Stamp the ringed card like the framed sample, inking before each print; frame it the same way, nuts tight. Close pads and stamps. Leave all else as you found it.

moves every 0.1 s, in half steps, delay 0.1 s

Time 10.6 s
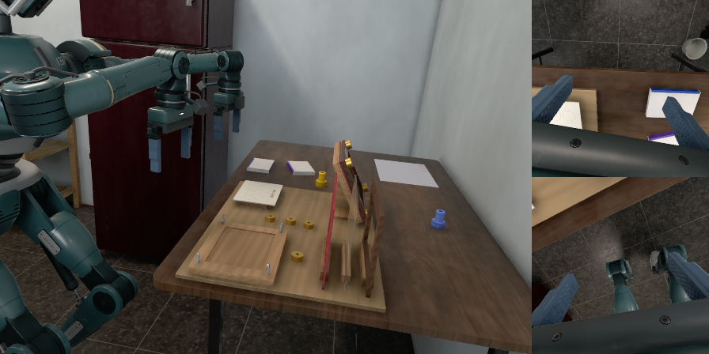C520 R451575476500600500464500407110e414534412 L477579559500600500536500593110e422536611

hold
B504500503
B513500510
B526500520
B538500530
B548500539
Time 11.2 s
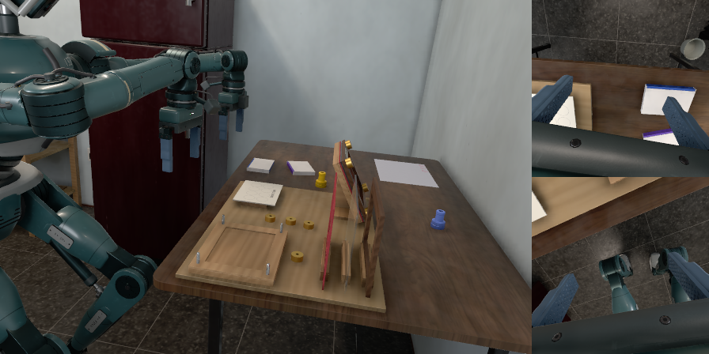C520 R459575478500600500468500405110e421534412 L481579562500600500532500595110e424536611

B556501545
B561501548
B562501549
B561501549
B557501546
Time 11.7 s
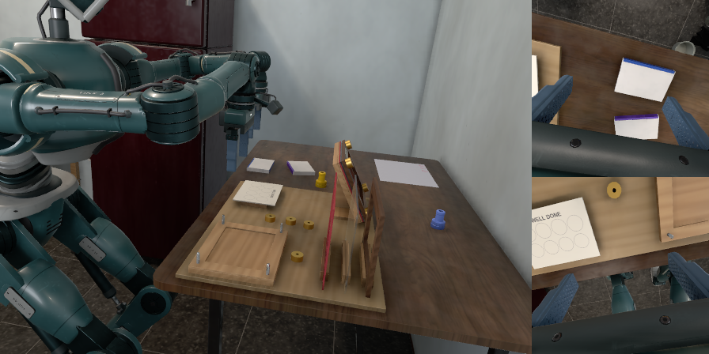C520 R491575487500600500486500401110e464534416 L498579574500600500515500599110e432536613

B551501541
B542501534
B532500526
B519500516
B507500506
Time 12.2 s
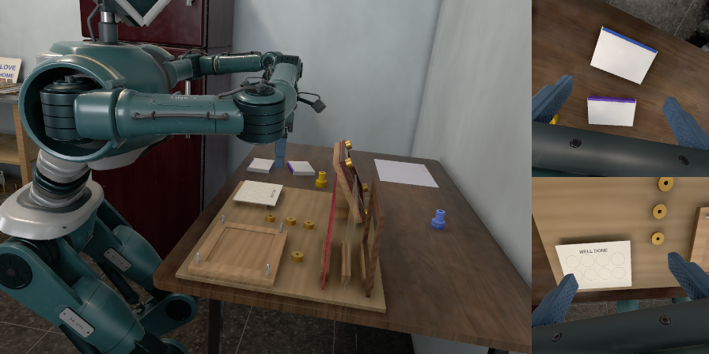C520 R514576499499600500499500400110e499534426 L509580586500600500502500600110e439536615

hold
hold
hold
hold
L506496498500496500500
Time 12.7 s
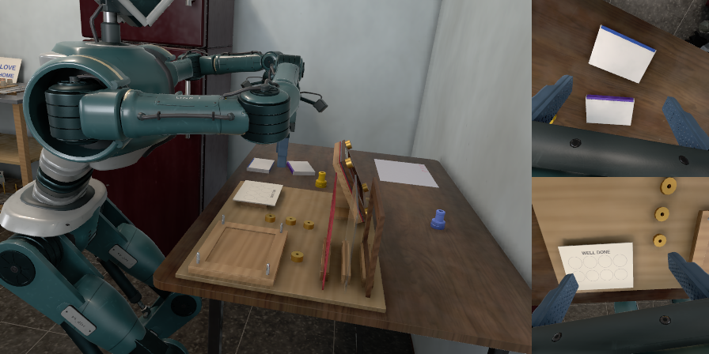C520 R514575499500600500499500400110e501534427 L508579586500600500502500600110e439536616

L541472488497476507500
L580446478494456512500
L600434471495446513500
L600434468495444513500
L597440458494444512500e606460432
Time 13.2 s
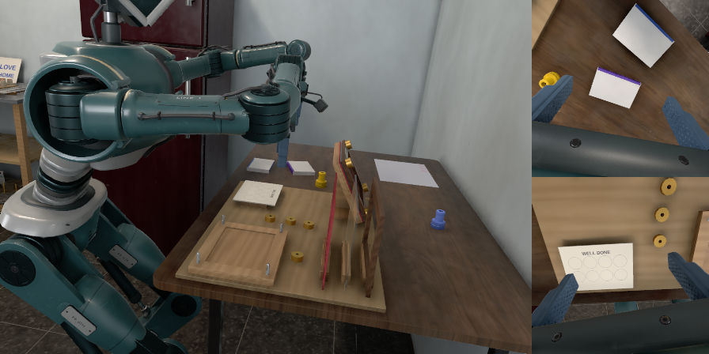C520 R514575499500600500499500400110e501534427 L526568581492600495468502595110e457531610

L597448446494442512500e602460420
L592462429495440513500e597472409
L586476414493440515500e584480401
L577490401494442512500e574486401
L565500392494442512500
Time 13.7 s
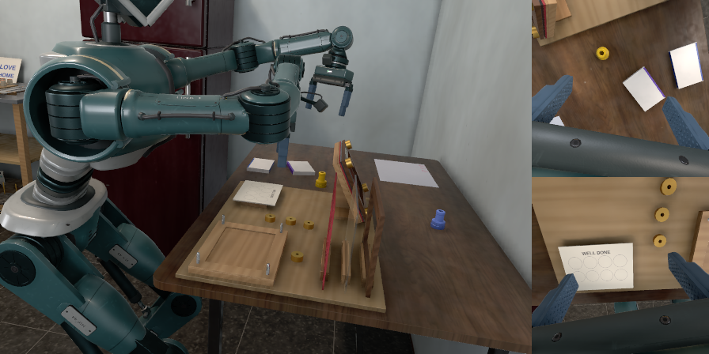C520 R514575499500600500499500400110e501534427 L551557562484597482423500563110e484522586

L551508385494442512500
L536512381494442512500
L516518378492442513500
L503522377492442513500e511512485
L498524376493444515500
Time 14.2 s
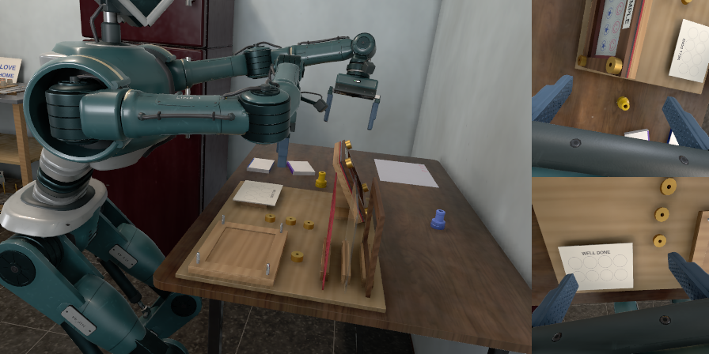C520 R514575499500600500499500400110e501534427 L560561529486594468401490514110e496524567

L495522386494448512500
L493514429496468508500
L497506478
L500500500499498498500
hold
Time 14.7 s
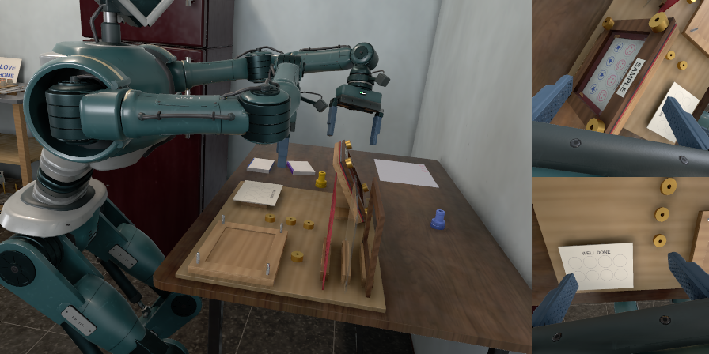C520 R514575499500600500499500400110e501534427 L559564510490591461403482485110e498527564

L501500502500500500500
L501500502
hold
hold
hold
L486494546512500499494
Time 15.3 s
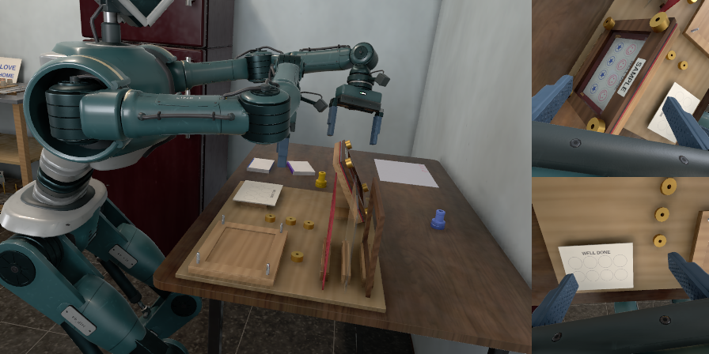C520 R514575499500600500499500400110e501534427 L559564510490591461403483485110e497527564

L472488596520502498500
L466486615523504498500e464474567
L467490612524504500500
L466492610526502499500
L467498612526502499500
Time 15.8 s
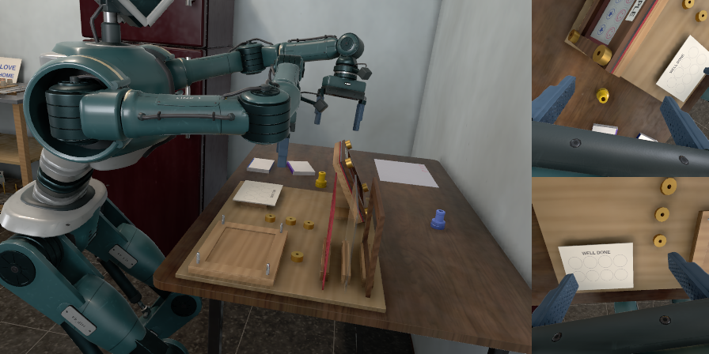C520 R514575499500600500499500400110e501534427 L552561536491597479402488484104e491522577

L467510612526504499500
L468522606527504500500
L470542600529502499500e461504545
L473562590529502499500
L480578578526504499500
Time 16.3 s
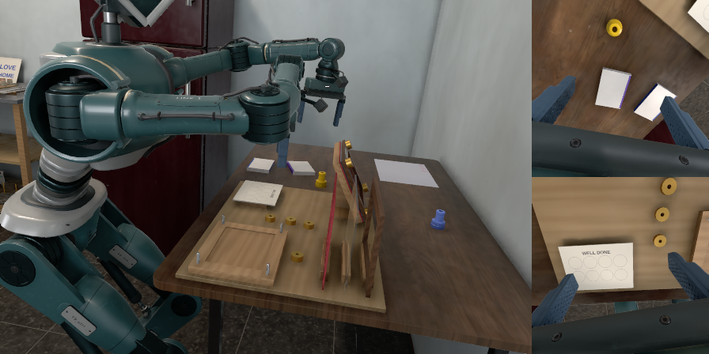C520 R514575499500600500499500400110e501534427 L543568565493600505402494484104e480523592

L483590569526504499500
L484592563526502499500
L483592559526502499500
L488586548520502498500
L492572533513502498500e495518506
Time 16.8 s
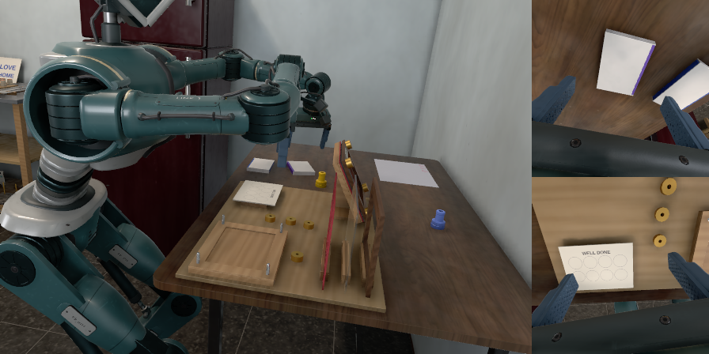C520 R514575499500600500499500400110e501534427 L539590582494596528401498486104e474531599

L494542519507500500500
hold
hold
hold
hold
L500518497500502500500
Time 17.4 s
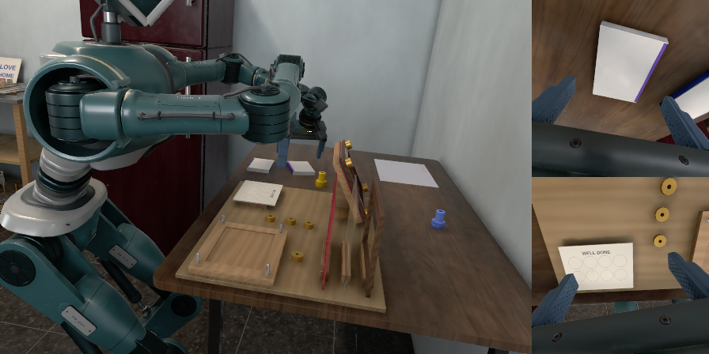C520 R514575499500600500499500400110e501534427 L537600587495594534401500486104e473533600

L500536497
L500538497
L502530499
L502524499
L500520500
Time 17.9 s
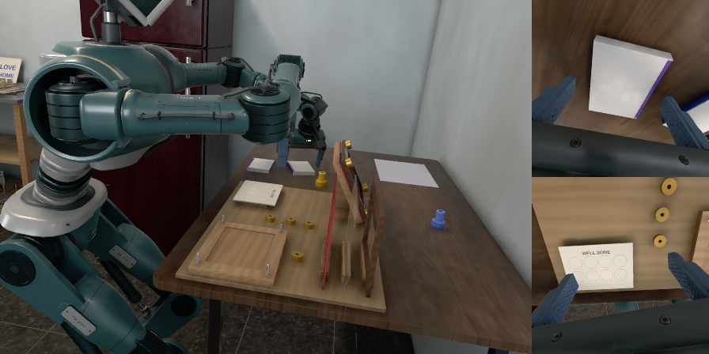C520 R514575499500600500499500400110e501534427 L538608586495594534401500487104e474536599

L500512500
L500504500
hold
L500500500500500500495
hold
hold
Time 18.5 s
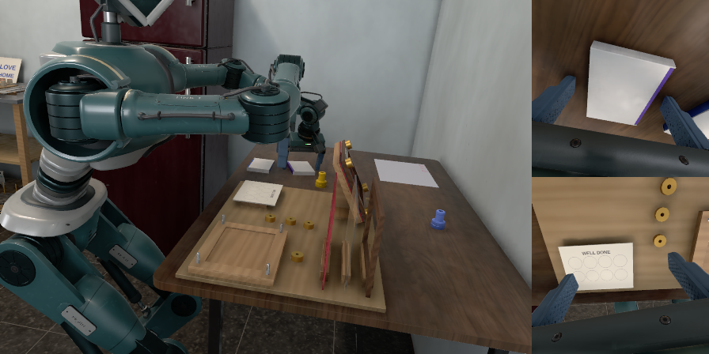C520 R514575499500600500499500400110e501534427 L538610586495594534401500487102e474537599

L500500500500500500495
hold
L500500500500500500495
hold
L500500500500500500495
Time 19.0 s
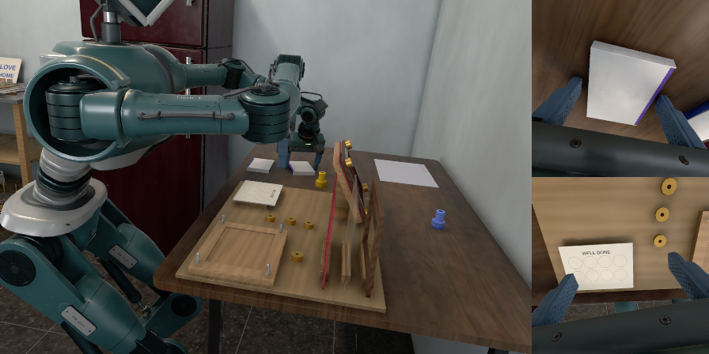C520 R514575499500600500499500400110e501534427 L538610586495594534401500487089e474537599

hold
L500500500500500500495
hold
L500500500500500500495
hold
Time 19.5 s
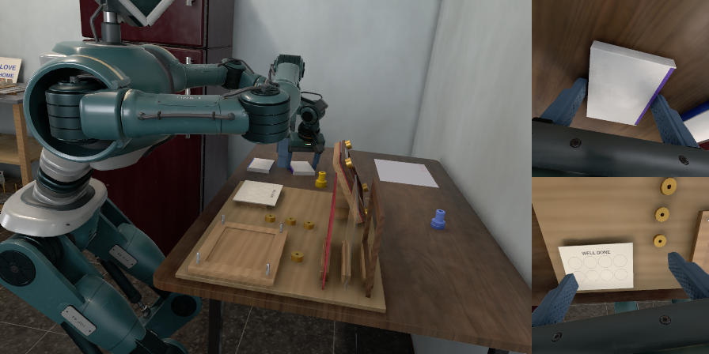C520 R514575499500600500499500400110e501534427 L538610586495594534401500487079e474537599

L500500500500500500495
hold
hold
L500496500
L500484500500500500495
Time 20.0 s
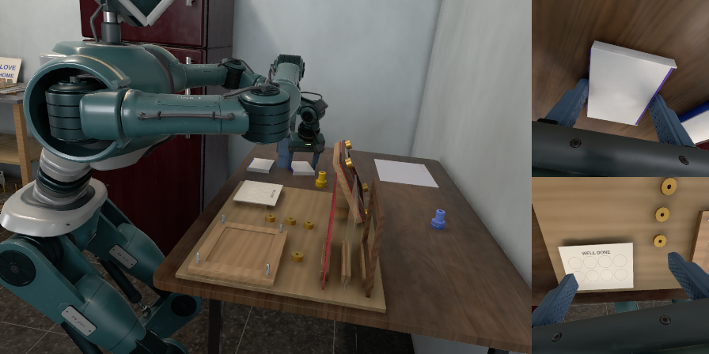C520 R514575499500600500499500400110e501534427 L538610586495594534401500487073e474537599

L500472500
L500466500
L500468500
L500480500
hold
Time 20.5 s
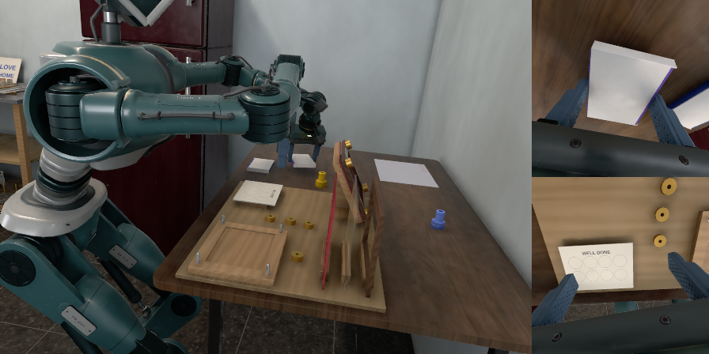C520 R514575499500600500499500400110e501534427 L538604586495594534401500487073e473535600

hold
hold
L500472500e498486501
L500448500e492472503
L499458498e492480503
hold
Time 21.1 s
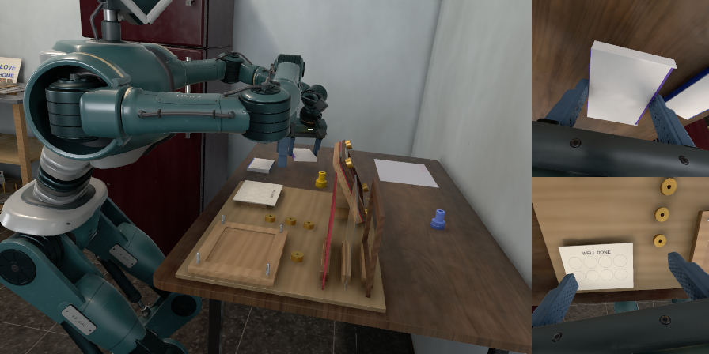C520 R514575499500600500499500400110e501534427 L538597586496594534401500487073e473532600

hold
hold
hold
B500503502
B501509505
B503516510
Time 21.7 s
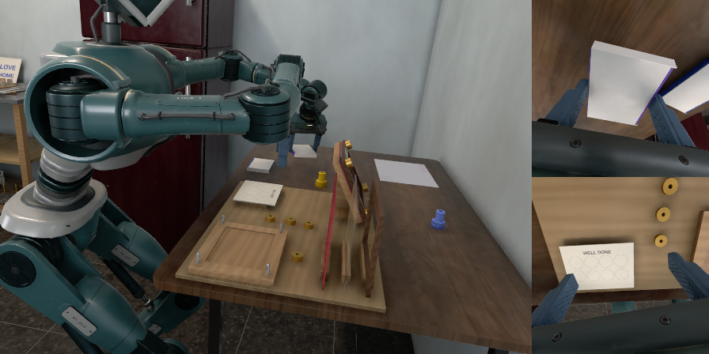C520 R514575500500600500499500400110e501534427 L537595586495594534401500487073e472531601

B505521513
B506526516
B506530519
B506533521
B507534521
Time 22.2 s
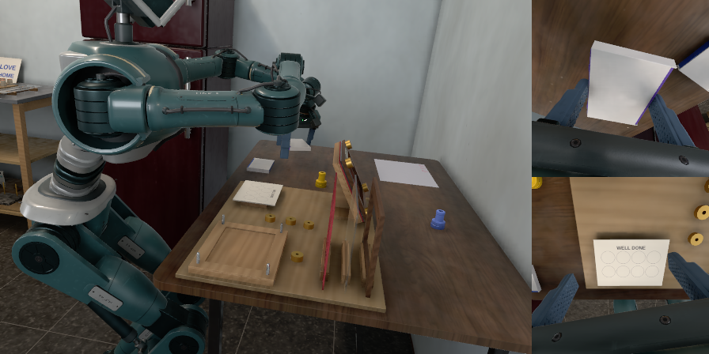C520 R515575520500600500506500400110e506534444 L533595608493594534402500481073e468531616

B507534521
B507533521
B506531520
B505528518
B505524515
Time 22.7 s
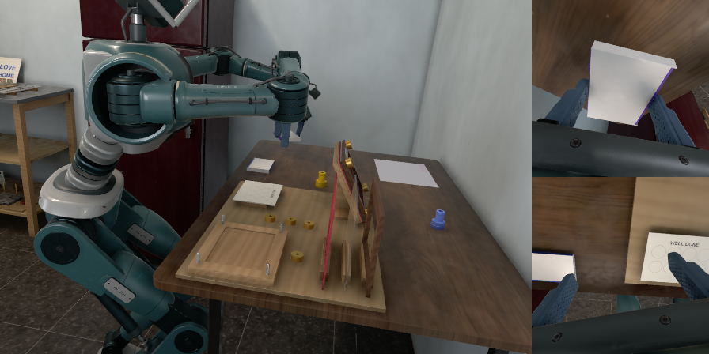C520 R516575544500600500513500401110e513534470 L527595633491594533404500474073e461531639

B504518511
B503512508
B501506504
hold
hold
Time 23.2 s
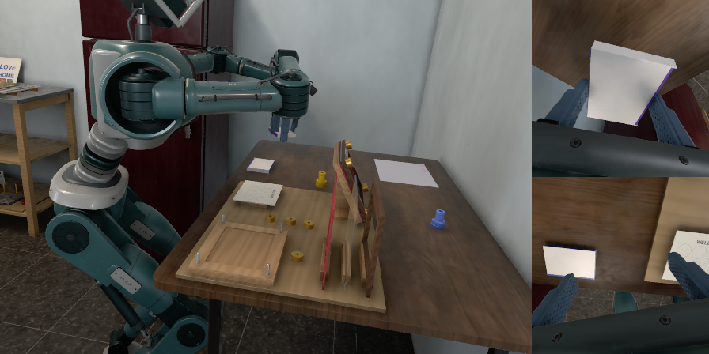C520 R515575557500600500517500401110e515534483 L523595647490594532405500470073e457531649

hold
hold
R498500494 L503500493
R490500465e506498467 L517504451500498500500
R481500435e507480431 L531510409500494500500
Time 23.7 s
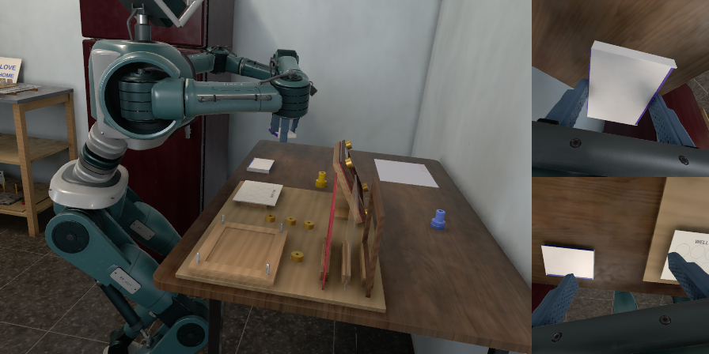C520 R514575556500600500517500401110e515534483 L524595645490594533405500469073e457531649

R476500419e505480418 L538512387500494500500
R474498418 L539512386500494500500
R475498420 L539510389500494500500
R478500425 L539512389500494500500e566502434
R485500454 L539512386499494498500
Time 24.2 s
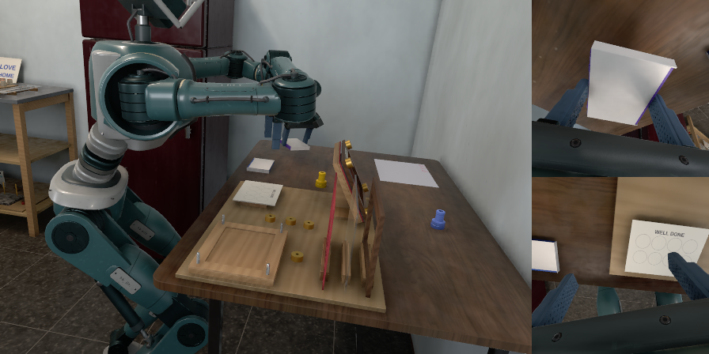C520 R509575536500600500517500401110e516532462 L533598618487594532407500465073e474533636

R494500485 L538512387499494498500
L539514389500494500500
L538514395500494500500
L528526419e534516427
L517540451500498497500
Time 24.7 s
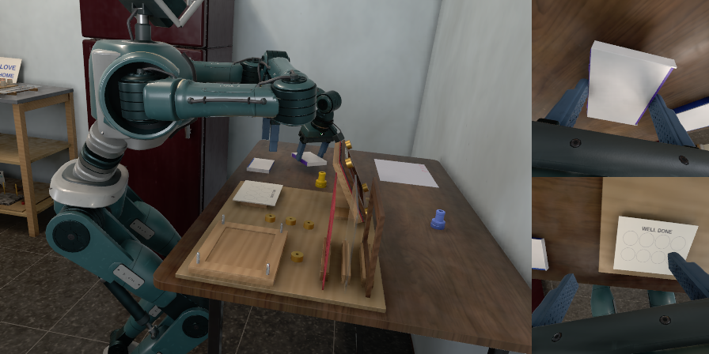C520 R507575530500600500517500401110e515532457 L544603584485594531409499459073e491537613

L508534480
L504518495
L501510502
L501508502
L498506501
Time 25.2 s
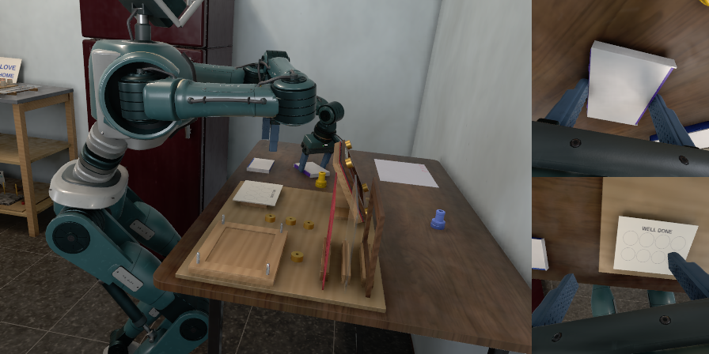C520 R507575530500600500517500401110e515532457 L545609580486594531409501458073e493540607

L500502500
hold
hold
R488512548506494481460 L498500501500500500531
R478526597512488462500 L498494501
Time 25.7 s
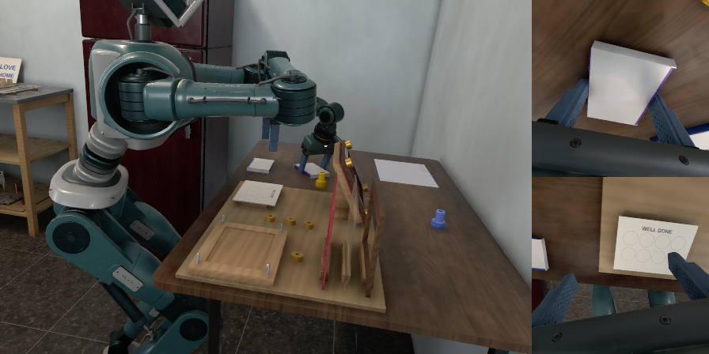C520 R507576531502600501517500401110e515532457 L546610580486594531409501458073e493541606

R486532615514486454500 L492470506497500500500
R508532615514486451500 L482448513492500499495
R534532610516486450500 L459454532482500496495
R560534602517484451500 L444472545473500493495e436480614
R587532581517484451500 L485476520467500489500
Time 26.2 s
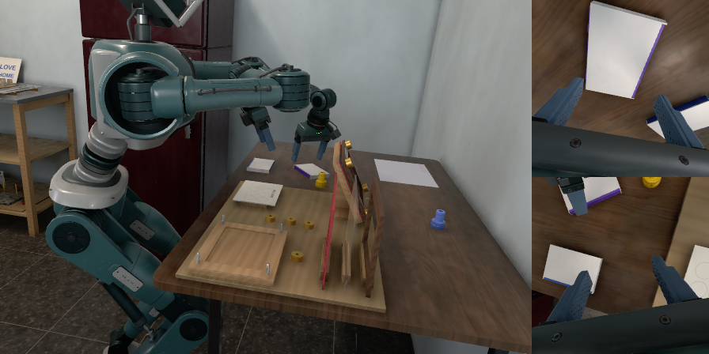C520 R509585562543589516531502405070e515531482 L539601585489597522409499458086e489537617

R603528559515486452500 L540474487469500490495
R597530539514488461500 L561490469475500493495
R576532527511490470500 L552508470482498496495
R542522514504494482500 L529510482490500497495
L510504493496500498500
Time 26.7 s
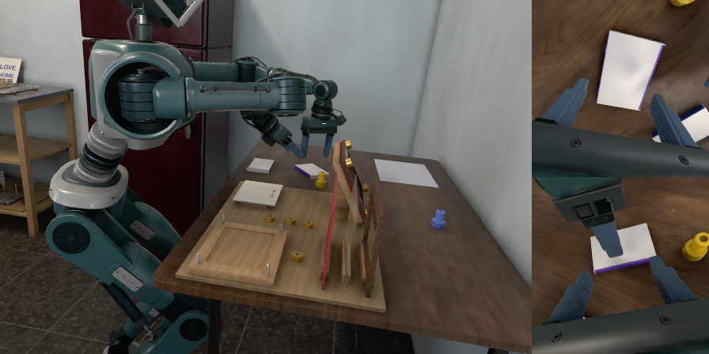C520 R530592574567568530541501409070e514535488 L547598582495600500409496458076e486537622

hold
L500500500
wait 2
R502500499
hold
R502500499
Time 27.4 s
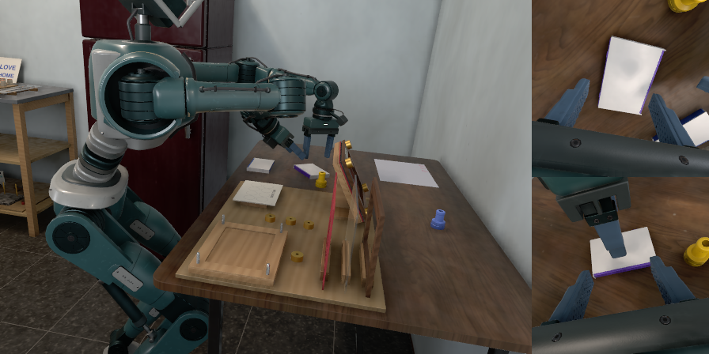C520 R532593575569566531542500409070e514536488 L549599581496600498409496458073e486538622

hold
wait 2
R512522506 L497510500
R525546511 L493520497
R529554514 L493526497
R525548511 L495524496
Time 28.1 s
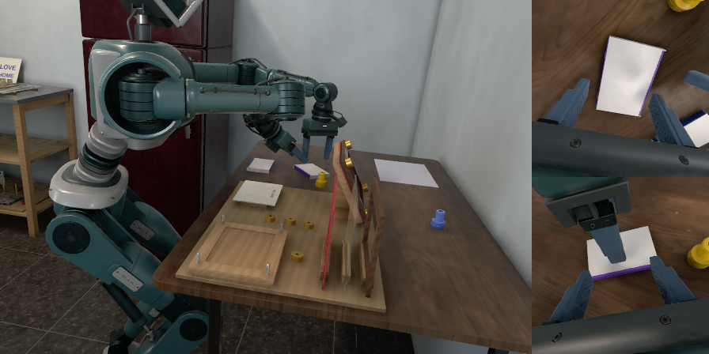C520 R535598576569566531541500409070e513539489 L548601581496600498409496458073e486539622

R516538508 L495524496
R505528504 L493524497
R501514502 L496514498
hold
hold
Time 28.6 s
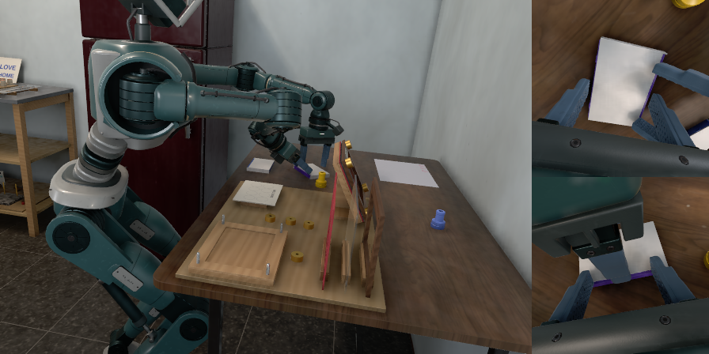C520 R539606578569565532541500409070e513544492 L546606580497600498409496458073e486542623

L500502500
hold
L500508500
L501514502
L501514502
L500512500
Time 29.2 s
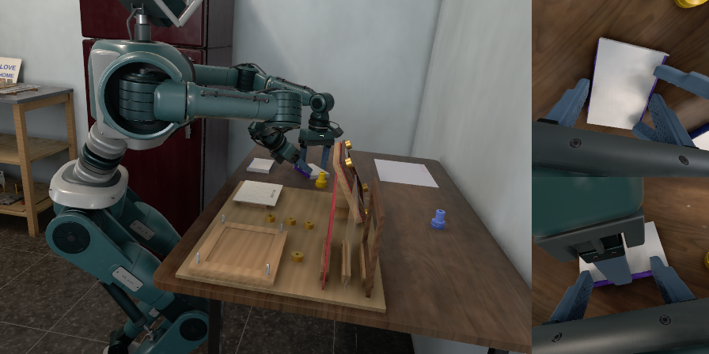C520 R539606578569565532542500409070e513544492 L546608580496600498409496458073e486543622

hold
hold
L500504500500500500493
hold
L501504502500500500493
hold
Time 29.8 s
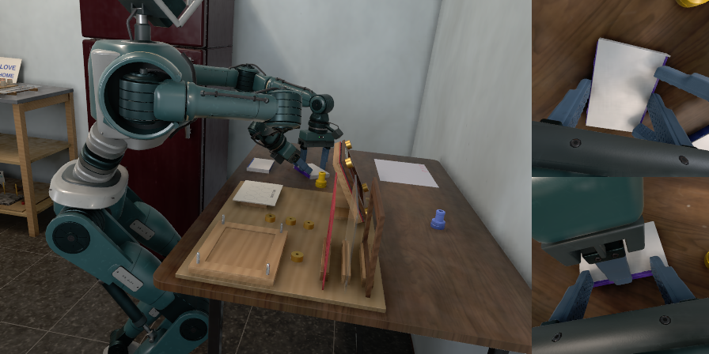C520 R539606578569565532542500409070e513544492 L546609580496600498409496458069e486543622

L501504502500500500493
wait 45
L501500502
L501496502
L504492502
L503492500e502490499
L511494505e504490495
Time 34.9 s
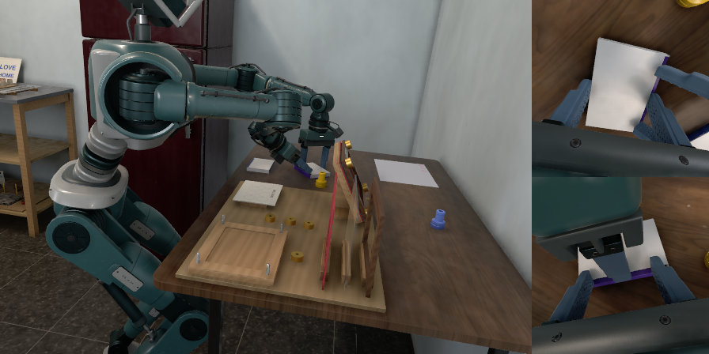C520 R539606578569565532542500409070e513544492 L546608580497600498409496458068e486543622

L526498513501500502493e512496482
L540500518
L543504519500500500500
L533508516
L521510509
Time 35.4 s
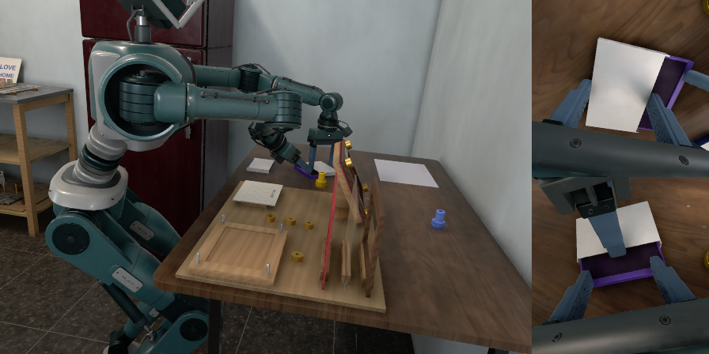C520 R539606578569565532542500409070e513544491 L555608584496600498409495458068e489542617

L511508505
hold
hold
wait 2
L503502500
hold
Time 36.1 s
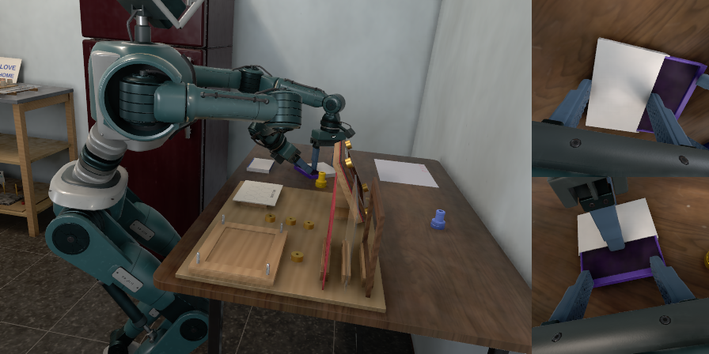C520 R539606578569565532542500409070e513544491 L557609585496600498409496458068e490543615

L502504499
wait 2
R489494491 L500502500500500500512
R478474486 L500498500
R484446492 L503476500
R490438497500500500500 L503450500
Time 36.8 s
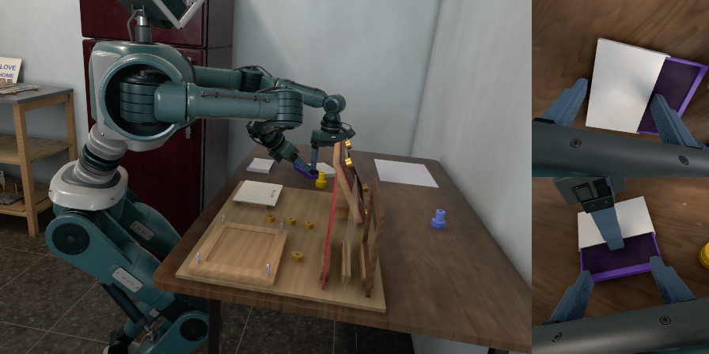C520 R537605577569566531542500409070e513542490 L557610585496600498409495458077e490544615

R497458500 L503434500
L501432502
L500456500
hold
hold
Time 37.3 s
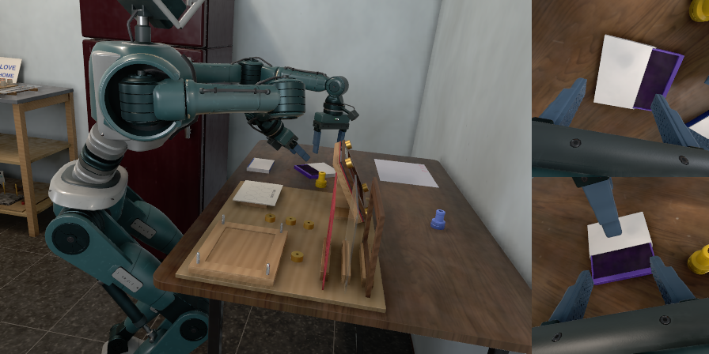C520 R536595576569566531542500409070e514537489 L557595585496600498409496458080e490537616

hold
L500500500
B499504498
B498509497
B496514495
B495518494
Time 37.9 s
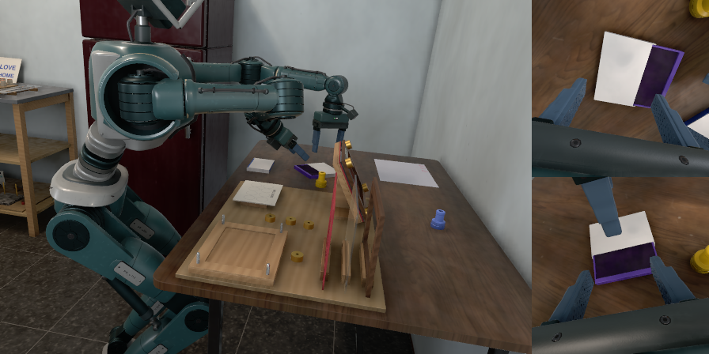C520 R535595578569566531541500409070e513537490 L557594586496600498409496459080e490537617

B495522492
R500500500 B494526491
B493529490
B492531489
B492533488
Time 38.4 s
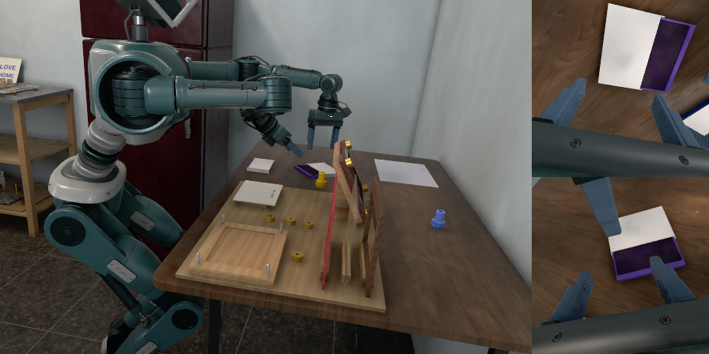C520 R531595587570566529538500407070e507537499 L553594595496600498408496462080e487537627

B492535487
B491537487
B491537487
B491537487
B491536487
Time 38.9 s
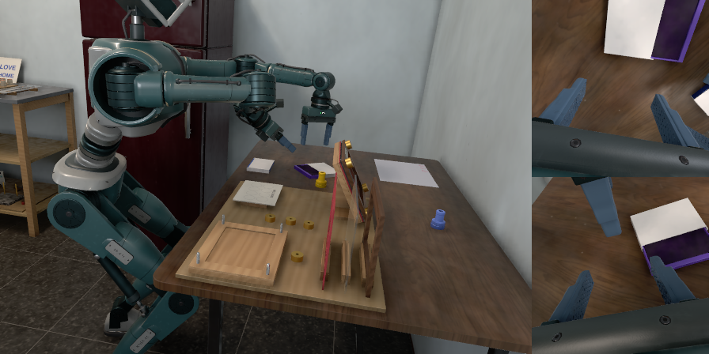C520 R527595598571566525534500406070e498537514 L549594605496600499406496466080e485537642

B492535487
B492533488
B493531489
B493528490
B494525491
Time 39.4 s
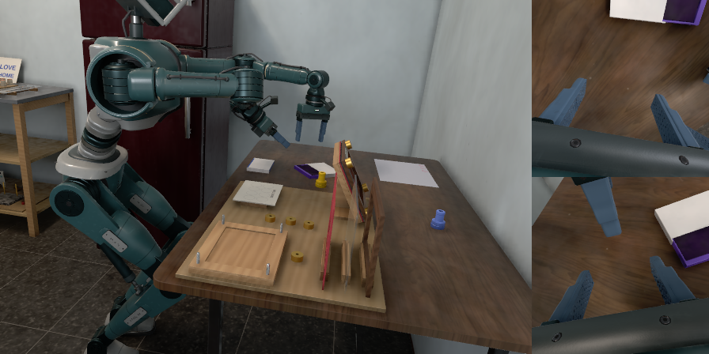C520 R523595612572566522529500404070e490537528 L545594618496600499404496471080e483537656

B495521492
B496516494
B497512496
L500500500 B498508497
hold
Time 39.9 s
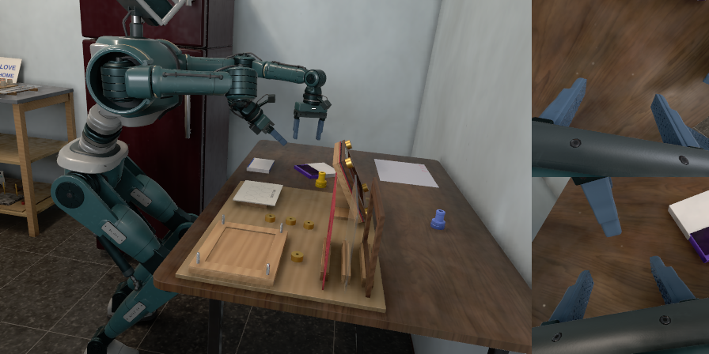C520 R521595619573566520527500404070e486537536 L544594624496600499404496473080e482537665

hold
hold
hold
hold
R468496469500514500500 L468502466500510500493
R435490436500528500500 L440504432500522500500
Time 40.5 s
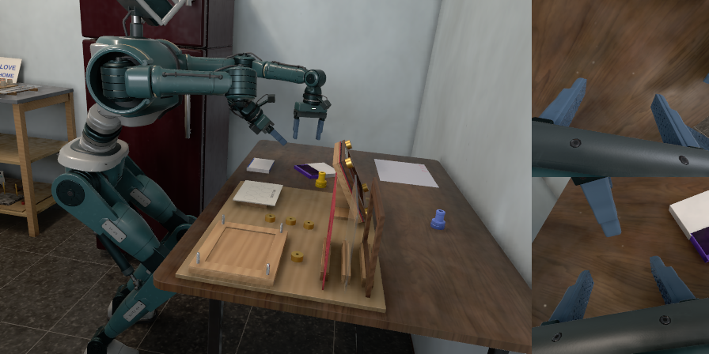C520 R521595619573566520526500404070e485537536 L544595624496600499404496473080e482537665

R421486424500532500500 L427504422500526500500
R423488422500534500500 L427504422500526500500
R424490424500534500500e499488498 L427504422501526502500e506496484
R423492427500532500500e495462511 L428504419501526502500e510494476
R436502438500528500500e493452522 L429504421498524501500e508498470
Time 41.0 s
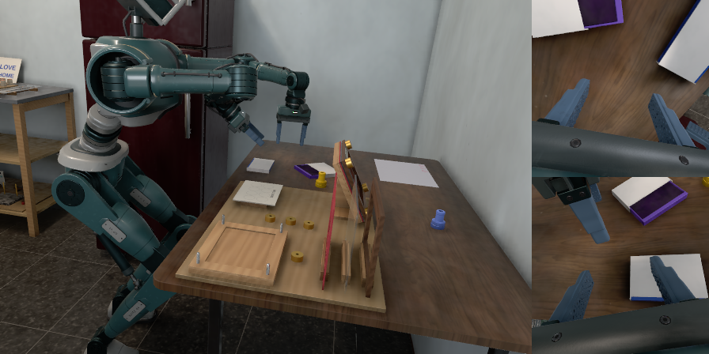C520 R502592600575566499498500400070e486534533 L525596604496600500400496496073e482537665

R452512453500522500500e493462525 L431508424498524501500
R473512473498512501500e496480515 L442516436500520500500
Re497492510 L456524453501514502500
L477518475500508503500
hold
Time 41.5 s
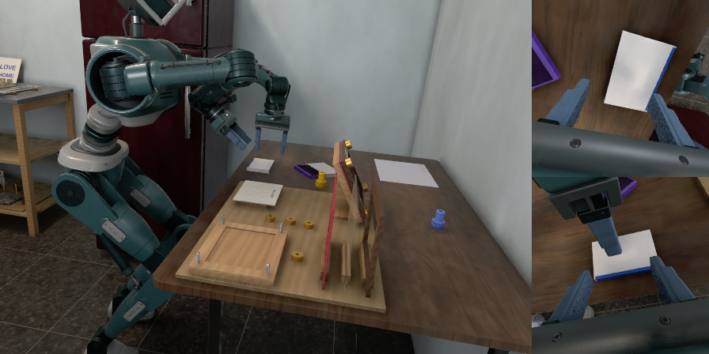C520 R491593589574566487483500401070e484526537 L508599585496600501401496516073e484538656

hold
hold
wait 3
R498502501
hold
hold
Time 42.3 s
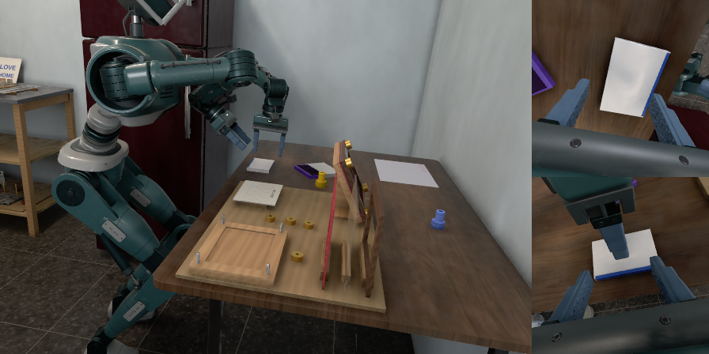C520 R491594589574566487483500401070e484526537 L508600585495600501402495517073e485539655

hold
R513522498500502500500e497492510 L493512500
R525546494e496496515 L485526503500502497500
R527552493500502500500 L483532504
R523548494 L485530503500502500500
R514538495 L491518501
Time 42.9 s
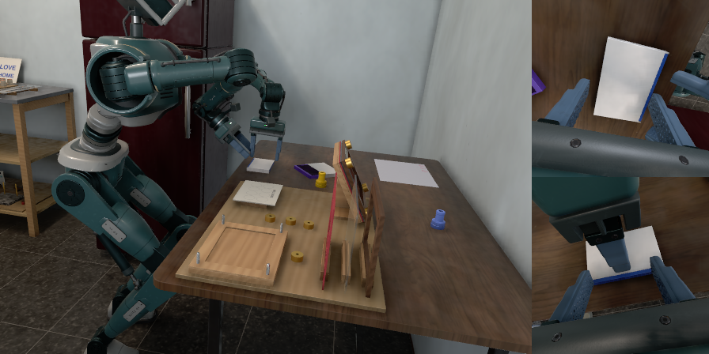C520 R495601588574566486481500402070e484527539 L505604585496600501402496518073e484541657

R506524498 L497506500
R503512500
R500512500
hold
hold
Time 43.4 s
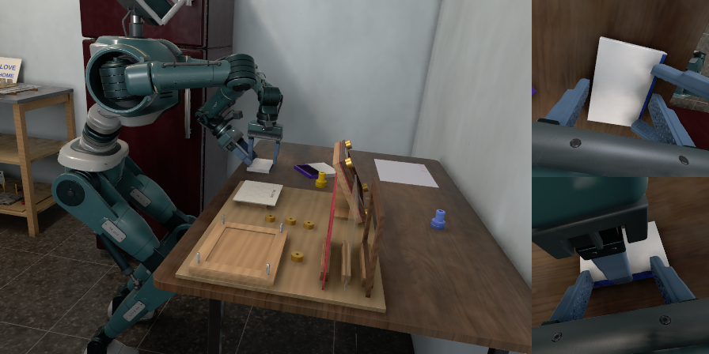C520 R497606588575565486481500402070e484530540 L504606585496600501402496519073e484542657

L500508500
L500514500
L500514500
L501510502
hold
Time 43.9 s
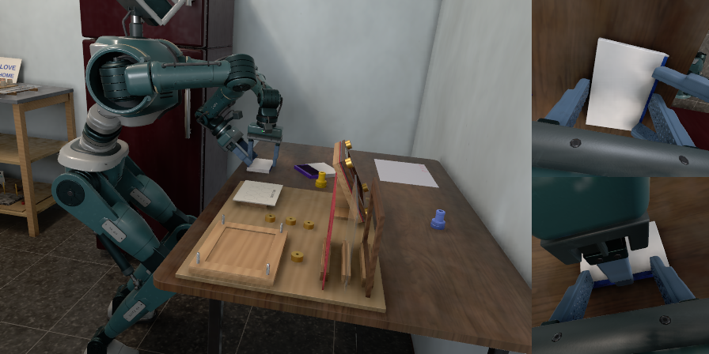C520 R497606588575565486481500402070e484530540 L504609585496600501402496519073e484543657

hold
L503502500500500500493
hold
L500502500500500500493
hold
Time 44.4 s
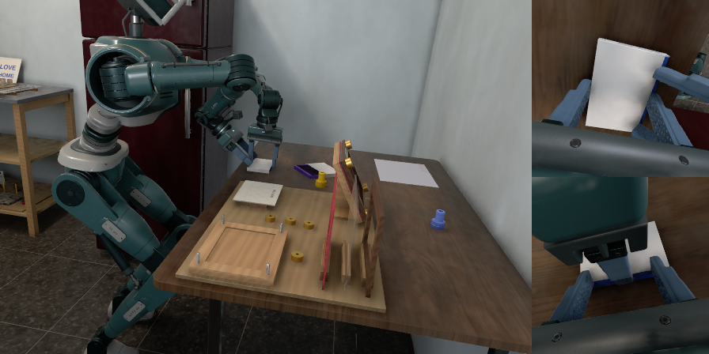C520 R497606588575565486481500402070e484530540 L504609585496600501402496519068e484543657

L500502500500500500493
L503498500
L503494500
L504490499
L506490498
L519494496
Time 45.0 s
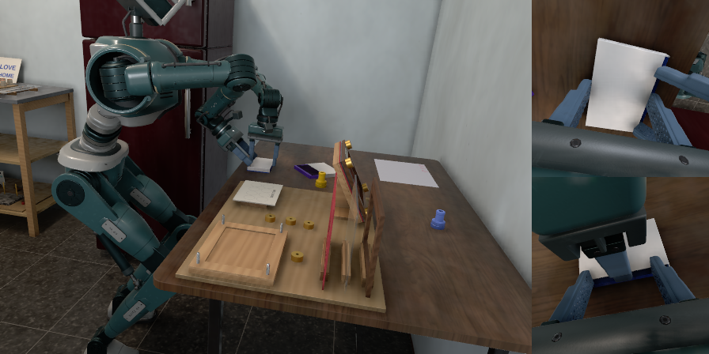C520 R497606588575565486481500402070e484530540 L504608585496600501402496519068e484543657

L534500493
L546502492
L543504491
L530508494
L517510496
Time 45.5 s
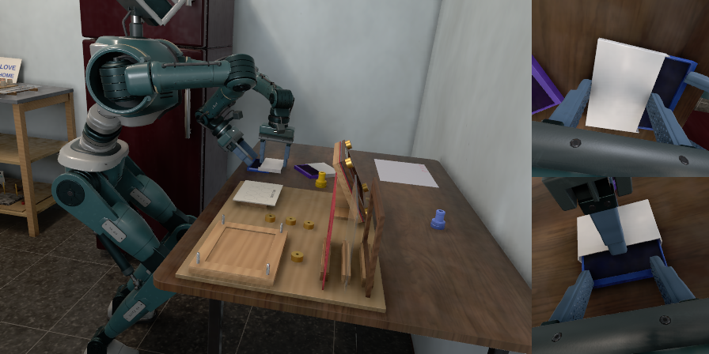C520 R497606588575565486481500402070e484530540 L514608583495600501402495519068e485544652

L507508500
L503504500
hold
hold
R493490483501500509470 L500500500500500500512
R492470461503500518500 L504496502
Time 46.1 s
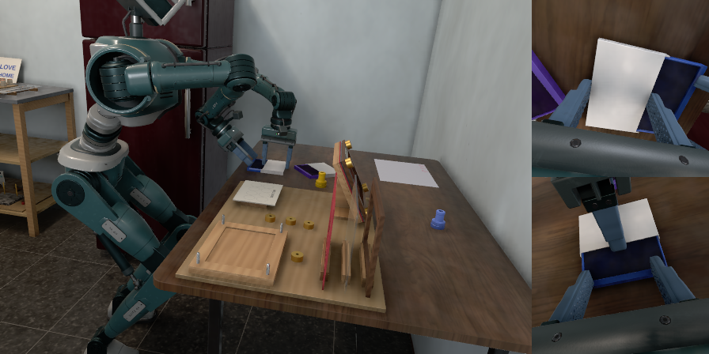C520 R497606588575564486481500402070e484530540 L515609583496600501402496519068e485544651

R514466434505502524500 L511472512
R535478414506502530500 L521450529
R553484408507500534500 L534462562e496474540
R563484416507500534500 L538486588e490486559
R574482428506500533500 L500500596e482494582
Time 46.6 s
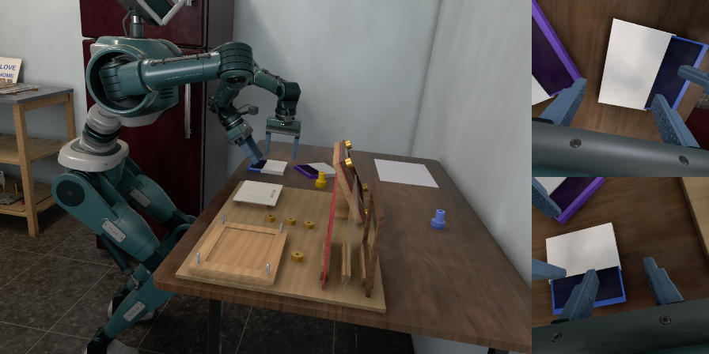C520 R503600570557581489481500402051e482520510 L520602590496600501402496519080e484540656

R582482436506500533500 L450502582
R589482449506500535500 L411500551
R594482460506500535500 L399500520
R594484477505500531500 L432502504
R592484488504500529500 L474502499
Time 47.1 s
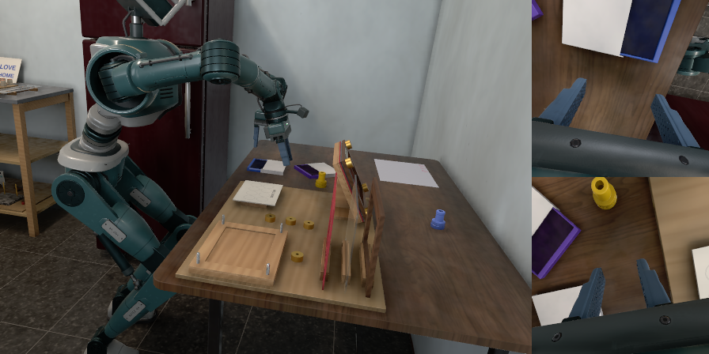C520 R526595554528596495480500402040e476520494 L506601608497600501402497519080e478539677

R579486498504498527500 L494502499
R567490504505500521500
R561490506503500518500
R550496501500500514500
R526516489501500509500
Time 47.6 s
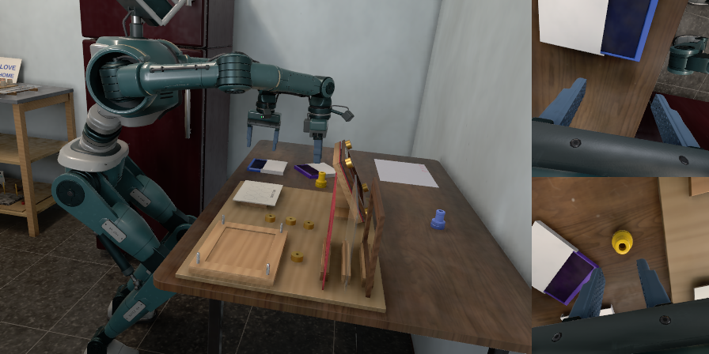C520 R547591554504600499481500402040e483528512 L503601608496600501402496519080e477540678

R508528480
R501520484
R501506494
hold
hold
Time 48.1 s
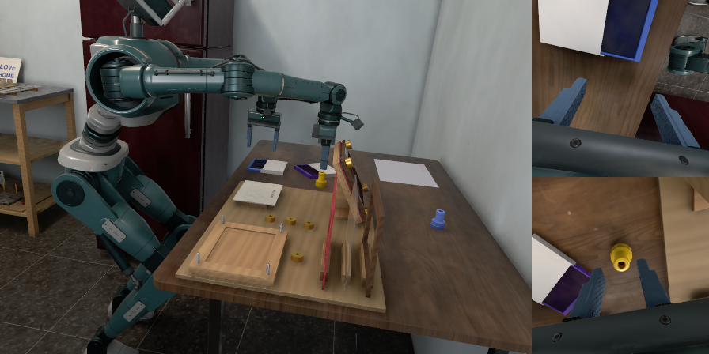C520 R550595551500600500481500402040e485532515 L503601608496600501402496519080e477540678

hold
R497516500
R496532501
R496536501
R497526500
R499514498
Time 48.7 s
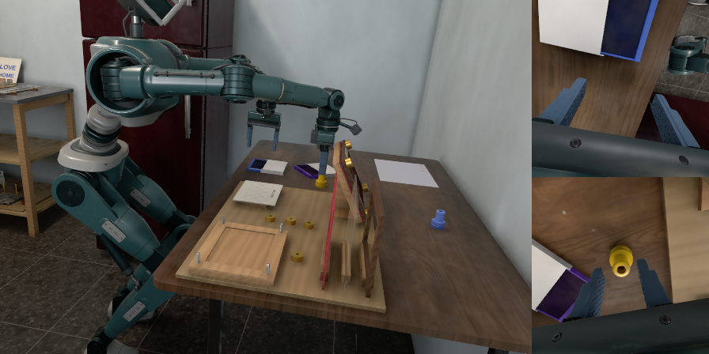C520 R549600551500600500481500402040e485534515 L503602608496600501402496519080e477540678

hold
hold
R500500500500500500493
hold
R500500500500500500493
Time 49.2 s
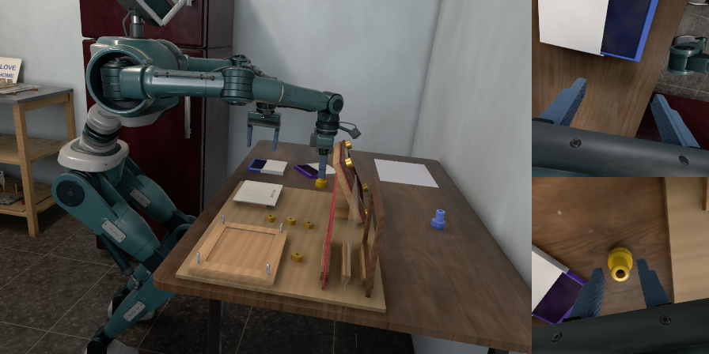C520 R549602551500600500481500402040e485535515 L503602608496600501402496519080e477540678

R501500502500500500493
R501500502500500500493
R500500500501500502493
R500500500500500500493
hold
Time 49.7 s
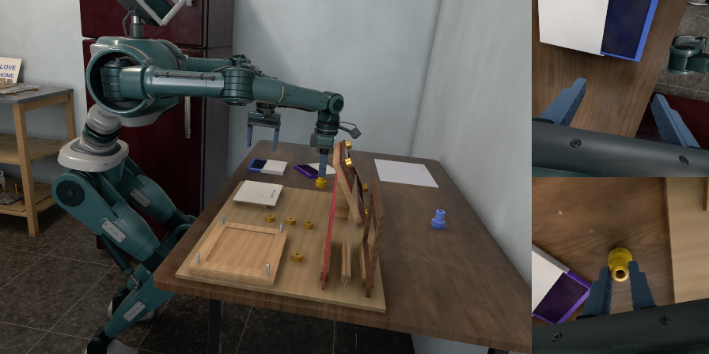C520 R549602551500600500481500402021e485535515 L503602608496600501402496519080e477540678

R500500500500500500493
hold
hold
R501468504 L504494482502524486493
R499440508 L508486463506550471500e511478477
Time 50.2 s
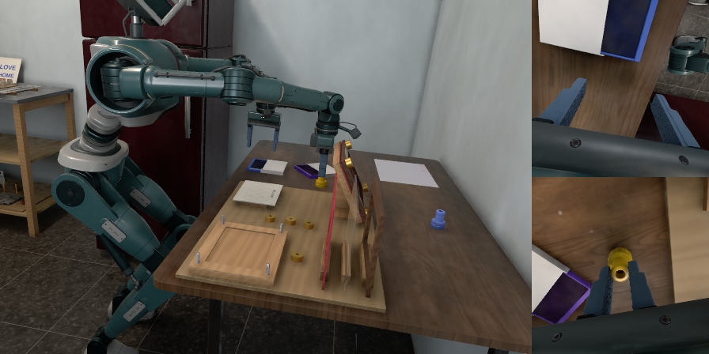C520 R549602551500600500481500402020e485535515 L503602608496600501402496519080e477540678

R475440510 L506482454506558464500e511472475
R447456508 L506482454506558464493
R423460498 L507482451507558465500
R407462490 L507482451507558465493
R400462488e462458426 L505480452506558464500
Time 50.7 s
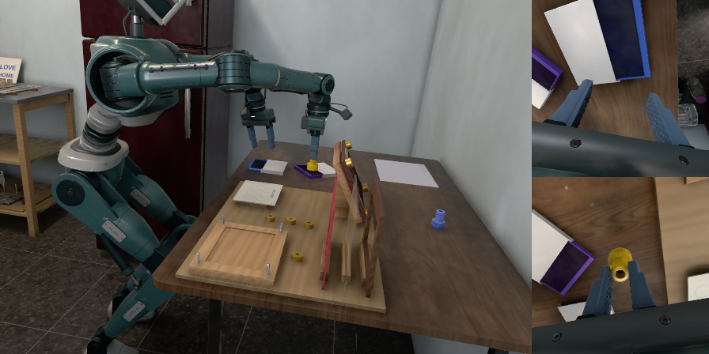C520 R539588553501600500481500402020e481525505 L505597596528596500427521565066e480534671

R400462488e459458436 L506480454506558464496
R400462488 L505482452506558464500
R407466487 L502482452507556465500e502484486
R443478492 L502480452507556465500e501484492
R479492498 L501480450506558467500e499486498
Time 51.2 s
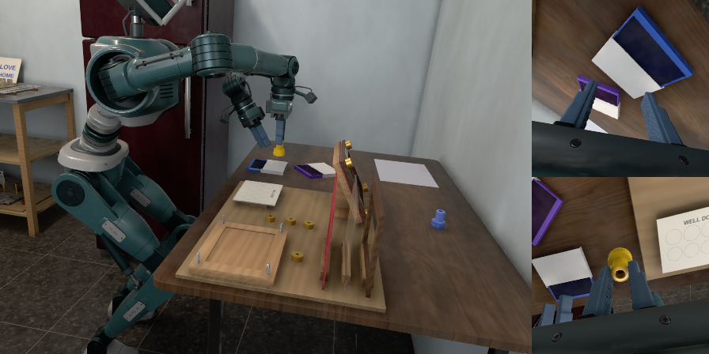C520 R513578549501600500481500402020e470516488 L506592583555582482482532593054e481530666

L501480450506558467500e498490501
L500478448506558464500e498490501
L497480448506558464500e498490501
L496480446506558467500
L496478446506556467500
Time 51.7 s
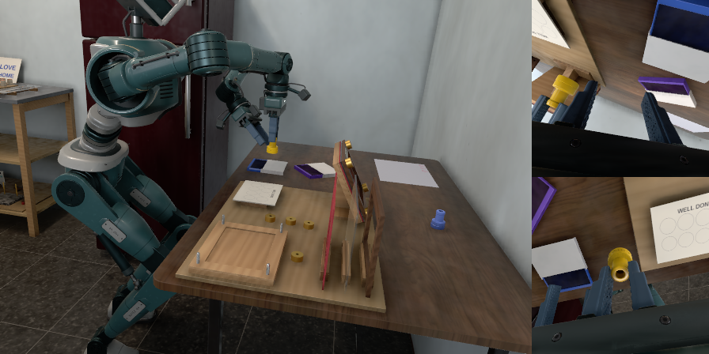C520 R510577549500600500481500402020e469515486 L506586568562563453544522587054e481527666

L497482448506554467500
L501492450505544472500e504496488
L509502457503530480500e507498478
L507504473501516492500
hold
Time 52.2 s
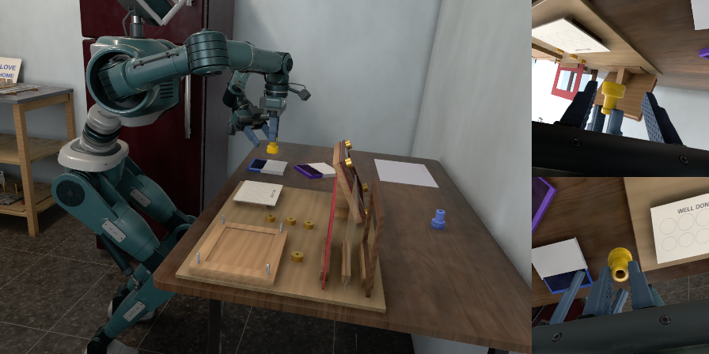C520 R510577549500600500481500402020e469515486 L506583555551550430580500559054e482526663

hold
hold
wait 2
L507512485
L514524471
L515522470
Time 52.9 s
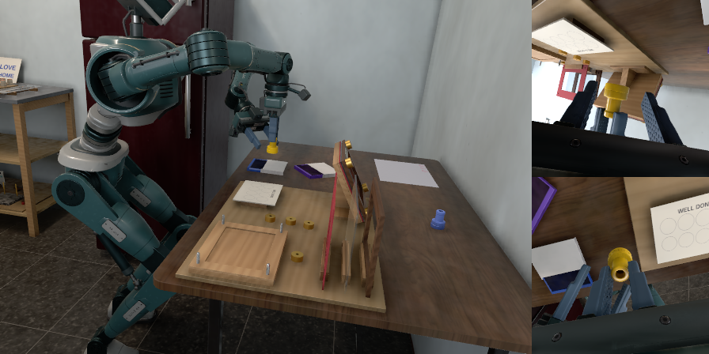C520 R510577549500600500481500402020e469515486 L507584552550550429582500558054e482527661

L512514479
L507508490
hold
hold
L500500500500500500493
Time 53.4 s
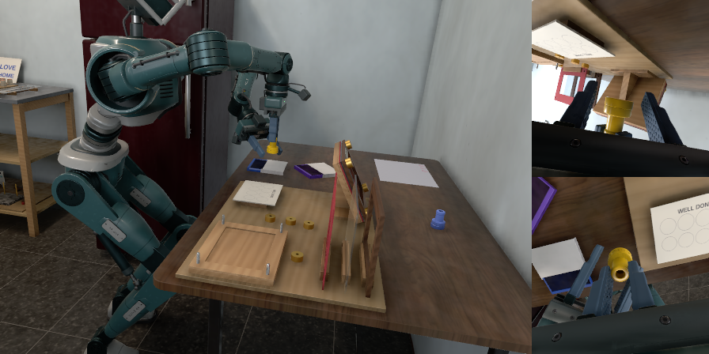C520 R510577549500600500481500402020e469515486 L510588547550550429582500558054e484531656

hold
L500500500500500500493
hold
L498500501500500500493
hold
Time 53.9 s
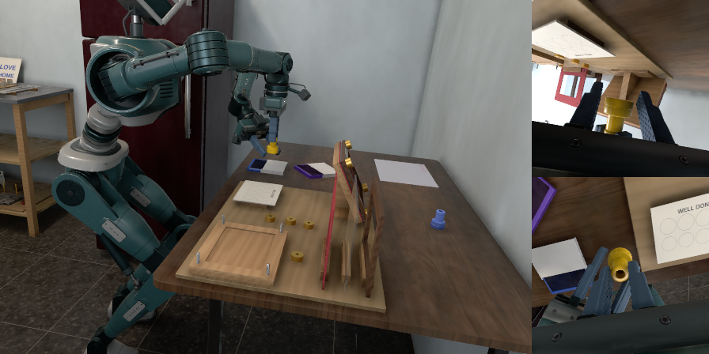C520 R510577549500600500481500402020e469515486 L510588547550550429582500558042e484531656

L500500500500500500493
hold
hold
L500500500500500500493
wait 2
R500488500
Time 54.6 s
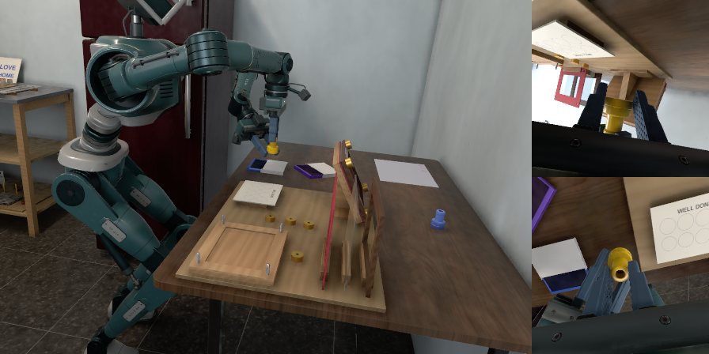C520 R510577549500600500481500402020e469515486 L510588548550550429582500558032e484531656

R500476500
R500472500
R502476499504500502500
R506490491520500515500
R512502482540500528500
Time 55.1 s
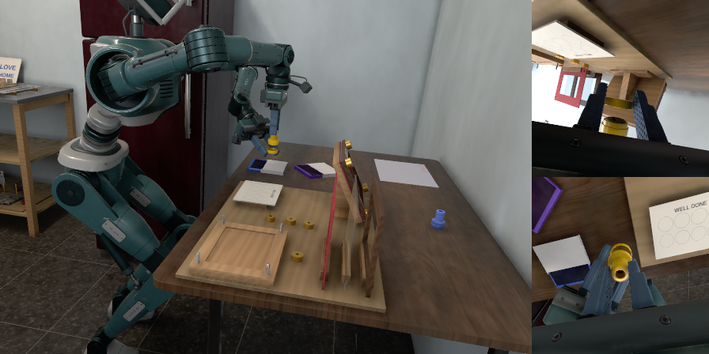C520 R510571549498600503481503402020e469513486 L510588548550550429582500558032e484531656

R515510477550500536500
R515508477550500536500
R515504477549500534500
R514502478545500532500
R508502487528500519500
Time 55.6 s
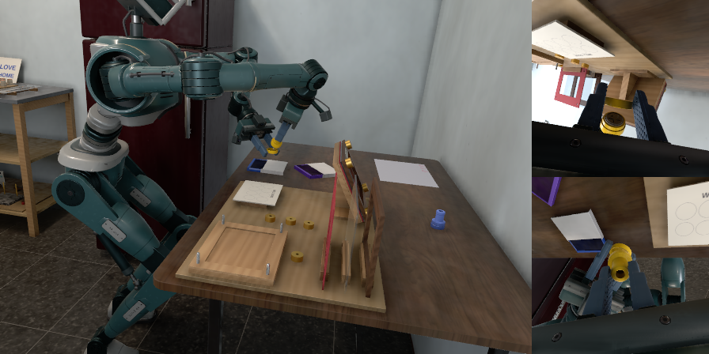C520 R514572543470586542476536410020e468527479 L510588548550550429582500558032e484531656

R503502498510500507500
hold
hold
R494508519489500491500 L508500549500514500500
R487516541477498482500 L512498597500528500500e468478606
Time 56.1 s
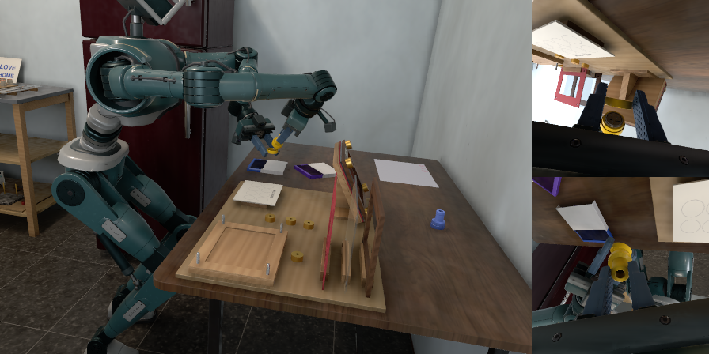C520 R515573542464577552472544415020e469532480 L509588548549550429583500556032e484531656

R479528567469496478500 L515496617498532501500e455468613
R469540581468494476500e519468533 L515500614498532501500e450464595
R467546588467494474500 L515500614500532500500
R466544590466496473500 L514498616500532500500
R466544590466496473500 L515498614500532500500
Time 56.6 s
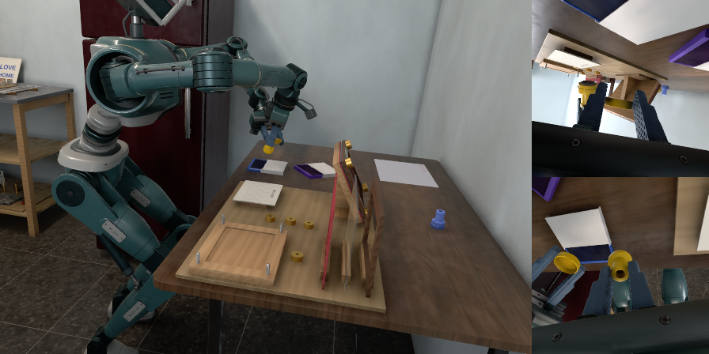C520 R508583562481595525483522404020e472525487 L514588580526550417595500530032e472523683

R465544586470496475500 L516500616500532500500
R472544571476496480500 L516500616500534500500e466520546
R479544554481496484500 L515500607500530500500e475540540
R489528530 L509504567501518502500e486528522
R496508508498500497500 L502500520e496514508
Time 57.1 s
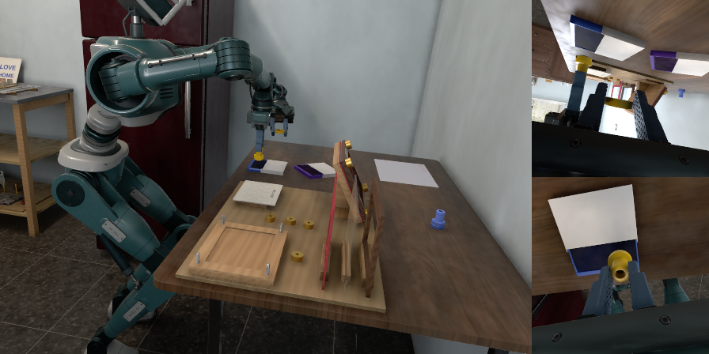C520 R500595581500600500490500401020e481519510 L518588611502550413600500502032e462525696

R499500498 L500498497e502502499
Le502500499
hold
hold
L500500500
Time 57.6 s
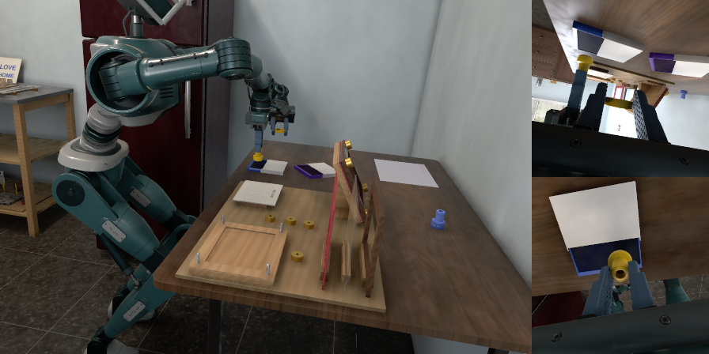C520 R500595582501600500489500401020e481519512 L518588611500550413600500501032e462527697

hold
hold
hold
L500498500
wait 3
R498518501
R498532501
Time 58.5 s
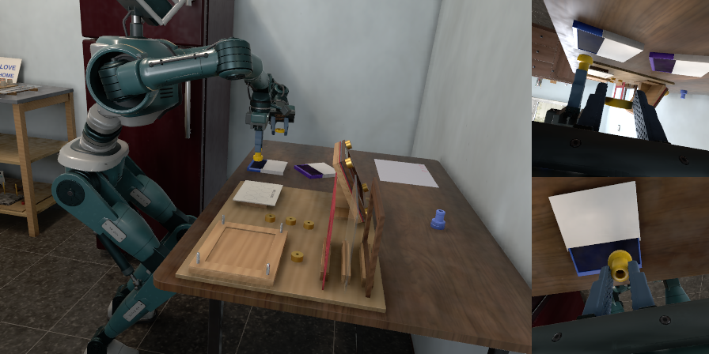C520 R500595581501600500489500401020e482519512 L518588611500550413600500501032e461526697

R498532501
R500522503
R498514501
Re501500504 L502502499
hold
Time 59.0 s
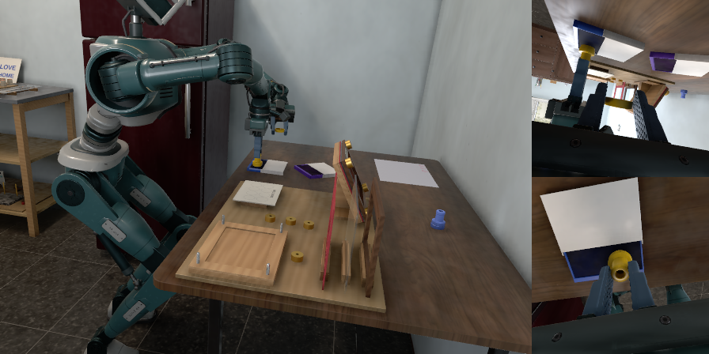C520 R500600582501600500489500401020e482522513 L518587611500550413600500501032e461526697

R500512500
R500504500
R499492496
R497468472
R499448444
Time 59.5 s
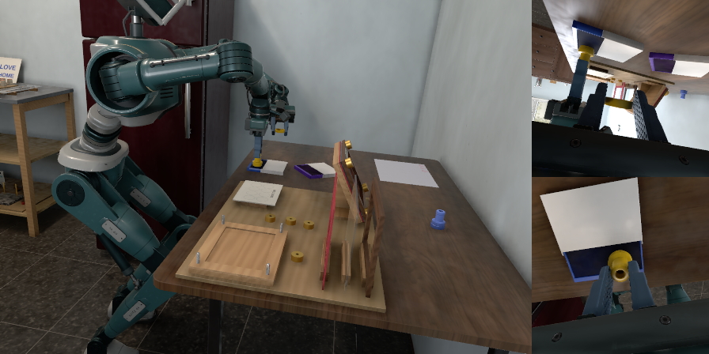C520 R500599581501600500489500401020e482521512 L518588611500550413600500501032e462527697

R497450416
R496460397
R497472389498500501500e448486407
R496482387
R495490386
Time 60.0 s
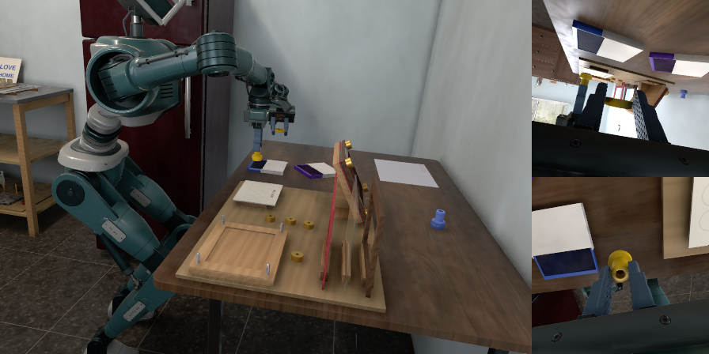C520 R499588558501600501489501401020e472515490 L518588611500550413600500501032e462527697

R496496385
R496500385498500501500
R496504385e431522434
R496510385e428522441
R496516387e427528446
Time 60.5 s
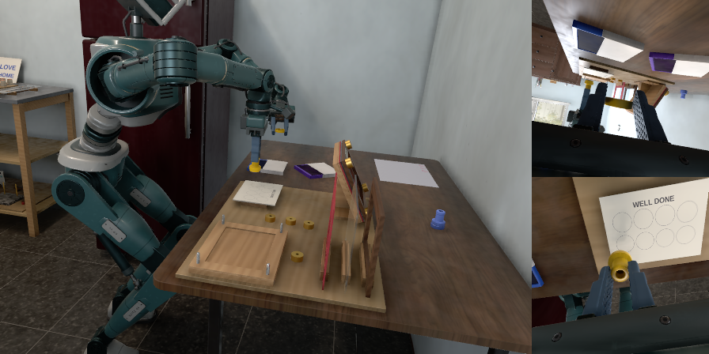C520 R498587530500600501489501401020e453520468 L518588611500550413600500501032e462527697

R497522399e439530460
R498526418
R498518452498500501500
hold
hold
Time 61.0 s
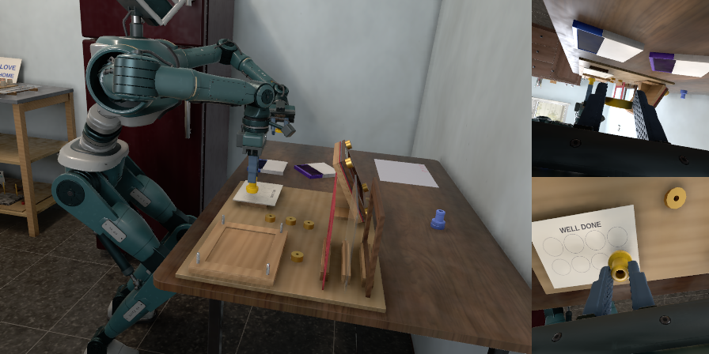C520 R497592503500600501489501401020e439527457 L518588611500550413600500501032e462527697

hold
hold
hold
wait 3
R495512503
R487522506500502500500
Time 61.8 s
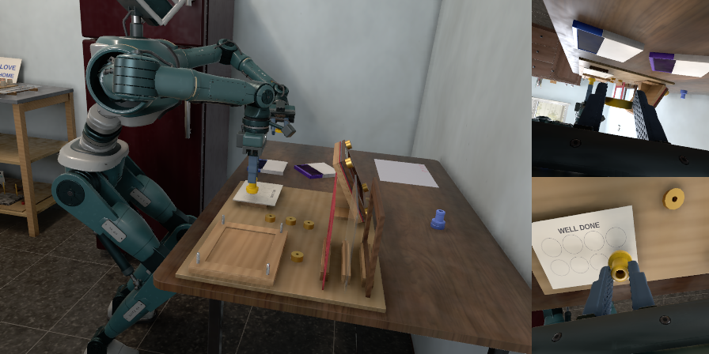C520 R497592503500600500489500401020e439527458 L518588611500550413600500501032e462527697

R491526504
R497522502
R500512500
hold
hold
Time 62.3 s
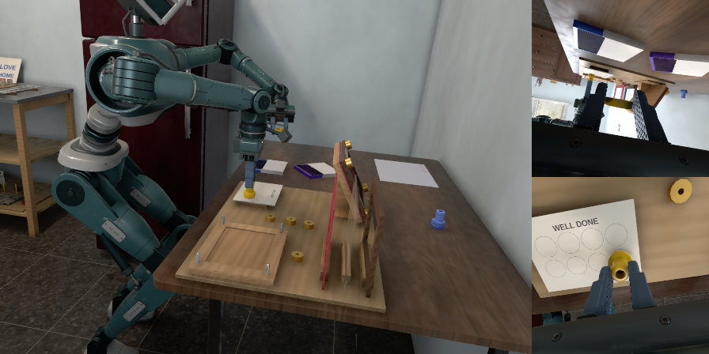C520 R496596504500600500488500401020e439528457 L518587611500550413600500501032e462526697

hold
R500502500
R501492504
R503472532
R505456565
R505464593e556460537
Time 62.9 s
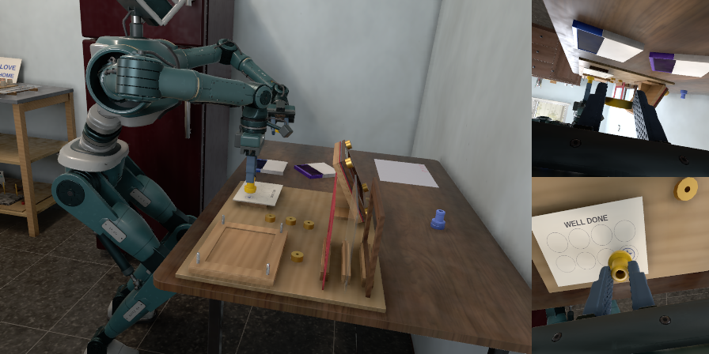C520 R496592509500600500488500401020e440527458 L518588611500550413600500501032e462527697

R507480610e572460552
R508488617e577464563
R509492619502500499500
R509498619
R507502620
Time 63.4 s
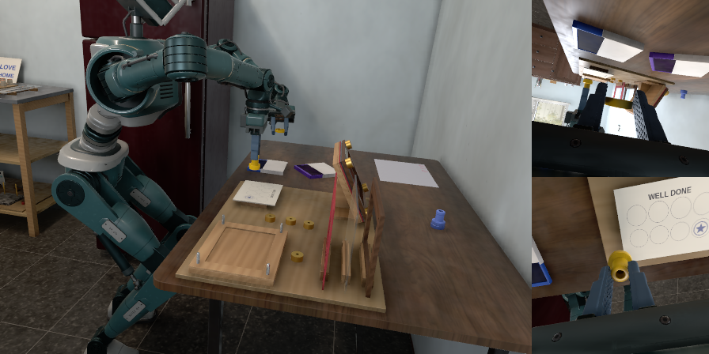C520 R498587539500600499488499401020e459517474 L518588611500550413600500501032e462527697

R506506619e564486594
R508512617
R508520615
R507528610
R504538585
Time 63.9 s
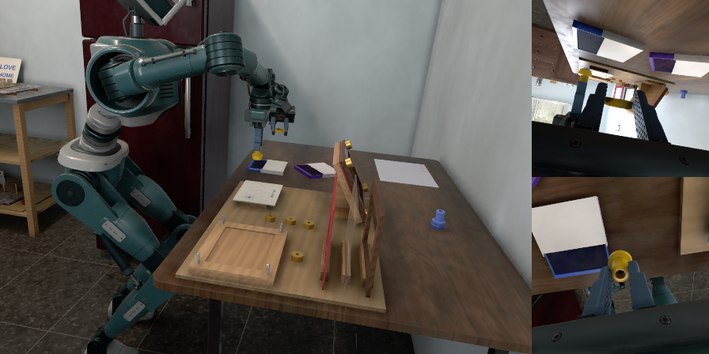C520 R499590568500600499488499401020e477516500 L518588611500550413600500501032e462527697

R504544554
R502538523e510512527
R499524506e504508509
R500516500e502506499
R499516498
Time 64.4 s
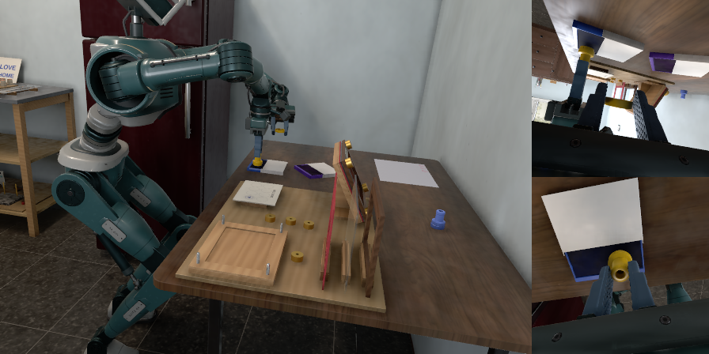C520 R500600582500600500488500401020e482521513 L518588611500550413600500501032e462526697

hold
hold
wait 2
R499504498
R500490493
R500466468
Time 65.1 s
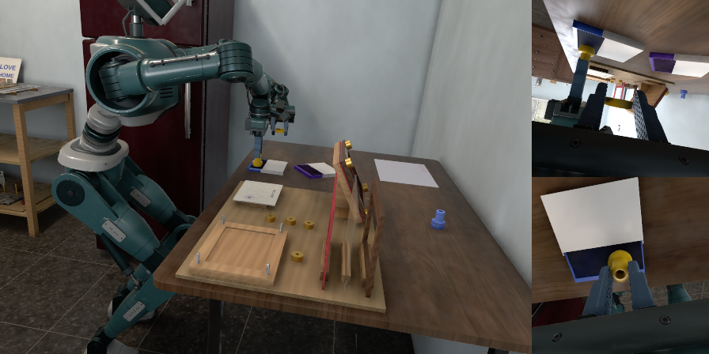C520 R500600582500600500488500401020e482521513 L518588611500550413600500501032e462527697

R499444440
R496446412
R497458392
R496474380e444492397
R495486379e438498402
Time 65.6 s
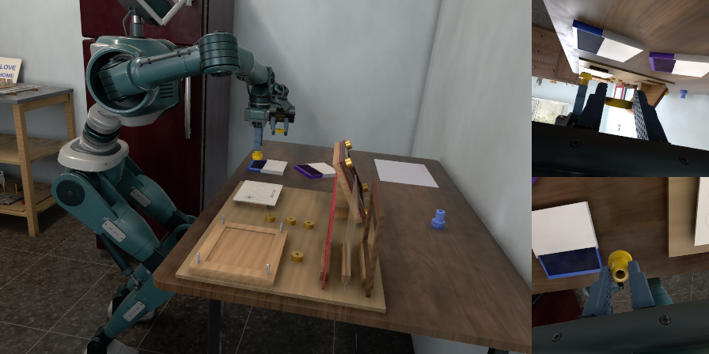C520 R499588560501600501488501401020e475516495 L518588611500550413600500501032e462526697

R495494379e432508408
R496502377e430518415
R496508377e427526422
R494514381e427528432
R495524393
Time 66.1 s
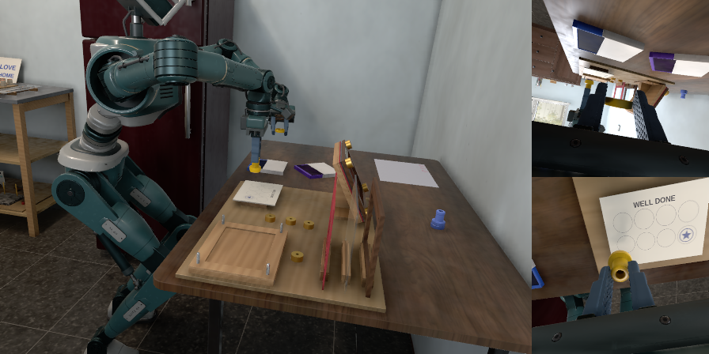C520 R498588527501600501488501401020e455519470 L518588611500550413600500501032e462526697

R496528412498500501500
R498520450
hold
hold
hold
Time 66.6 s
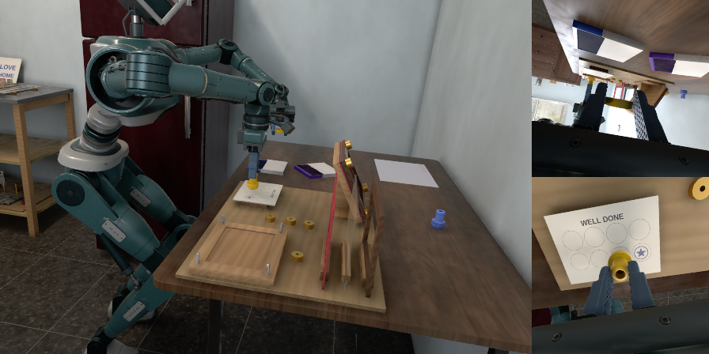C520 R498592512500600500489500401020e444525460 L518588611500550413600500501032e462526697

R500512500
R497524500
R497526500
R500520500
R500512500
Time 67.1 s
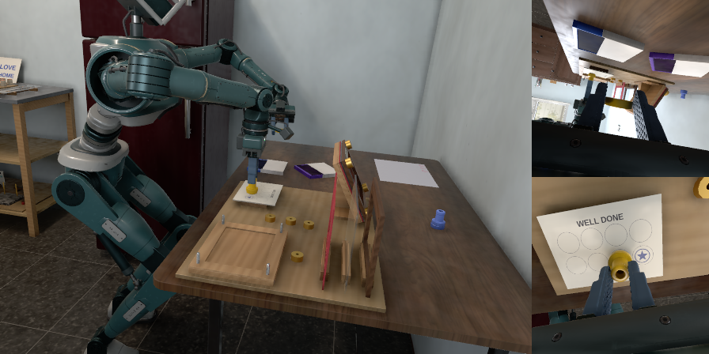C520 R497596512500600500488500401020e444526460 L518588611500550413600500501032e462526697

hold
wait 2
R501504502
R501492504
R503472528
R503458557e529468524
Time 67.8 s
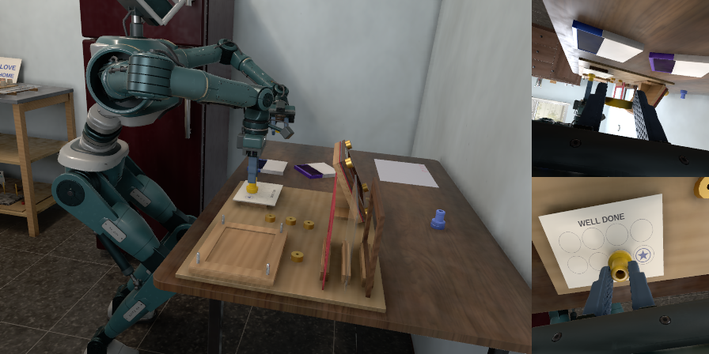C520 R497595513500600500488500401020e445526461 L518588611500550413600500501032e462527697

R505464583
R505478600
R504488610
R504494610e567476570
R506498609502500499500e563476578
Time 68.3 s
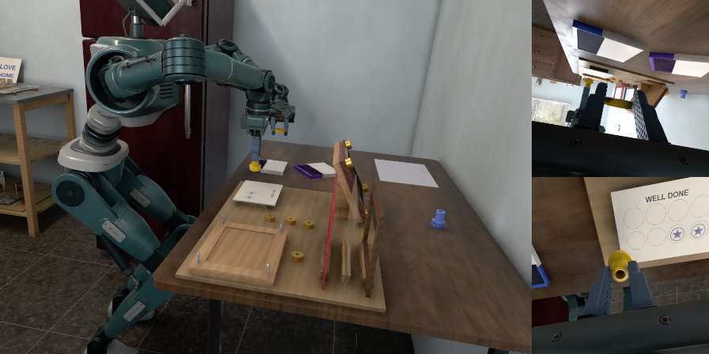C520 R498588538500600499488499401020e459519473 L518588611500550413600500501032e462527697

R506500609
R506506609
R503514608
R504522605
R505528600e538510591
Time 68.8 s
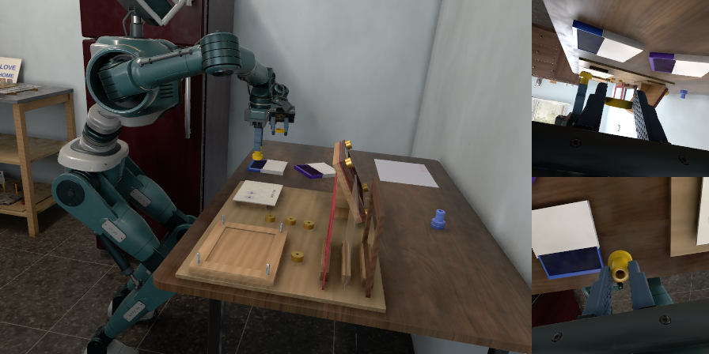C520 R500590568500600500488500401020e475516496 L518588611500550413600500501032e462527697

R505538575
R502544545
R501536519
R500522503
R499516498
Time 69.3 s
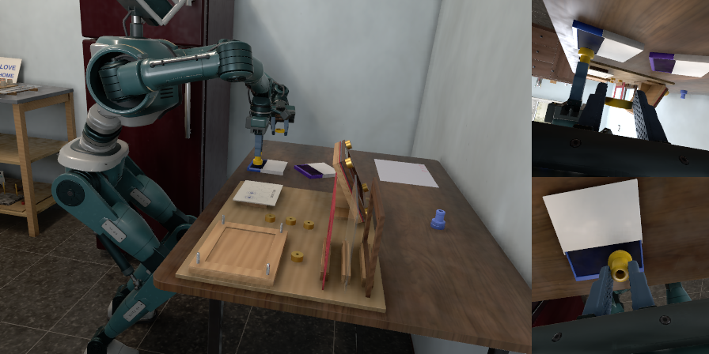C520 R500599582500600500488500401020e482520513 L518588611500550413600500501032e462527697

R499516498
R499514498
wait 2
R499512498
R499504498
R499492496
R499468474
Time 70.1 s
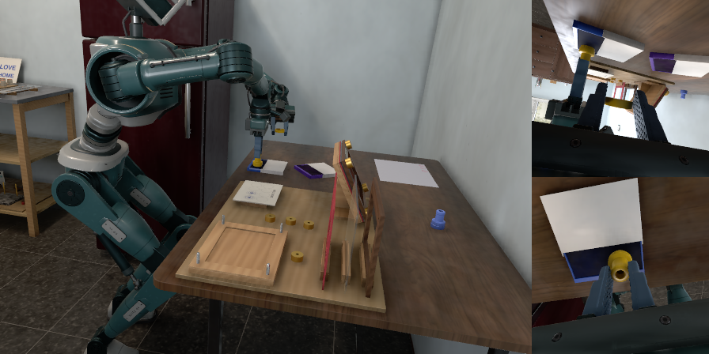C520 R500600582500600500488500401020e482521513 L518588611500550413600500501032e462527697

R498444450
R499446422
R499458405e459476414
R498472394e452486409
R497484392e449498411
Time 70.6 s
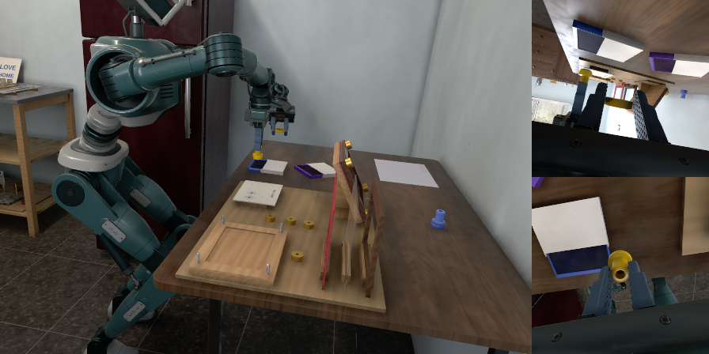C520 R500589566501600501488501401020e475515497 L518588611500550413600500501032e462527697

R498496391e445506416
R498502391
R498508391
R499514392
R498522404
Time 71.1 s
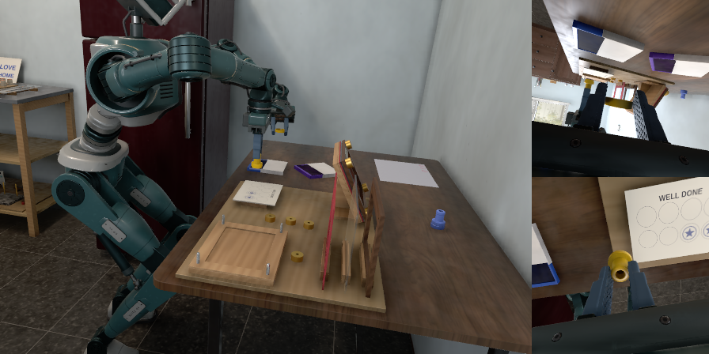C520 R499588536500600501488501401020e460518474 L518588611500550413600500501032e462527697

R497528424
R499520457
R500508486
hold
hold
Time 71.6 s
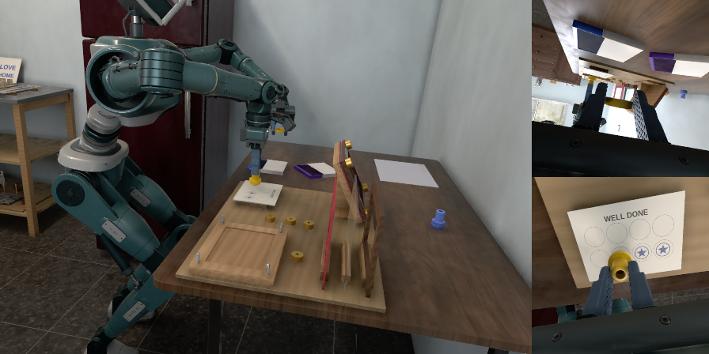C520 R499592519500600500489500401020e450524464 L518588611500550413600500501032e462527697

R500512500e506498505
R498522501e505500504
R498524501
R498522501
R500514500
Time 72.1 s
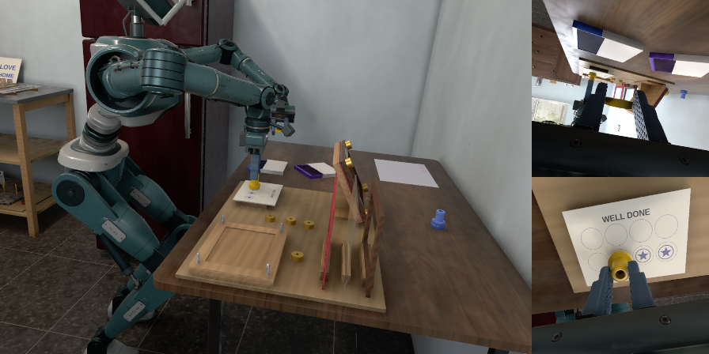C520 R499596520500600500488500401020e450524464 L518588611500550413600500501032e462527697

hold
hold
R500512500
R500504500
R501492504
R502472530
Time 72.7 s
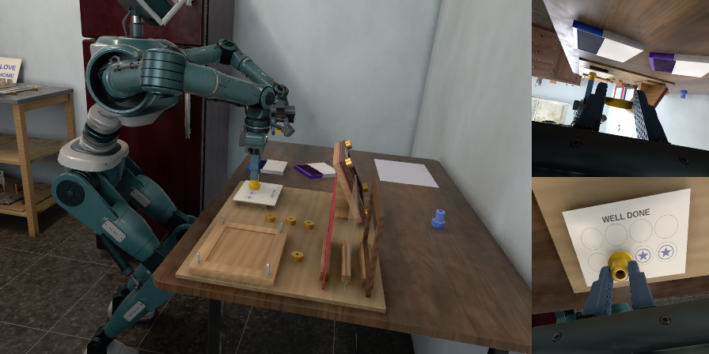C520 R499596520500600500488500401020e450524464 L518588611500550413600500501032e462527697

R504456561
R502464589e552464552
R502478606
R504488615
R504496615
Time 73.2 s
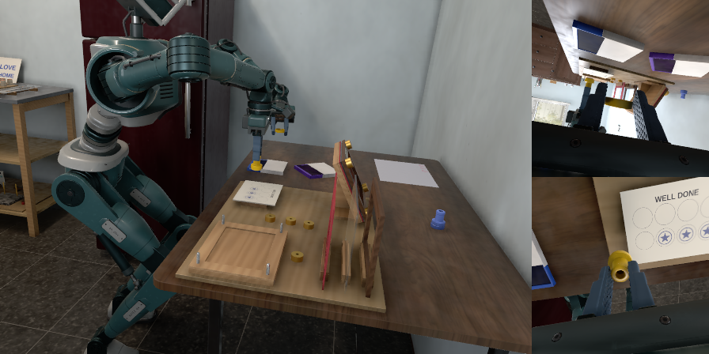C520 R499588541500600500488500401020e461518475 L518588611500550413600500501032e462527697

R504502615e559488590
R504510615e554492597
R502520614e548502596
R502528606e543514595
R504538581e531522574
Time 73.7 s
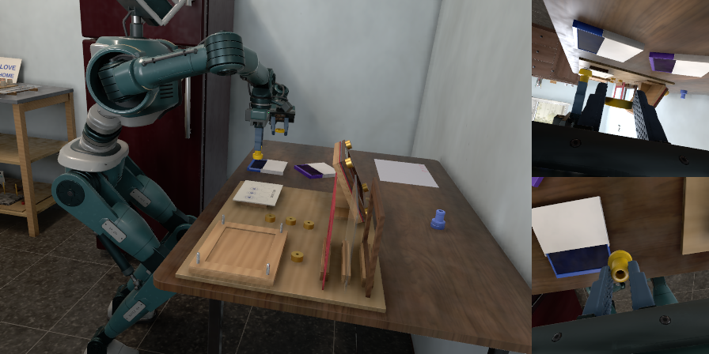C520 R500591572500600500488500401020e477515501 L518588611500550413600500501032e462527697

R502546550502498499500e519526548
R501538522e511520522
R501524504
R499518498
R497516500
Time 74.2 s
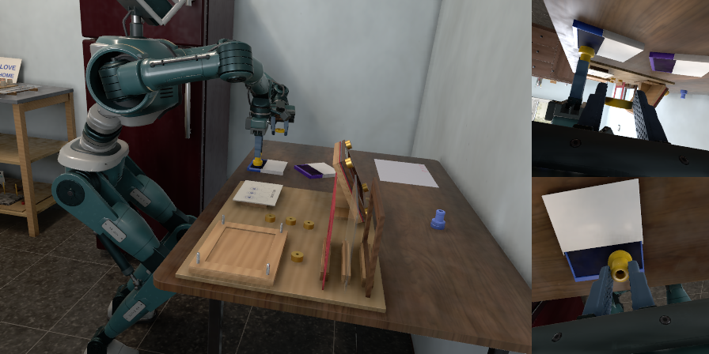C520 R500600582500600500489500401020e482521513 L518588611500550413600500501032e462526697

R497514500
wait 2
R499512498
R499504498
R498490494
R499464471
R501440443
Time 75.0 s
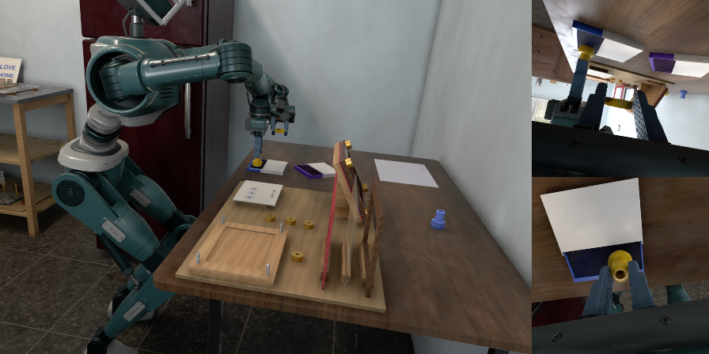C520 R500599582500600500489500401020e482521513 L518588611500550413600500501032e462527697

R501444416
R500458397e455478409
R500476387e450492406
R500490382e444506405
R500504380e440510412
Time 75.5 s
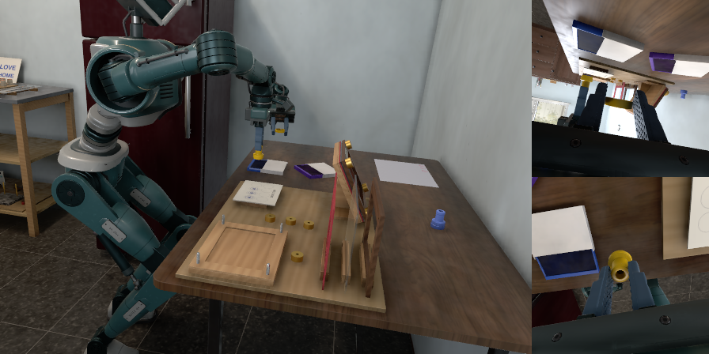C520 R500587558501600501489501401020e472515490 L518588611500550413600500501032e462527697

R501512384
R501524398
R501532416
R500522451
hold
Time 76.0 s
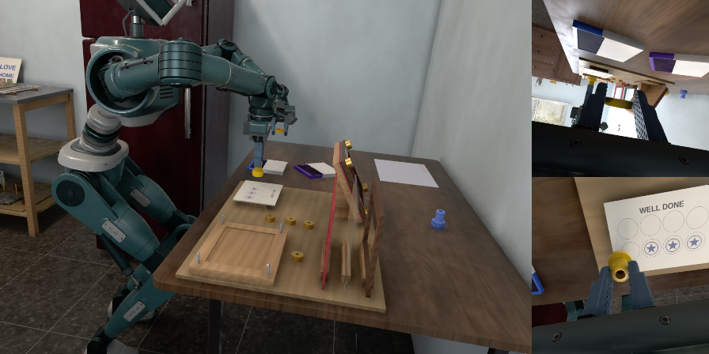C520 R500591531500600501489501401020e457521470 L518588611500550413600500501032e462527697

R500500500
hold
R500502500 L500500493
R498512501 L504500450500502500500e522510479
R498522501 L506500405500504500500e545512453
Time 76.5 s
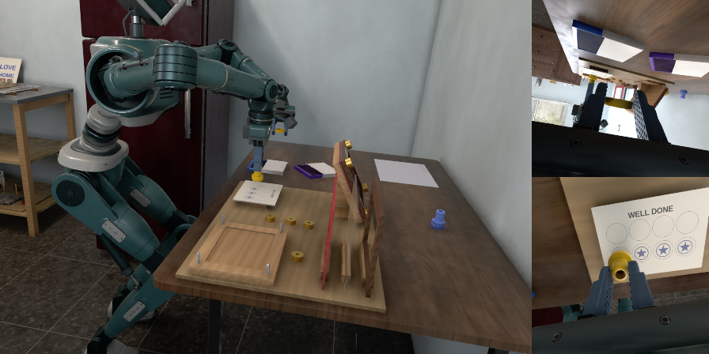C520 R500593527501600500489501401020e456522469 L518588611500550413600500501032e462527697

R500526500 L508502384502504499500
R500522500 L510500383502504499500
L511500384500504500500
L511502384500504500500
R500514500500500503500 L510502383500504500500
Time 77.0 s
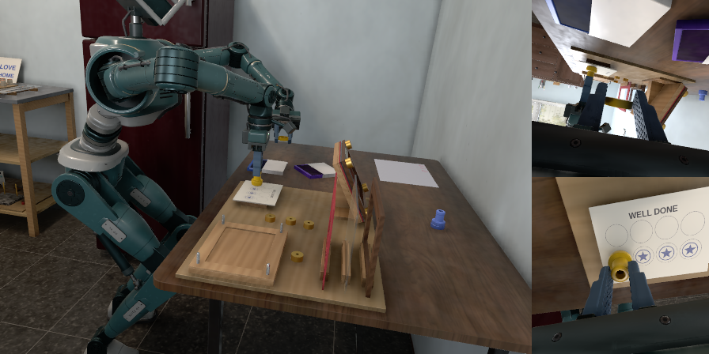C520 R500596527501600500489500401020e456523469 L520588581496550414600500496032e475528679

R500512500 L510500383500504500500
R498504501 L511502384500504500500
R501492502 L509502393499504498500
R513466511507500500500 L505498435
R529440524516500498500 L502498479
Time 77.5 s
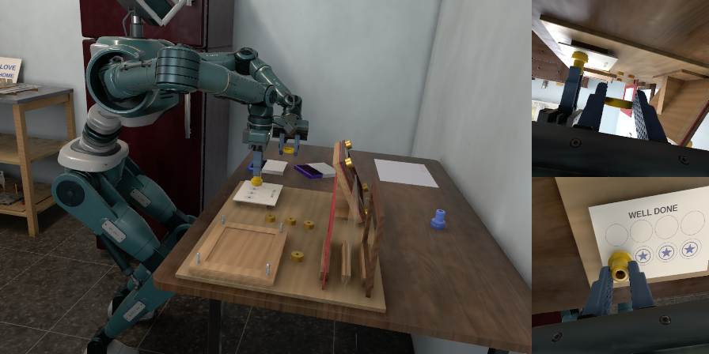C520 R500596527500600500489500401020e457523469 L522588549492550414600500491032e484531653

R547434538525500497500e507486510
R561438548532500497500e511488512
R566440551537500496500
R564444548535500497500
R553462541529500496500
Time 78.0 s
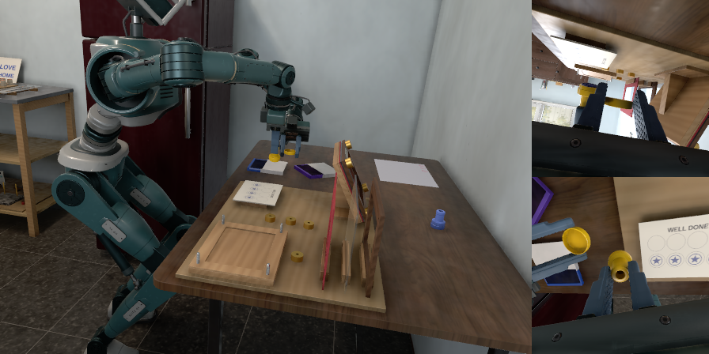C520 R513579538502597524490525404020e459520472 L522588546493550414600500491032e485532651

R539482531522500497500
R522494517513500498500
hold
hold
hold
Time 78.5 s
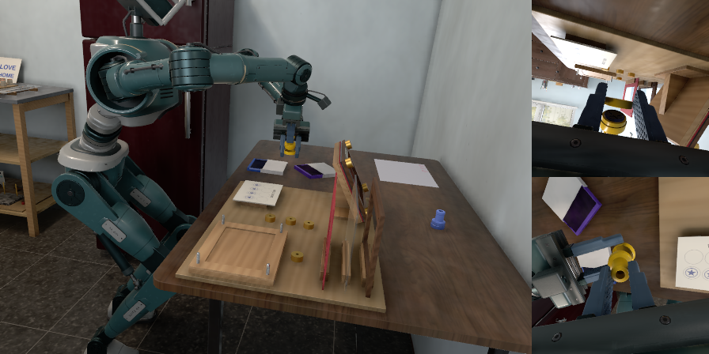C520 R522573545504591541490541409020e462523475 L522588546493550414600500491032e485532651

R500502500
hold
R500502500
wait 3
R502504506494500499500
R504506509492502499500
R503508508
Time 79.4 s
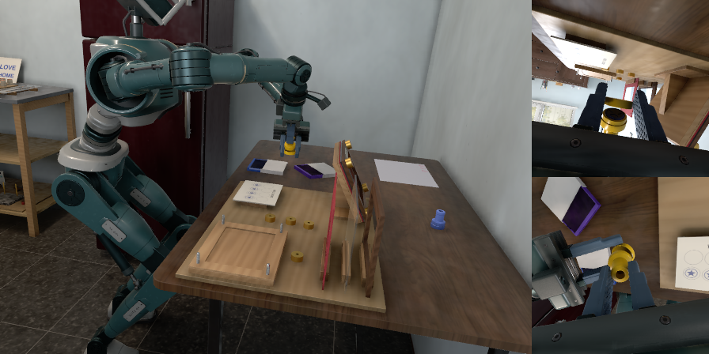C520 R522574545504592539490540409020e463522475 L522588546493550414600500491032e485532651

R500508500
R499506496
R500502493496500501500
R500502500477500502500
R500502507456500504500e537456562
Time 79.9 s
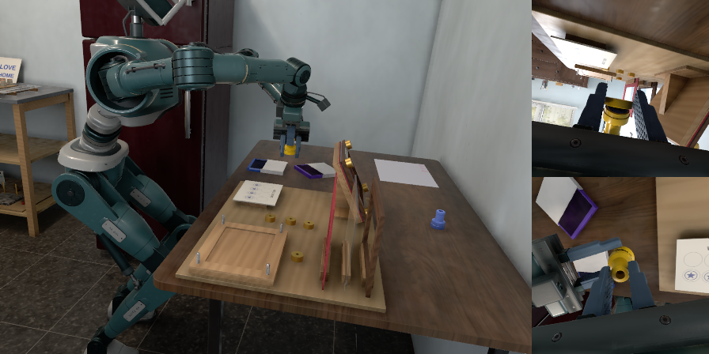C520 R523576545504593536490537407020e464522476 L522588546493550414600500491032e485532651

R501504512445500505500
R503504510448500503500
R502510506470500502500
R501516504
R500514500498500501500
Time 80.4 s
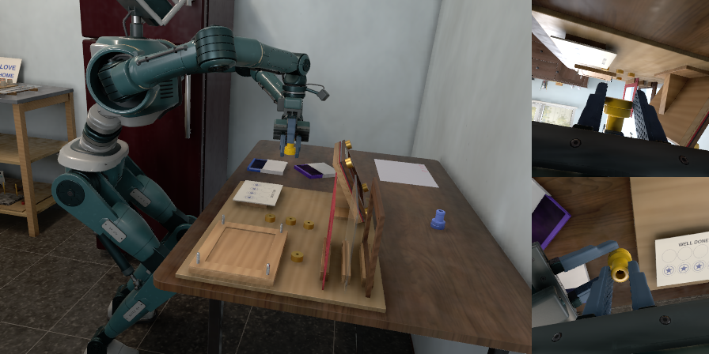C520 R523577548501600497489497401020e473513494 L523588547493550414600500492032e485532651

hold
R500502500
R500496500
R500498500
hold
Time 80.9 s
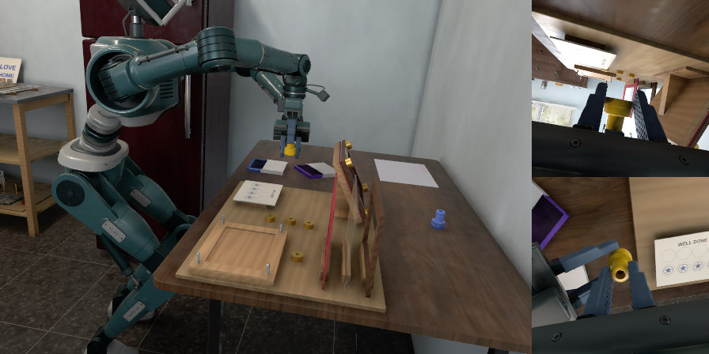C520 R523577548501600496489496401020e473513495 L523588546493550414600500492032e485532651

hold
L498500501500500500520
hold
hold
hold
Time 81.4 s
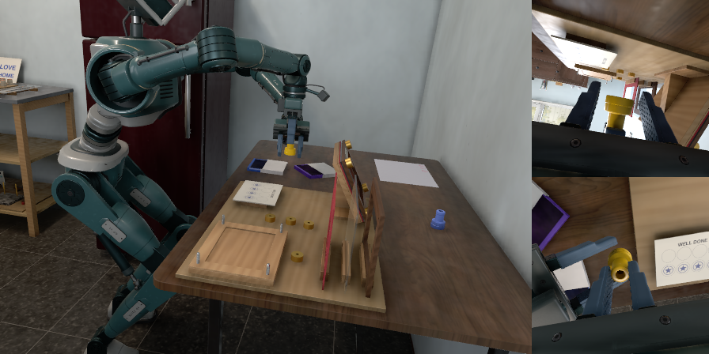C520 R523577548501600496489496401020e473513495 L522588547493550414600500492052e485532651

L501498519
L502490550
R521512505502502499500 L493492573514500500500
R555534512503506500500 L478502582540500498500
R582552515503508500500 L467508585561500496500
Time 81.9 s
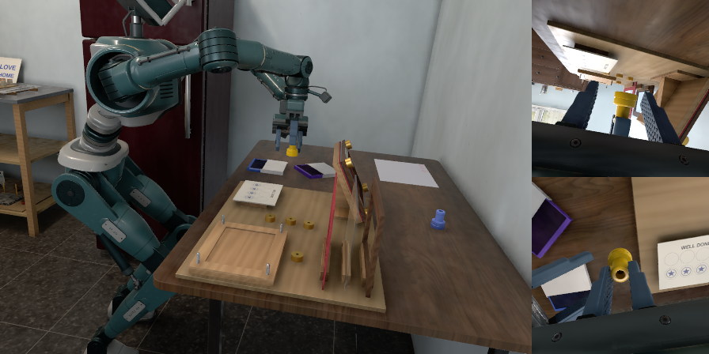C520 R526579549501600497488497401020e474514495 L521587558493557418600500492052e483527658

R589558518503508498500 L465510586565500495500e461376466
R585556516503506498500 L465510589567500494500e460400465
R579554510503506498500 L463510593568500496500e462418463
R556552499 L471506572554500496500e471444469
R523550488500502497500 L487502536526500499500
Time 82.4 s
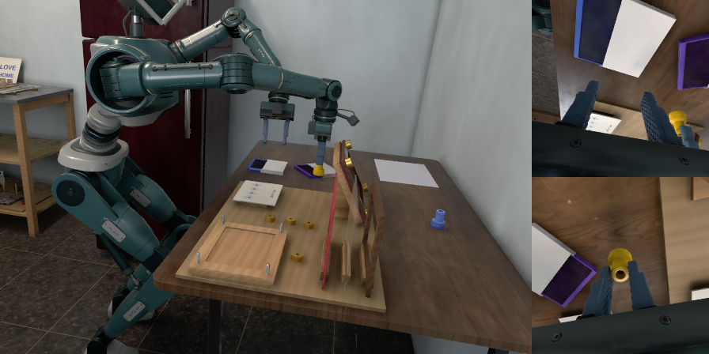C520 R548594553500600500481500402020e484528514 L512589582497593464600500491052e473498652

R504542488
R498530494
R499516498 L500500497502500499500
R500508500
hold
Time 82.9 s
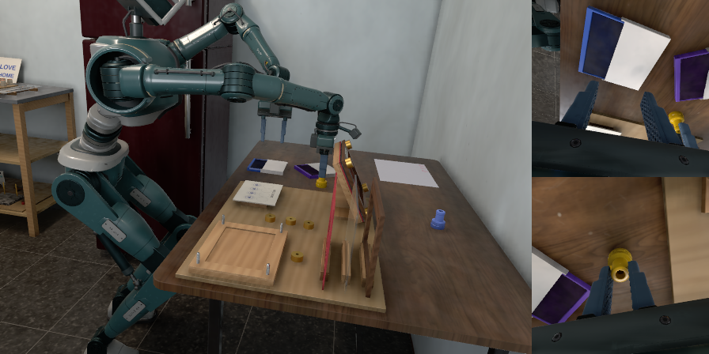C520 R550602551501600500481500402020e485533515 L511589585498596471600500492052e472495650

hold
hold
R500506500500500500520
hold
hold
hold
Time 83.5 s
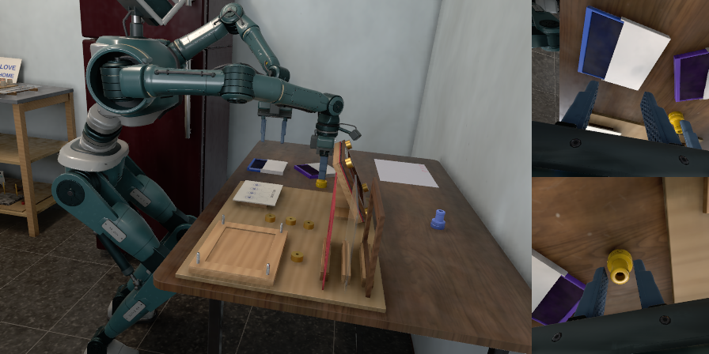C520 R550603551501600500481500402037e485534515 L511589584498596471600500492052e471495649

R497494500
R487466495
R470436492
R441432486e475436437
R420446481
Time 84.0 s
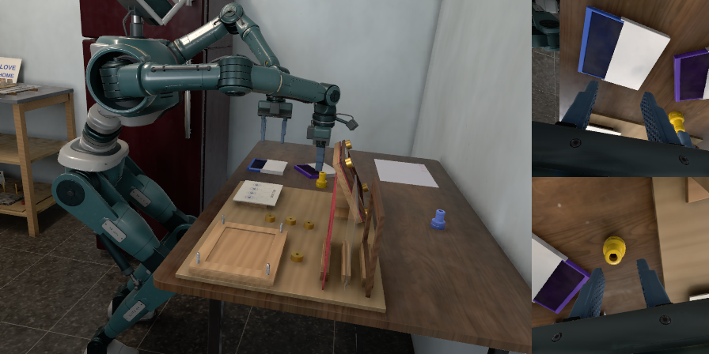C520 R546596550501600500481500402040e483529510 L511589584498596471600500492052e471495649

R440470484
hold
L501500502
hold
hold
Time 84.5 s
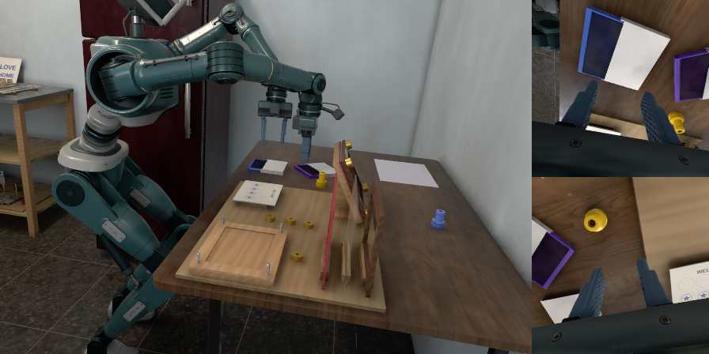C520 R535588547501600500481500402040e478520499 L511589585498596471600500492052e471495649

R500500500
hold
R500498500
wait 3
B500500499
B501500495
B502501489
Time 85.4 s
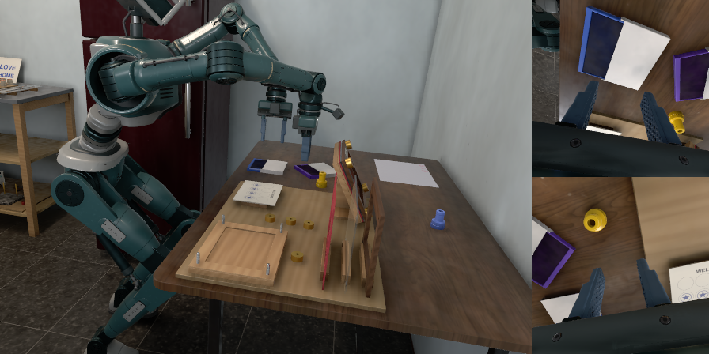C520 R535588547501600500481500402040e478520499 L511589584498596471600500491052e471495649

B503501482
B504502476
B505502469
B506503464
B507503458
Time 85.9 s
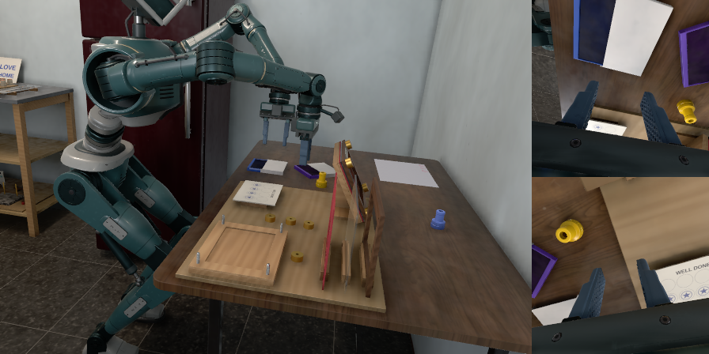C520 R533588537501600500473500404040e473520494 L512589576495596471599500484052e478495644

B508504453
B509504448
B509504443
B510504438
B511505434
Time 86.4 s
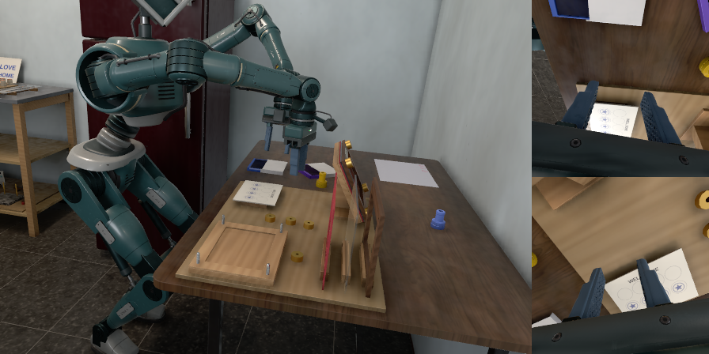C520 R525588511501600500454500411040e459520483 L513589554489596473593500464052e492495630

B512505430
B512505427
B512505424
B513505422
B514506420
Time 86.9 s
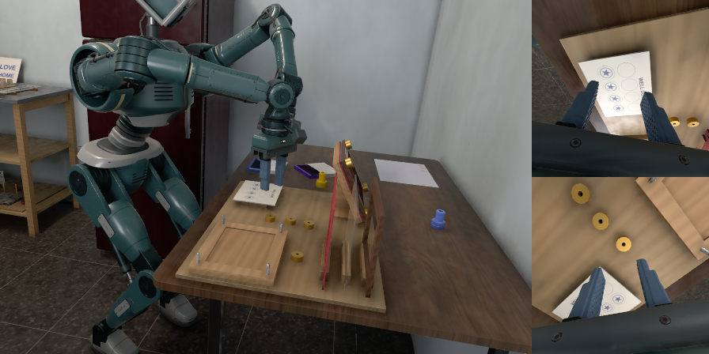C520 R507588480501600499431500428040e436520472 L507589525482596477579500439052e507495604

B514506418
B514506417
R499500498 B514505416
B514505416
B514506417
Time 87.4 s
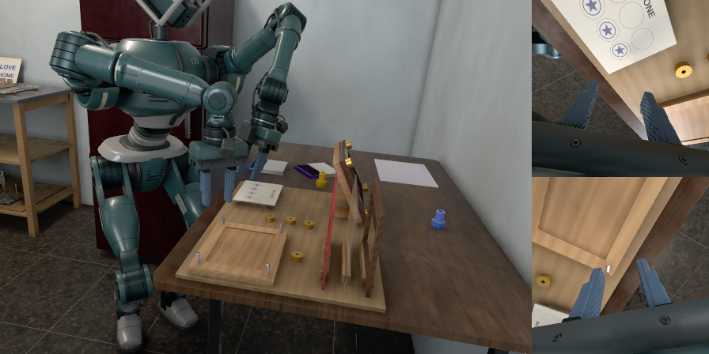C520 R476588453501600499412500453040e406520467 L490589496476596483556500417052e515495571

B513506418
B513506419
B513505420
B513505423
B513505426
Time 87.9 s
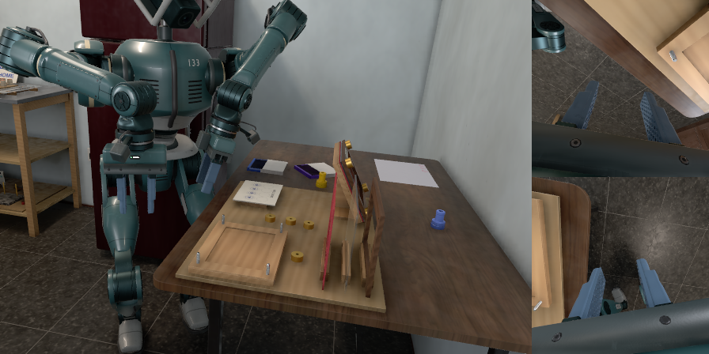C520 R439588437500600499402500482040e377520473 L466589473472596492528500404052e513495537

B512505429
B511505432
B510505436
B510504441
B509504446
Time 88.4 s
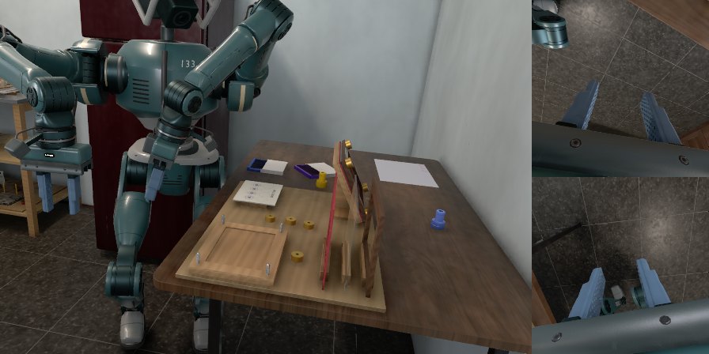C520 R406588433500600499400500509040e354520484 L441589461471596499502500400052e502495510

B508504451
B507503456
B507503461
R500500500 B506503467
B504502473
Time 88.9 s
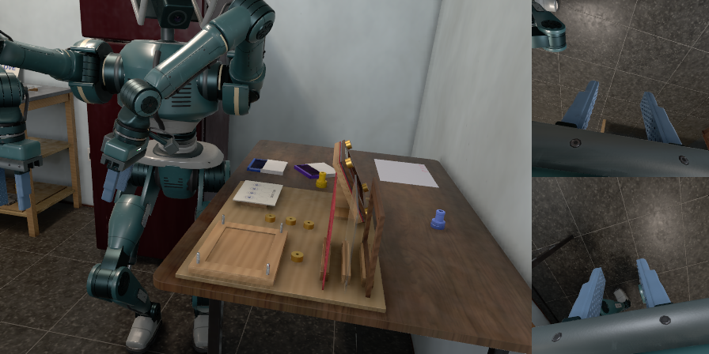C520 R383588435500600499403500526040e341520495 L423589457471596504485500401052e491495493

B503501479
B502501485
B502501492
hold
hold
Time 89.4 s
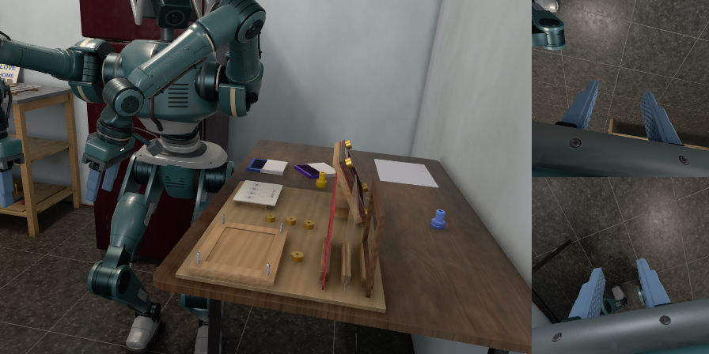C520 R376588437500600499405500531040e336520500 L416589456471596506479500402052e486495487

hold
L526466471494504502493e547506496
L551432441486510505500e590516495
L563418430483510504500e598526496
L563420430485510503495e578520503
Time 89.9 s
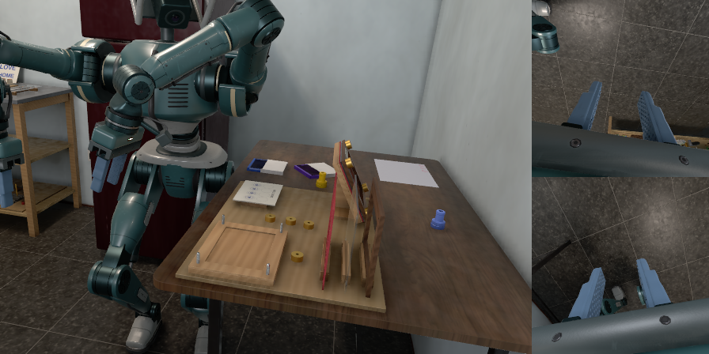C520 R376588437500600499405500531040e336520500 L424580448469595501475493404045e496496487

L569424431484510502500e560508511
L574430435482510503500e552500517
L582438439484508502500
L589444442486504498500
L595450444485504496500e546514514
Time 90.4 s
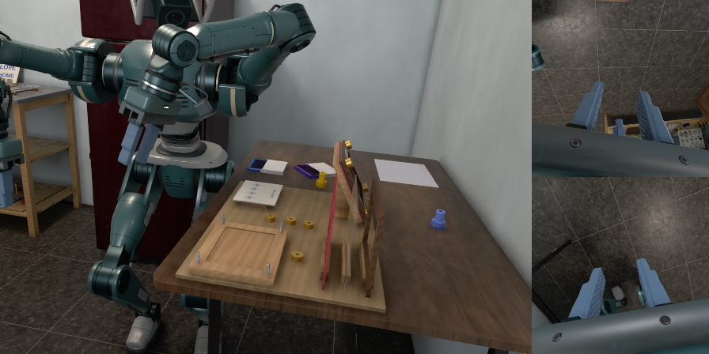C520 R376588437500600499405500531040e336520500 L445560430467594489467478408040e513499490

L601456448485504496500e549518514
L608464455487502495500
L611468460488502494500
L614474468490500493500
L617482475491498491500
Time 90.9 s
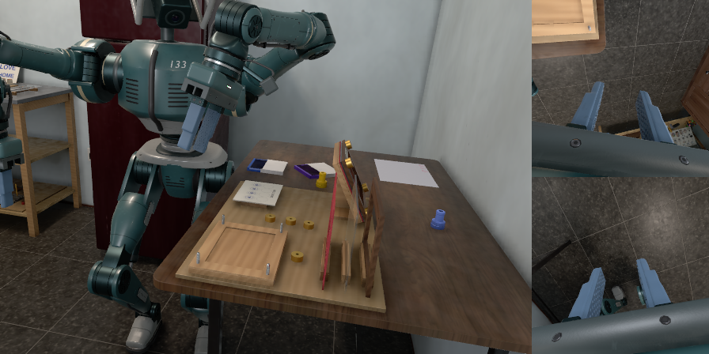C520 R376588437500600499405500531040e336520500 L474549417471593478464468412040e525502494

L620488483491498491500e542520521
L621490487493498490500e541524520
L623496493494498492500e538518522
L622502502496496491500
L621508512497496490500
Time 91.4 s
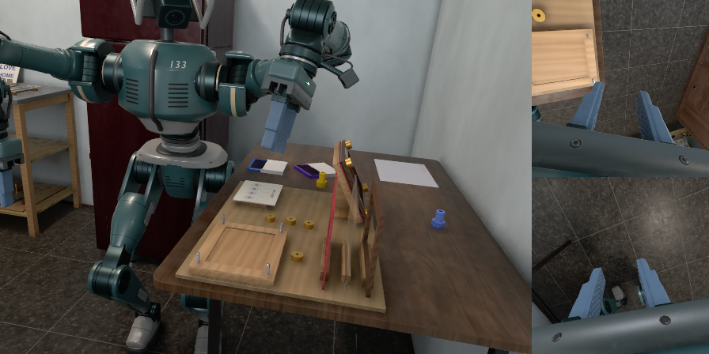C520 R376588437500600499405500531040e336520500 L504546413478593472462465414040e537507501

L620512517500496490500e537528525
L619516523501494492500
L619520529501494492500
L616522535500496490500
L612526540503496490500
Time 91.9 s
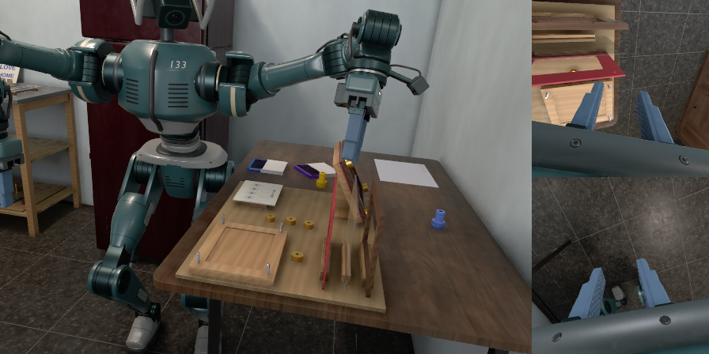C520 R376588437500600499405500531040e336520500 L541550419488595471464469412040e547514508

L608530548507494493500
L604534556507494493500
L598536562508494494500
L595538565508494494500
L593542569508494494500
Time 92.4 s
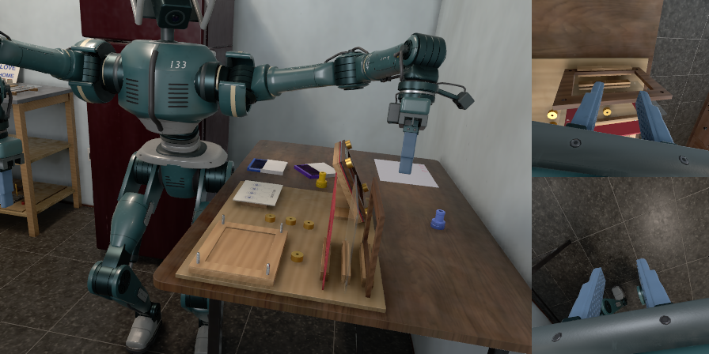C520 R376588437500600499405500531040e336520500 L567558433495597475466475409040e555521519

L590544571508494494500
L586546576509494496500
L578548579510494497500
L570552585512494499500
L564554590512494499500
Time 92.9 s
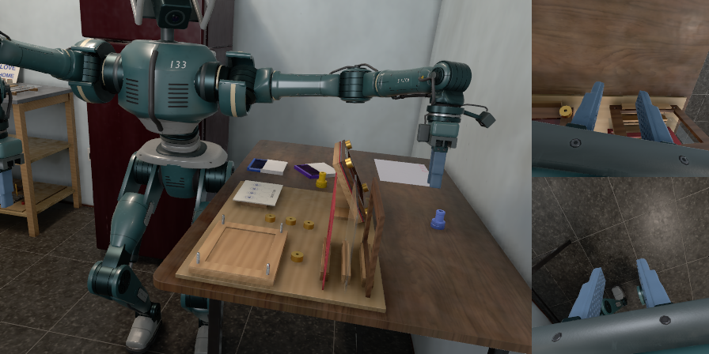C520 R376588437500600499405500531040e336520500 L594571455500599485471485405040e561531530

L559556590512494499500
L558558591513494501500
L556558593513494501500
L554558589511494502500
L546558578510494500500e502530523
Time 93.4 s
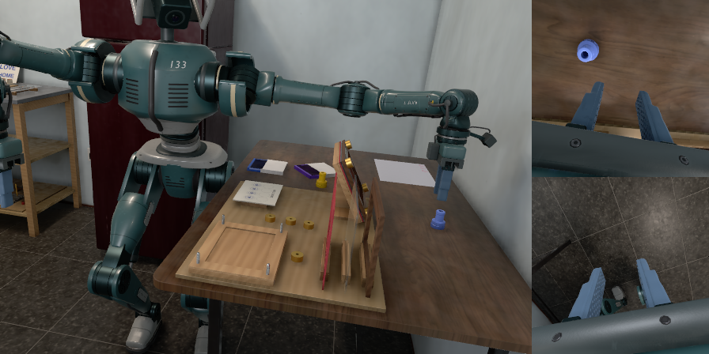C520 R376588437500600499405500531040e336520500 L610587481500600495477496403040e564543541

L535554559507496500500
L519534530
L507512510502500499500
hold
hold
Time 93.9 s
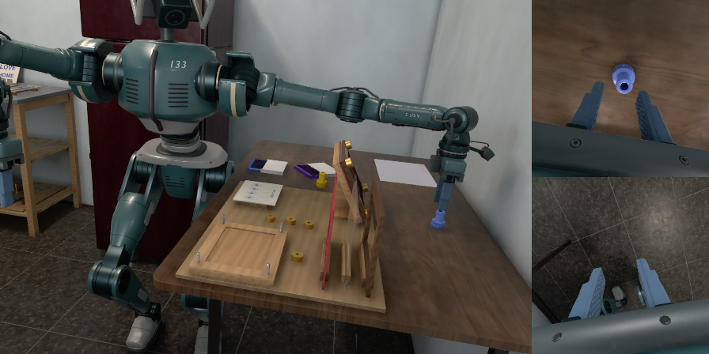C520 R376588437500600499405500531040e336520500 L616596492500600500479500402040e564547546

hold
hold
L505510497
L508522494
L507524495
L504520499e502488496
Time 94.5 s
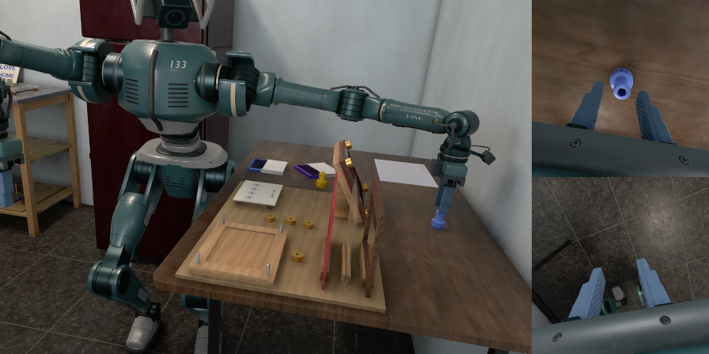C520 R376588437500600499405500531040e336520500 L617599491500600500479500402040e564546544

L501512502
L500504500
hold
L500500500500498500493
L500500500
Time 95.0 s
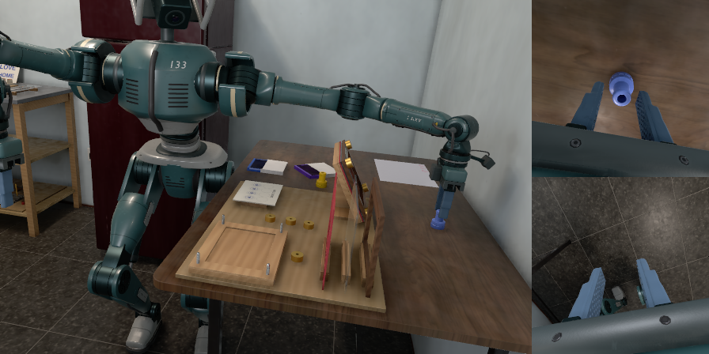C520 R376588437500600499405500531040e336520500 L618601491500600500479500402040e564545544

L500500500500500500493
hold
L500500500500500500493
hold
L500500500500500500493
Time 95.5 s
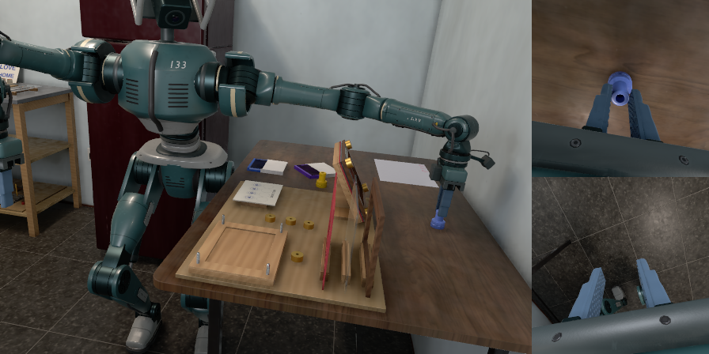C520 R376588437500600499405500531040e336520500 L618601491500600500479500402021e564545544

hold
L500500500500500500493
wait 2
R550498518485480493515 L494462492
R600496537470460485500 L486426480499500498500
R617490544464452484500 L468414459496500498500
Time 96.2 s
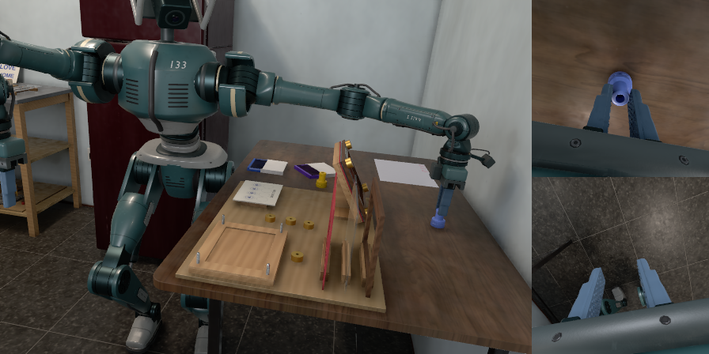C520 R380588438502600495403503526045e335520500 L617598490500600500480500402020e564544544

R617490544464452484500 L453418440496500498500
R619492546466452483500e500492503 L443422430496498498500
R620492547464452481500e508494497 L439424428493498497500
R621490549464452481500e517498490 L436426430
R621490549464452481500 L428430433494500499500
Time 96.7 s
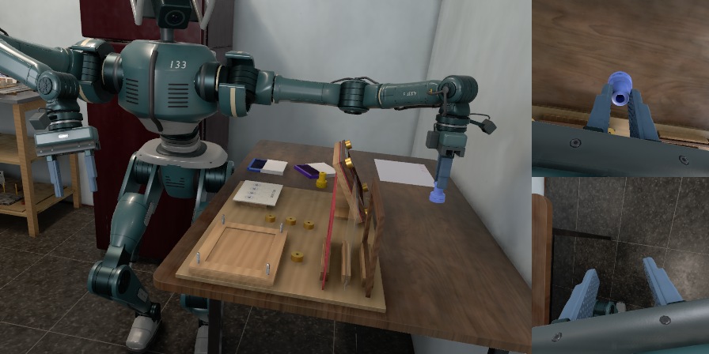C520 R412586451526591467405519477055e334517502 L604576474503600495480496402020e564539539

R619490550464452484500 L420438436494498499500
R618488551464452484500 L414444441496498501500
R619488553464452481500 L407450446496500501500
R619488553464452481500 L402456449496500501500e490470475
R619488553464452484500 L397462455497500502500
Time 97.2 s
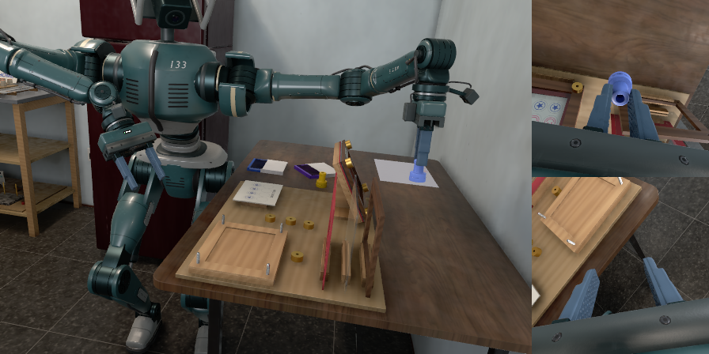C520 R445583465557571458429517431055e343522496 L582559457504599491481492402020e562532531

R616490552467454484500 L392466462
R604498539472464485500 L387476472500500503500
R584506521480474490500 L384482479
R547506508489486495500 L381492489501502504500
L380500497e488480479
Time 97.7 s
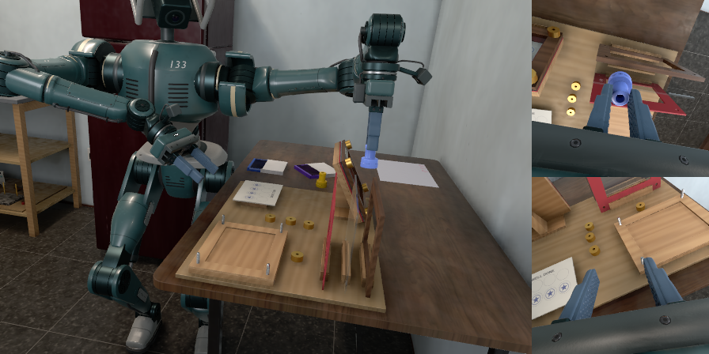C520 R475582477580551467461502408055e358535489 L551551448503599489481490402020e558525524

L383508508502500503500e490482485
L384514516503500505500e490484485
L387524527505502504500
L391530536505502504500
L396538544505500504500
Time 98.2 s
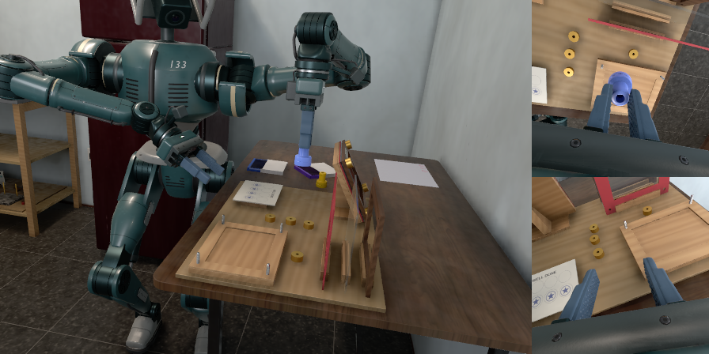C520 R476582477580550468463501407055e360536489 L519554451500600491480492402020e555521519

L403546550507500503500
L410556557507500500500
L418564561507502500500
L425568563507502500500e485494479
L432564560507500500500
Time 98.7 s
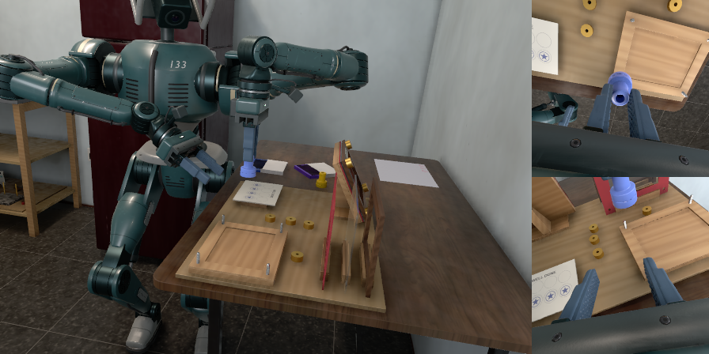C520 R476582477580550468463501407055e360536489 L493568465500600497480497402020e552521513

L459538539
L486514512
hold
hold
hold
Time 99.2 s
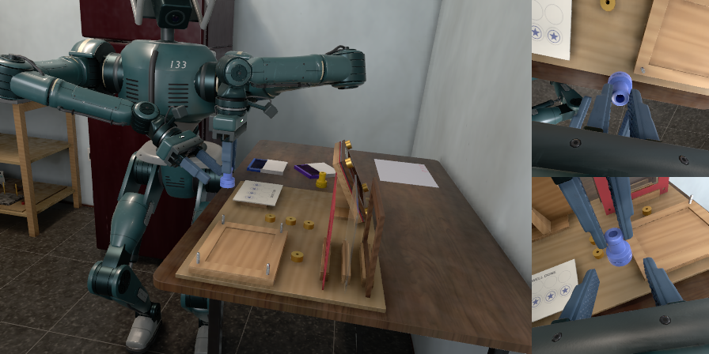C520 R476582477580550468463501407055e360536489 L483577474500600500480500402020e550520510

hold
hold
L502500499
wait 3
R519512492
R537524483497500500500
R538524485
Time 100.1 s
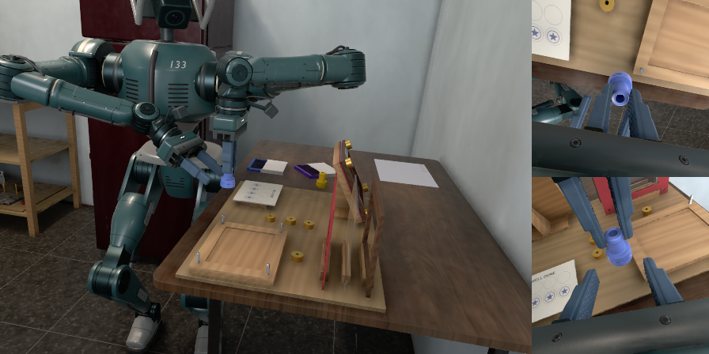C520 R478583476580550468463501407055e361537489 L484577473500600500480500402020e550520510

R526518489500500500500
hold
R504502499
hold
R500500500500500500493
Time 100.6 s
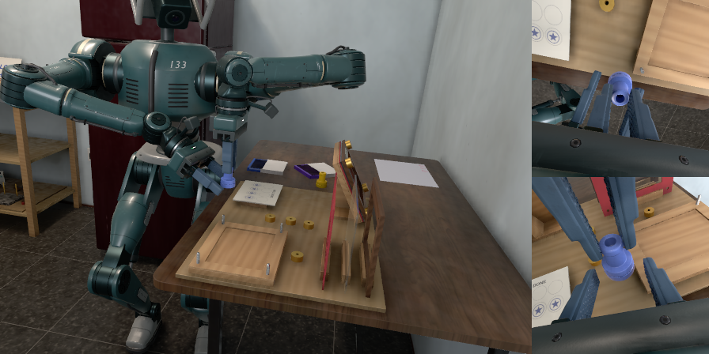C520 R484587474580550468463500407055e367540488 L484577473500600500480500402020e550520510

hold
hold
R500500500500500500493
hold
R500500500500500500493
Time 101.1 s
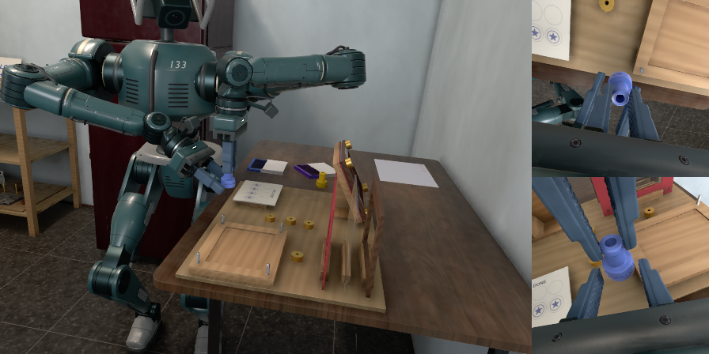C520 R484587474580550468463500407041e367540488 L484577473500600500480500402020e550520510

hold
R500500500500500500493
hold
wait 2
R501500502500500500493
hold
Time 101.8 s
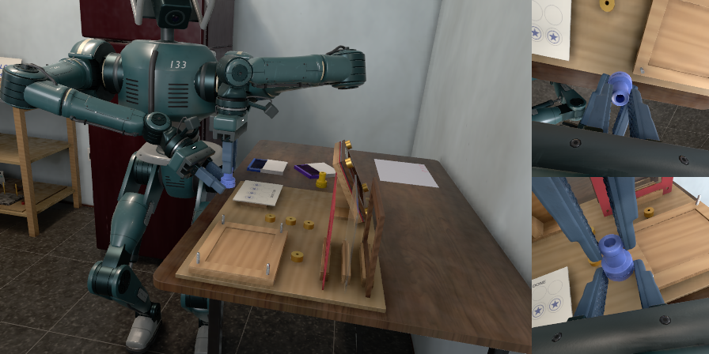C520 R484587474580550468463500407033e367540488 L484577473500600500480500402020e550520510

hold
hold
L500488500
L500476500
L500472500
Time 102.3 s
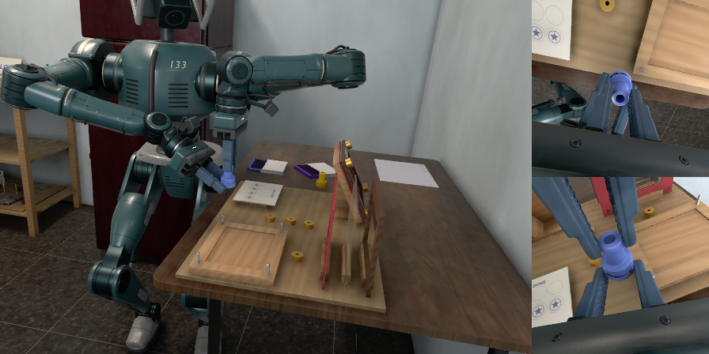C520 R484587474580550467463500407032e367540488 L484575473500600500480500402020e550520510

L502474499501500504500
L511488495510500525500
L521502492520500545500
L525508490522500555500
L525504490522500558500
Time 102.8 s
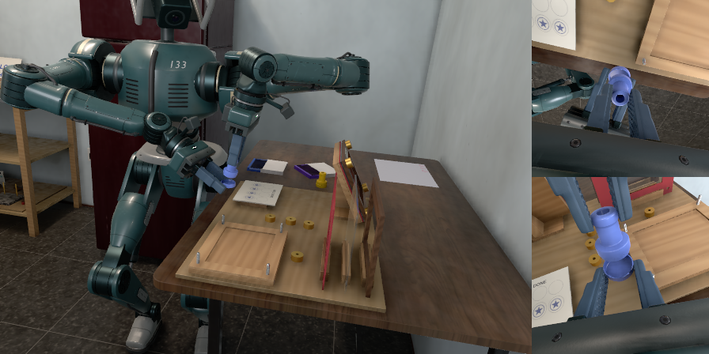C520 R484587474580550468463500407032e367540488 L487572472477597510479505402020e554524516

L526502489522500555500
L526502489520500552500
L516502491513500532500
hold
hold
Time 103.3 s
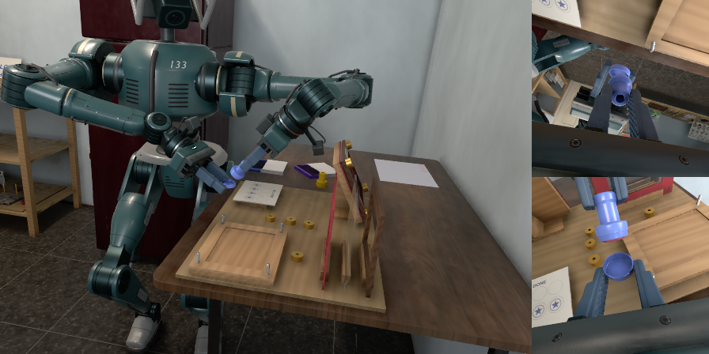C520 R484587474580550468463500407032e367540488 L493572470440576524476512404020e560533524

hold
hold
hold
L500500503
hold
hold
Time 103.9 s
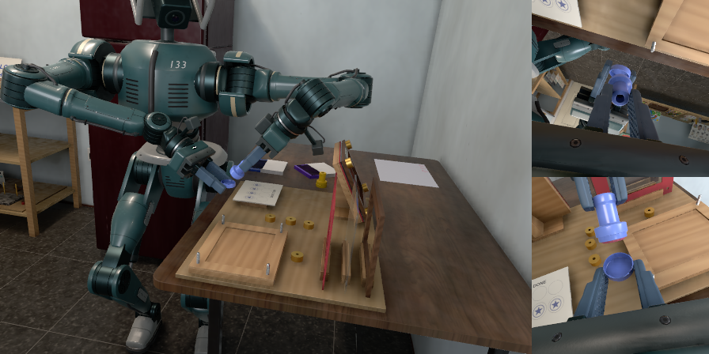C520 R484587474580550468463500407032e367540488 L492573470441577524476512404020e560533524

hold
L483492497
L472486495
L479490498
L493496500
R500500500
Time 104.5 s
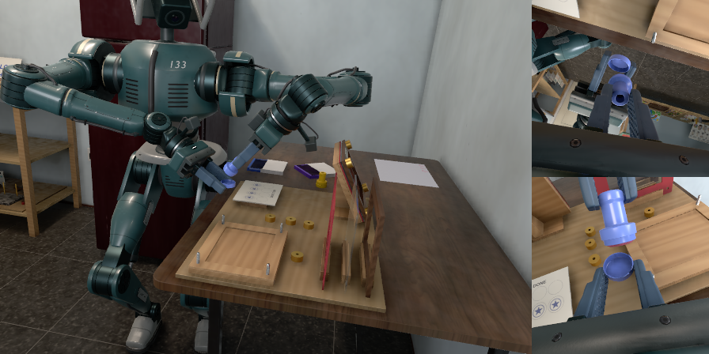C520 R484587474580550468463500407032e367540488 L488571469441577524476512404020e559532522

hold
B500500501
B497498508
B492494521
B486489537
B481484550
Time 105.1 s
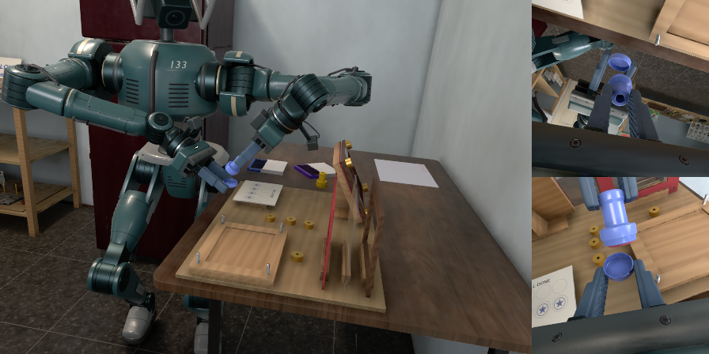C520 R486587477581550470465500406032e369540488 L490571472440577523479512403020e559532527

B478481560
B476479567
B474478570
B474478570
B476480566
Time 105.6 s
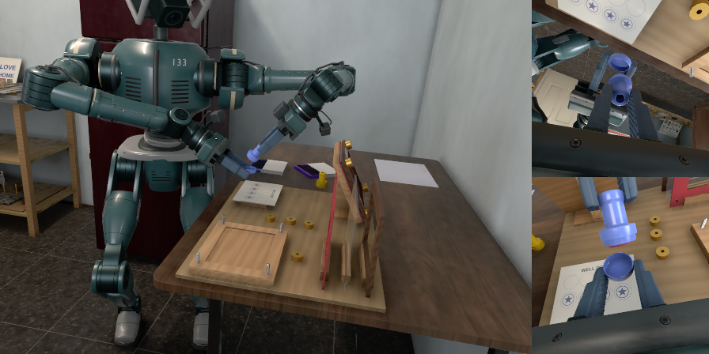C520 R496587505586550489488500401032e380540488 L502571501436577508502512401020e556532570

B479482558
B483486548
B487490535
B493494520
hold
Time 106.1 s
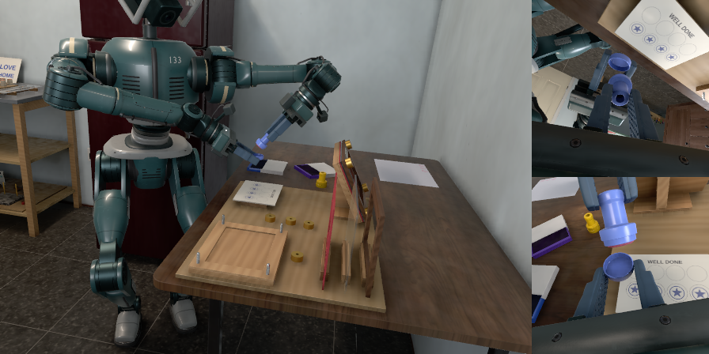C520 R500587531586550507508500400032e390540491 L506570529436577495522512403020e545532607

hold
hold
hold
hold
R460500467 L531520537501500484500
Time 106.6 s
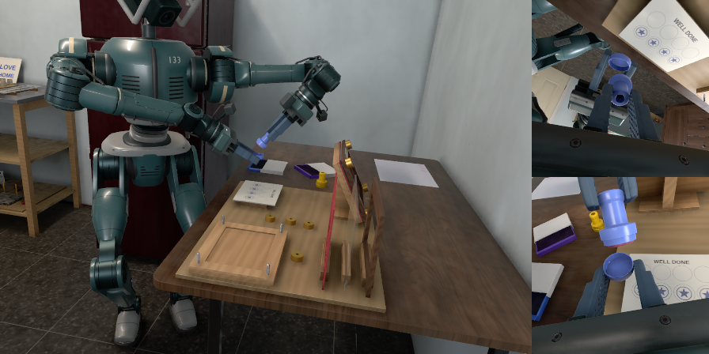C520 R500587532586550508509500400032e390540491 L506570530436577494523512403020e545532609

R420500436 L565542574503500466500
R405500425 L574546587504500460500
R405500425e383486480 L576546586504500460500
R405500425e385478491 L579548586504500458500
R411502431e402468501 L578546589504502458500
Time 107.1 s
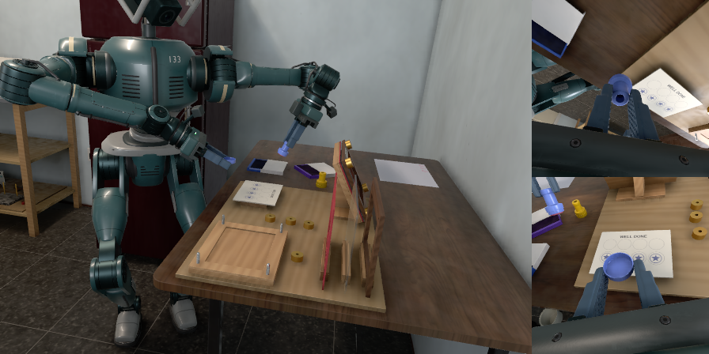C520 R479586515586550508509500400032e368538485 L523581550462592496526507404020e542538625

R447500457 L580544588505500459500
R482498486 L576544583504500460500e459538571
L564550572503500466500
L548548554503500473500
L526528530
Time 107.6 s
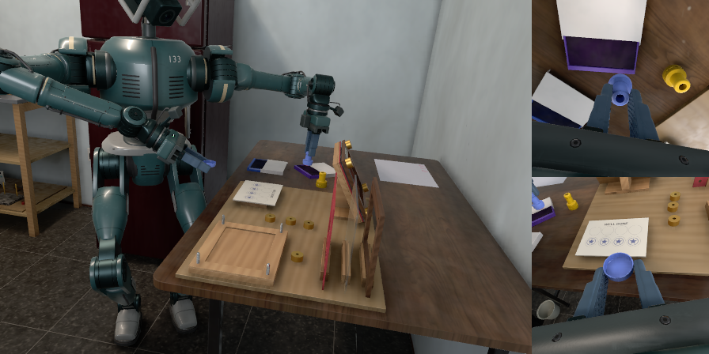C520 R469587508586550508509500400032e354533485 L543594572496600499527500404020e532549644

L510508510
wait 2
L499500498
hold
L501508502
L506522505
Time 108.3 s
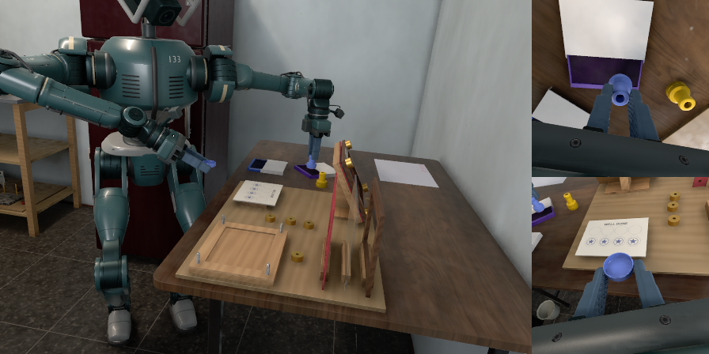C520 R469587508586550508509500400032e354533485 L545596574500600500527500404020e529550647

L506528505
L504524502
L500516500
R502502499
L501516502500500500500
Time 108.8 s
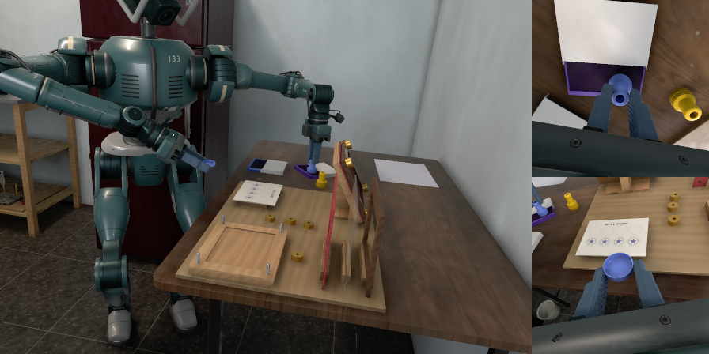C520 R469587508586550508509500400032e354533485 L546600575500600500527500404020e529549648

hold
L501510502
L501500502
L492482486
L478458459e526494464
L461448432
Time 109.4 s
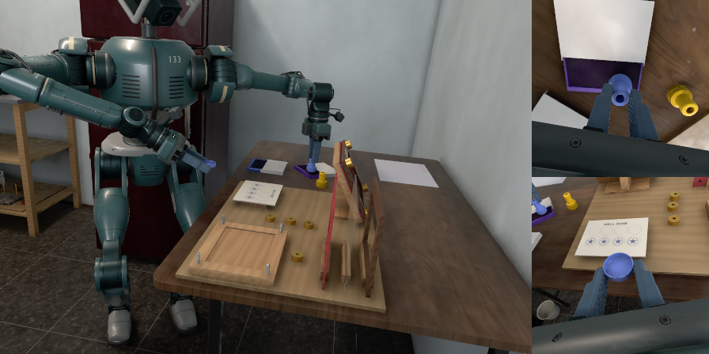C520 R469587507586550508509500400032e354533485 L545599574500600500527500404020e529549648

L450456413
L444468400
L441478397
L440486395500500500500
L440492395
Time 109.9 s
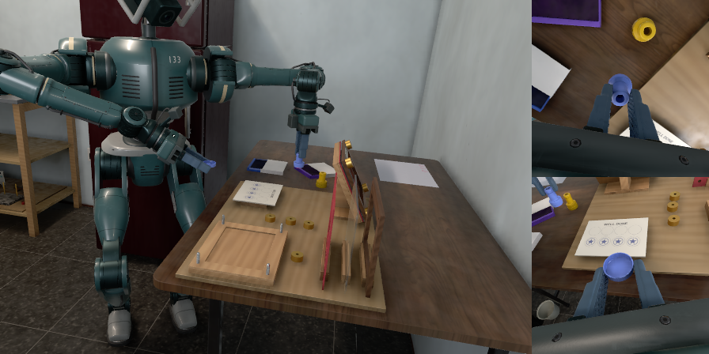C520 R469587507586550508509500400032e354533485 L530588547500600500527500404020e542539624

L440498395
L442502394
L441508392e486466377
L442512394
L446516401
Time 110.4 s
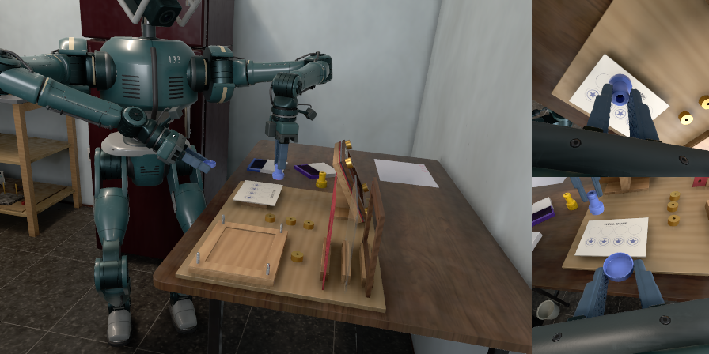C520 R469587507586550508509500400032e354533485 L513589518500600501527501404020e543527590

L452524412
L468522437
L486510470
hold
L503500500
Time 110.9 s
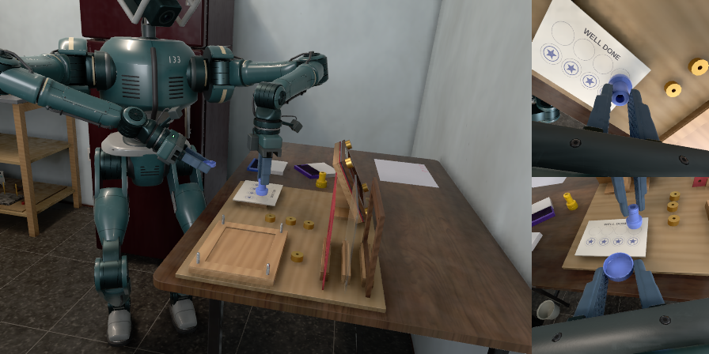C520 R469587507586550508509500400032e354533485 L504593501500600500527500404020e537526569

hold
hold
hold
L503500500
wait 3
L500512500
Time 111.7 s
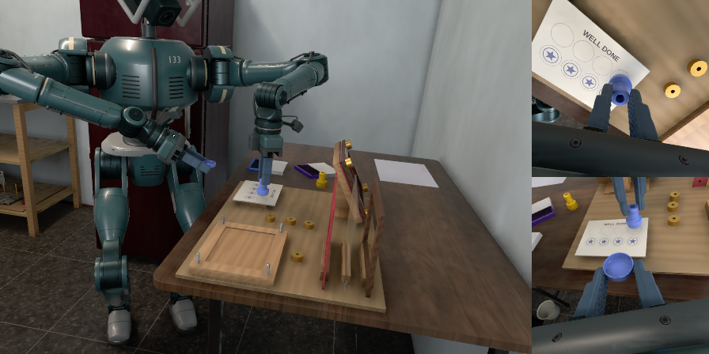C520 R469587507586550508509500400032e354533485 L504593501500600500527500404020e537527569

L498522501
L498524501
L500520500
L500514500
hold
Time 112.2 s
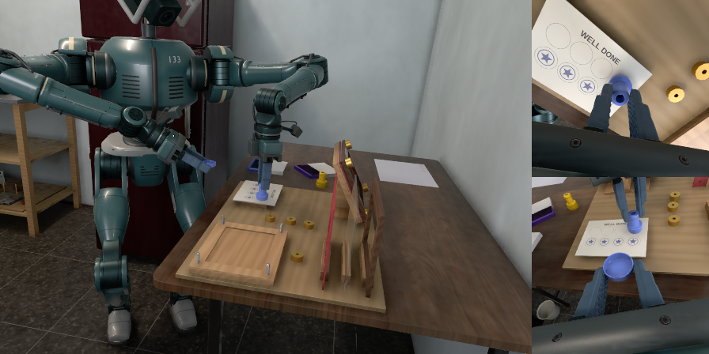C520 R469587508586550508509500400032e354533485 L504597502500600499527500404020e537528569

hold
L500512500
L500504500
L502494503
L513476525
L526460550
L541466574
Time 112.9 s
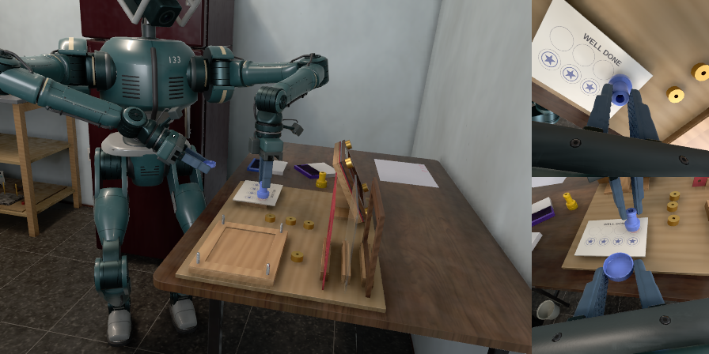C520 R469587507586550508509500400032e354533485 L505594504500600500527500404020e538527571

L551480589
L556488595
L554492597
L554496597
L556500595
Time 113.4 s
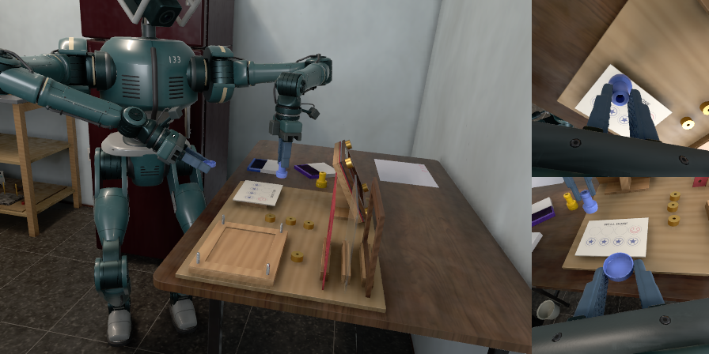C520 R469587507586550508509500400032e354533485 L517589525500600499527499404020e545530599

L554502594
L553504595
L553510595
L554514594e461552594
L554520594e457550587
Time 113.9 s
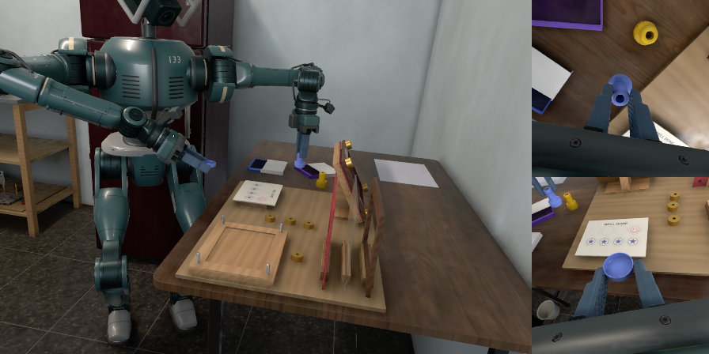C520 R469587507586550508509500400032e354533485 L534589554500600500527500404020e540540629

L550526587500502500500e452542578
L539534568e460528558
L526540540e474516533
L513536518
L503524505
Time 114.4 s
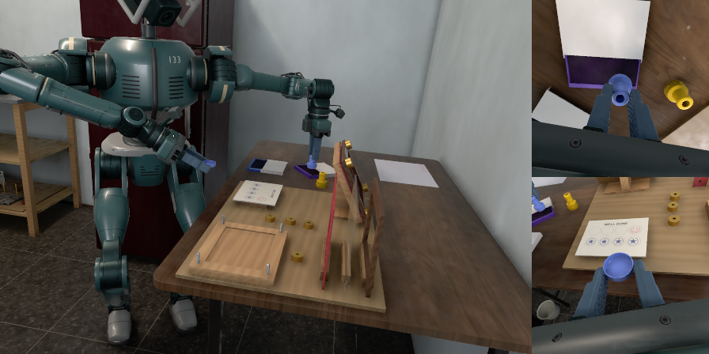C520 R469587508586550508509500400032e354533485 L546597574500600500526500403020e529550647

L500516500
L500514500
L500514500
hold
hold
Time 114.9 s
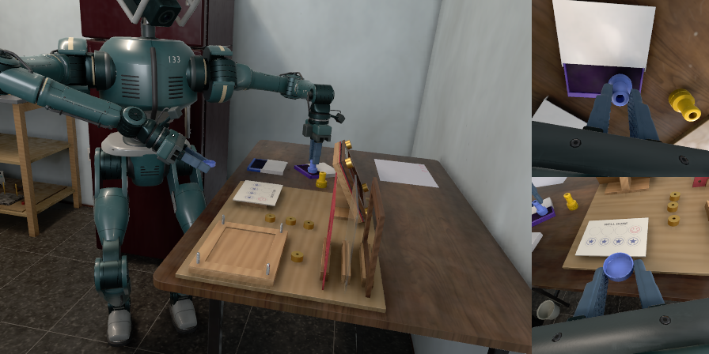C520 R469587508586550508509500400032e354533485 L546600575500600500526500403020e529550648

hold
L500506500
L497492495
L485470476
L471450452
L457452433
L448462417
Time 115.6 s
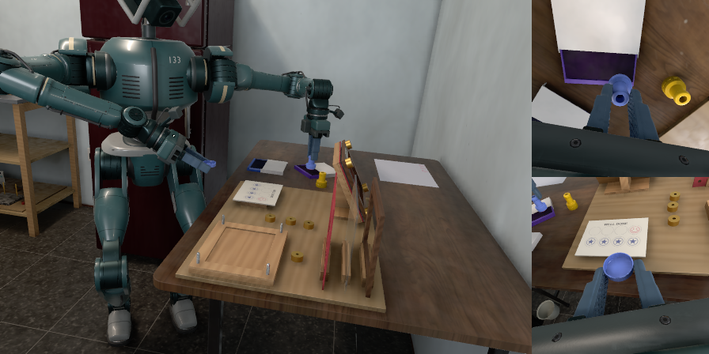C520 R469587507586550508509500400032e354533485 L543594569500600500526500403020e532548644

L442472409
L441482407
L443490406
L442496404
L442500404e509452385
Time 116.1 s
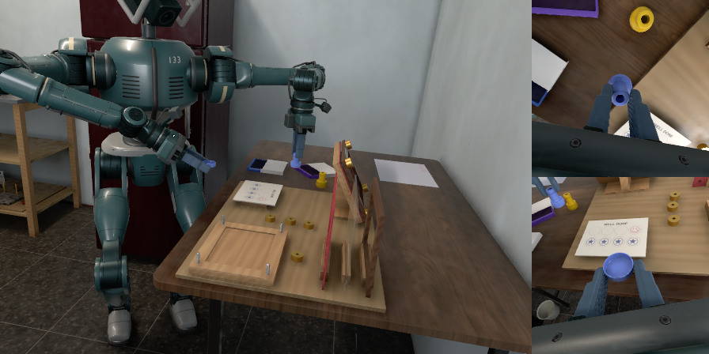C520 R469587507586550508509500400032e354533485 L528588545500600500526500403020e543536619

L442504404
L443508406
L444514407500498500500
L451520417
L458526431
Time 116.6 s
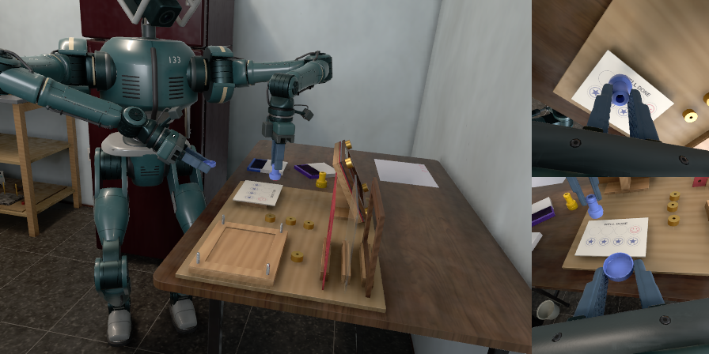C520 R469587507586550508509500400032e354533485 L511589519500600501527501404020e543526587

L478518462
L494506487
hold
hold
L504512502
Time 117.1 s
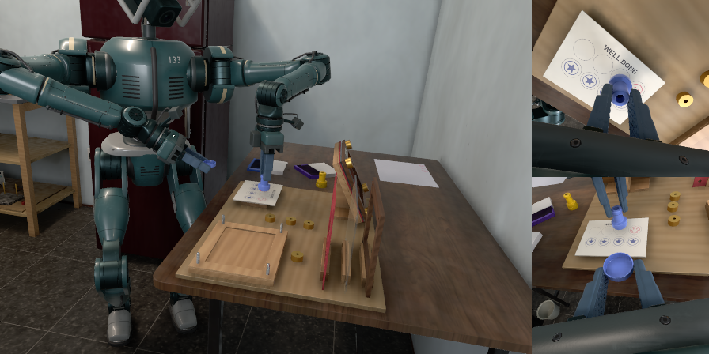C520 R469587508586550508509500400032e354533485 L505593509500600500527500404020e540526576

L504522502500502500500
L503524500
L500520500
L500514500
hold
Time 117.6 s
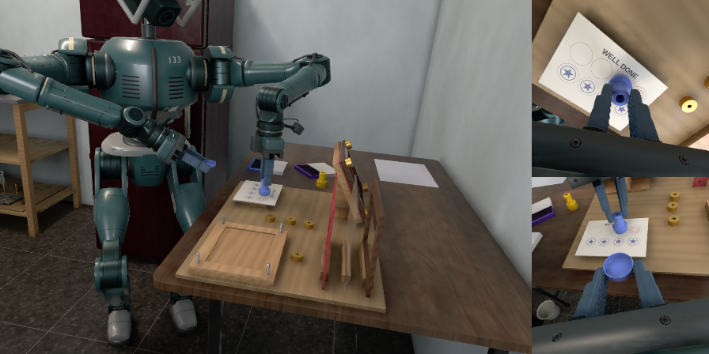C520 R469587508586550508509500400032e354533485 L506597509500600500526500403020e540528576

hold
L500512500
L500504500
L503492505
L517474527
L533458553
L547466577e521496591
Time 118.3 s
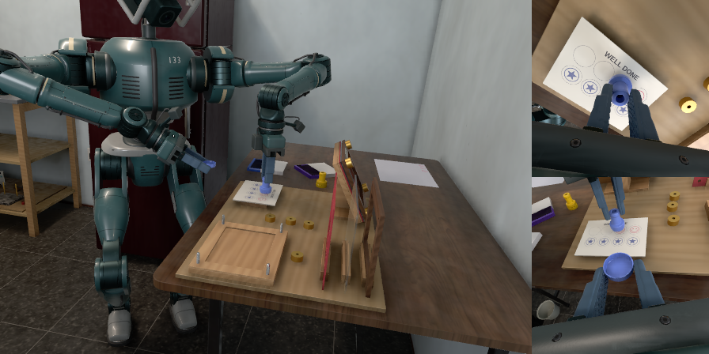C520 R469587507586550508509500400032e354533485 L507594512500600500526500403020e541528579

L555480591
L558488599
L561494599
L561498599
L561502599
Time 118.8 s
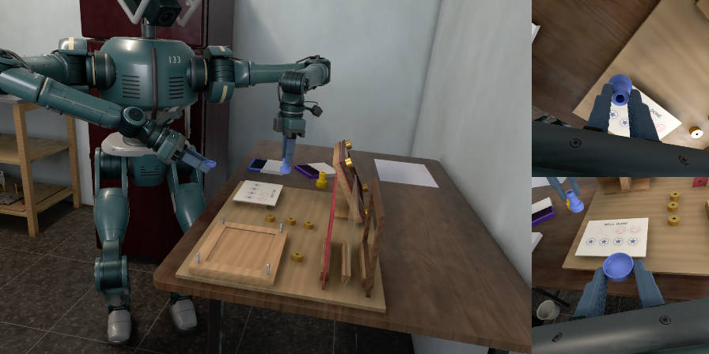C520 R469587507586550508509500400032e354533485 L522588536500600499526500404020e545532609

L564508600
L562512598
L560520598e455552596
L559526593e452548584
L545538571e460534558
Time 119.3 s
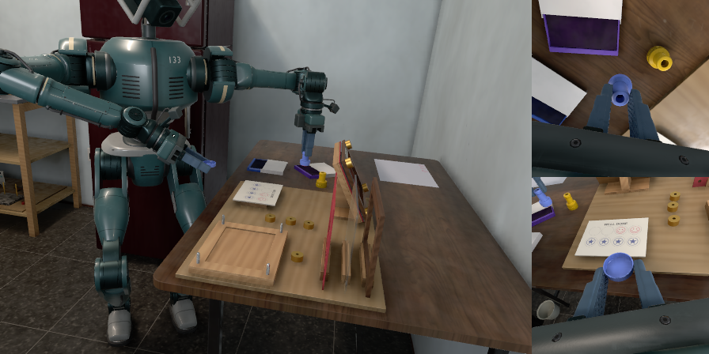C520 R469587507586550508509500400032e354533485 L539591563500600500526500404020e536546638

L529544544e472520537
L515536521
L505524507
L500518500
L500514500
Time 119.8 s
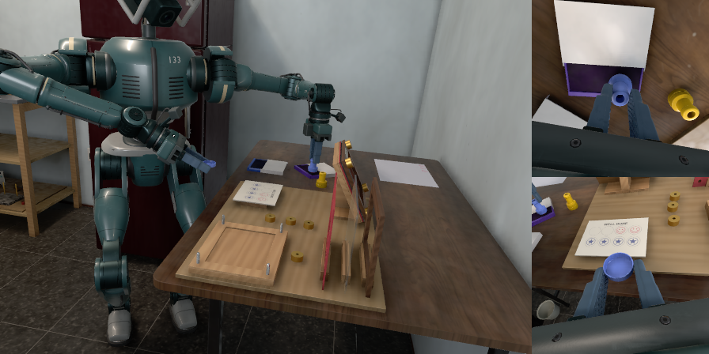C520 R469587507586550508509500400032e354533485 L547600575500600501526500404020e529551648

L500514500
hold
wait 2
L500504500
L497492495
L483468476
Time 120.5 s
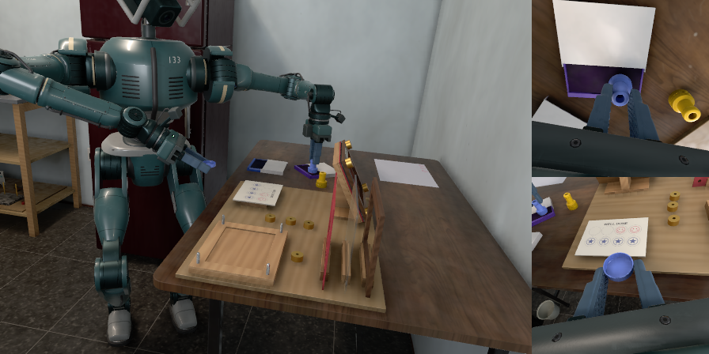C520 R469587507586550508509500400032e354533485 L547600575500600500526500404020e529551648

L465446451
L451448427
L442460411
L436472403
L433484403
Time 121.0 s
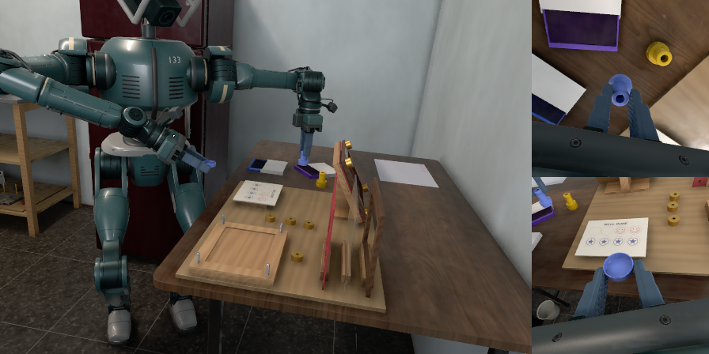C520 R469587507586550508509500400032e354533485 L535589557501600501526500404020e538544634

L433494403
L435502402e518452387
L434508400e507454382
L435512402e495460379
L443522413e488472393
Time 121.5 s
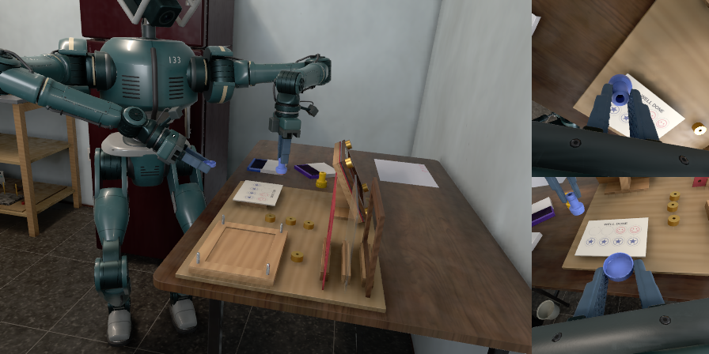C520 R469587507586550508509500400032e354533485 L516589530500600501526501403020e545530603

L453528428
L473520458
L492508486
hold
hold
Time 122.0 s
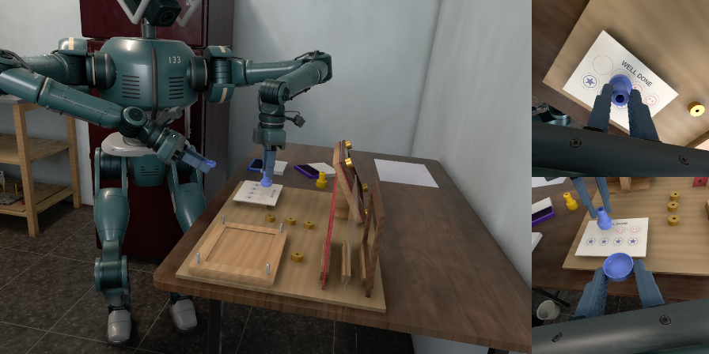C520 R469587507586550508509500400032e354533485 L507593517500600500526500403020e542526583

L501512502
L504522502
L503524500
L500520500
L500514500
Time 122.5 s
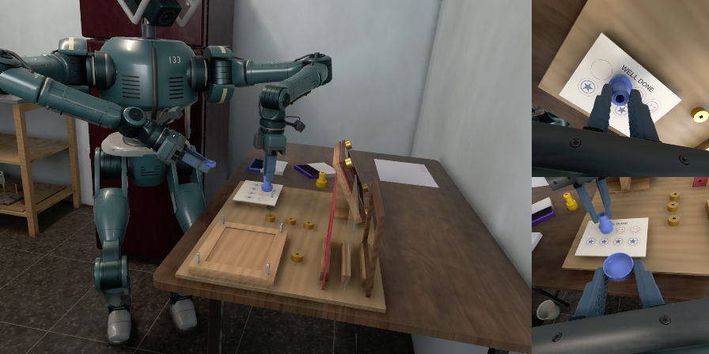C520 R469587508586550508509500400032e354533485 L508597517500600500526500403020e542528584

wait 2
L500512500
L500504500
L502492503
L513474522
L530458545
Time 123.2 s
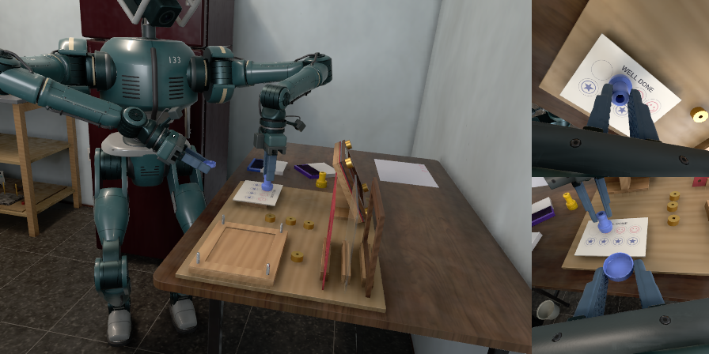C520 R469587507586550508509500400032e354533485 L508595518500600500526500403020e542528584

L545464566
L555480581
L558490589
L558494589
L560498588
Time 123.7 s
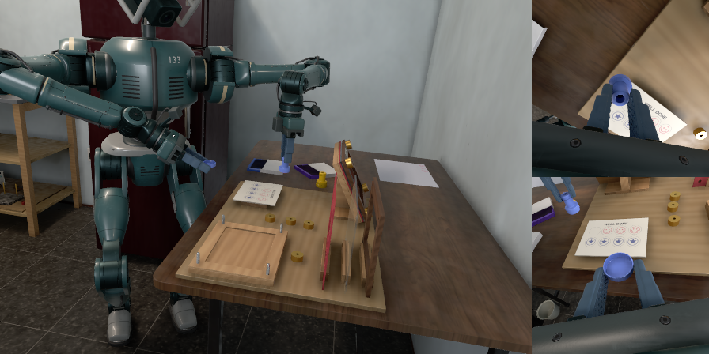C520 R469587507586550508509500400032e354533485 L522588539500600500526500404020e545532608

L560502588
L558508589
L560512588e462550591
L560520588e456554583
L555528581500500500500
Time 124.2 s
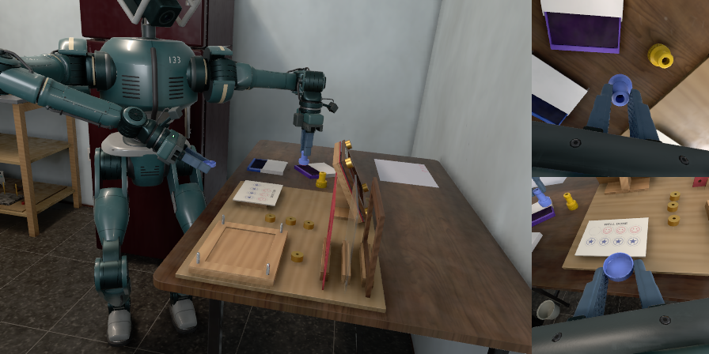C520 R469587507586550508509500400032e354533485 L538590563500600500526500404020e537545636

L540538560
L526542536
L512534516
L503524505
L500518500
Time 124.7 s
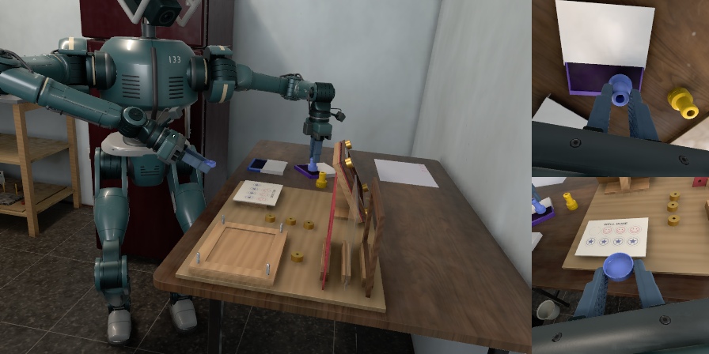C520 R469587507586550508509500400032e354533485 L547599575500600500526500404020e529551648

L499516498
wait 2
L500514500
L500512500
L500504500
L498492497
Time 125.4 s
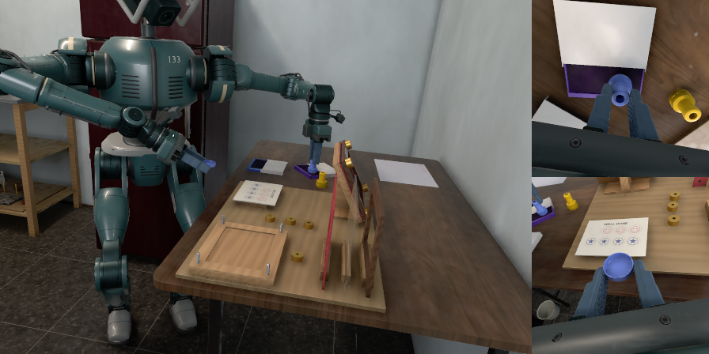C520 R469587507586550508509500400032e354533485 L547600575500600500526500404020e529551648

L485468479
L468446459e528486463
L454448439e538478443
L444460425
L438472416
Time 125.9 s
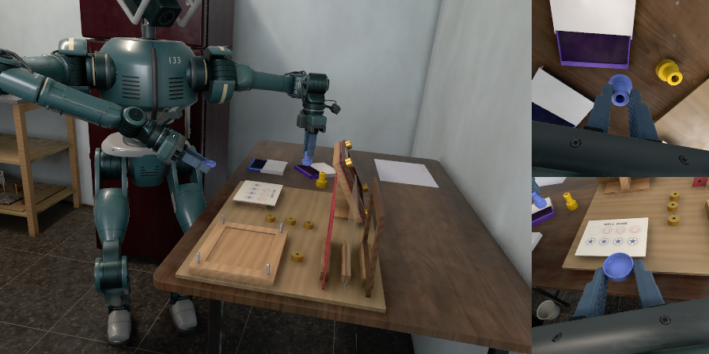C520 R469587507586550508509500400032e354533485 L539590564501600500526500404020e534548641

L434484414
L434494414
L436502413
L436508413e514452392
L437514415500500500500e506454391
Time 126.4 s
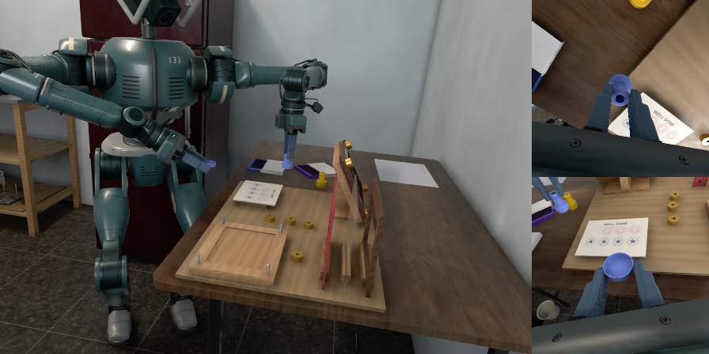C520 R469587507586550508509500400032e354533485 L521588541500600500526500403020e544535615

L445522423
L456528438
L474520464
hold
hold
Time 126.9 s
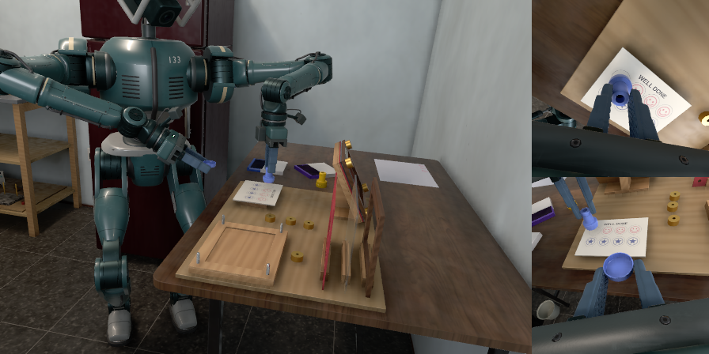C520 R469587507586550508509500400032e354533485 L509593525500600501526500403020e544527591

hold
L503510500
L501522502
L501526502
L501520502
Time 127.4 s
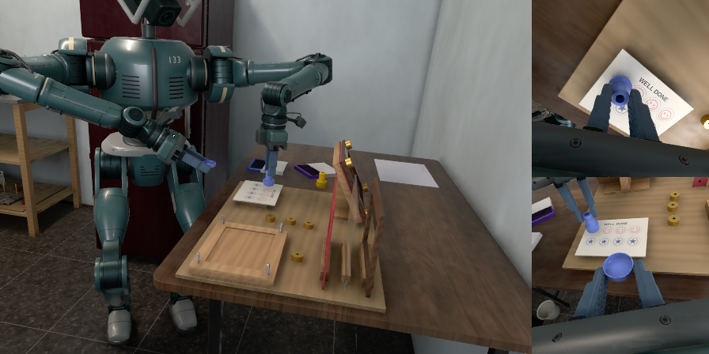C520 R469587507586550508509500400032e354533485 L509596525500600500526500403020e544528592

L500512500
hold
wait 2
L502504499
L502490499500500503500
L499460496498500511500
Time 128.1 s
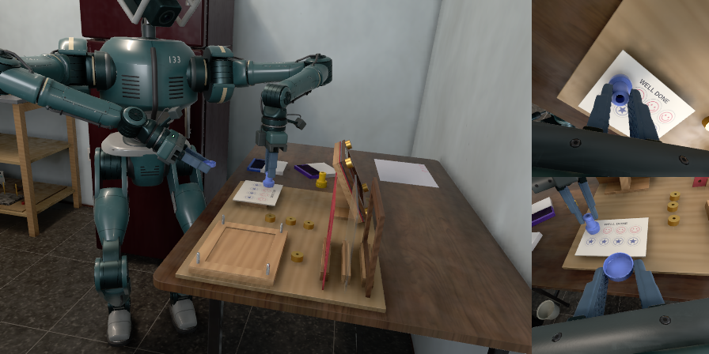C520 R469587507586550508509500400032e354533485 L509596525500600500526500403020e544529591

L497430490498500521500
L497414482497500537500
R507500503 L496414481496500547500
R546502516 L497434482496500542500
R588502531 L500462486496500532500
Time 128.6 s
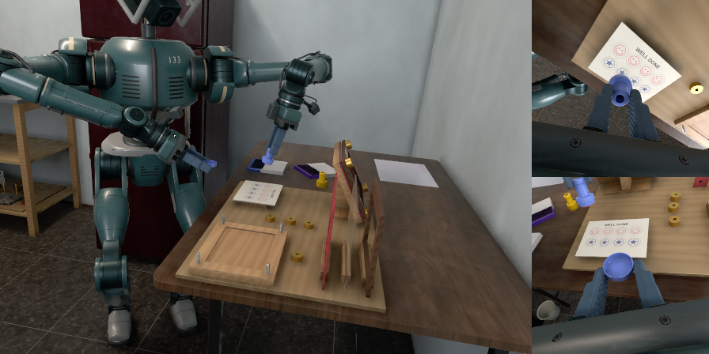C520 R471587508586550508509500400032e354533485 L508577521471596497526505403020e544528596

R607502537 L501486492498500518500
R610500537
R608500538 L497500500
R600500534
R562500522 L500500500
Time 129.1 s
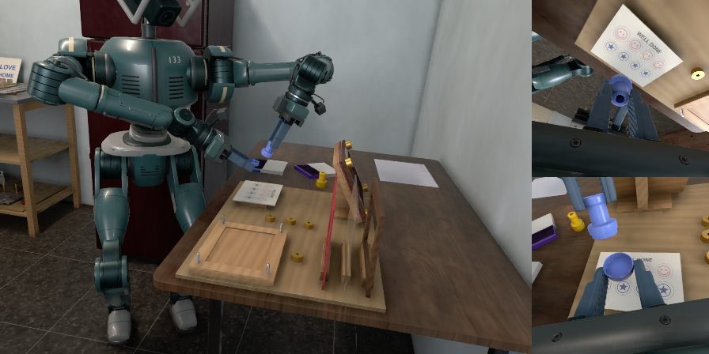C520 R500587518586550508510500400032e382537488 L508574520460592496525507403020e544529597

R520498508
hold
hold
L497506500e500494503
L496512501
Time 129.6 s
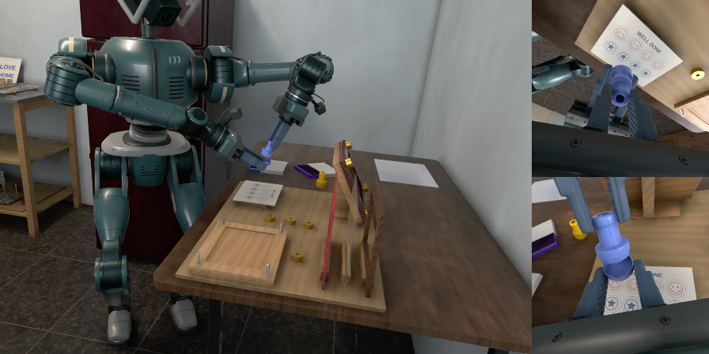C520 R505587520586550508509500400032e390538491 L508574520460592496525507403020e544528597

L496512501
L500512500
L506506501
L508502501499500496500
L500502500503500476500
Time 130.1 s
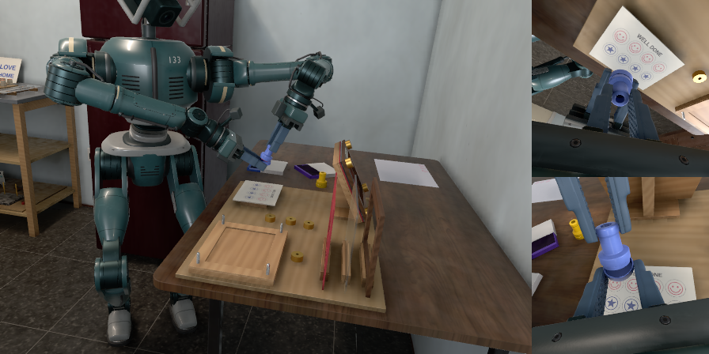C520 R505587520586550508509500400032e390538491 L508576520460592496525507403020e544528597

L492504499505500455500
L487504499505500445500
R500500500 L487506499504500450500
L492512499504500470500
L494516499502500489500
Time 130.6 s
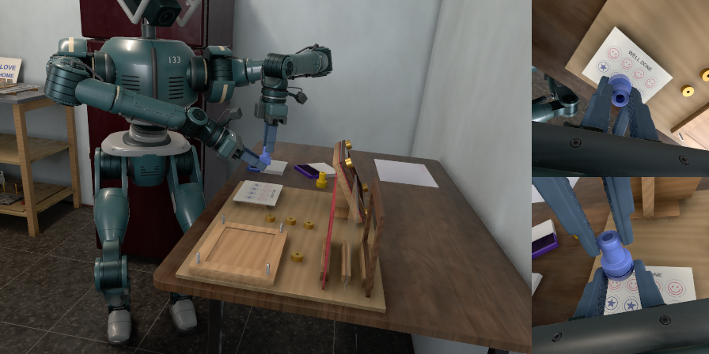C520 R505587520586550508509500400032e390538491 L506577520499600499526500403020e542522588

hold
hold
L498502501
L498496501
hold
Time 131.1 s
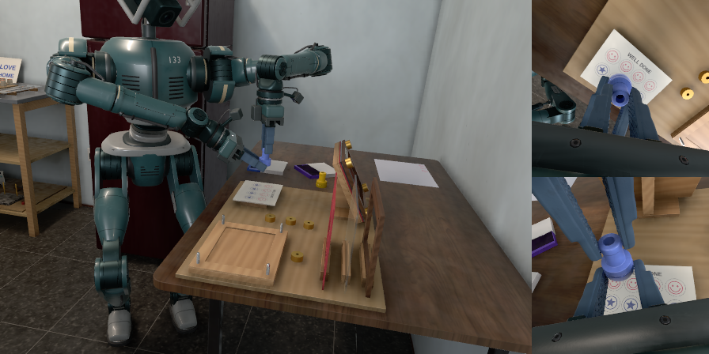C520 R505587520586551508509500400032e391537491 L505578520502600500526499403020e541521586

hold
hold
R500500500500500500520
hold
hold
hold
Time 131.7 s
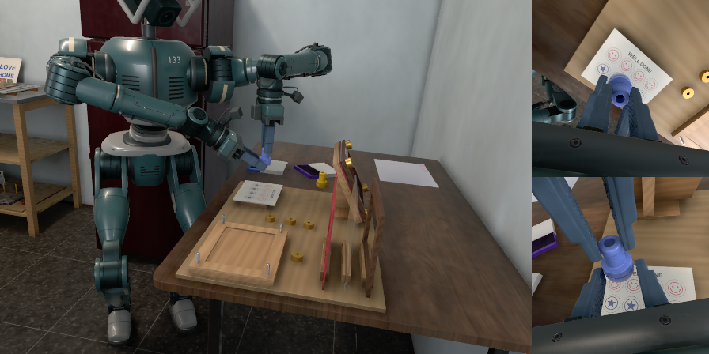C520 R505587520586550508510500400042e390537491 L505578520501600500526500403020e541521586

hold
hold
R482496498
R449490494
R445488495 L500484500
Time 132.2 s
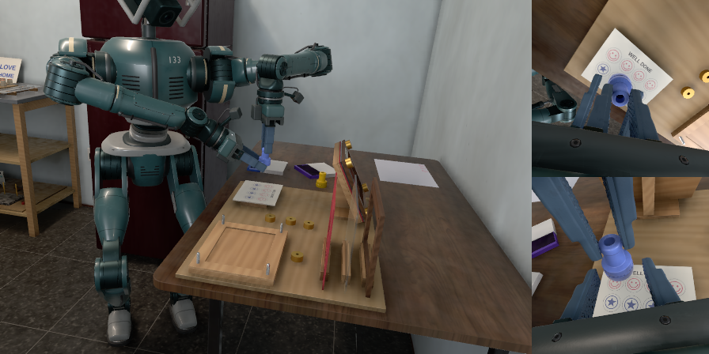C520 R503587520586550508509500400052e389537490 L505578520501600500526500403020e541521586

R472492498 L500456500e495478503
L500452500
L500474500
R500502500
hold
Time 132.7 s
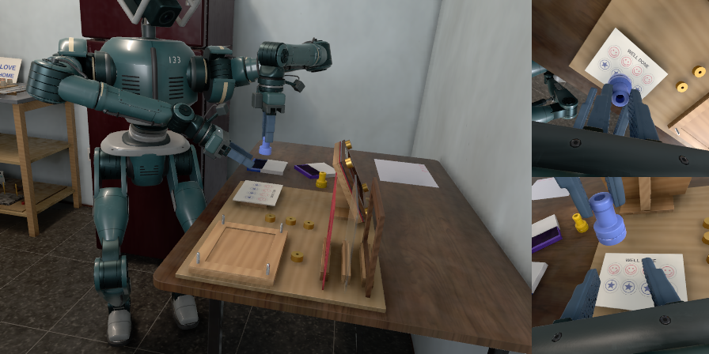C520 R496585519586550508509500400052e382536488 L505570520501600500526500403020e541518587

hold
B501501496
B503504487
B506508473
B510512459
B513515447
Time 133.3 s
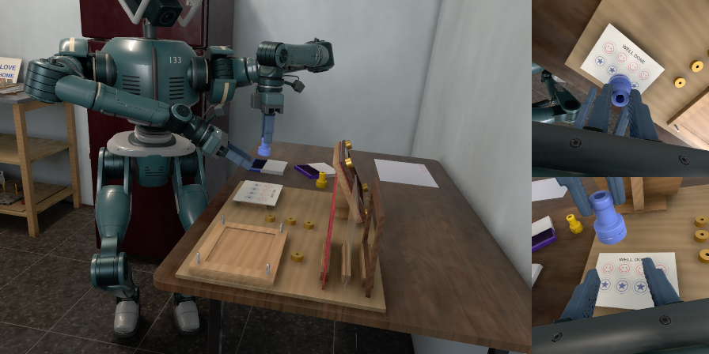C520 R495585515586550504505500400052e380536489 L504570515501600500522500402020e542518581

B514518438
B516519432
B517520428
B517520428
B516519431
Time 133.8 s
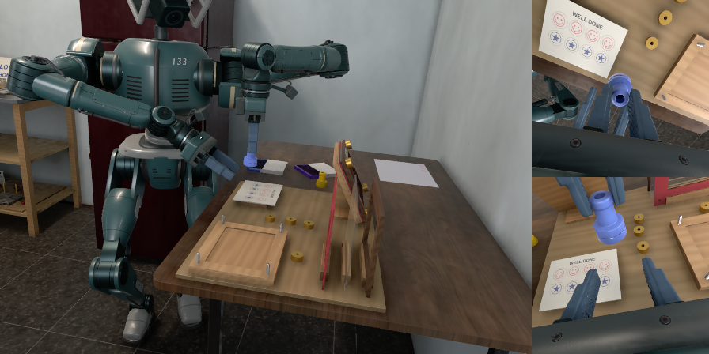C520 R485585492585550484482500402052e367536494 L494570490501600500498500400020e547518544

B514518437
B512515446
B510512457
B507509470
B504505484
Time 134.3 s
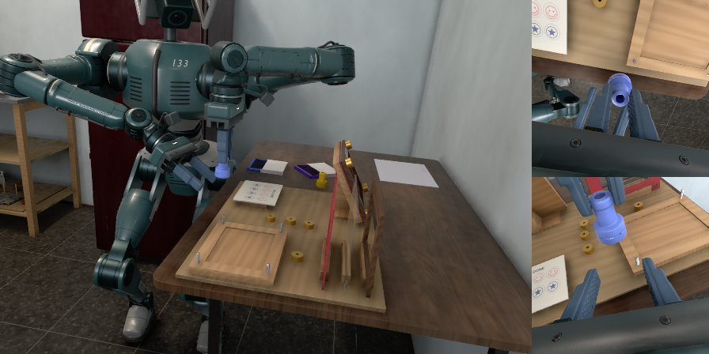C520 R473585474580550466461500408052e357536501 L481570470501600500477500403020e543518511

hold
hold
hold
hold
hold
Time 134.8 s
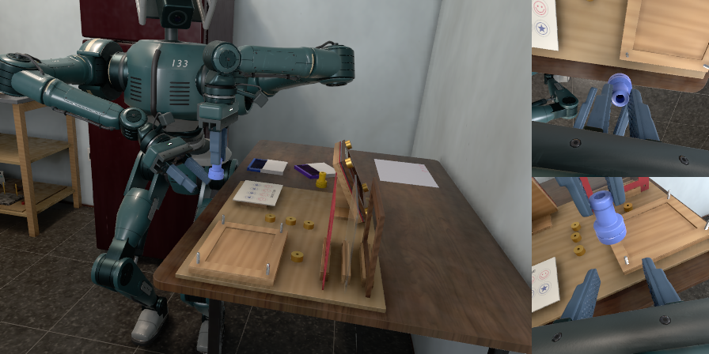C520 R470585471578550463457500409052e356536502 L478570467501600499473500404020e542518506

L525464477500500503500
L551428454497500507500
L563414448497500510500
L564420449499502508500
L574428449497500507500
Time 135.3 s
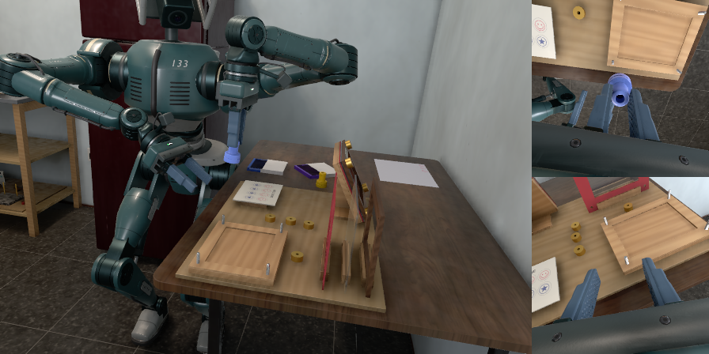C520 R470585471578550463457500409052e356536502 L487558459496600498473497404020e545517509

L583438451496500505500
L594452455495500503500
L603468461495498503500e510498515
L610482468495498503500e514500520
L614492478496498501500
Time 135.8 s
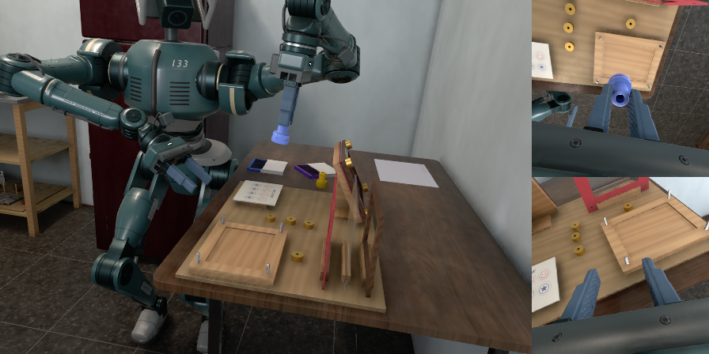C520 R470585471578550463457500410052e356537502 L514542446490599495474493404020e547516512

L615502489
L615512496497498500500
L614522505
L613530513498498497500
L609536523499498496500
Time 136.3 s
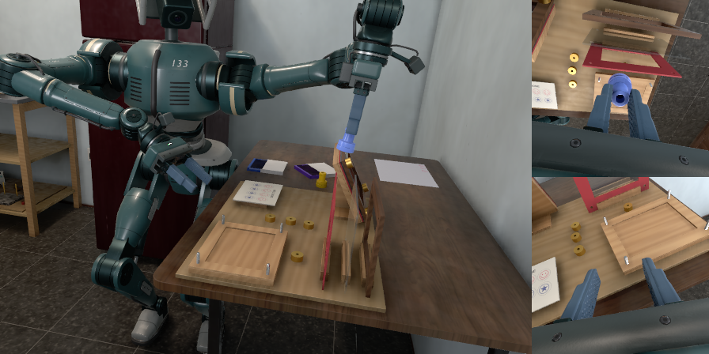C520 R470585471578550463457500409052e356536502 L545544444489599493475490404020e551520517

L606542528499498496500
L602546533500498497500
L599550540502498496500
L594552546502498496500
L589556549502498496500
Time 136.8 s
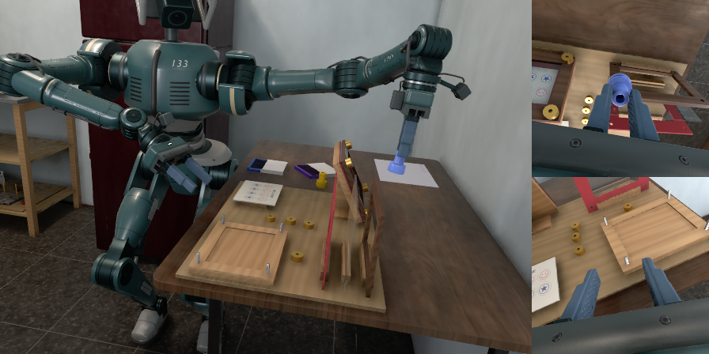C520 R470585471578550463457500409052e356536502 L574557454492599493477492403020e557527525

L586560552502498496500
L581562555502498496500
L576566559504500495500
L573570561504500495500
L567574563504498495500
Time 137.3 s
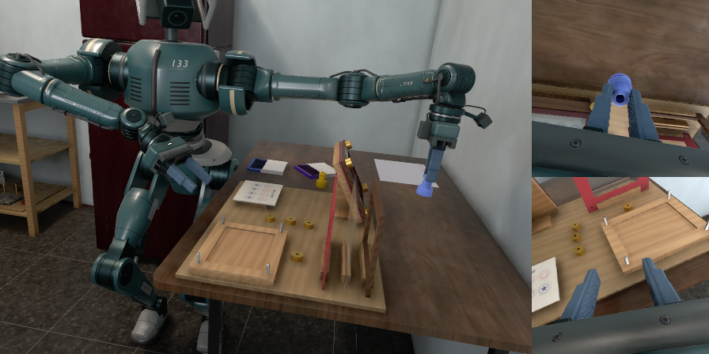C520 R470585471578550463457500409052e356536502 L597574469496600496477495403020e561535534

L564574565503498498500
L562574566503498498500
L557576563505498497500
L545572549
L530564532500500497500
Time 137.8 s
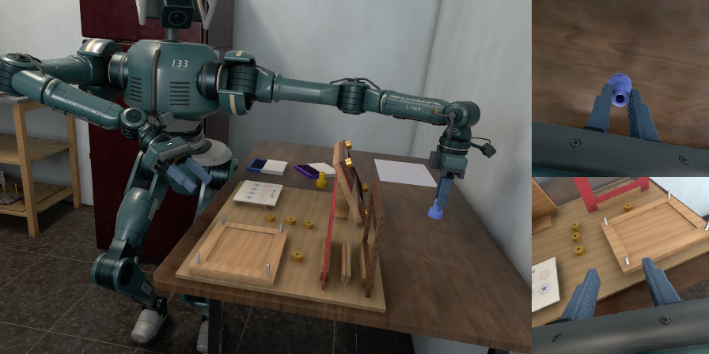C520 R470585471578550463457500409052e356536502 L614595487498600500479500402020e563541542

L516546516
L503528505
L500514500
L503514500
hold
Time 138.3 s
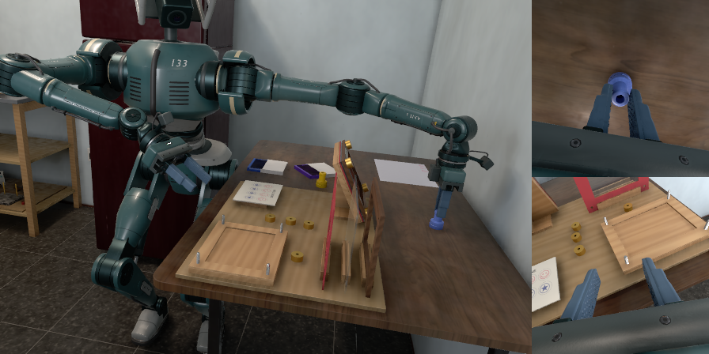C520 R469585471578550463457500409052e356536502 L616602489499600499479499402020e564541543

hold
R513510532528508487494 L503514500501500502520
R526518567555516473500 L503510500
R528522581563518468500 L501486502
R525518580563518468500 L498446504
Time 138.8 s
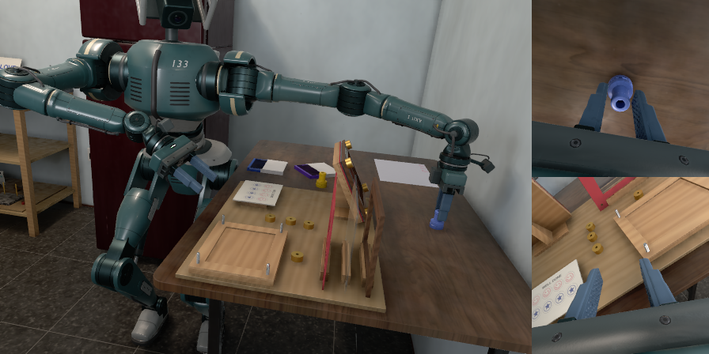C520 R473588480582549470453529417046e355544503 L617603490499600500478500402035e563541542

R525518580563520468500 L498428518
R527518579563520468500 L502434538501498504500
R526516577561518469500 L509462555501498502500
R525516576561518469500 L513490557500500497500
R527518576563518468500 L509502537
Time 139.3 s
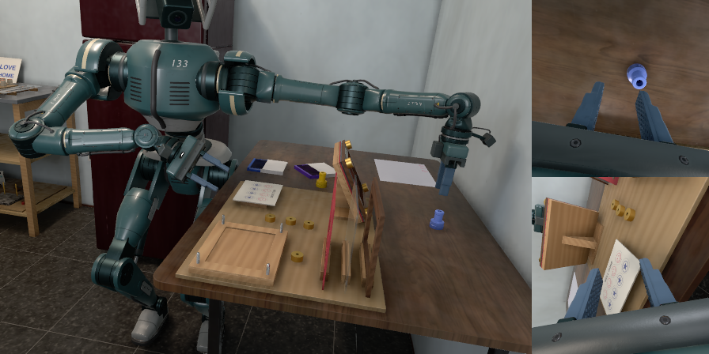C520 R480592502591537480458581460046e355577513 L618589499498600500479500402040e564543549

R522514563552514473500 L504502512
R512508533527508486500
hold
hold
hold
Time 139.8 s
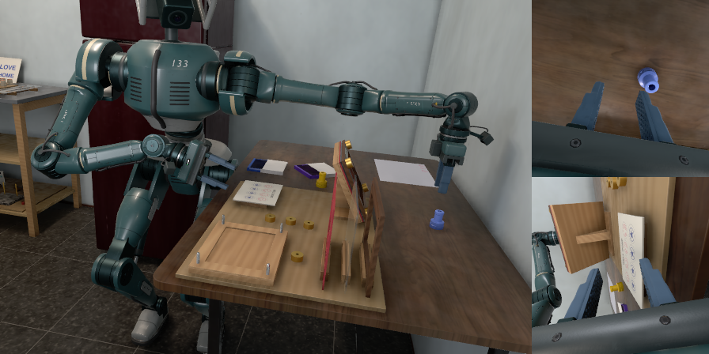C520 R483595512594528482470595490046e359597528 L619589502499600500479500402040e565544553

hold
hold
L498500501
hold
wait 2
R496500488528508495500
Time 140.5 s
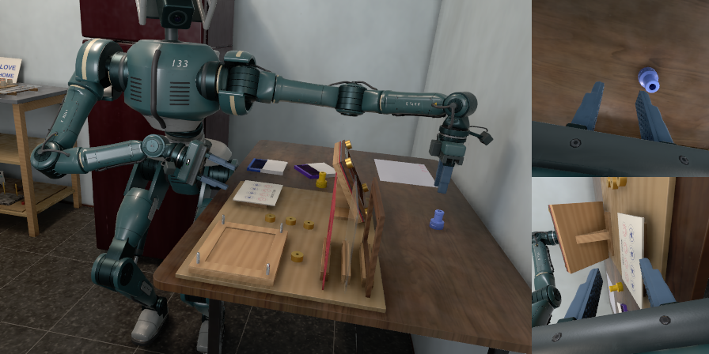C520 R483595512594529482469595489046e359597528 L619589502499600500479500402040e565544553

R495500476555518488500
R495502476564520486500e509522526
R498500484564520486500e513524528
R500500490566522485500
R500502497566522485500
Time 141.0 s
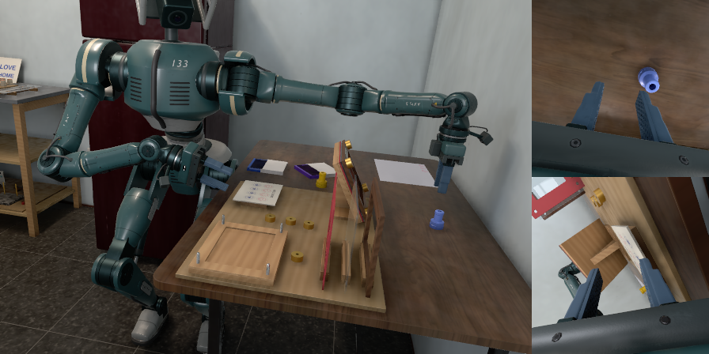C520 R482595508594528482480591536046e360601533 L619589502499600500479500402040e565544553

R501502502564520486500
R501500504564520486500
R501500504564520486500
R501500504566518485500
R502502506564518484500
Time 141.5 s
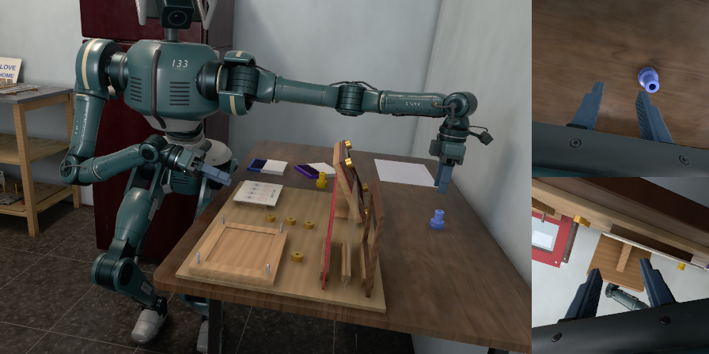C520 R483595508594527481504548588046e368610547 L619589502499600500479500402040e565544553

R503502508563518485500e532518548
R503500510564518486500e518510529
R504500512566520485500e501502509
R504502512566520485500e494500502
R503500515566518485500e494500502
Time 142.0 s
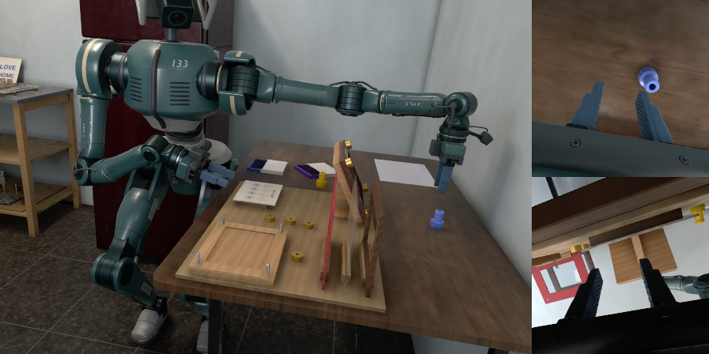C520 R483596511595526481524486596046e373614556 L619589502499600500479500402040e565544553

R503500515566518485500e494500502
R503500515566518485500e501502512
R503500515566516485500e502504513 Le500508500
R502500513566516485500e499502506
R503502510567516487500e494500499
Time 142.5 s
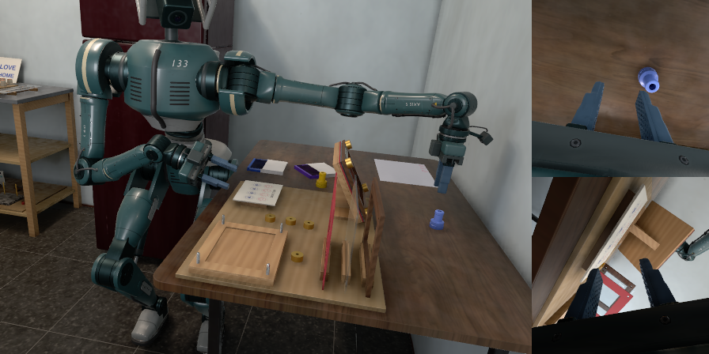C520 R484596515595525481531430564046e373614558 L619589502499600500479500402040e565545553

R503502510567516487500e495498496
R504502509566516485500e493500497
R506504508564516486500e495500496
R512514504549512490500e501498494
R519520499534508493500e505498494
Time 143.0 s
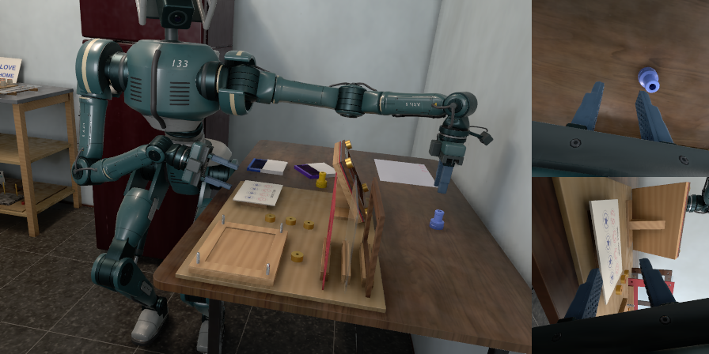C520 R485597517595524482526404507046e372614558 L619589502499600500479500402040e565545553

R514514500518504497500e507500495
Re502500499
hold
hold
R503502498
R508506497
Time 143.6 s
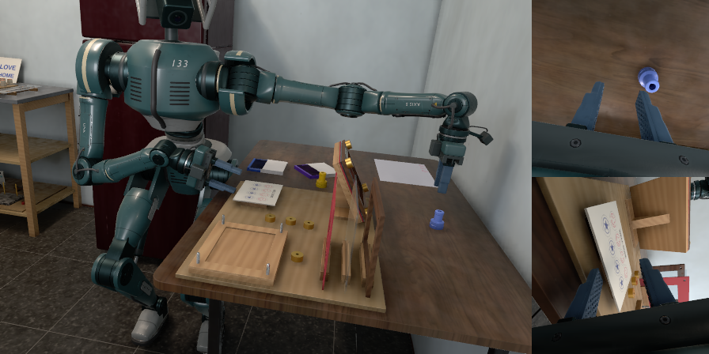C520 R488599517595524482524403496046e373614557 L619589502499600500479500402040e565545553

R512504496e505498489
R515502497e506496484
R515500497e509496489
R515498497e511498495
R509500499
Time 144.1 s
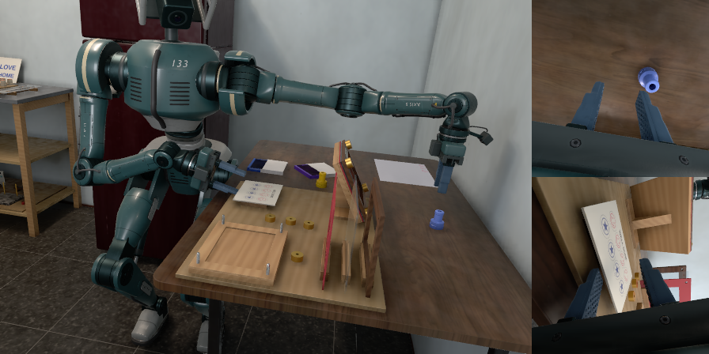C520 R491600516595524482524403496046e374613555 L619589502499600500479500402040e565545553

hold
hold
R500500500500500500460
R500500500500500500460
R500500500500500500460
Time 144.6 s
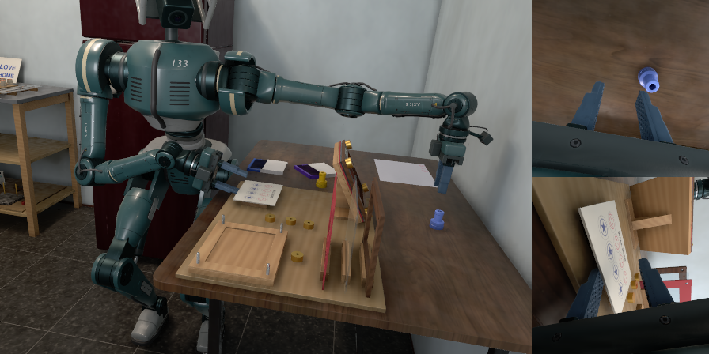C520 R492600516595525482524403496040e375613554 L619589502499600500479500402040e565545553

R500500500502500499465
hold
R500500500
hold
hold
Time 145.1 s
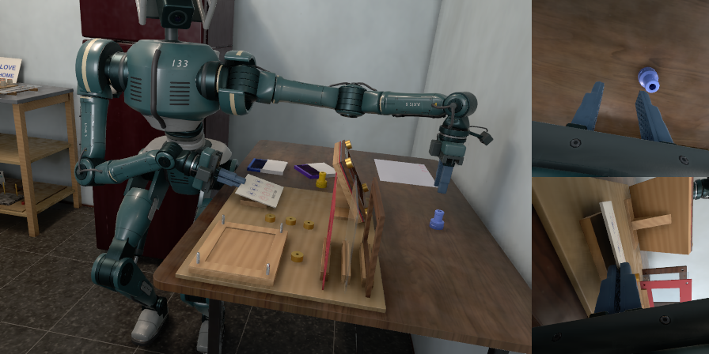C520 R492600516595524482524403495002e375613554 L619589502499600500479500402040e565545553

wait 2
R500494500
R500484500e499496488
R500478500e500496483
R500478500e504498488
R500482500
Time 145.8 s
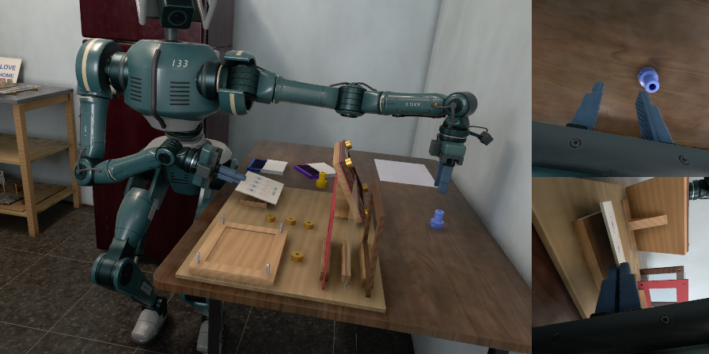C520 R492597516595524482524403495002e376613552 L619589502499600500479500402040e565545553

hold
hold
hold
hold
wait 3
R501486502
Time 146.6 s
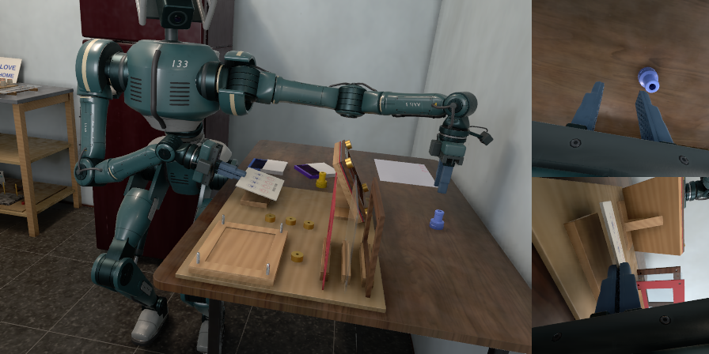C520 R492595516595524482524403495002e376613552 L619589502499600500479500402040e565545553

R501474502
R500478500
hold
R500498500499500498500
hold
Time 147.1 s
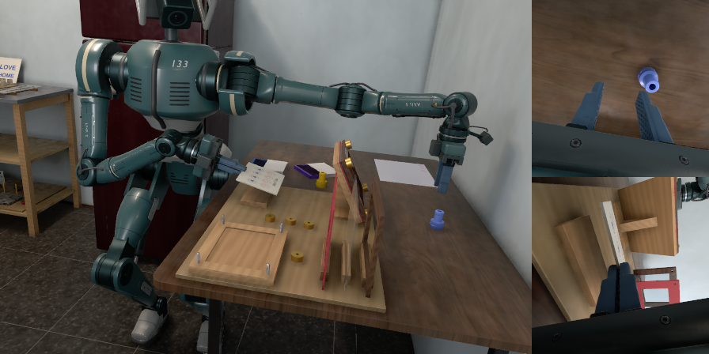C520 R492591516595524482524403495002e378612551 L619589502499600500479500402040e565545553

R500502500
hold
Re492494486
Re488490477
hold
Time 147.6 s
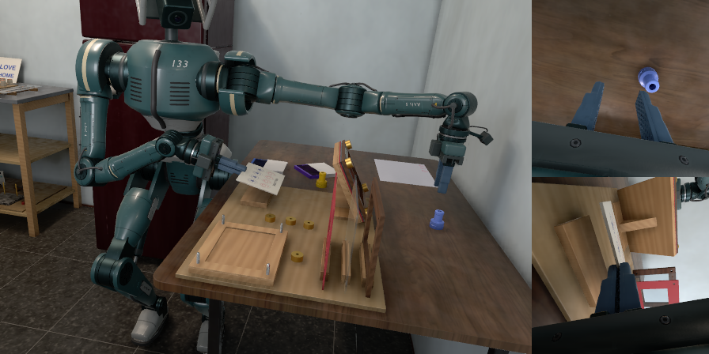C520 R492591516595524482523403496002e377612550 L619589502499600500479500402040e565545553

hold
hold
B501499503
B503498512
B506496526
B509495541
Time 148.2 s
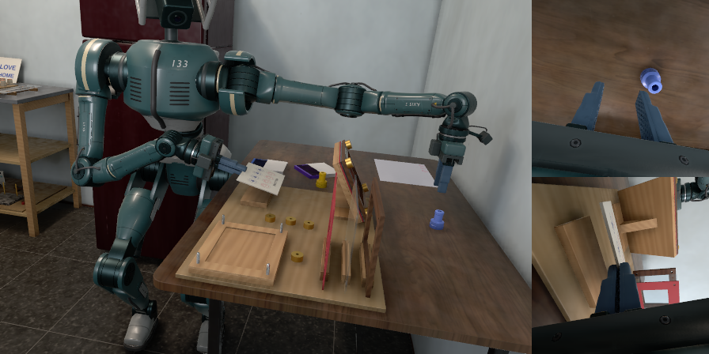C520 R493591517596524484523403496002e376611547 L619589504499600500480500402040e564545554

B512493553
B515492562
B517491568
B517491571
L500500500 B517491571
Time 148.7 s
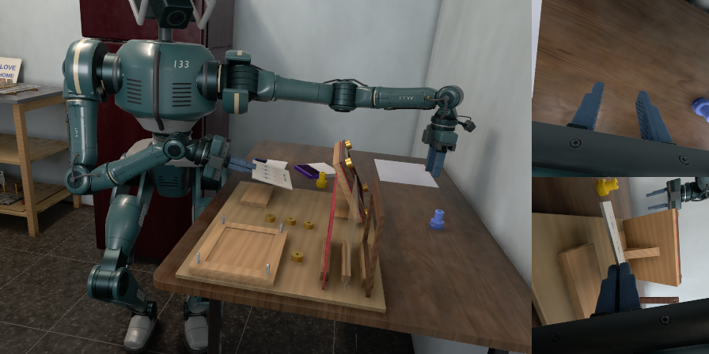C520 R499591524597524504524403501002e379611530 L626589538499600500501500400040e562545576

B516491567
B515492561
B512494552
B509495540
B506496526
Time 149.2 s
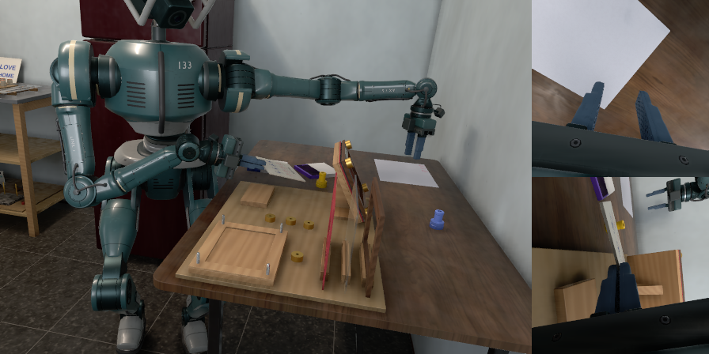C520 R506591534593524527523403507002e387611510 L625589578499600499525500403040e554545599

B503498512
hold
hold
hold
hold
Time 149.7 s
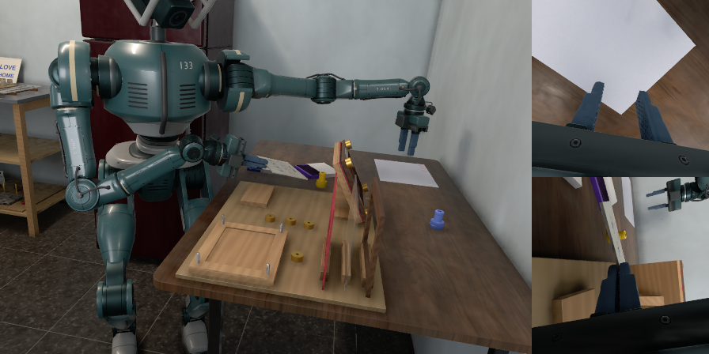C520 R506591536592524532522403508002e390611507 L624589586499600499530500405040e551545604

R512474455495504506500
R523450408488510514500
R526440391486512518500e557450428
R523442391484512516500
R509446388486512515500
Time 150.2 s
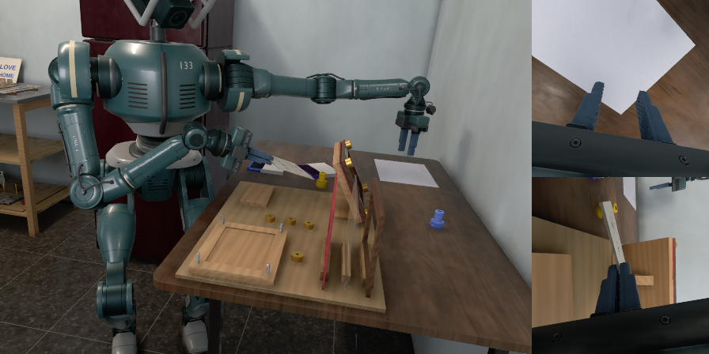C520 R510583520591534524531406513002e398605497 L624589586499600499530500405040e551545604

R490452387488514514500
R465464385495518506500
R444476390500522497500
R429488396503522493500
R424496400504522495500
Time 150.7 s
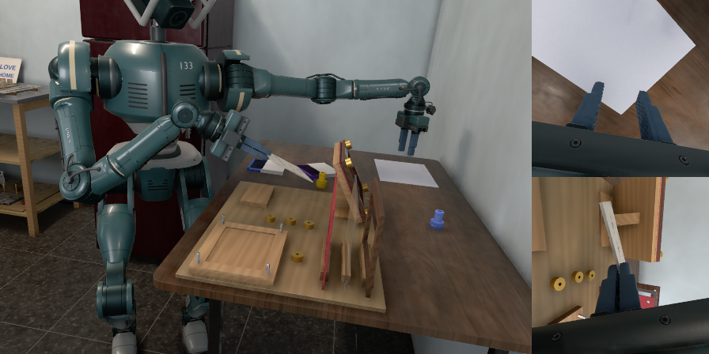C520 R505571490590542508541410515002e397595482 L624589586499600499530500405040e551545604

R428508399504522495500
R437520395505522494500
R455538392507520493500e438508502
R472556392508518494500
R483566394507518495500
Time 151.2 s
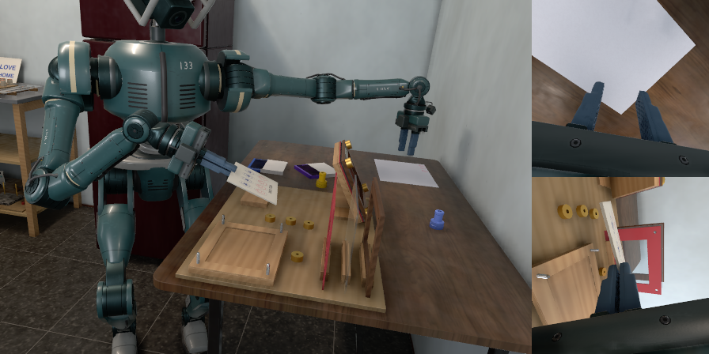C520 R487575461593537491537407502002e377598481 L623589586499600499530500405040e551545604

R490570404507518495500
R496556439
R500538476502504499500
R501528494
R501526502
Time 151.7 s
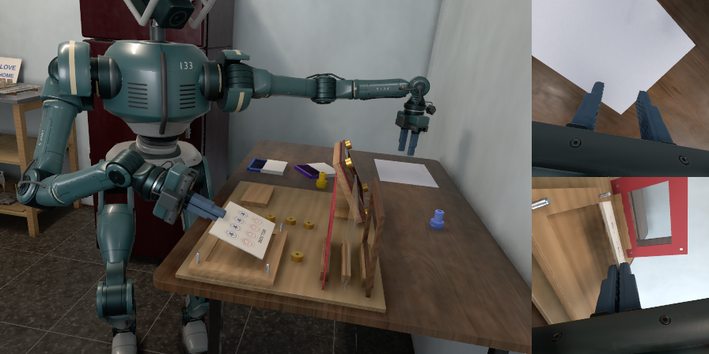C520 R484590441592534483534406494002e373600483 L624589586499600499530500405040e551545604

R501516502
hold
hold
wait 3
R500498500
hold
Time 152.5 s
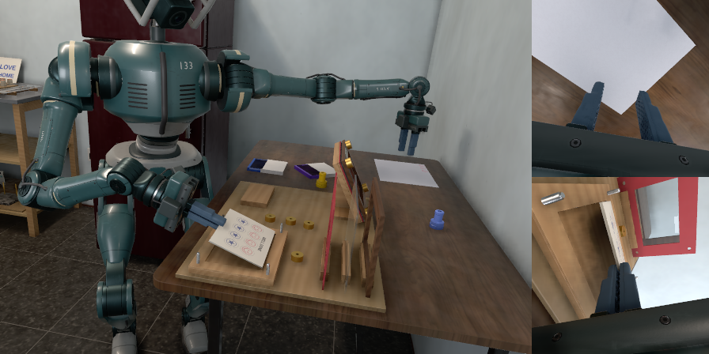C520 R485594441592534482534406494002e373601485 L624589586499600499530500405040e551545604

R500498500
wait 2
R501500502499500498500
R503500500
R501504502
R498508501
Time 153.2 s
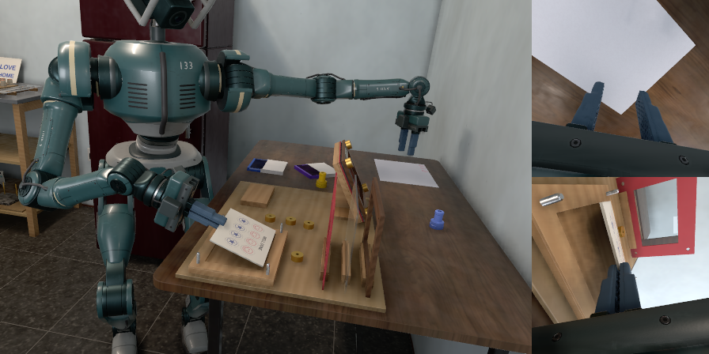C520 R485593441592534482533406494002e373602485 L624589586499600499530500405040e551545604

R497512500
R499510498
R502506499
R503502500500500500539
R503500500
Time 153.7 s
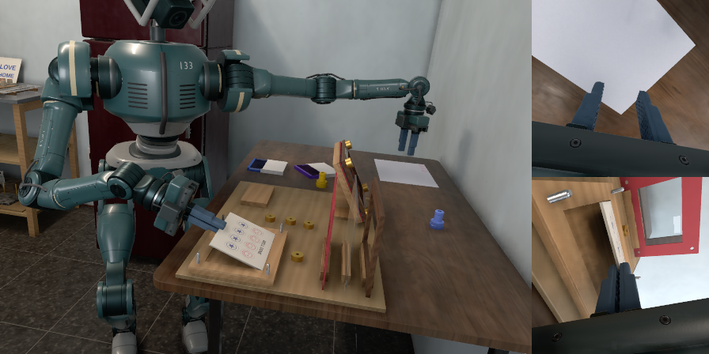C520 R485596441592534482533406494002e372602485 L624589586499600499530500405040e551545604

hold
hold
hold
hold
hold
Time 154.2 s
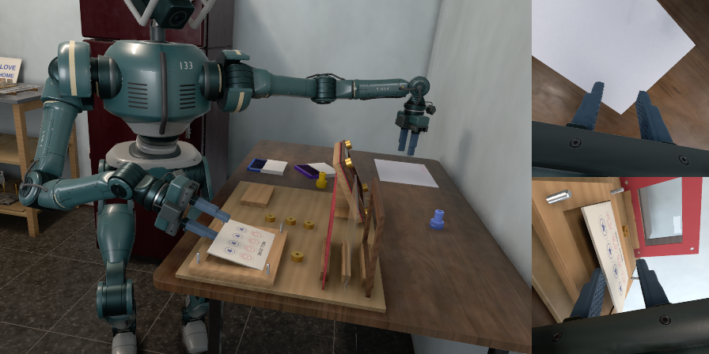C520 R485596441592534482533406494038e373602485 L624589586499600499530500405040e551545604

hold
R500500500500500503500
R503506500505498521500
R507508500509500543500
R506510498510500552500
R503510498510500552500
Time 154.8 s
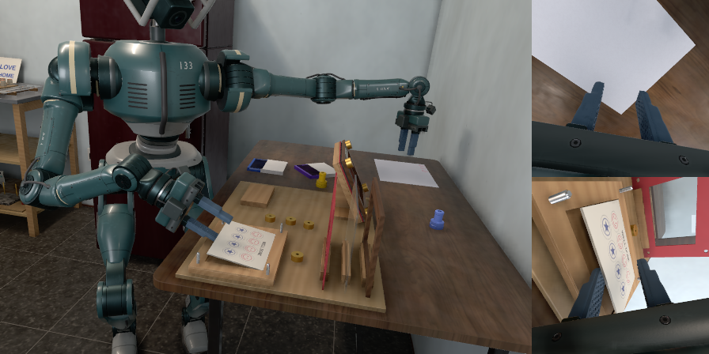C520 R486597441586549484548413491041e377598481 L623589586499600499530500405040e551545604

R502508499510500552500
R500506500509500550500
R493504500505500531500
R487500502503500510500
R488500501
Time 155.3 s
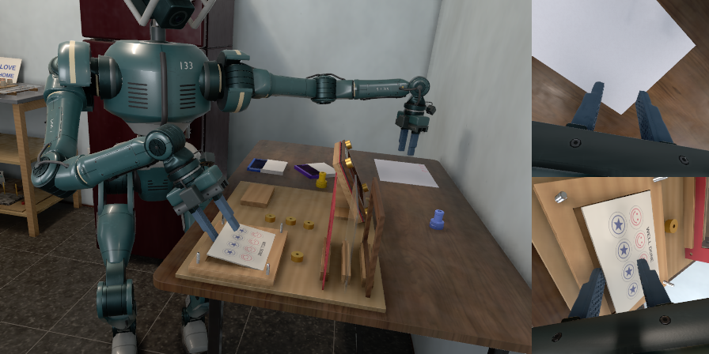C520 R486599441558581489580441486041e390585470 L624589586499600499530500405040e551545604

R496500501
hold
hold
R478478503
R454456508
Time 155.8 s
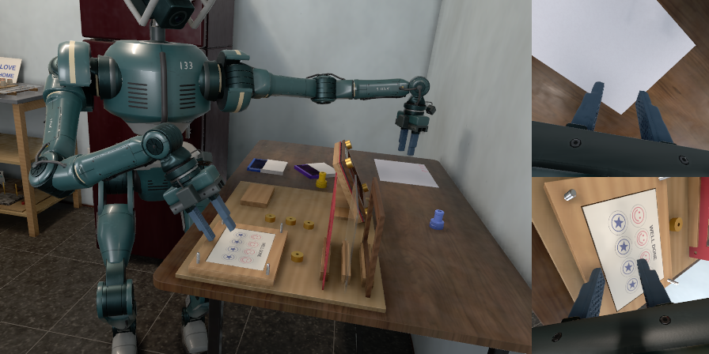C520 R484599441557582490580442485041e389585470 L624589586499600499530500405040e551545604

R438444512
R432442514
R429440514
R433444513
R459466507
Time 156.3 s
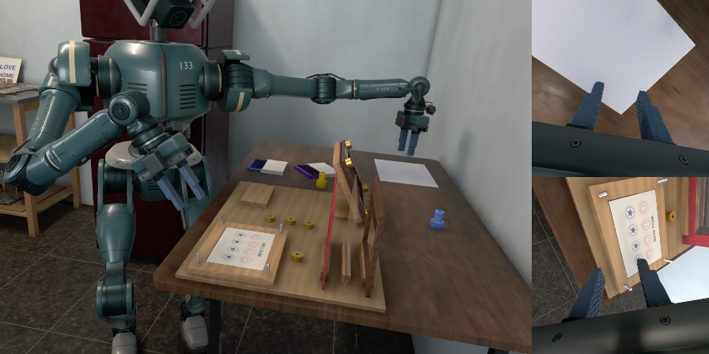C520 R466583444557581489580442485041e377583467 L624589586499600499530500405040e551545604

R487490502
hold
hold
hold
B501499501
B502496504
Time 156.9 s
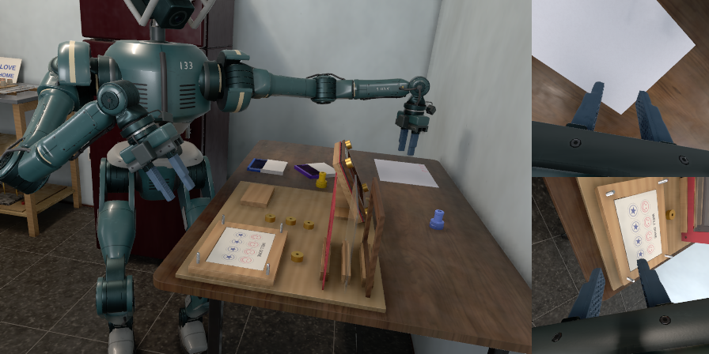C520 R463580445557582490580442485041e374582466 L624589586499600499530500405040e551545604

B504493508
B506491512
B508488515
R500500500 B510485518
B511483521
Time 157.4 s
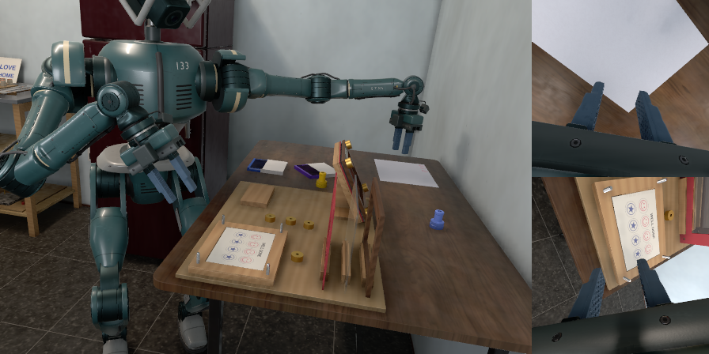C520 R464580442557582492581442489041e375582461 L619589590499600499534500406040e547545604

B513481524
B515478527
B516476529
B517474532
B519472534
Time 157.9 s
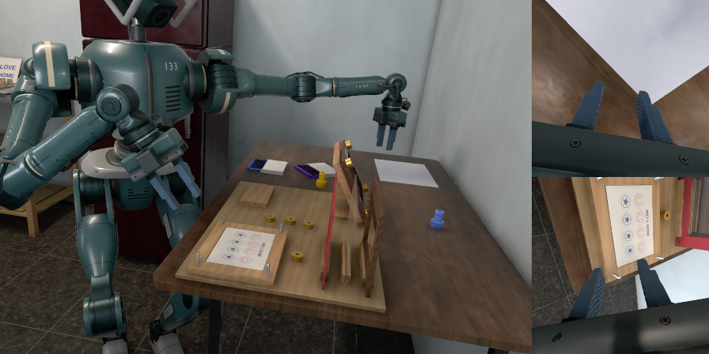C520 R468580435558582498582442497041e377582445 L607589597499600499543500410040e534545605

B520470537
B521469539
B522468541
B524466542
B525465543
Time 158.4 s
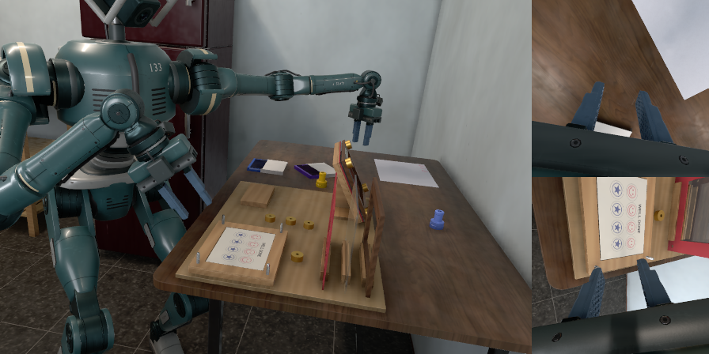C520 R474580426557582506581442509041e383582423 L588589607499600499556500417040e516545604

B525464545
B525463546
B526462547
B526462547
B526462547
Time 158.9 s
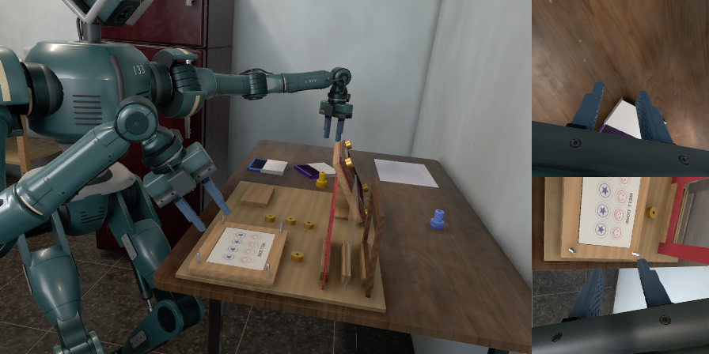C520 R484580416555582516578442523041e394582398 L564589615499600499570500428040e493545599

B527462548
B527462548
B526463547
B526463546
B525463546
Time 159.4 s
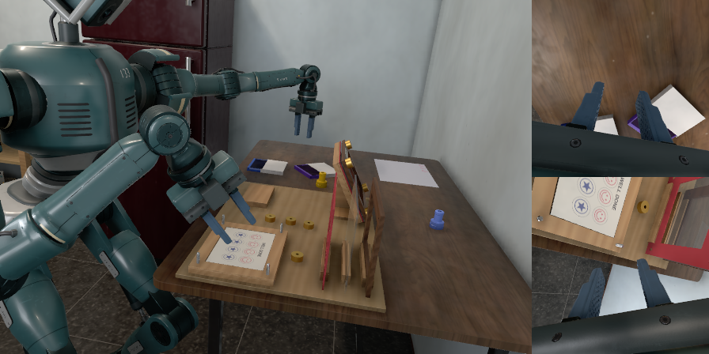C520 R495580408552582526573442537041e410582374 L538589618500600499582500442040e472545589

B525464545
B524466543
B523467541
B522468540
B521469538
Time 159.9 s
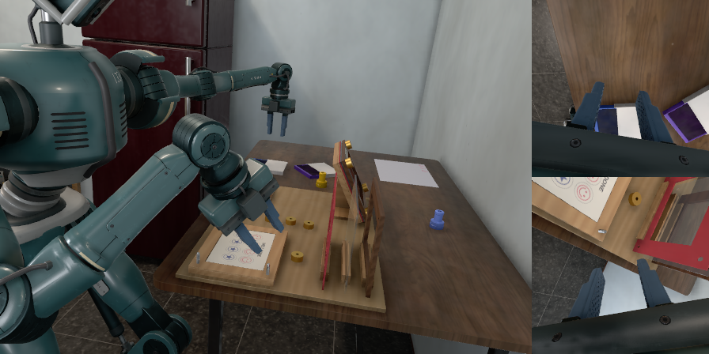C520 R507580403547582534566442549041e429582354 L514589617500600499590500457040e453545577

B519471536
B518473533
B517475531
B516477529
B514479526
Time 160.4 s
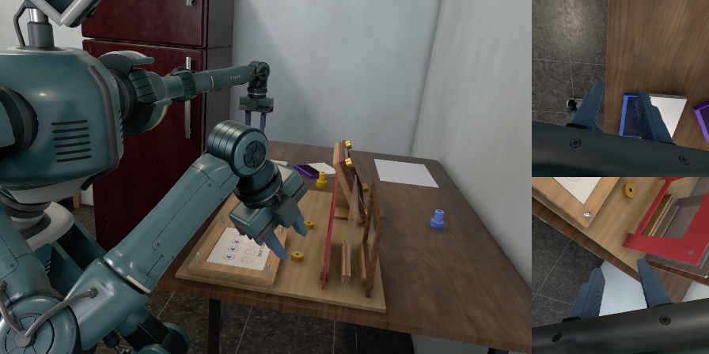C520 R516580400542582540559442557041e446582341 L496589613500600499595500469040e440545565

B512481523
B510484520
B509486517
B507489513
B506492510
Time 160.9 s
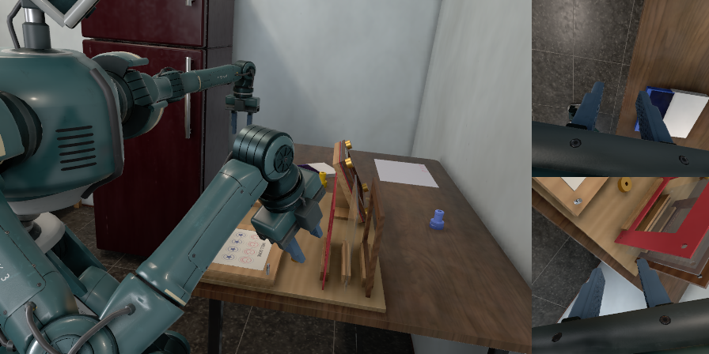C520 R522580399538582543554442561041e458582335 L485589609500600499597500476040e433545557

B504494507
hold
hold
hold
hold
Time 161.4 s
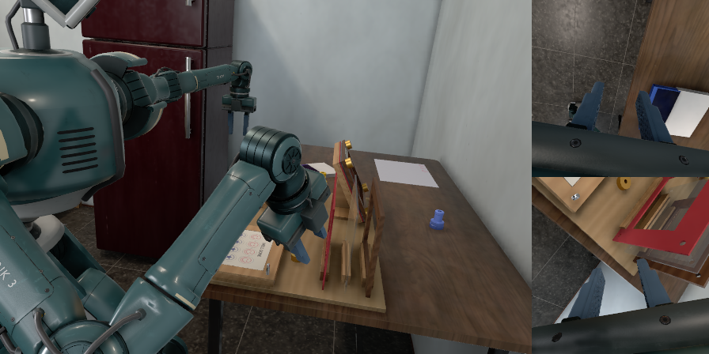C520 R523580399538582544553442562041e461582333 L483589608500600499598500478040e431545555

hold
R507504503501484474489
R516510506501466450500
R518512504500460441500
R517510507501460440500
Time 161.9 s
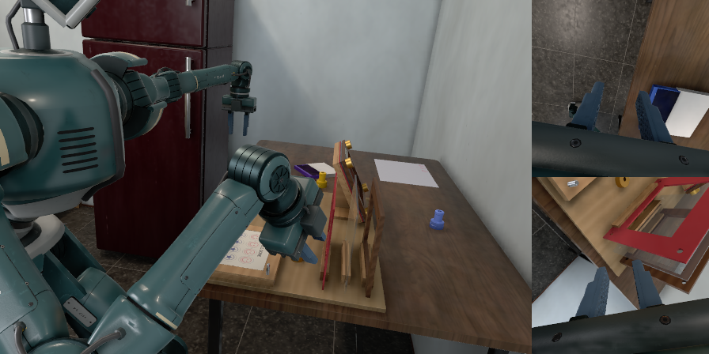C520 R526581399548571551527432568030e456585330 L483589608500600499598500478040e431545555

R516508508501460440500
R513508508501460440500
R510508507503458442500
R509508509503458442500
R509508509503462442500
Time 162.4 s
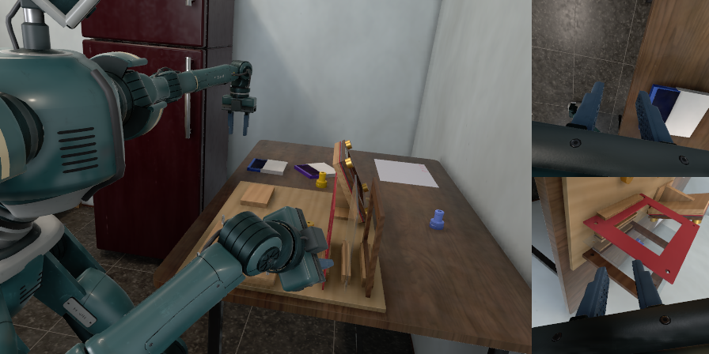C520 R529584402555539574461434564030e443592323 L483589608500600499598500478040e431545555

R507508507501464443500
R506508505501464446500
R505508507501464446500
R503510508501462443500
R501510509501460440500
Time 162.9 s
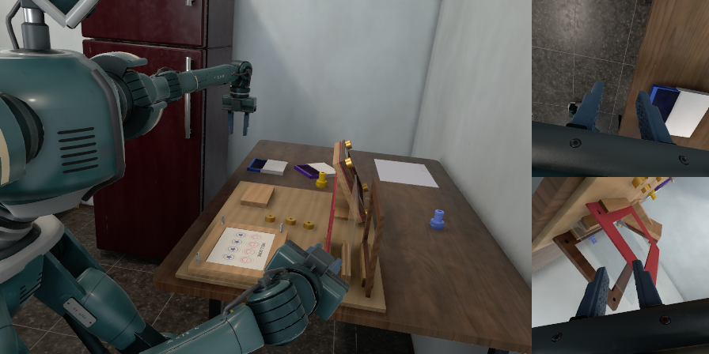C520 R531586403540512591416466541030e440597327 L483589608500600499598500478040e431545555

R502508516502464447500
R504506527501474460500
R506506525500484476500
hold
hold
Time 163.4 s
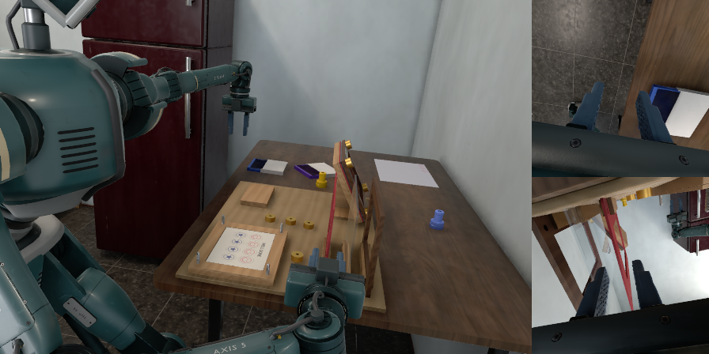C520 R532588408518500598402500518030e449598339 L483589608500600499598500478040e431545555

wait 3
R498502501
hold
hold
R501500502
R503498510
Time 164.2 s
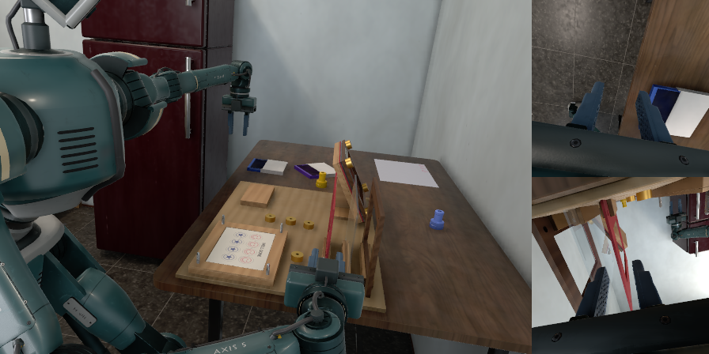C520 R532588408518500598402500518030e449598339 L483589608500600499598500478040e431545555

R505496521
R506496525
R505498521
R504500512
hold
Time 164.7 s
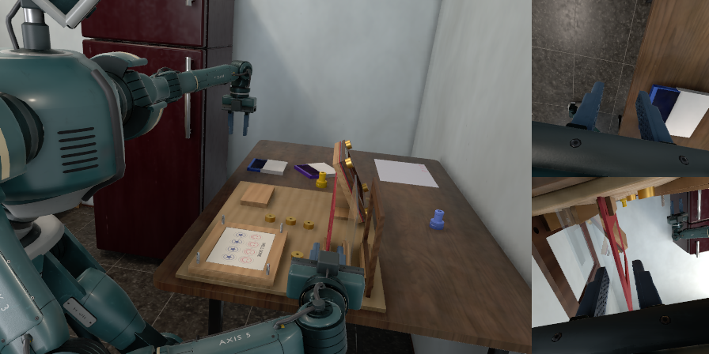C520 R533588413518500598402500518030e450597342 L483589608500600499598500478040e431545555

hold
R500500500499500498470
hold
hold
hold
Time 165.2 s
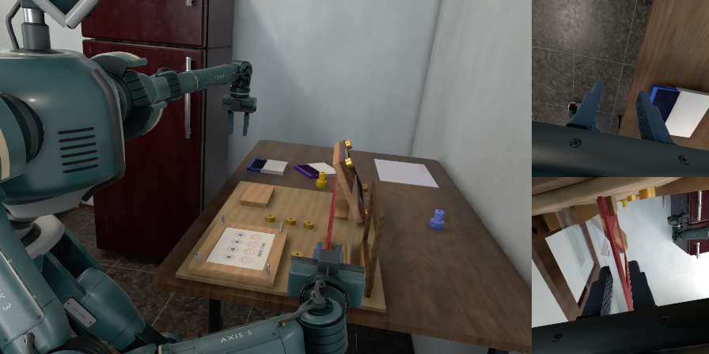C520 R533588414518500598402501518016e451597342 L483589608500600499598500478040e431545555

hold
hold
R500496500
R500478500
R500458500
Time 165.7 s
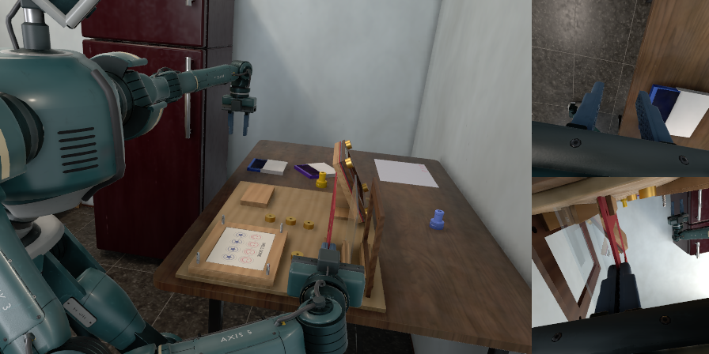C520 R533587414518500598402501518002e451597342 L483589608500600499598500478040e431545555

R500450500
R500452500
R500468500
R500490500503500500500
hold
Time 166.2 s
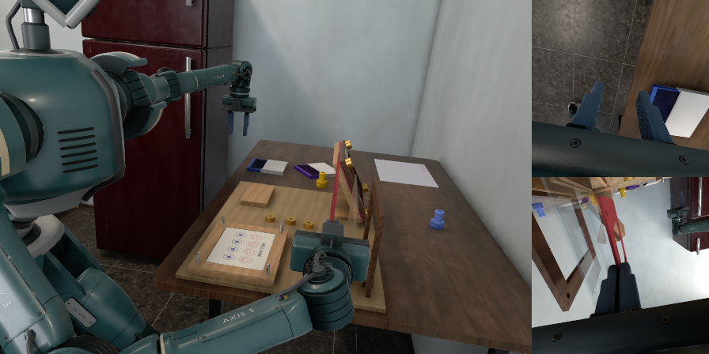C520 R533577414518501598402501518002e453594340 L483589608500600499598500478040e431545555

hold
R474486501503502525500
R449474504506504550500
R435478505508504563500e460508457
R429486507510504569500e459506456
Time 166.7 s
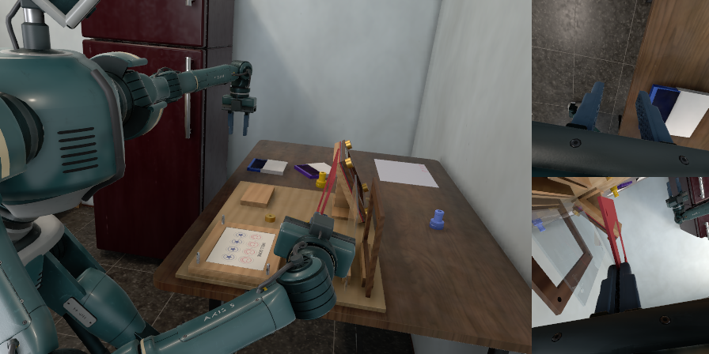C520 R526573414520502598405476520002e449595335 L482589608500600499598500478040e431545555

R429492507511504571500e459500453
R429498507511504571500e462496453
R430508505509504572500e461494456
R433518506509504572500
R437528505510504569500
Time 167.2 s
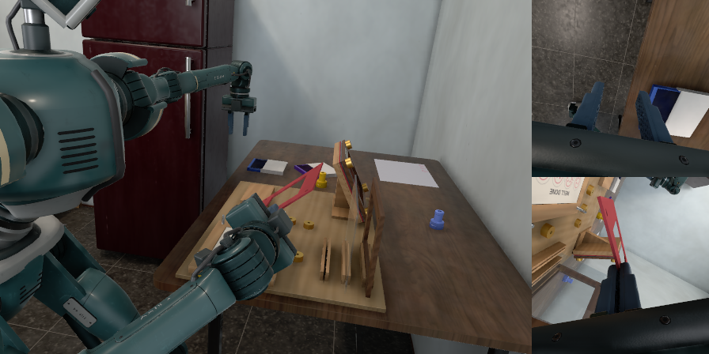C520 R506573416521508597442421519002e438595323 L483589608500600499598500478040e431545555

R442540505510504569500
R447548506508504570500
R453550506509502565500
R471540504506502540500
R488530501
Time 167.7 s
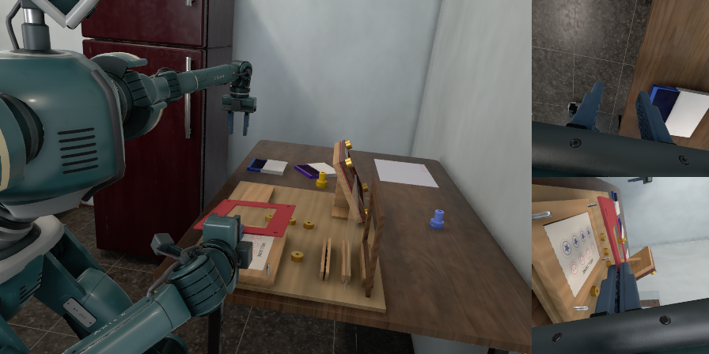C520 R493584417519512598496401513002e428594315 L483589608500600499598500478040e431545555

R497526500
R500524500
R500516500
hold
hold
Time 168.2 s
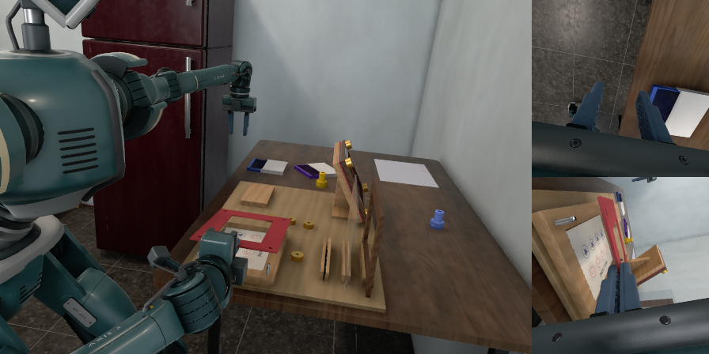C520 R491591417518513597502401512002e425596316 L483589608500600499598500478040e431545555

R500498500
hold
hold
hold
R500498500
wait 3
R500502500500498500500
R500506503
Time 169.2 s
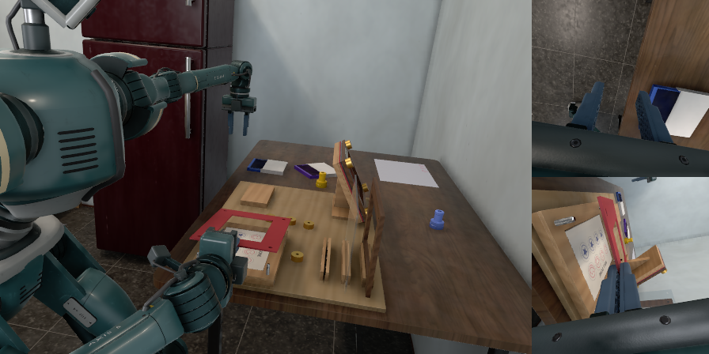C520 R491590417518513597502401512002e425596316 L483589608500600499598500478040e431545555

R500506503500498500500
R498508501
R500510500
R500516500
R500524500
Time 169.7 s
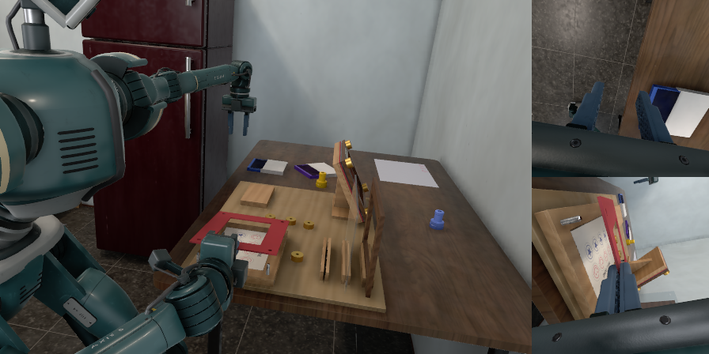C520 R491592418517513598502401513002e425596317 L483589608500600499598500478040e431545555

R500530500500500500521
R500520500
hold
R500502500
R500502500497500502500
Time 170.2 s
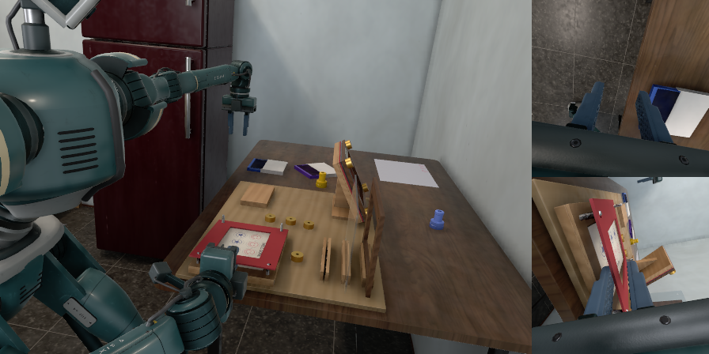C520 R491597418517513598502401513022e423598318 L483589608500600499598500478040e431545555

R500502503475500506500
R501504504448498510500e570440467
R501506504437500511500
R502506499439502511500
R501502492463502507500
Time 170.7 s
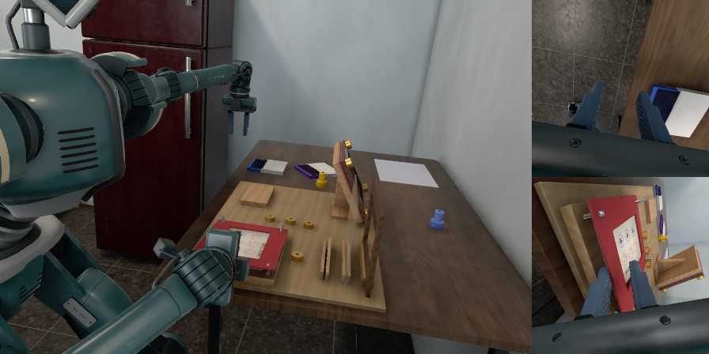C520 R491599419515544589507410543023e436588313 L483589608500600499598500478040e431545555

R500500486
R497502482498500501500
R497500485
R499500491
hold
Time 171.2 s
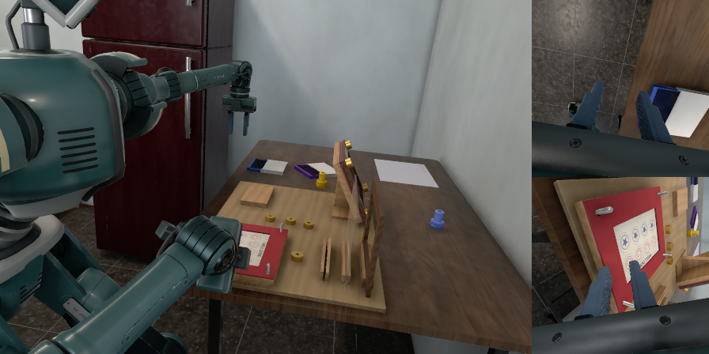C520 R491599415514559580510419558023e440583312 L483589608500600499598500478040e431545555

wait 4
R498500501
hold
hold
hold
R514484482502496486507
R534470468504490468500
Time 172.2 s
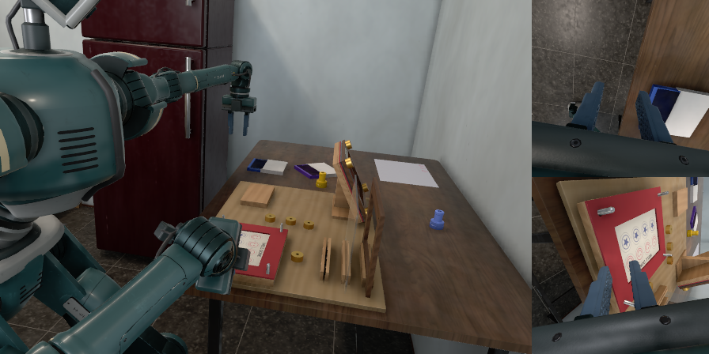C520 R491599415514558580510419557023e440583312 L483589608500600499598500478040e431545555

R558474471506484449500
R576484483508482438500
R581490486508480433500
R580490488509478430500
R578488489509478430500
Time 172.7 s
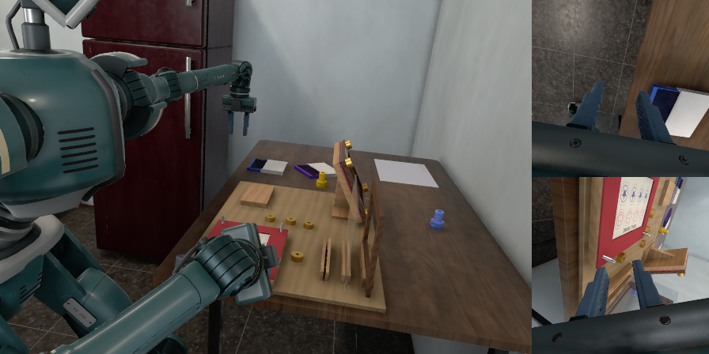C520 R507593409526543586464422550030e438584311 L483589608500600499598500478040e431545555

R575488488509480430500
R575490488509480430500
R575490488507478431500
R575490488507478431500
R572490491507480431500
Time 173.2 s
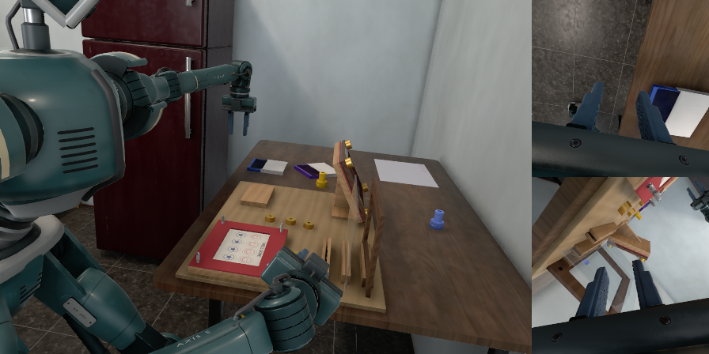C520 R528590405527516595414459531030e444593325 L483589608500600499598500478040e431545555

R562492505507484444500
R547496518505490459500
R523498515502496479500
R508500504
R502502499499500498500
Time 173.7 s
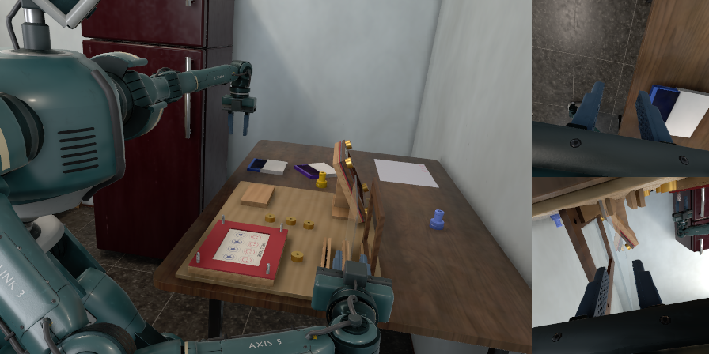C520 R542588407518500598402499518030e458590341 L483589609500600499598500478040e431545555

R500502500
hold
R500500500
R501502509
R504502519
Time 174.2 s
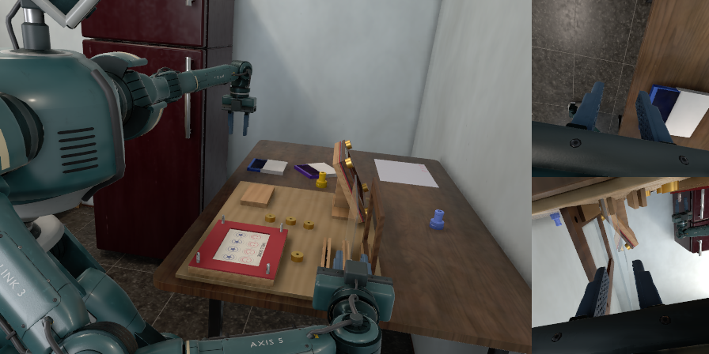C520 R542588407518500598402500518030e458590341 L483589608500600499598500478040e431545555

R505500524
R503498522
R502500513
hold
hold
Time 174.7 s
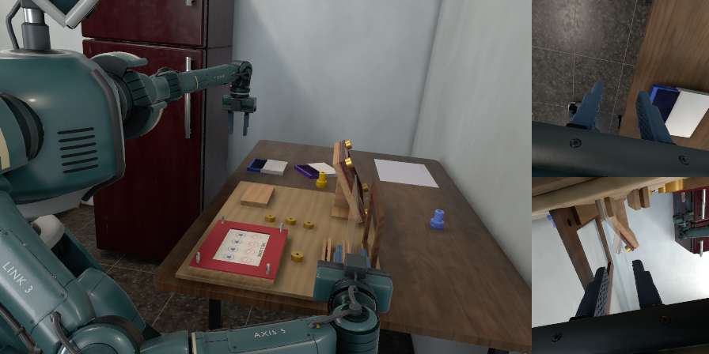C520 R543588412518500598402500518030e459590344 L483589608500600499598500478040e431545555

R500498500500500500470
hold
hold
hold
hold
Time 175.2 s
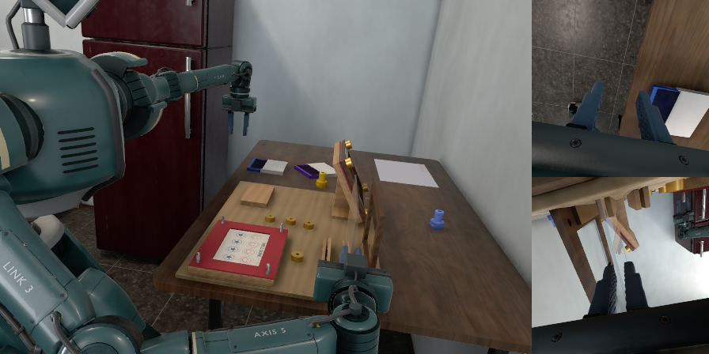C520 R543588412518500598402500518011e459590344 L483589608500600499598500478040e431545555

hold
R500498500
R500478500
R500458500
R500448500
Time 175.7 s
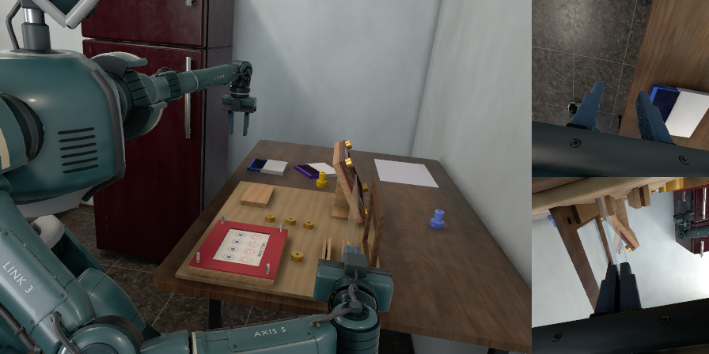C520 R543586412518500598402500518002e460590344 L483589608500600499598500478040e431545555

R500452500
R500468500
hold
hold
hold
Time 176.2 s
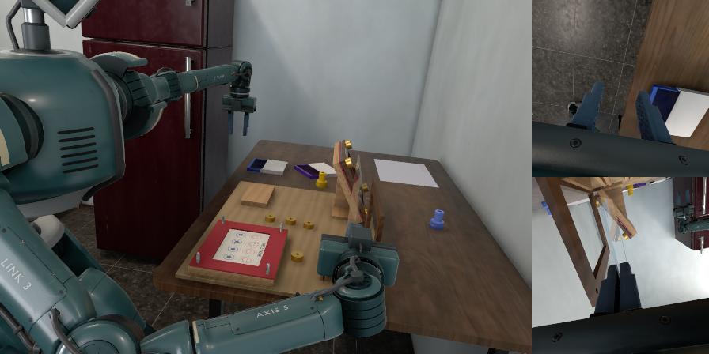C520 R543577412518501598402500518002e461587341 L483589608500600499598500478040e431545555

R471486504505502524500
R439474507509504550500
R417476508511504563500
R411484509510504569500
R411490509510504569500
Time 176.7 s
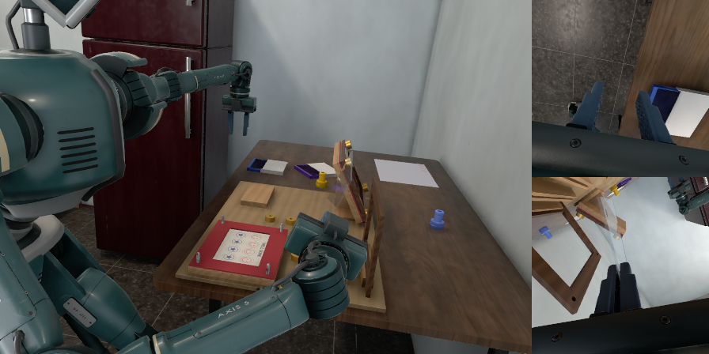C520 R529573413520503598409463520002e453590332 L483589608500600499598500478040e431545555

R414496510511502571500e452500450
R417506510511502571500
R418514509511504571500
R420528508511504571500
R424542507510502569500
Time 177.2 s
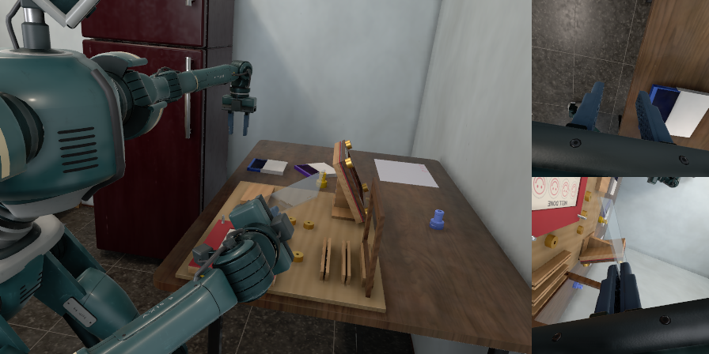C520 R506575416521508597453413517002e440589317 L483589608500600499598500478040e431545555

R430552508510502569500
R439554507509504565500
R462544505506502540500
R484532502
R496526501
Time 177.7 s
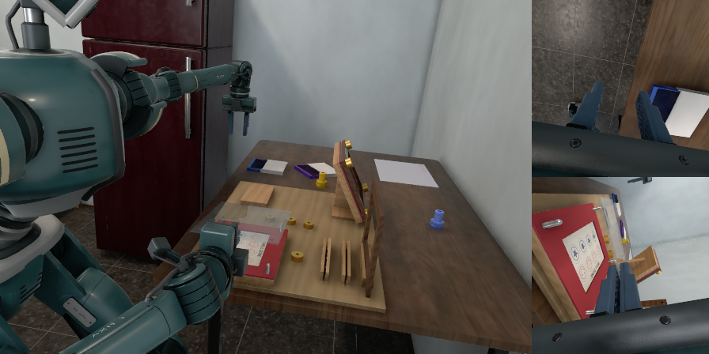C520 R491587418518511598502401511002e429588311 L483589608500600499598500478040e431545555

R500522500
R500514500
hold
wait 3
R501500502503500500500
R502502503
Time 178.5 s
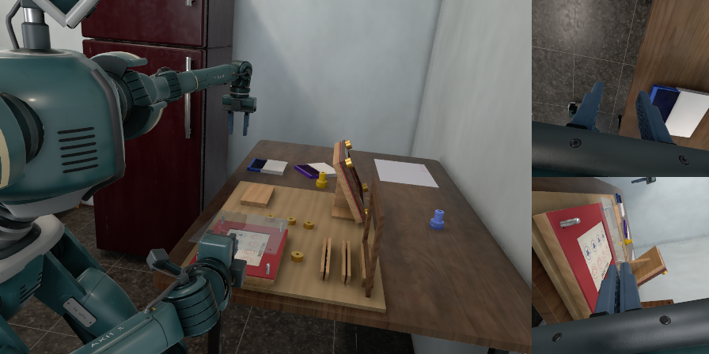C520 R491591418518512598502401511002e427590312 L483589608500600499598500478040e431545555

R502506503503498500500
R500508500
R500510500
R500514500
R500522500
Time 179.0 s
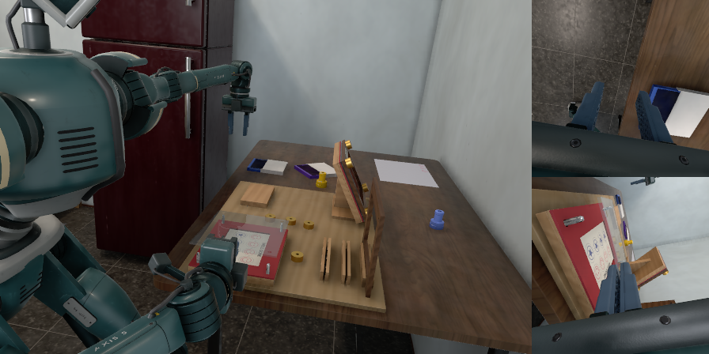C520 R491593418517510598502401510002e427592313 L483589608500600499598500478040e431545555

R500524500500500500519
R500516500
R498506501
hold
R500500500496500501500
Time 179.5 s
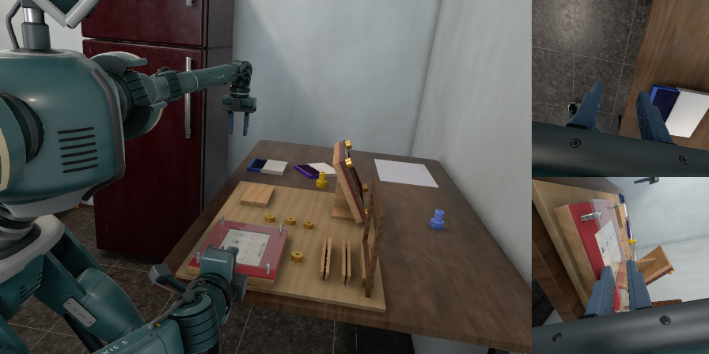C520 R491598418517510598502401510021e426594314 L483589608500600499598500478040e431545555

R501500504472500505500
R501500504447500508500
R501502502437500511500e593406475
R502502499438500512500
R501500492461502508500
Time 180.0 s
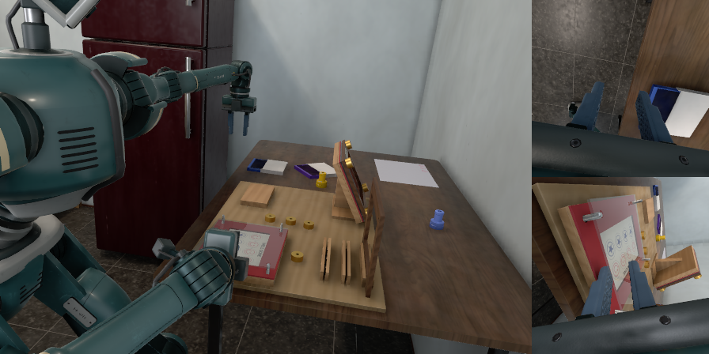C520 R491598419515542589507409542021e440579308 L483589608500600499598500478040e431545555

R500500483
R498502480498502501500
R498498484
R499500491
hold
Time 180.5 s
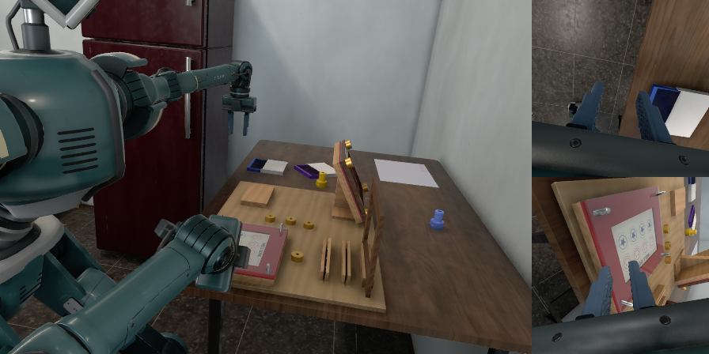C520 R491598415515558580511418557021e444573307 L483589608500600499598500478040e431545555

hold
hold
R517484483502494486509
R540470467504490468500
R568474468504486450500
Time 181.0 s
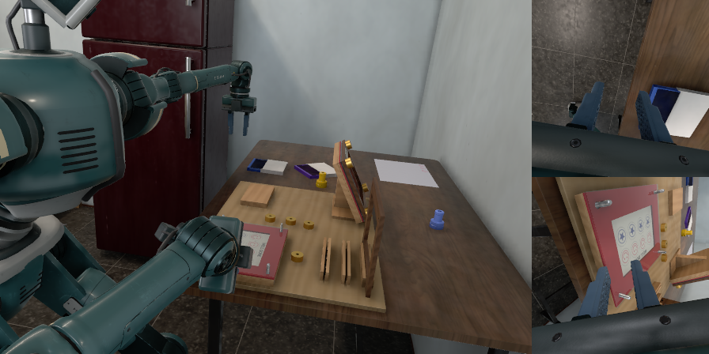C520 R493596412517556581503417556030e443572306 L483589608500600499598500478040e431545555

R588486479508480438500
R596490486508478433500
R594490484509480430500
R593490485509480430500
R590492485508478428500
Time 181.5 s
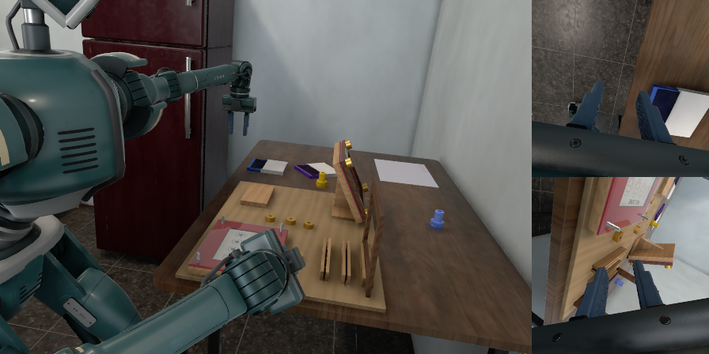C520 R515592407528538588452426547030e443578310 L483589608500600499598500478040e431545555

R588490486506478429500
R588490486507480431500
R586492486507482434500
R580494485508482438500
R569494497506484447500
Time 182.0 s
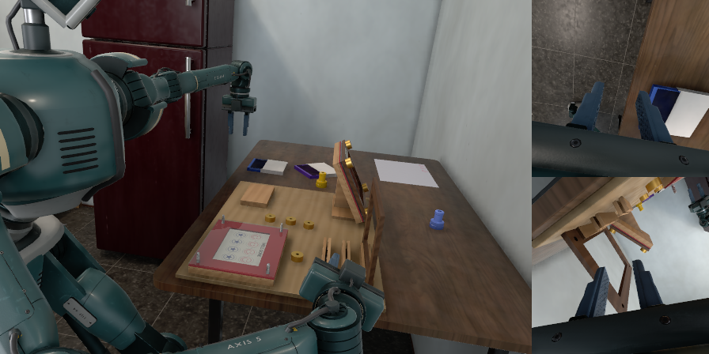C520 R541589403524509597407474526030e453588329 L483589608500600499598500478040e431545555

R558496513504488458500
R539498517502494472500
hold
hold
hold
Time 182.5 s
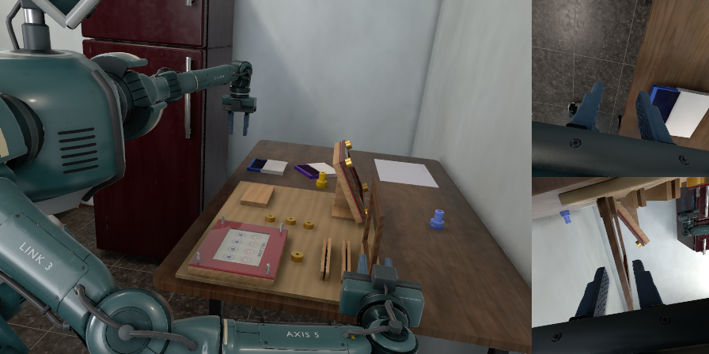C520 R552588405518500598402500518030e468580346 L483589608500600499598500478040e431545555

hold
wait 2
R502502499
hold
hold
R501498502
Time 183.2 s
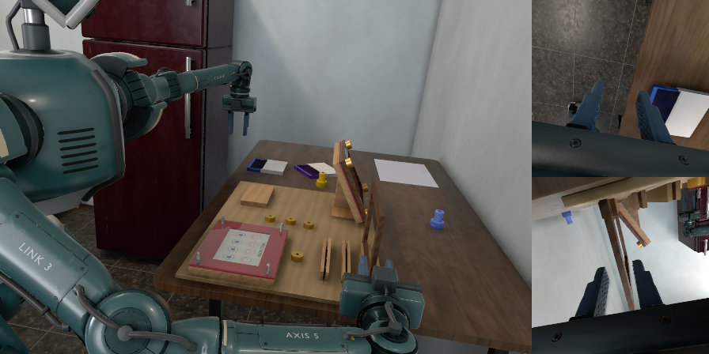C520 R552588405518500598402500518030e467580346 L483589608500600499598500478040e431545555

R503498510
R503498522
R504498527
R503498522
R503500510
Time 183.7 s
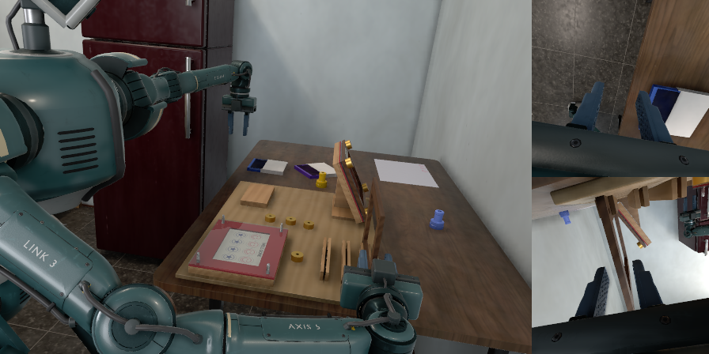C520 R553588409518500598402500518030e468580348 L483589608500600499598500478040e431545555

R501500504
hold
R500500500500500500470
hold
hold
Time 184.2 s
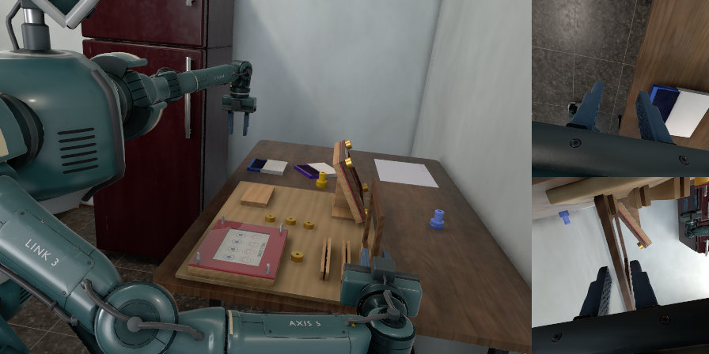C520 R553588410518500598402500518020e469580349 L483589608500600499598500478040e431545555

hold
hold
hold
R500498500
R500480500
R500458500
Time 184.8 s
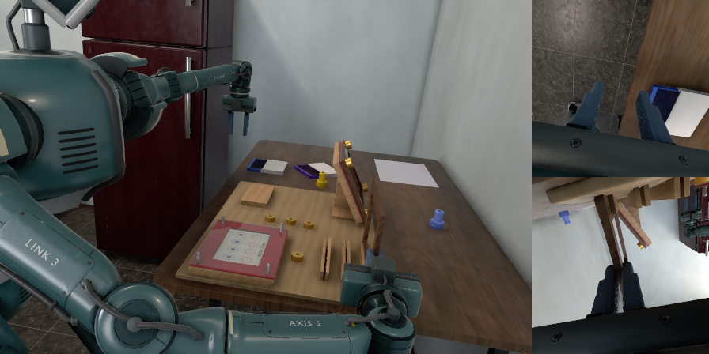C520 R553587410518500598402500518007e469580349 L483589608500600499598500478040e431545555

R500448500
R500450500
R500468500
hold
hold
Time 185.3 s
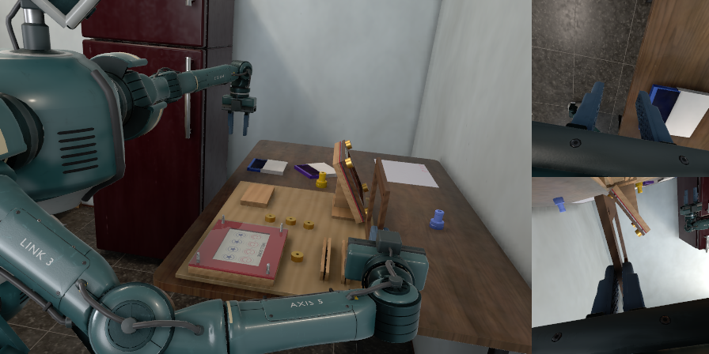C520 R553576410518501598402500518007e469578345 L483589608500600499598500478040e431545555

R468488503505500521500
R434476508508502546500
R413478508510504559500
R400482512510504566500
R397488514512502568500
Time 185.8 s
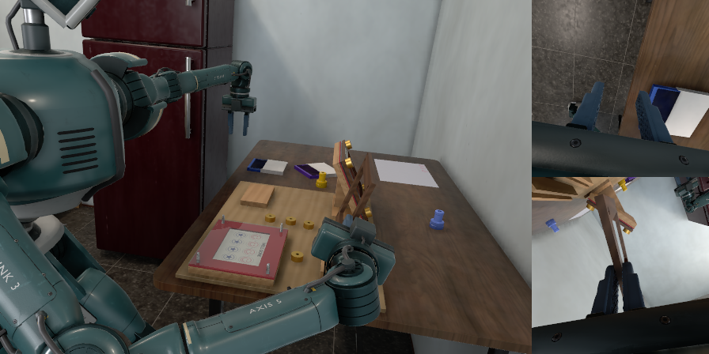C520 R539573411521502598408465520007e460584334 L483589608500600499598500478040e431545555

R399494513513502570500
R400502512511502571500
R402510514511502571500
R405524511511502571500
R408538512512502568500
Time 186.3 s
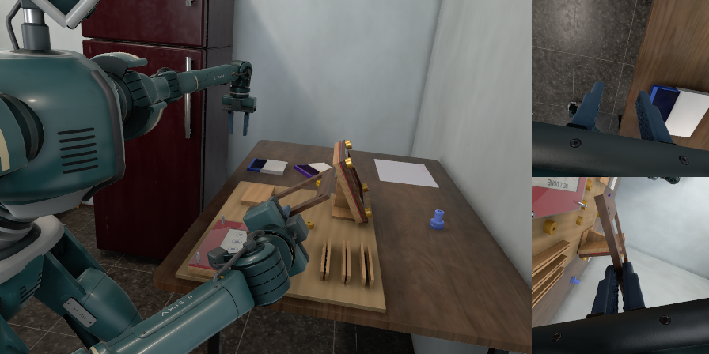C520 R514573415521506598445418517007e444584316 L483589608500600499598500478040e431545555

R412550511512502568500
R419558511510502566500
R446548507505502545500
R477534502503500518500
R496526501
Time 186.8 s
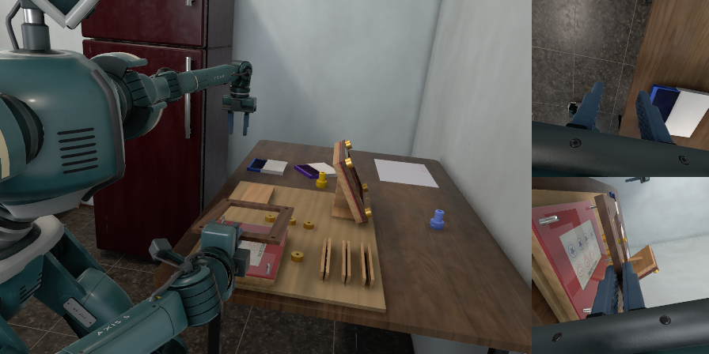C520 R492587417519510598502401510007e432583307 L483589608500600499598500478040e431545555

R500524500
R500516500500500500500
hold
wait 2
R500500500
hold
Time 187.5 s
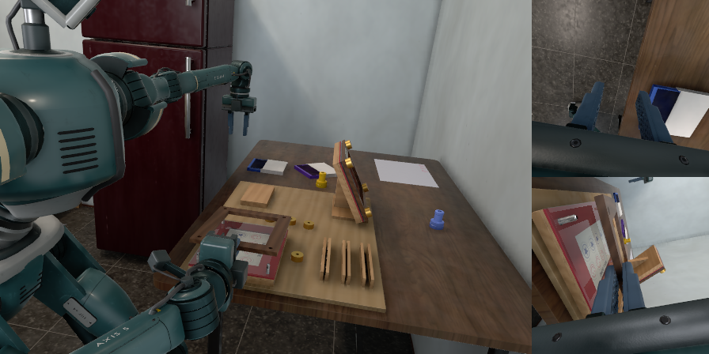C520 R492591417518510598502400510007e430586308 L483589608500600499598500478040e431545555

R500502500
R500504503500498500500
R500506503
R500508500
R500510500
R500512500
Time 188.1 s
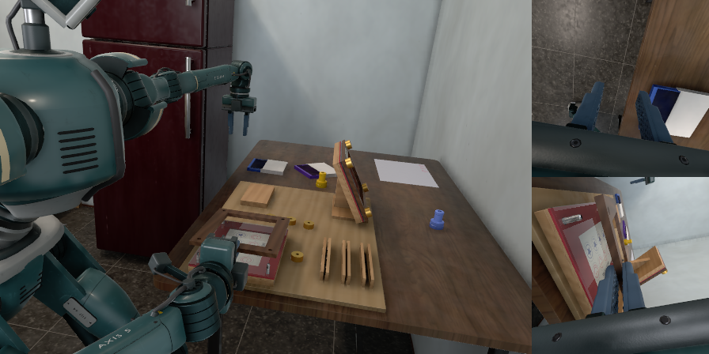C520 R491593417517510598502401510007e430586309 L483589608500600499598500478040e431545555

R500518500
R500522500500500500519
R500516500
hold
hold
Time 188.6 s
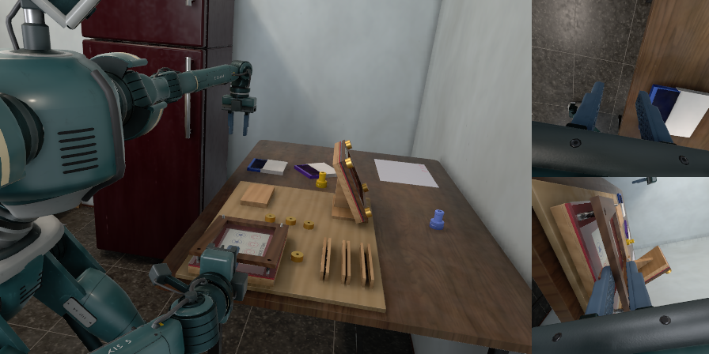C520 R491597417517509598502400509020e429589311 L483589608500600499598500478040e431545555

R500500500497500502500
R500502503479498505500e527468486
R499502506457498509500e557430474
R501502504445500509500
R501500502441500510500
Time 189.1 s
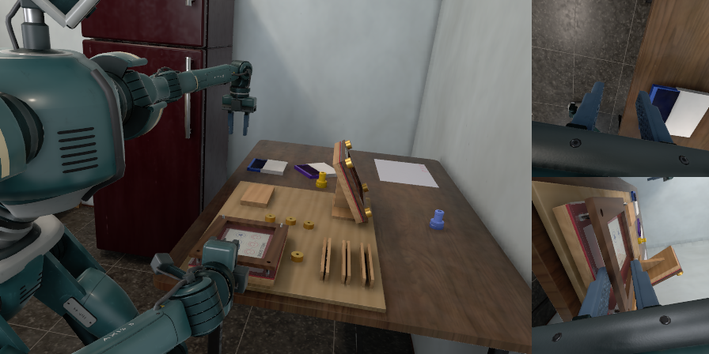C520 R491597418516526595505403525026e435582308 L483589608500600499598500478040e431545555

R503500498445502509500
R503498490467502506500
R500498486
R497500485
R496500488
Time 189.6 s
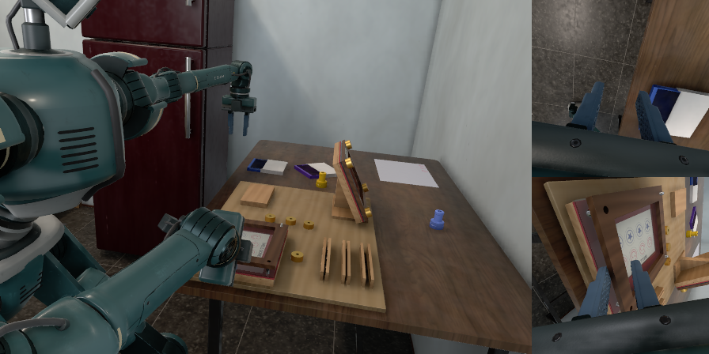C520 R491597417514559579510419558026e449564307 L483589608500600499598500478040e431545555

hold
R500500497
hold
hold
R498484487
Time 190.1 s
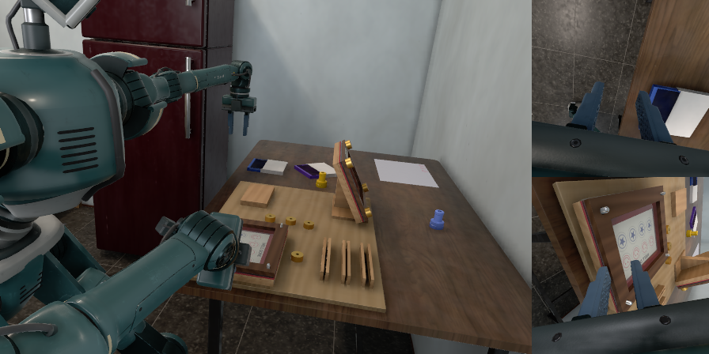C520 R491597415513559580510419558026e447564306 L483589608500600499598500478040e431545555

R495466476
R496450481
R499444491
R500462500
hold
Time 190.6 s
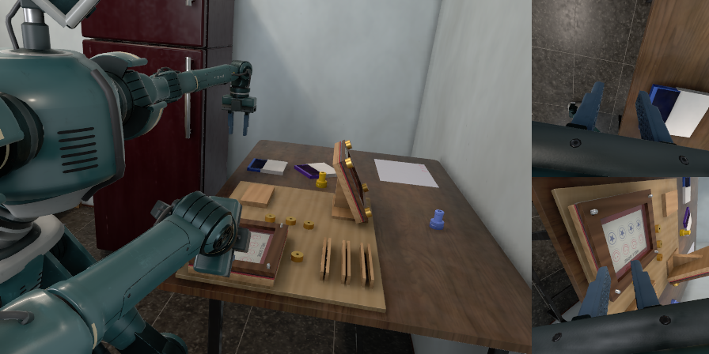C520 R490587411514559580510419558026e446560303 L483589608500600499598500478040e431545555

hold
hold
B500501500
B498504499
R500500500 B497508497
B495512496
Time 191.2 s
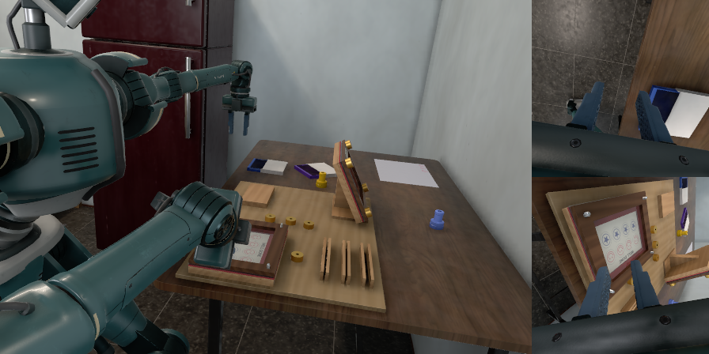C520 R490586412514559580510419558026e446559303 L483589609500600499597500478040e431545556

B493516495
R500500500 B492520494
B491523493
B489526493
B488529492
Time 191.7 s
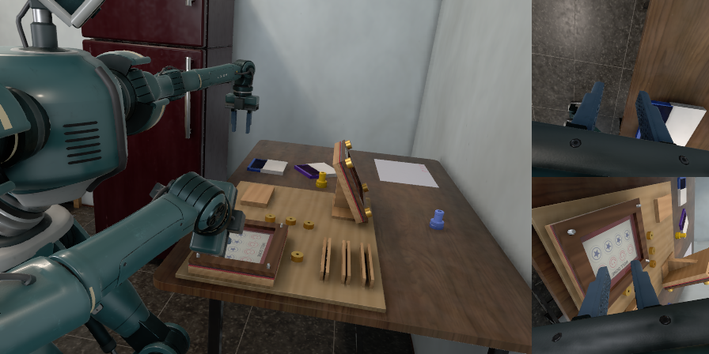C520 R488586420515559579512419558026e441559312 L485589617500600499597500476040e432545565

B487532490
B487534489
B486535489
B485536490
B485537489
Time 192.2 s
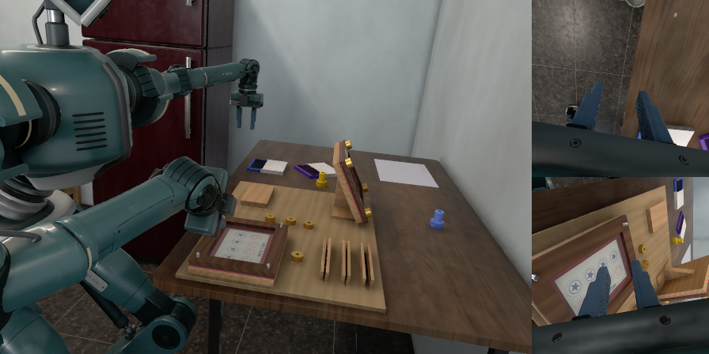C520 R484586436518559579514419557026e434559330 L488589633500600499596500472040e434545583

B485538489
B485538489
B485537489
B485536489
B486534489
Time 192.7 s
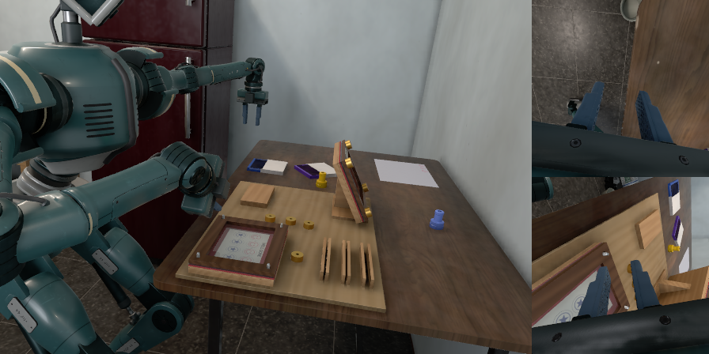C520 R480586456522559578516419557026e426559351 L494589653500600499595500468040e436545603

B487533490
B488531491
B489528492
B490524492
B491521493
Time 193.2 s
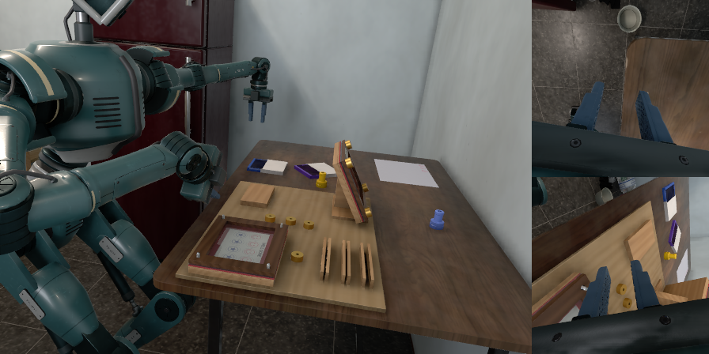C520 R478586472524559577518419556026e419559369 L498589668500600499593500464040e439545621

B493518495
B494514496
B496510497
B498506498
hold
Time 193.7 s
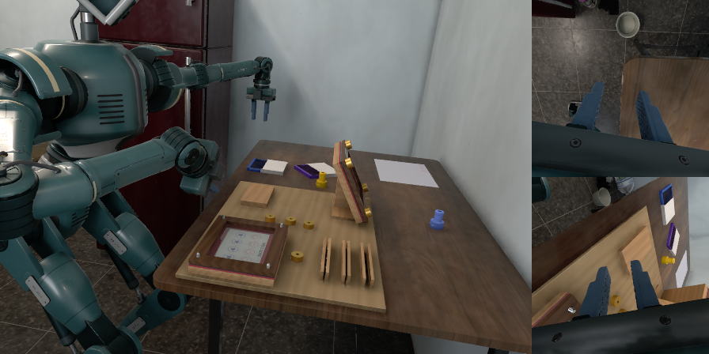C520 R477586479526559577519419556026e416559378 L501589674500600499593500463040e441545629

hold
hold
hold
R502500499499496498514 L501500492
R512504489495478489500 L505502452
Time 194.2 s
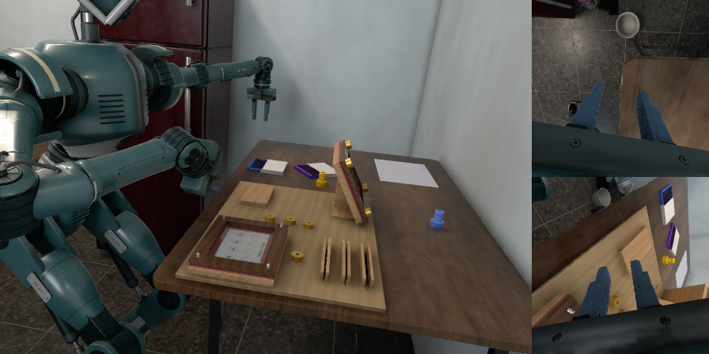C520 R477586479526559577519419556026e416559378 L501589674500600499593500463040e442545630

R522506479490456480500 L509504410500502500500
R526508474490444475500 L510504387
R528508470489440474500 L512504379498502501500e468522500
R530508469487440472500 L512506376498502501500e482522498
R531508468486440470500 L514506375
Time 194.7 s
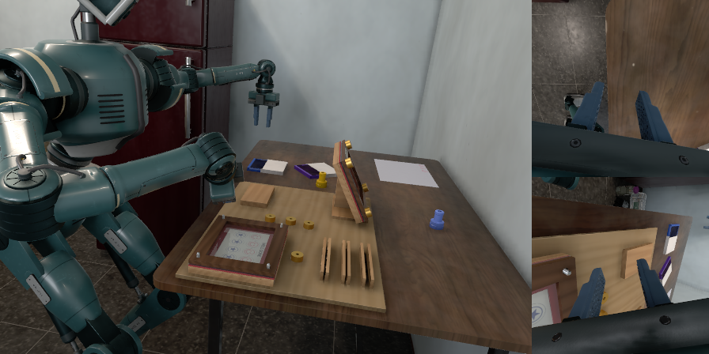C520 R484588472503563578476425562040e423561382 L504590648500600500592500461040e432550631

R533510467486440470500 L511506374498502501500
R533510467487440472500 L512504376498504501500
R530510466487440472500 L512504376e523496498
R528510467485440472500 L512504376497502500500e532494497
R530510466485440472500 L513504377499502498500e541484495
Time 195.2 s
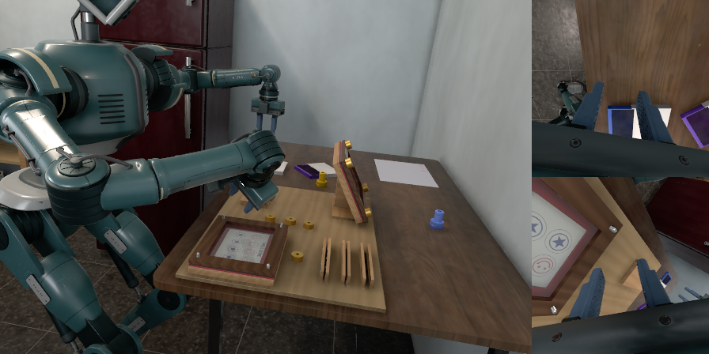C520 R492590463480574565427445541040e436559392 L507592614500600500591500459040e434550631

R532510465487440472500 L512504376500502500500e556472492
R534510466487440472500 L514504375498502501500e565466488
R534510466487440472500 L512504376498502501500e573464482
R534508466487440472500 L513504377500502500500
R534510466486440470500 L513506377500504500500
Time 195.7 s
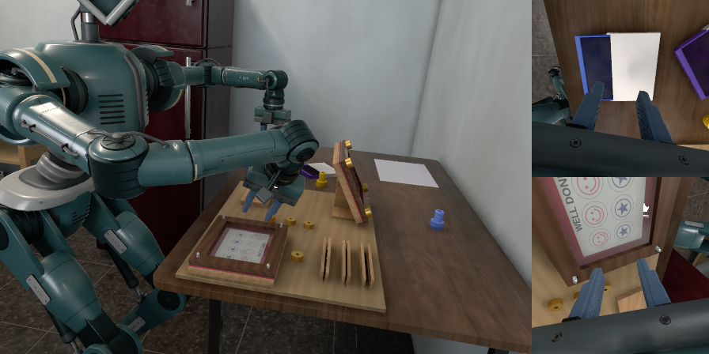C520 R502593454471587540405470496040e448553402 L511593581500600500590500457040e449543628

R538510463486440470500 L513504377
R541508461487440472500 L515504379e590454443
R542510463487440472500 L513504377499502498500
R543510464487440472500 L515502379
R543508464487440472500 L515504379498502501500
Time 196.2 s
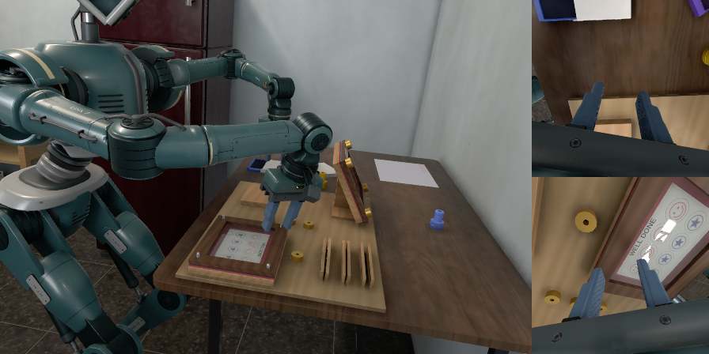C520 R512596444481597515416492446040e453547409 L514595547500600500589500455040e474531614

R543506467487440472500 L516504378
R536514472488448477500 L515504376500502500500e567478398
R528524477492460481500 L513504377499504498500e557478393
R516520488495478489500 L515506379e549492389
R505508497499492496500 L515504379499502498500e539498386
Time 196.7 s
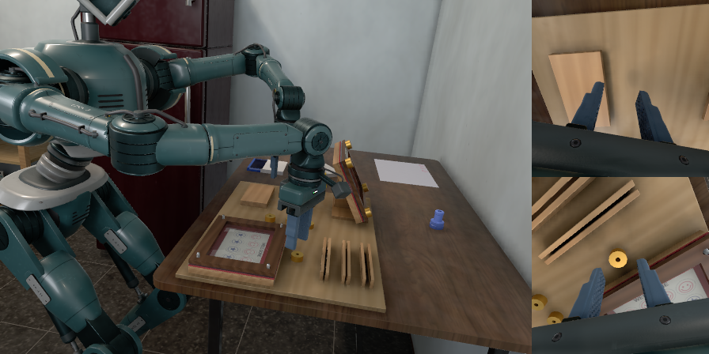C520 R522600436499600500448500414040e453545409 L518596513500600500588500453040e494524587

L515504379500502500500
L516504381
R500500500 L513514395499502498500
L510522417
L507518451499502498500
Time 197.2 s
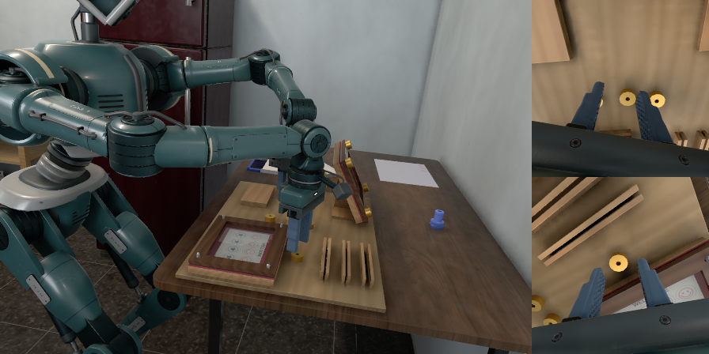C520 R522600436500600500450500413040e453546408 L521599482499600500588501452040e501526555

L504508482
hold
hold
hold
hold
hold
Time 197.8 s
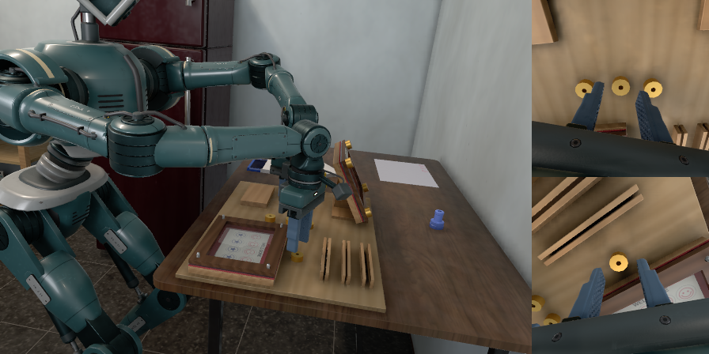C520 R522600436500600500450500414040e453546408 L521601478500600500587500451040e501528549

L503500500
hold
hold
R501518502500492500496 L498518497500494500492
R502534503498486501500 L497536495500488500500
R502536503498490501500 L498538497500490500500
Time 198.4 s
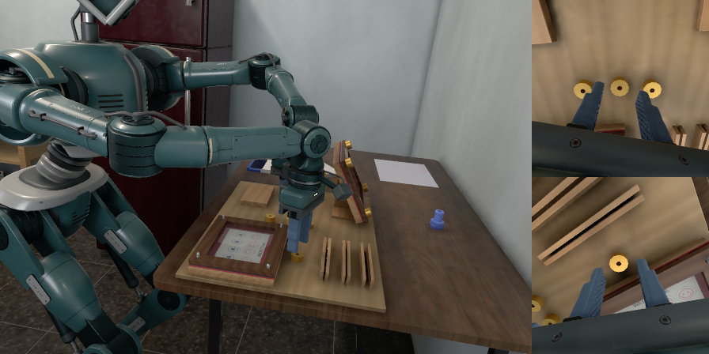C520 R522600436500600500450500413039e453547409 L522601477500600500588500452040e502529549

R501524504 L500526500
R498512501 L498514501
hold
hold
R500500500500500500464 L502500499500500500468
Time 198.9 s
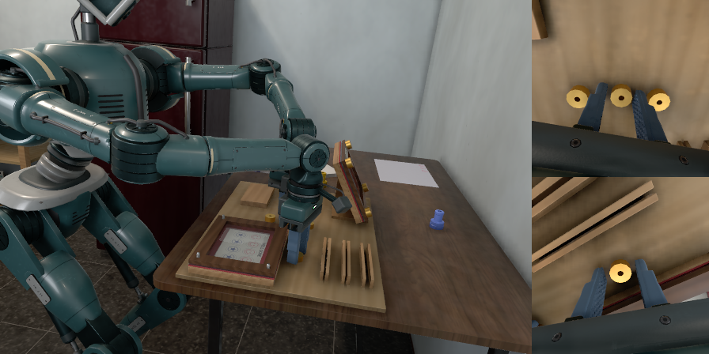C520 R523607437500600500456500410036e453549410 L521608477500600500590500457032e502532548

hold
L500500500
hold
hold
hold
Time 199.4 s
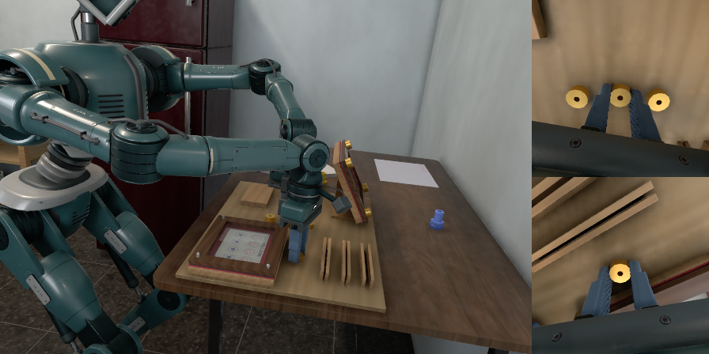C520 R523607437500600500456500410023e453549410 L521608477500600500590500457023e502532548

R490464497500492500500
R475430493500482500500
R450422484502466499500
R425432477501450502500 L499492498
R408450470501444502500 L497460492500494500500
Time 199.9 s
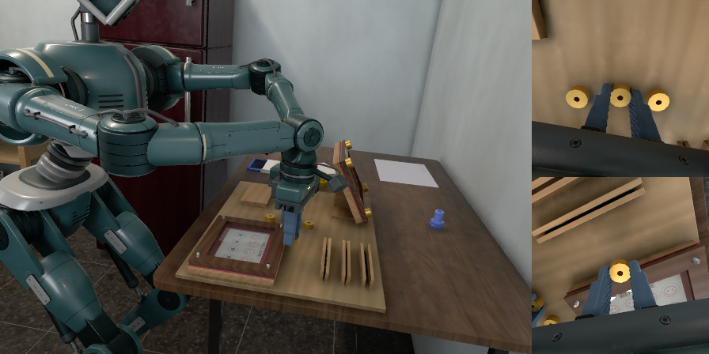C520 R519597436500600500465500406022e449544402 L521608477500600500590500457023e502532548

R399468469501442502500 L494426482500488500500
R394488468500442503500 L487412460500474500500
R392504466500442503500 L479422436500462500500
R392518466501442502500 L471466415503458500500
R402522469501448502500 L471508408500462500500
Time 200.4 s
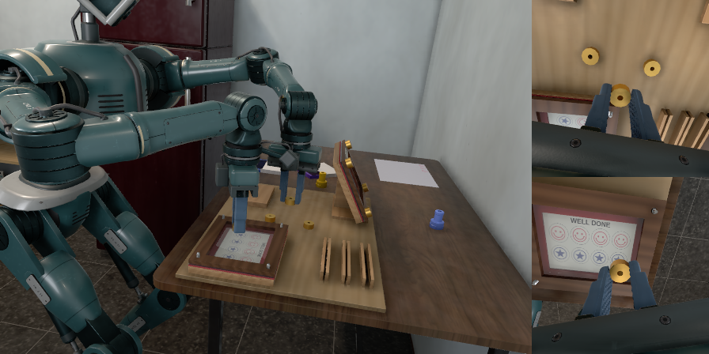C520 R489588426501600499523499403022e429542383 L519591468500600500597500474023e500524541

R438516482500468503500 L481520440500478500500
R479506495
hold
hold
R494518495 L498522504
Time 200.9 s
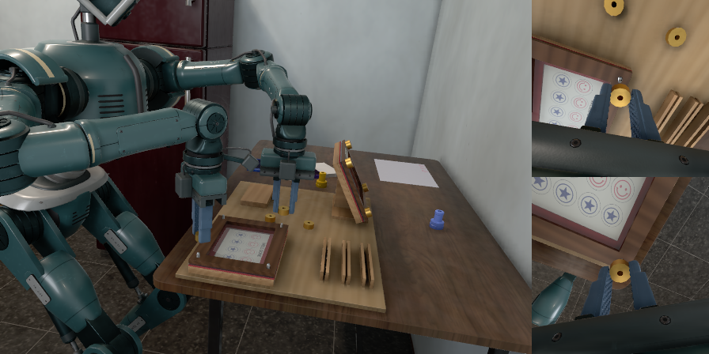C520 R476591422500600499546500411022e417543376 L514593456500600500600500492023e497526528

R490534493 L499540508499498498500
R491530494 L500534507
R497514500 L501514502500500500500
R500506500 L500506500
R502506499 L500506500
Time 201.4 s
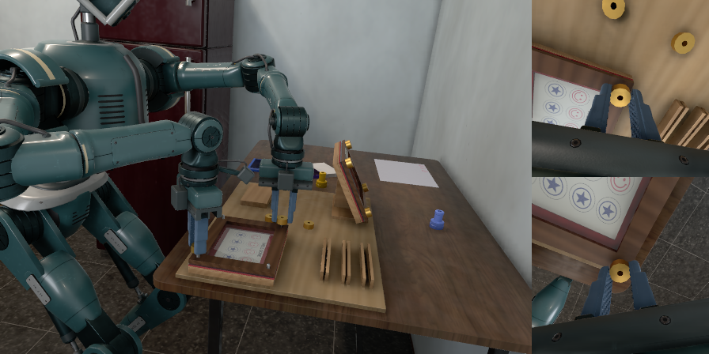C520 R474597421500600500546500411022e415545375 L514599457500600500600500493023e497528529

R500506500 L501508502
R500506500 L500508500
R500508500 L501506502
R500508500502508499500 L500506500500508500500
R498504501500548500500 L501506502500548500500
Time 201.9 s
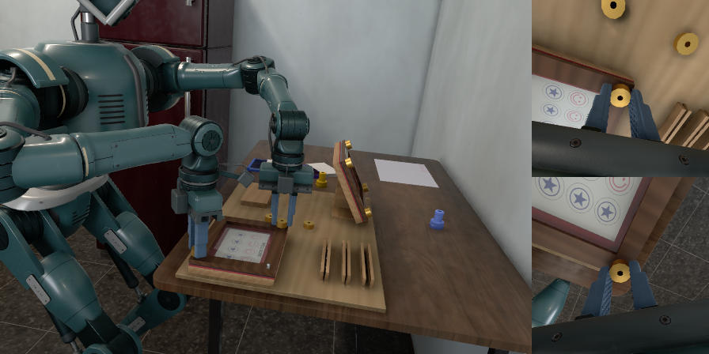C520 R474599421500600499546499411022e415546375 L514600457500600500600500493022e498529529

R500500500500592500500 L501506502500592500500
R500500500500612500500 L500506500500614500500
R500500500500616500500e500500500 L500506500502618499500
R499500498500618500500 L500506500502618499500
R499500498500618500500 L500506500502620499500
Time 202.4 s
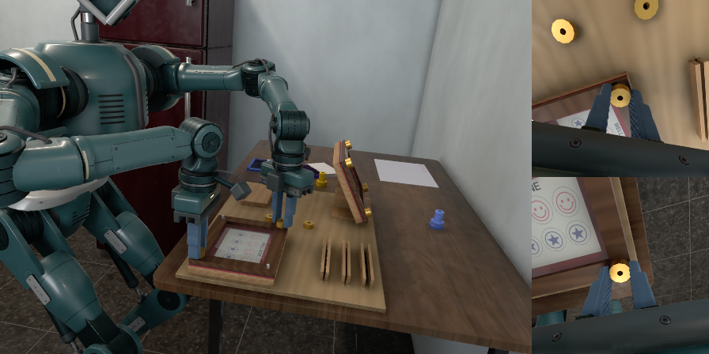C520 R474599421500600500469500405022e415547376 L514600457500600500565500424022e498531530

R499500498500618500500 L500506500500620500500
R499500498500618500500 L498506501502618499500
R499500498500618500500e500498500 L498506501502618499500
R499500498499616498500 L498506501503618500500
R498500497499616498500 L498506501503618500500
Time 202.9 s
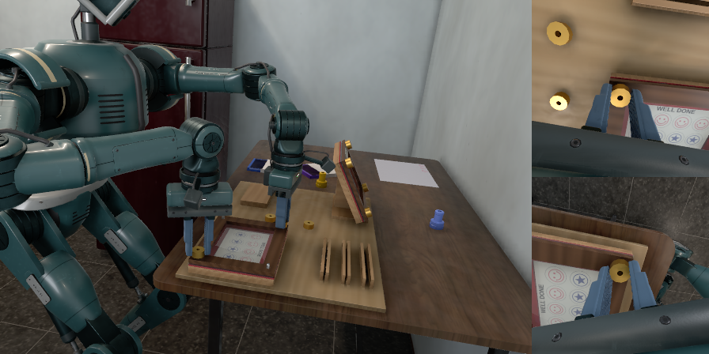C520 R475599422500600500401500486022e415548376 L514600456500600499460499408022e498534530

R498500497500618500500 L500506503502620499500e501504502
R498500497500618500500 L500506503502620499500
R496500498498618501500 L500506503502618499500
R496500498498616501500 L500506503502618499500
R496500498498616501500 L500506503503618498500
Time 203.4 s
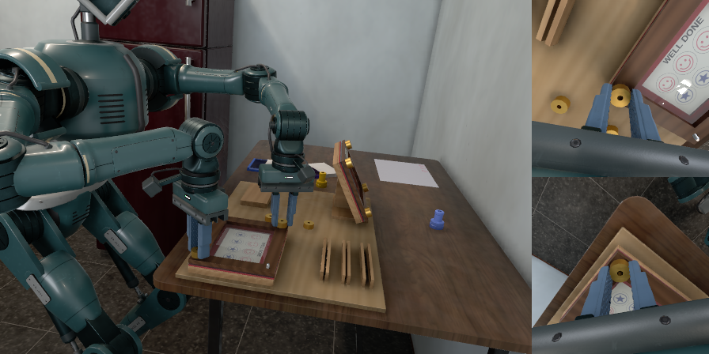C520 R475599421500600500443500582022e415549376 L514601456500600499400500495022e499535530

R496500498498618501500e500500500 L501506504503618498500
R497500500500618500500 L501506504502618499500
R497500500500616500500 L501506504502618499500
R497500500500616500500 L502506503502618499500
R497500500500618500500 L502506503502618499500
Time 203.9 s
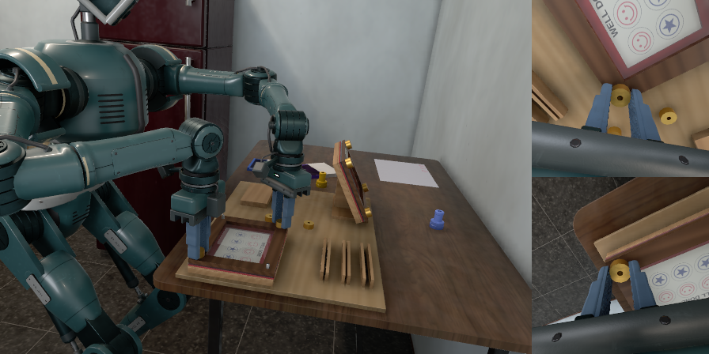C520 R475599421500600500548500588022e415551376 L514601456500600499450500587022e499536531

R497500500500618500500e500500500 L502506503502618499500
R498500501500616500500 L502506503502620499500
R498500501500616500500 L502506503502620499500
R498500501500616500500 L502506503502618499500
R498500501500608500500 L503506500502610499500
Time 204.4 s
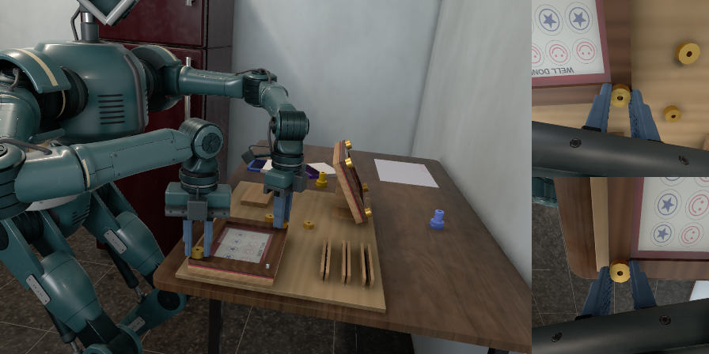C520 R475599421500600500600500496022e415552376 L514601457499600499556501583022e499538531

R500500500500568500500 L503506500502568499500
R500500500500526500500 L501506502500524497500
hold
L501506502502502499500
hold
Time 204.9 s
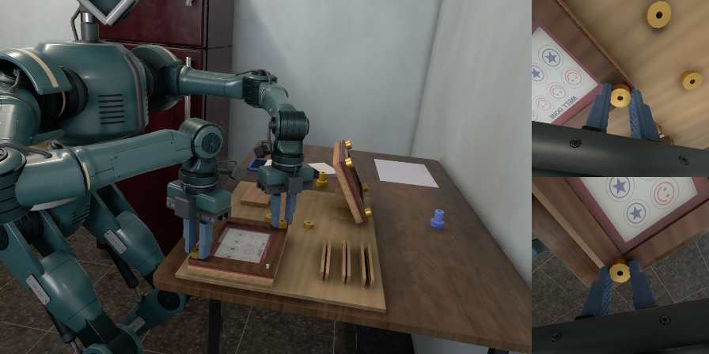C520 R474599421500600500584500446022e415553376 L514601457500600499590500544022e499538531

hold
R500502500500498500510 L501506502502500499510
R500502500500498500509 L501506502502500499509
hold
hold
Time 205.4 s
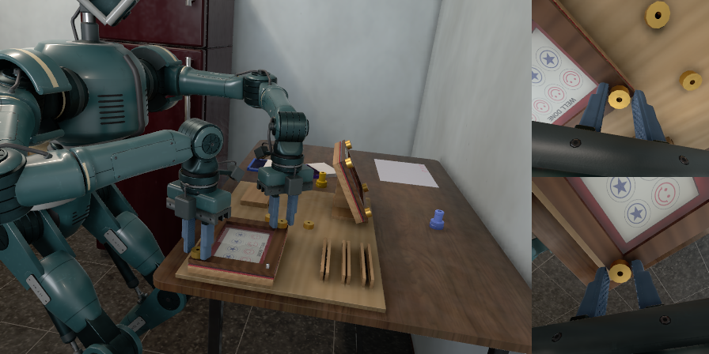C520 R474600421500600500585500447031e415553376 L514601457500600500590500543031e499539531

R500498500500492500500 L502498499500492500500
R500500500500452500500 L502498499500454500500e498490501
R500500500500406500500 L500500500500414500500
R500500500500386500500 L497500500498396501500
R500500500500382500500e502488499 L499500498497392500500
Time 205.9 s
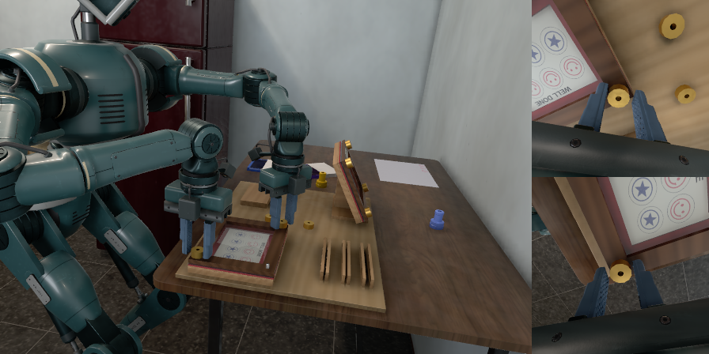C520 R474600421500600500598500480031e415553376 L514601457500600500571500571031e499537530

R500500500500382500500 L500498500500390500500
R502498499500382500500 L501498502500390500500
R500500500501382502500 L500500500500392500500
R501500502501382502500 L500500500498392501500
R501500502500382500500 L500500500498392501500
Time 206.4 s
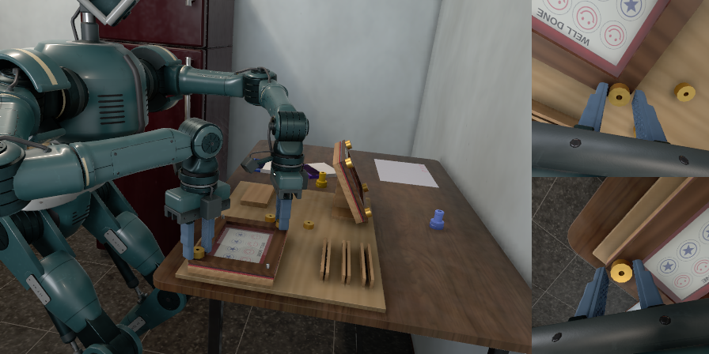C520 R474599421500600500569500572031e415551376 L514601457500600500486500599031e499537530

R500500500500380500500 L498500501500392500500
R499500498500380500500 L498498501500390500500
R500498500500382500500e499490498 L500498500500390500500e498486497
R500498500500382500500 L502500499499392498500
R500500500500382500500 L499498498499392498500
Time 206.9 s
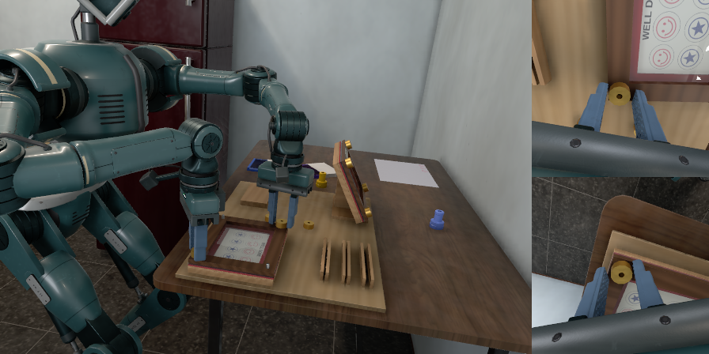C520 R474599421500600500455500589031e415549376 L514601457500600500404500529031e499535530

R500500500501382502500 L498500501498392501500
R500500500501382502500 L500498500498392501500
R500500500500382500500 L500498500500390500500
R500500500500382500500 L500500500500390500500
R500500500500382500500e503488500 L500500500500392500500
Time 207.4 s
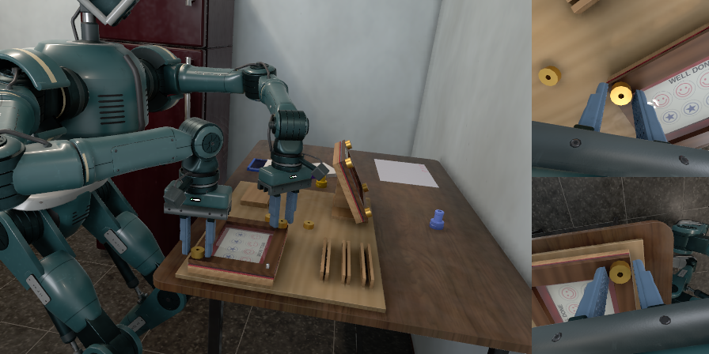C520 R474599421500600500400500498031e415549376 L514601457500600500426500433031e498533530

R500500500500382500500 L500500500500392500500
R500498500500382500500 L500498500500392500500
R500500500501382502500 L500498500500392500500
R500500500501382502500 L500500500500392500500
R500500500500382500500 L500500500499390498500
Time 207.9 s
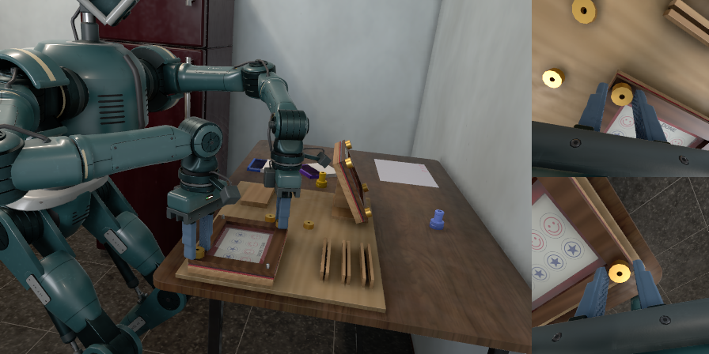C520 R474599421500600500458500409031e415547375 L514600457500600500519500402031e498532530

R500500500500382500500 L500498500499390498500
R500500500500390500469 L500498500498398501469
R500500500500430500500 L500500500498438501500
L500500500500478500500
R500500500
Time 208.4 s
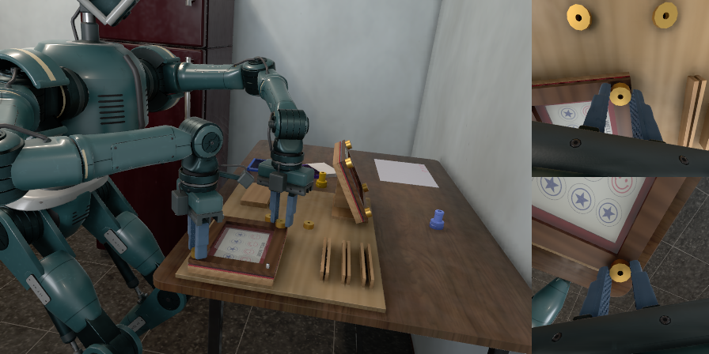C520 R474599421500600501550501414024e415547375 L514600457500600500588500453024e498530530

R500500500498508501500 L500500500500508500500
R500500500498550501500 L500500500500550500500
R500500500499594498500e500496500 L498500501500594500500
R500500500499612498500 L498500501502614499500
R500500500499616498500 L498502501502618499500
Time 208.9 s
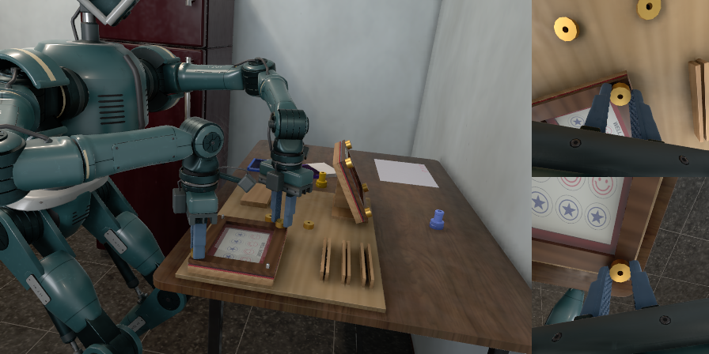C520 R474599421499600500528500404023e415547375 L514600457500600500574500433023e498531530

R500500500499618498500 L500502500503618500500
R500500500500618500500 L498502501503618500500
R500500500500616500500 L498502501502618499500
R499500498500616500500e500498500 L498502501502618499500
R499500498500618500500 L498502501503618500500
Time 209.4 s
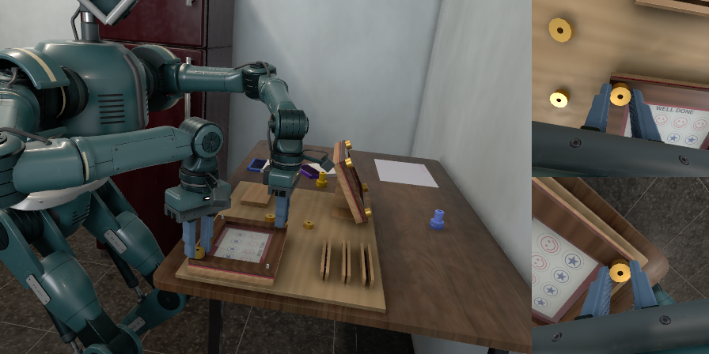C520 R474599421500600500427500431023e415548376 L514600457500600499473500404023e498533531

R499500498500618500500 L498502501503618500500
R499500498500618500500 L500502503502618499500
R499500498500618500500 L501502502502618499500
R499500498498616501500 L501502502502618499500e499496498
R499500498498616501500e500502500 L501502502502618499500
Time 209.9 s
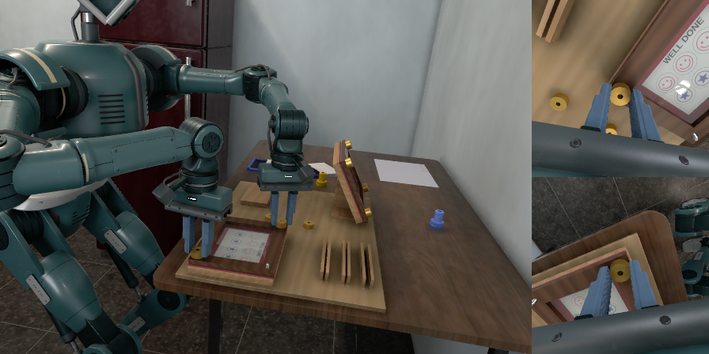C520 R475599421500600501411500545023e415549376 L514600457500600499400500493023e499535531

R499500498500618500500 L501502502502618499500
R499500498500618500500 L501502502502618499500
R499500498498618501500 L501502502502618499500
R497500500498616501500e500502500 L501502502502618499500
R497500500500616500500 L501502502502618499500
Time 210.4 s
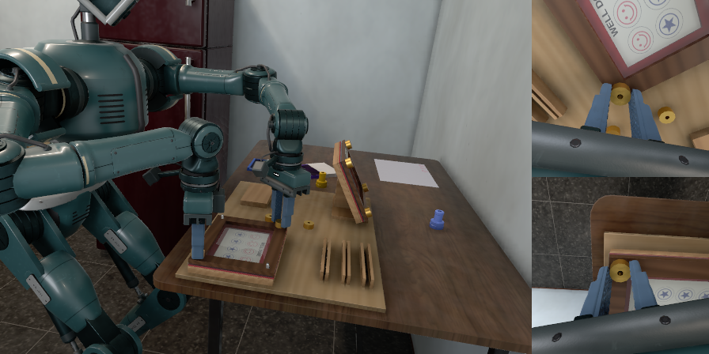C520 R475599421500600500500500600023e415550376 L514600457500600500450500587023e499535531

R497500500500618500500 L503502500502618499500
R498500501500618500500 L503502500503618500500
R498500501500616500500e504498502 L503502500502618499500
R498500501500616500500 L503502500502618499500
R498500501500618500500 L502502499500610500500
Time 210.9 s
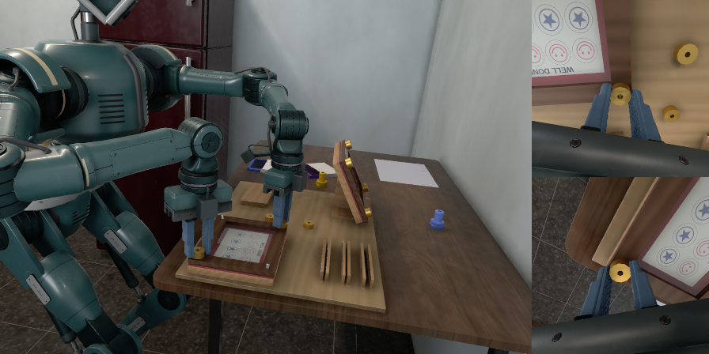C520 R475599421500600500584500554023e415551376 L514600457500600500546500589023e499537531

R500500500500618500500 L502500499500568500500
R500500500500608500500 L502500499500524500500
R500500500500568500500
hold
hold
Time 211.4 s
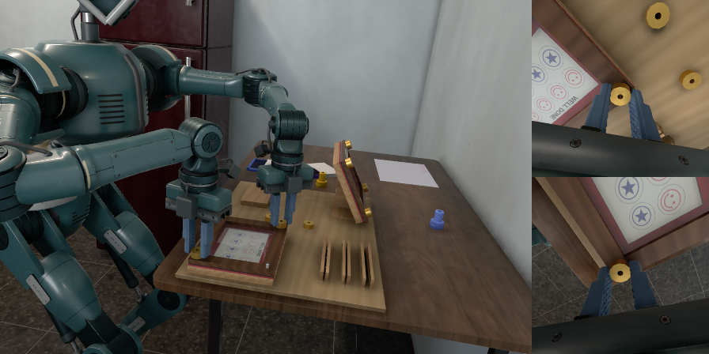C520 R474599421500600500588500453023e415553376 L514600457500600500590500543023e499537531

hold
R500500500500500500510 L502500499499498498510
R500500500500500500508 L502500499499498498508
L500500500500500500500
hold
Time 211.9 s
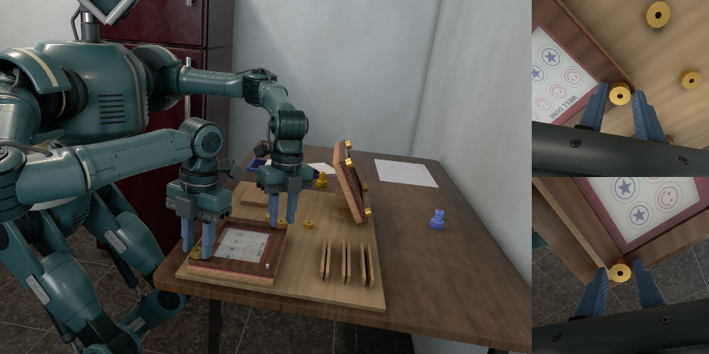C520 R474599421500600500588500452031e415553376 L514600457500600500590500544031e499537531

R500500500500474500500 L500500500500474500500
R500500500500428500500 L500500500500426500500
R500500500500394500500 L500500500500392500500
R500500500501384502500 L500500500498384501500
R500500500501384502500e502488499 L500500500497382500500
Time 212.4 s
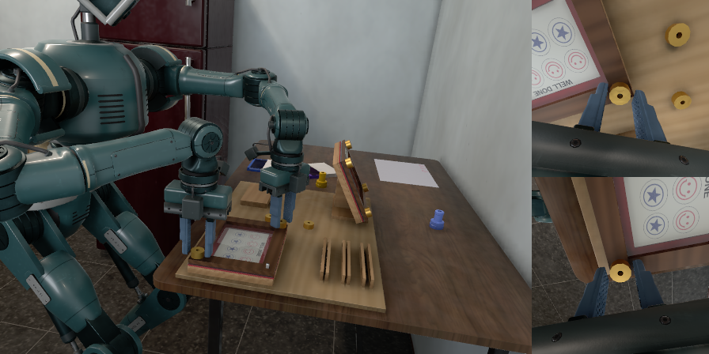C520 R474599421500600500599500486031e415552376 L514600457500600500569500573031e499537531

R500500500500384500500 L500500500500382500500
R500500500500384500500 L500500500500382500500
R500500500500384500500 L500500500500382500500
R500500500500384500500 L500500500497382500500e500488500
R500500500500384500500e499492498 L500500500497382500500
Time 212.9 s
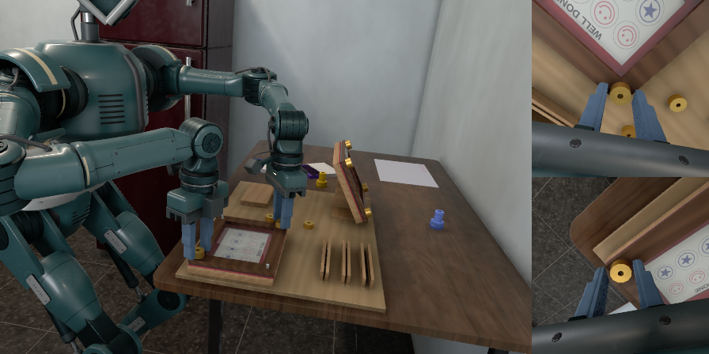C520 R474599421500600500558500582031e415550376 L514600457500600500465500594031e499537531

R500500500500384500500 L498500501500382500500
R500500500500382500500 L498500501500382500500
R500502500501382502500 L499502498498384501500
R500500500501384502500 L500500500498384501500
R501500502500384500500 L500500500500382500500
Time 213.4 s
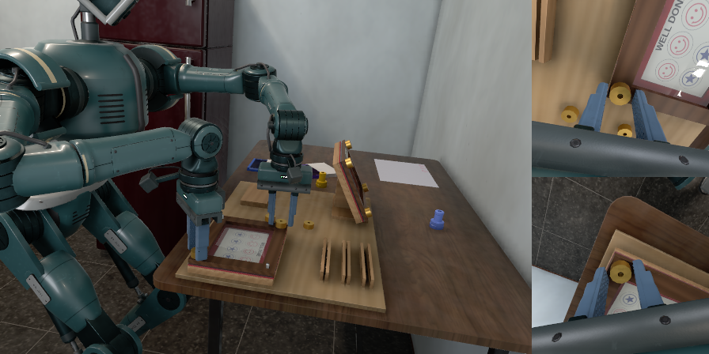C520 R474599421500600500443500582031e415549376 L514601457500600500400500499031e498534530

R500500500500384500500 L500500500500382500500
R500500500500384500500 L500500500500382500500
R500500500500384500500 L500500500500382500500
R500500500500384500500e503490500 L500498500499382498500
R500500500500384500500 L500500500499382498500
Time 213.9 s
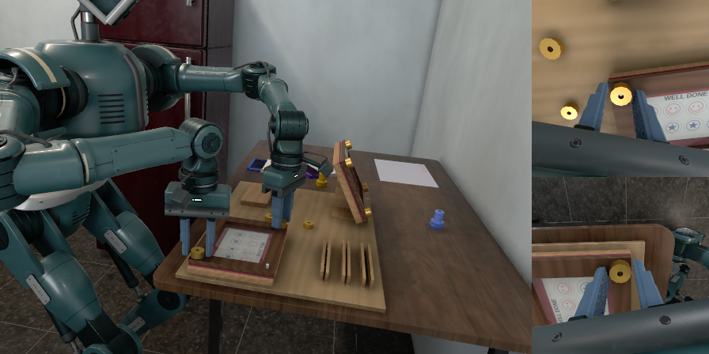C520 R474599421500600500401500487031e415549376 L514601457500600500457500410031e498533530

R500500500500382500500 L500500500498382501500
R500500500500382500500 L499500498498382501500
R500500500500384500500 L500500500500382500500
R500500500498384501500 L498500501500382500500
R500500500498410501469 L500500500500410500469
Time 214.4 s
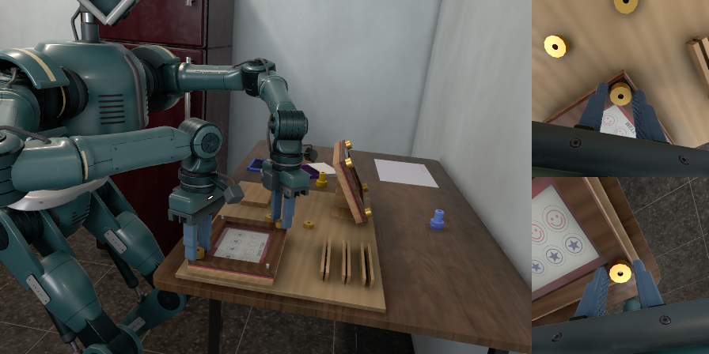C520 R474599421501600500467500406031e415547375 L514600457500600500562500422031e498531530

R500500500501456502500 L500500500500456500500
hold
R500500500500500500500
hold
hold
R500500500500528500500 L498500501500528500500
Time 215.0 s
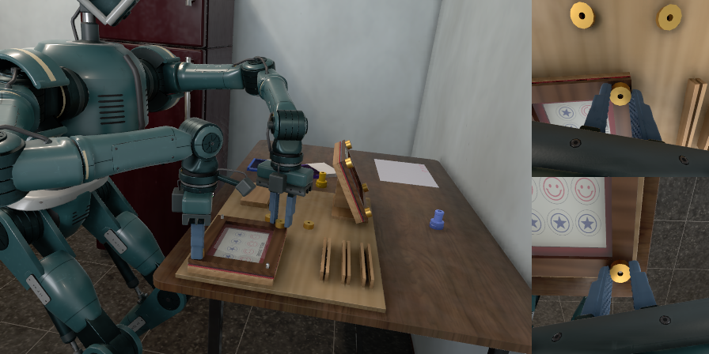C520 R474599421500600500508500400022e415547375 L514600457501600500589500454023e498530529

R500500500500574500500e499494498 L498500501500574500500
R500500500500606500500 L500500500501606502500
R500500500500616500500 L500500500501618502500
R500500500499618498500 L500500500500618500500
R500500500499618498500 L500500500502618499500
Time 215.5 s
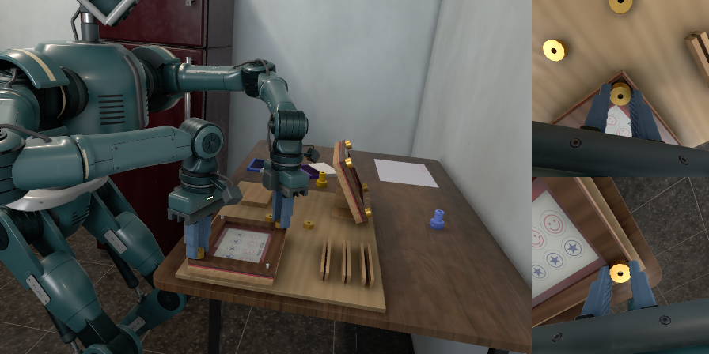C520 R474599421500600500442500419022e415547375 L514600457500600500538500407023e498532530

R500500500500618500500 L500500500502618499500
R500500500500618500500 L500500500502618499500
R500500500500618500500 L500500500502618499500
R500500500500618500500e500498500 L500500500502618499500
R500500500500618500500 L500500500502618499500
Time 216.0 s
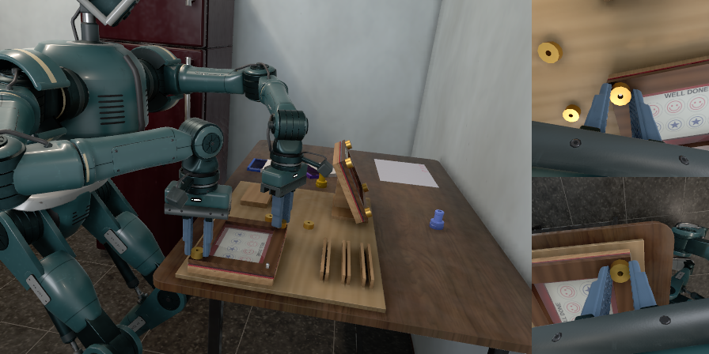C520 R474599421500600500401500517022e415549376 L514601457500600500434500425023e499534531

R500500500499618498500 L500500500502618499500
R500500500499618498500 L500500500502618499500
R500500500499618498500 L500500500502618499500
R500500500499618498500 L500500500502618499500
R500500500500618500500e500500500 L500500500500618500500
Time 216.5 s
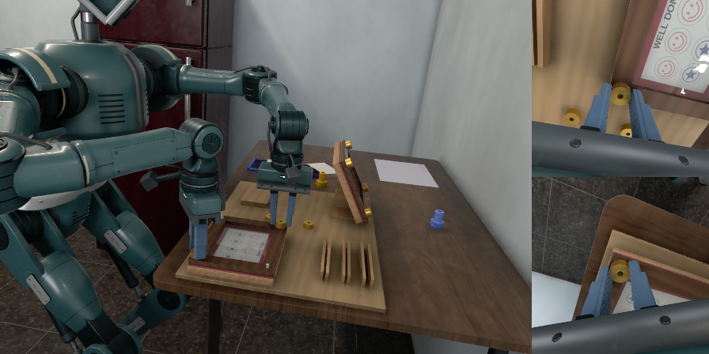C520 R474600421500600500472500596022e415550376 L514601457500600500404500527023e499536531

R500500500500618500500 L500500500500618500500
R500500500500618500500 L500500500500618500500
R500500500500618500500 L500500500500618500500
R500500500500618500500 L498500501500618500500
R500500500500618500500 L498500501502618499500
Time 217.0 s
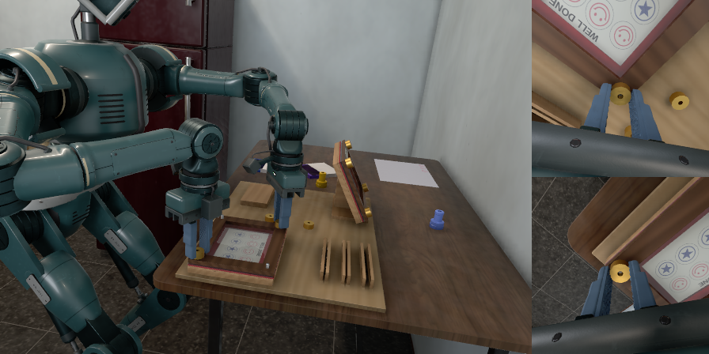C520 R474600421500600500574500568022e415551376 L514601457500600500482500598023e499537531

R500500500500618500500e500500500 L500500500502618499500e499496498
R500500500500618500500 L500500500502618499500
R500500500500618500500 L500500500502618499500
R500500500500592500500 L500500500502590499500
R500500500498544501500 L500500500502544499500
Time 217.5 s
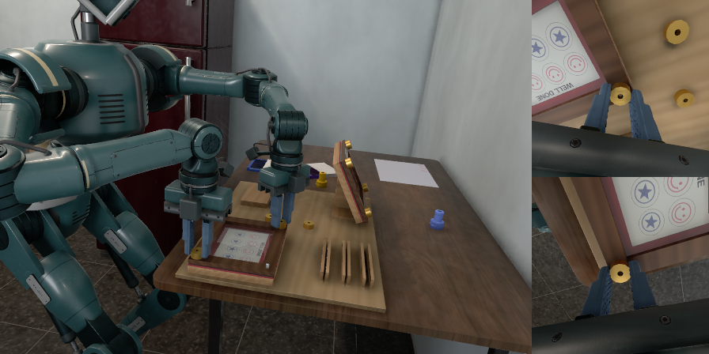C520 R474600421500600501593500464022e415552376 L514601457500600499580501560023e499537531

hold
hold
R500500500500500500500
hold
hold
L499500498
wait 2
R500500500500500500510 L499500498500500500510
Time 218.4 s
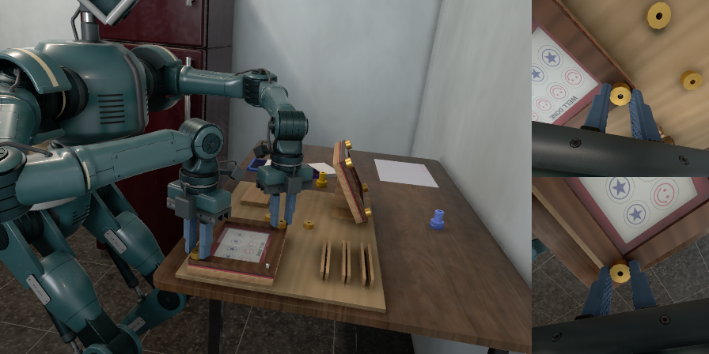C520 R474600421500600500584500446022e415553376 L514601457500600500590500543023e499538531

R500500500500500500509 L499500498500500500507
hold
hold
R500500500500474500500 L501500502500476500500
R500500500500428500500 L500500500500432500500
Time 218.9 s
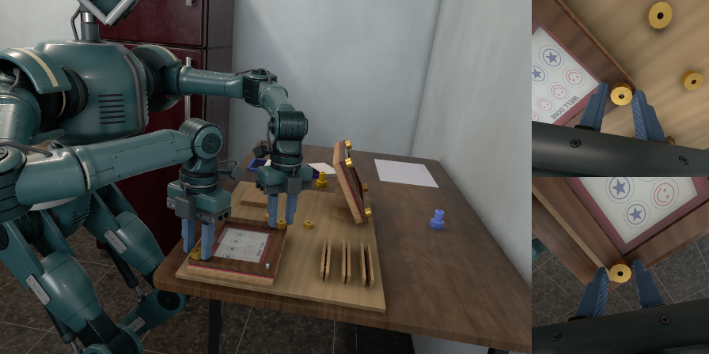C520 R474600421500600500586500448031e415553376 L513601457500600500589500545030e499538531

R500500500500398500500 L500500500500402500500
R500500500500388500500 L500500500500392500500
R500500500500386500500 L500500500500392500500
R500500500500386500500e498490497 L500502500500392500500
R500500500500386500500 L500502500500392500500
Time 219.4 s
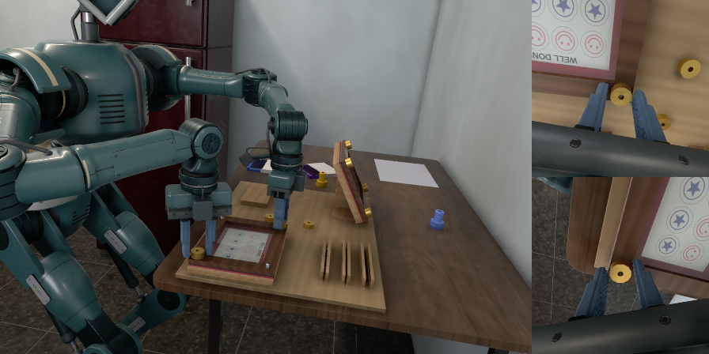C520 R474600421500600500591500542031e415552376 L513601457500600500517500598030e499537531

R500500500500386500500 L500500500499392498500
R500500500500386500500 L500498500499392498500
R500500500500386500500 L500500500498392501500e500490503
R500500500500386500500 L500500500498392501500
R500500500500386500500 L500500500500392500500
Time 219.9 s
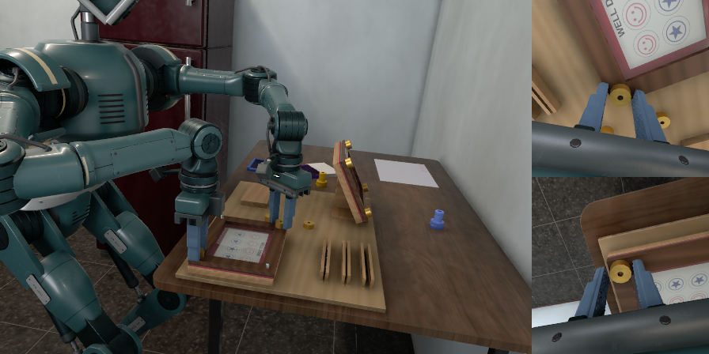C520 R474600421500600500517500599031e415550376 L513601457500600500432500573030e499536531

R500500500500386500500 L500500500500392500500
R500500500500386500500 L500500500499392498500
R500500500498386501500 L500500500499392498500
R500500500498384501500e502490499 L498500501498392501500
R500500500501386502500 L498500501498392501500
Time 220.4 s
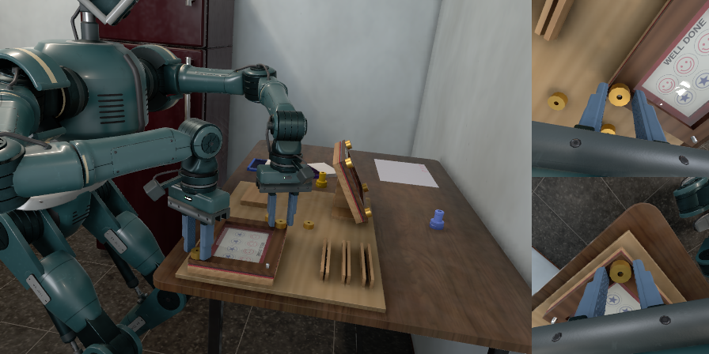C520 R474600421500600499415500552031e415549376 L513601457500600500405500470030e499535530

R500500500501386502500 L500500500500392500500
R500502500500386500500 L500500500500392500500
R500500500500386500500 L500500500500392500500
R500500500500412500500 L500500500500416500500
R500500500500458500500 L500500500500460500500
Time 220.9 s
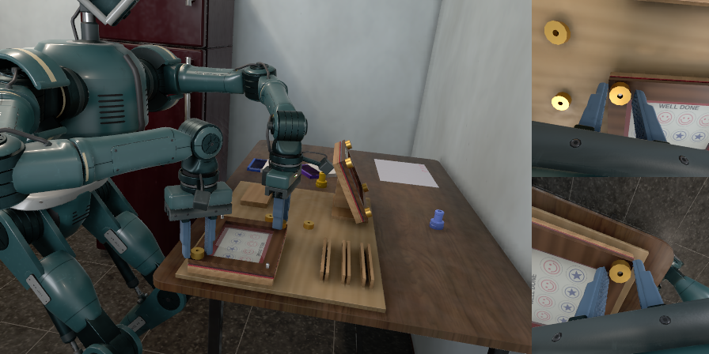C520 R474600421500600500413500451031e415548376 L513601457500600500474500404030e498534530

R500500500500490500469 L500500500500490500469
hold
R500500500500500500500
hold
hold
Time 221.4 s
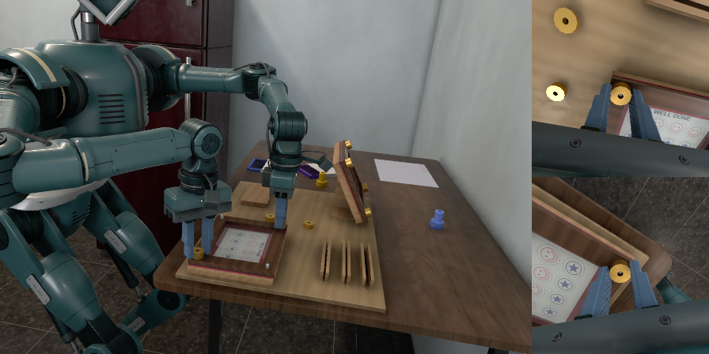C520 R474600421500600500418500442024e415548376 L513601457500600500484500401023e498534530

hold
R500500500500524500500 L500500500500526500500
R500500500500566500500 L500500500500572500500
R500500500500596500500e499496498 L500500500500602500500
R500500500500604500500 L500500500500612500500
R500500500500604500500 L499500498500614500500e500500500
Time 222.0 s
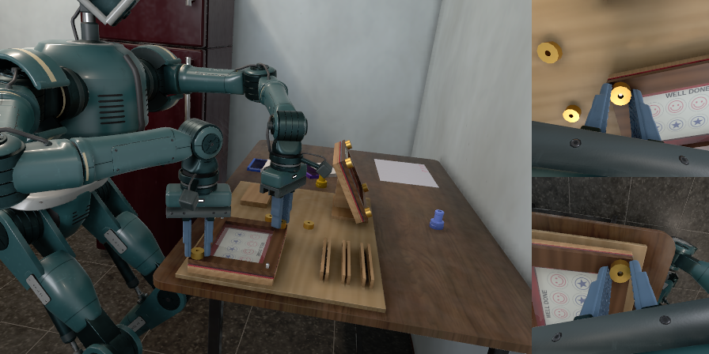C520 R474600421500600500402500481024e415548376 L513601457500600500442500419023e499534531

R500500500500606500500 L499500498500614500500
R500500500500606500500 L499500498500614500500
R500500500500606500500 L499500498500614500500
R500500500500604500500 L497500500502614499500
R500500500500604500500 L497500500502614499500
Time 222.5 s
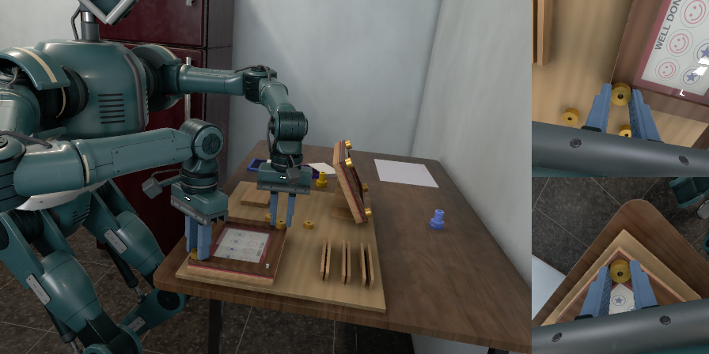C520 R474600421500600500439500579024e415549376 L514601457500600500403500523022e499535531

R500500500499606498500 L497500500500614500500
R500500500499606498500 L497500500501614502500
R500500500500606500500e499498498 L497500500501614502500
R500500500500606500500 L497500500503616500500
R500500500500606500500 L498500501503592500500
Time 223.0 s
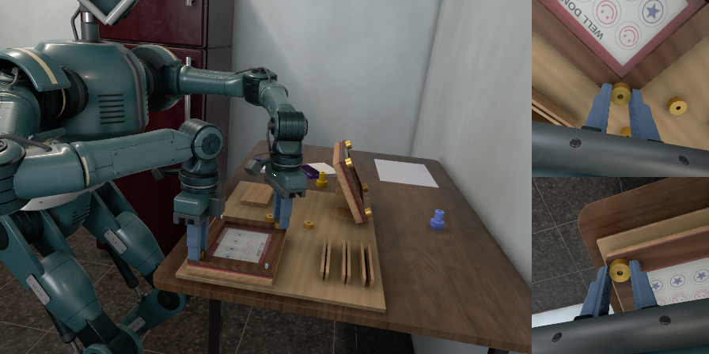C520 R474600421500600500533500595023e415550376 L514601457500600500473500596023e499537531

R500500500500606500500 L498500501500546500500
R502500499500586500500 L500500503500514500500
R502500499499544498500
hold
R501500502500504500500
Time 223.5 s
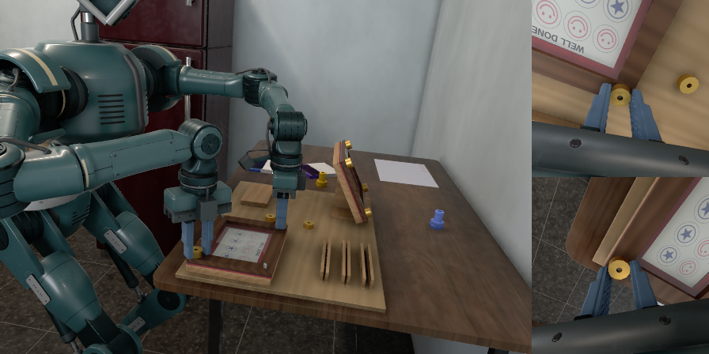C520 R474600421500600500584500554024e415551376 L513601457500600500503500600024e499537531

hold
hold
R501500502500540500500 L498502501500540500500
R501500502500572500500 L498502501500572500500
R503500500500554500500 L500502500501554502500
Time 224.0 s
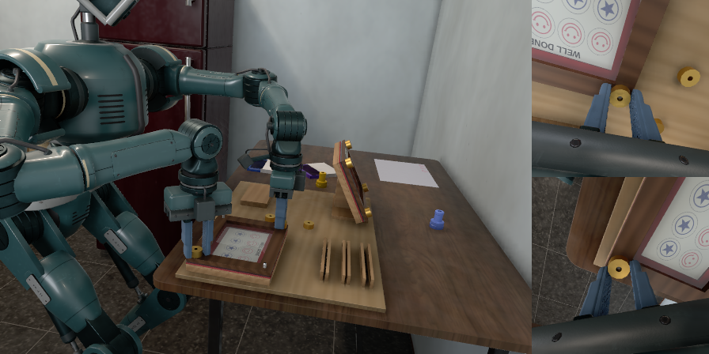C520 R474600421500600500593500537024e415552376 L513601457500600500523500597024e499538531

hold
L500500497500502500500
hold
R504500502500498497518 L500500497500498500517
hold
hold
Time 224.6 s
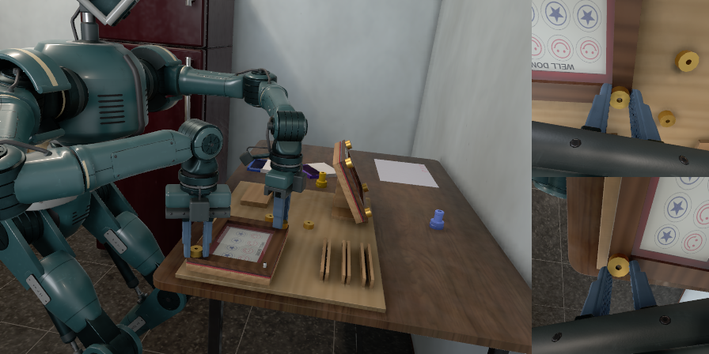C520 R474600421499600500598501521023e415552376 L513601457500600500538500592024e499538531

L500500500
R498496501 L501498502499496498500
R498480501 L505480507499480498500
R500460500 L511464512500458500500
R500444500 L516472518498434501500e504480517
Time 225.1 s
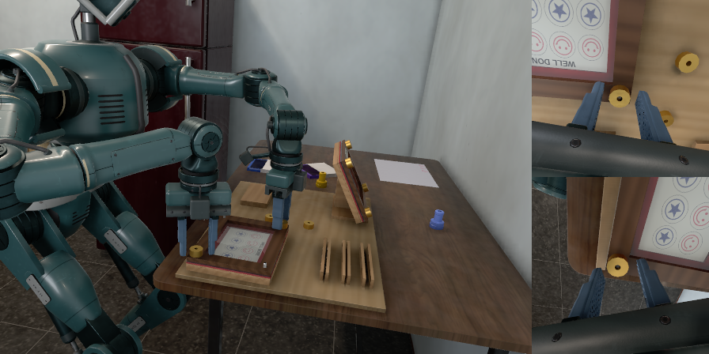C520 R474598421500600500598500522040e415551376 L514599457501600500532500595039e499537532

R500442500 L521490522498416501500e504482519
R500464500e506480501 L522498524500408500500e503488518
R500488500 L522496524500406500500e504494519
L520496525500404500500e505500521
L520498525500404500500e504498519
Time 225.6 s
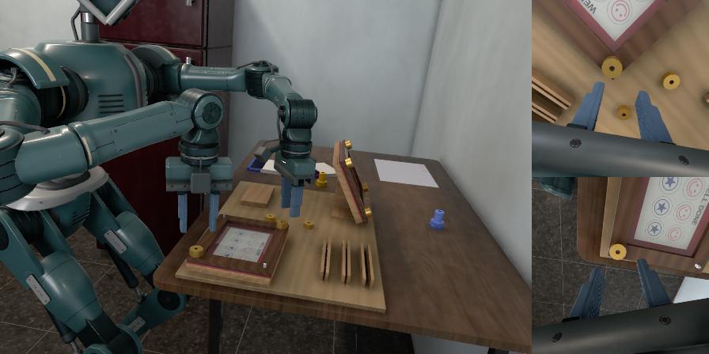C520 R474587421500600500598500522040e416547376 L519595463500600500457500590039e500533536

L522500524498406501500e504496519
L526498526498410501500e504496519
L530504525500428500500
L533514523500450500500
L533526518500474500500
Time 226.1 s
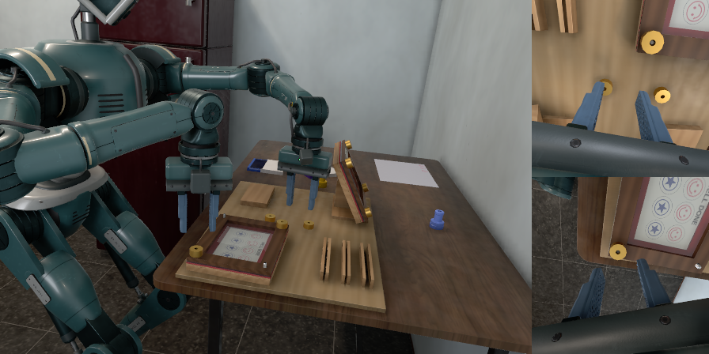C520 R474587421500600500598500522040e416546376 L526595470500600500404500529039e501532541

L528534515
L515524507
hold
L502500499
hold
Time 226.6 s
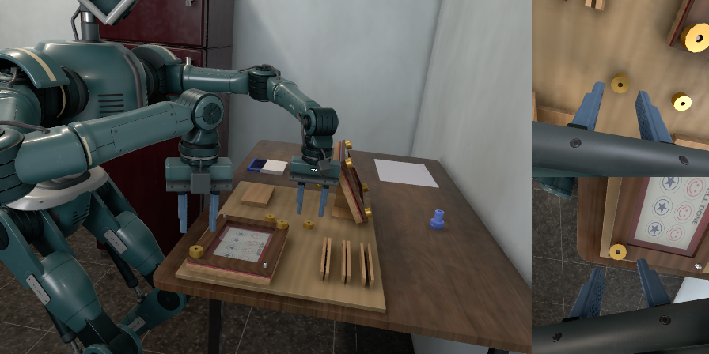C520 R474587421500600500598500522040e416546376 L532601473500600500402500518039e501536542

L500502500500500500496
L499518498500492500500
L499534496500486500500
L499534496500490500500
L499526498
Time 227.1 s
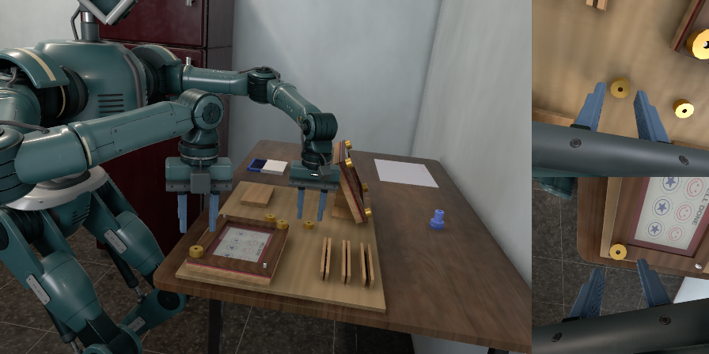C520 R474587421500600500598500522040e416546376 L532605473500600500401500513035e501538541

hold
L500504500
L500500500500500500464
hold
hold
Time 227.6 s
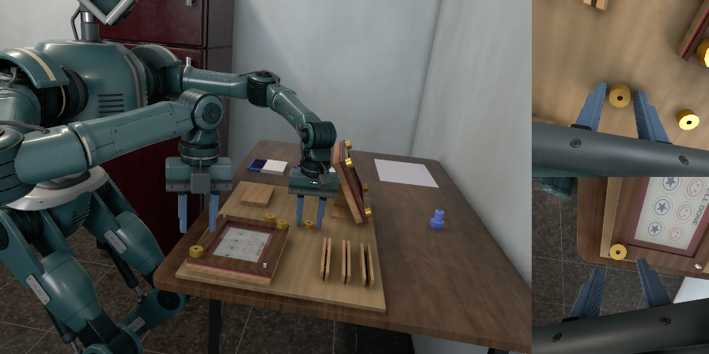C520 R474587421500600500598500522040e416546376 L531608472500600500401500511035e501539541

hold
hold
hold
L496470491
L488438486
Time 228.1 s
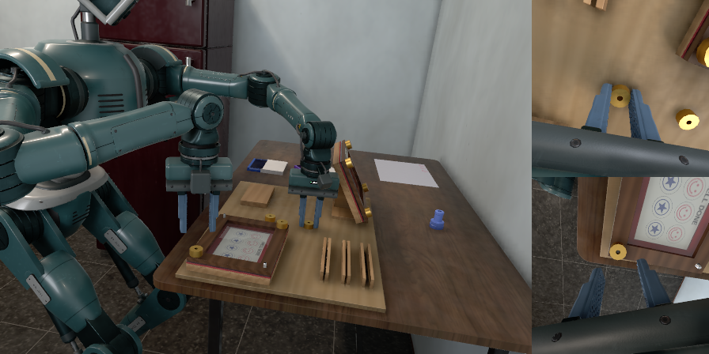C520 R474587421500600500598500522040e416546376 L531608472500600500401500511022e501539541

L465416503500492500500
R505502507500494500500 L444410528500484500500
R526506543500464500500 L435404544500482500500
R548512578500430500500 L433404548500482500500
R558516596500414500500 L433406550501480502500e489442560
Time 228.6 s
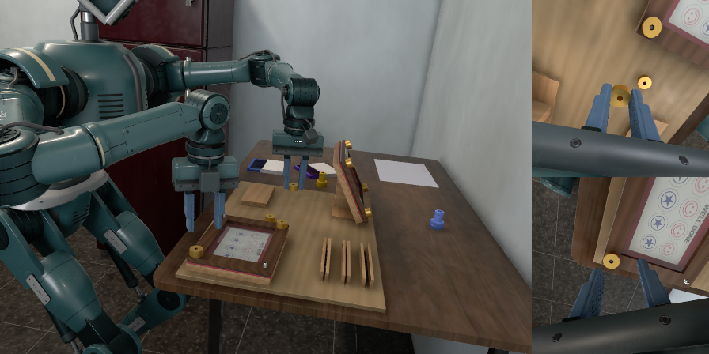C520 R478588428500600500592500540040e420547378 L519584477501600500400501500022e501527550

R558516596500414500500 L434406552500480503500e485444558
R557516594500414500500 L440412565500478503500
R558516596500410500500 L455426581501478502500
R558516596500408500500 L483458600501478502500
R557514594502410499500 L512492610501478502500
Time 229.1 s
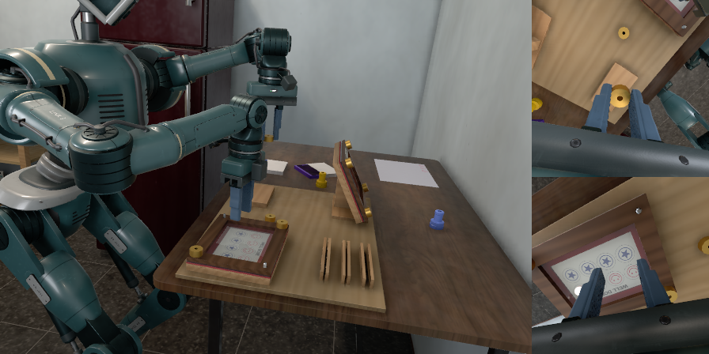C520 R494593454499600500531500595040e443548396 L505561495501600500402501481022e497514568

R558514596502412499500 L546524600501478502500
R559516593500416497500 L573546578501480502500
R548526578499430498500 L591562558500480500500
R536530558502446499500 L596568545500480500500e500528514
R519522530502470499500 L597568539500480500500
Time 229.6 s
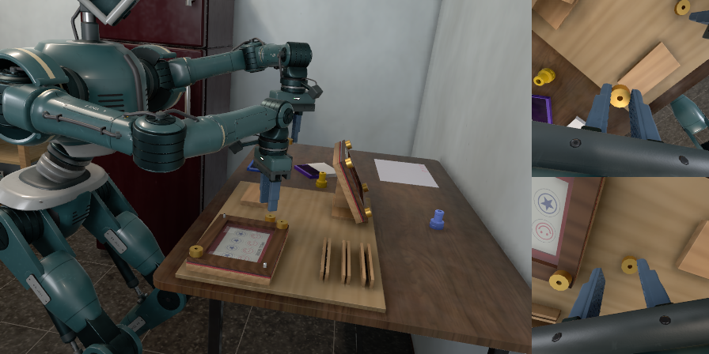C520 R508598478499600499458500591040e458548421 L522572518500600500408499462022e493522588

L590562534500482497500
L557538521500490497500
L519512506
R500498500500500500500 L502500499
hold
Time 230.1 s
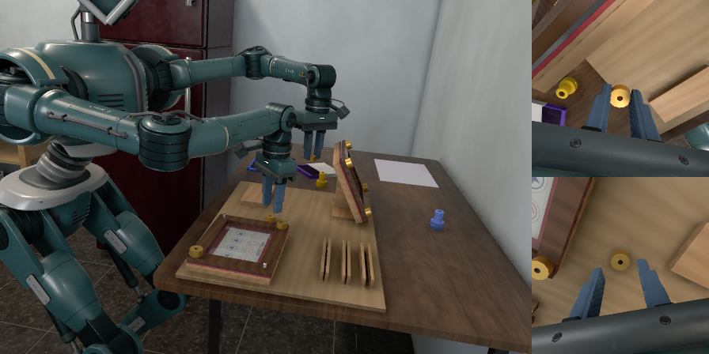C520 R510600480500600500451500587040e459549425 L537582524500600500412500452022e494527587

R500500500
R500504500500498500496
R499518498500492500500
R499532498500488500500
R499532498500490500500
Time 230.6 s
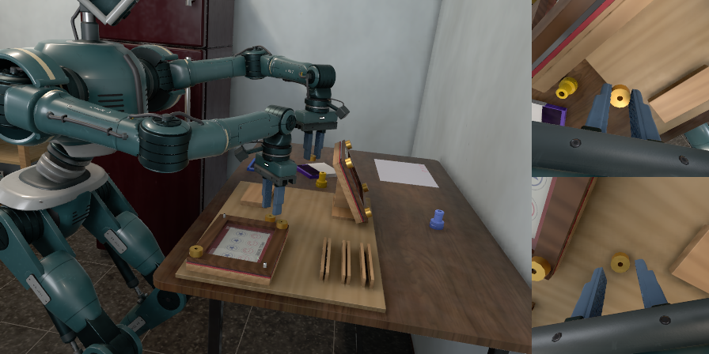C520 R510603480500600500447500585036e459549425 L537582524500600500412500452022e494527587

R500524500
R500512500
R500504500
hold
R500500500500500500464
hold
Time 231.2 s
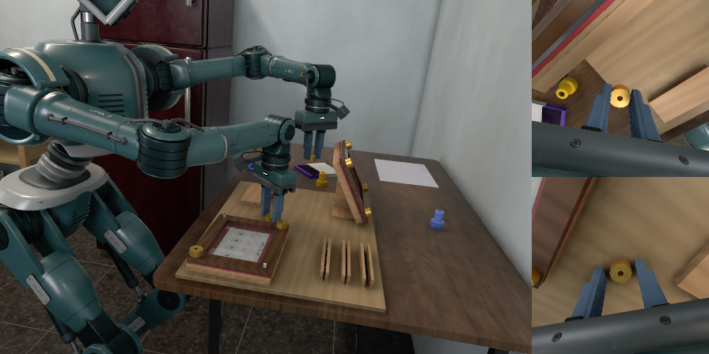C520 R510607480500600500444500583036e459552425 L537582524500600500412500452022e494527587

hold
hold
hold
hold
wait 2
R500468490500486500500
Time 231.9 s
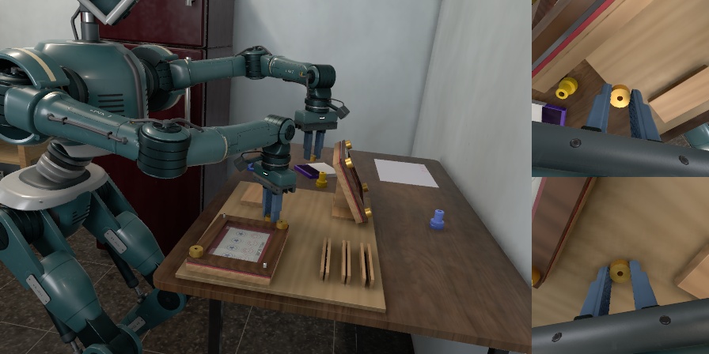C520 R510607480500600500444500583024e459552425 L537582524500600500412500452022e494527587

R500438476500466500500
R498436455500438500500
R496450436501414502500 L495500493500494500500
R497458426500404503500 L471506466500466500500
R495464425498402501500 L442510436500438500500
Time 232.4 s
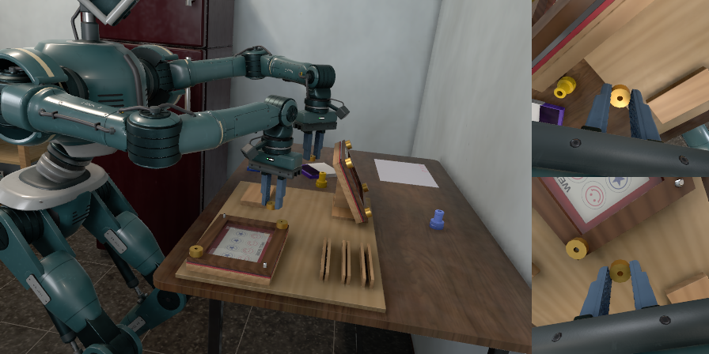C520 R509594469500600500410500543024e457545417 L536582523500600500415500448022e494527587

R495472425500402500500 L430512422500426500500
R496482422501402502500 L429514421500424500500
R498490421500400503500 L429514421498422501500e514486448
R496496419500400500500 L430514422498418501500e514486444
R495502420500402500500 L430512422498418501500e512486437
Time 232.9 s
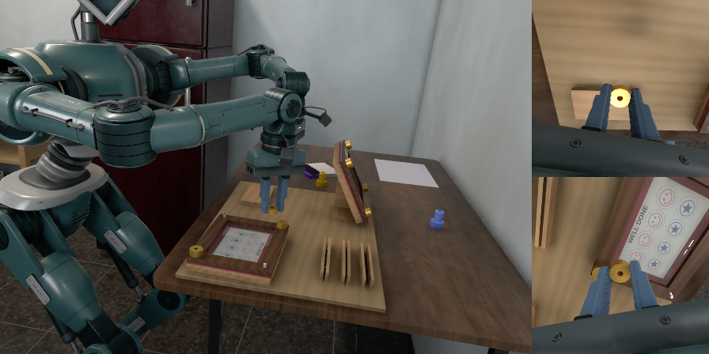C520 R508588447500600500412500453024e450541404 L517586501501600500469500405022e498525576

R495506420498402501500 L429514421498418501500
R495508417498402501500 L430514422500418500500
R497510414500402500500 L430514422500418500500
R496516415500400500500 L430514422498420501500
R494516423498408501500 L430514422498422501500
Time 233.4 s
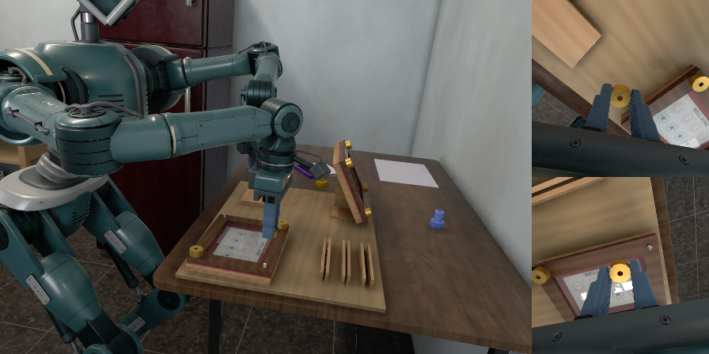C520 R507590427500600500475500403024e441541393 L499590482501600500537500407022e500522557

R498508452498442501500 L430512422498422501500
L435512426500426500500
L460508455500454500500
R500500500500500500500 L485502486498484501500
hold
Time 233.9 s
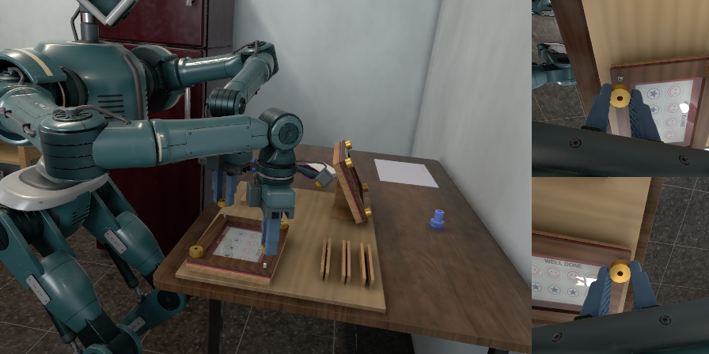C520 R507592416500600500519500402024e437542389 L482593463501600501585500448022e498520535

hold
R496520501 L505522504500498500500
R493538500502498499500 L507540507500496500500
R494532499 L505534507
R498514501500500500500 L502514503
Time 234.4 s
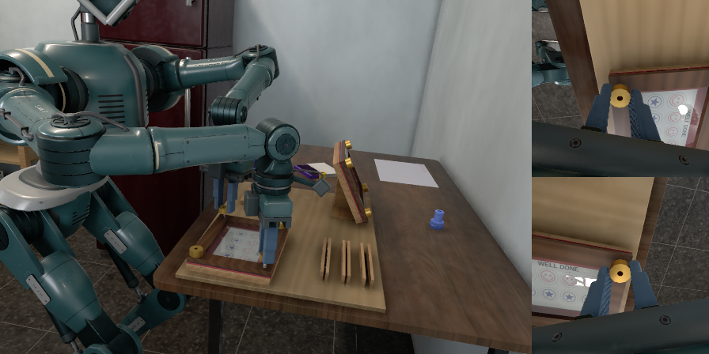C520 R506597416500600501520501402024e436544388 L482598464500600500586500450022e498523536

R500506500 L501506502
R500508500 L501510502
R500508500 L501512502
R502506499 L501516502
R502506499 L501518502
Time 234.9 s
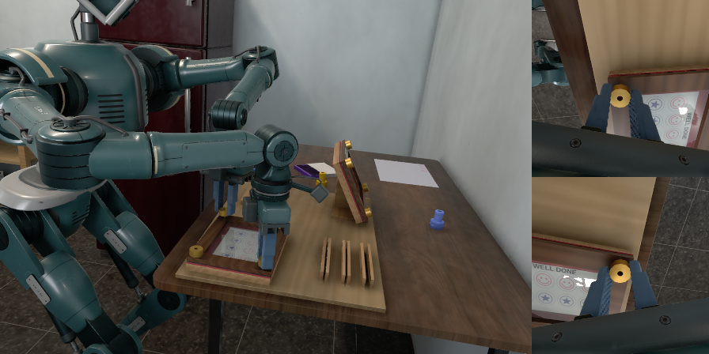C520 R506599416500600500520500402024e436545388 L482599464500600499586500450022e499524536

R503508500500508500500 L501520502502508499500
R503508500500548500500 L501522502503550500500
R502508499499592498500 L501520502503594500500e502516496
R502508499499614498500 L501520502503614500500e503514500
R502508499500618500500 L502520503502618499500e503516500
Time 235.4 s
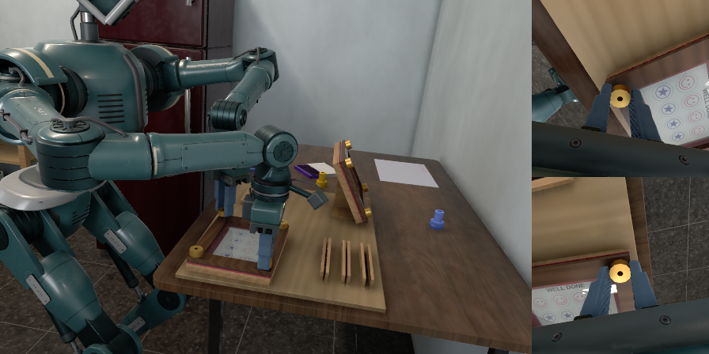C520 R506599416500600500474500403024e436546388 L482599464500600500554500416022e499525536

R500508500500618500500 L502520503502618499500e504520502
R500508500500618500500 L504520502503618500500e504518502
R500508500500618500500 L505520504503618500500e503516500
R500508500500620500500 L507520503502618499500
R500508500502620499500 L507520503500618497500
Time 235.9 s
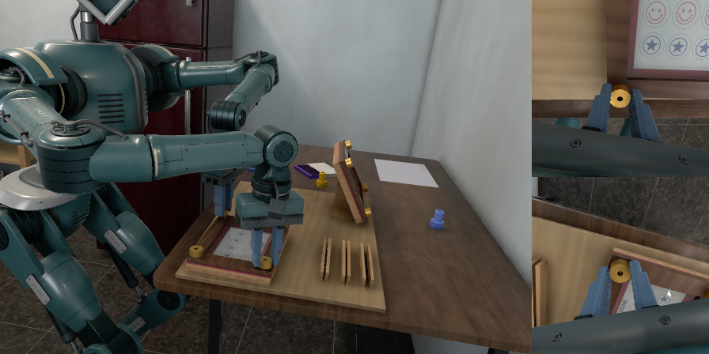C520 R506599416500600500402500480024e436547389 L482599464499600500449499414022e499527536

R500508500502618499500 L507520503502618499500
R500508500500618500500 L507520503502618499500
R498508501500618500500 L506520501500618500500
R498508501500618500500 L507520500500618500500
R498508501500618500500 L507520500500618500500
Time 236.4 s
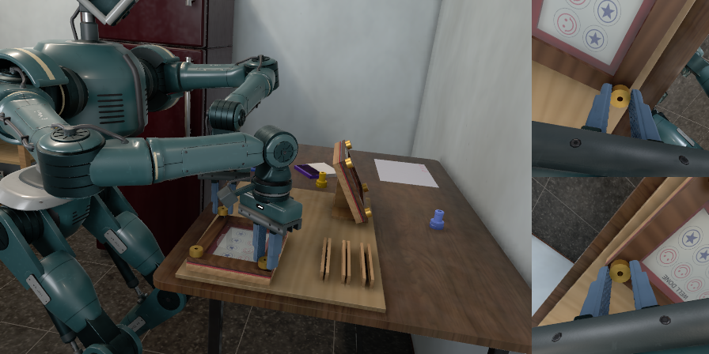C520 R506599416501600500439500579024e436548389 L481599464500600500400500507022e500530536

R498508501500618500500 L506520501500618500500e501508502
R498508501500618500500 L504520502500620500500
R498508501500618500500 L504520499500620500500
R500508503501618502500 L503520500503618500500
R498508501502618499500 L501510502502618499500
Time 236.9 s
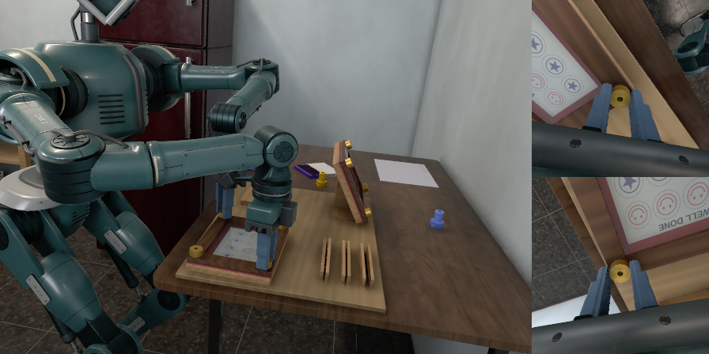C520 R506599416500600500533500594024e436550389 L482600464500600500452500588022e500532537

R500508503502618499500 L503510500500618500500
R500508503503618500500 L503510500502618499500
R500508503503618500500 L503510500502618499500
R500508503502618499500 L503510498502618499500e500500500
R500508503502618499500 L503510498500618500500
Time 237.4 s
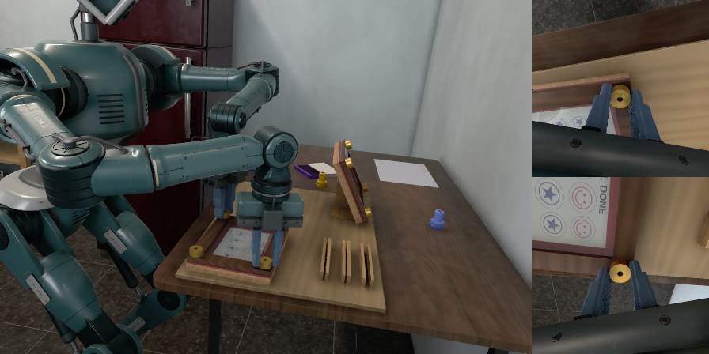C520 R506599416500600500600500502024e436552389 L482600465500600500565500576022e500534537

R501508502502618499500 L503510498502620499500
R501508502502610499500 L503510498502612499500
R501508502502570499500 L502508496500570500500
hold
L500508497500504500500
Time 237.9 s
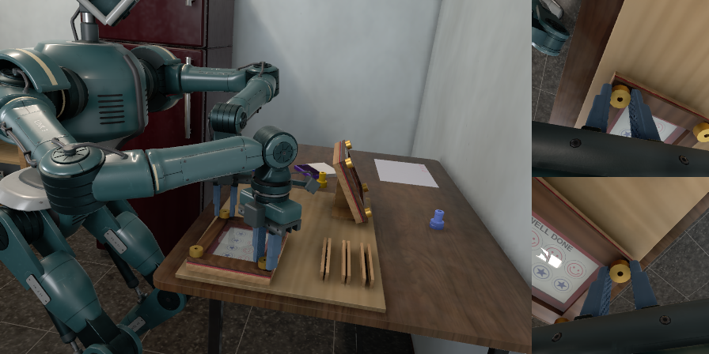C520 R506599416500600500567500426024e436555390 L482601465500600500600500500022e500534538

R501508502500502500500
hold
hold
R501508502500500500510 L500508497500500500510
R501508502500500500507 L500508497500500500509
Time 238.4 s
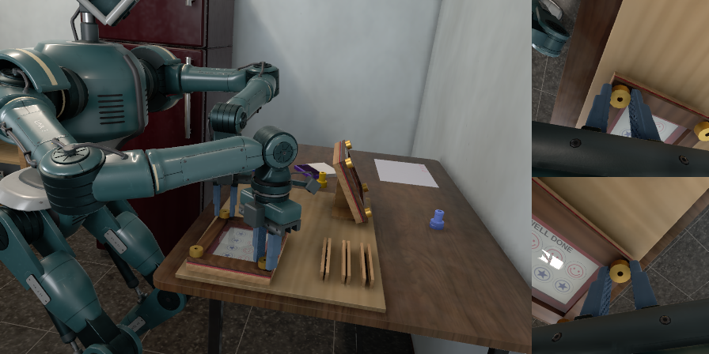C520 R506599416500600500566500425024e436555390 L482601465500600500600500500022e500534538

hold
hold
R500500500500490500500 L500500500500492500500
R500500500501450502500 L500500500500452500500
R500500500501408502500 L500500500500410500500
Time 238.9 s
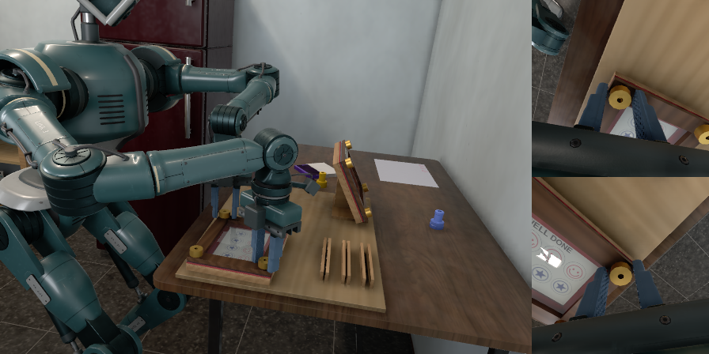C520 R506600416500600500572500431031e436555390 L482602464500600500600500507031e500535537

R500500500500388500500 L500500500500390500500
R502498499500382500500 L500500500500386500500
R500498500500382500500 L500498500500386500500e499490498
R500500500500382500500 L500498500500386500500
R499500498500382500500 L502498499499386498500
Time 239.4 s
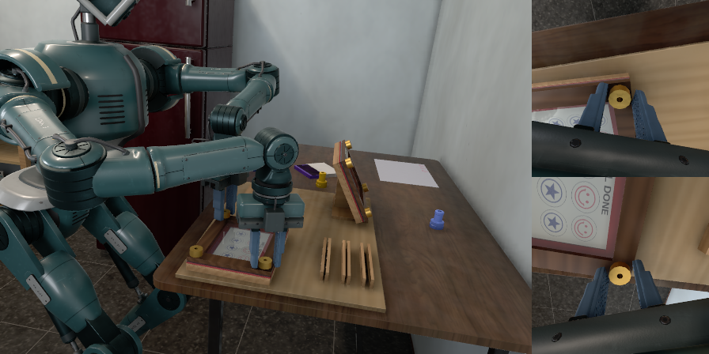C520 R506600416500600500598500518031e436553390 L482601464500600500554500584031e500533537

R499500498500382500500 L500500500497386500500
R500500500501382502500 L500500500498386501500
R500498500501384502500 L500500500500384500500
R500500500500384500500 L500500500500384500500e499490498
R500500500500382500500 L500500500500386500500
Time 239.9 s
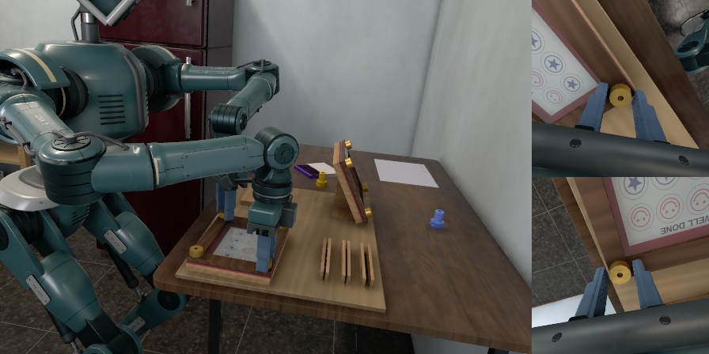C520 R506600416500600500517500599031e436550389 L483601464500600500442500581031e500532537

R500498500500382500500 L500498500500386500500
R500500500500382500500 L500498500499386498500
R500500500500382500500 L500498500499386498500
R500500500501382502500 L500500500500386500500
R500500500501382502500 L500500500498386501500e498488497
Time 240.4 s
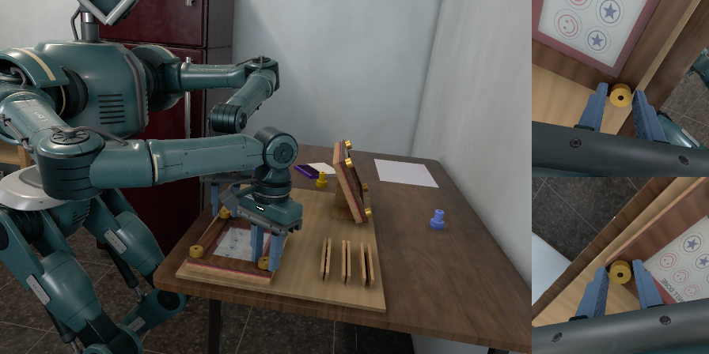C520 R506600416500600500418500558031e436549389 L483601464500600500401500487031e500530537

R500500500500382500500 L500500500499384498500
R500498500500384500500 L500498500500384500500
R500498500500384500500 L500498500498386501500
R500500500500382500500 L500500500500386500500
R500500500500382500500 L500500500500386500500
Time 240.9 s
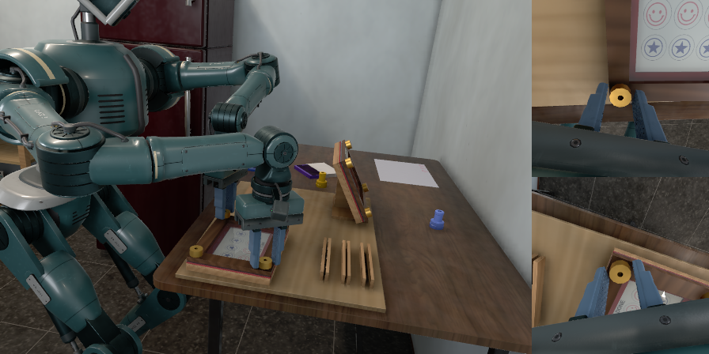C520 R506599416500600500412500453031e436547388 L483600464500600500465500406031e499528536

R500500500500382500500 L500498500500386500500
R500500500498382501500 L500498500500386500500
R500500500498382501500 L500500500500386500500e496482498
R500498500501392502469 L500500500500392500469
R500498500501432502500 L500498500500432500500
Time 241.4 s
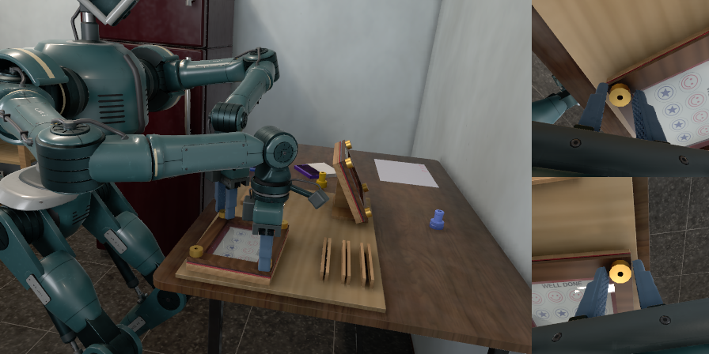C520 R506599416500600500503500400030e436546388 L483600464500600500566500425030e499525536

R500500500500476500500
hold
R500500500500508500500 L500500500500508500500
R500500500500550500500 L500500500500548500500
R500500500500594500500 L500500500500592500500
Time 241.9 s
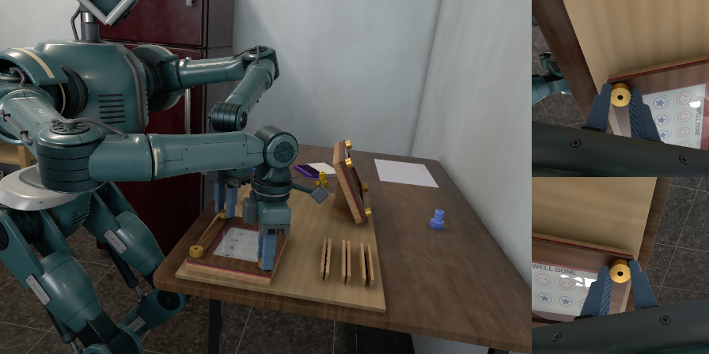C520 R506599416500600500516500401023e436546388 L482600464500600500575500434022e498523535

R500500500500612500500 L500500500500612500500
R500500500500616500500 L500500500500614500500
R500500500499618498500 L500500500500614500500
R500500500499618498500 L500500500500614500500
R500500500500618500500 L500500500500614500500
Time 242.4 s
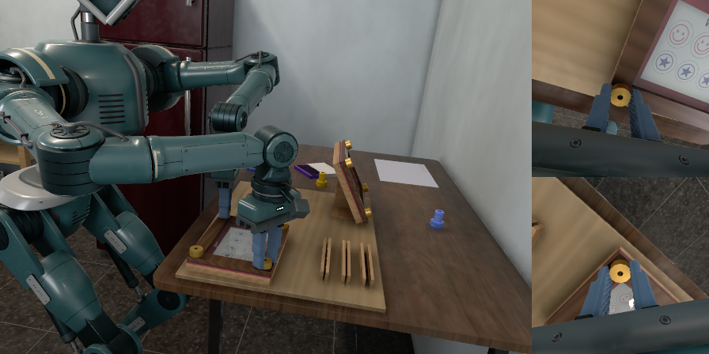C520 R506599416500600500421500439023e436547388 L483600464500600500481500402022e499527536

R500500500500616500500 L500500500502614499500
R499500498500616500500 L500500500502614499500e500500500
R499500498500618500500 L500500500500616500500
R499500498500618500500e499496498 L501500502502616499500
R500500500499616498500 L501500502502614499500
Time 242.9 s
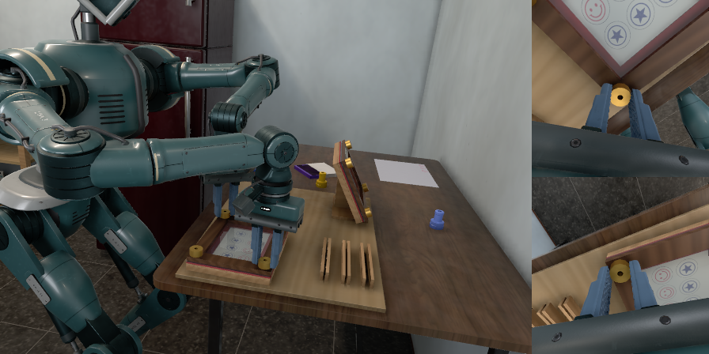C520 R506599416500600500410500543023e436548389 L482600464500600500404500471022e500529537

R499500498499616498500 L501500502502614499500
R500500500499618498500 L501500502502614499500
R500500500500618500500 L501500502502614499500
R500500500500618500500 L501500502502616499500
R500500500500616500500 L500500500502616499500e500498500
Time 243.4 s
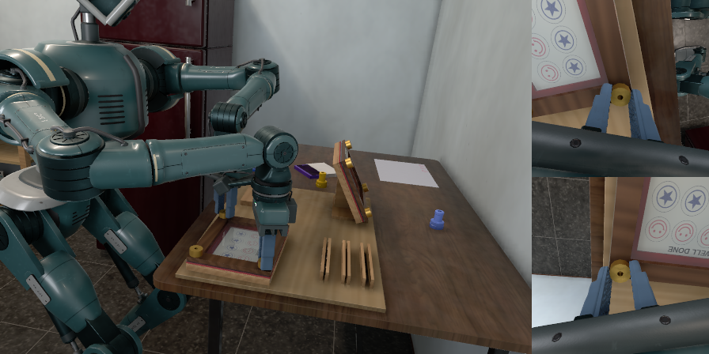C520 R506599416500600501498499600023e436549389 L482600464500600500430500571022e500532537

R500500500500616500500 L500500500502614499500
R500500500500618500500 L500500500502614499500
R500500500500618500500 L500500500500614500500
R500500500500616500500 L500500500500614500500
R500500500500616500500 L500500500502616499500
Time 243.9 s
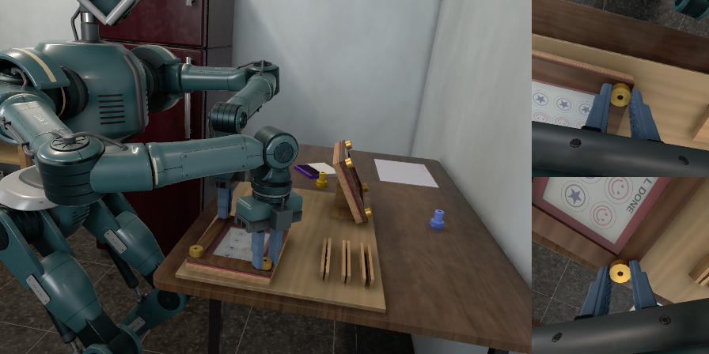C520 R506599416500600501589500546023e436551389 L482600464500600500530500596022e500533537

R500500500500618500500 L500500500502616499500
R500500500500618500500 L500500500502614499500
R500500500500618500500 L500500500502614499500e498496494
R500500500500608500500 L500500500502606499500
R500500500500568500500 L500500500502568499500
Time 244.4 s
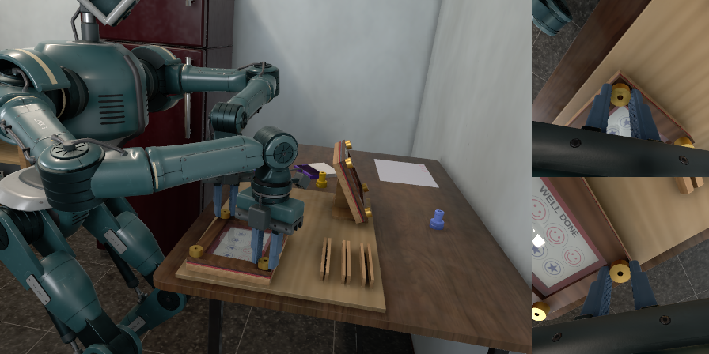C520 R506599416500600501581500442023e436553389 L483600464500600500598500519022e500534538

hold
hold
hold
R500500500500500500510 L499500498500500500510
R500500500500500500508 L499500498500500500509
hold
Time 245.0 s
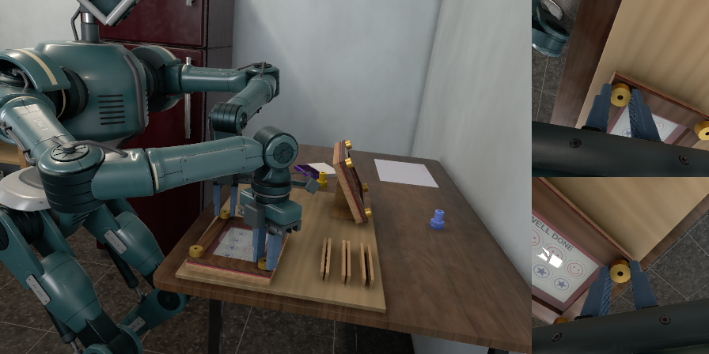C520 R506599416500600501568500427027e436554390 L482600464500600500600500499023e500534538

hold
R500500500500476500500 L501500502500474500500
R500500500500432500500 L501500502500426500500
R500500500500402500500 L500500500500392500500
R500500500500394500500 L500500500500384500500
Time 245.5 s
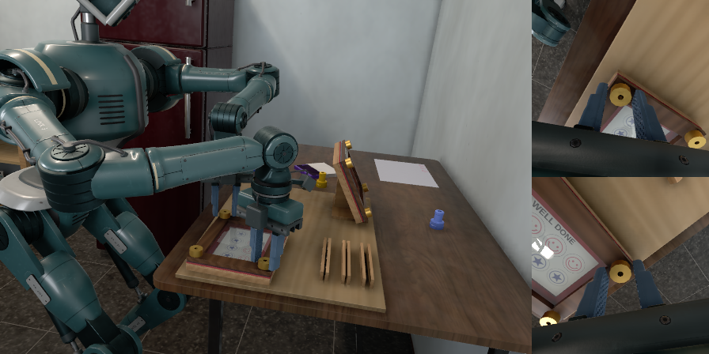C520 R506599416500600501584500445031e436553389 L482600464500600500597500525031e500534538

R500500500498394501500 L500500500500382500500
R500500500500392500500 L500500500500382500500
R500500500500392500500 L500500500500382500500e499490498
R499500498500392500500 L500500500500382500500
R500500500500392500500 L500498500499382498500
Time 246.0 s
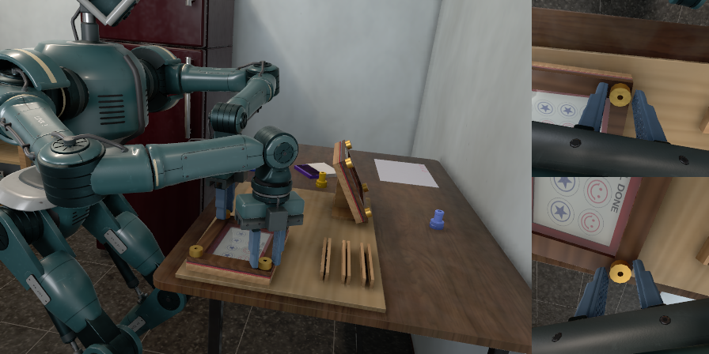C520 R506599416500600500591500542031e436551389 L482600464500600500521500598031e500533537

R500500500500392500500 L500500500499382498500
R500500500500392500500 L500500500498382501500
R500500500500392500500 L500500500498382501500
R500500500500392500500 L500500500500382500500
R500500500500392500500 L500500500500382500500e498486497
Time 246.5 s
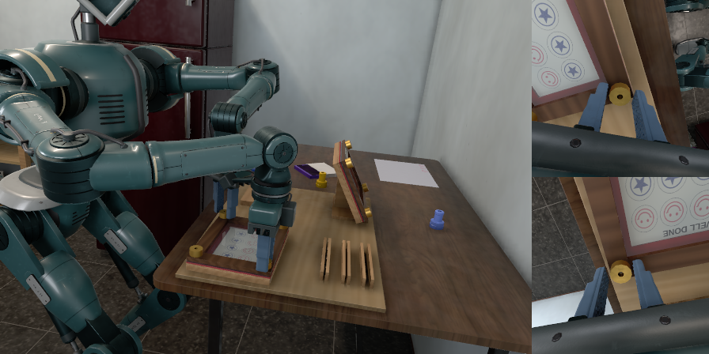C520 R506599416500600500512500599031e436550389 L483600464500600500421500562031e500532537

R500500500501392502500 L500500500499382498500
R500500500501392502500 L500498500499382498500
R500500500500394500500 L500500500500382500500
R500500500500394500500 L500500500500382500500
R500500500500392500500 L500500500500382500500
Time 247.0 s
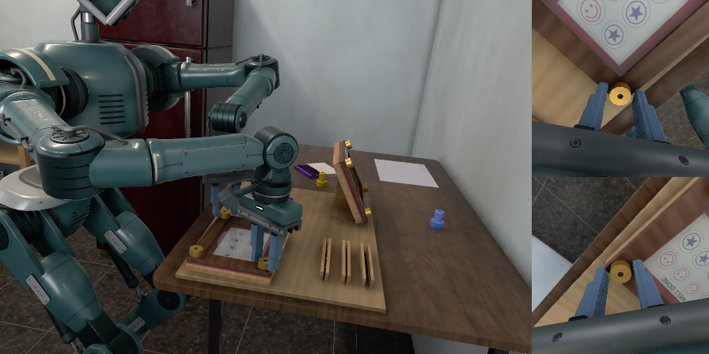C520 R506599416500600500422500562031e436548388 L482600464500600500410500456031e500529537

R500500500500392500500 L501500502498382501500
R500500500500392500500 L501500502498382501500
R500498500500392500500 L500500500500382500500e497484495
R500500500500392500500 L499500498500382500500
R500500500500392500500 L500498500500382500500
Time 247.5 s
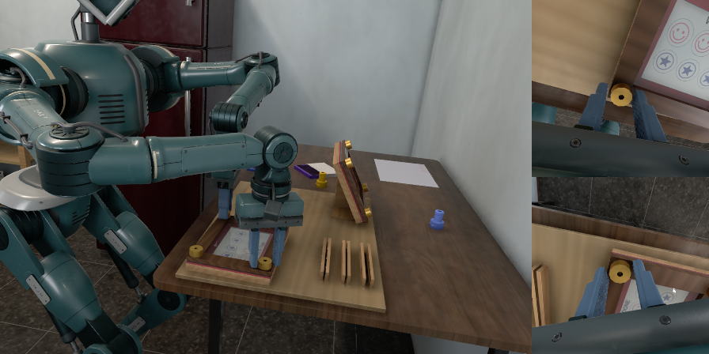C520 R506599416500600500406500465031e436547388 L483600464500600500500500400031e499527536

R500500500498392501500 L500500500500382500500
R500500500498392501500 L500500500500382500500
R500500500501416502469 L500500500500410500469
R500500500501460502500 L500500500500456500500
L500500500
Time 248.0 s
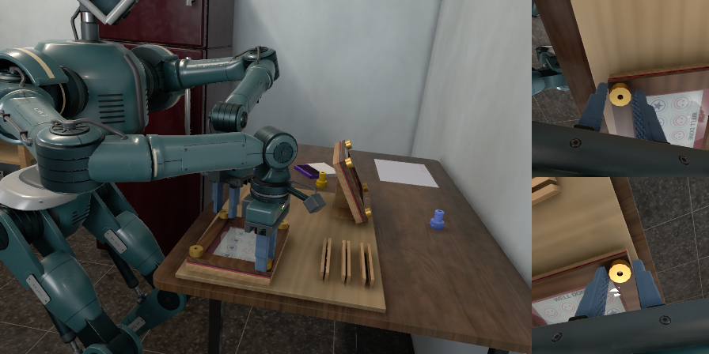C520 R506599416500600500474500403027e436546388 L483600464500600500586500449028e499524536

hold
R500500500499528498500 L500500500500528500500
R500500500499574498500 L500500500500574500500
R500500500500606500500 L500500500500606500500
R500500500500616500500 L500500500500616500500
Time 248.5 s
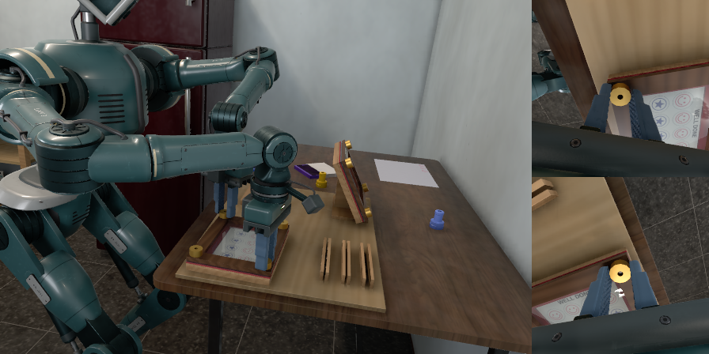C520 R506599416500600500454500411024e436546388 L483600464500600500574500432023e499524536

R499500498500618500500 L500500500502618499500
R499500498500618500500 L500500500502618499500
R499500498500618500500 L498500501500616500500e501504502
R500500500500618500500 L500500503501616502500
R500500500499618498500 L500500503503618500500
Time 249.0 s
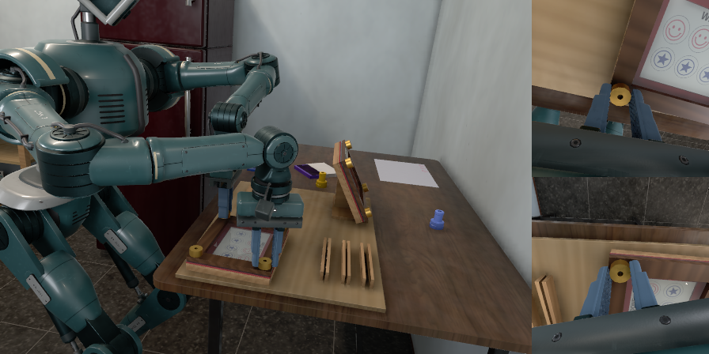C520 R506599416500600500400500502024e436548388 L483600464500600500473500404023e499527536

R499500498499616498500 L500500503502618499500
R499500498499616498500 L500500503502616499500
R499500498499618498500 L500500503502616499500
R500500500499618498500 L500500503502618499500
R500500500499618498500 L500500503502618499500
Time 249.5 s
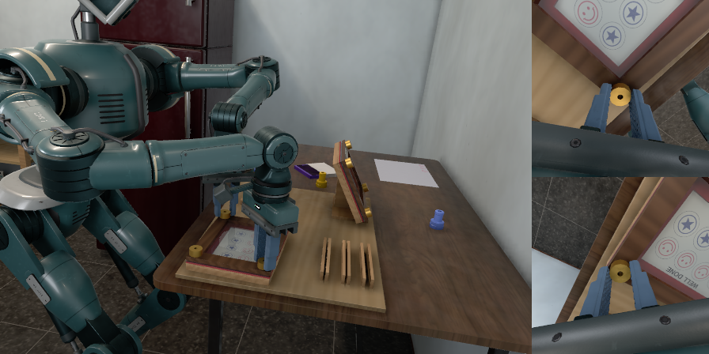C520 R506599416500600501457499590024e436549389 L483600464500600499402500481023e500530537

R500500500499618498500e499498498 L501500502502618499500
R500500500500618500500 L501500502502616499500e499496498
R500500500500618500500 L501500502502616499500
R500500500500616500500 L501500502502618499500
R500500500500616500500 L501500502502618499500
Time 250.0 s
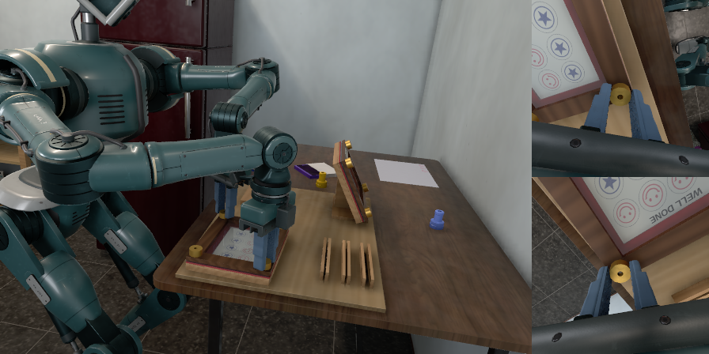C520 R506600416500600501562499578024e436550389 L482600464499600500439500579023e500531537

R500500500500618500500 L501500502502616499500
R500500500500618500500 L501500502502616499500
R500500500500618500500 L501500502500618500500
R500500500500618500500 L501500502500618500500
R500500500500618500500 L500500500502616499500e500498500
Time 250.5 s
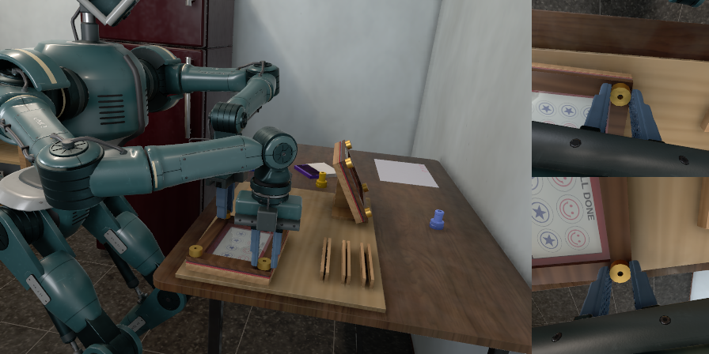C520 R506600416500600500598500479024e436552389 L482600464500600500544500590023e500534538

R500500500500590500500 L500500500502616499500
R500500500500544500500 L500500500502618499500
L500500500502592499500
L500500500500544500500
hold
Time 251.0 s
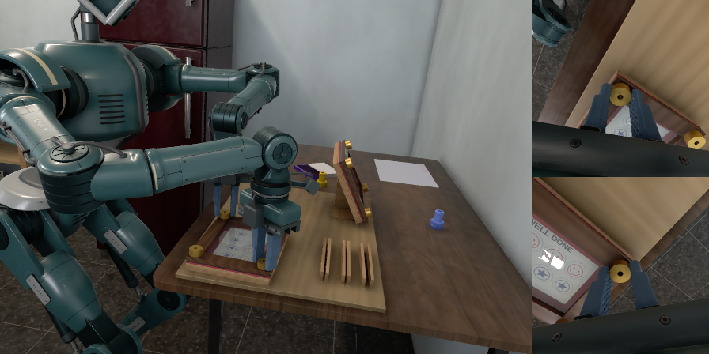C520 R505600416500600500566500425024e436554389 L483600464500600500600500508023e500535538

hold
R500500500500500500510 L500500500500500500510
R500500500500500500507 L500500500500500500507
hold
hold
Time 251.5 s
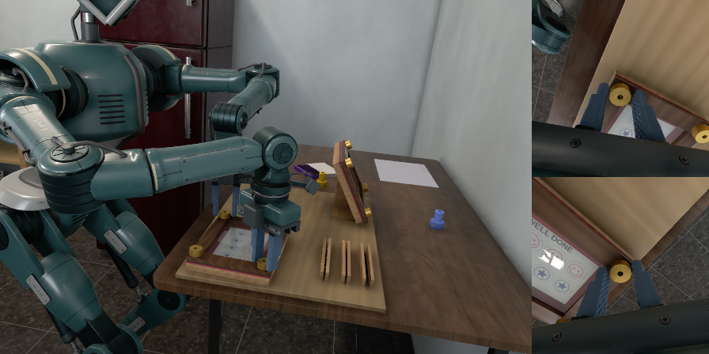C520 R506600416500600501566500425029e436554389 L483600464500600500600500503029e500535538

R500500500500492500500 L500500500500492500500
R500500500500458500500 L500500500500450500500
R502500499500424500500 L500500500500406500500
R500500500500408500500 L500500500500386500500e499490498
R500500500500404500500 L500500500500382500500
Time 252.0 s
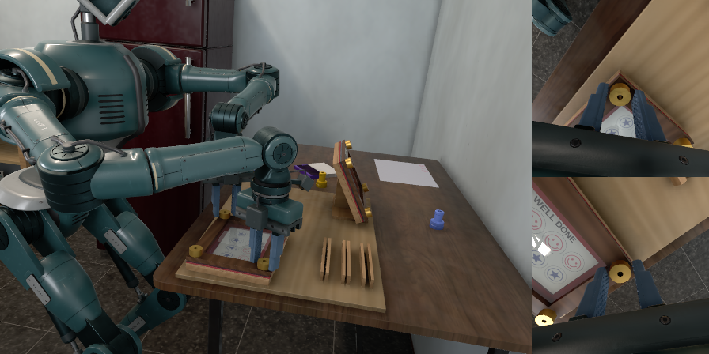C520 R506600416500600500586500448031e436553389 L483600465500600500592500539030e500535538

R500500500500402500500 L500500500500382500500
R500500500500402500500 L500500500500382500500
R500500500500404500500 L500500500499382498500
R500500500500404500500 L500500500499382498500
R500500500500404500500 L500500500500382500500
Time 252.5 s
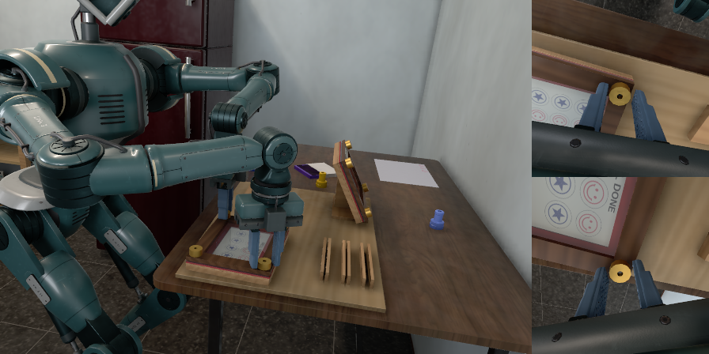C520 R506600416500600501593500536031e436551389 L483600464500600500505500600030e500533537

R500500500500404500500 L500500500498382501500
R500500500500404500500 L500500500498382501500e499490498
R500500500500402500500 L500500500500382500500
R500500500500402500500 L500500500500382500500
R500500500500404500500 L500500500499382498500
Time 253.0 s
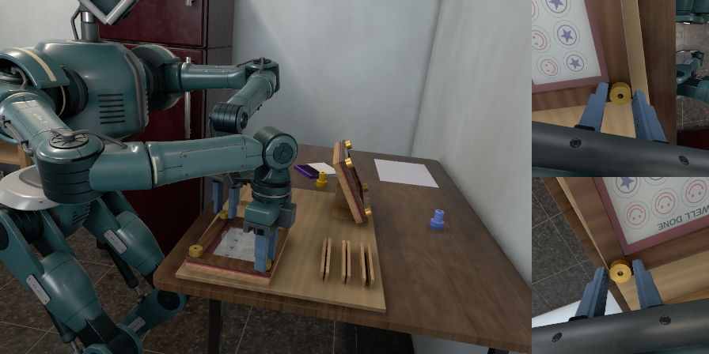C520 R506600416500600500528500596031e436550389 L483600464500600500413500549030e500531537

R500500500500404500500 L500500500499382498500
R500500500500404500500 L499500498500382500500
R500500500500404500500 L500500500498382501500e498488497
R500500500500402500500 L500500500500382500500
R499500498500402500500 L500500500500382500500
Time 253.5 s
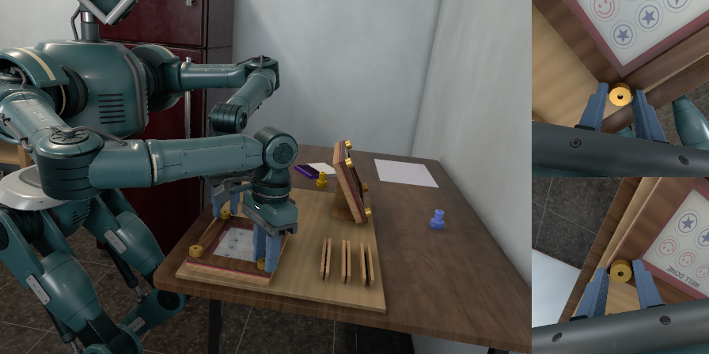C520 R506600416500600500441500581031e436548388 L483600464500600500418500443030e500529537

R499500498500404500500 L502500499500382500500
R500500500500404500500 L501500502500382500500
R500500500498404501500 L500500500500382500500
R500500500498404501500 L500500500499382498500
R500500500501410502500 L500500500499390498500
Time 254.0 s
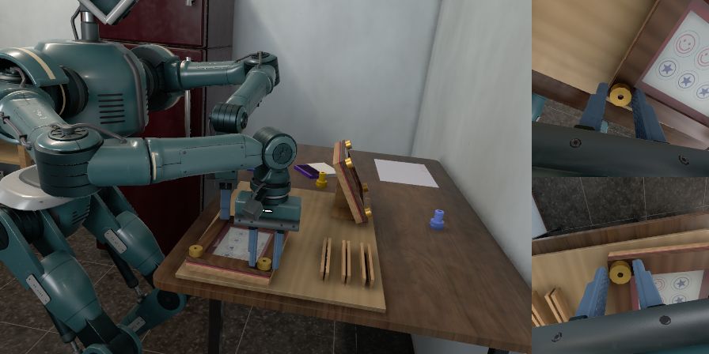C520 R505600416500600500400500502031e436547388 L483600464500600500515500401030e499527536

R500500500501444502500 L500500500500432500500
R500500500500480500469 L500500500500476500469
hold
hold
hold
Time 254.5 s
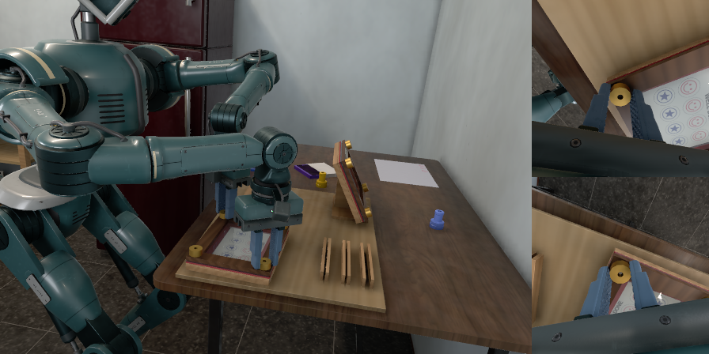C520 R506600416500600500409500459023e436547388 L483600464500600500564500423024e499526536

R500500500500508500500 L500500500500508500500
R500500500500544500500 L500500500500548500500e499498498
R500500500500584500500 L500500500501588502500
R500500500500602500500 L500500500501606502500
R500500500500606500500 L500500500500608500500
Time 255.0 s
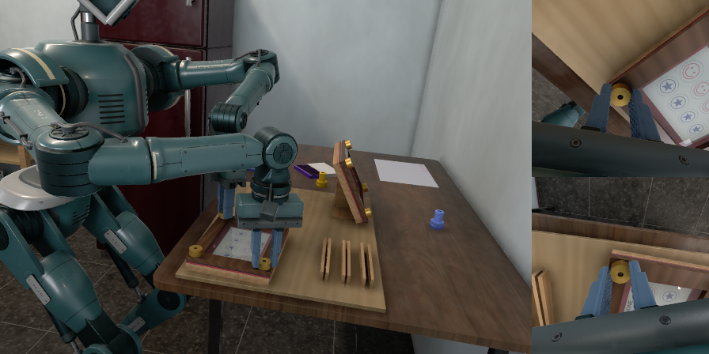C520 R505600416500600500400500491022e436547388 L483600464500600500533500406022e499526536

R500500500500606500500 L500500500500610500500
R500500500499606498500 L500500500500610500500
R500500500499606498500 L500500500502610499500
R500500500499606498500 L500500500502610499500
R500500500499606498500 L500500500502610499500
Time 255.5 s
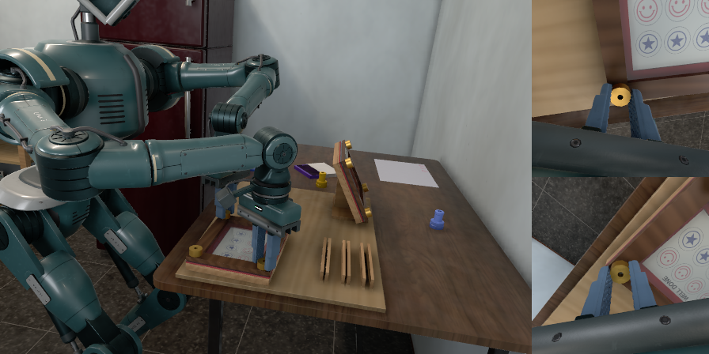C520 R505600416500600500439499579022e436549388 L483600464500600500436500423022e500529537

R502500499499606498500 L500500500502610499500e500500500
R502500499499604498500 L501500502502610499500
R502500499499606498500 L501500502502610499500
R502500499499606498500e499496498 L501500502502610499500
R502500499499606498500 L501500502502610499500
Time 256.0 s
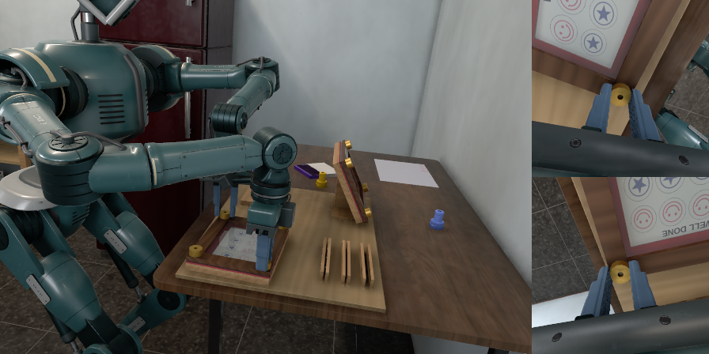C520 R505600416500600501533499594022e436551389 L483601464500600499401500516022e500531537

R500500497500608500500 L501500502502610499500
R500500500500602500500 L497500500502610499500
R500500500500566500500 L497500500502610499500
L499500498500610500500
L499500498501610502500e500500500
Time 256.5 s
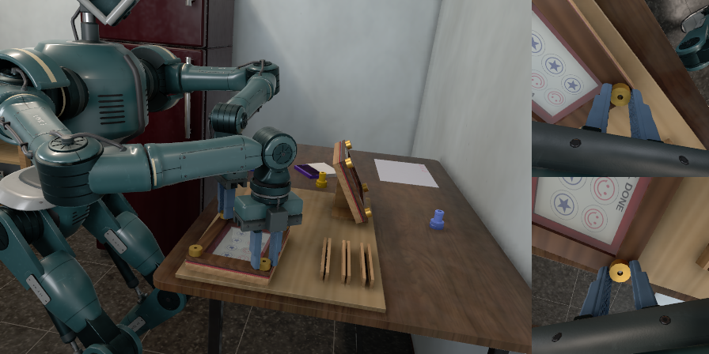C520 R505600415500600500593500537023e435551389 L483601464501600500464500593022e500533537

L499500498501610502500
L499500498501610502500
L499500498500610500500
L499500498500610500500
L499500498500608500500
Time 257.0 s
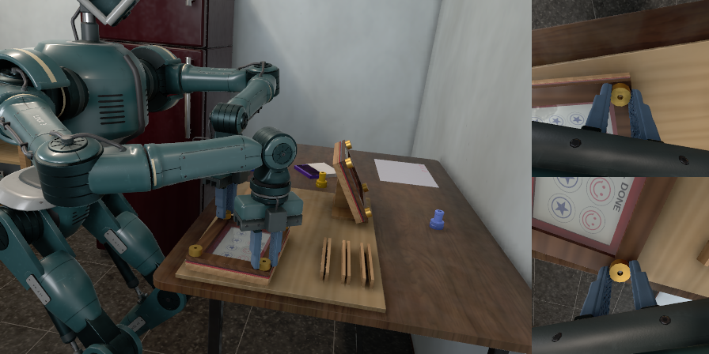C520 R505600415500600500594500535023e435551389 L483601465500600500562500578022e500534538

L499500498502608499500
L499500498502602499500e498494494
L499500498500564500500
L499500498500524500500
hold
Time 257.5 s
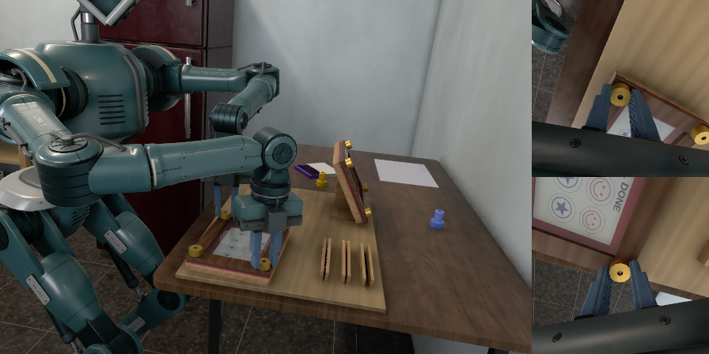C520 R505600415500600500594500535023e435551389 L483601465500600500600500501022e500534538

hold
L499500498500498500510
L499500498500498500509
hold
L500500500500500500500
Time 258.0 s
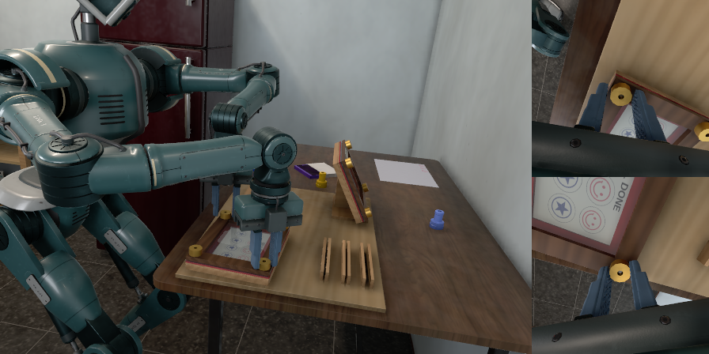C520 R505600415500600500594500535023e435551389 L483601464500600500600500499031e500534537

L500500500500492500500
L500500500500452500500
L500500500500412500500
L500500500500392500500
L501500502500388500500
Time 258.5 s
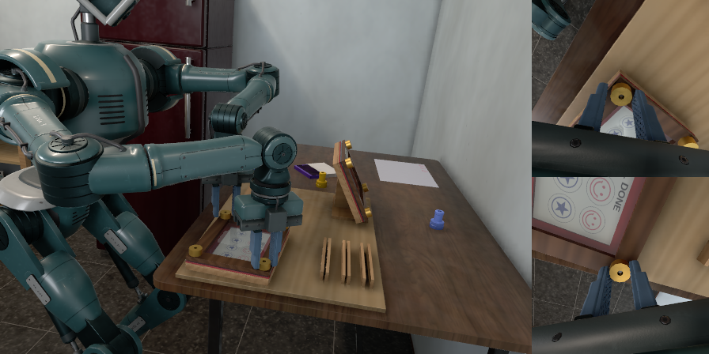C520 R505600415500600500594500535023e435551389 L483601464500600500594500533031e500534537

L501500502500388500500
L500500500499388498500
L502500499499388498500
L500500500498396501500
L501500502498436501500
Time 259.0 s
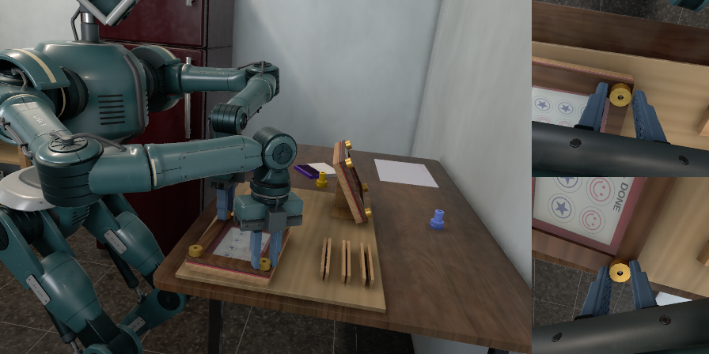C520 R505600415500600500594500535023e435551389 L483601464500600500517500599031e500533537

L500500500500478500469
L500500500
L500500500500500500500
hold
R501500502500506500500 L500500500500508500500
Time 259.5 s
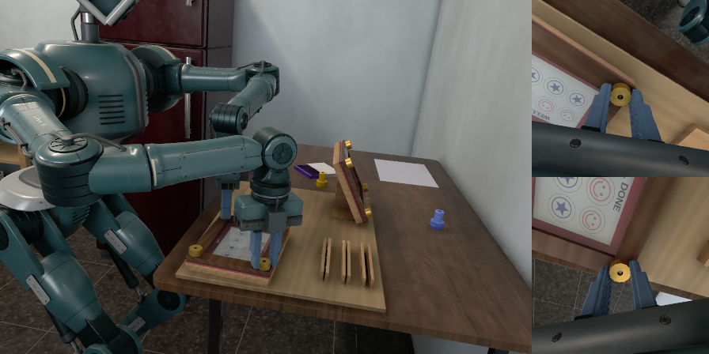C520 R505600415500600500594500535023e435551389 L483601464500600500488500599023e500533537

R501500502500540500500 L500500500500548500500e500496500
R500500500500568500500 L500500500500590500500
R500500500500550500500 L500500500500608500500
R500500500500522500500 L500500500500604500500
L500500500500568500500
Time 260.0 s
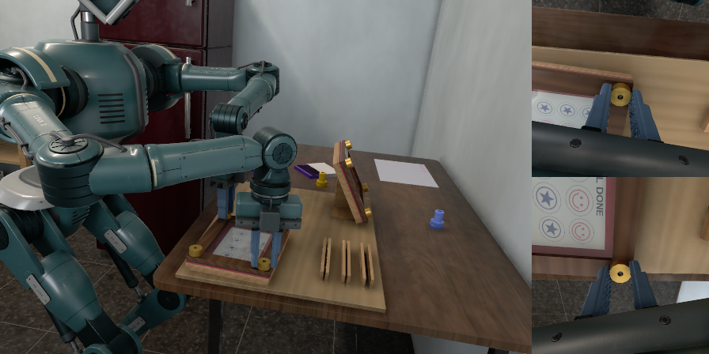C520 R505600416500600500600500504023e436551389 L483601465500600500542500591022e500534538

hold
hold
L499500498500504500500
L499500498500510500500
L498500497500542500500
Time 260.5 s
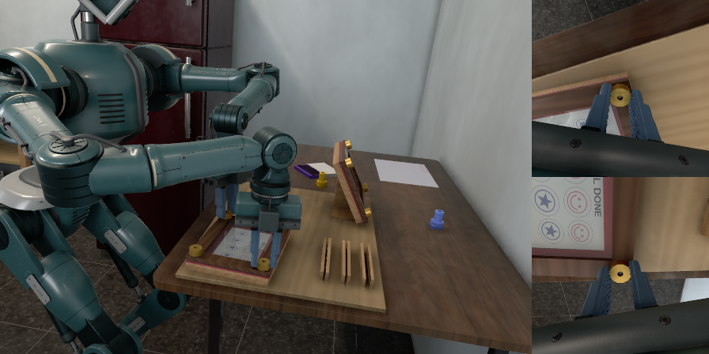C520 R505600416500600500600500502023e436551389 L483601465500600500566500575022e501534538

L498500497500570500500
L496500498500554500500
L496500498
hold
hold
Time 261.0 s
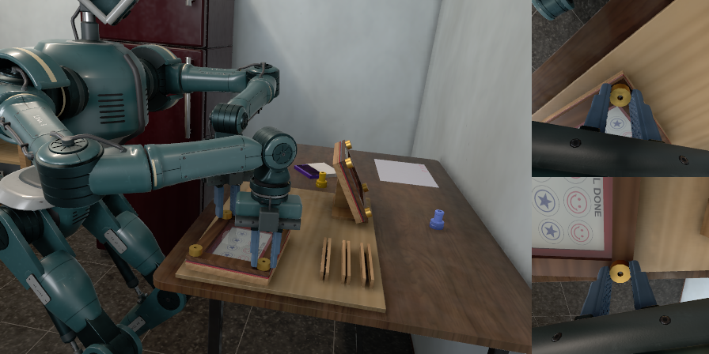C520 R505600416500600500600500502023e436551389 L483601465501600500588499548024e501534538

R503500500500502500517 L496500498500502503516
hold
L499500498
hold
hold
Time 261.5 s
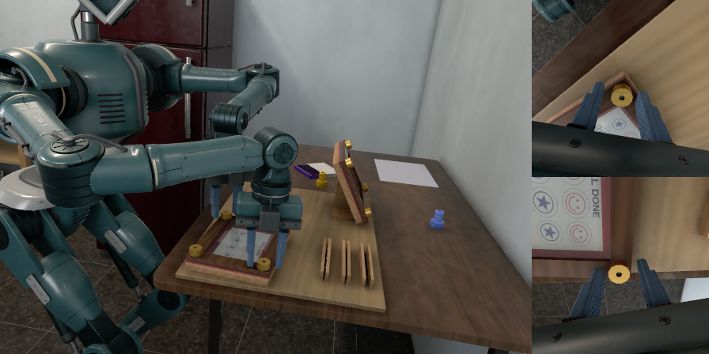C520 R506600416500600500600500501040e436551389 L483601465500600500589500547040e501535538

hold
R499490498 L504482512500496500505
R499470498 L512450533500492500500
R498450501 L522432558499488498500
R500440503 L528432581500482500500e503456586
R501452502 L533436594500478500500
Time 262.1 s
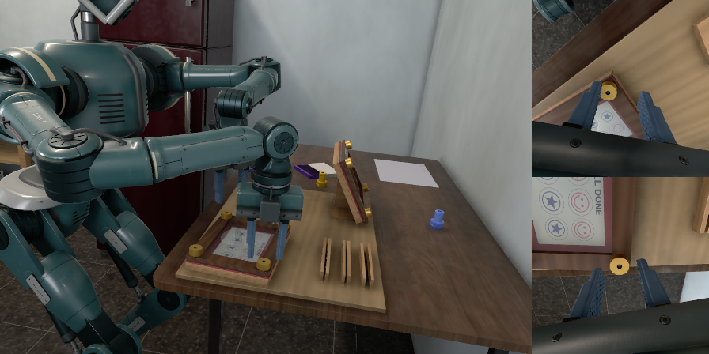C520 R505594416500600500600500501040e436549389 L486592471500600500586500551045e501530546

R500476500 L536440599500476500500
L539446603501476502500
L538454605501478502500
L539468610501478502500
L540480611503478500500e461502604
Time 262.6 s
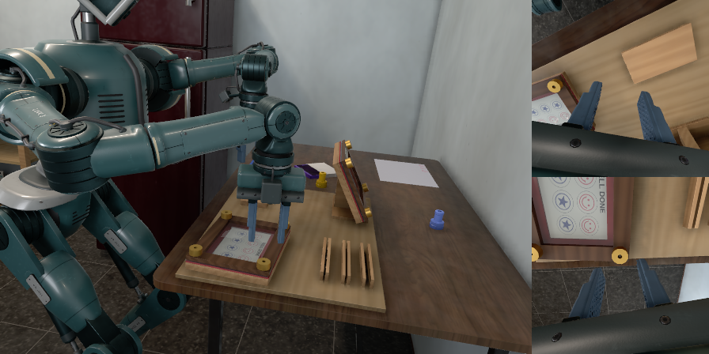C520 R505587416500600500600500501040e437546389 L496576499500600499573500569045e498523575

L541490613502476499500e453506600
L541496613500478500500
L542504615501478502500
L543508612500478500500
L542516610502476499500
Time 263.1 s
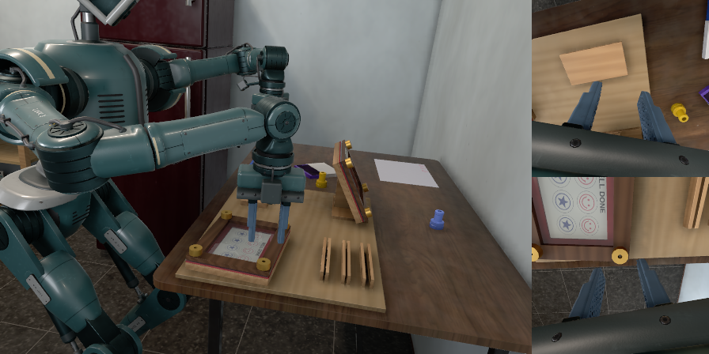C520 R505587416500600500600500501040e437546389 L507573530500600499556501583045e485527602

L542528610502476499500
L539542607501478502500
L538552601500478500500
L538560598502478499500
L537562597502476499500
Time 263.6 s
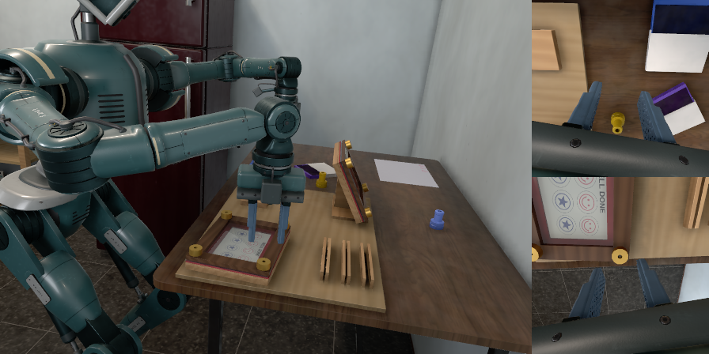C520 R505587416500600500600500501040e437546389 L518582560500600499537501593045e469535618

L533564587500478500500
L525564570500484500500
L518548546502490499500
L507522520
L501504502
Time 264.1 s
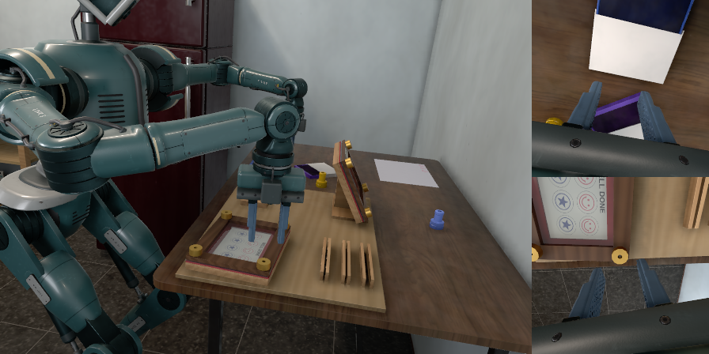C520 R505587416500600500600500501040e437546389 L526599581500600500521500598045e463539622

hold
hold
L500500500
L500504500
L506524501
L511546502500498500500
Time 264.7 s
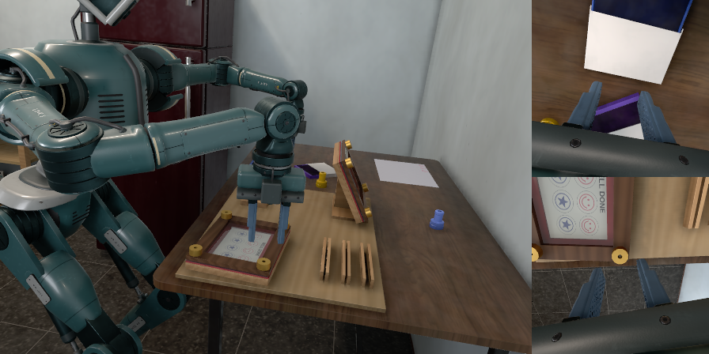C520 R505587416500600500600500501040e437546389 L526600581500600500520500598045e463539622

L508546501
L501534502
R500500500 L488516504
L476506505
L469500505
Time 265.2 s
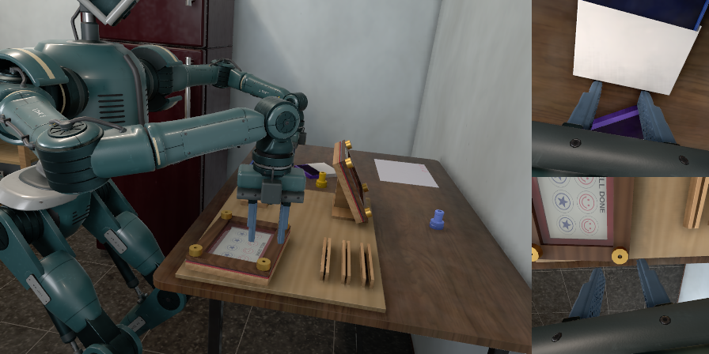C520 R505587416500600500600500501040e437546389 L527609582500600500520500598045e464540622

L469500505
L470500506
L470500506
L470500506
L472498505
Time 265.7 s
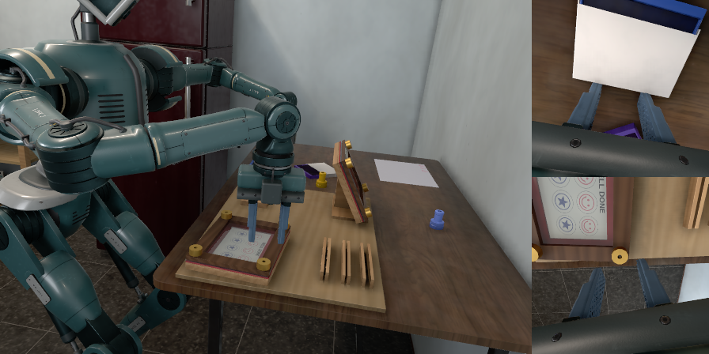C520 R505587416500600500600500501040e437546389 L519609583500600500520500598045e457540625

L480488502
L482480503
L472486505
Re498500501 L457496509e459510515
L453504509
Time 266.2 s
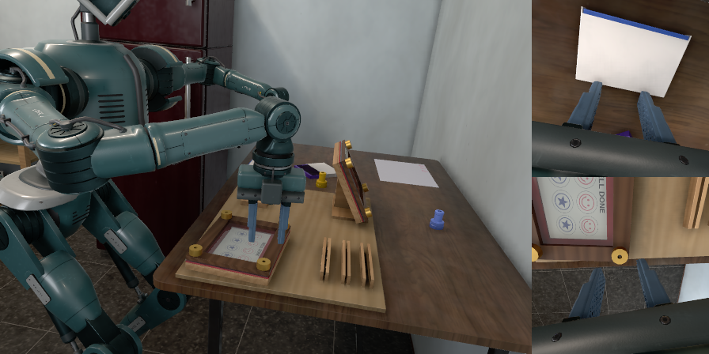C520 R505587416500600500600500501040e437546389 L512606585500600500520500598045e450540628

L459510507
L475520506
L493524500
L498522501
hold
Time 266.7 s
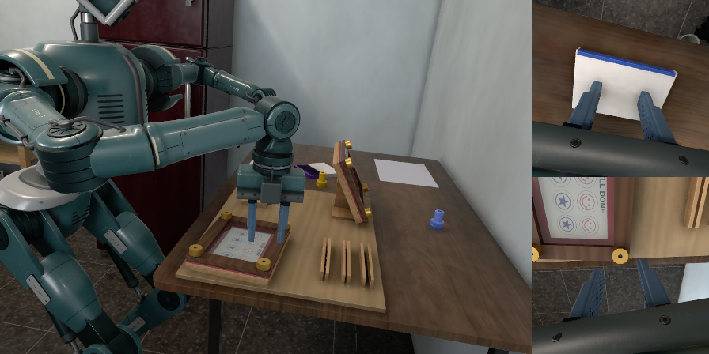C520 R505587416500600500600500501040e437546389 L504608587501600500520499598044e442541630

hold
L498520501
L498506501
L498490501
L502470499
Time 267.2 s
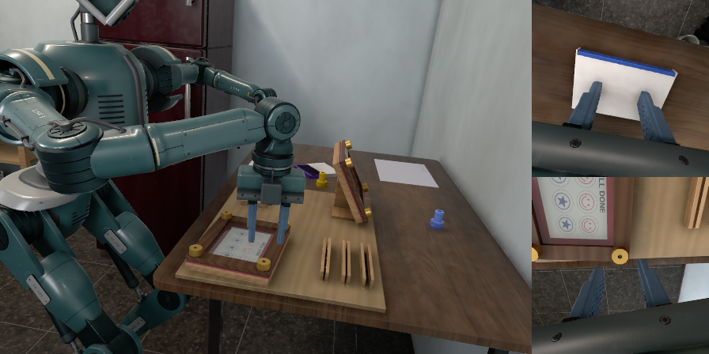C520 R505588416500600500600500501040e437546389 L503608587500600500520499598045e442541630

L505460497
L504474499
hold
hold
hold
L522494499504476499540
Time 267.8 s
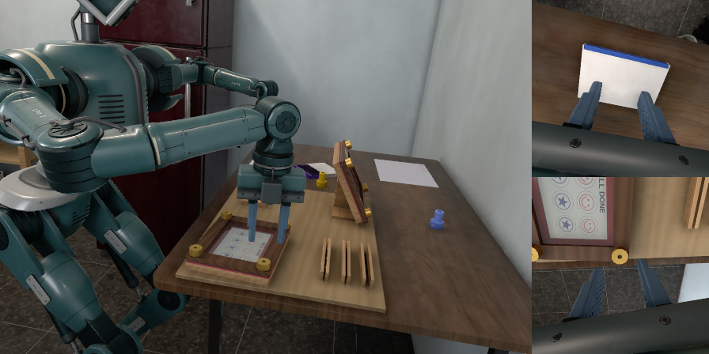C520 R505587416500600500600500501040e437546389 L504602587500600500520500598045e442541630

L543488499510450497540
L553488499512438496540
L556492499512436496540
L557494501514434495540
L556494499515434497533
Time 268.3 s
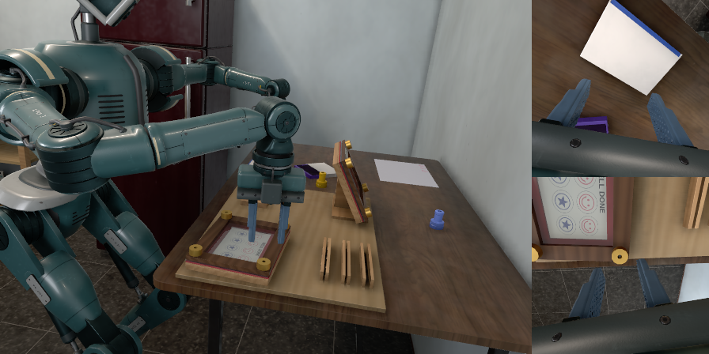C520 R505587416500600500600500501040e437546389 L515599586501600509477492597075e454540626

L553494499514434495500e561490469
Re502496499 L552494500514434495500e557486467
L552494500514434495500
L553492499514434495500
L550494498514434495500
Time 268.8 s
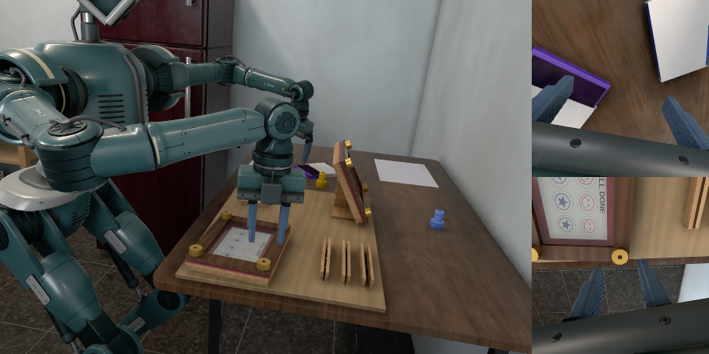C520 R505588416500600500600500501040e437546389 L530598586495598521424482563108e470537617

L548496498514434495500
L550494498514434495500
L557492497514434495500
L555494495514434495500
L551496496514436495500
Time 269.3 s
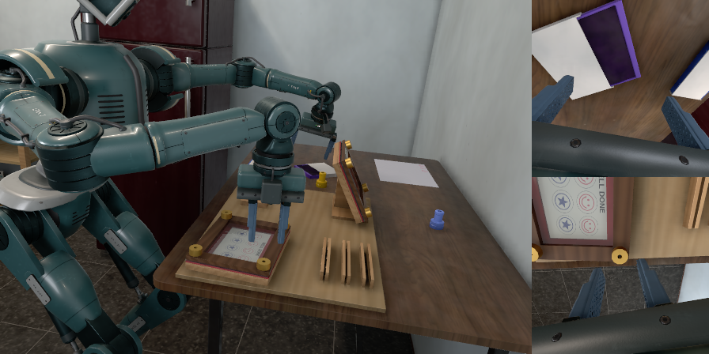C520 R505587416500600500600500501040e437545389 L544596585483595527402481503108e485537603

L543506499511448495500
L533516498508460497500
L519514499506478498500
hold
hold
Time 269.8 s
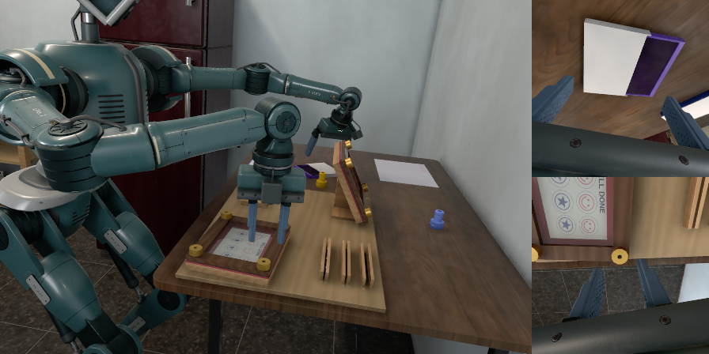C520 R505587416500600500600500501040e437545389 L554598584473593526410486459108e495539587

hold
hold
hold
L500524500
L502546499
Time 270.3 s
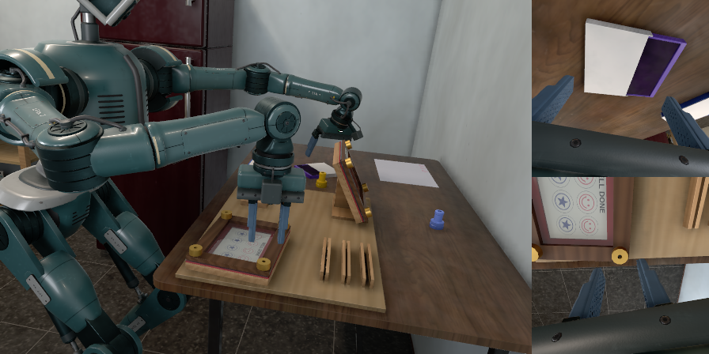C520 R505587416500600500600500501040e437545389 L554599584474593526410486459108e495539587

L502546499
L499530498
L485516493
L471506486
L465502486499500498500
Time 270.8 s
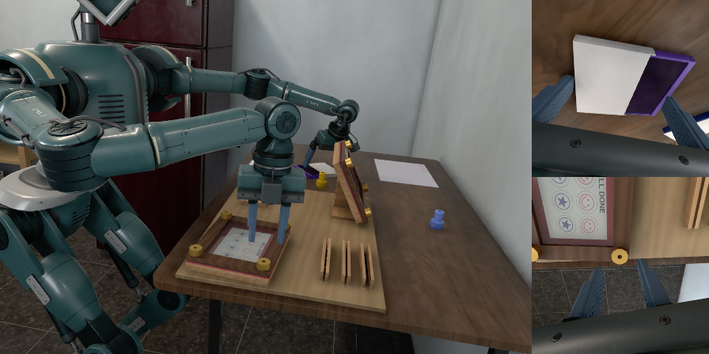C520 R505587416500600500600500501040e437545389 L552608583474593526410486459108e495543587

L468502486501500494500
L476512490507500485500
L487518495509500479500
L493514497507500485500
hold
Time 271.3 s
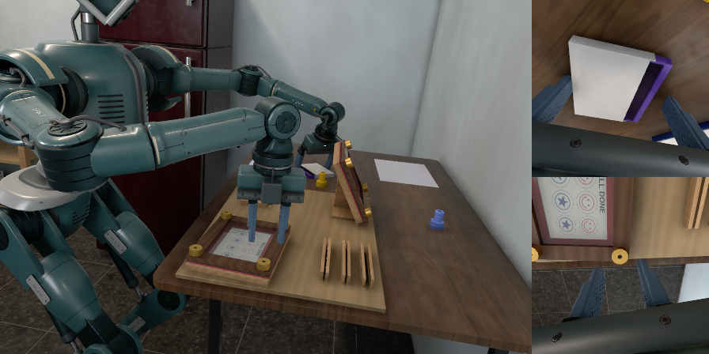C520 R505587416500600500600500501040e437545389 L545610580485594531409499459108e489542598

hold
L500500500500498500495
hold
hold
L500500500500502500495
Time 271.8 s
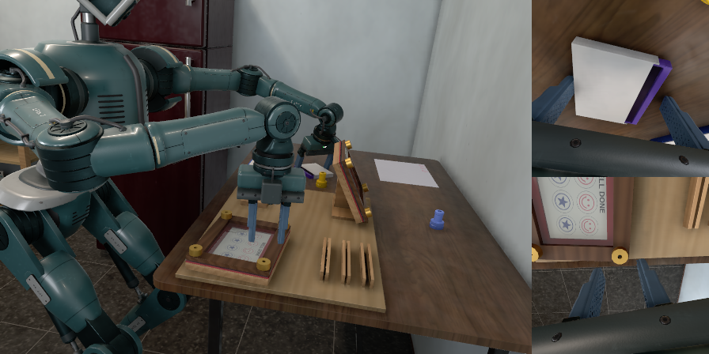C520 R505587416500600500600500501040e437545389 L545610580486594531409500458103e488542599

hold
L500500500500500500495
hold
L500500500500500500495
hold
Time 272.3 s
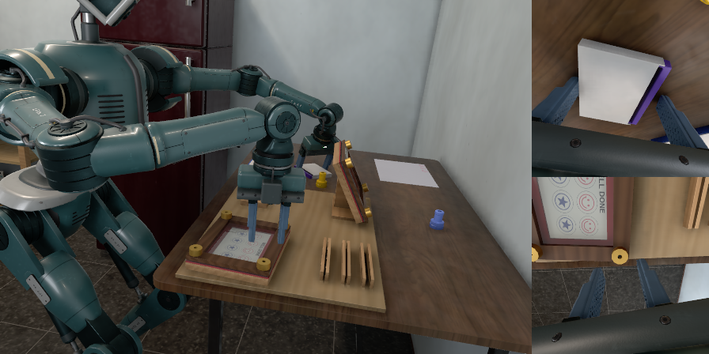C520 R505587416500600500600500501040e437545389 L545610580486594531409500459089e488542599

L500500500500500500495
hold
L500500500500500500495
hold
L500500500500500500495
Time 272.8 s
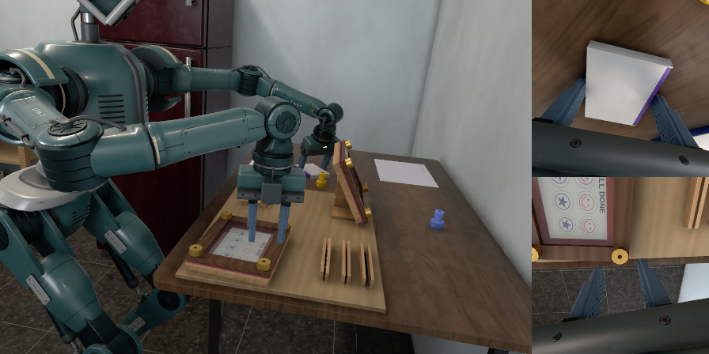C520 R505587416500600500600500501040e437545389 L545610580486594531409500459078e488542599

hold
L500500500500500500495
hold
hold
L500496500
L500484500
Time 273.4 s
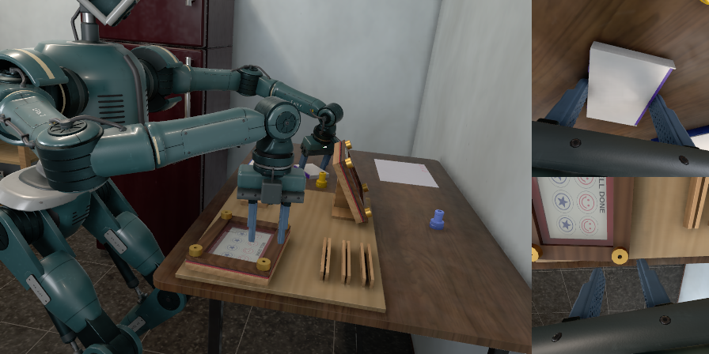C520 R505587416500600500600500501040e437545389 L545610580486594531409500459073e488542599

L500472500
L500466500e498482504
Re501508502 L500468500e500480503
L500482500
L500494500
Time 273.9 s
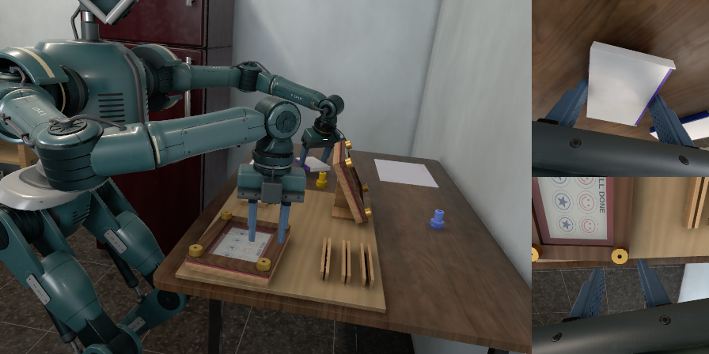C520 R505587416500600500600500501040e437546389 L545603580486594531409501459073e488538600

hold
hold
L474502516500526500500
L450506530500548500500
L456520529497540500500
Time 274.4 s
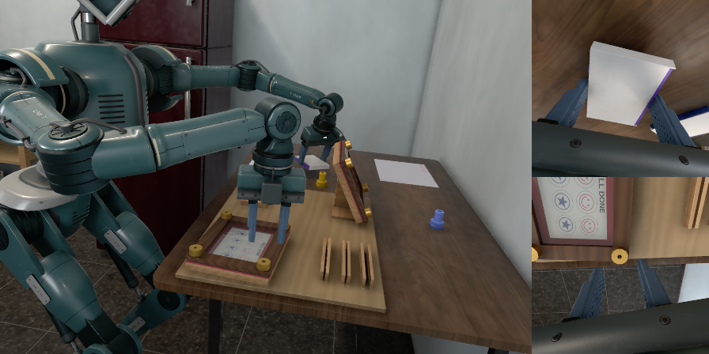C520 R506587415500600500600500501040e437546389 L544603581489594533406500467073e486538602

L476534515498522501500
L492532506
L498518501500502500500
L500512500
L500510500
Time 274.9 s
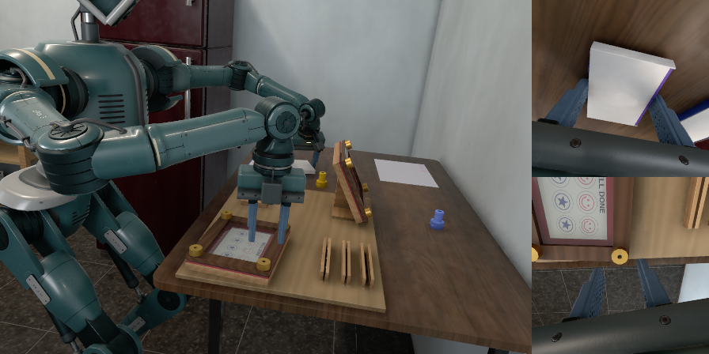C520 R505587416500600500600500501040e437546389 L537609586496594533401500487073e479540610

hold
L500502500
hold
hold
L500502500500500500511
hold
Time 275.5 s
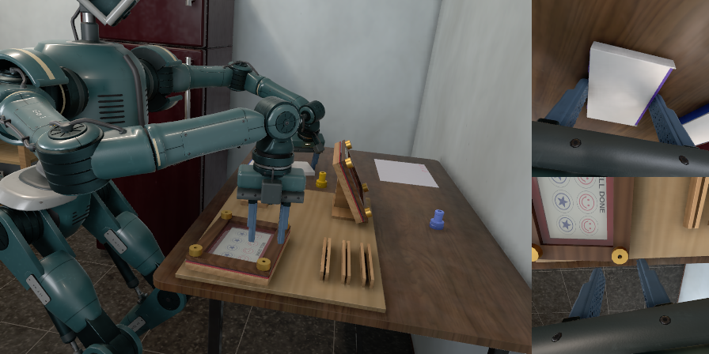C520 R505587416500600500600500501040e437546389 L537610586496594534401500486073e479540609

hold
hold
L500494500
L500486500
L500478500
L500478500
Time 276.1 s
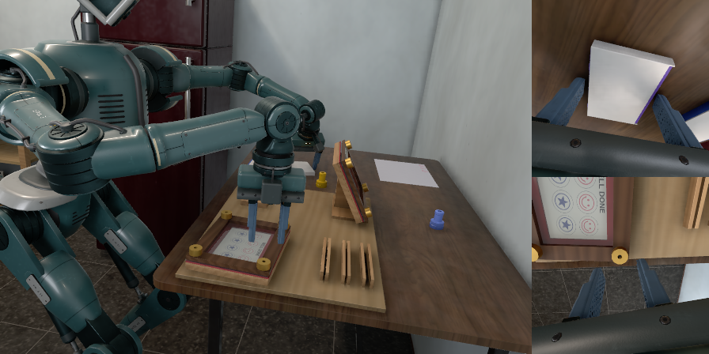C520 R505587416500600500600500501040e437546389 L537609586496594534401500486084e479540610

L500484500
L500492500
hold
hold
L500500500500500500495
hold
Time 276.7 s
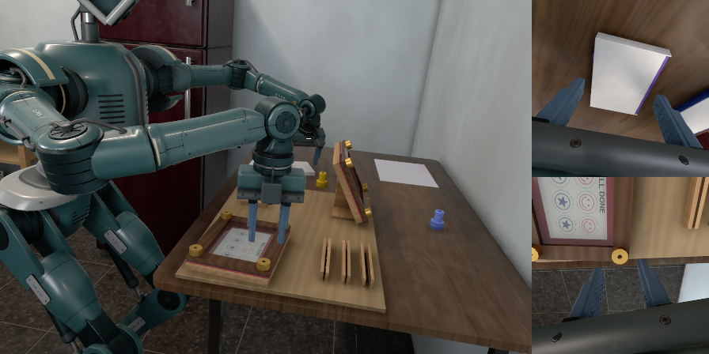C520 R505587416500600500600500501040e437546389 L537605586496594534401500486084e479539610

hold
L500500500500500500495
hold
L500500500500500500495
hold
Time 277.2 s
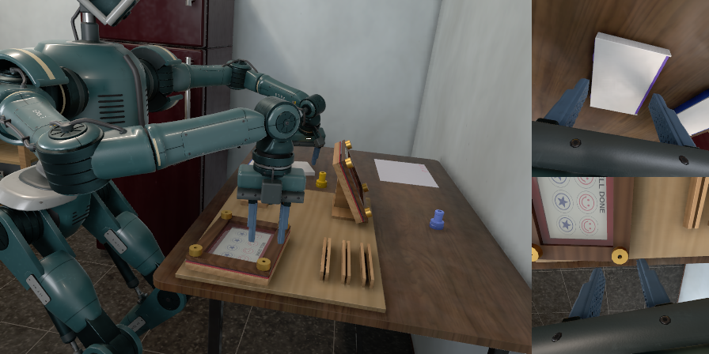C520 R505587416500600500600500501040e437546389 L537605586496594534401500486074e479539610

L500500500500500500495
hold
L500500500500500500495
hold
L500500500500500500495
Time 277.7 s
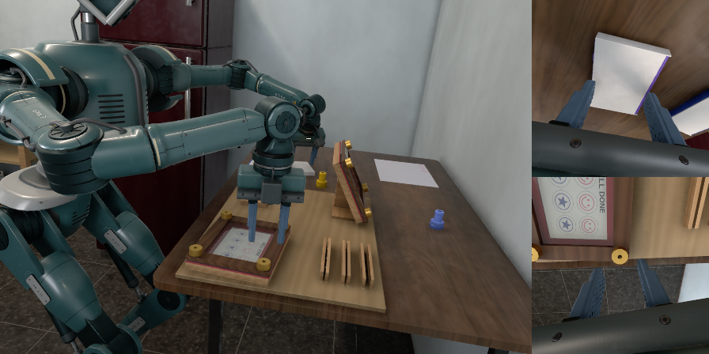C520 R505587416500600500600500501040e437546389 L537605586496594534401500486059e479539610

hold
L500500500500500500495
hold
L500500500500500500495
hold
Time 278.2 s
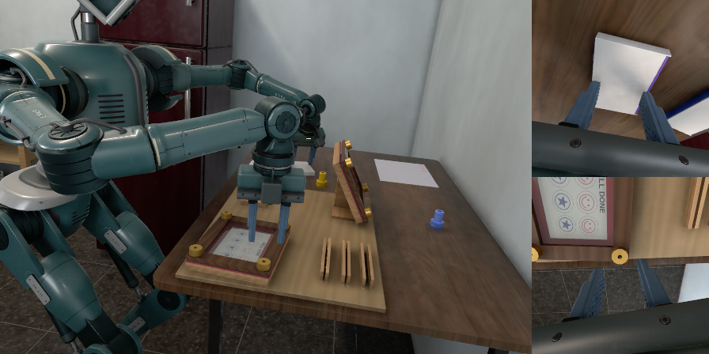C520 R505587416500600500600500501040e437546389 L537605586496594534401500486049e479539610

L500500500500500500496
L500504500
L500512500
L500518500
L500520500
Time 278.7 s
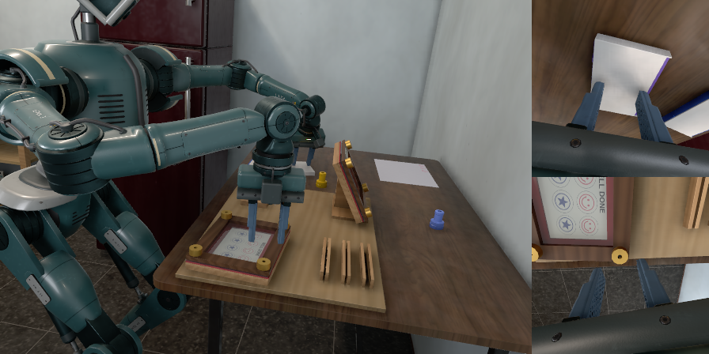C520 R505587416500600500600500501040e437546389 L537607586496594534401500486040e479539610

L500518500
hold
hold
L498518501
L498512501
L500500500
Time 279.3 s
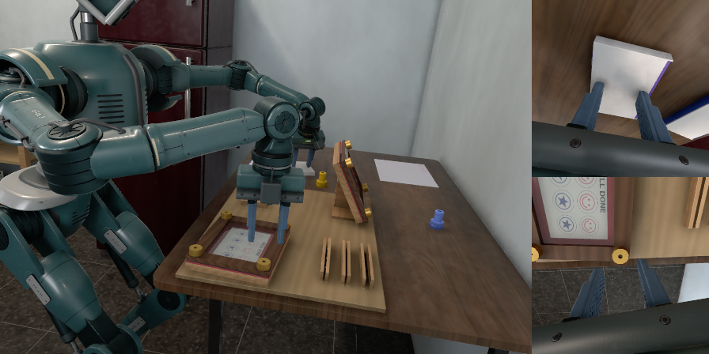C520 R505587416500600500600500501040e437546389 L537607586496594534401500486040e479540610

L500482500
L498460501
L498460501
L500480500
hold
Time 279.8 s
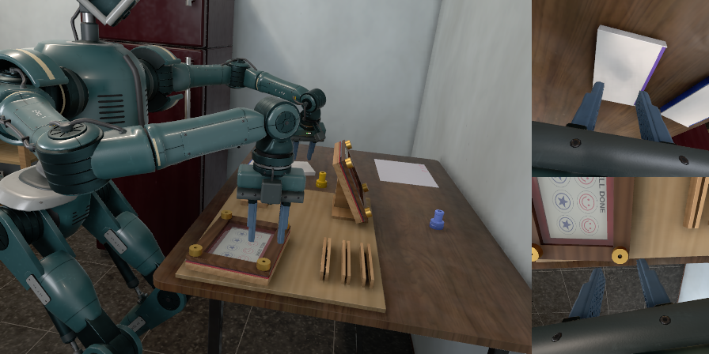C520 R505587416500600500600500501040e437546389 L537601586496594534401500486040e478538611

hold
R482476516500500500520 L482476488500500500520
R463452531e484470484 L462452478
R456440534e482450481 L449440473
R459448532e482448486 L450446474e490496510
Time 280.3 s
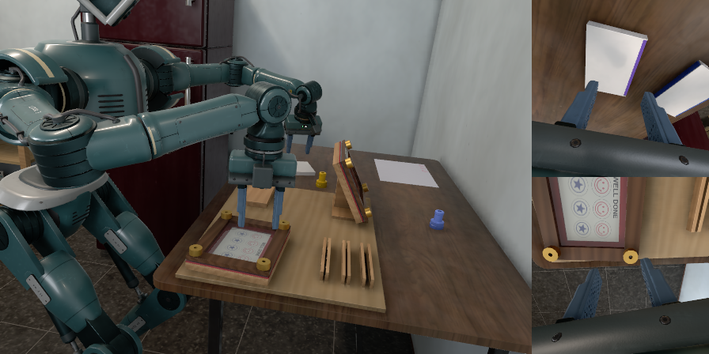C520 R500580420500600500600500501053e435543387 L532594583496594534401501487058e476537612

R475468520e490466493 L468468483e489492508
R490490507 Le495490503
L500500500
hold
hold
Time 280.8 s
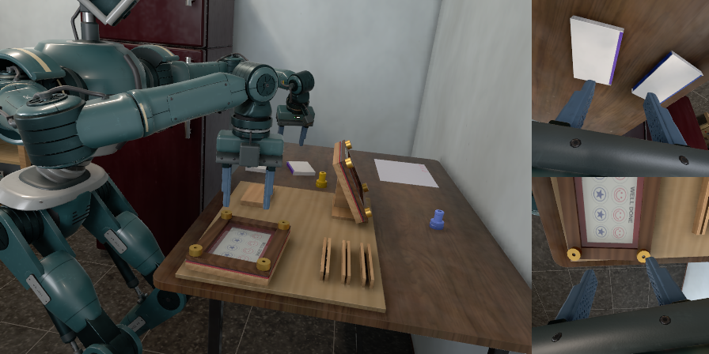C520 R495575423500600500600500501060e433536385 L526588580496594534401501486060e474535614

hold
hold
hold
hold
hold
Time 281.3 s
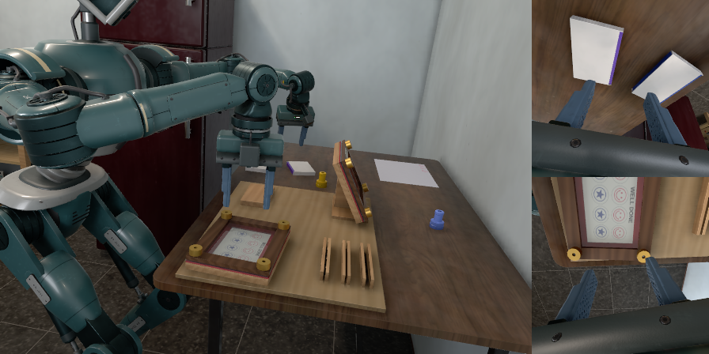C520 R495575423500600500600500501060e433536386 L526588580496594534401500486060e474535614

hold
hold
hold
hold
hold
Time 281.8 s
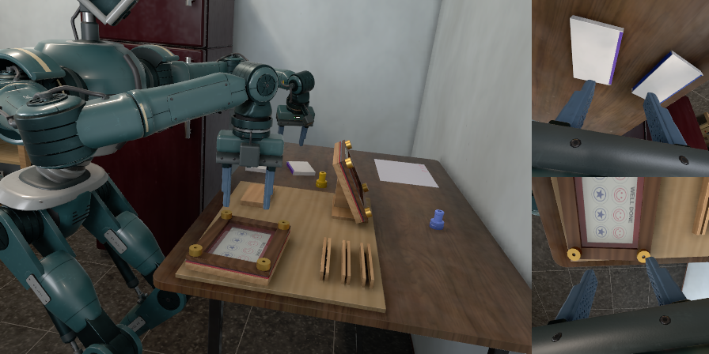C520 R495575423500600500600500501060e433536386 L526588580496594534401500486060e474535614

done
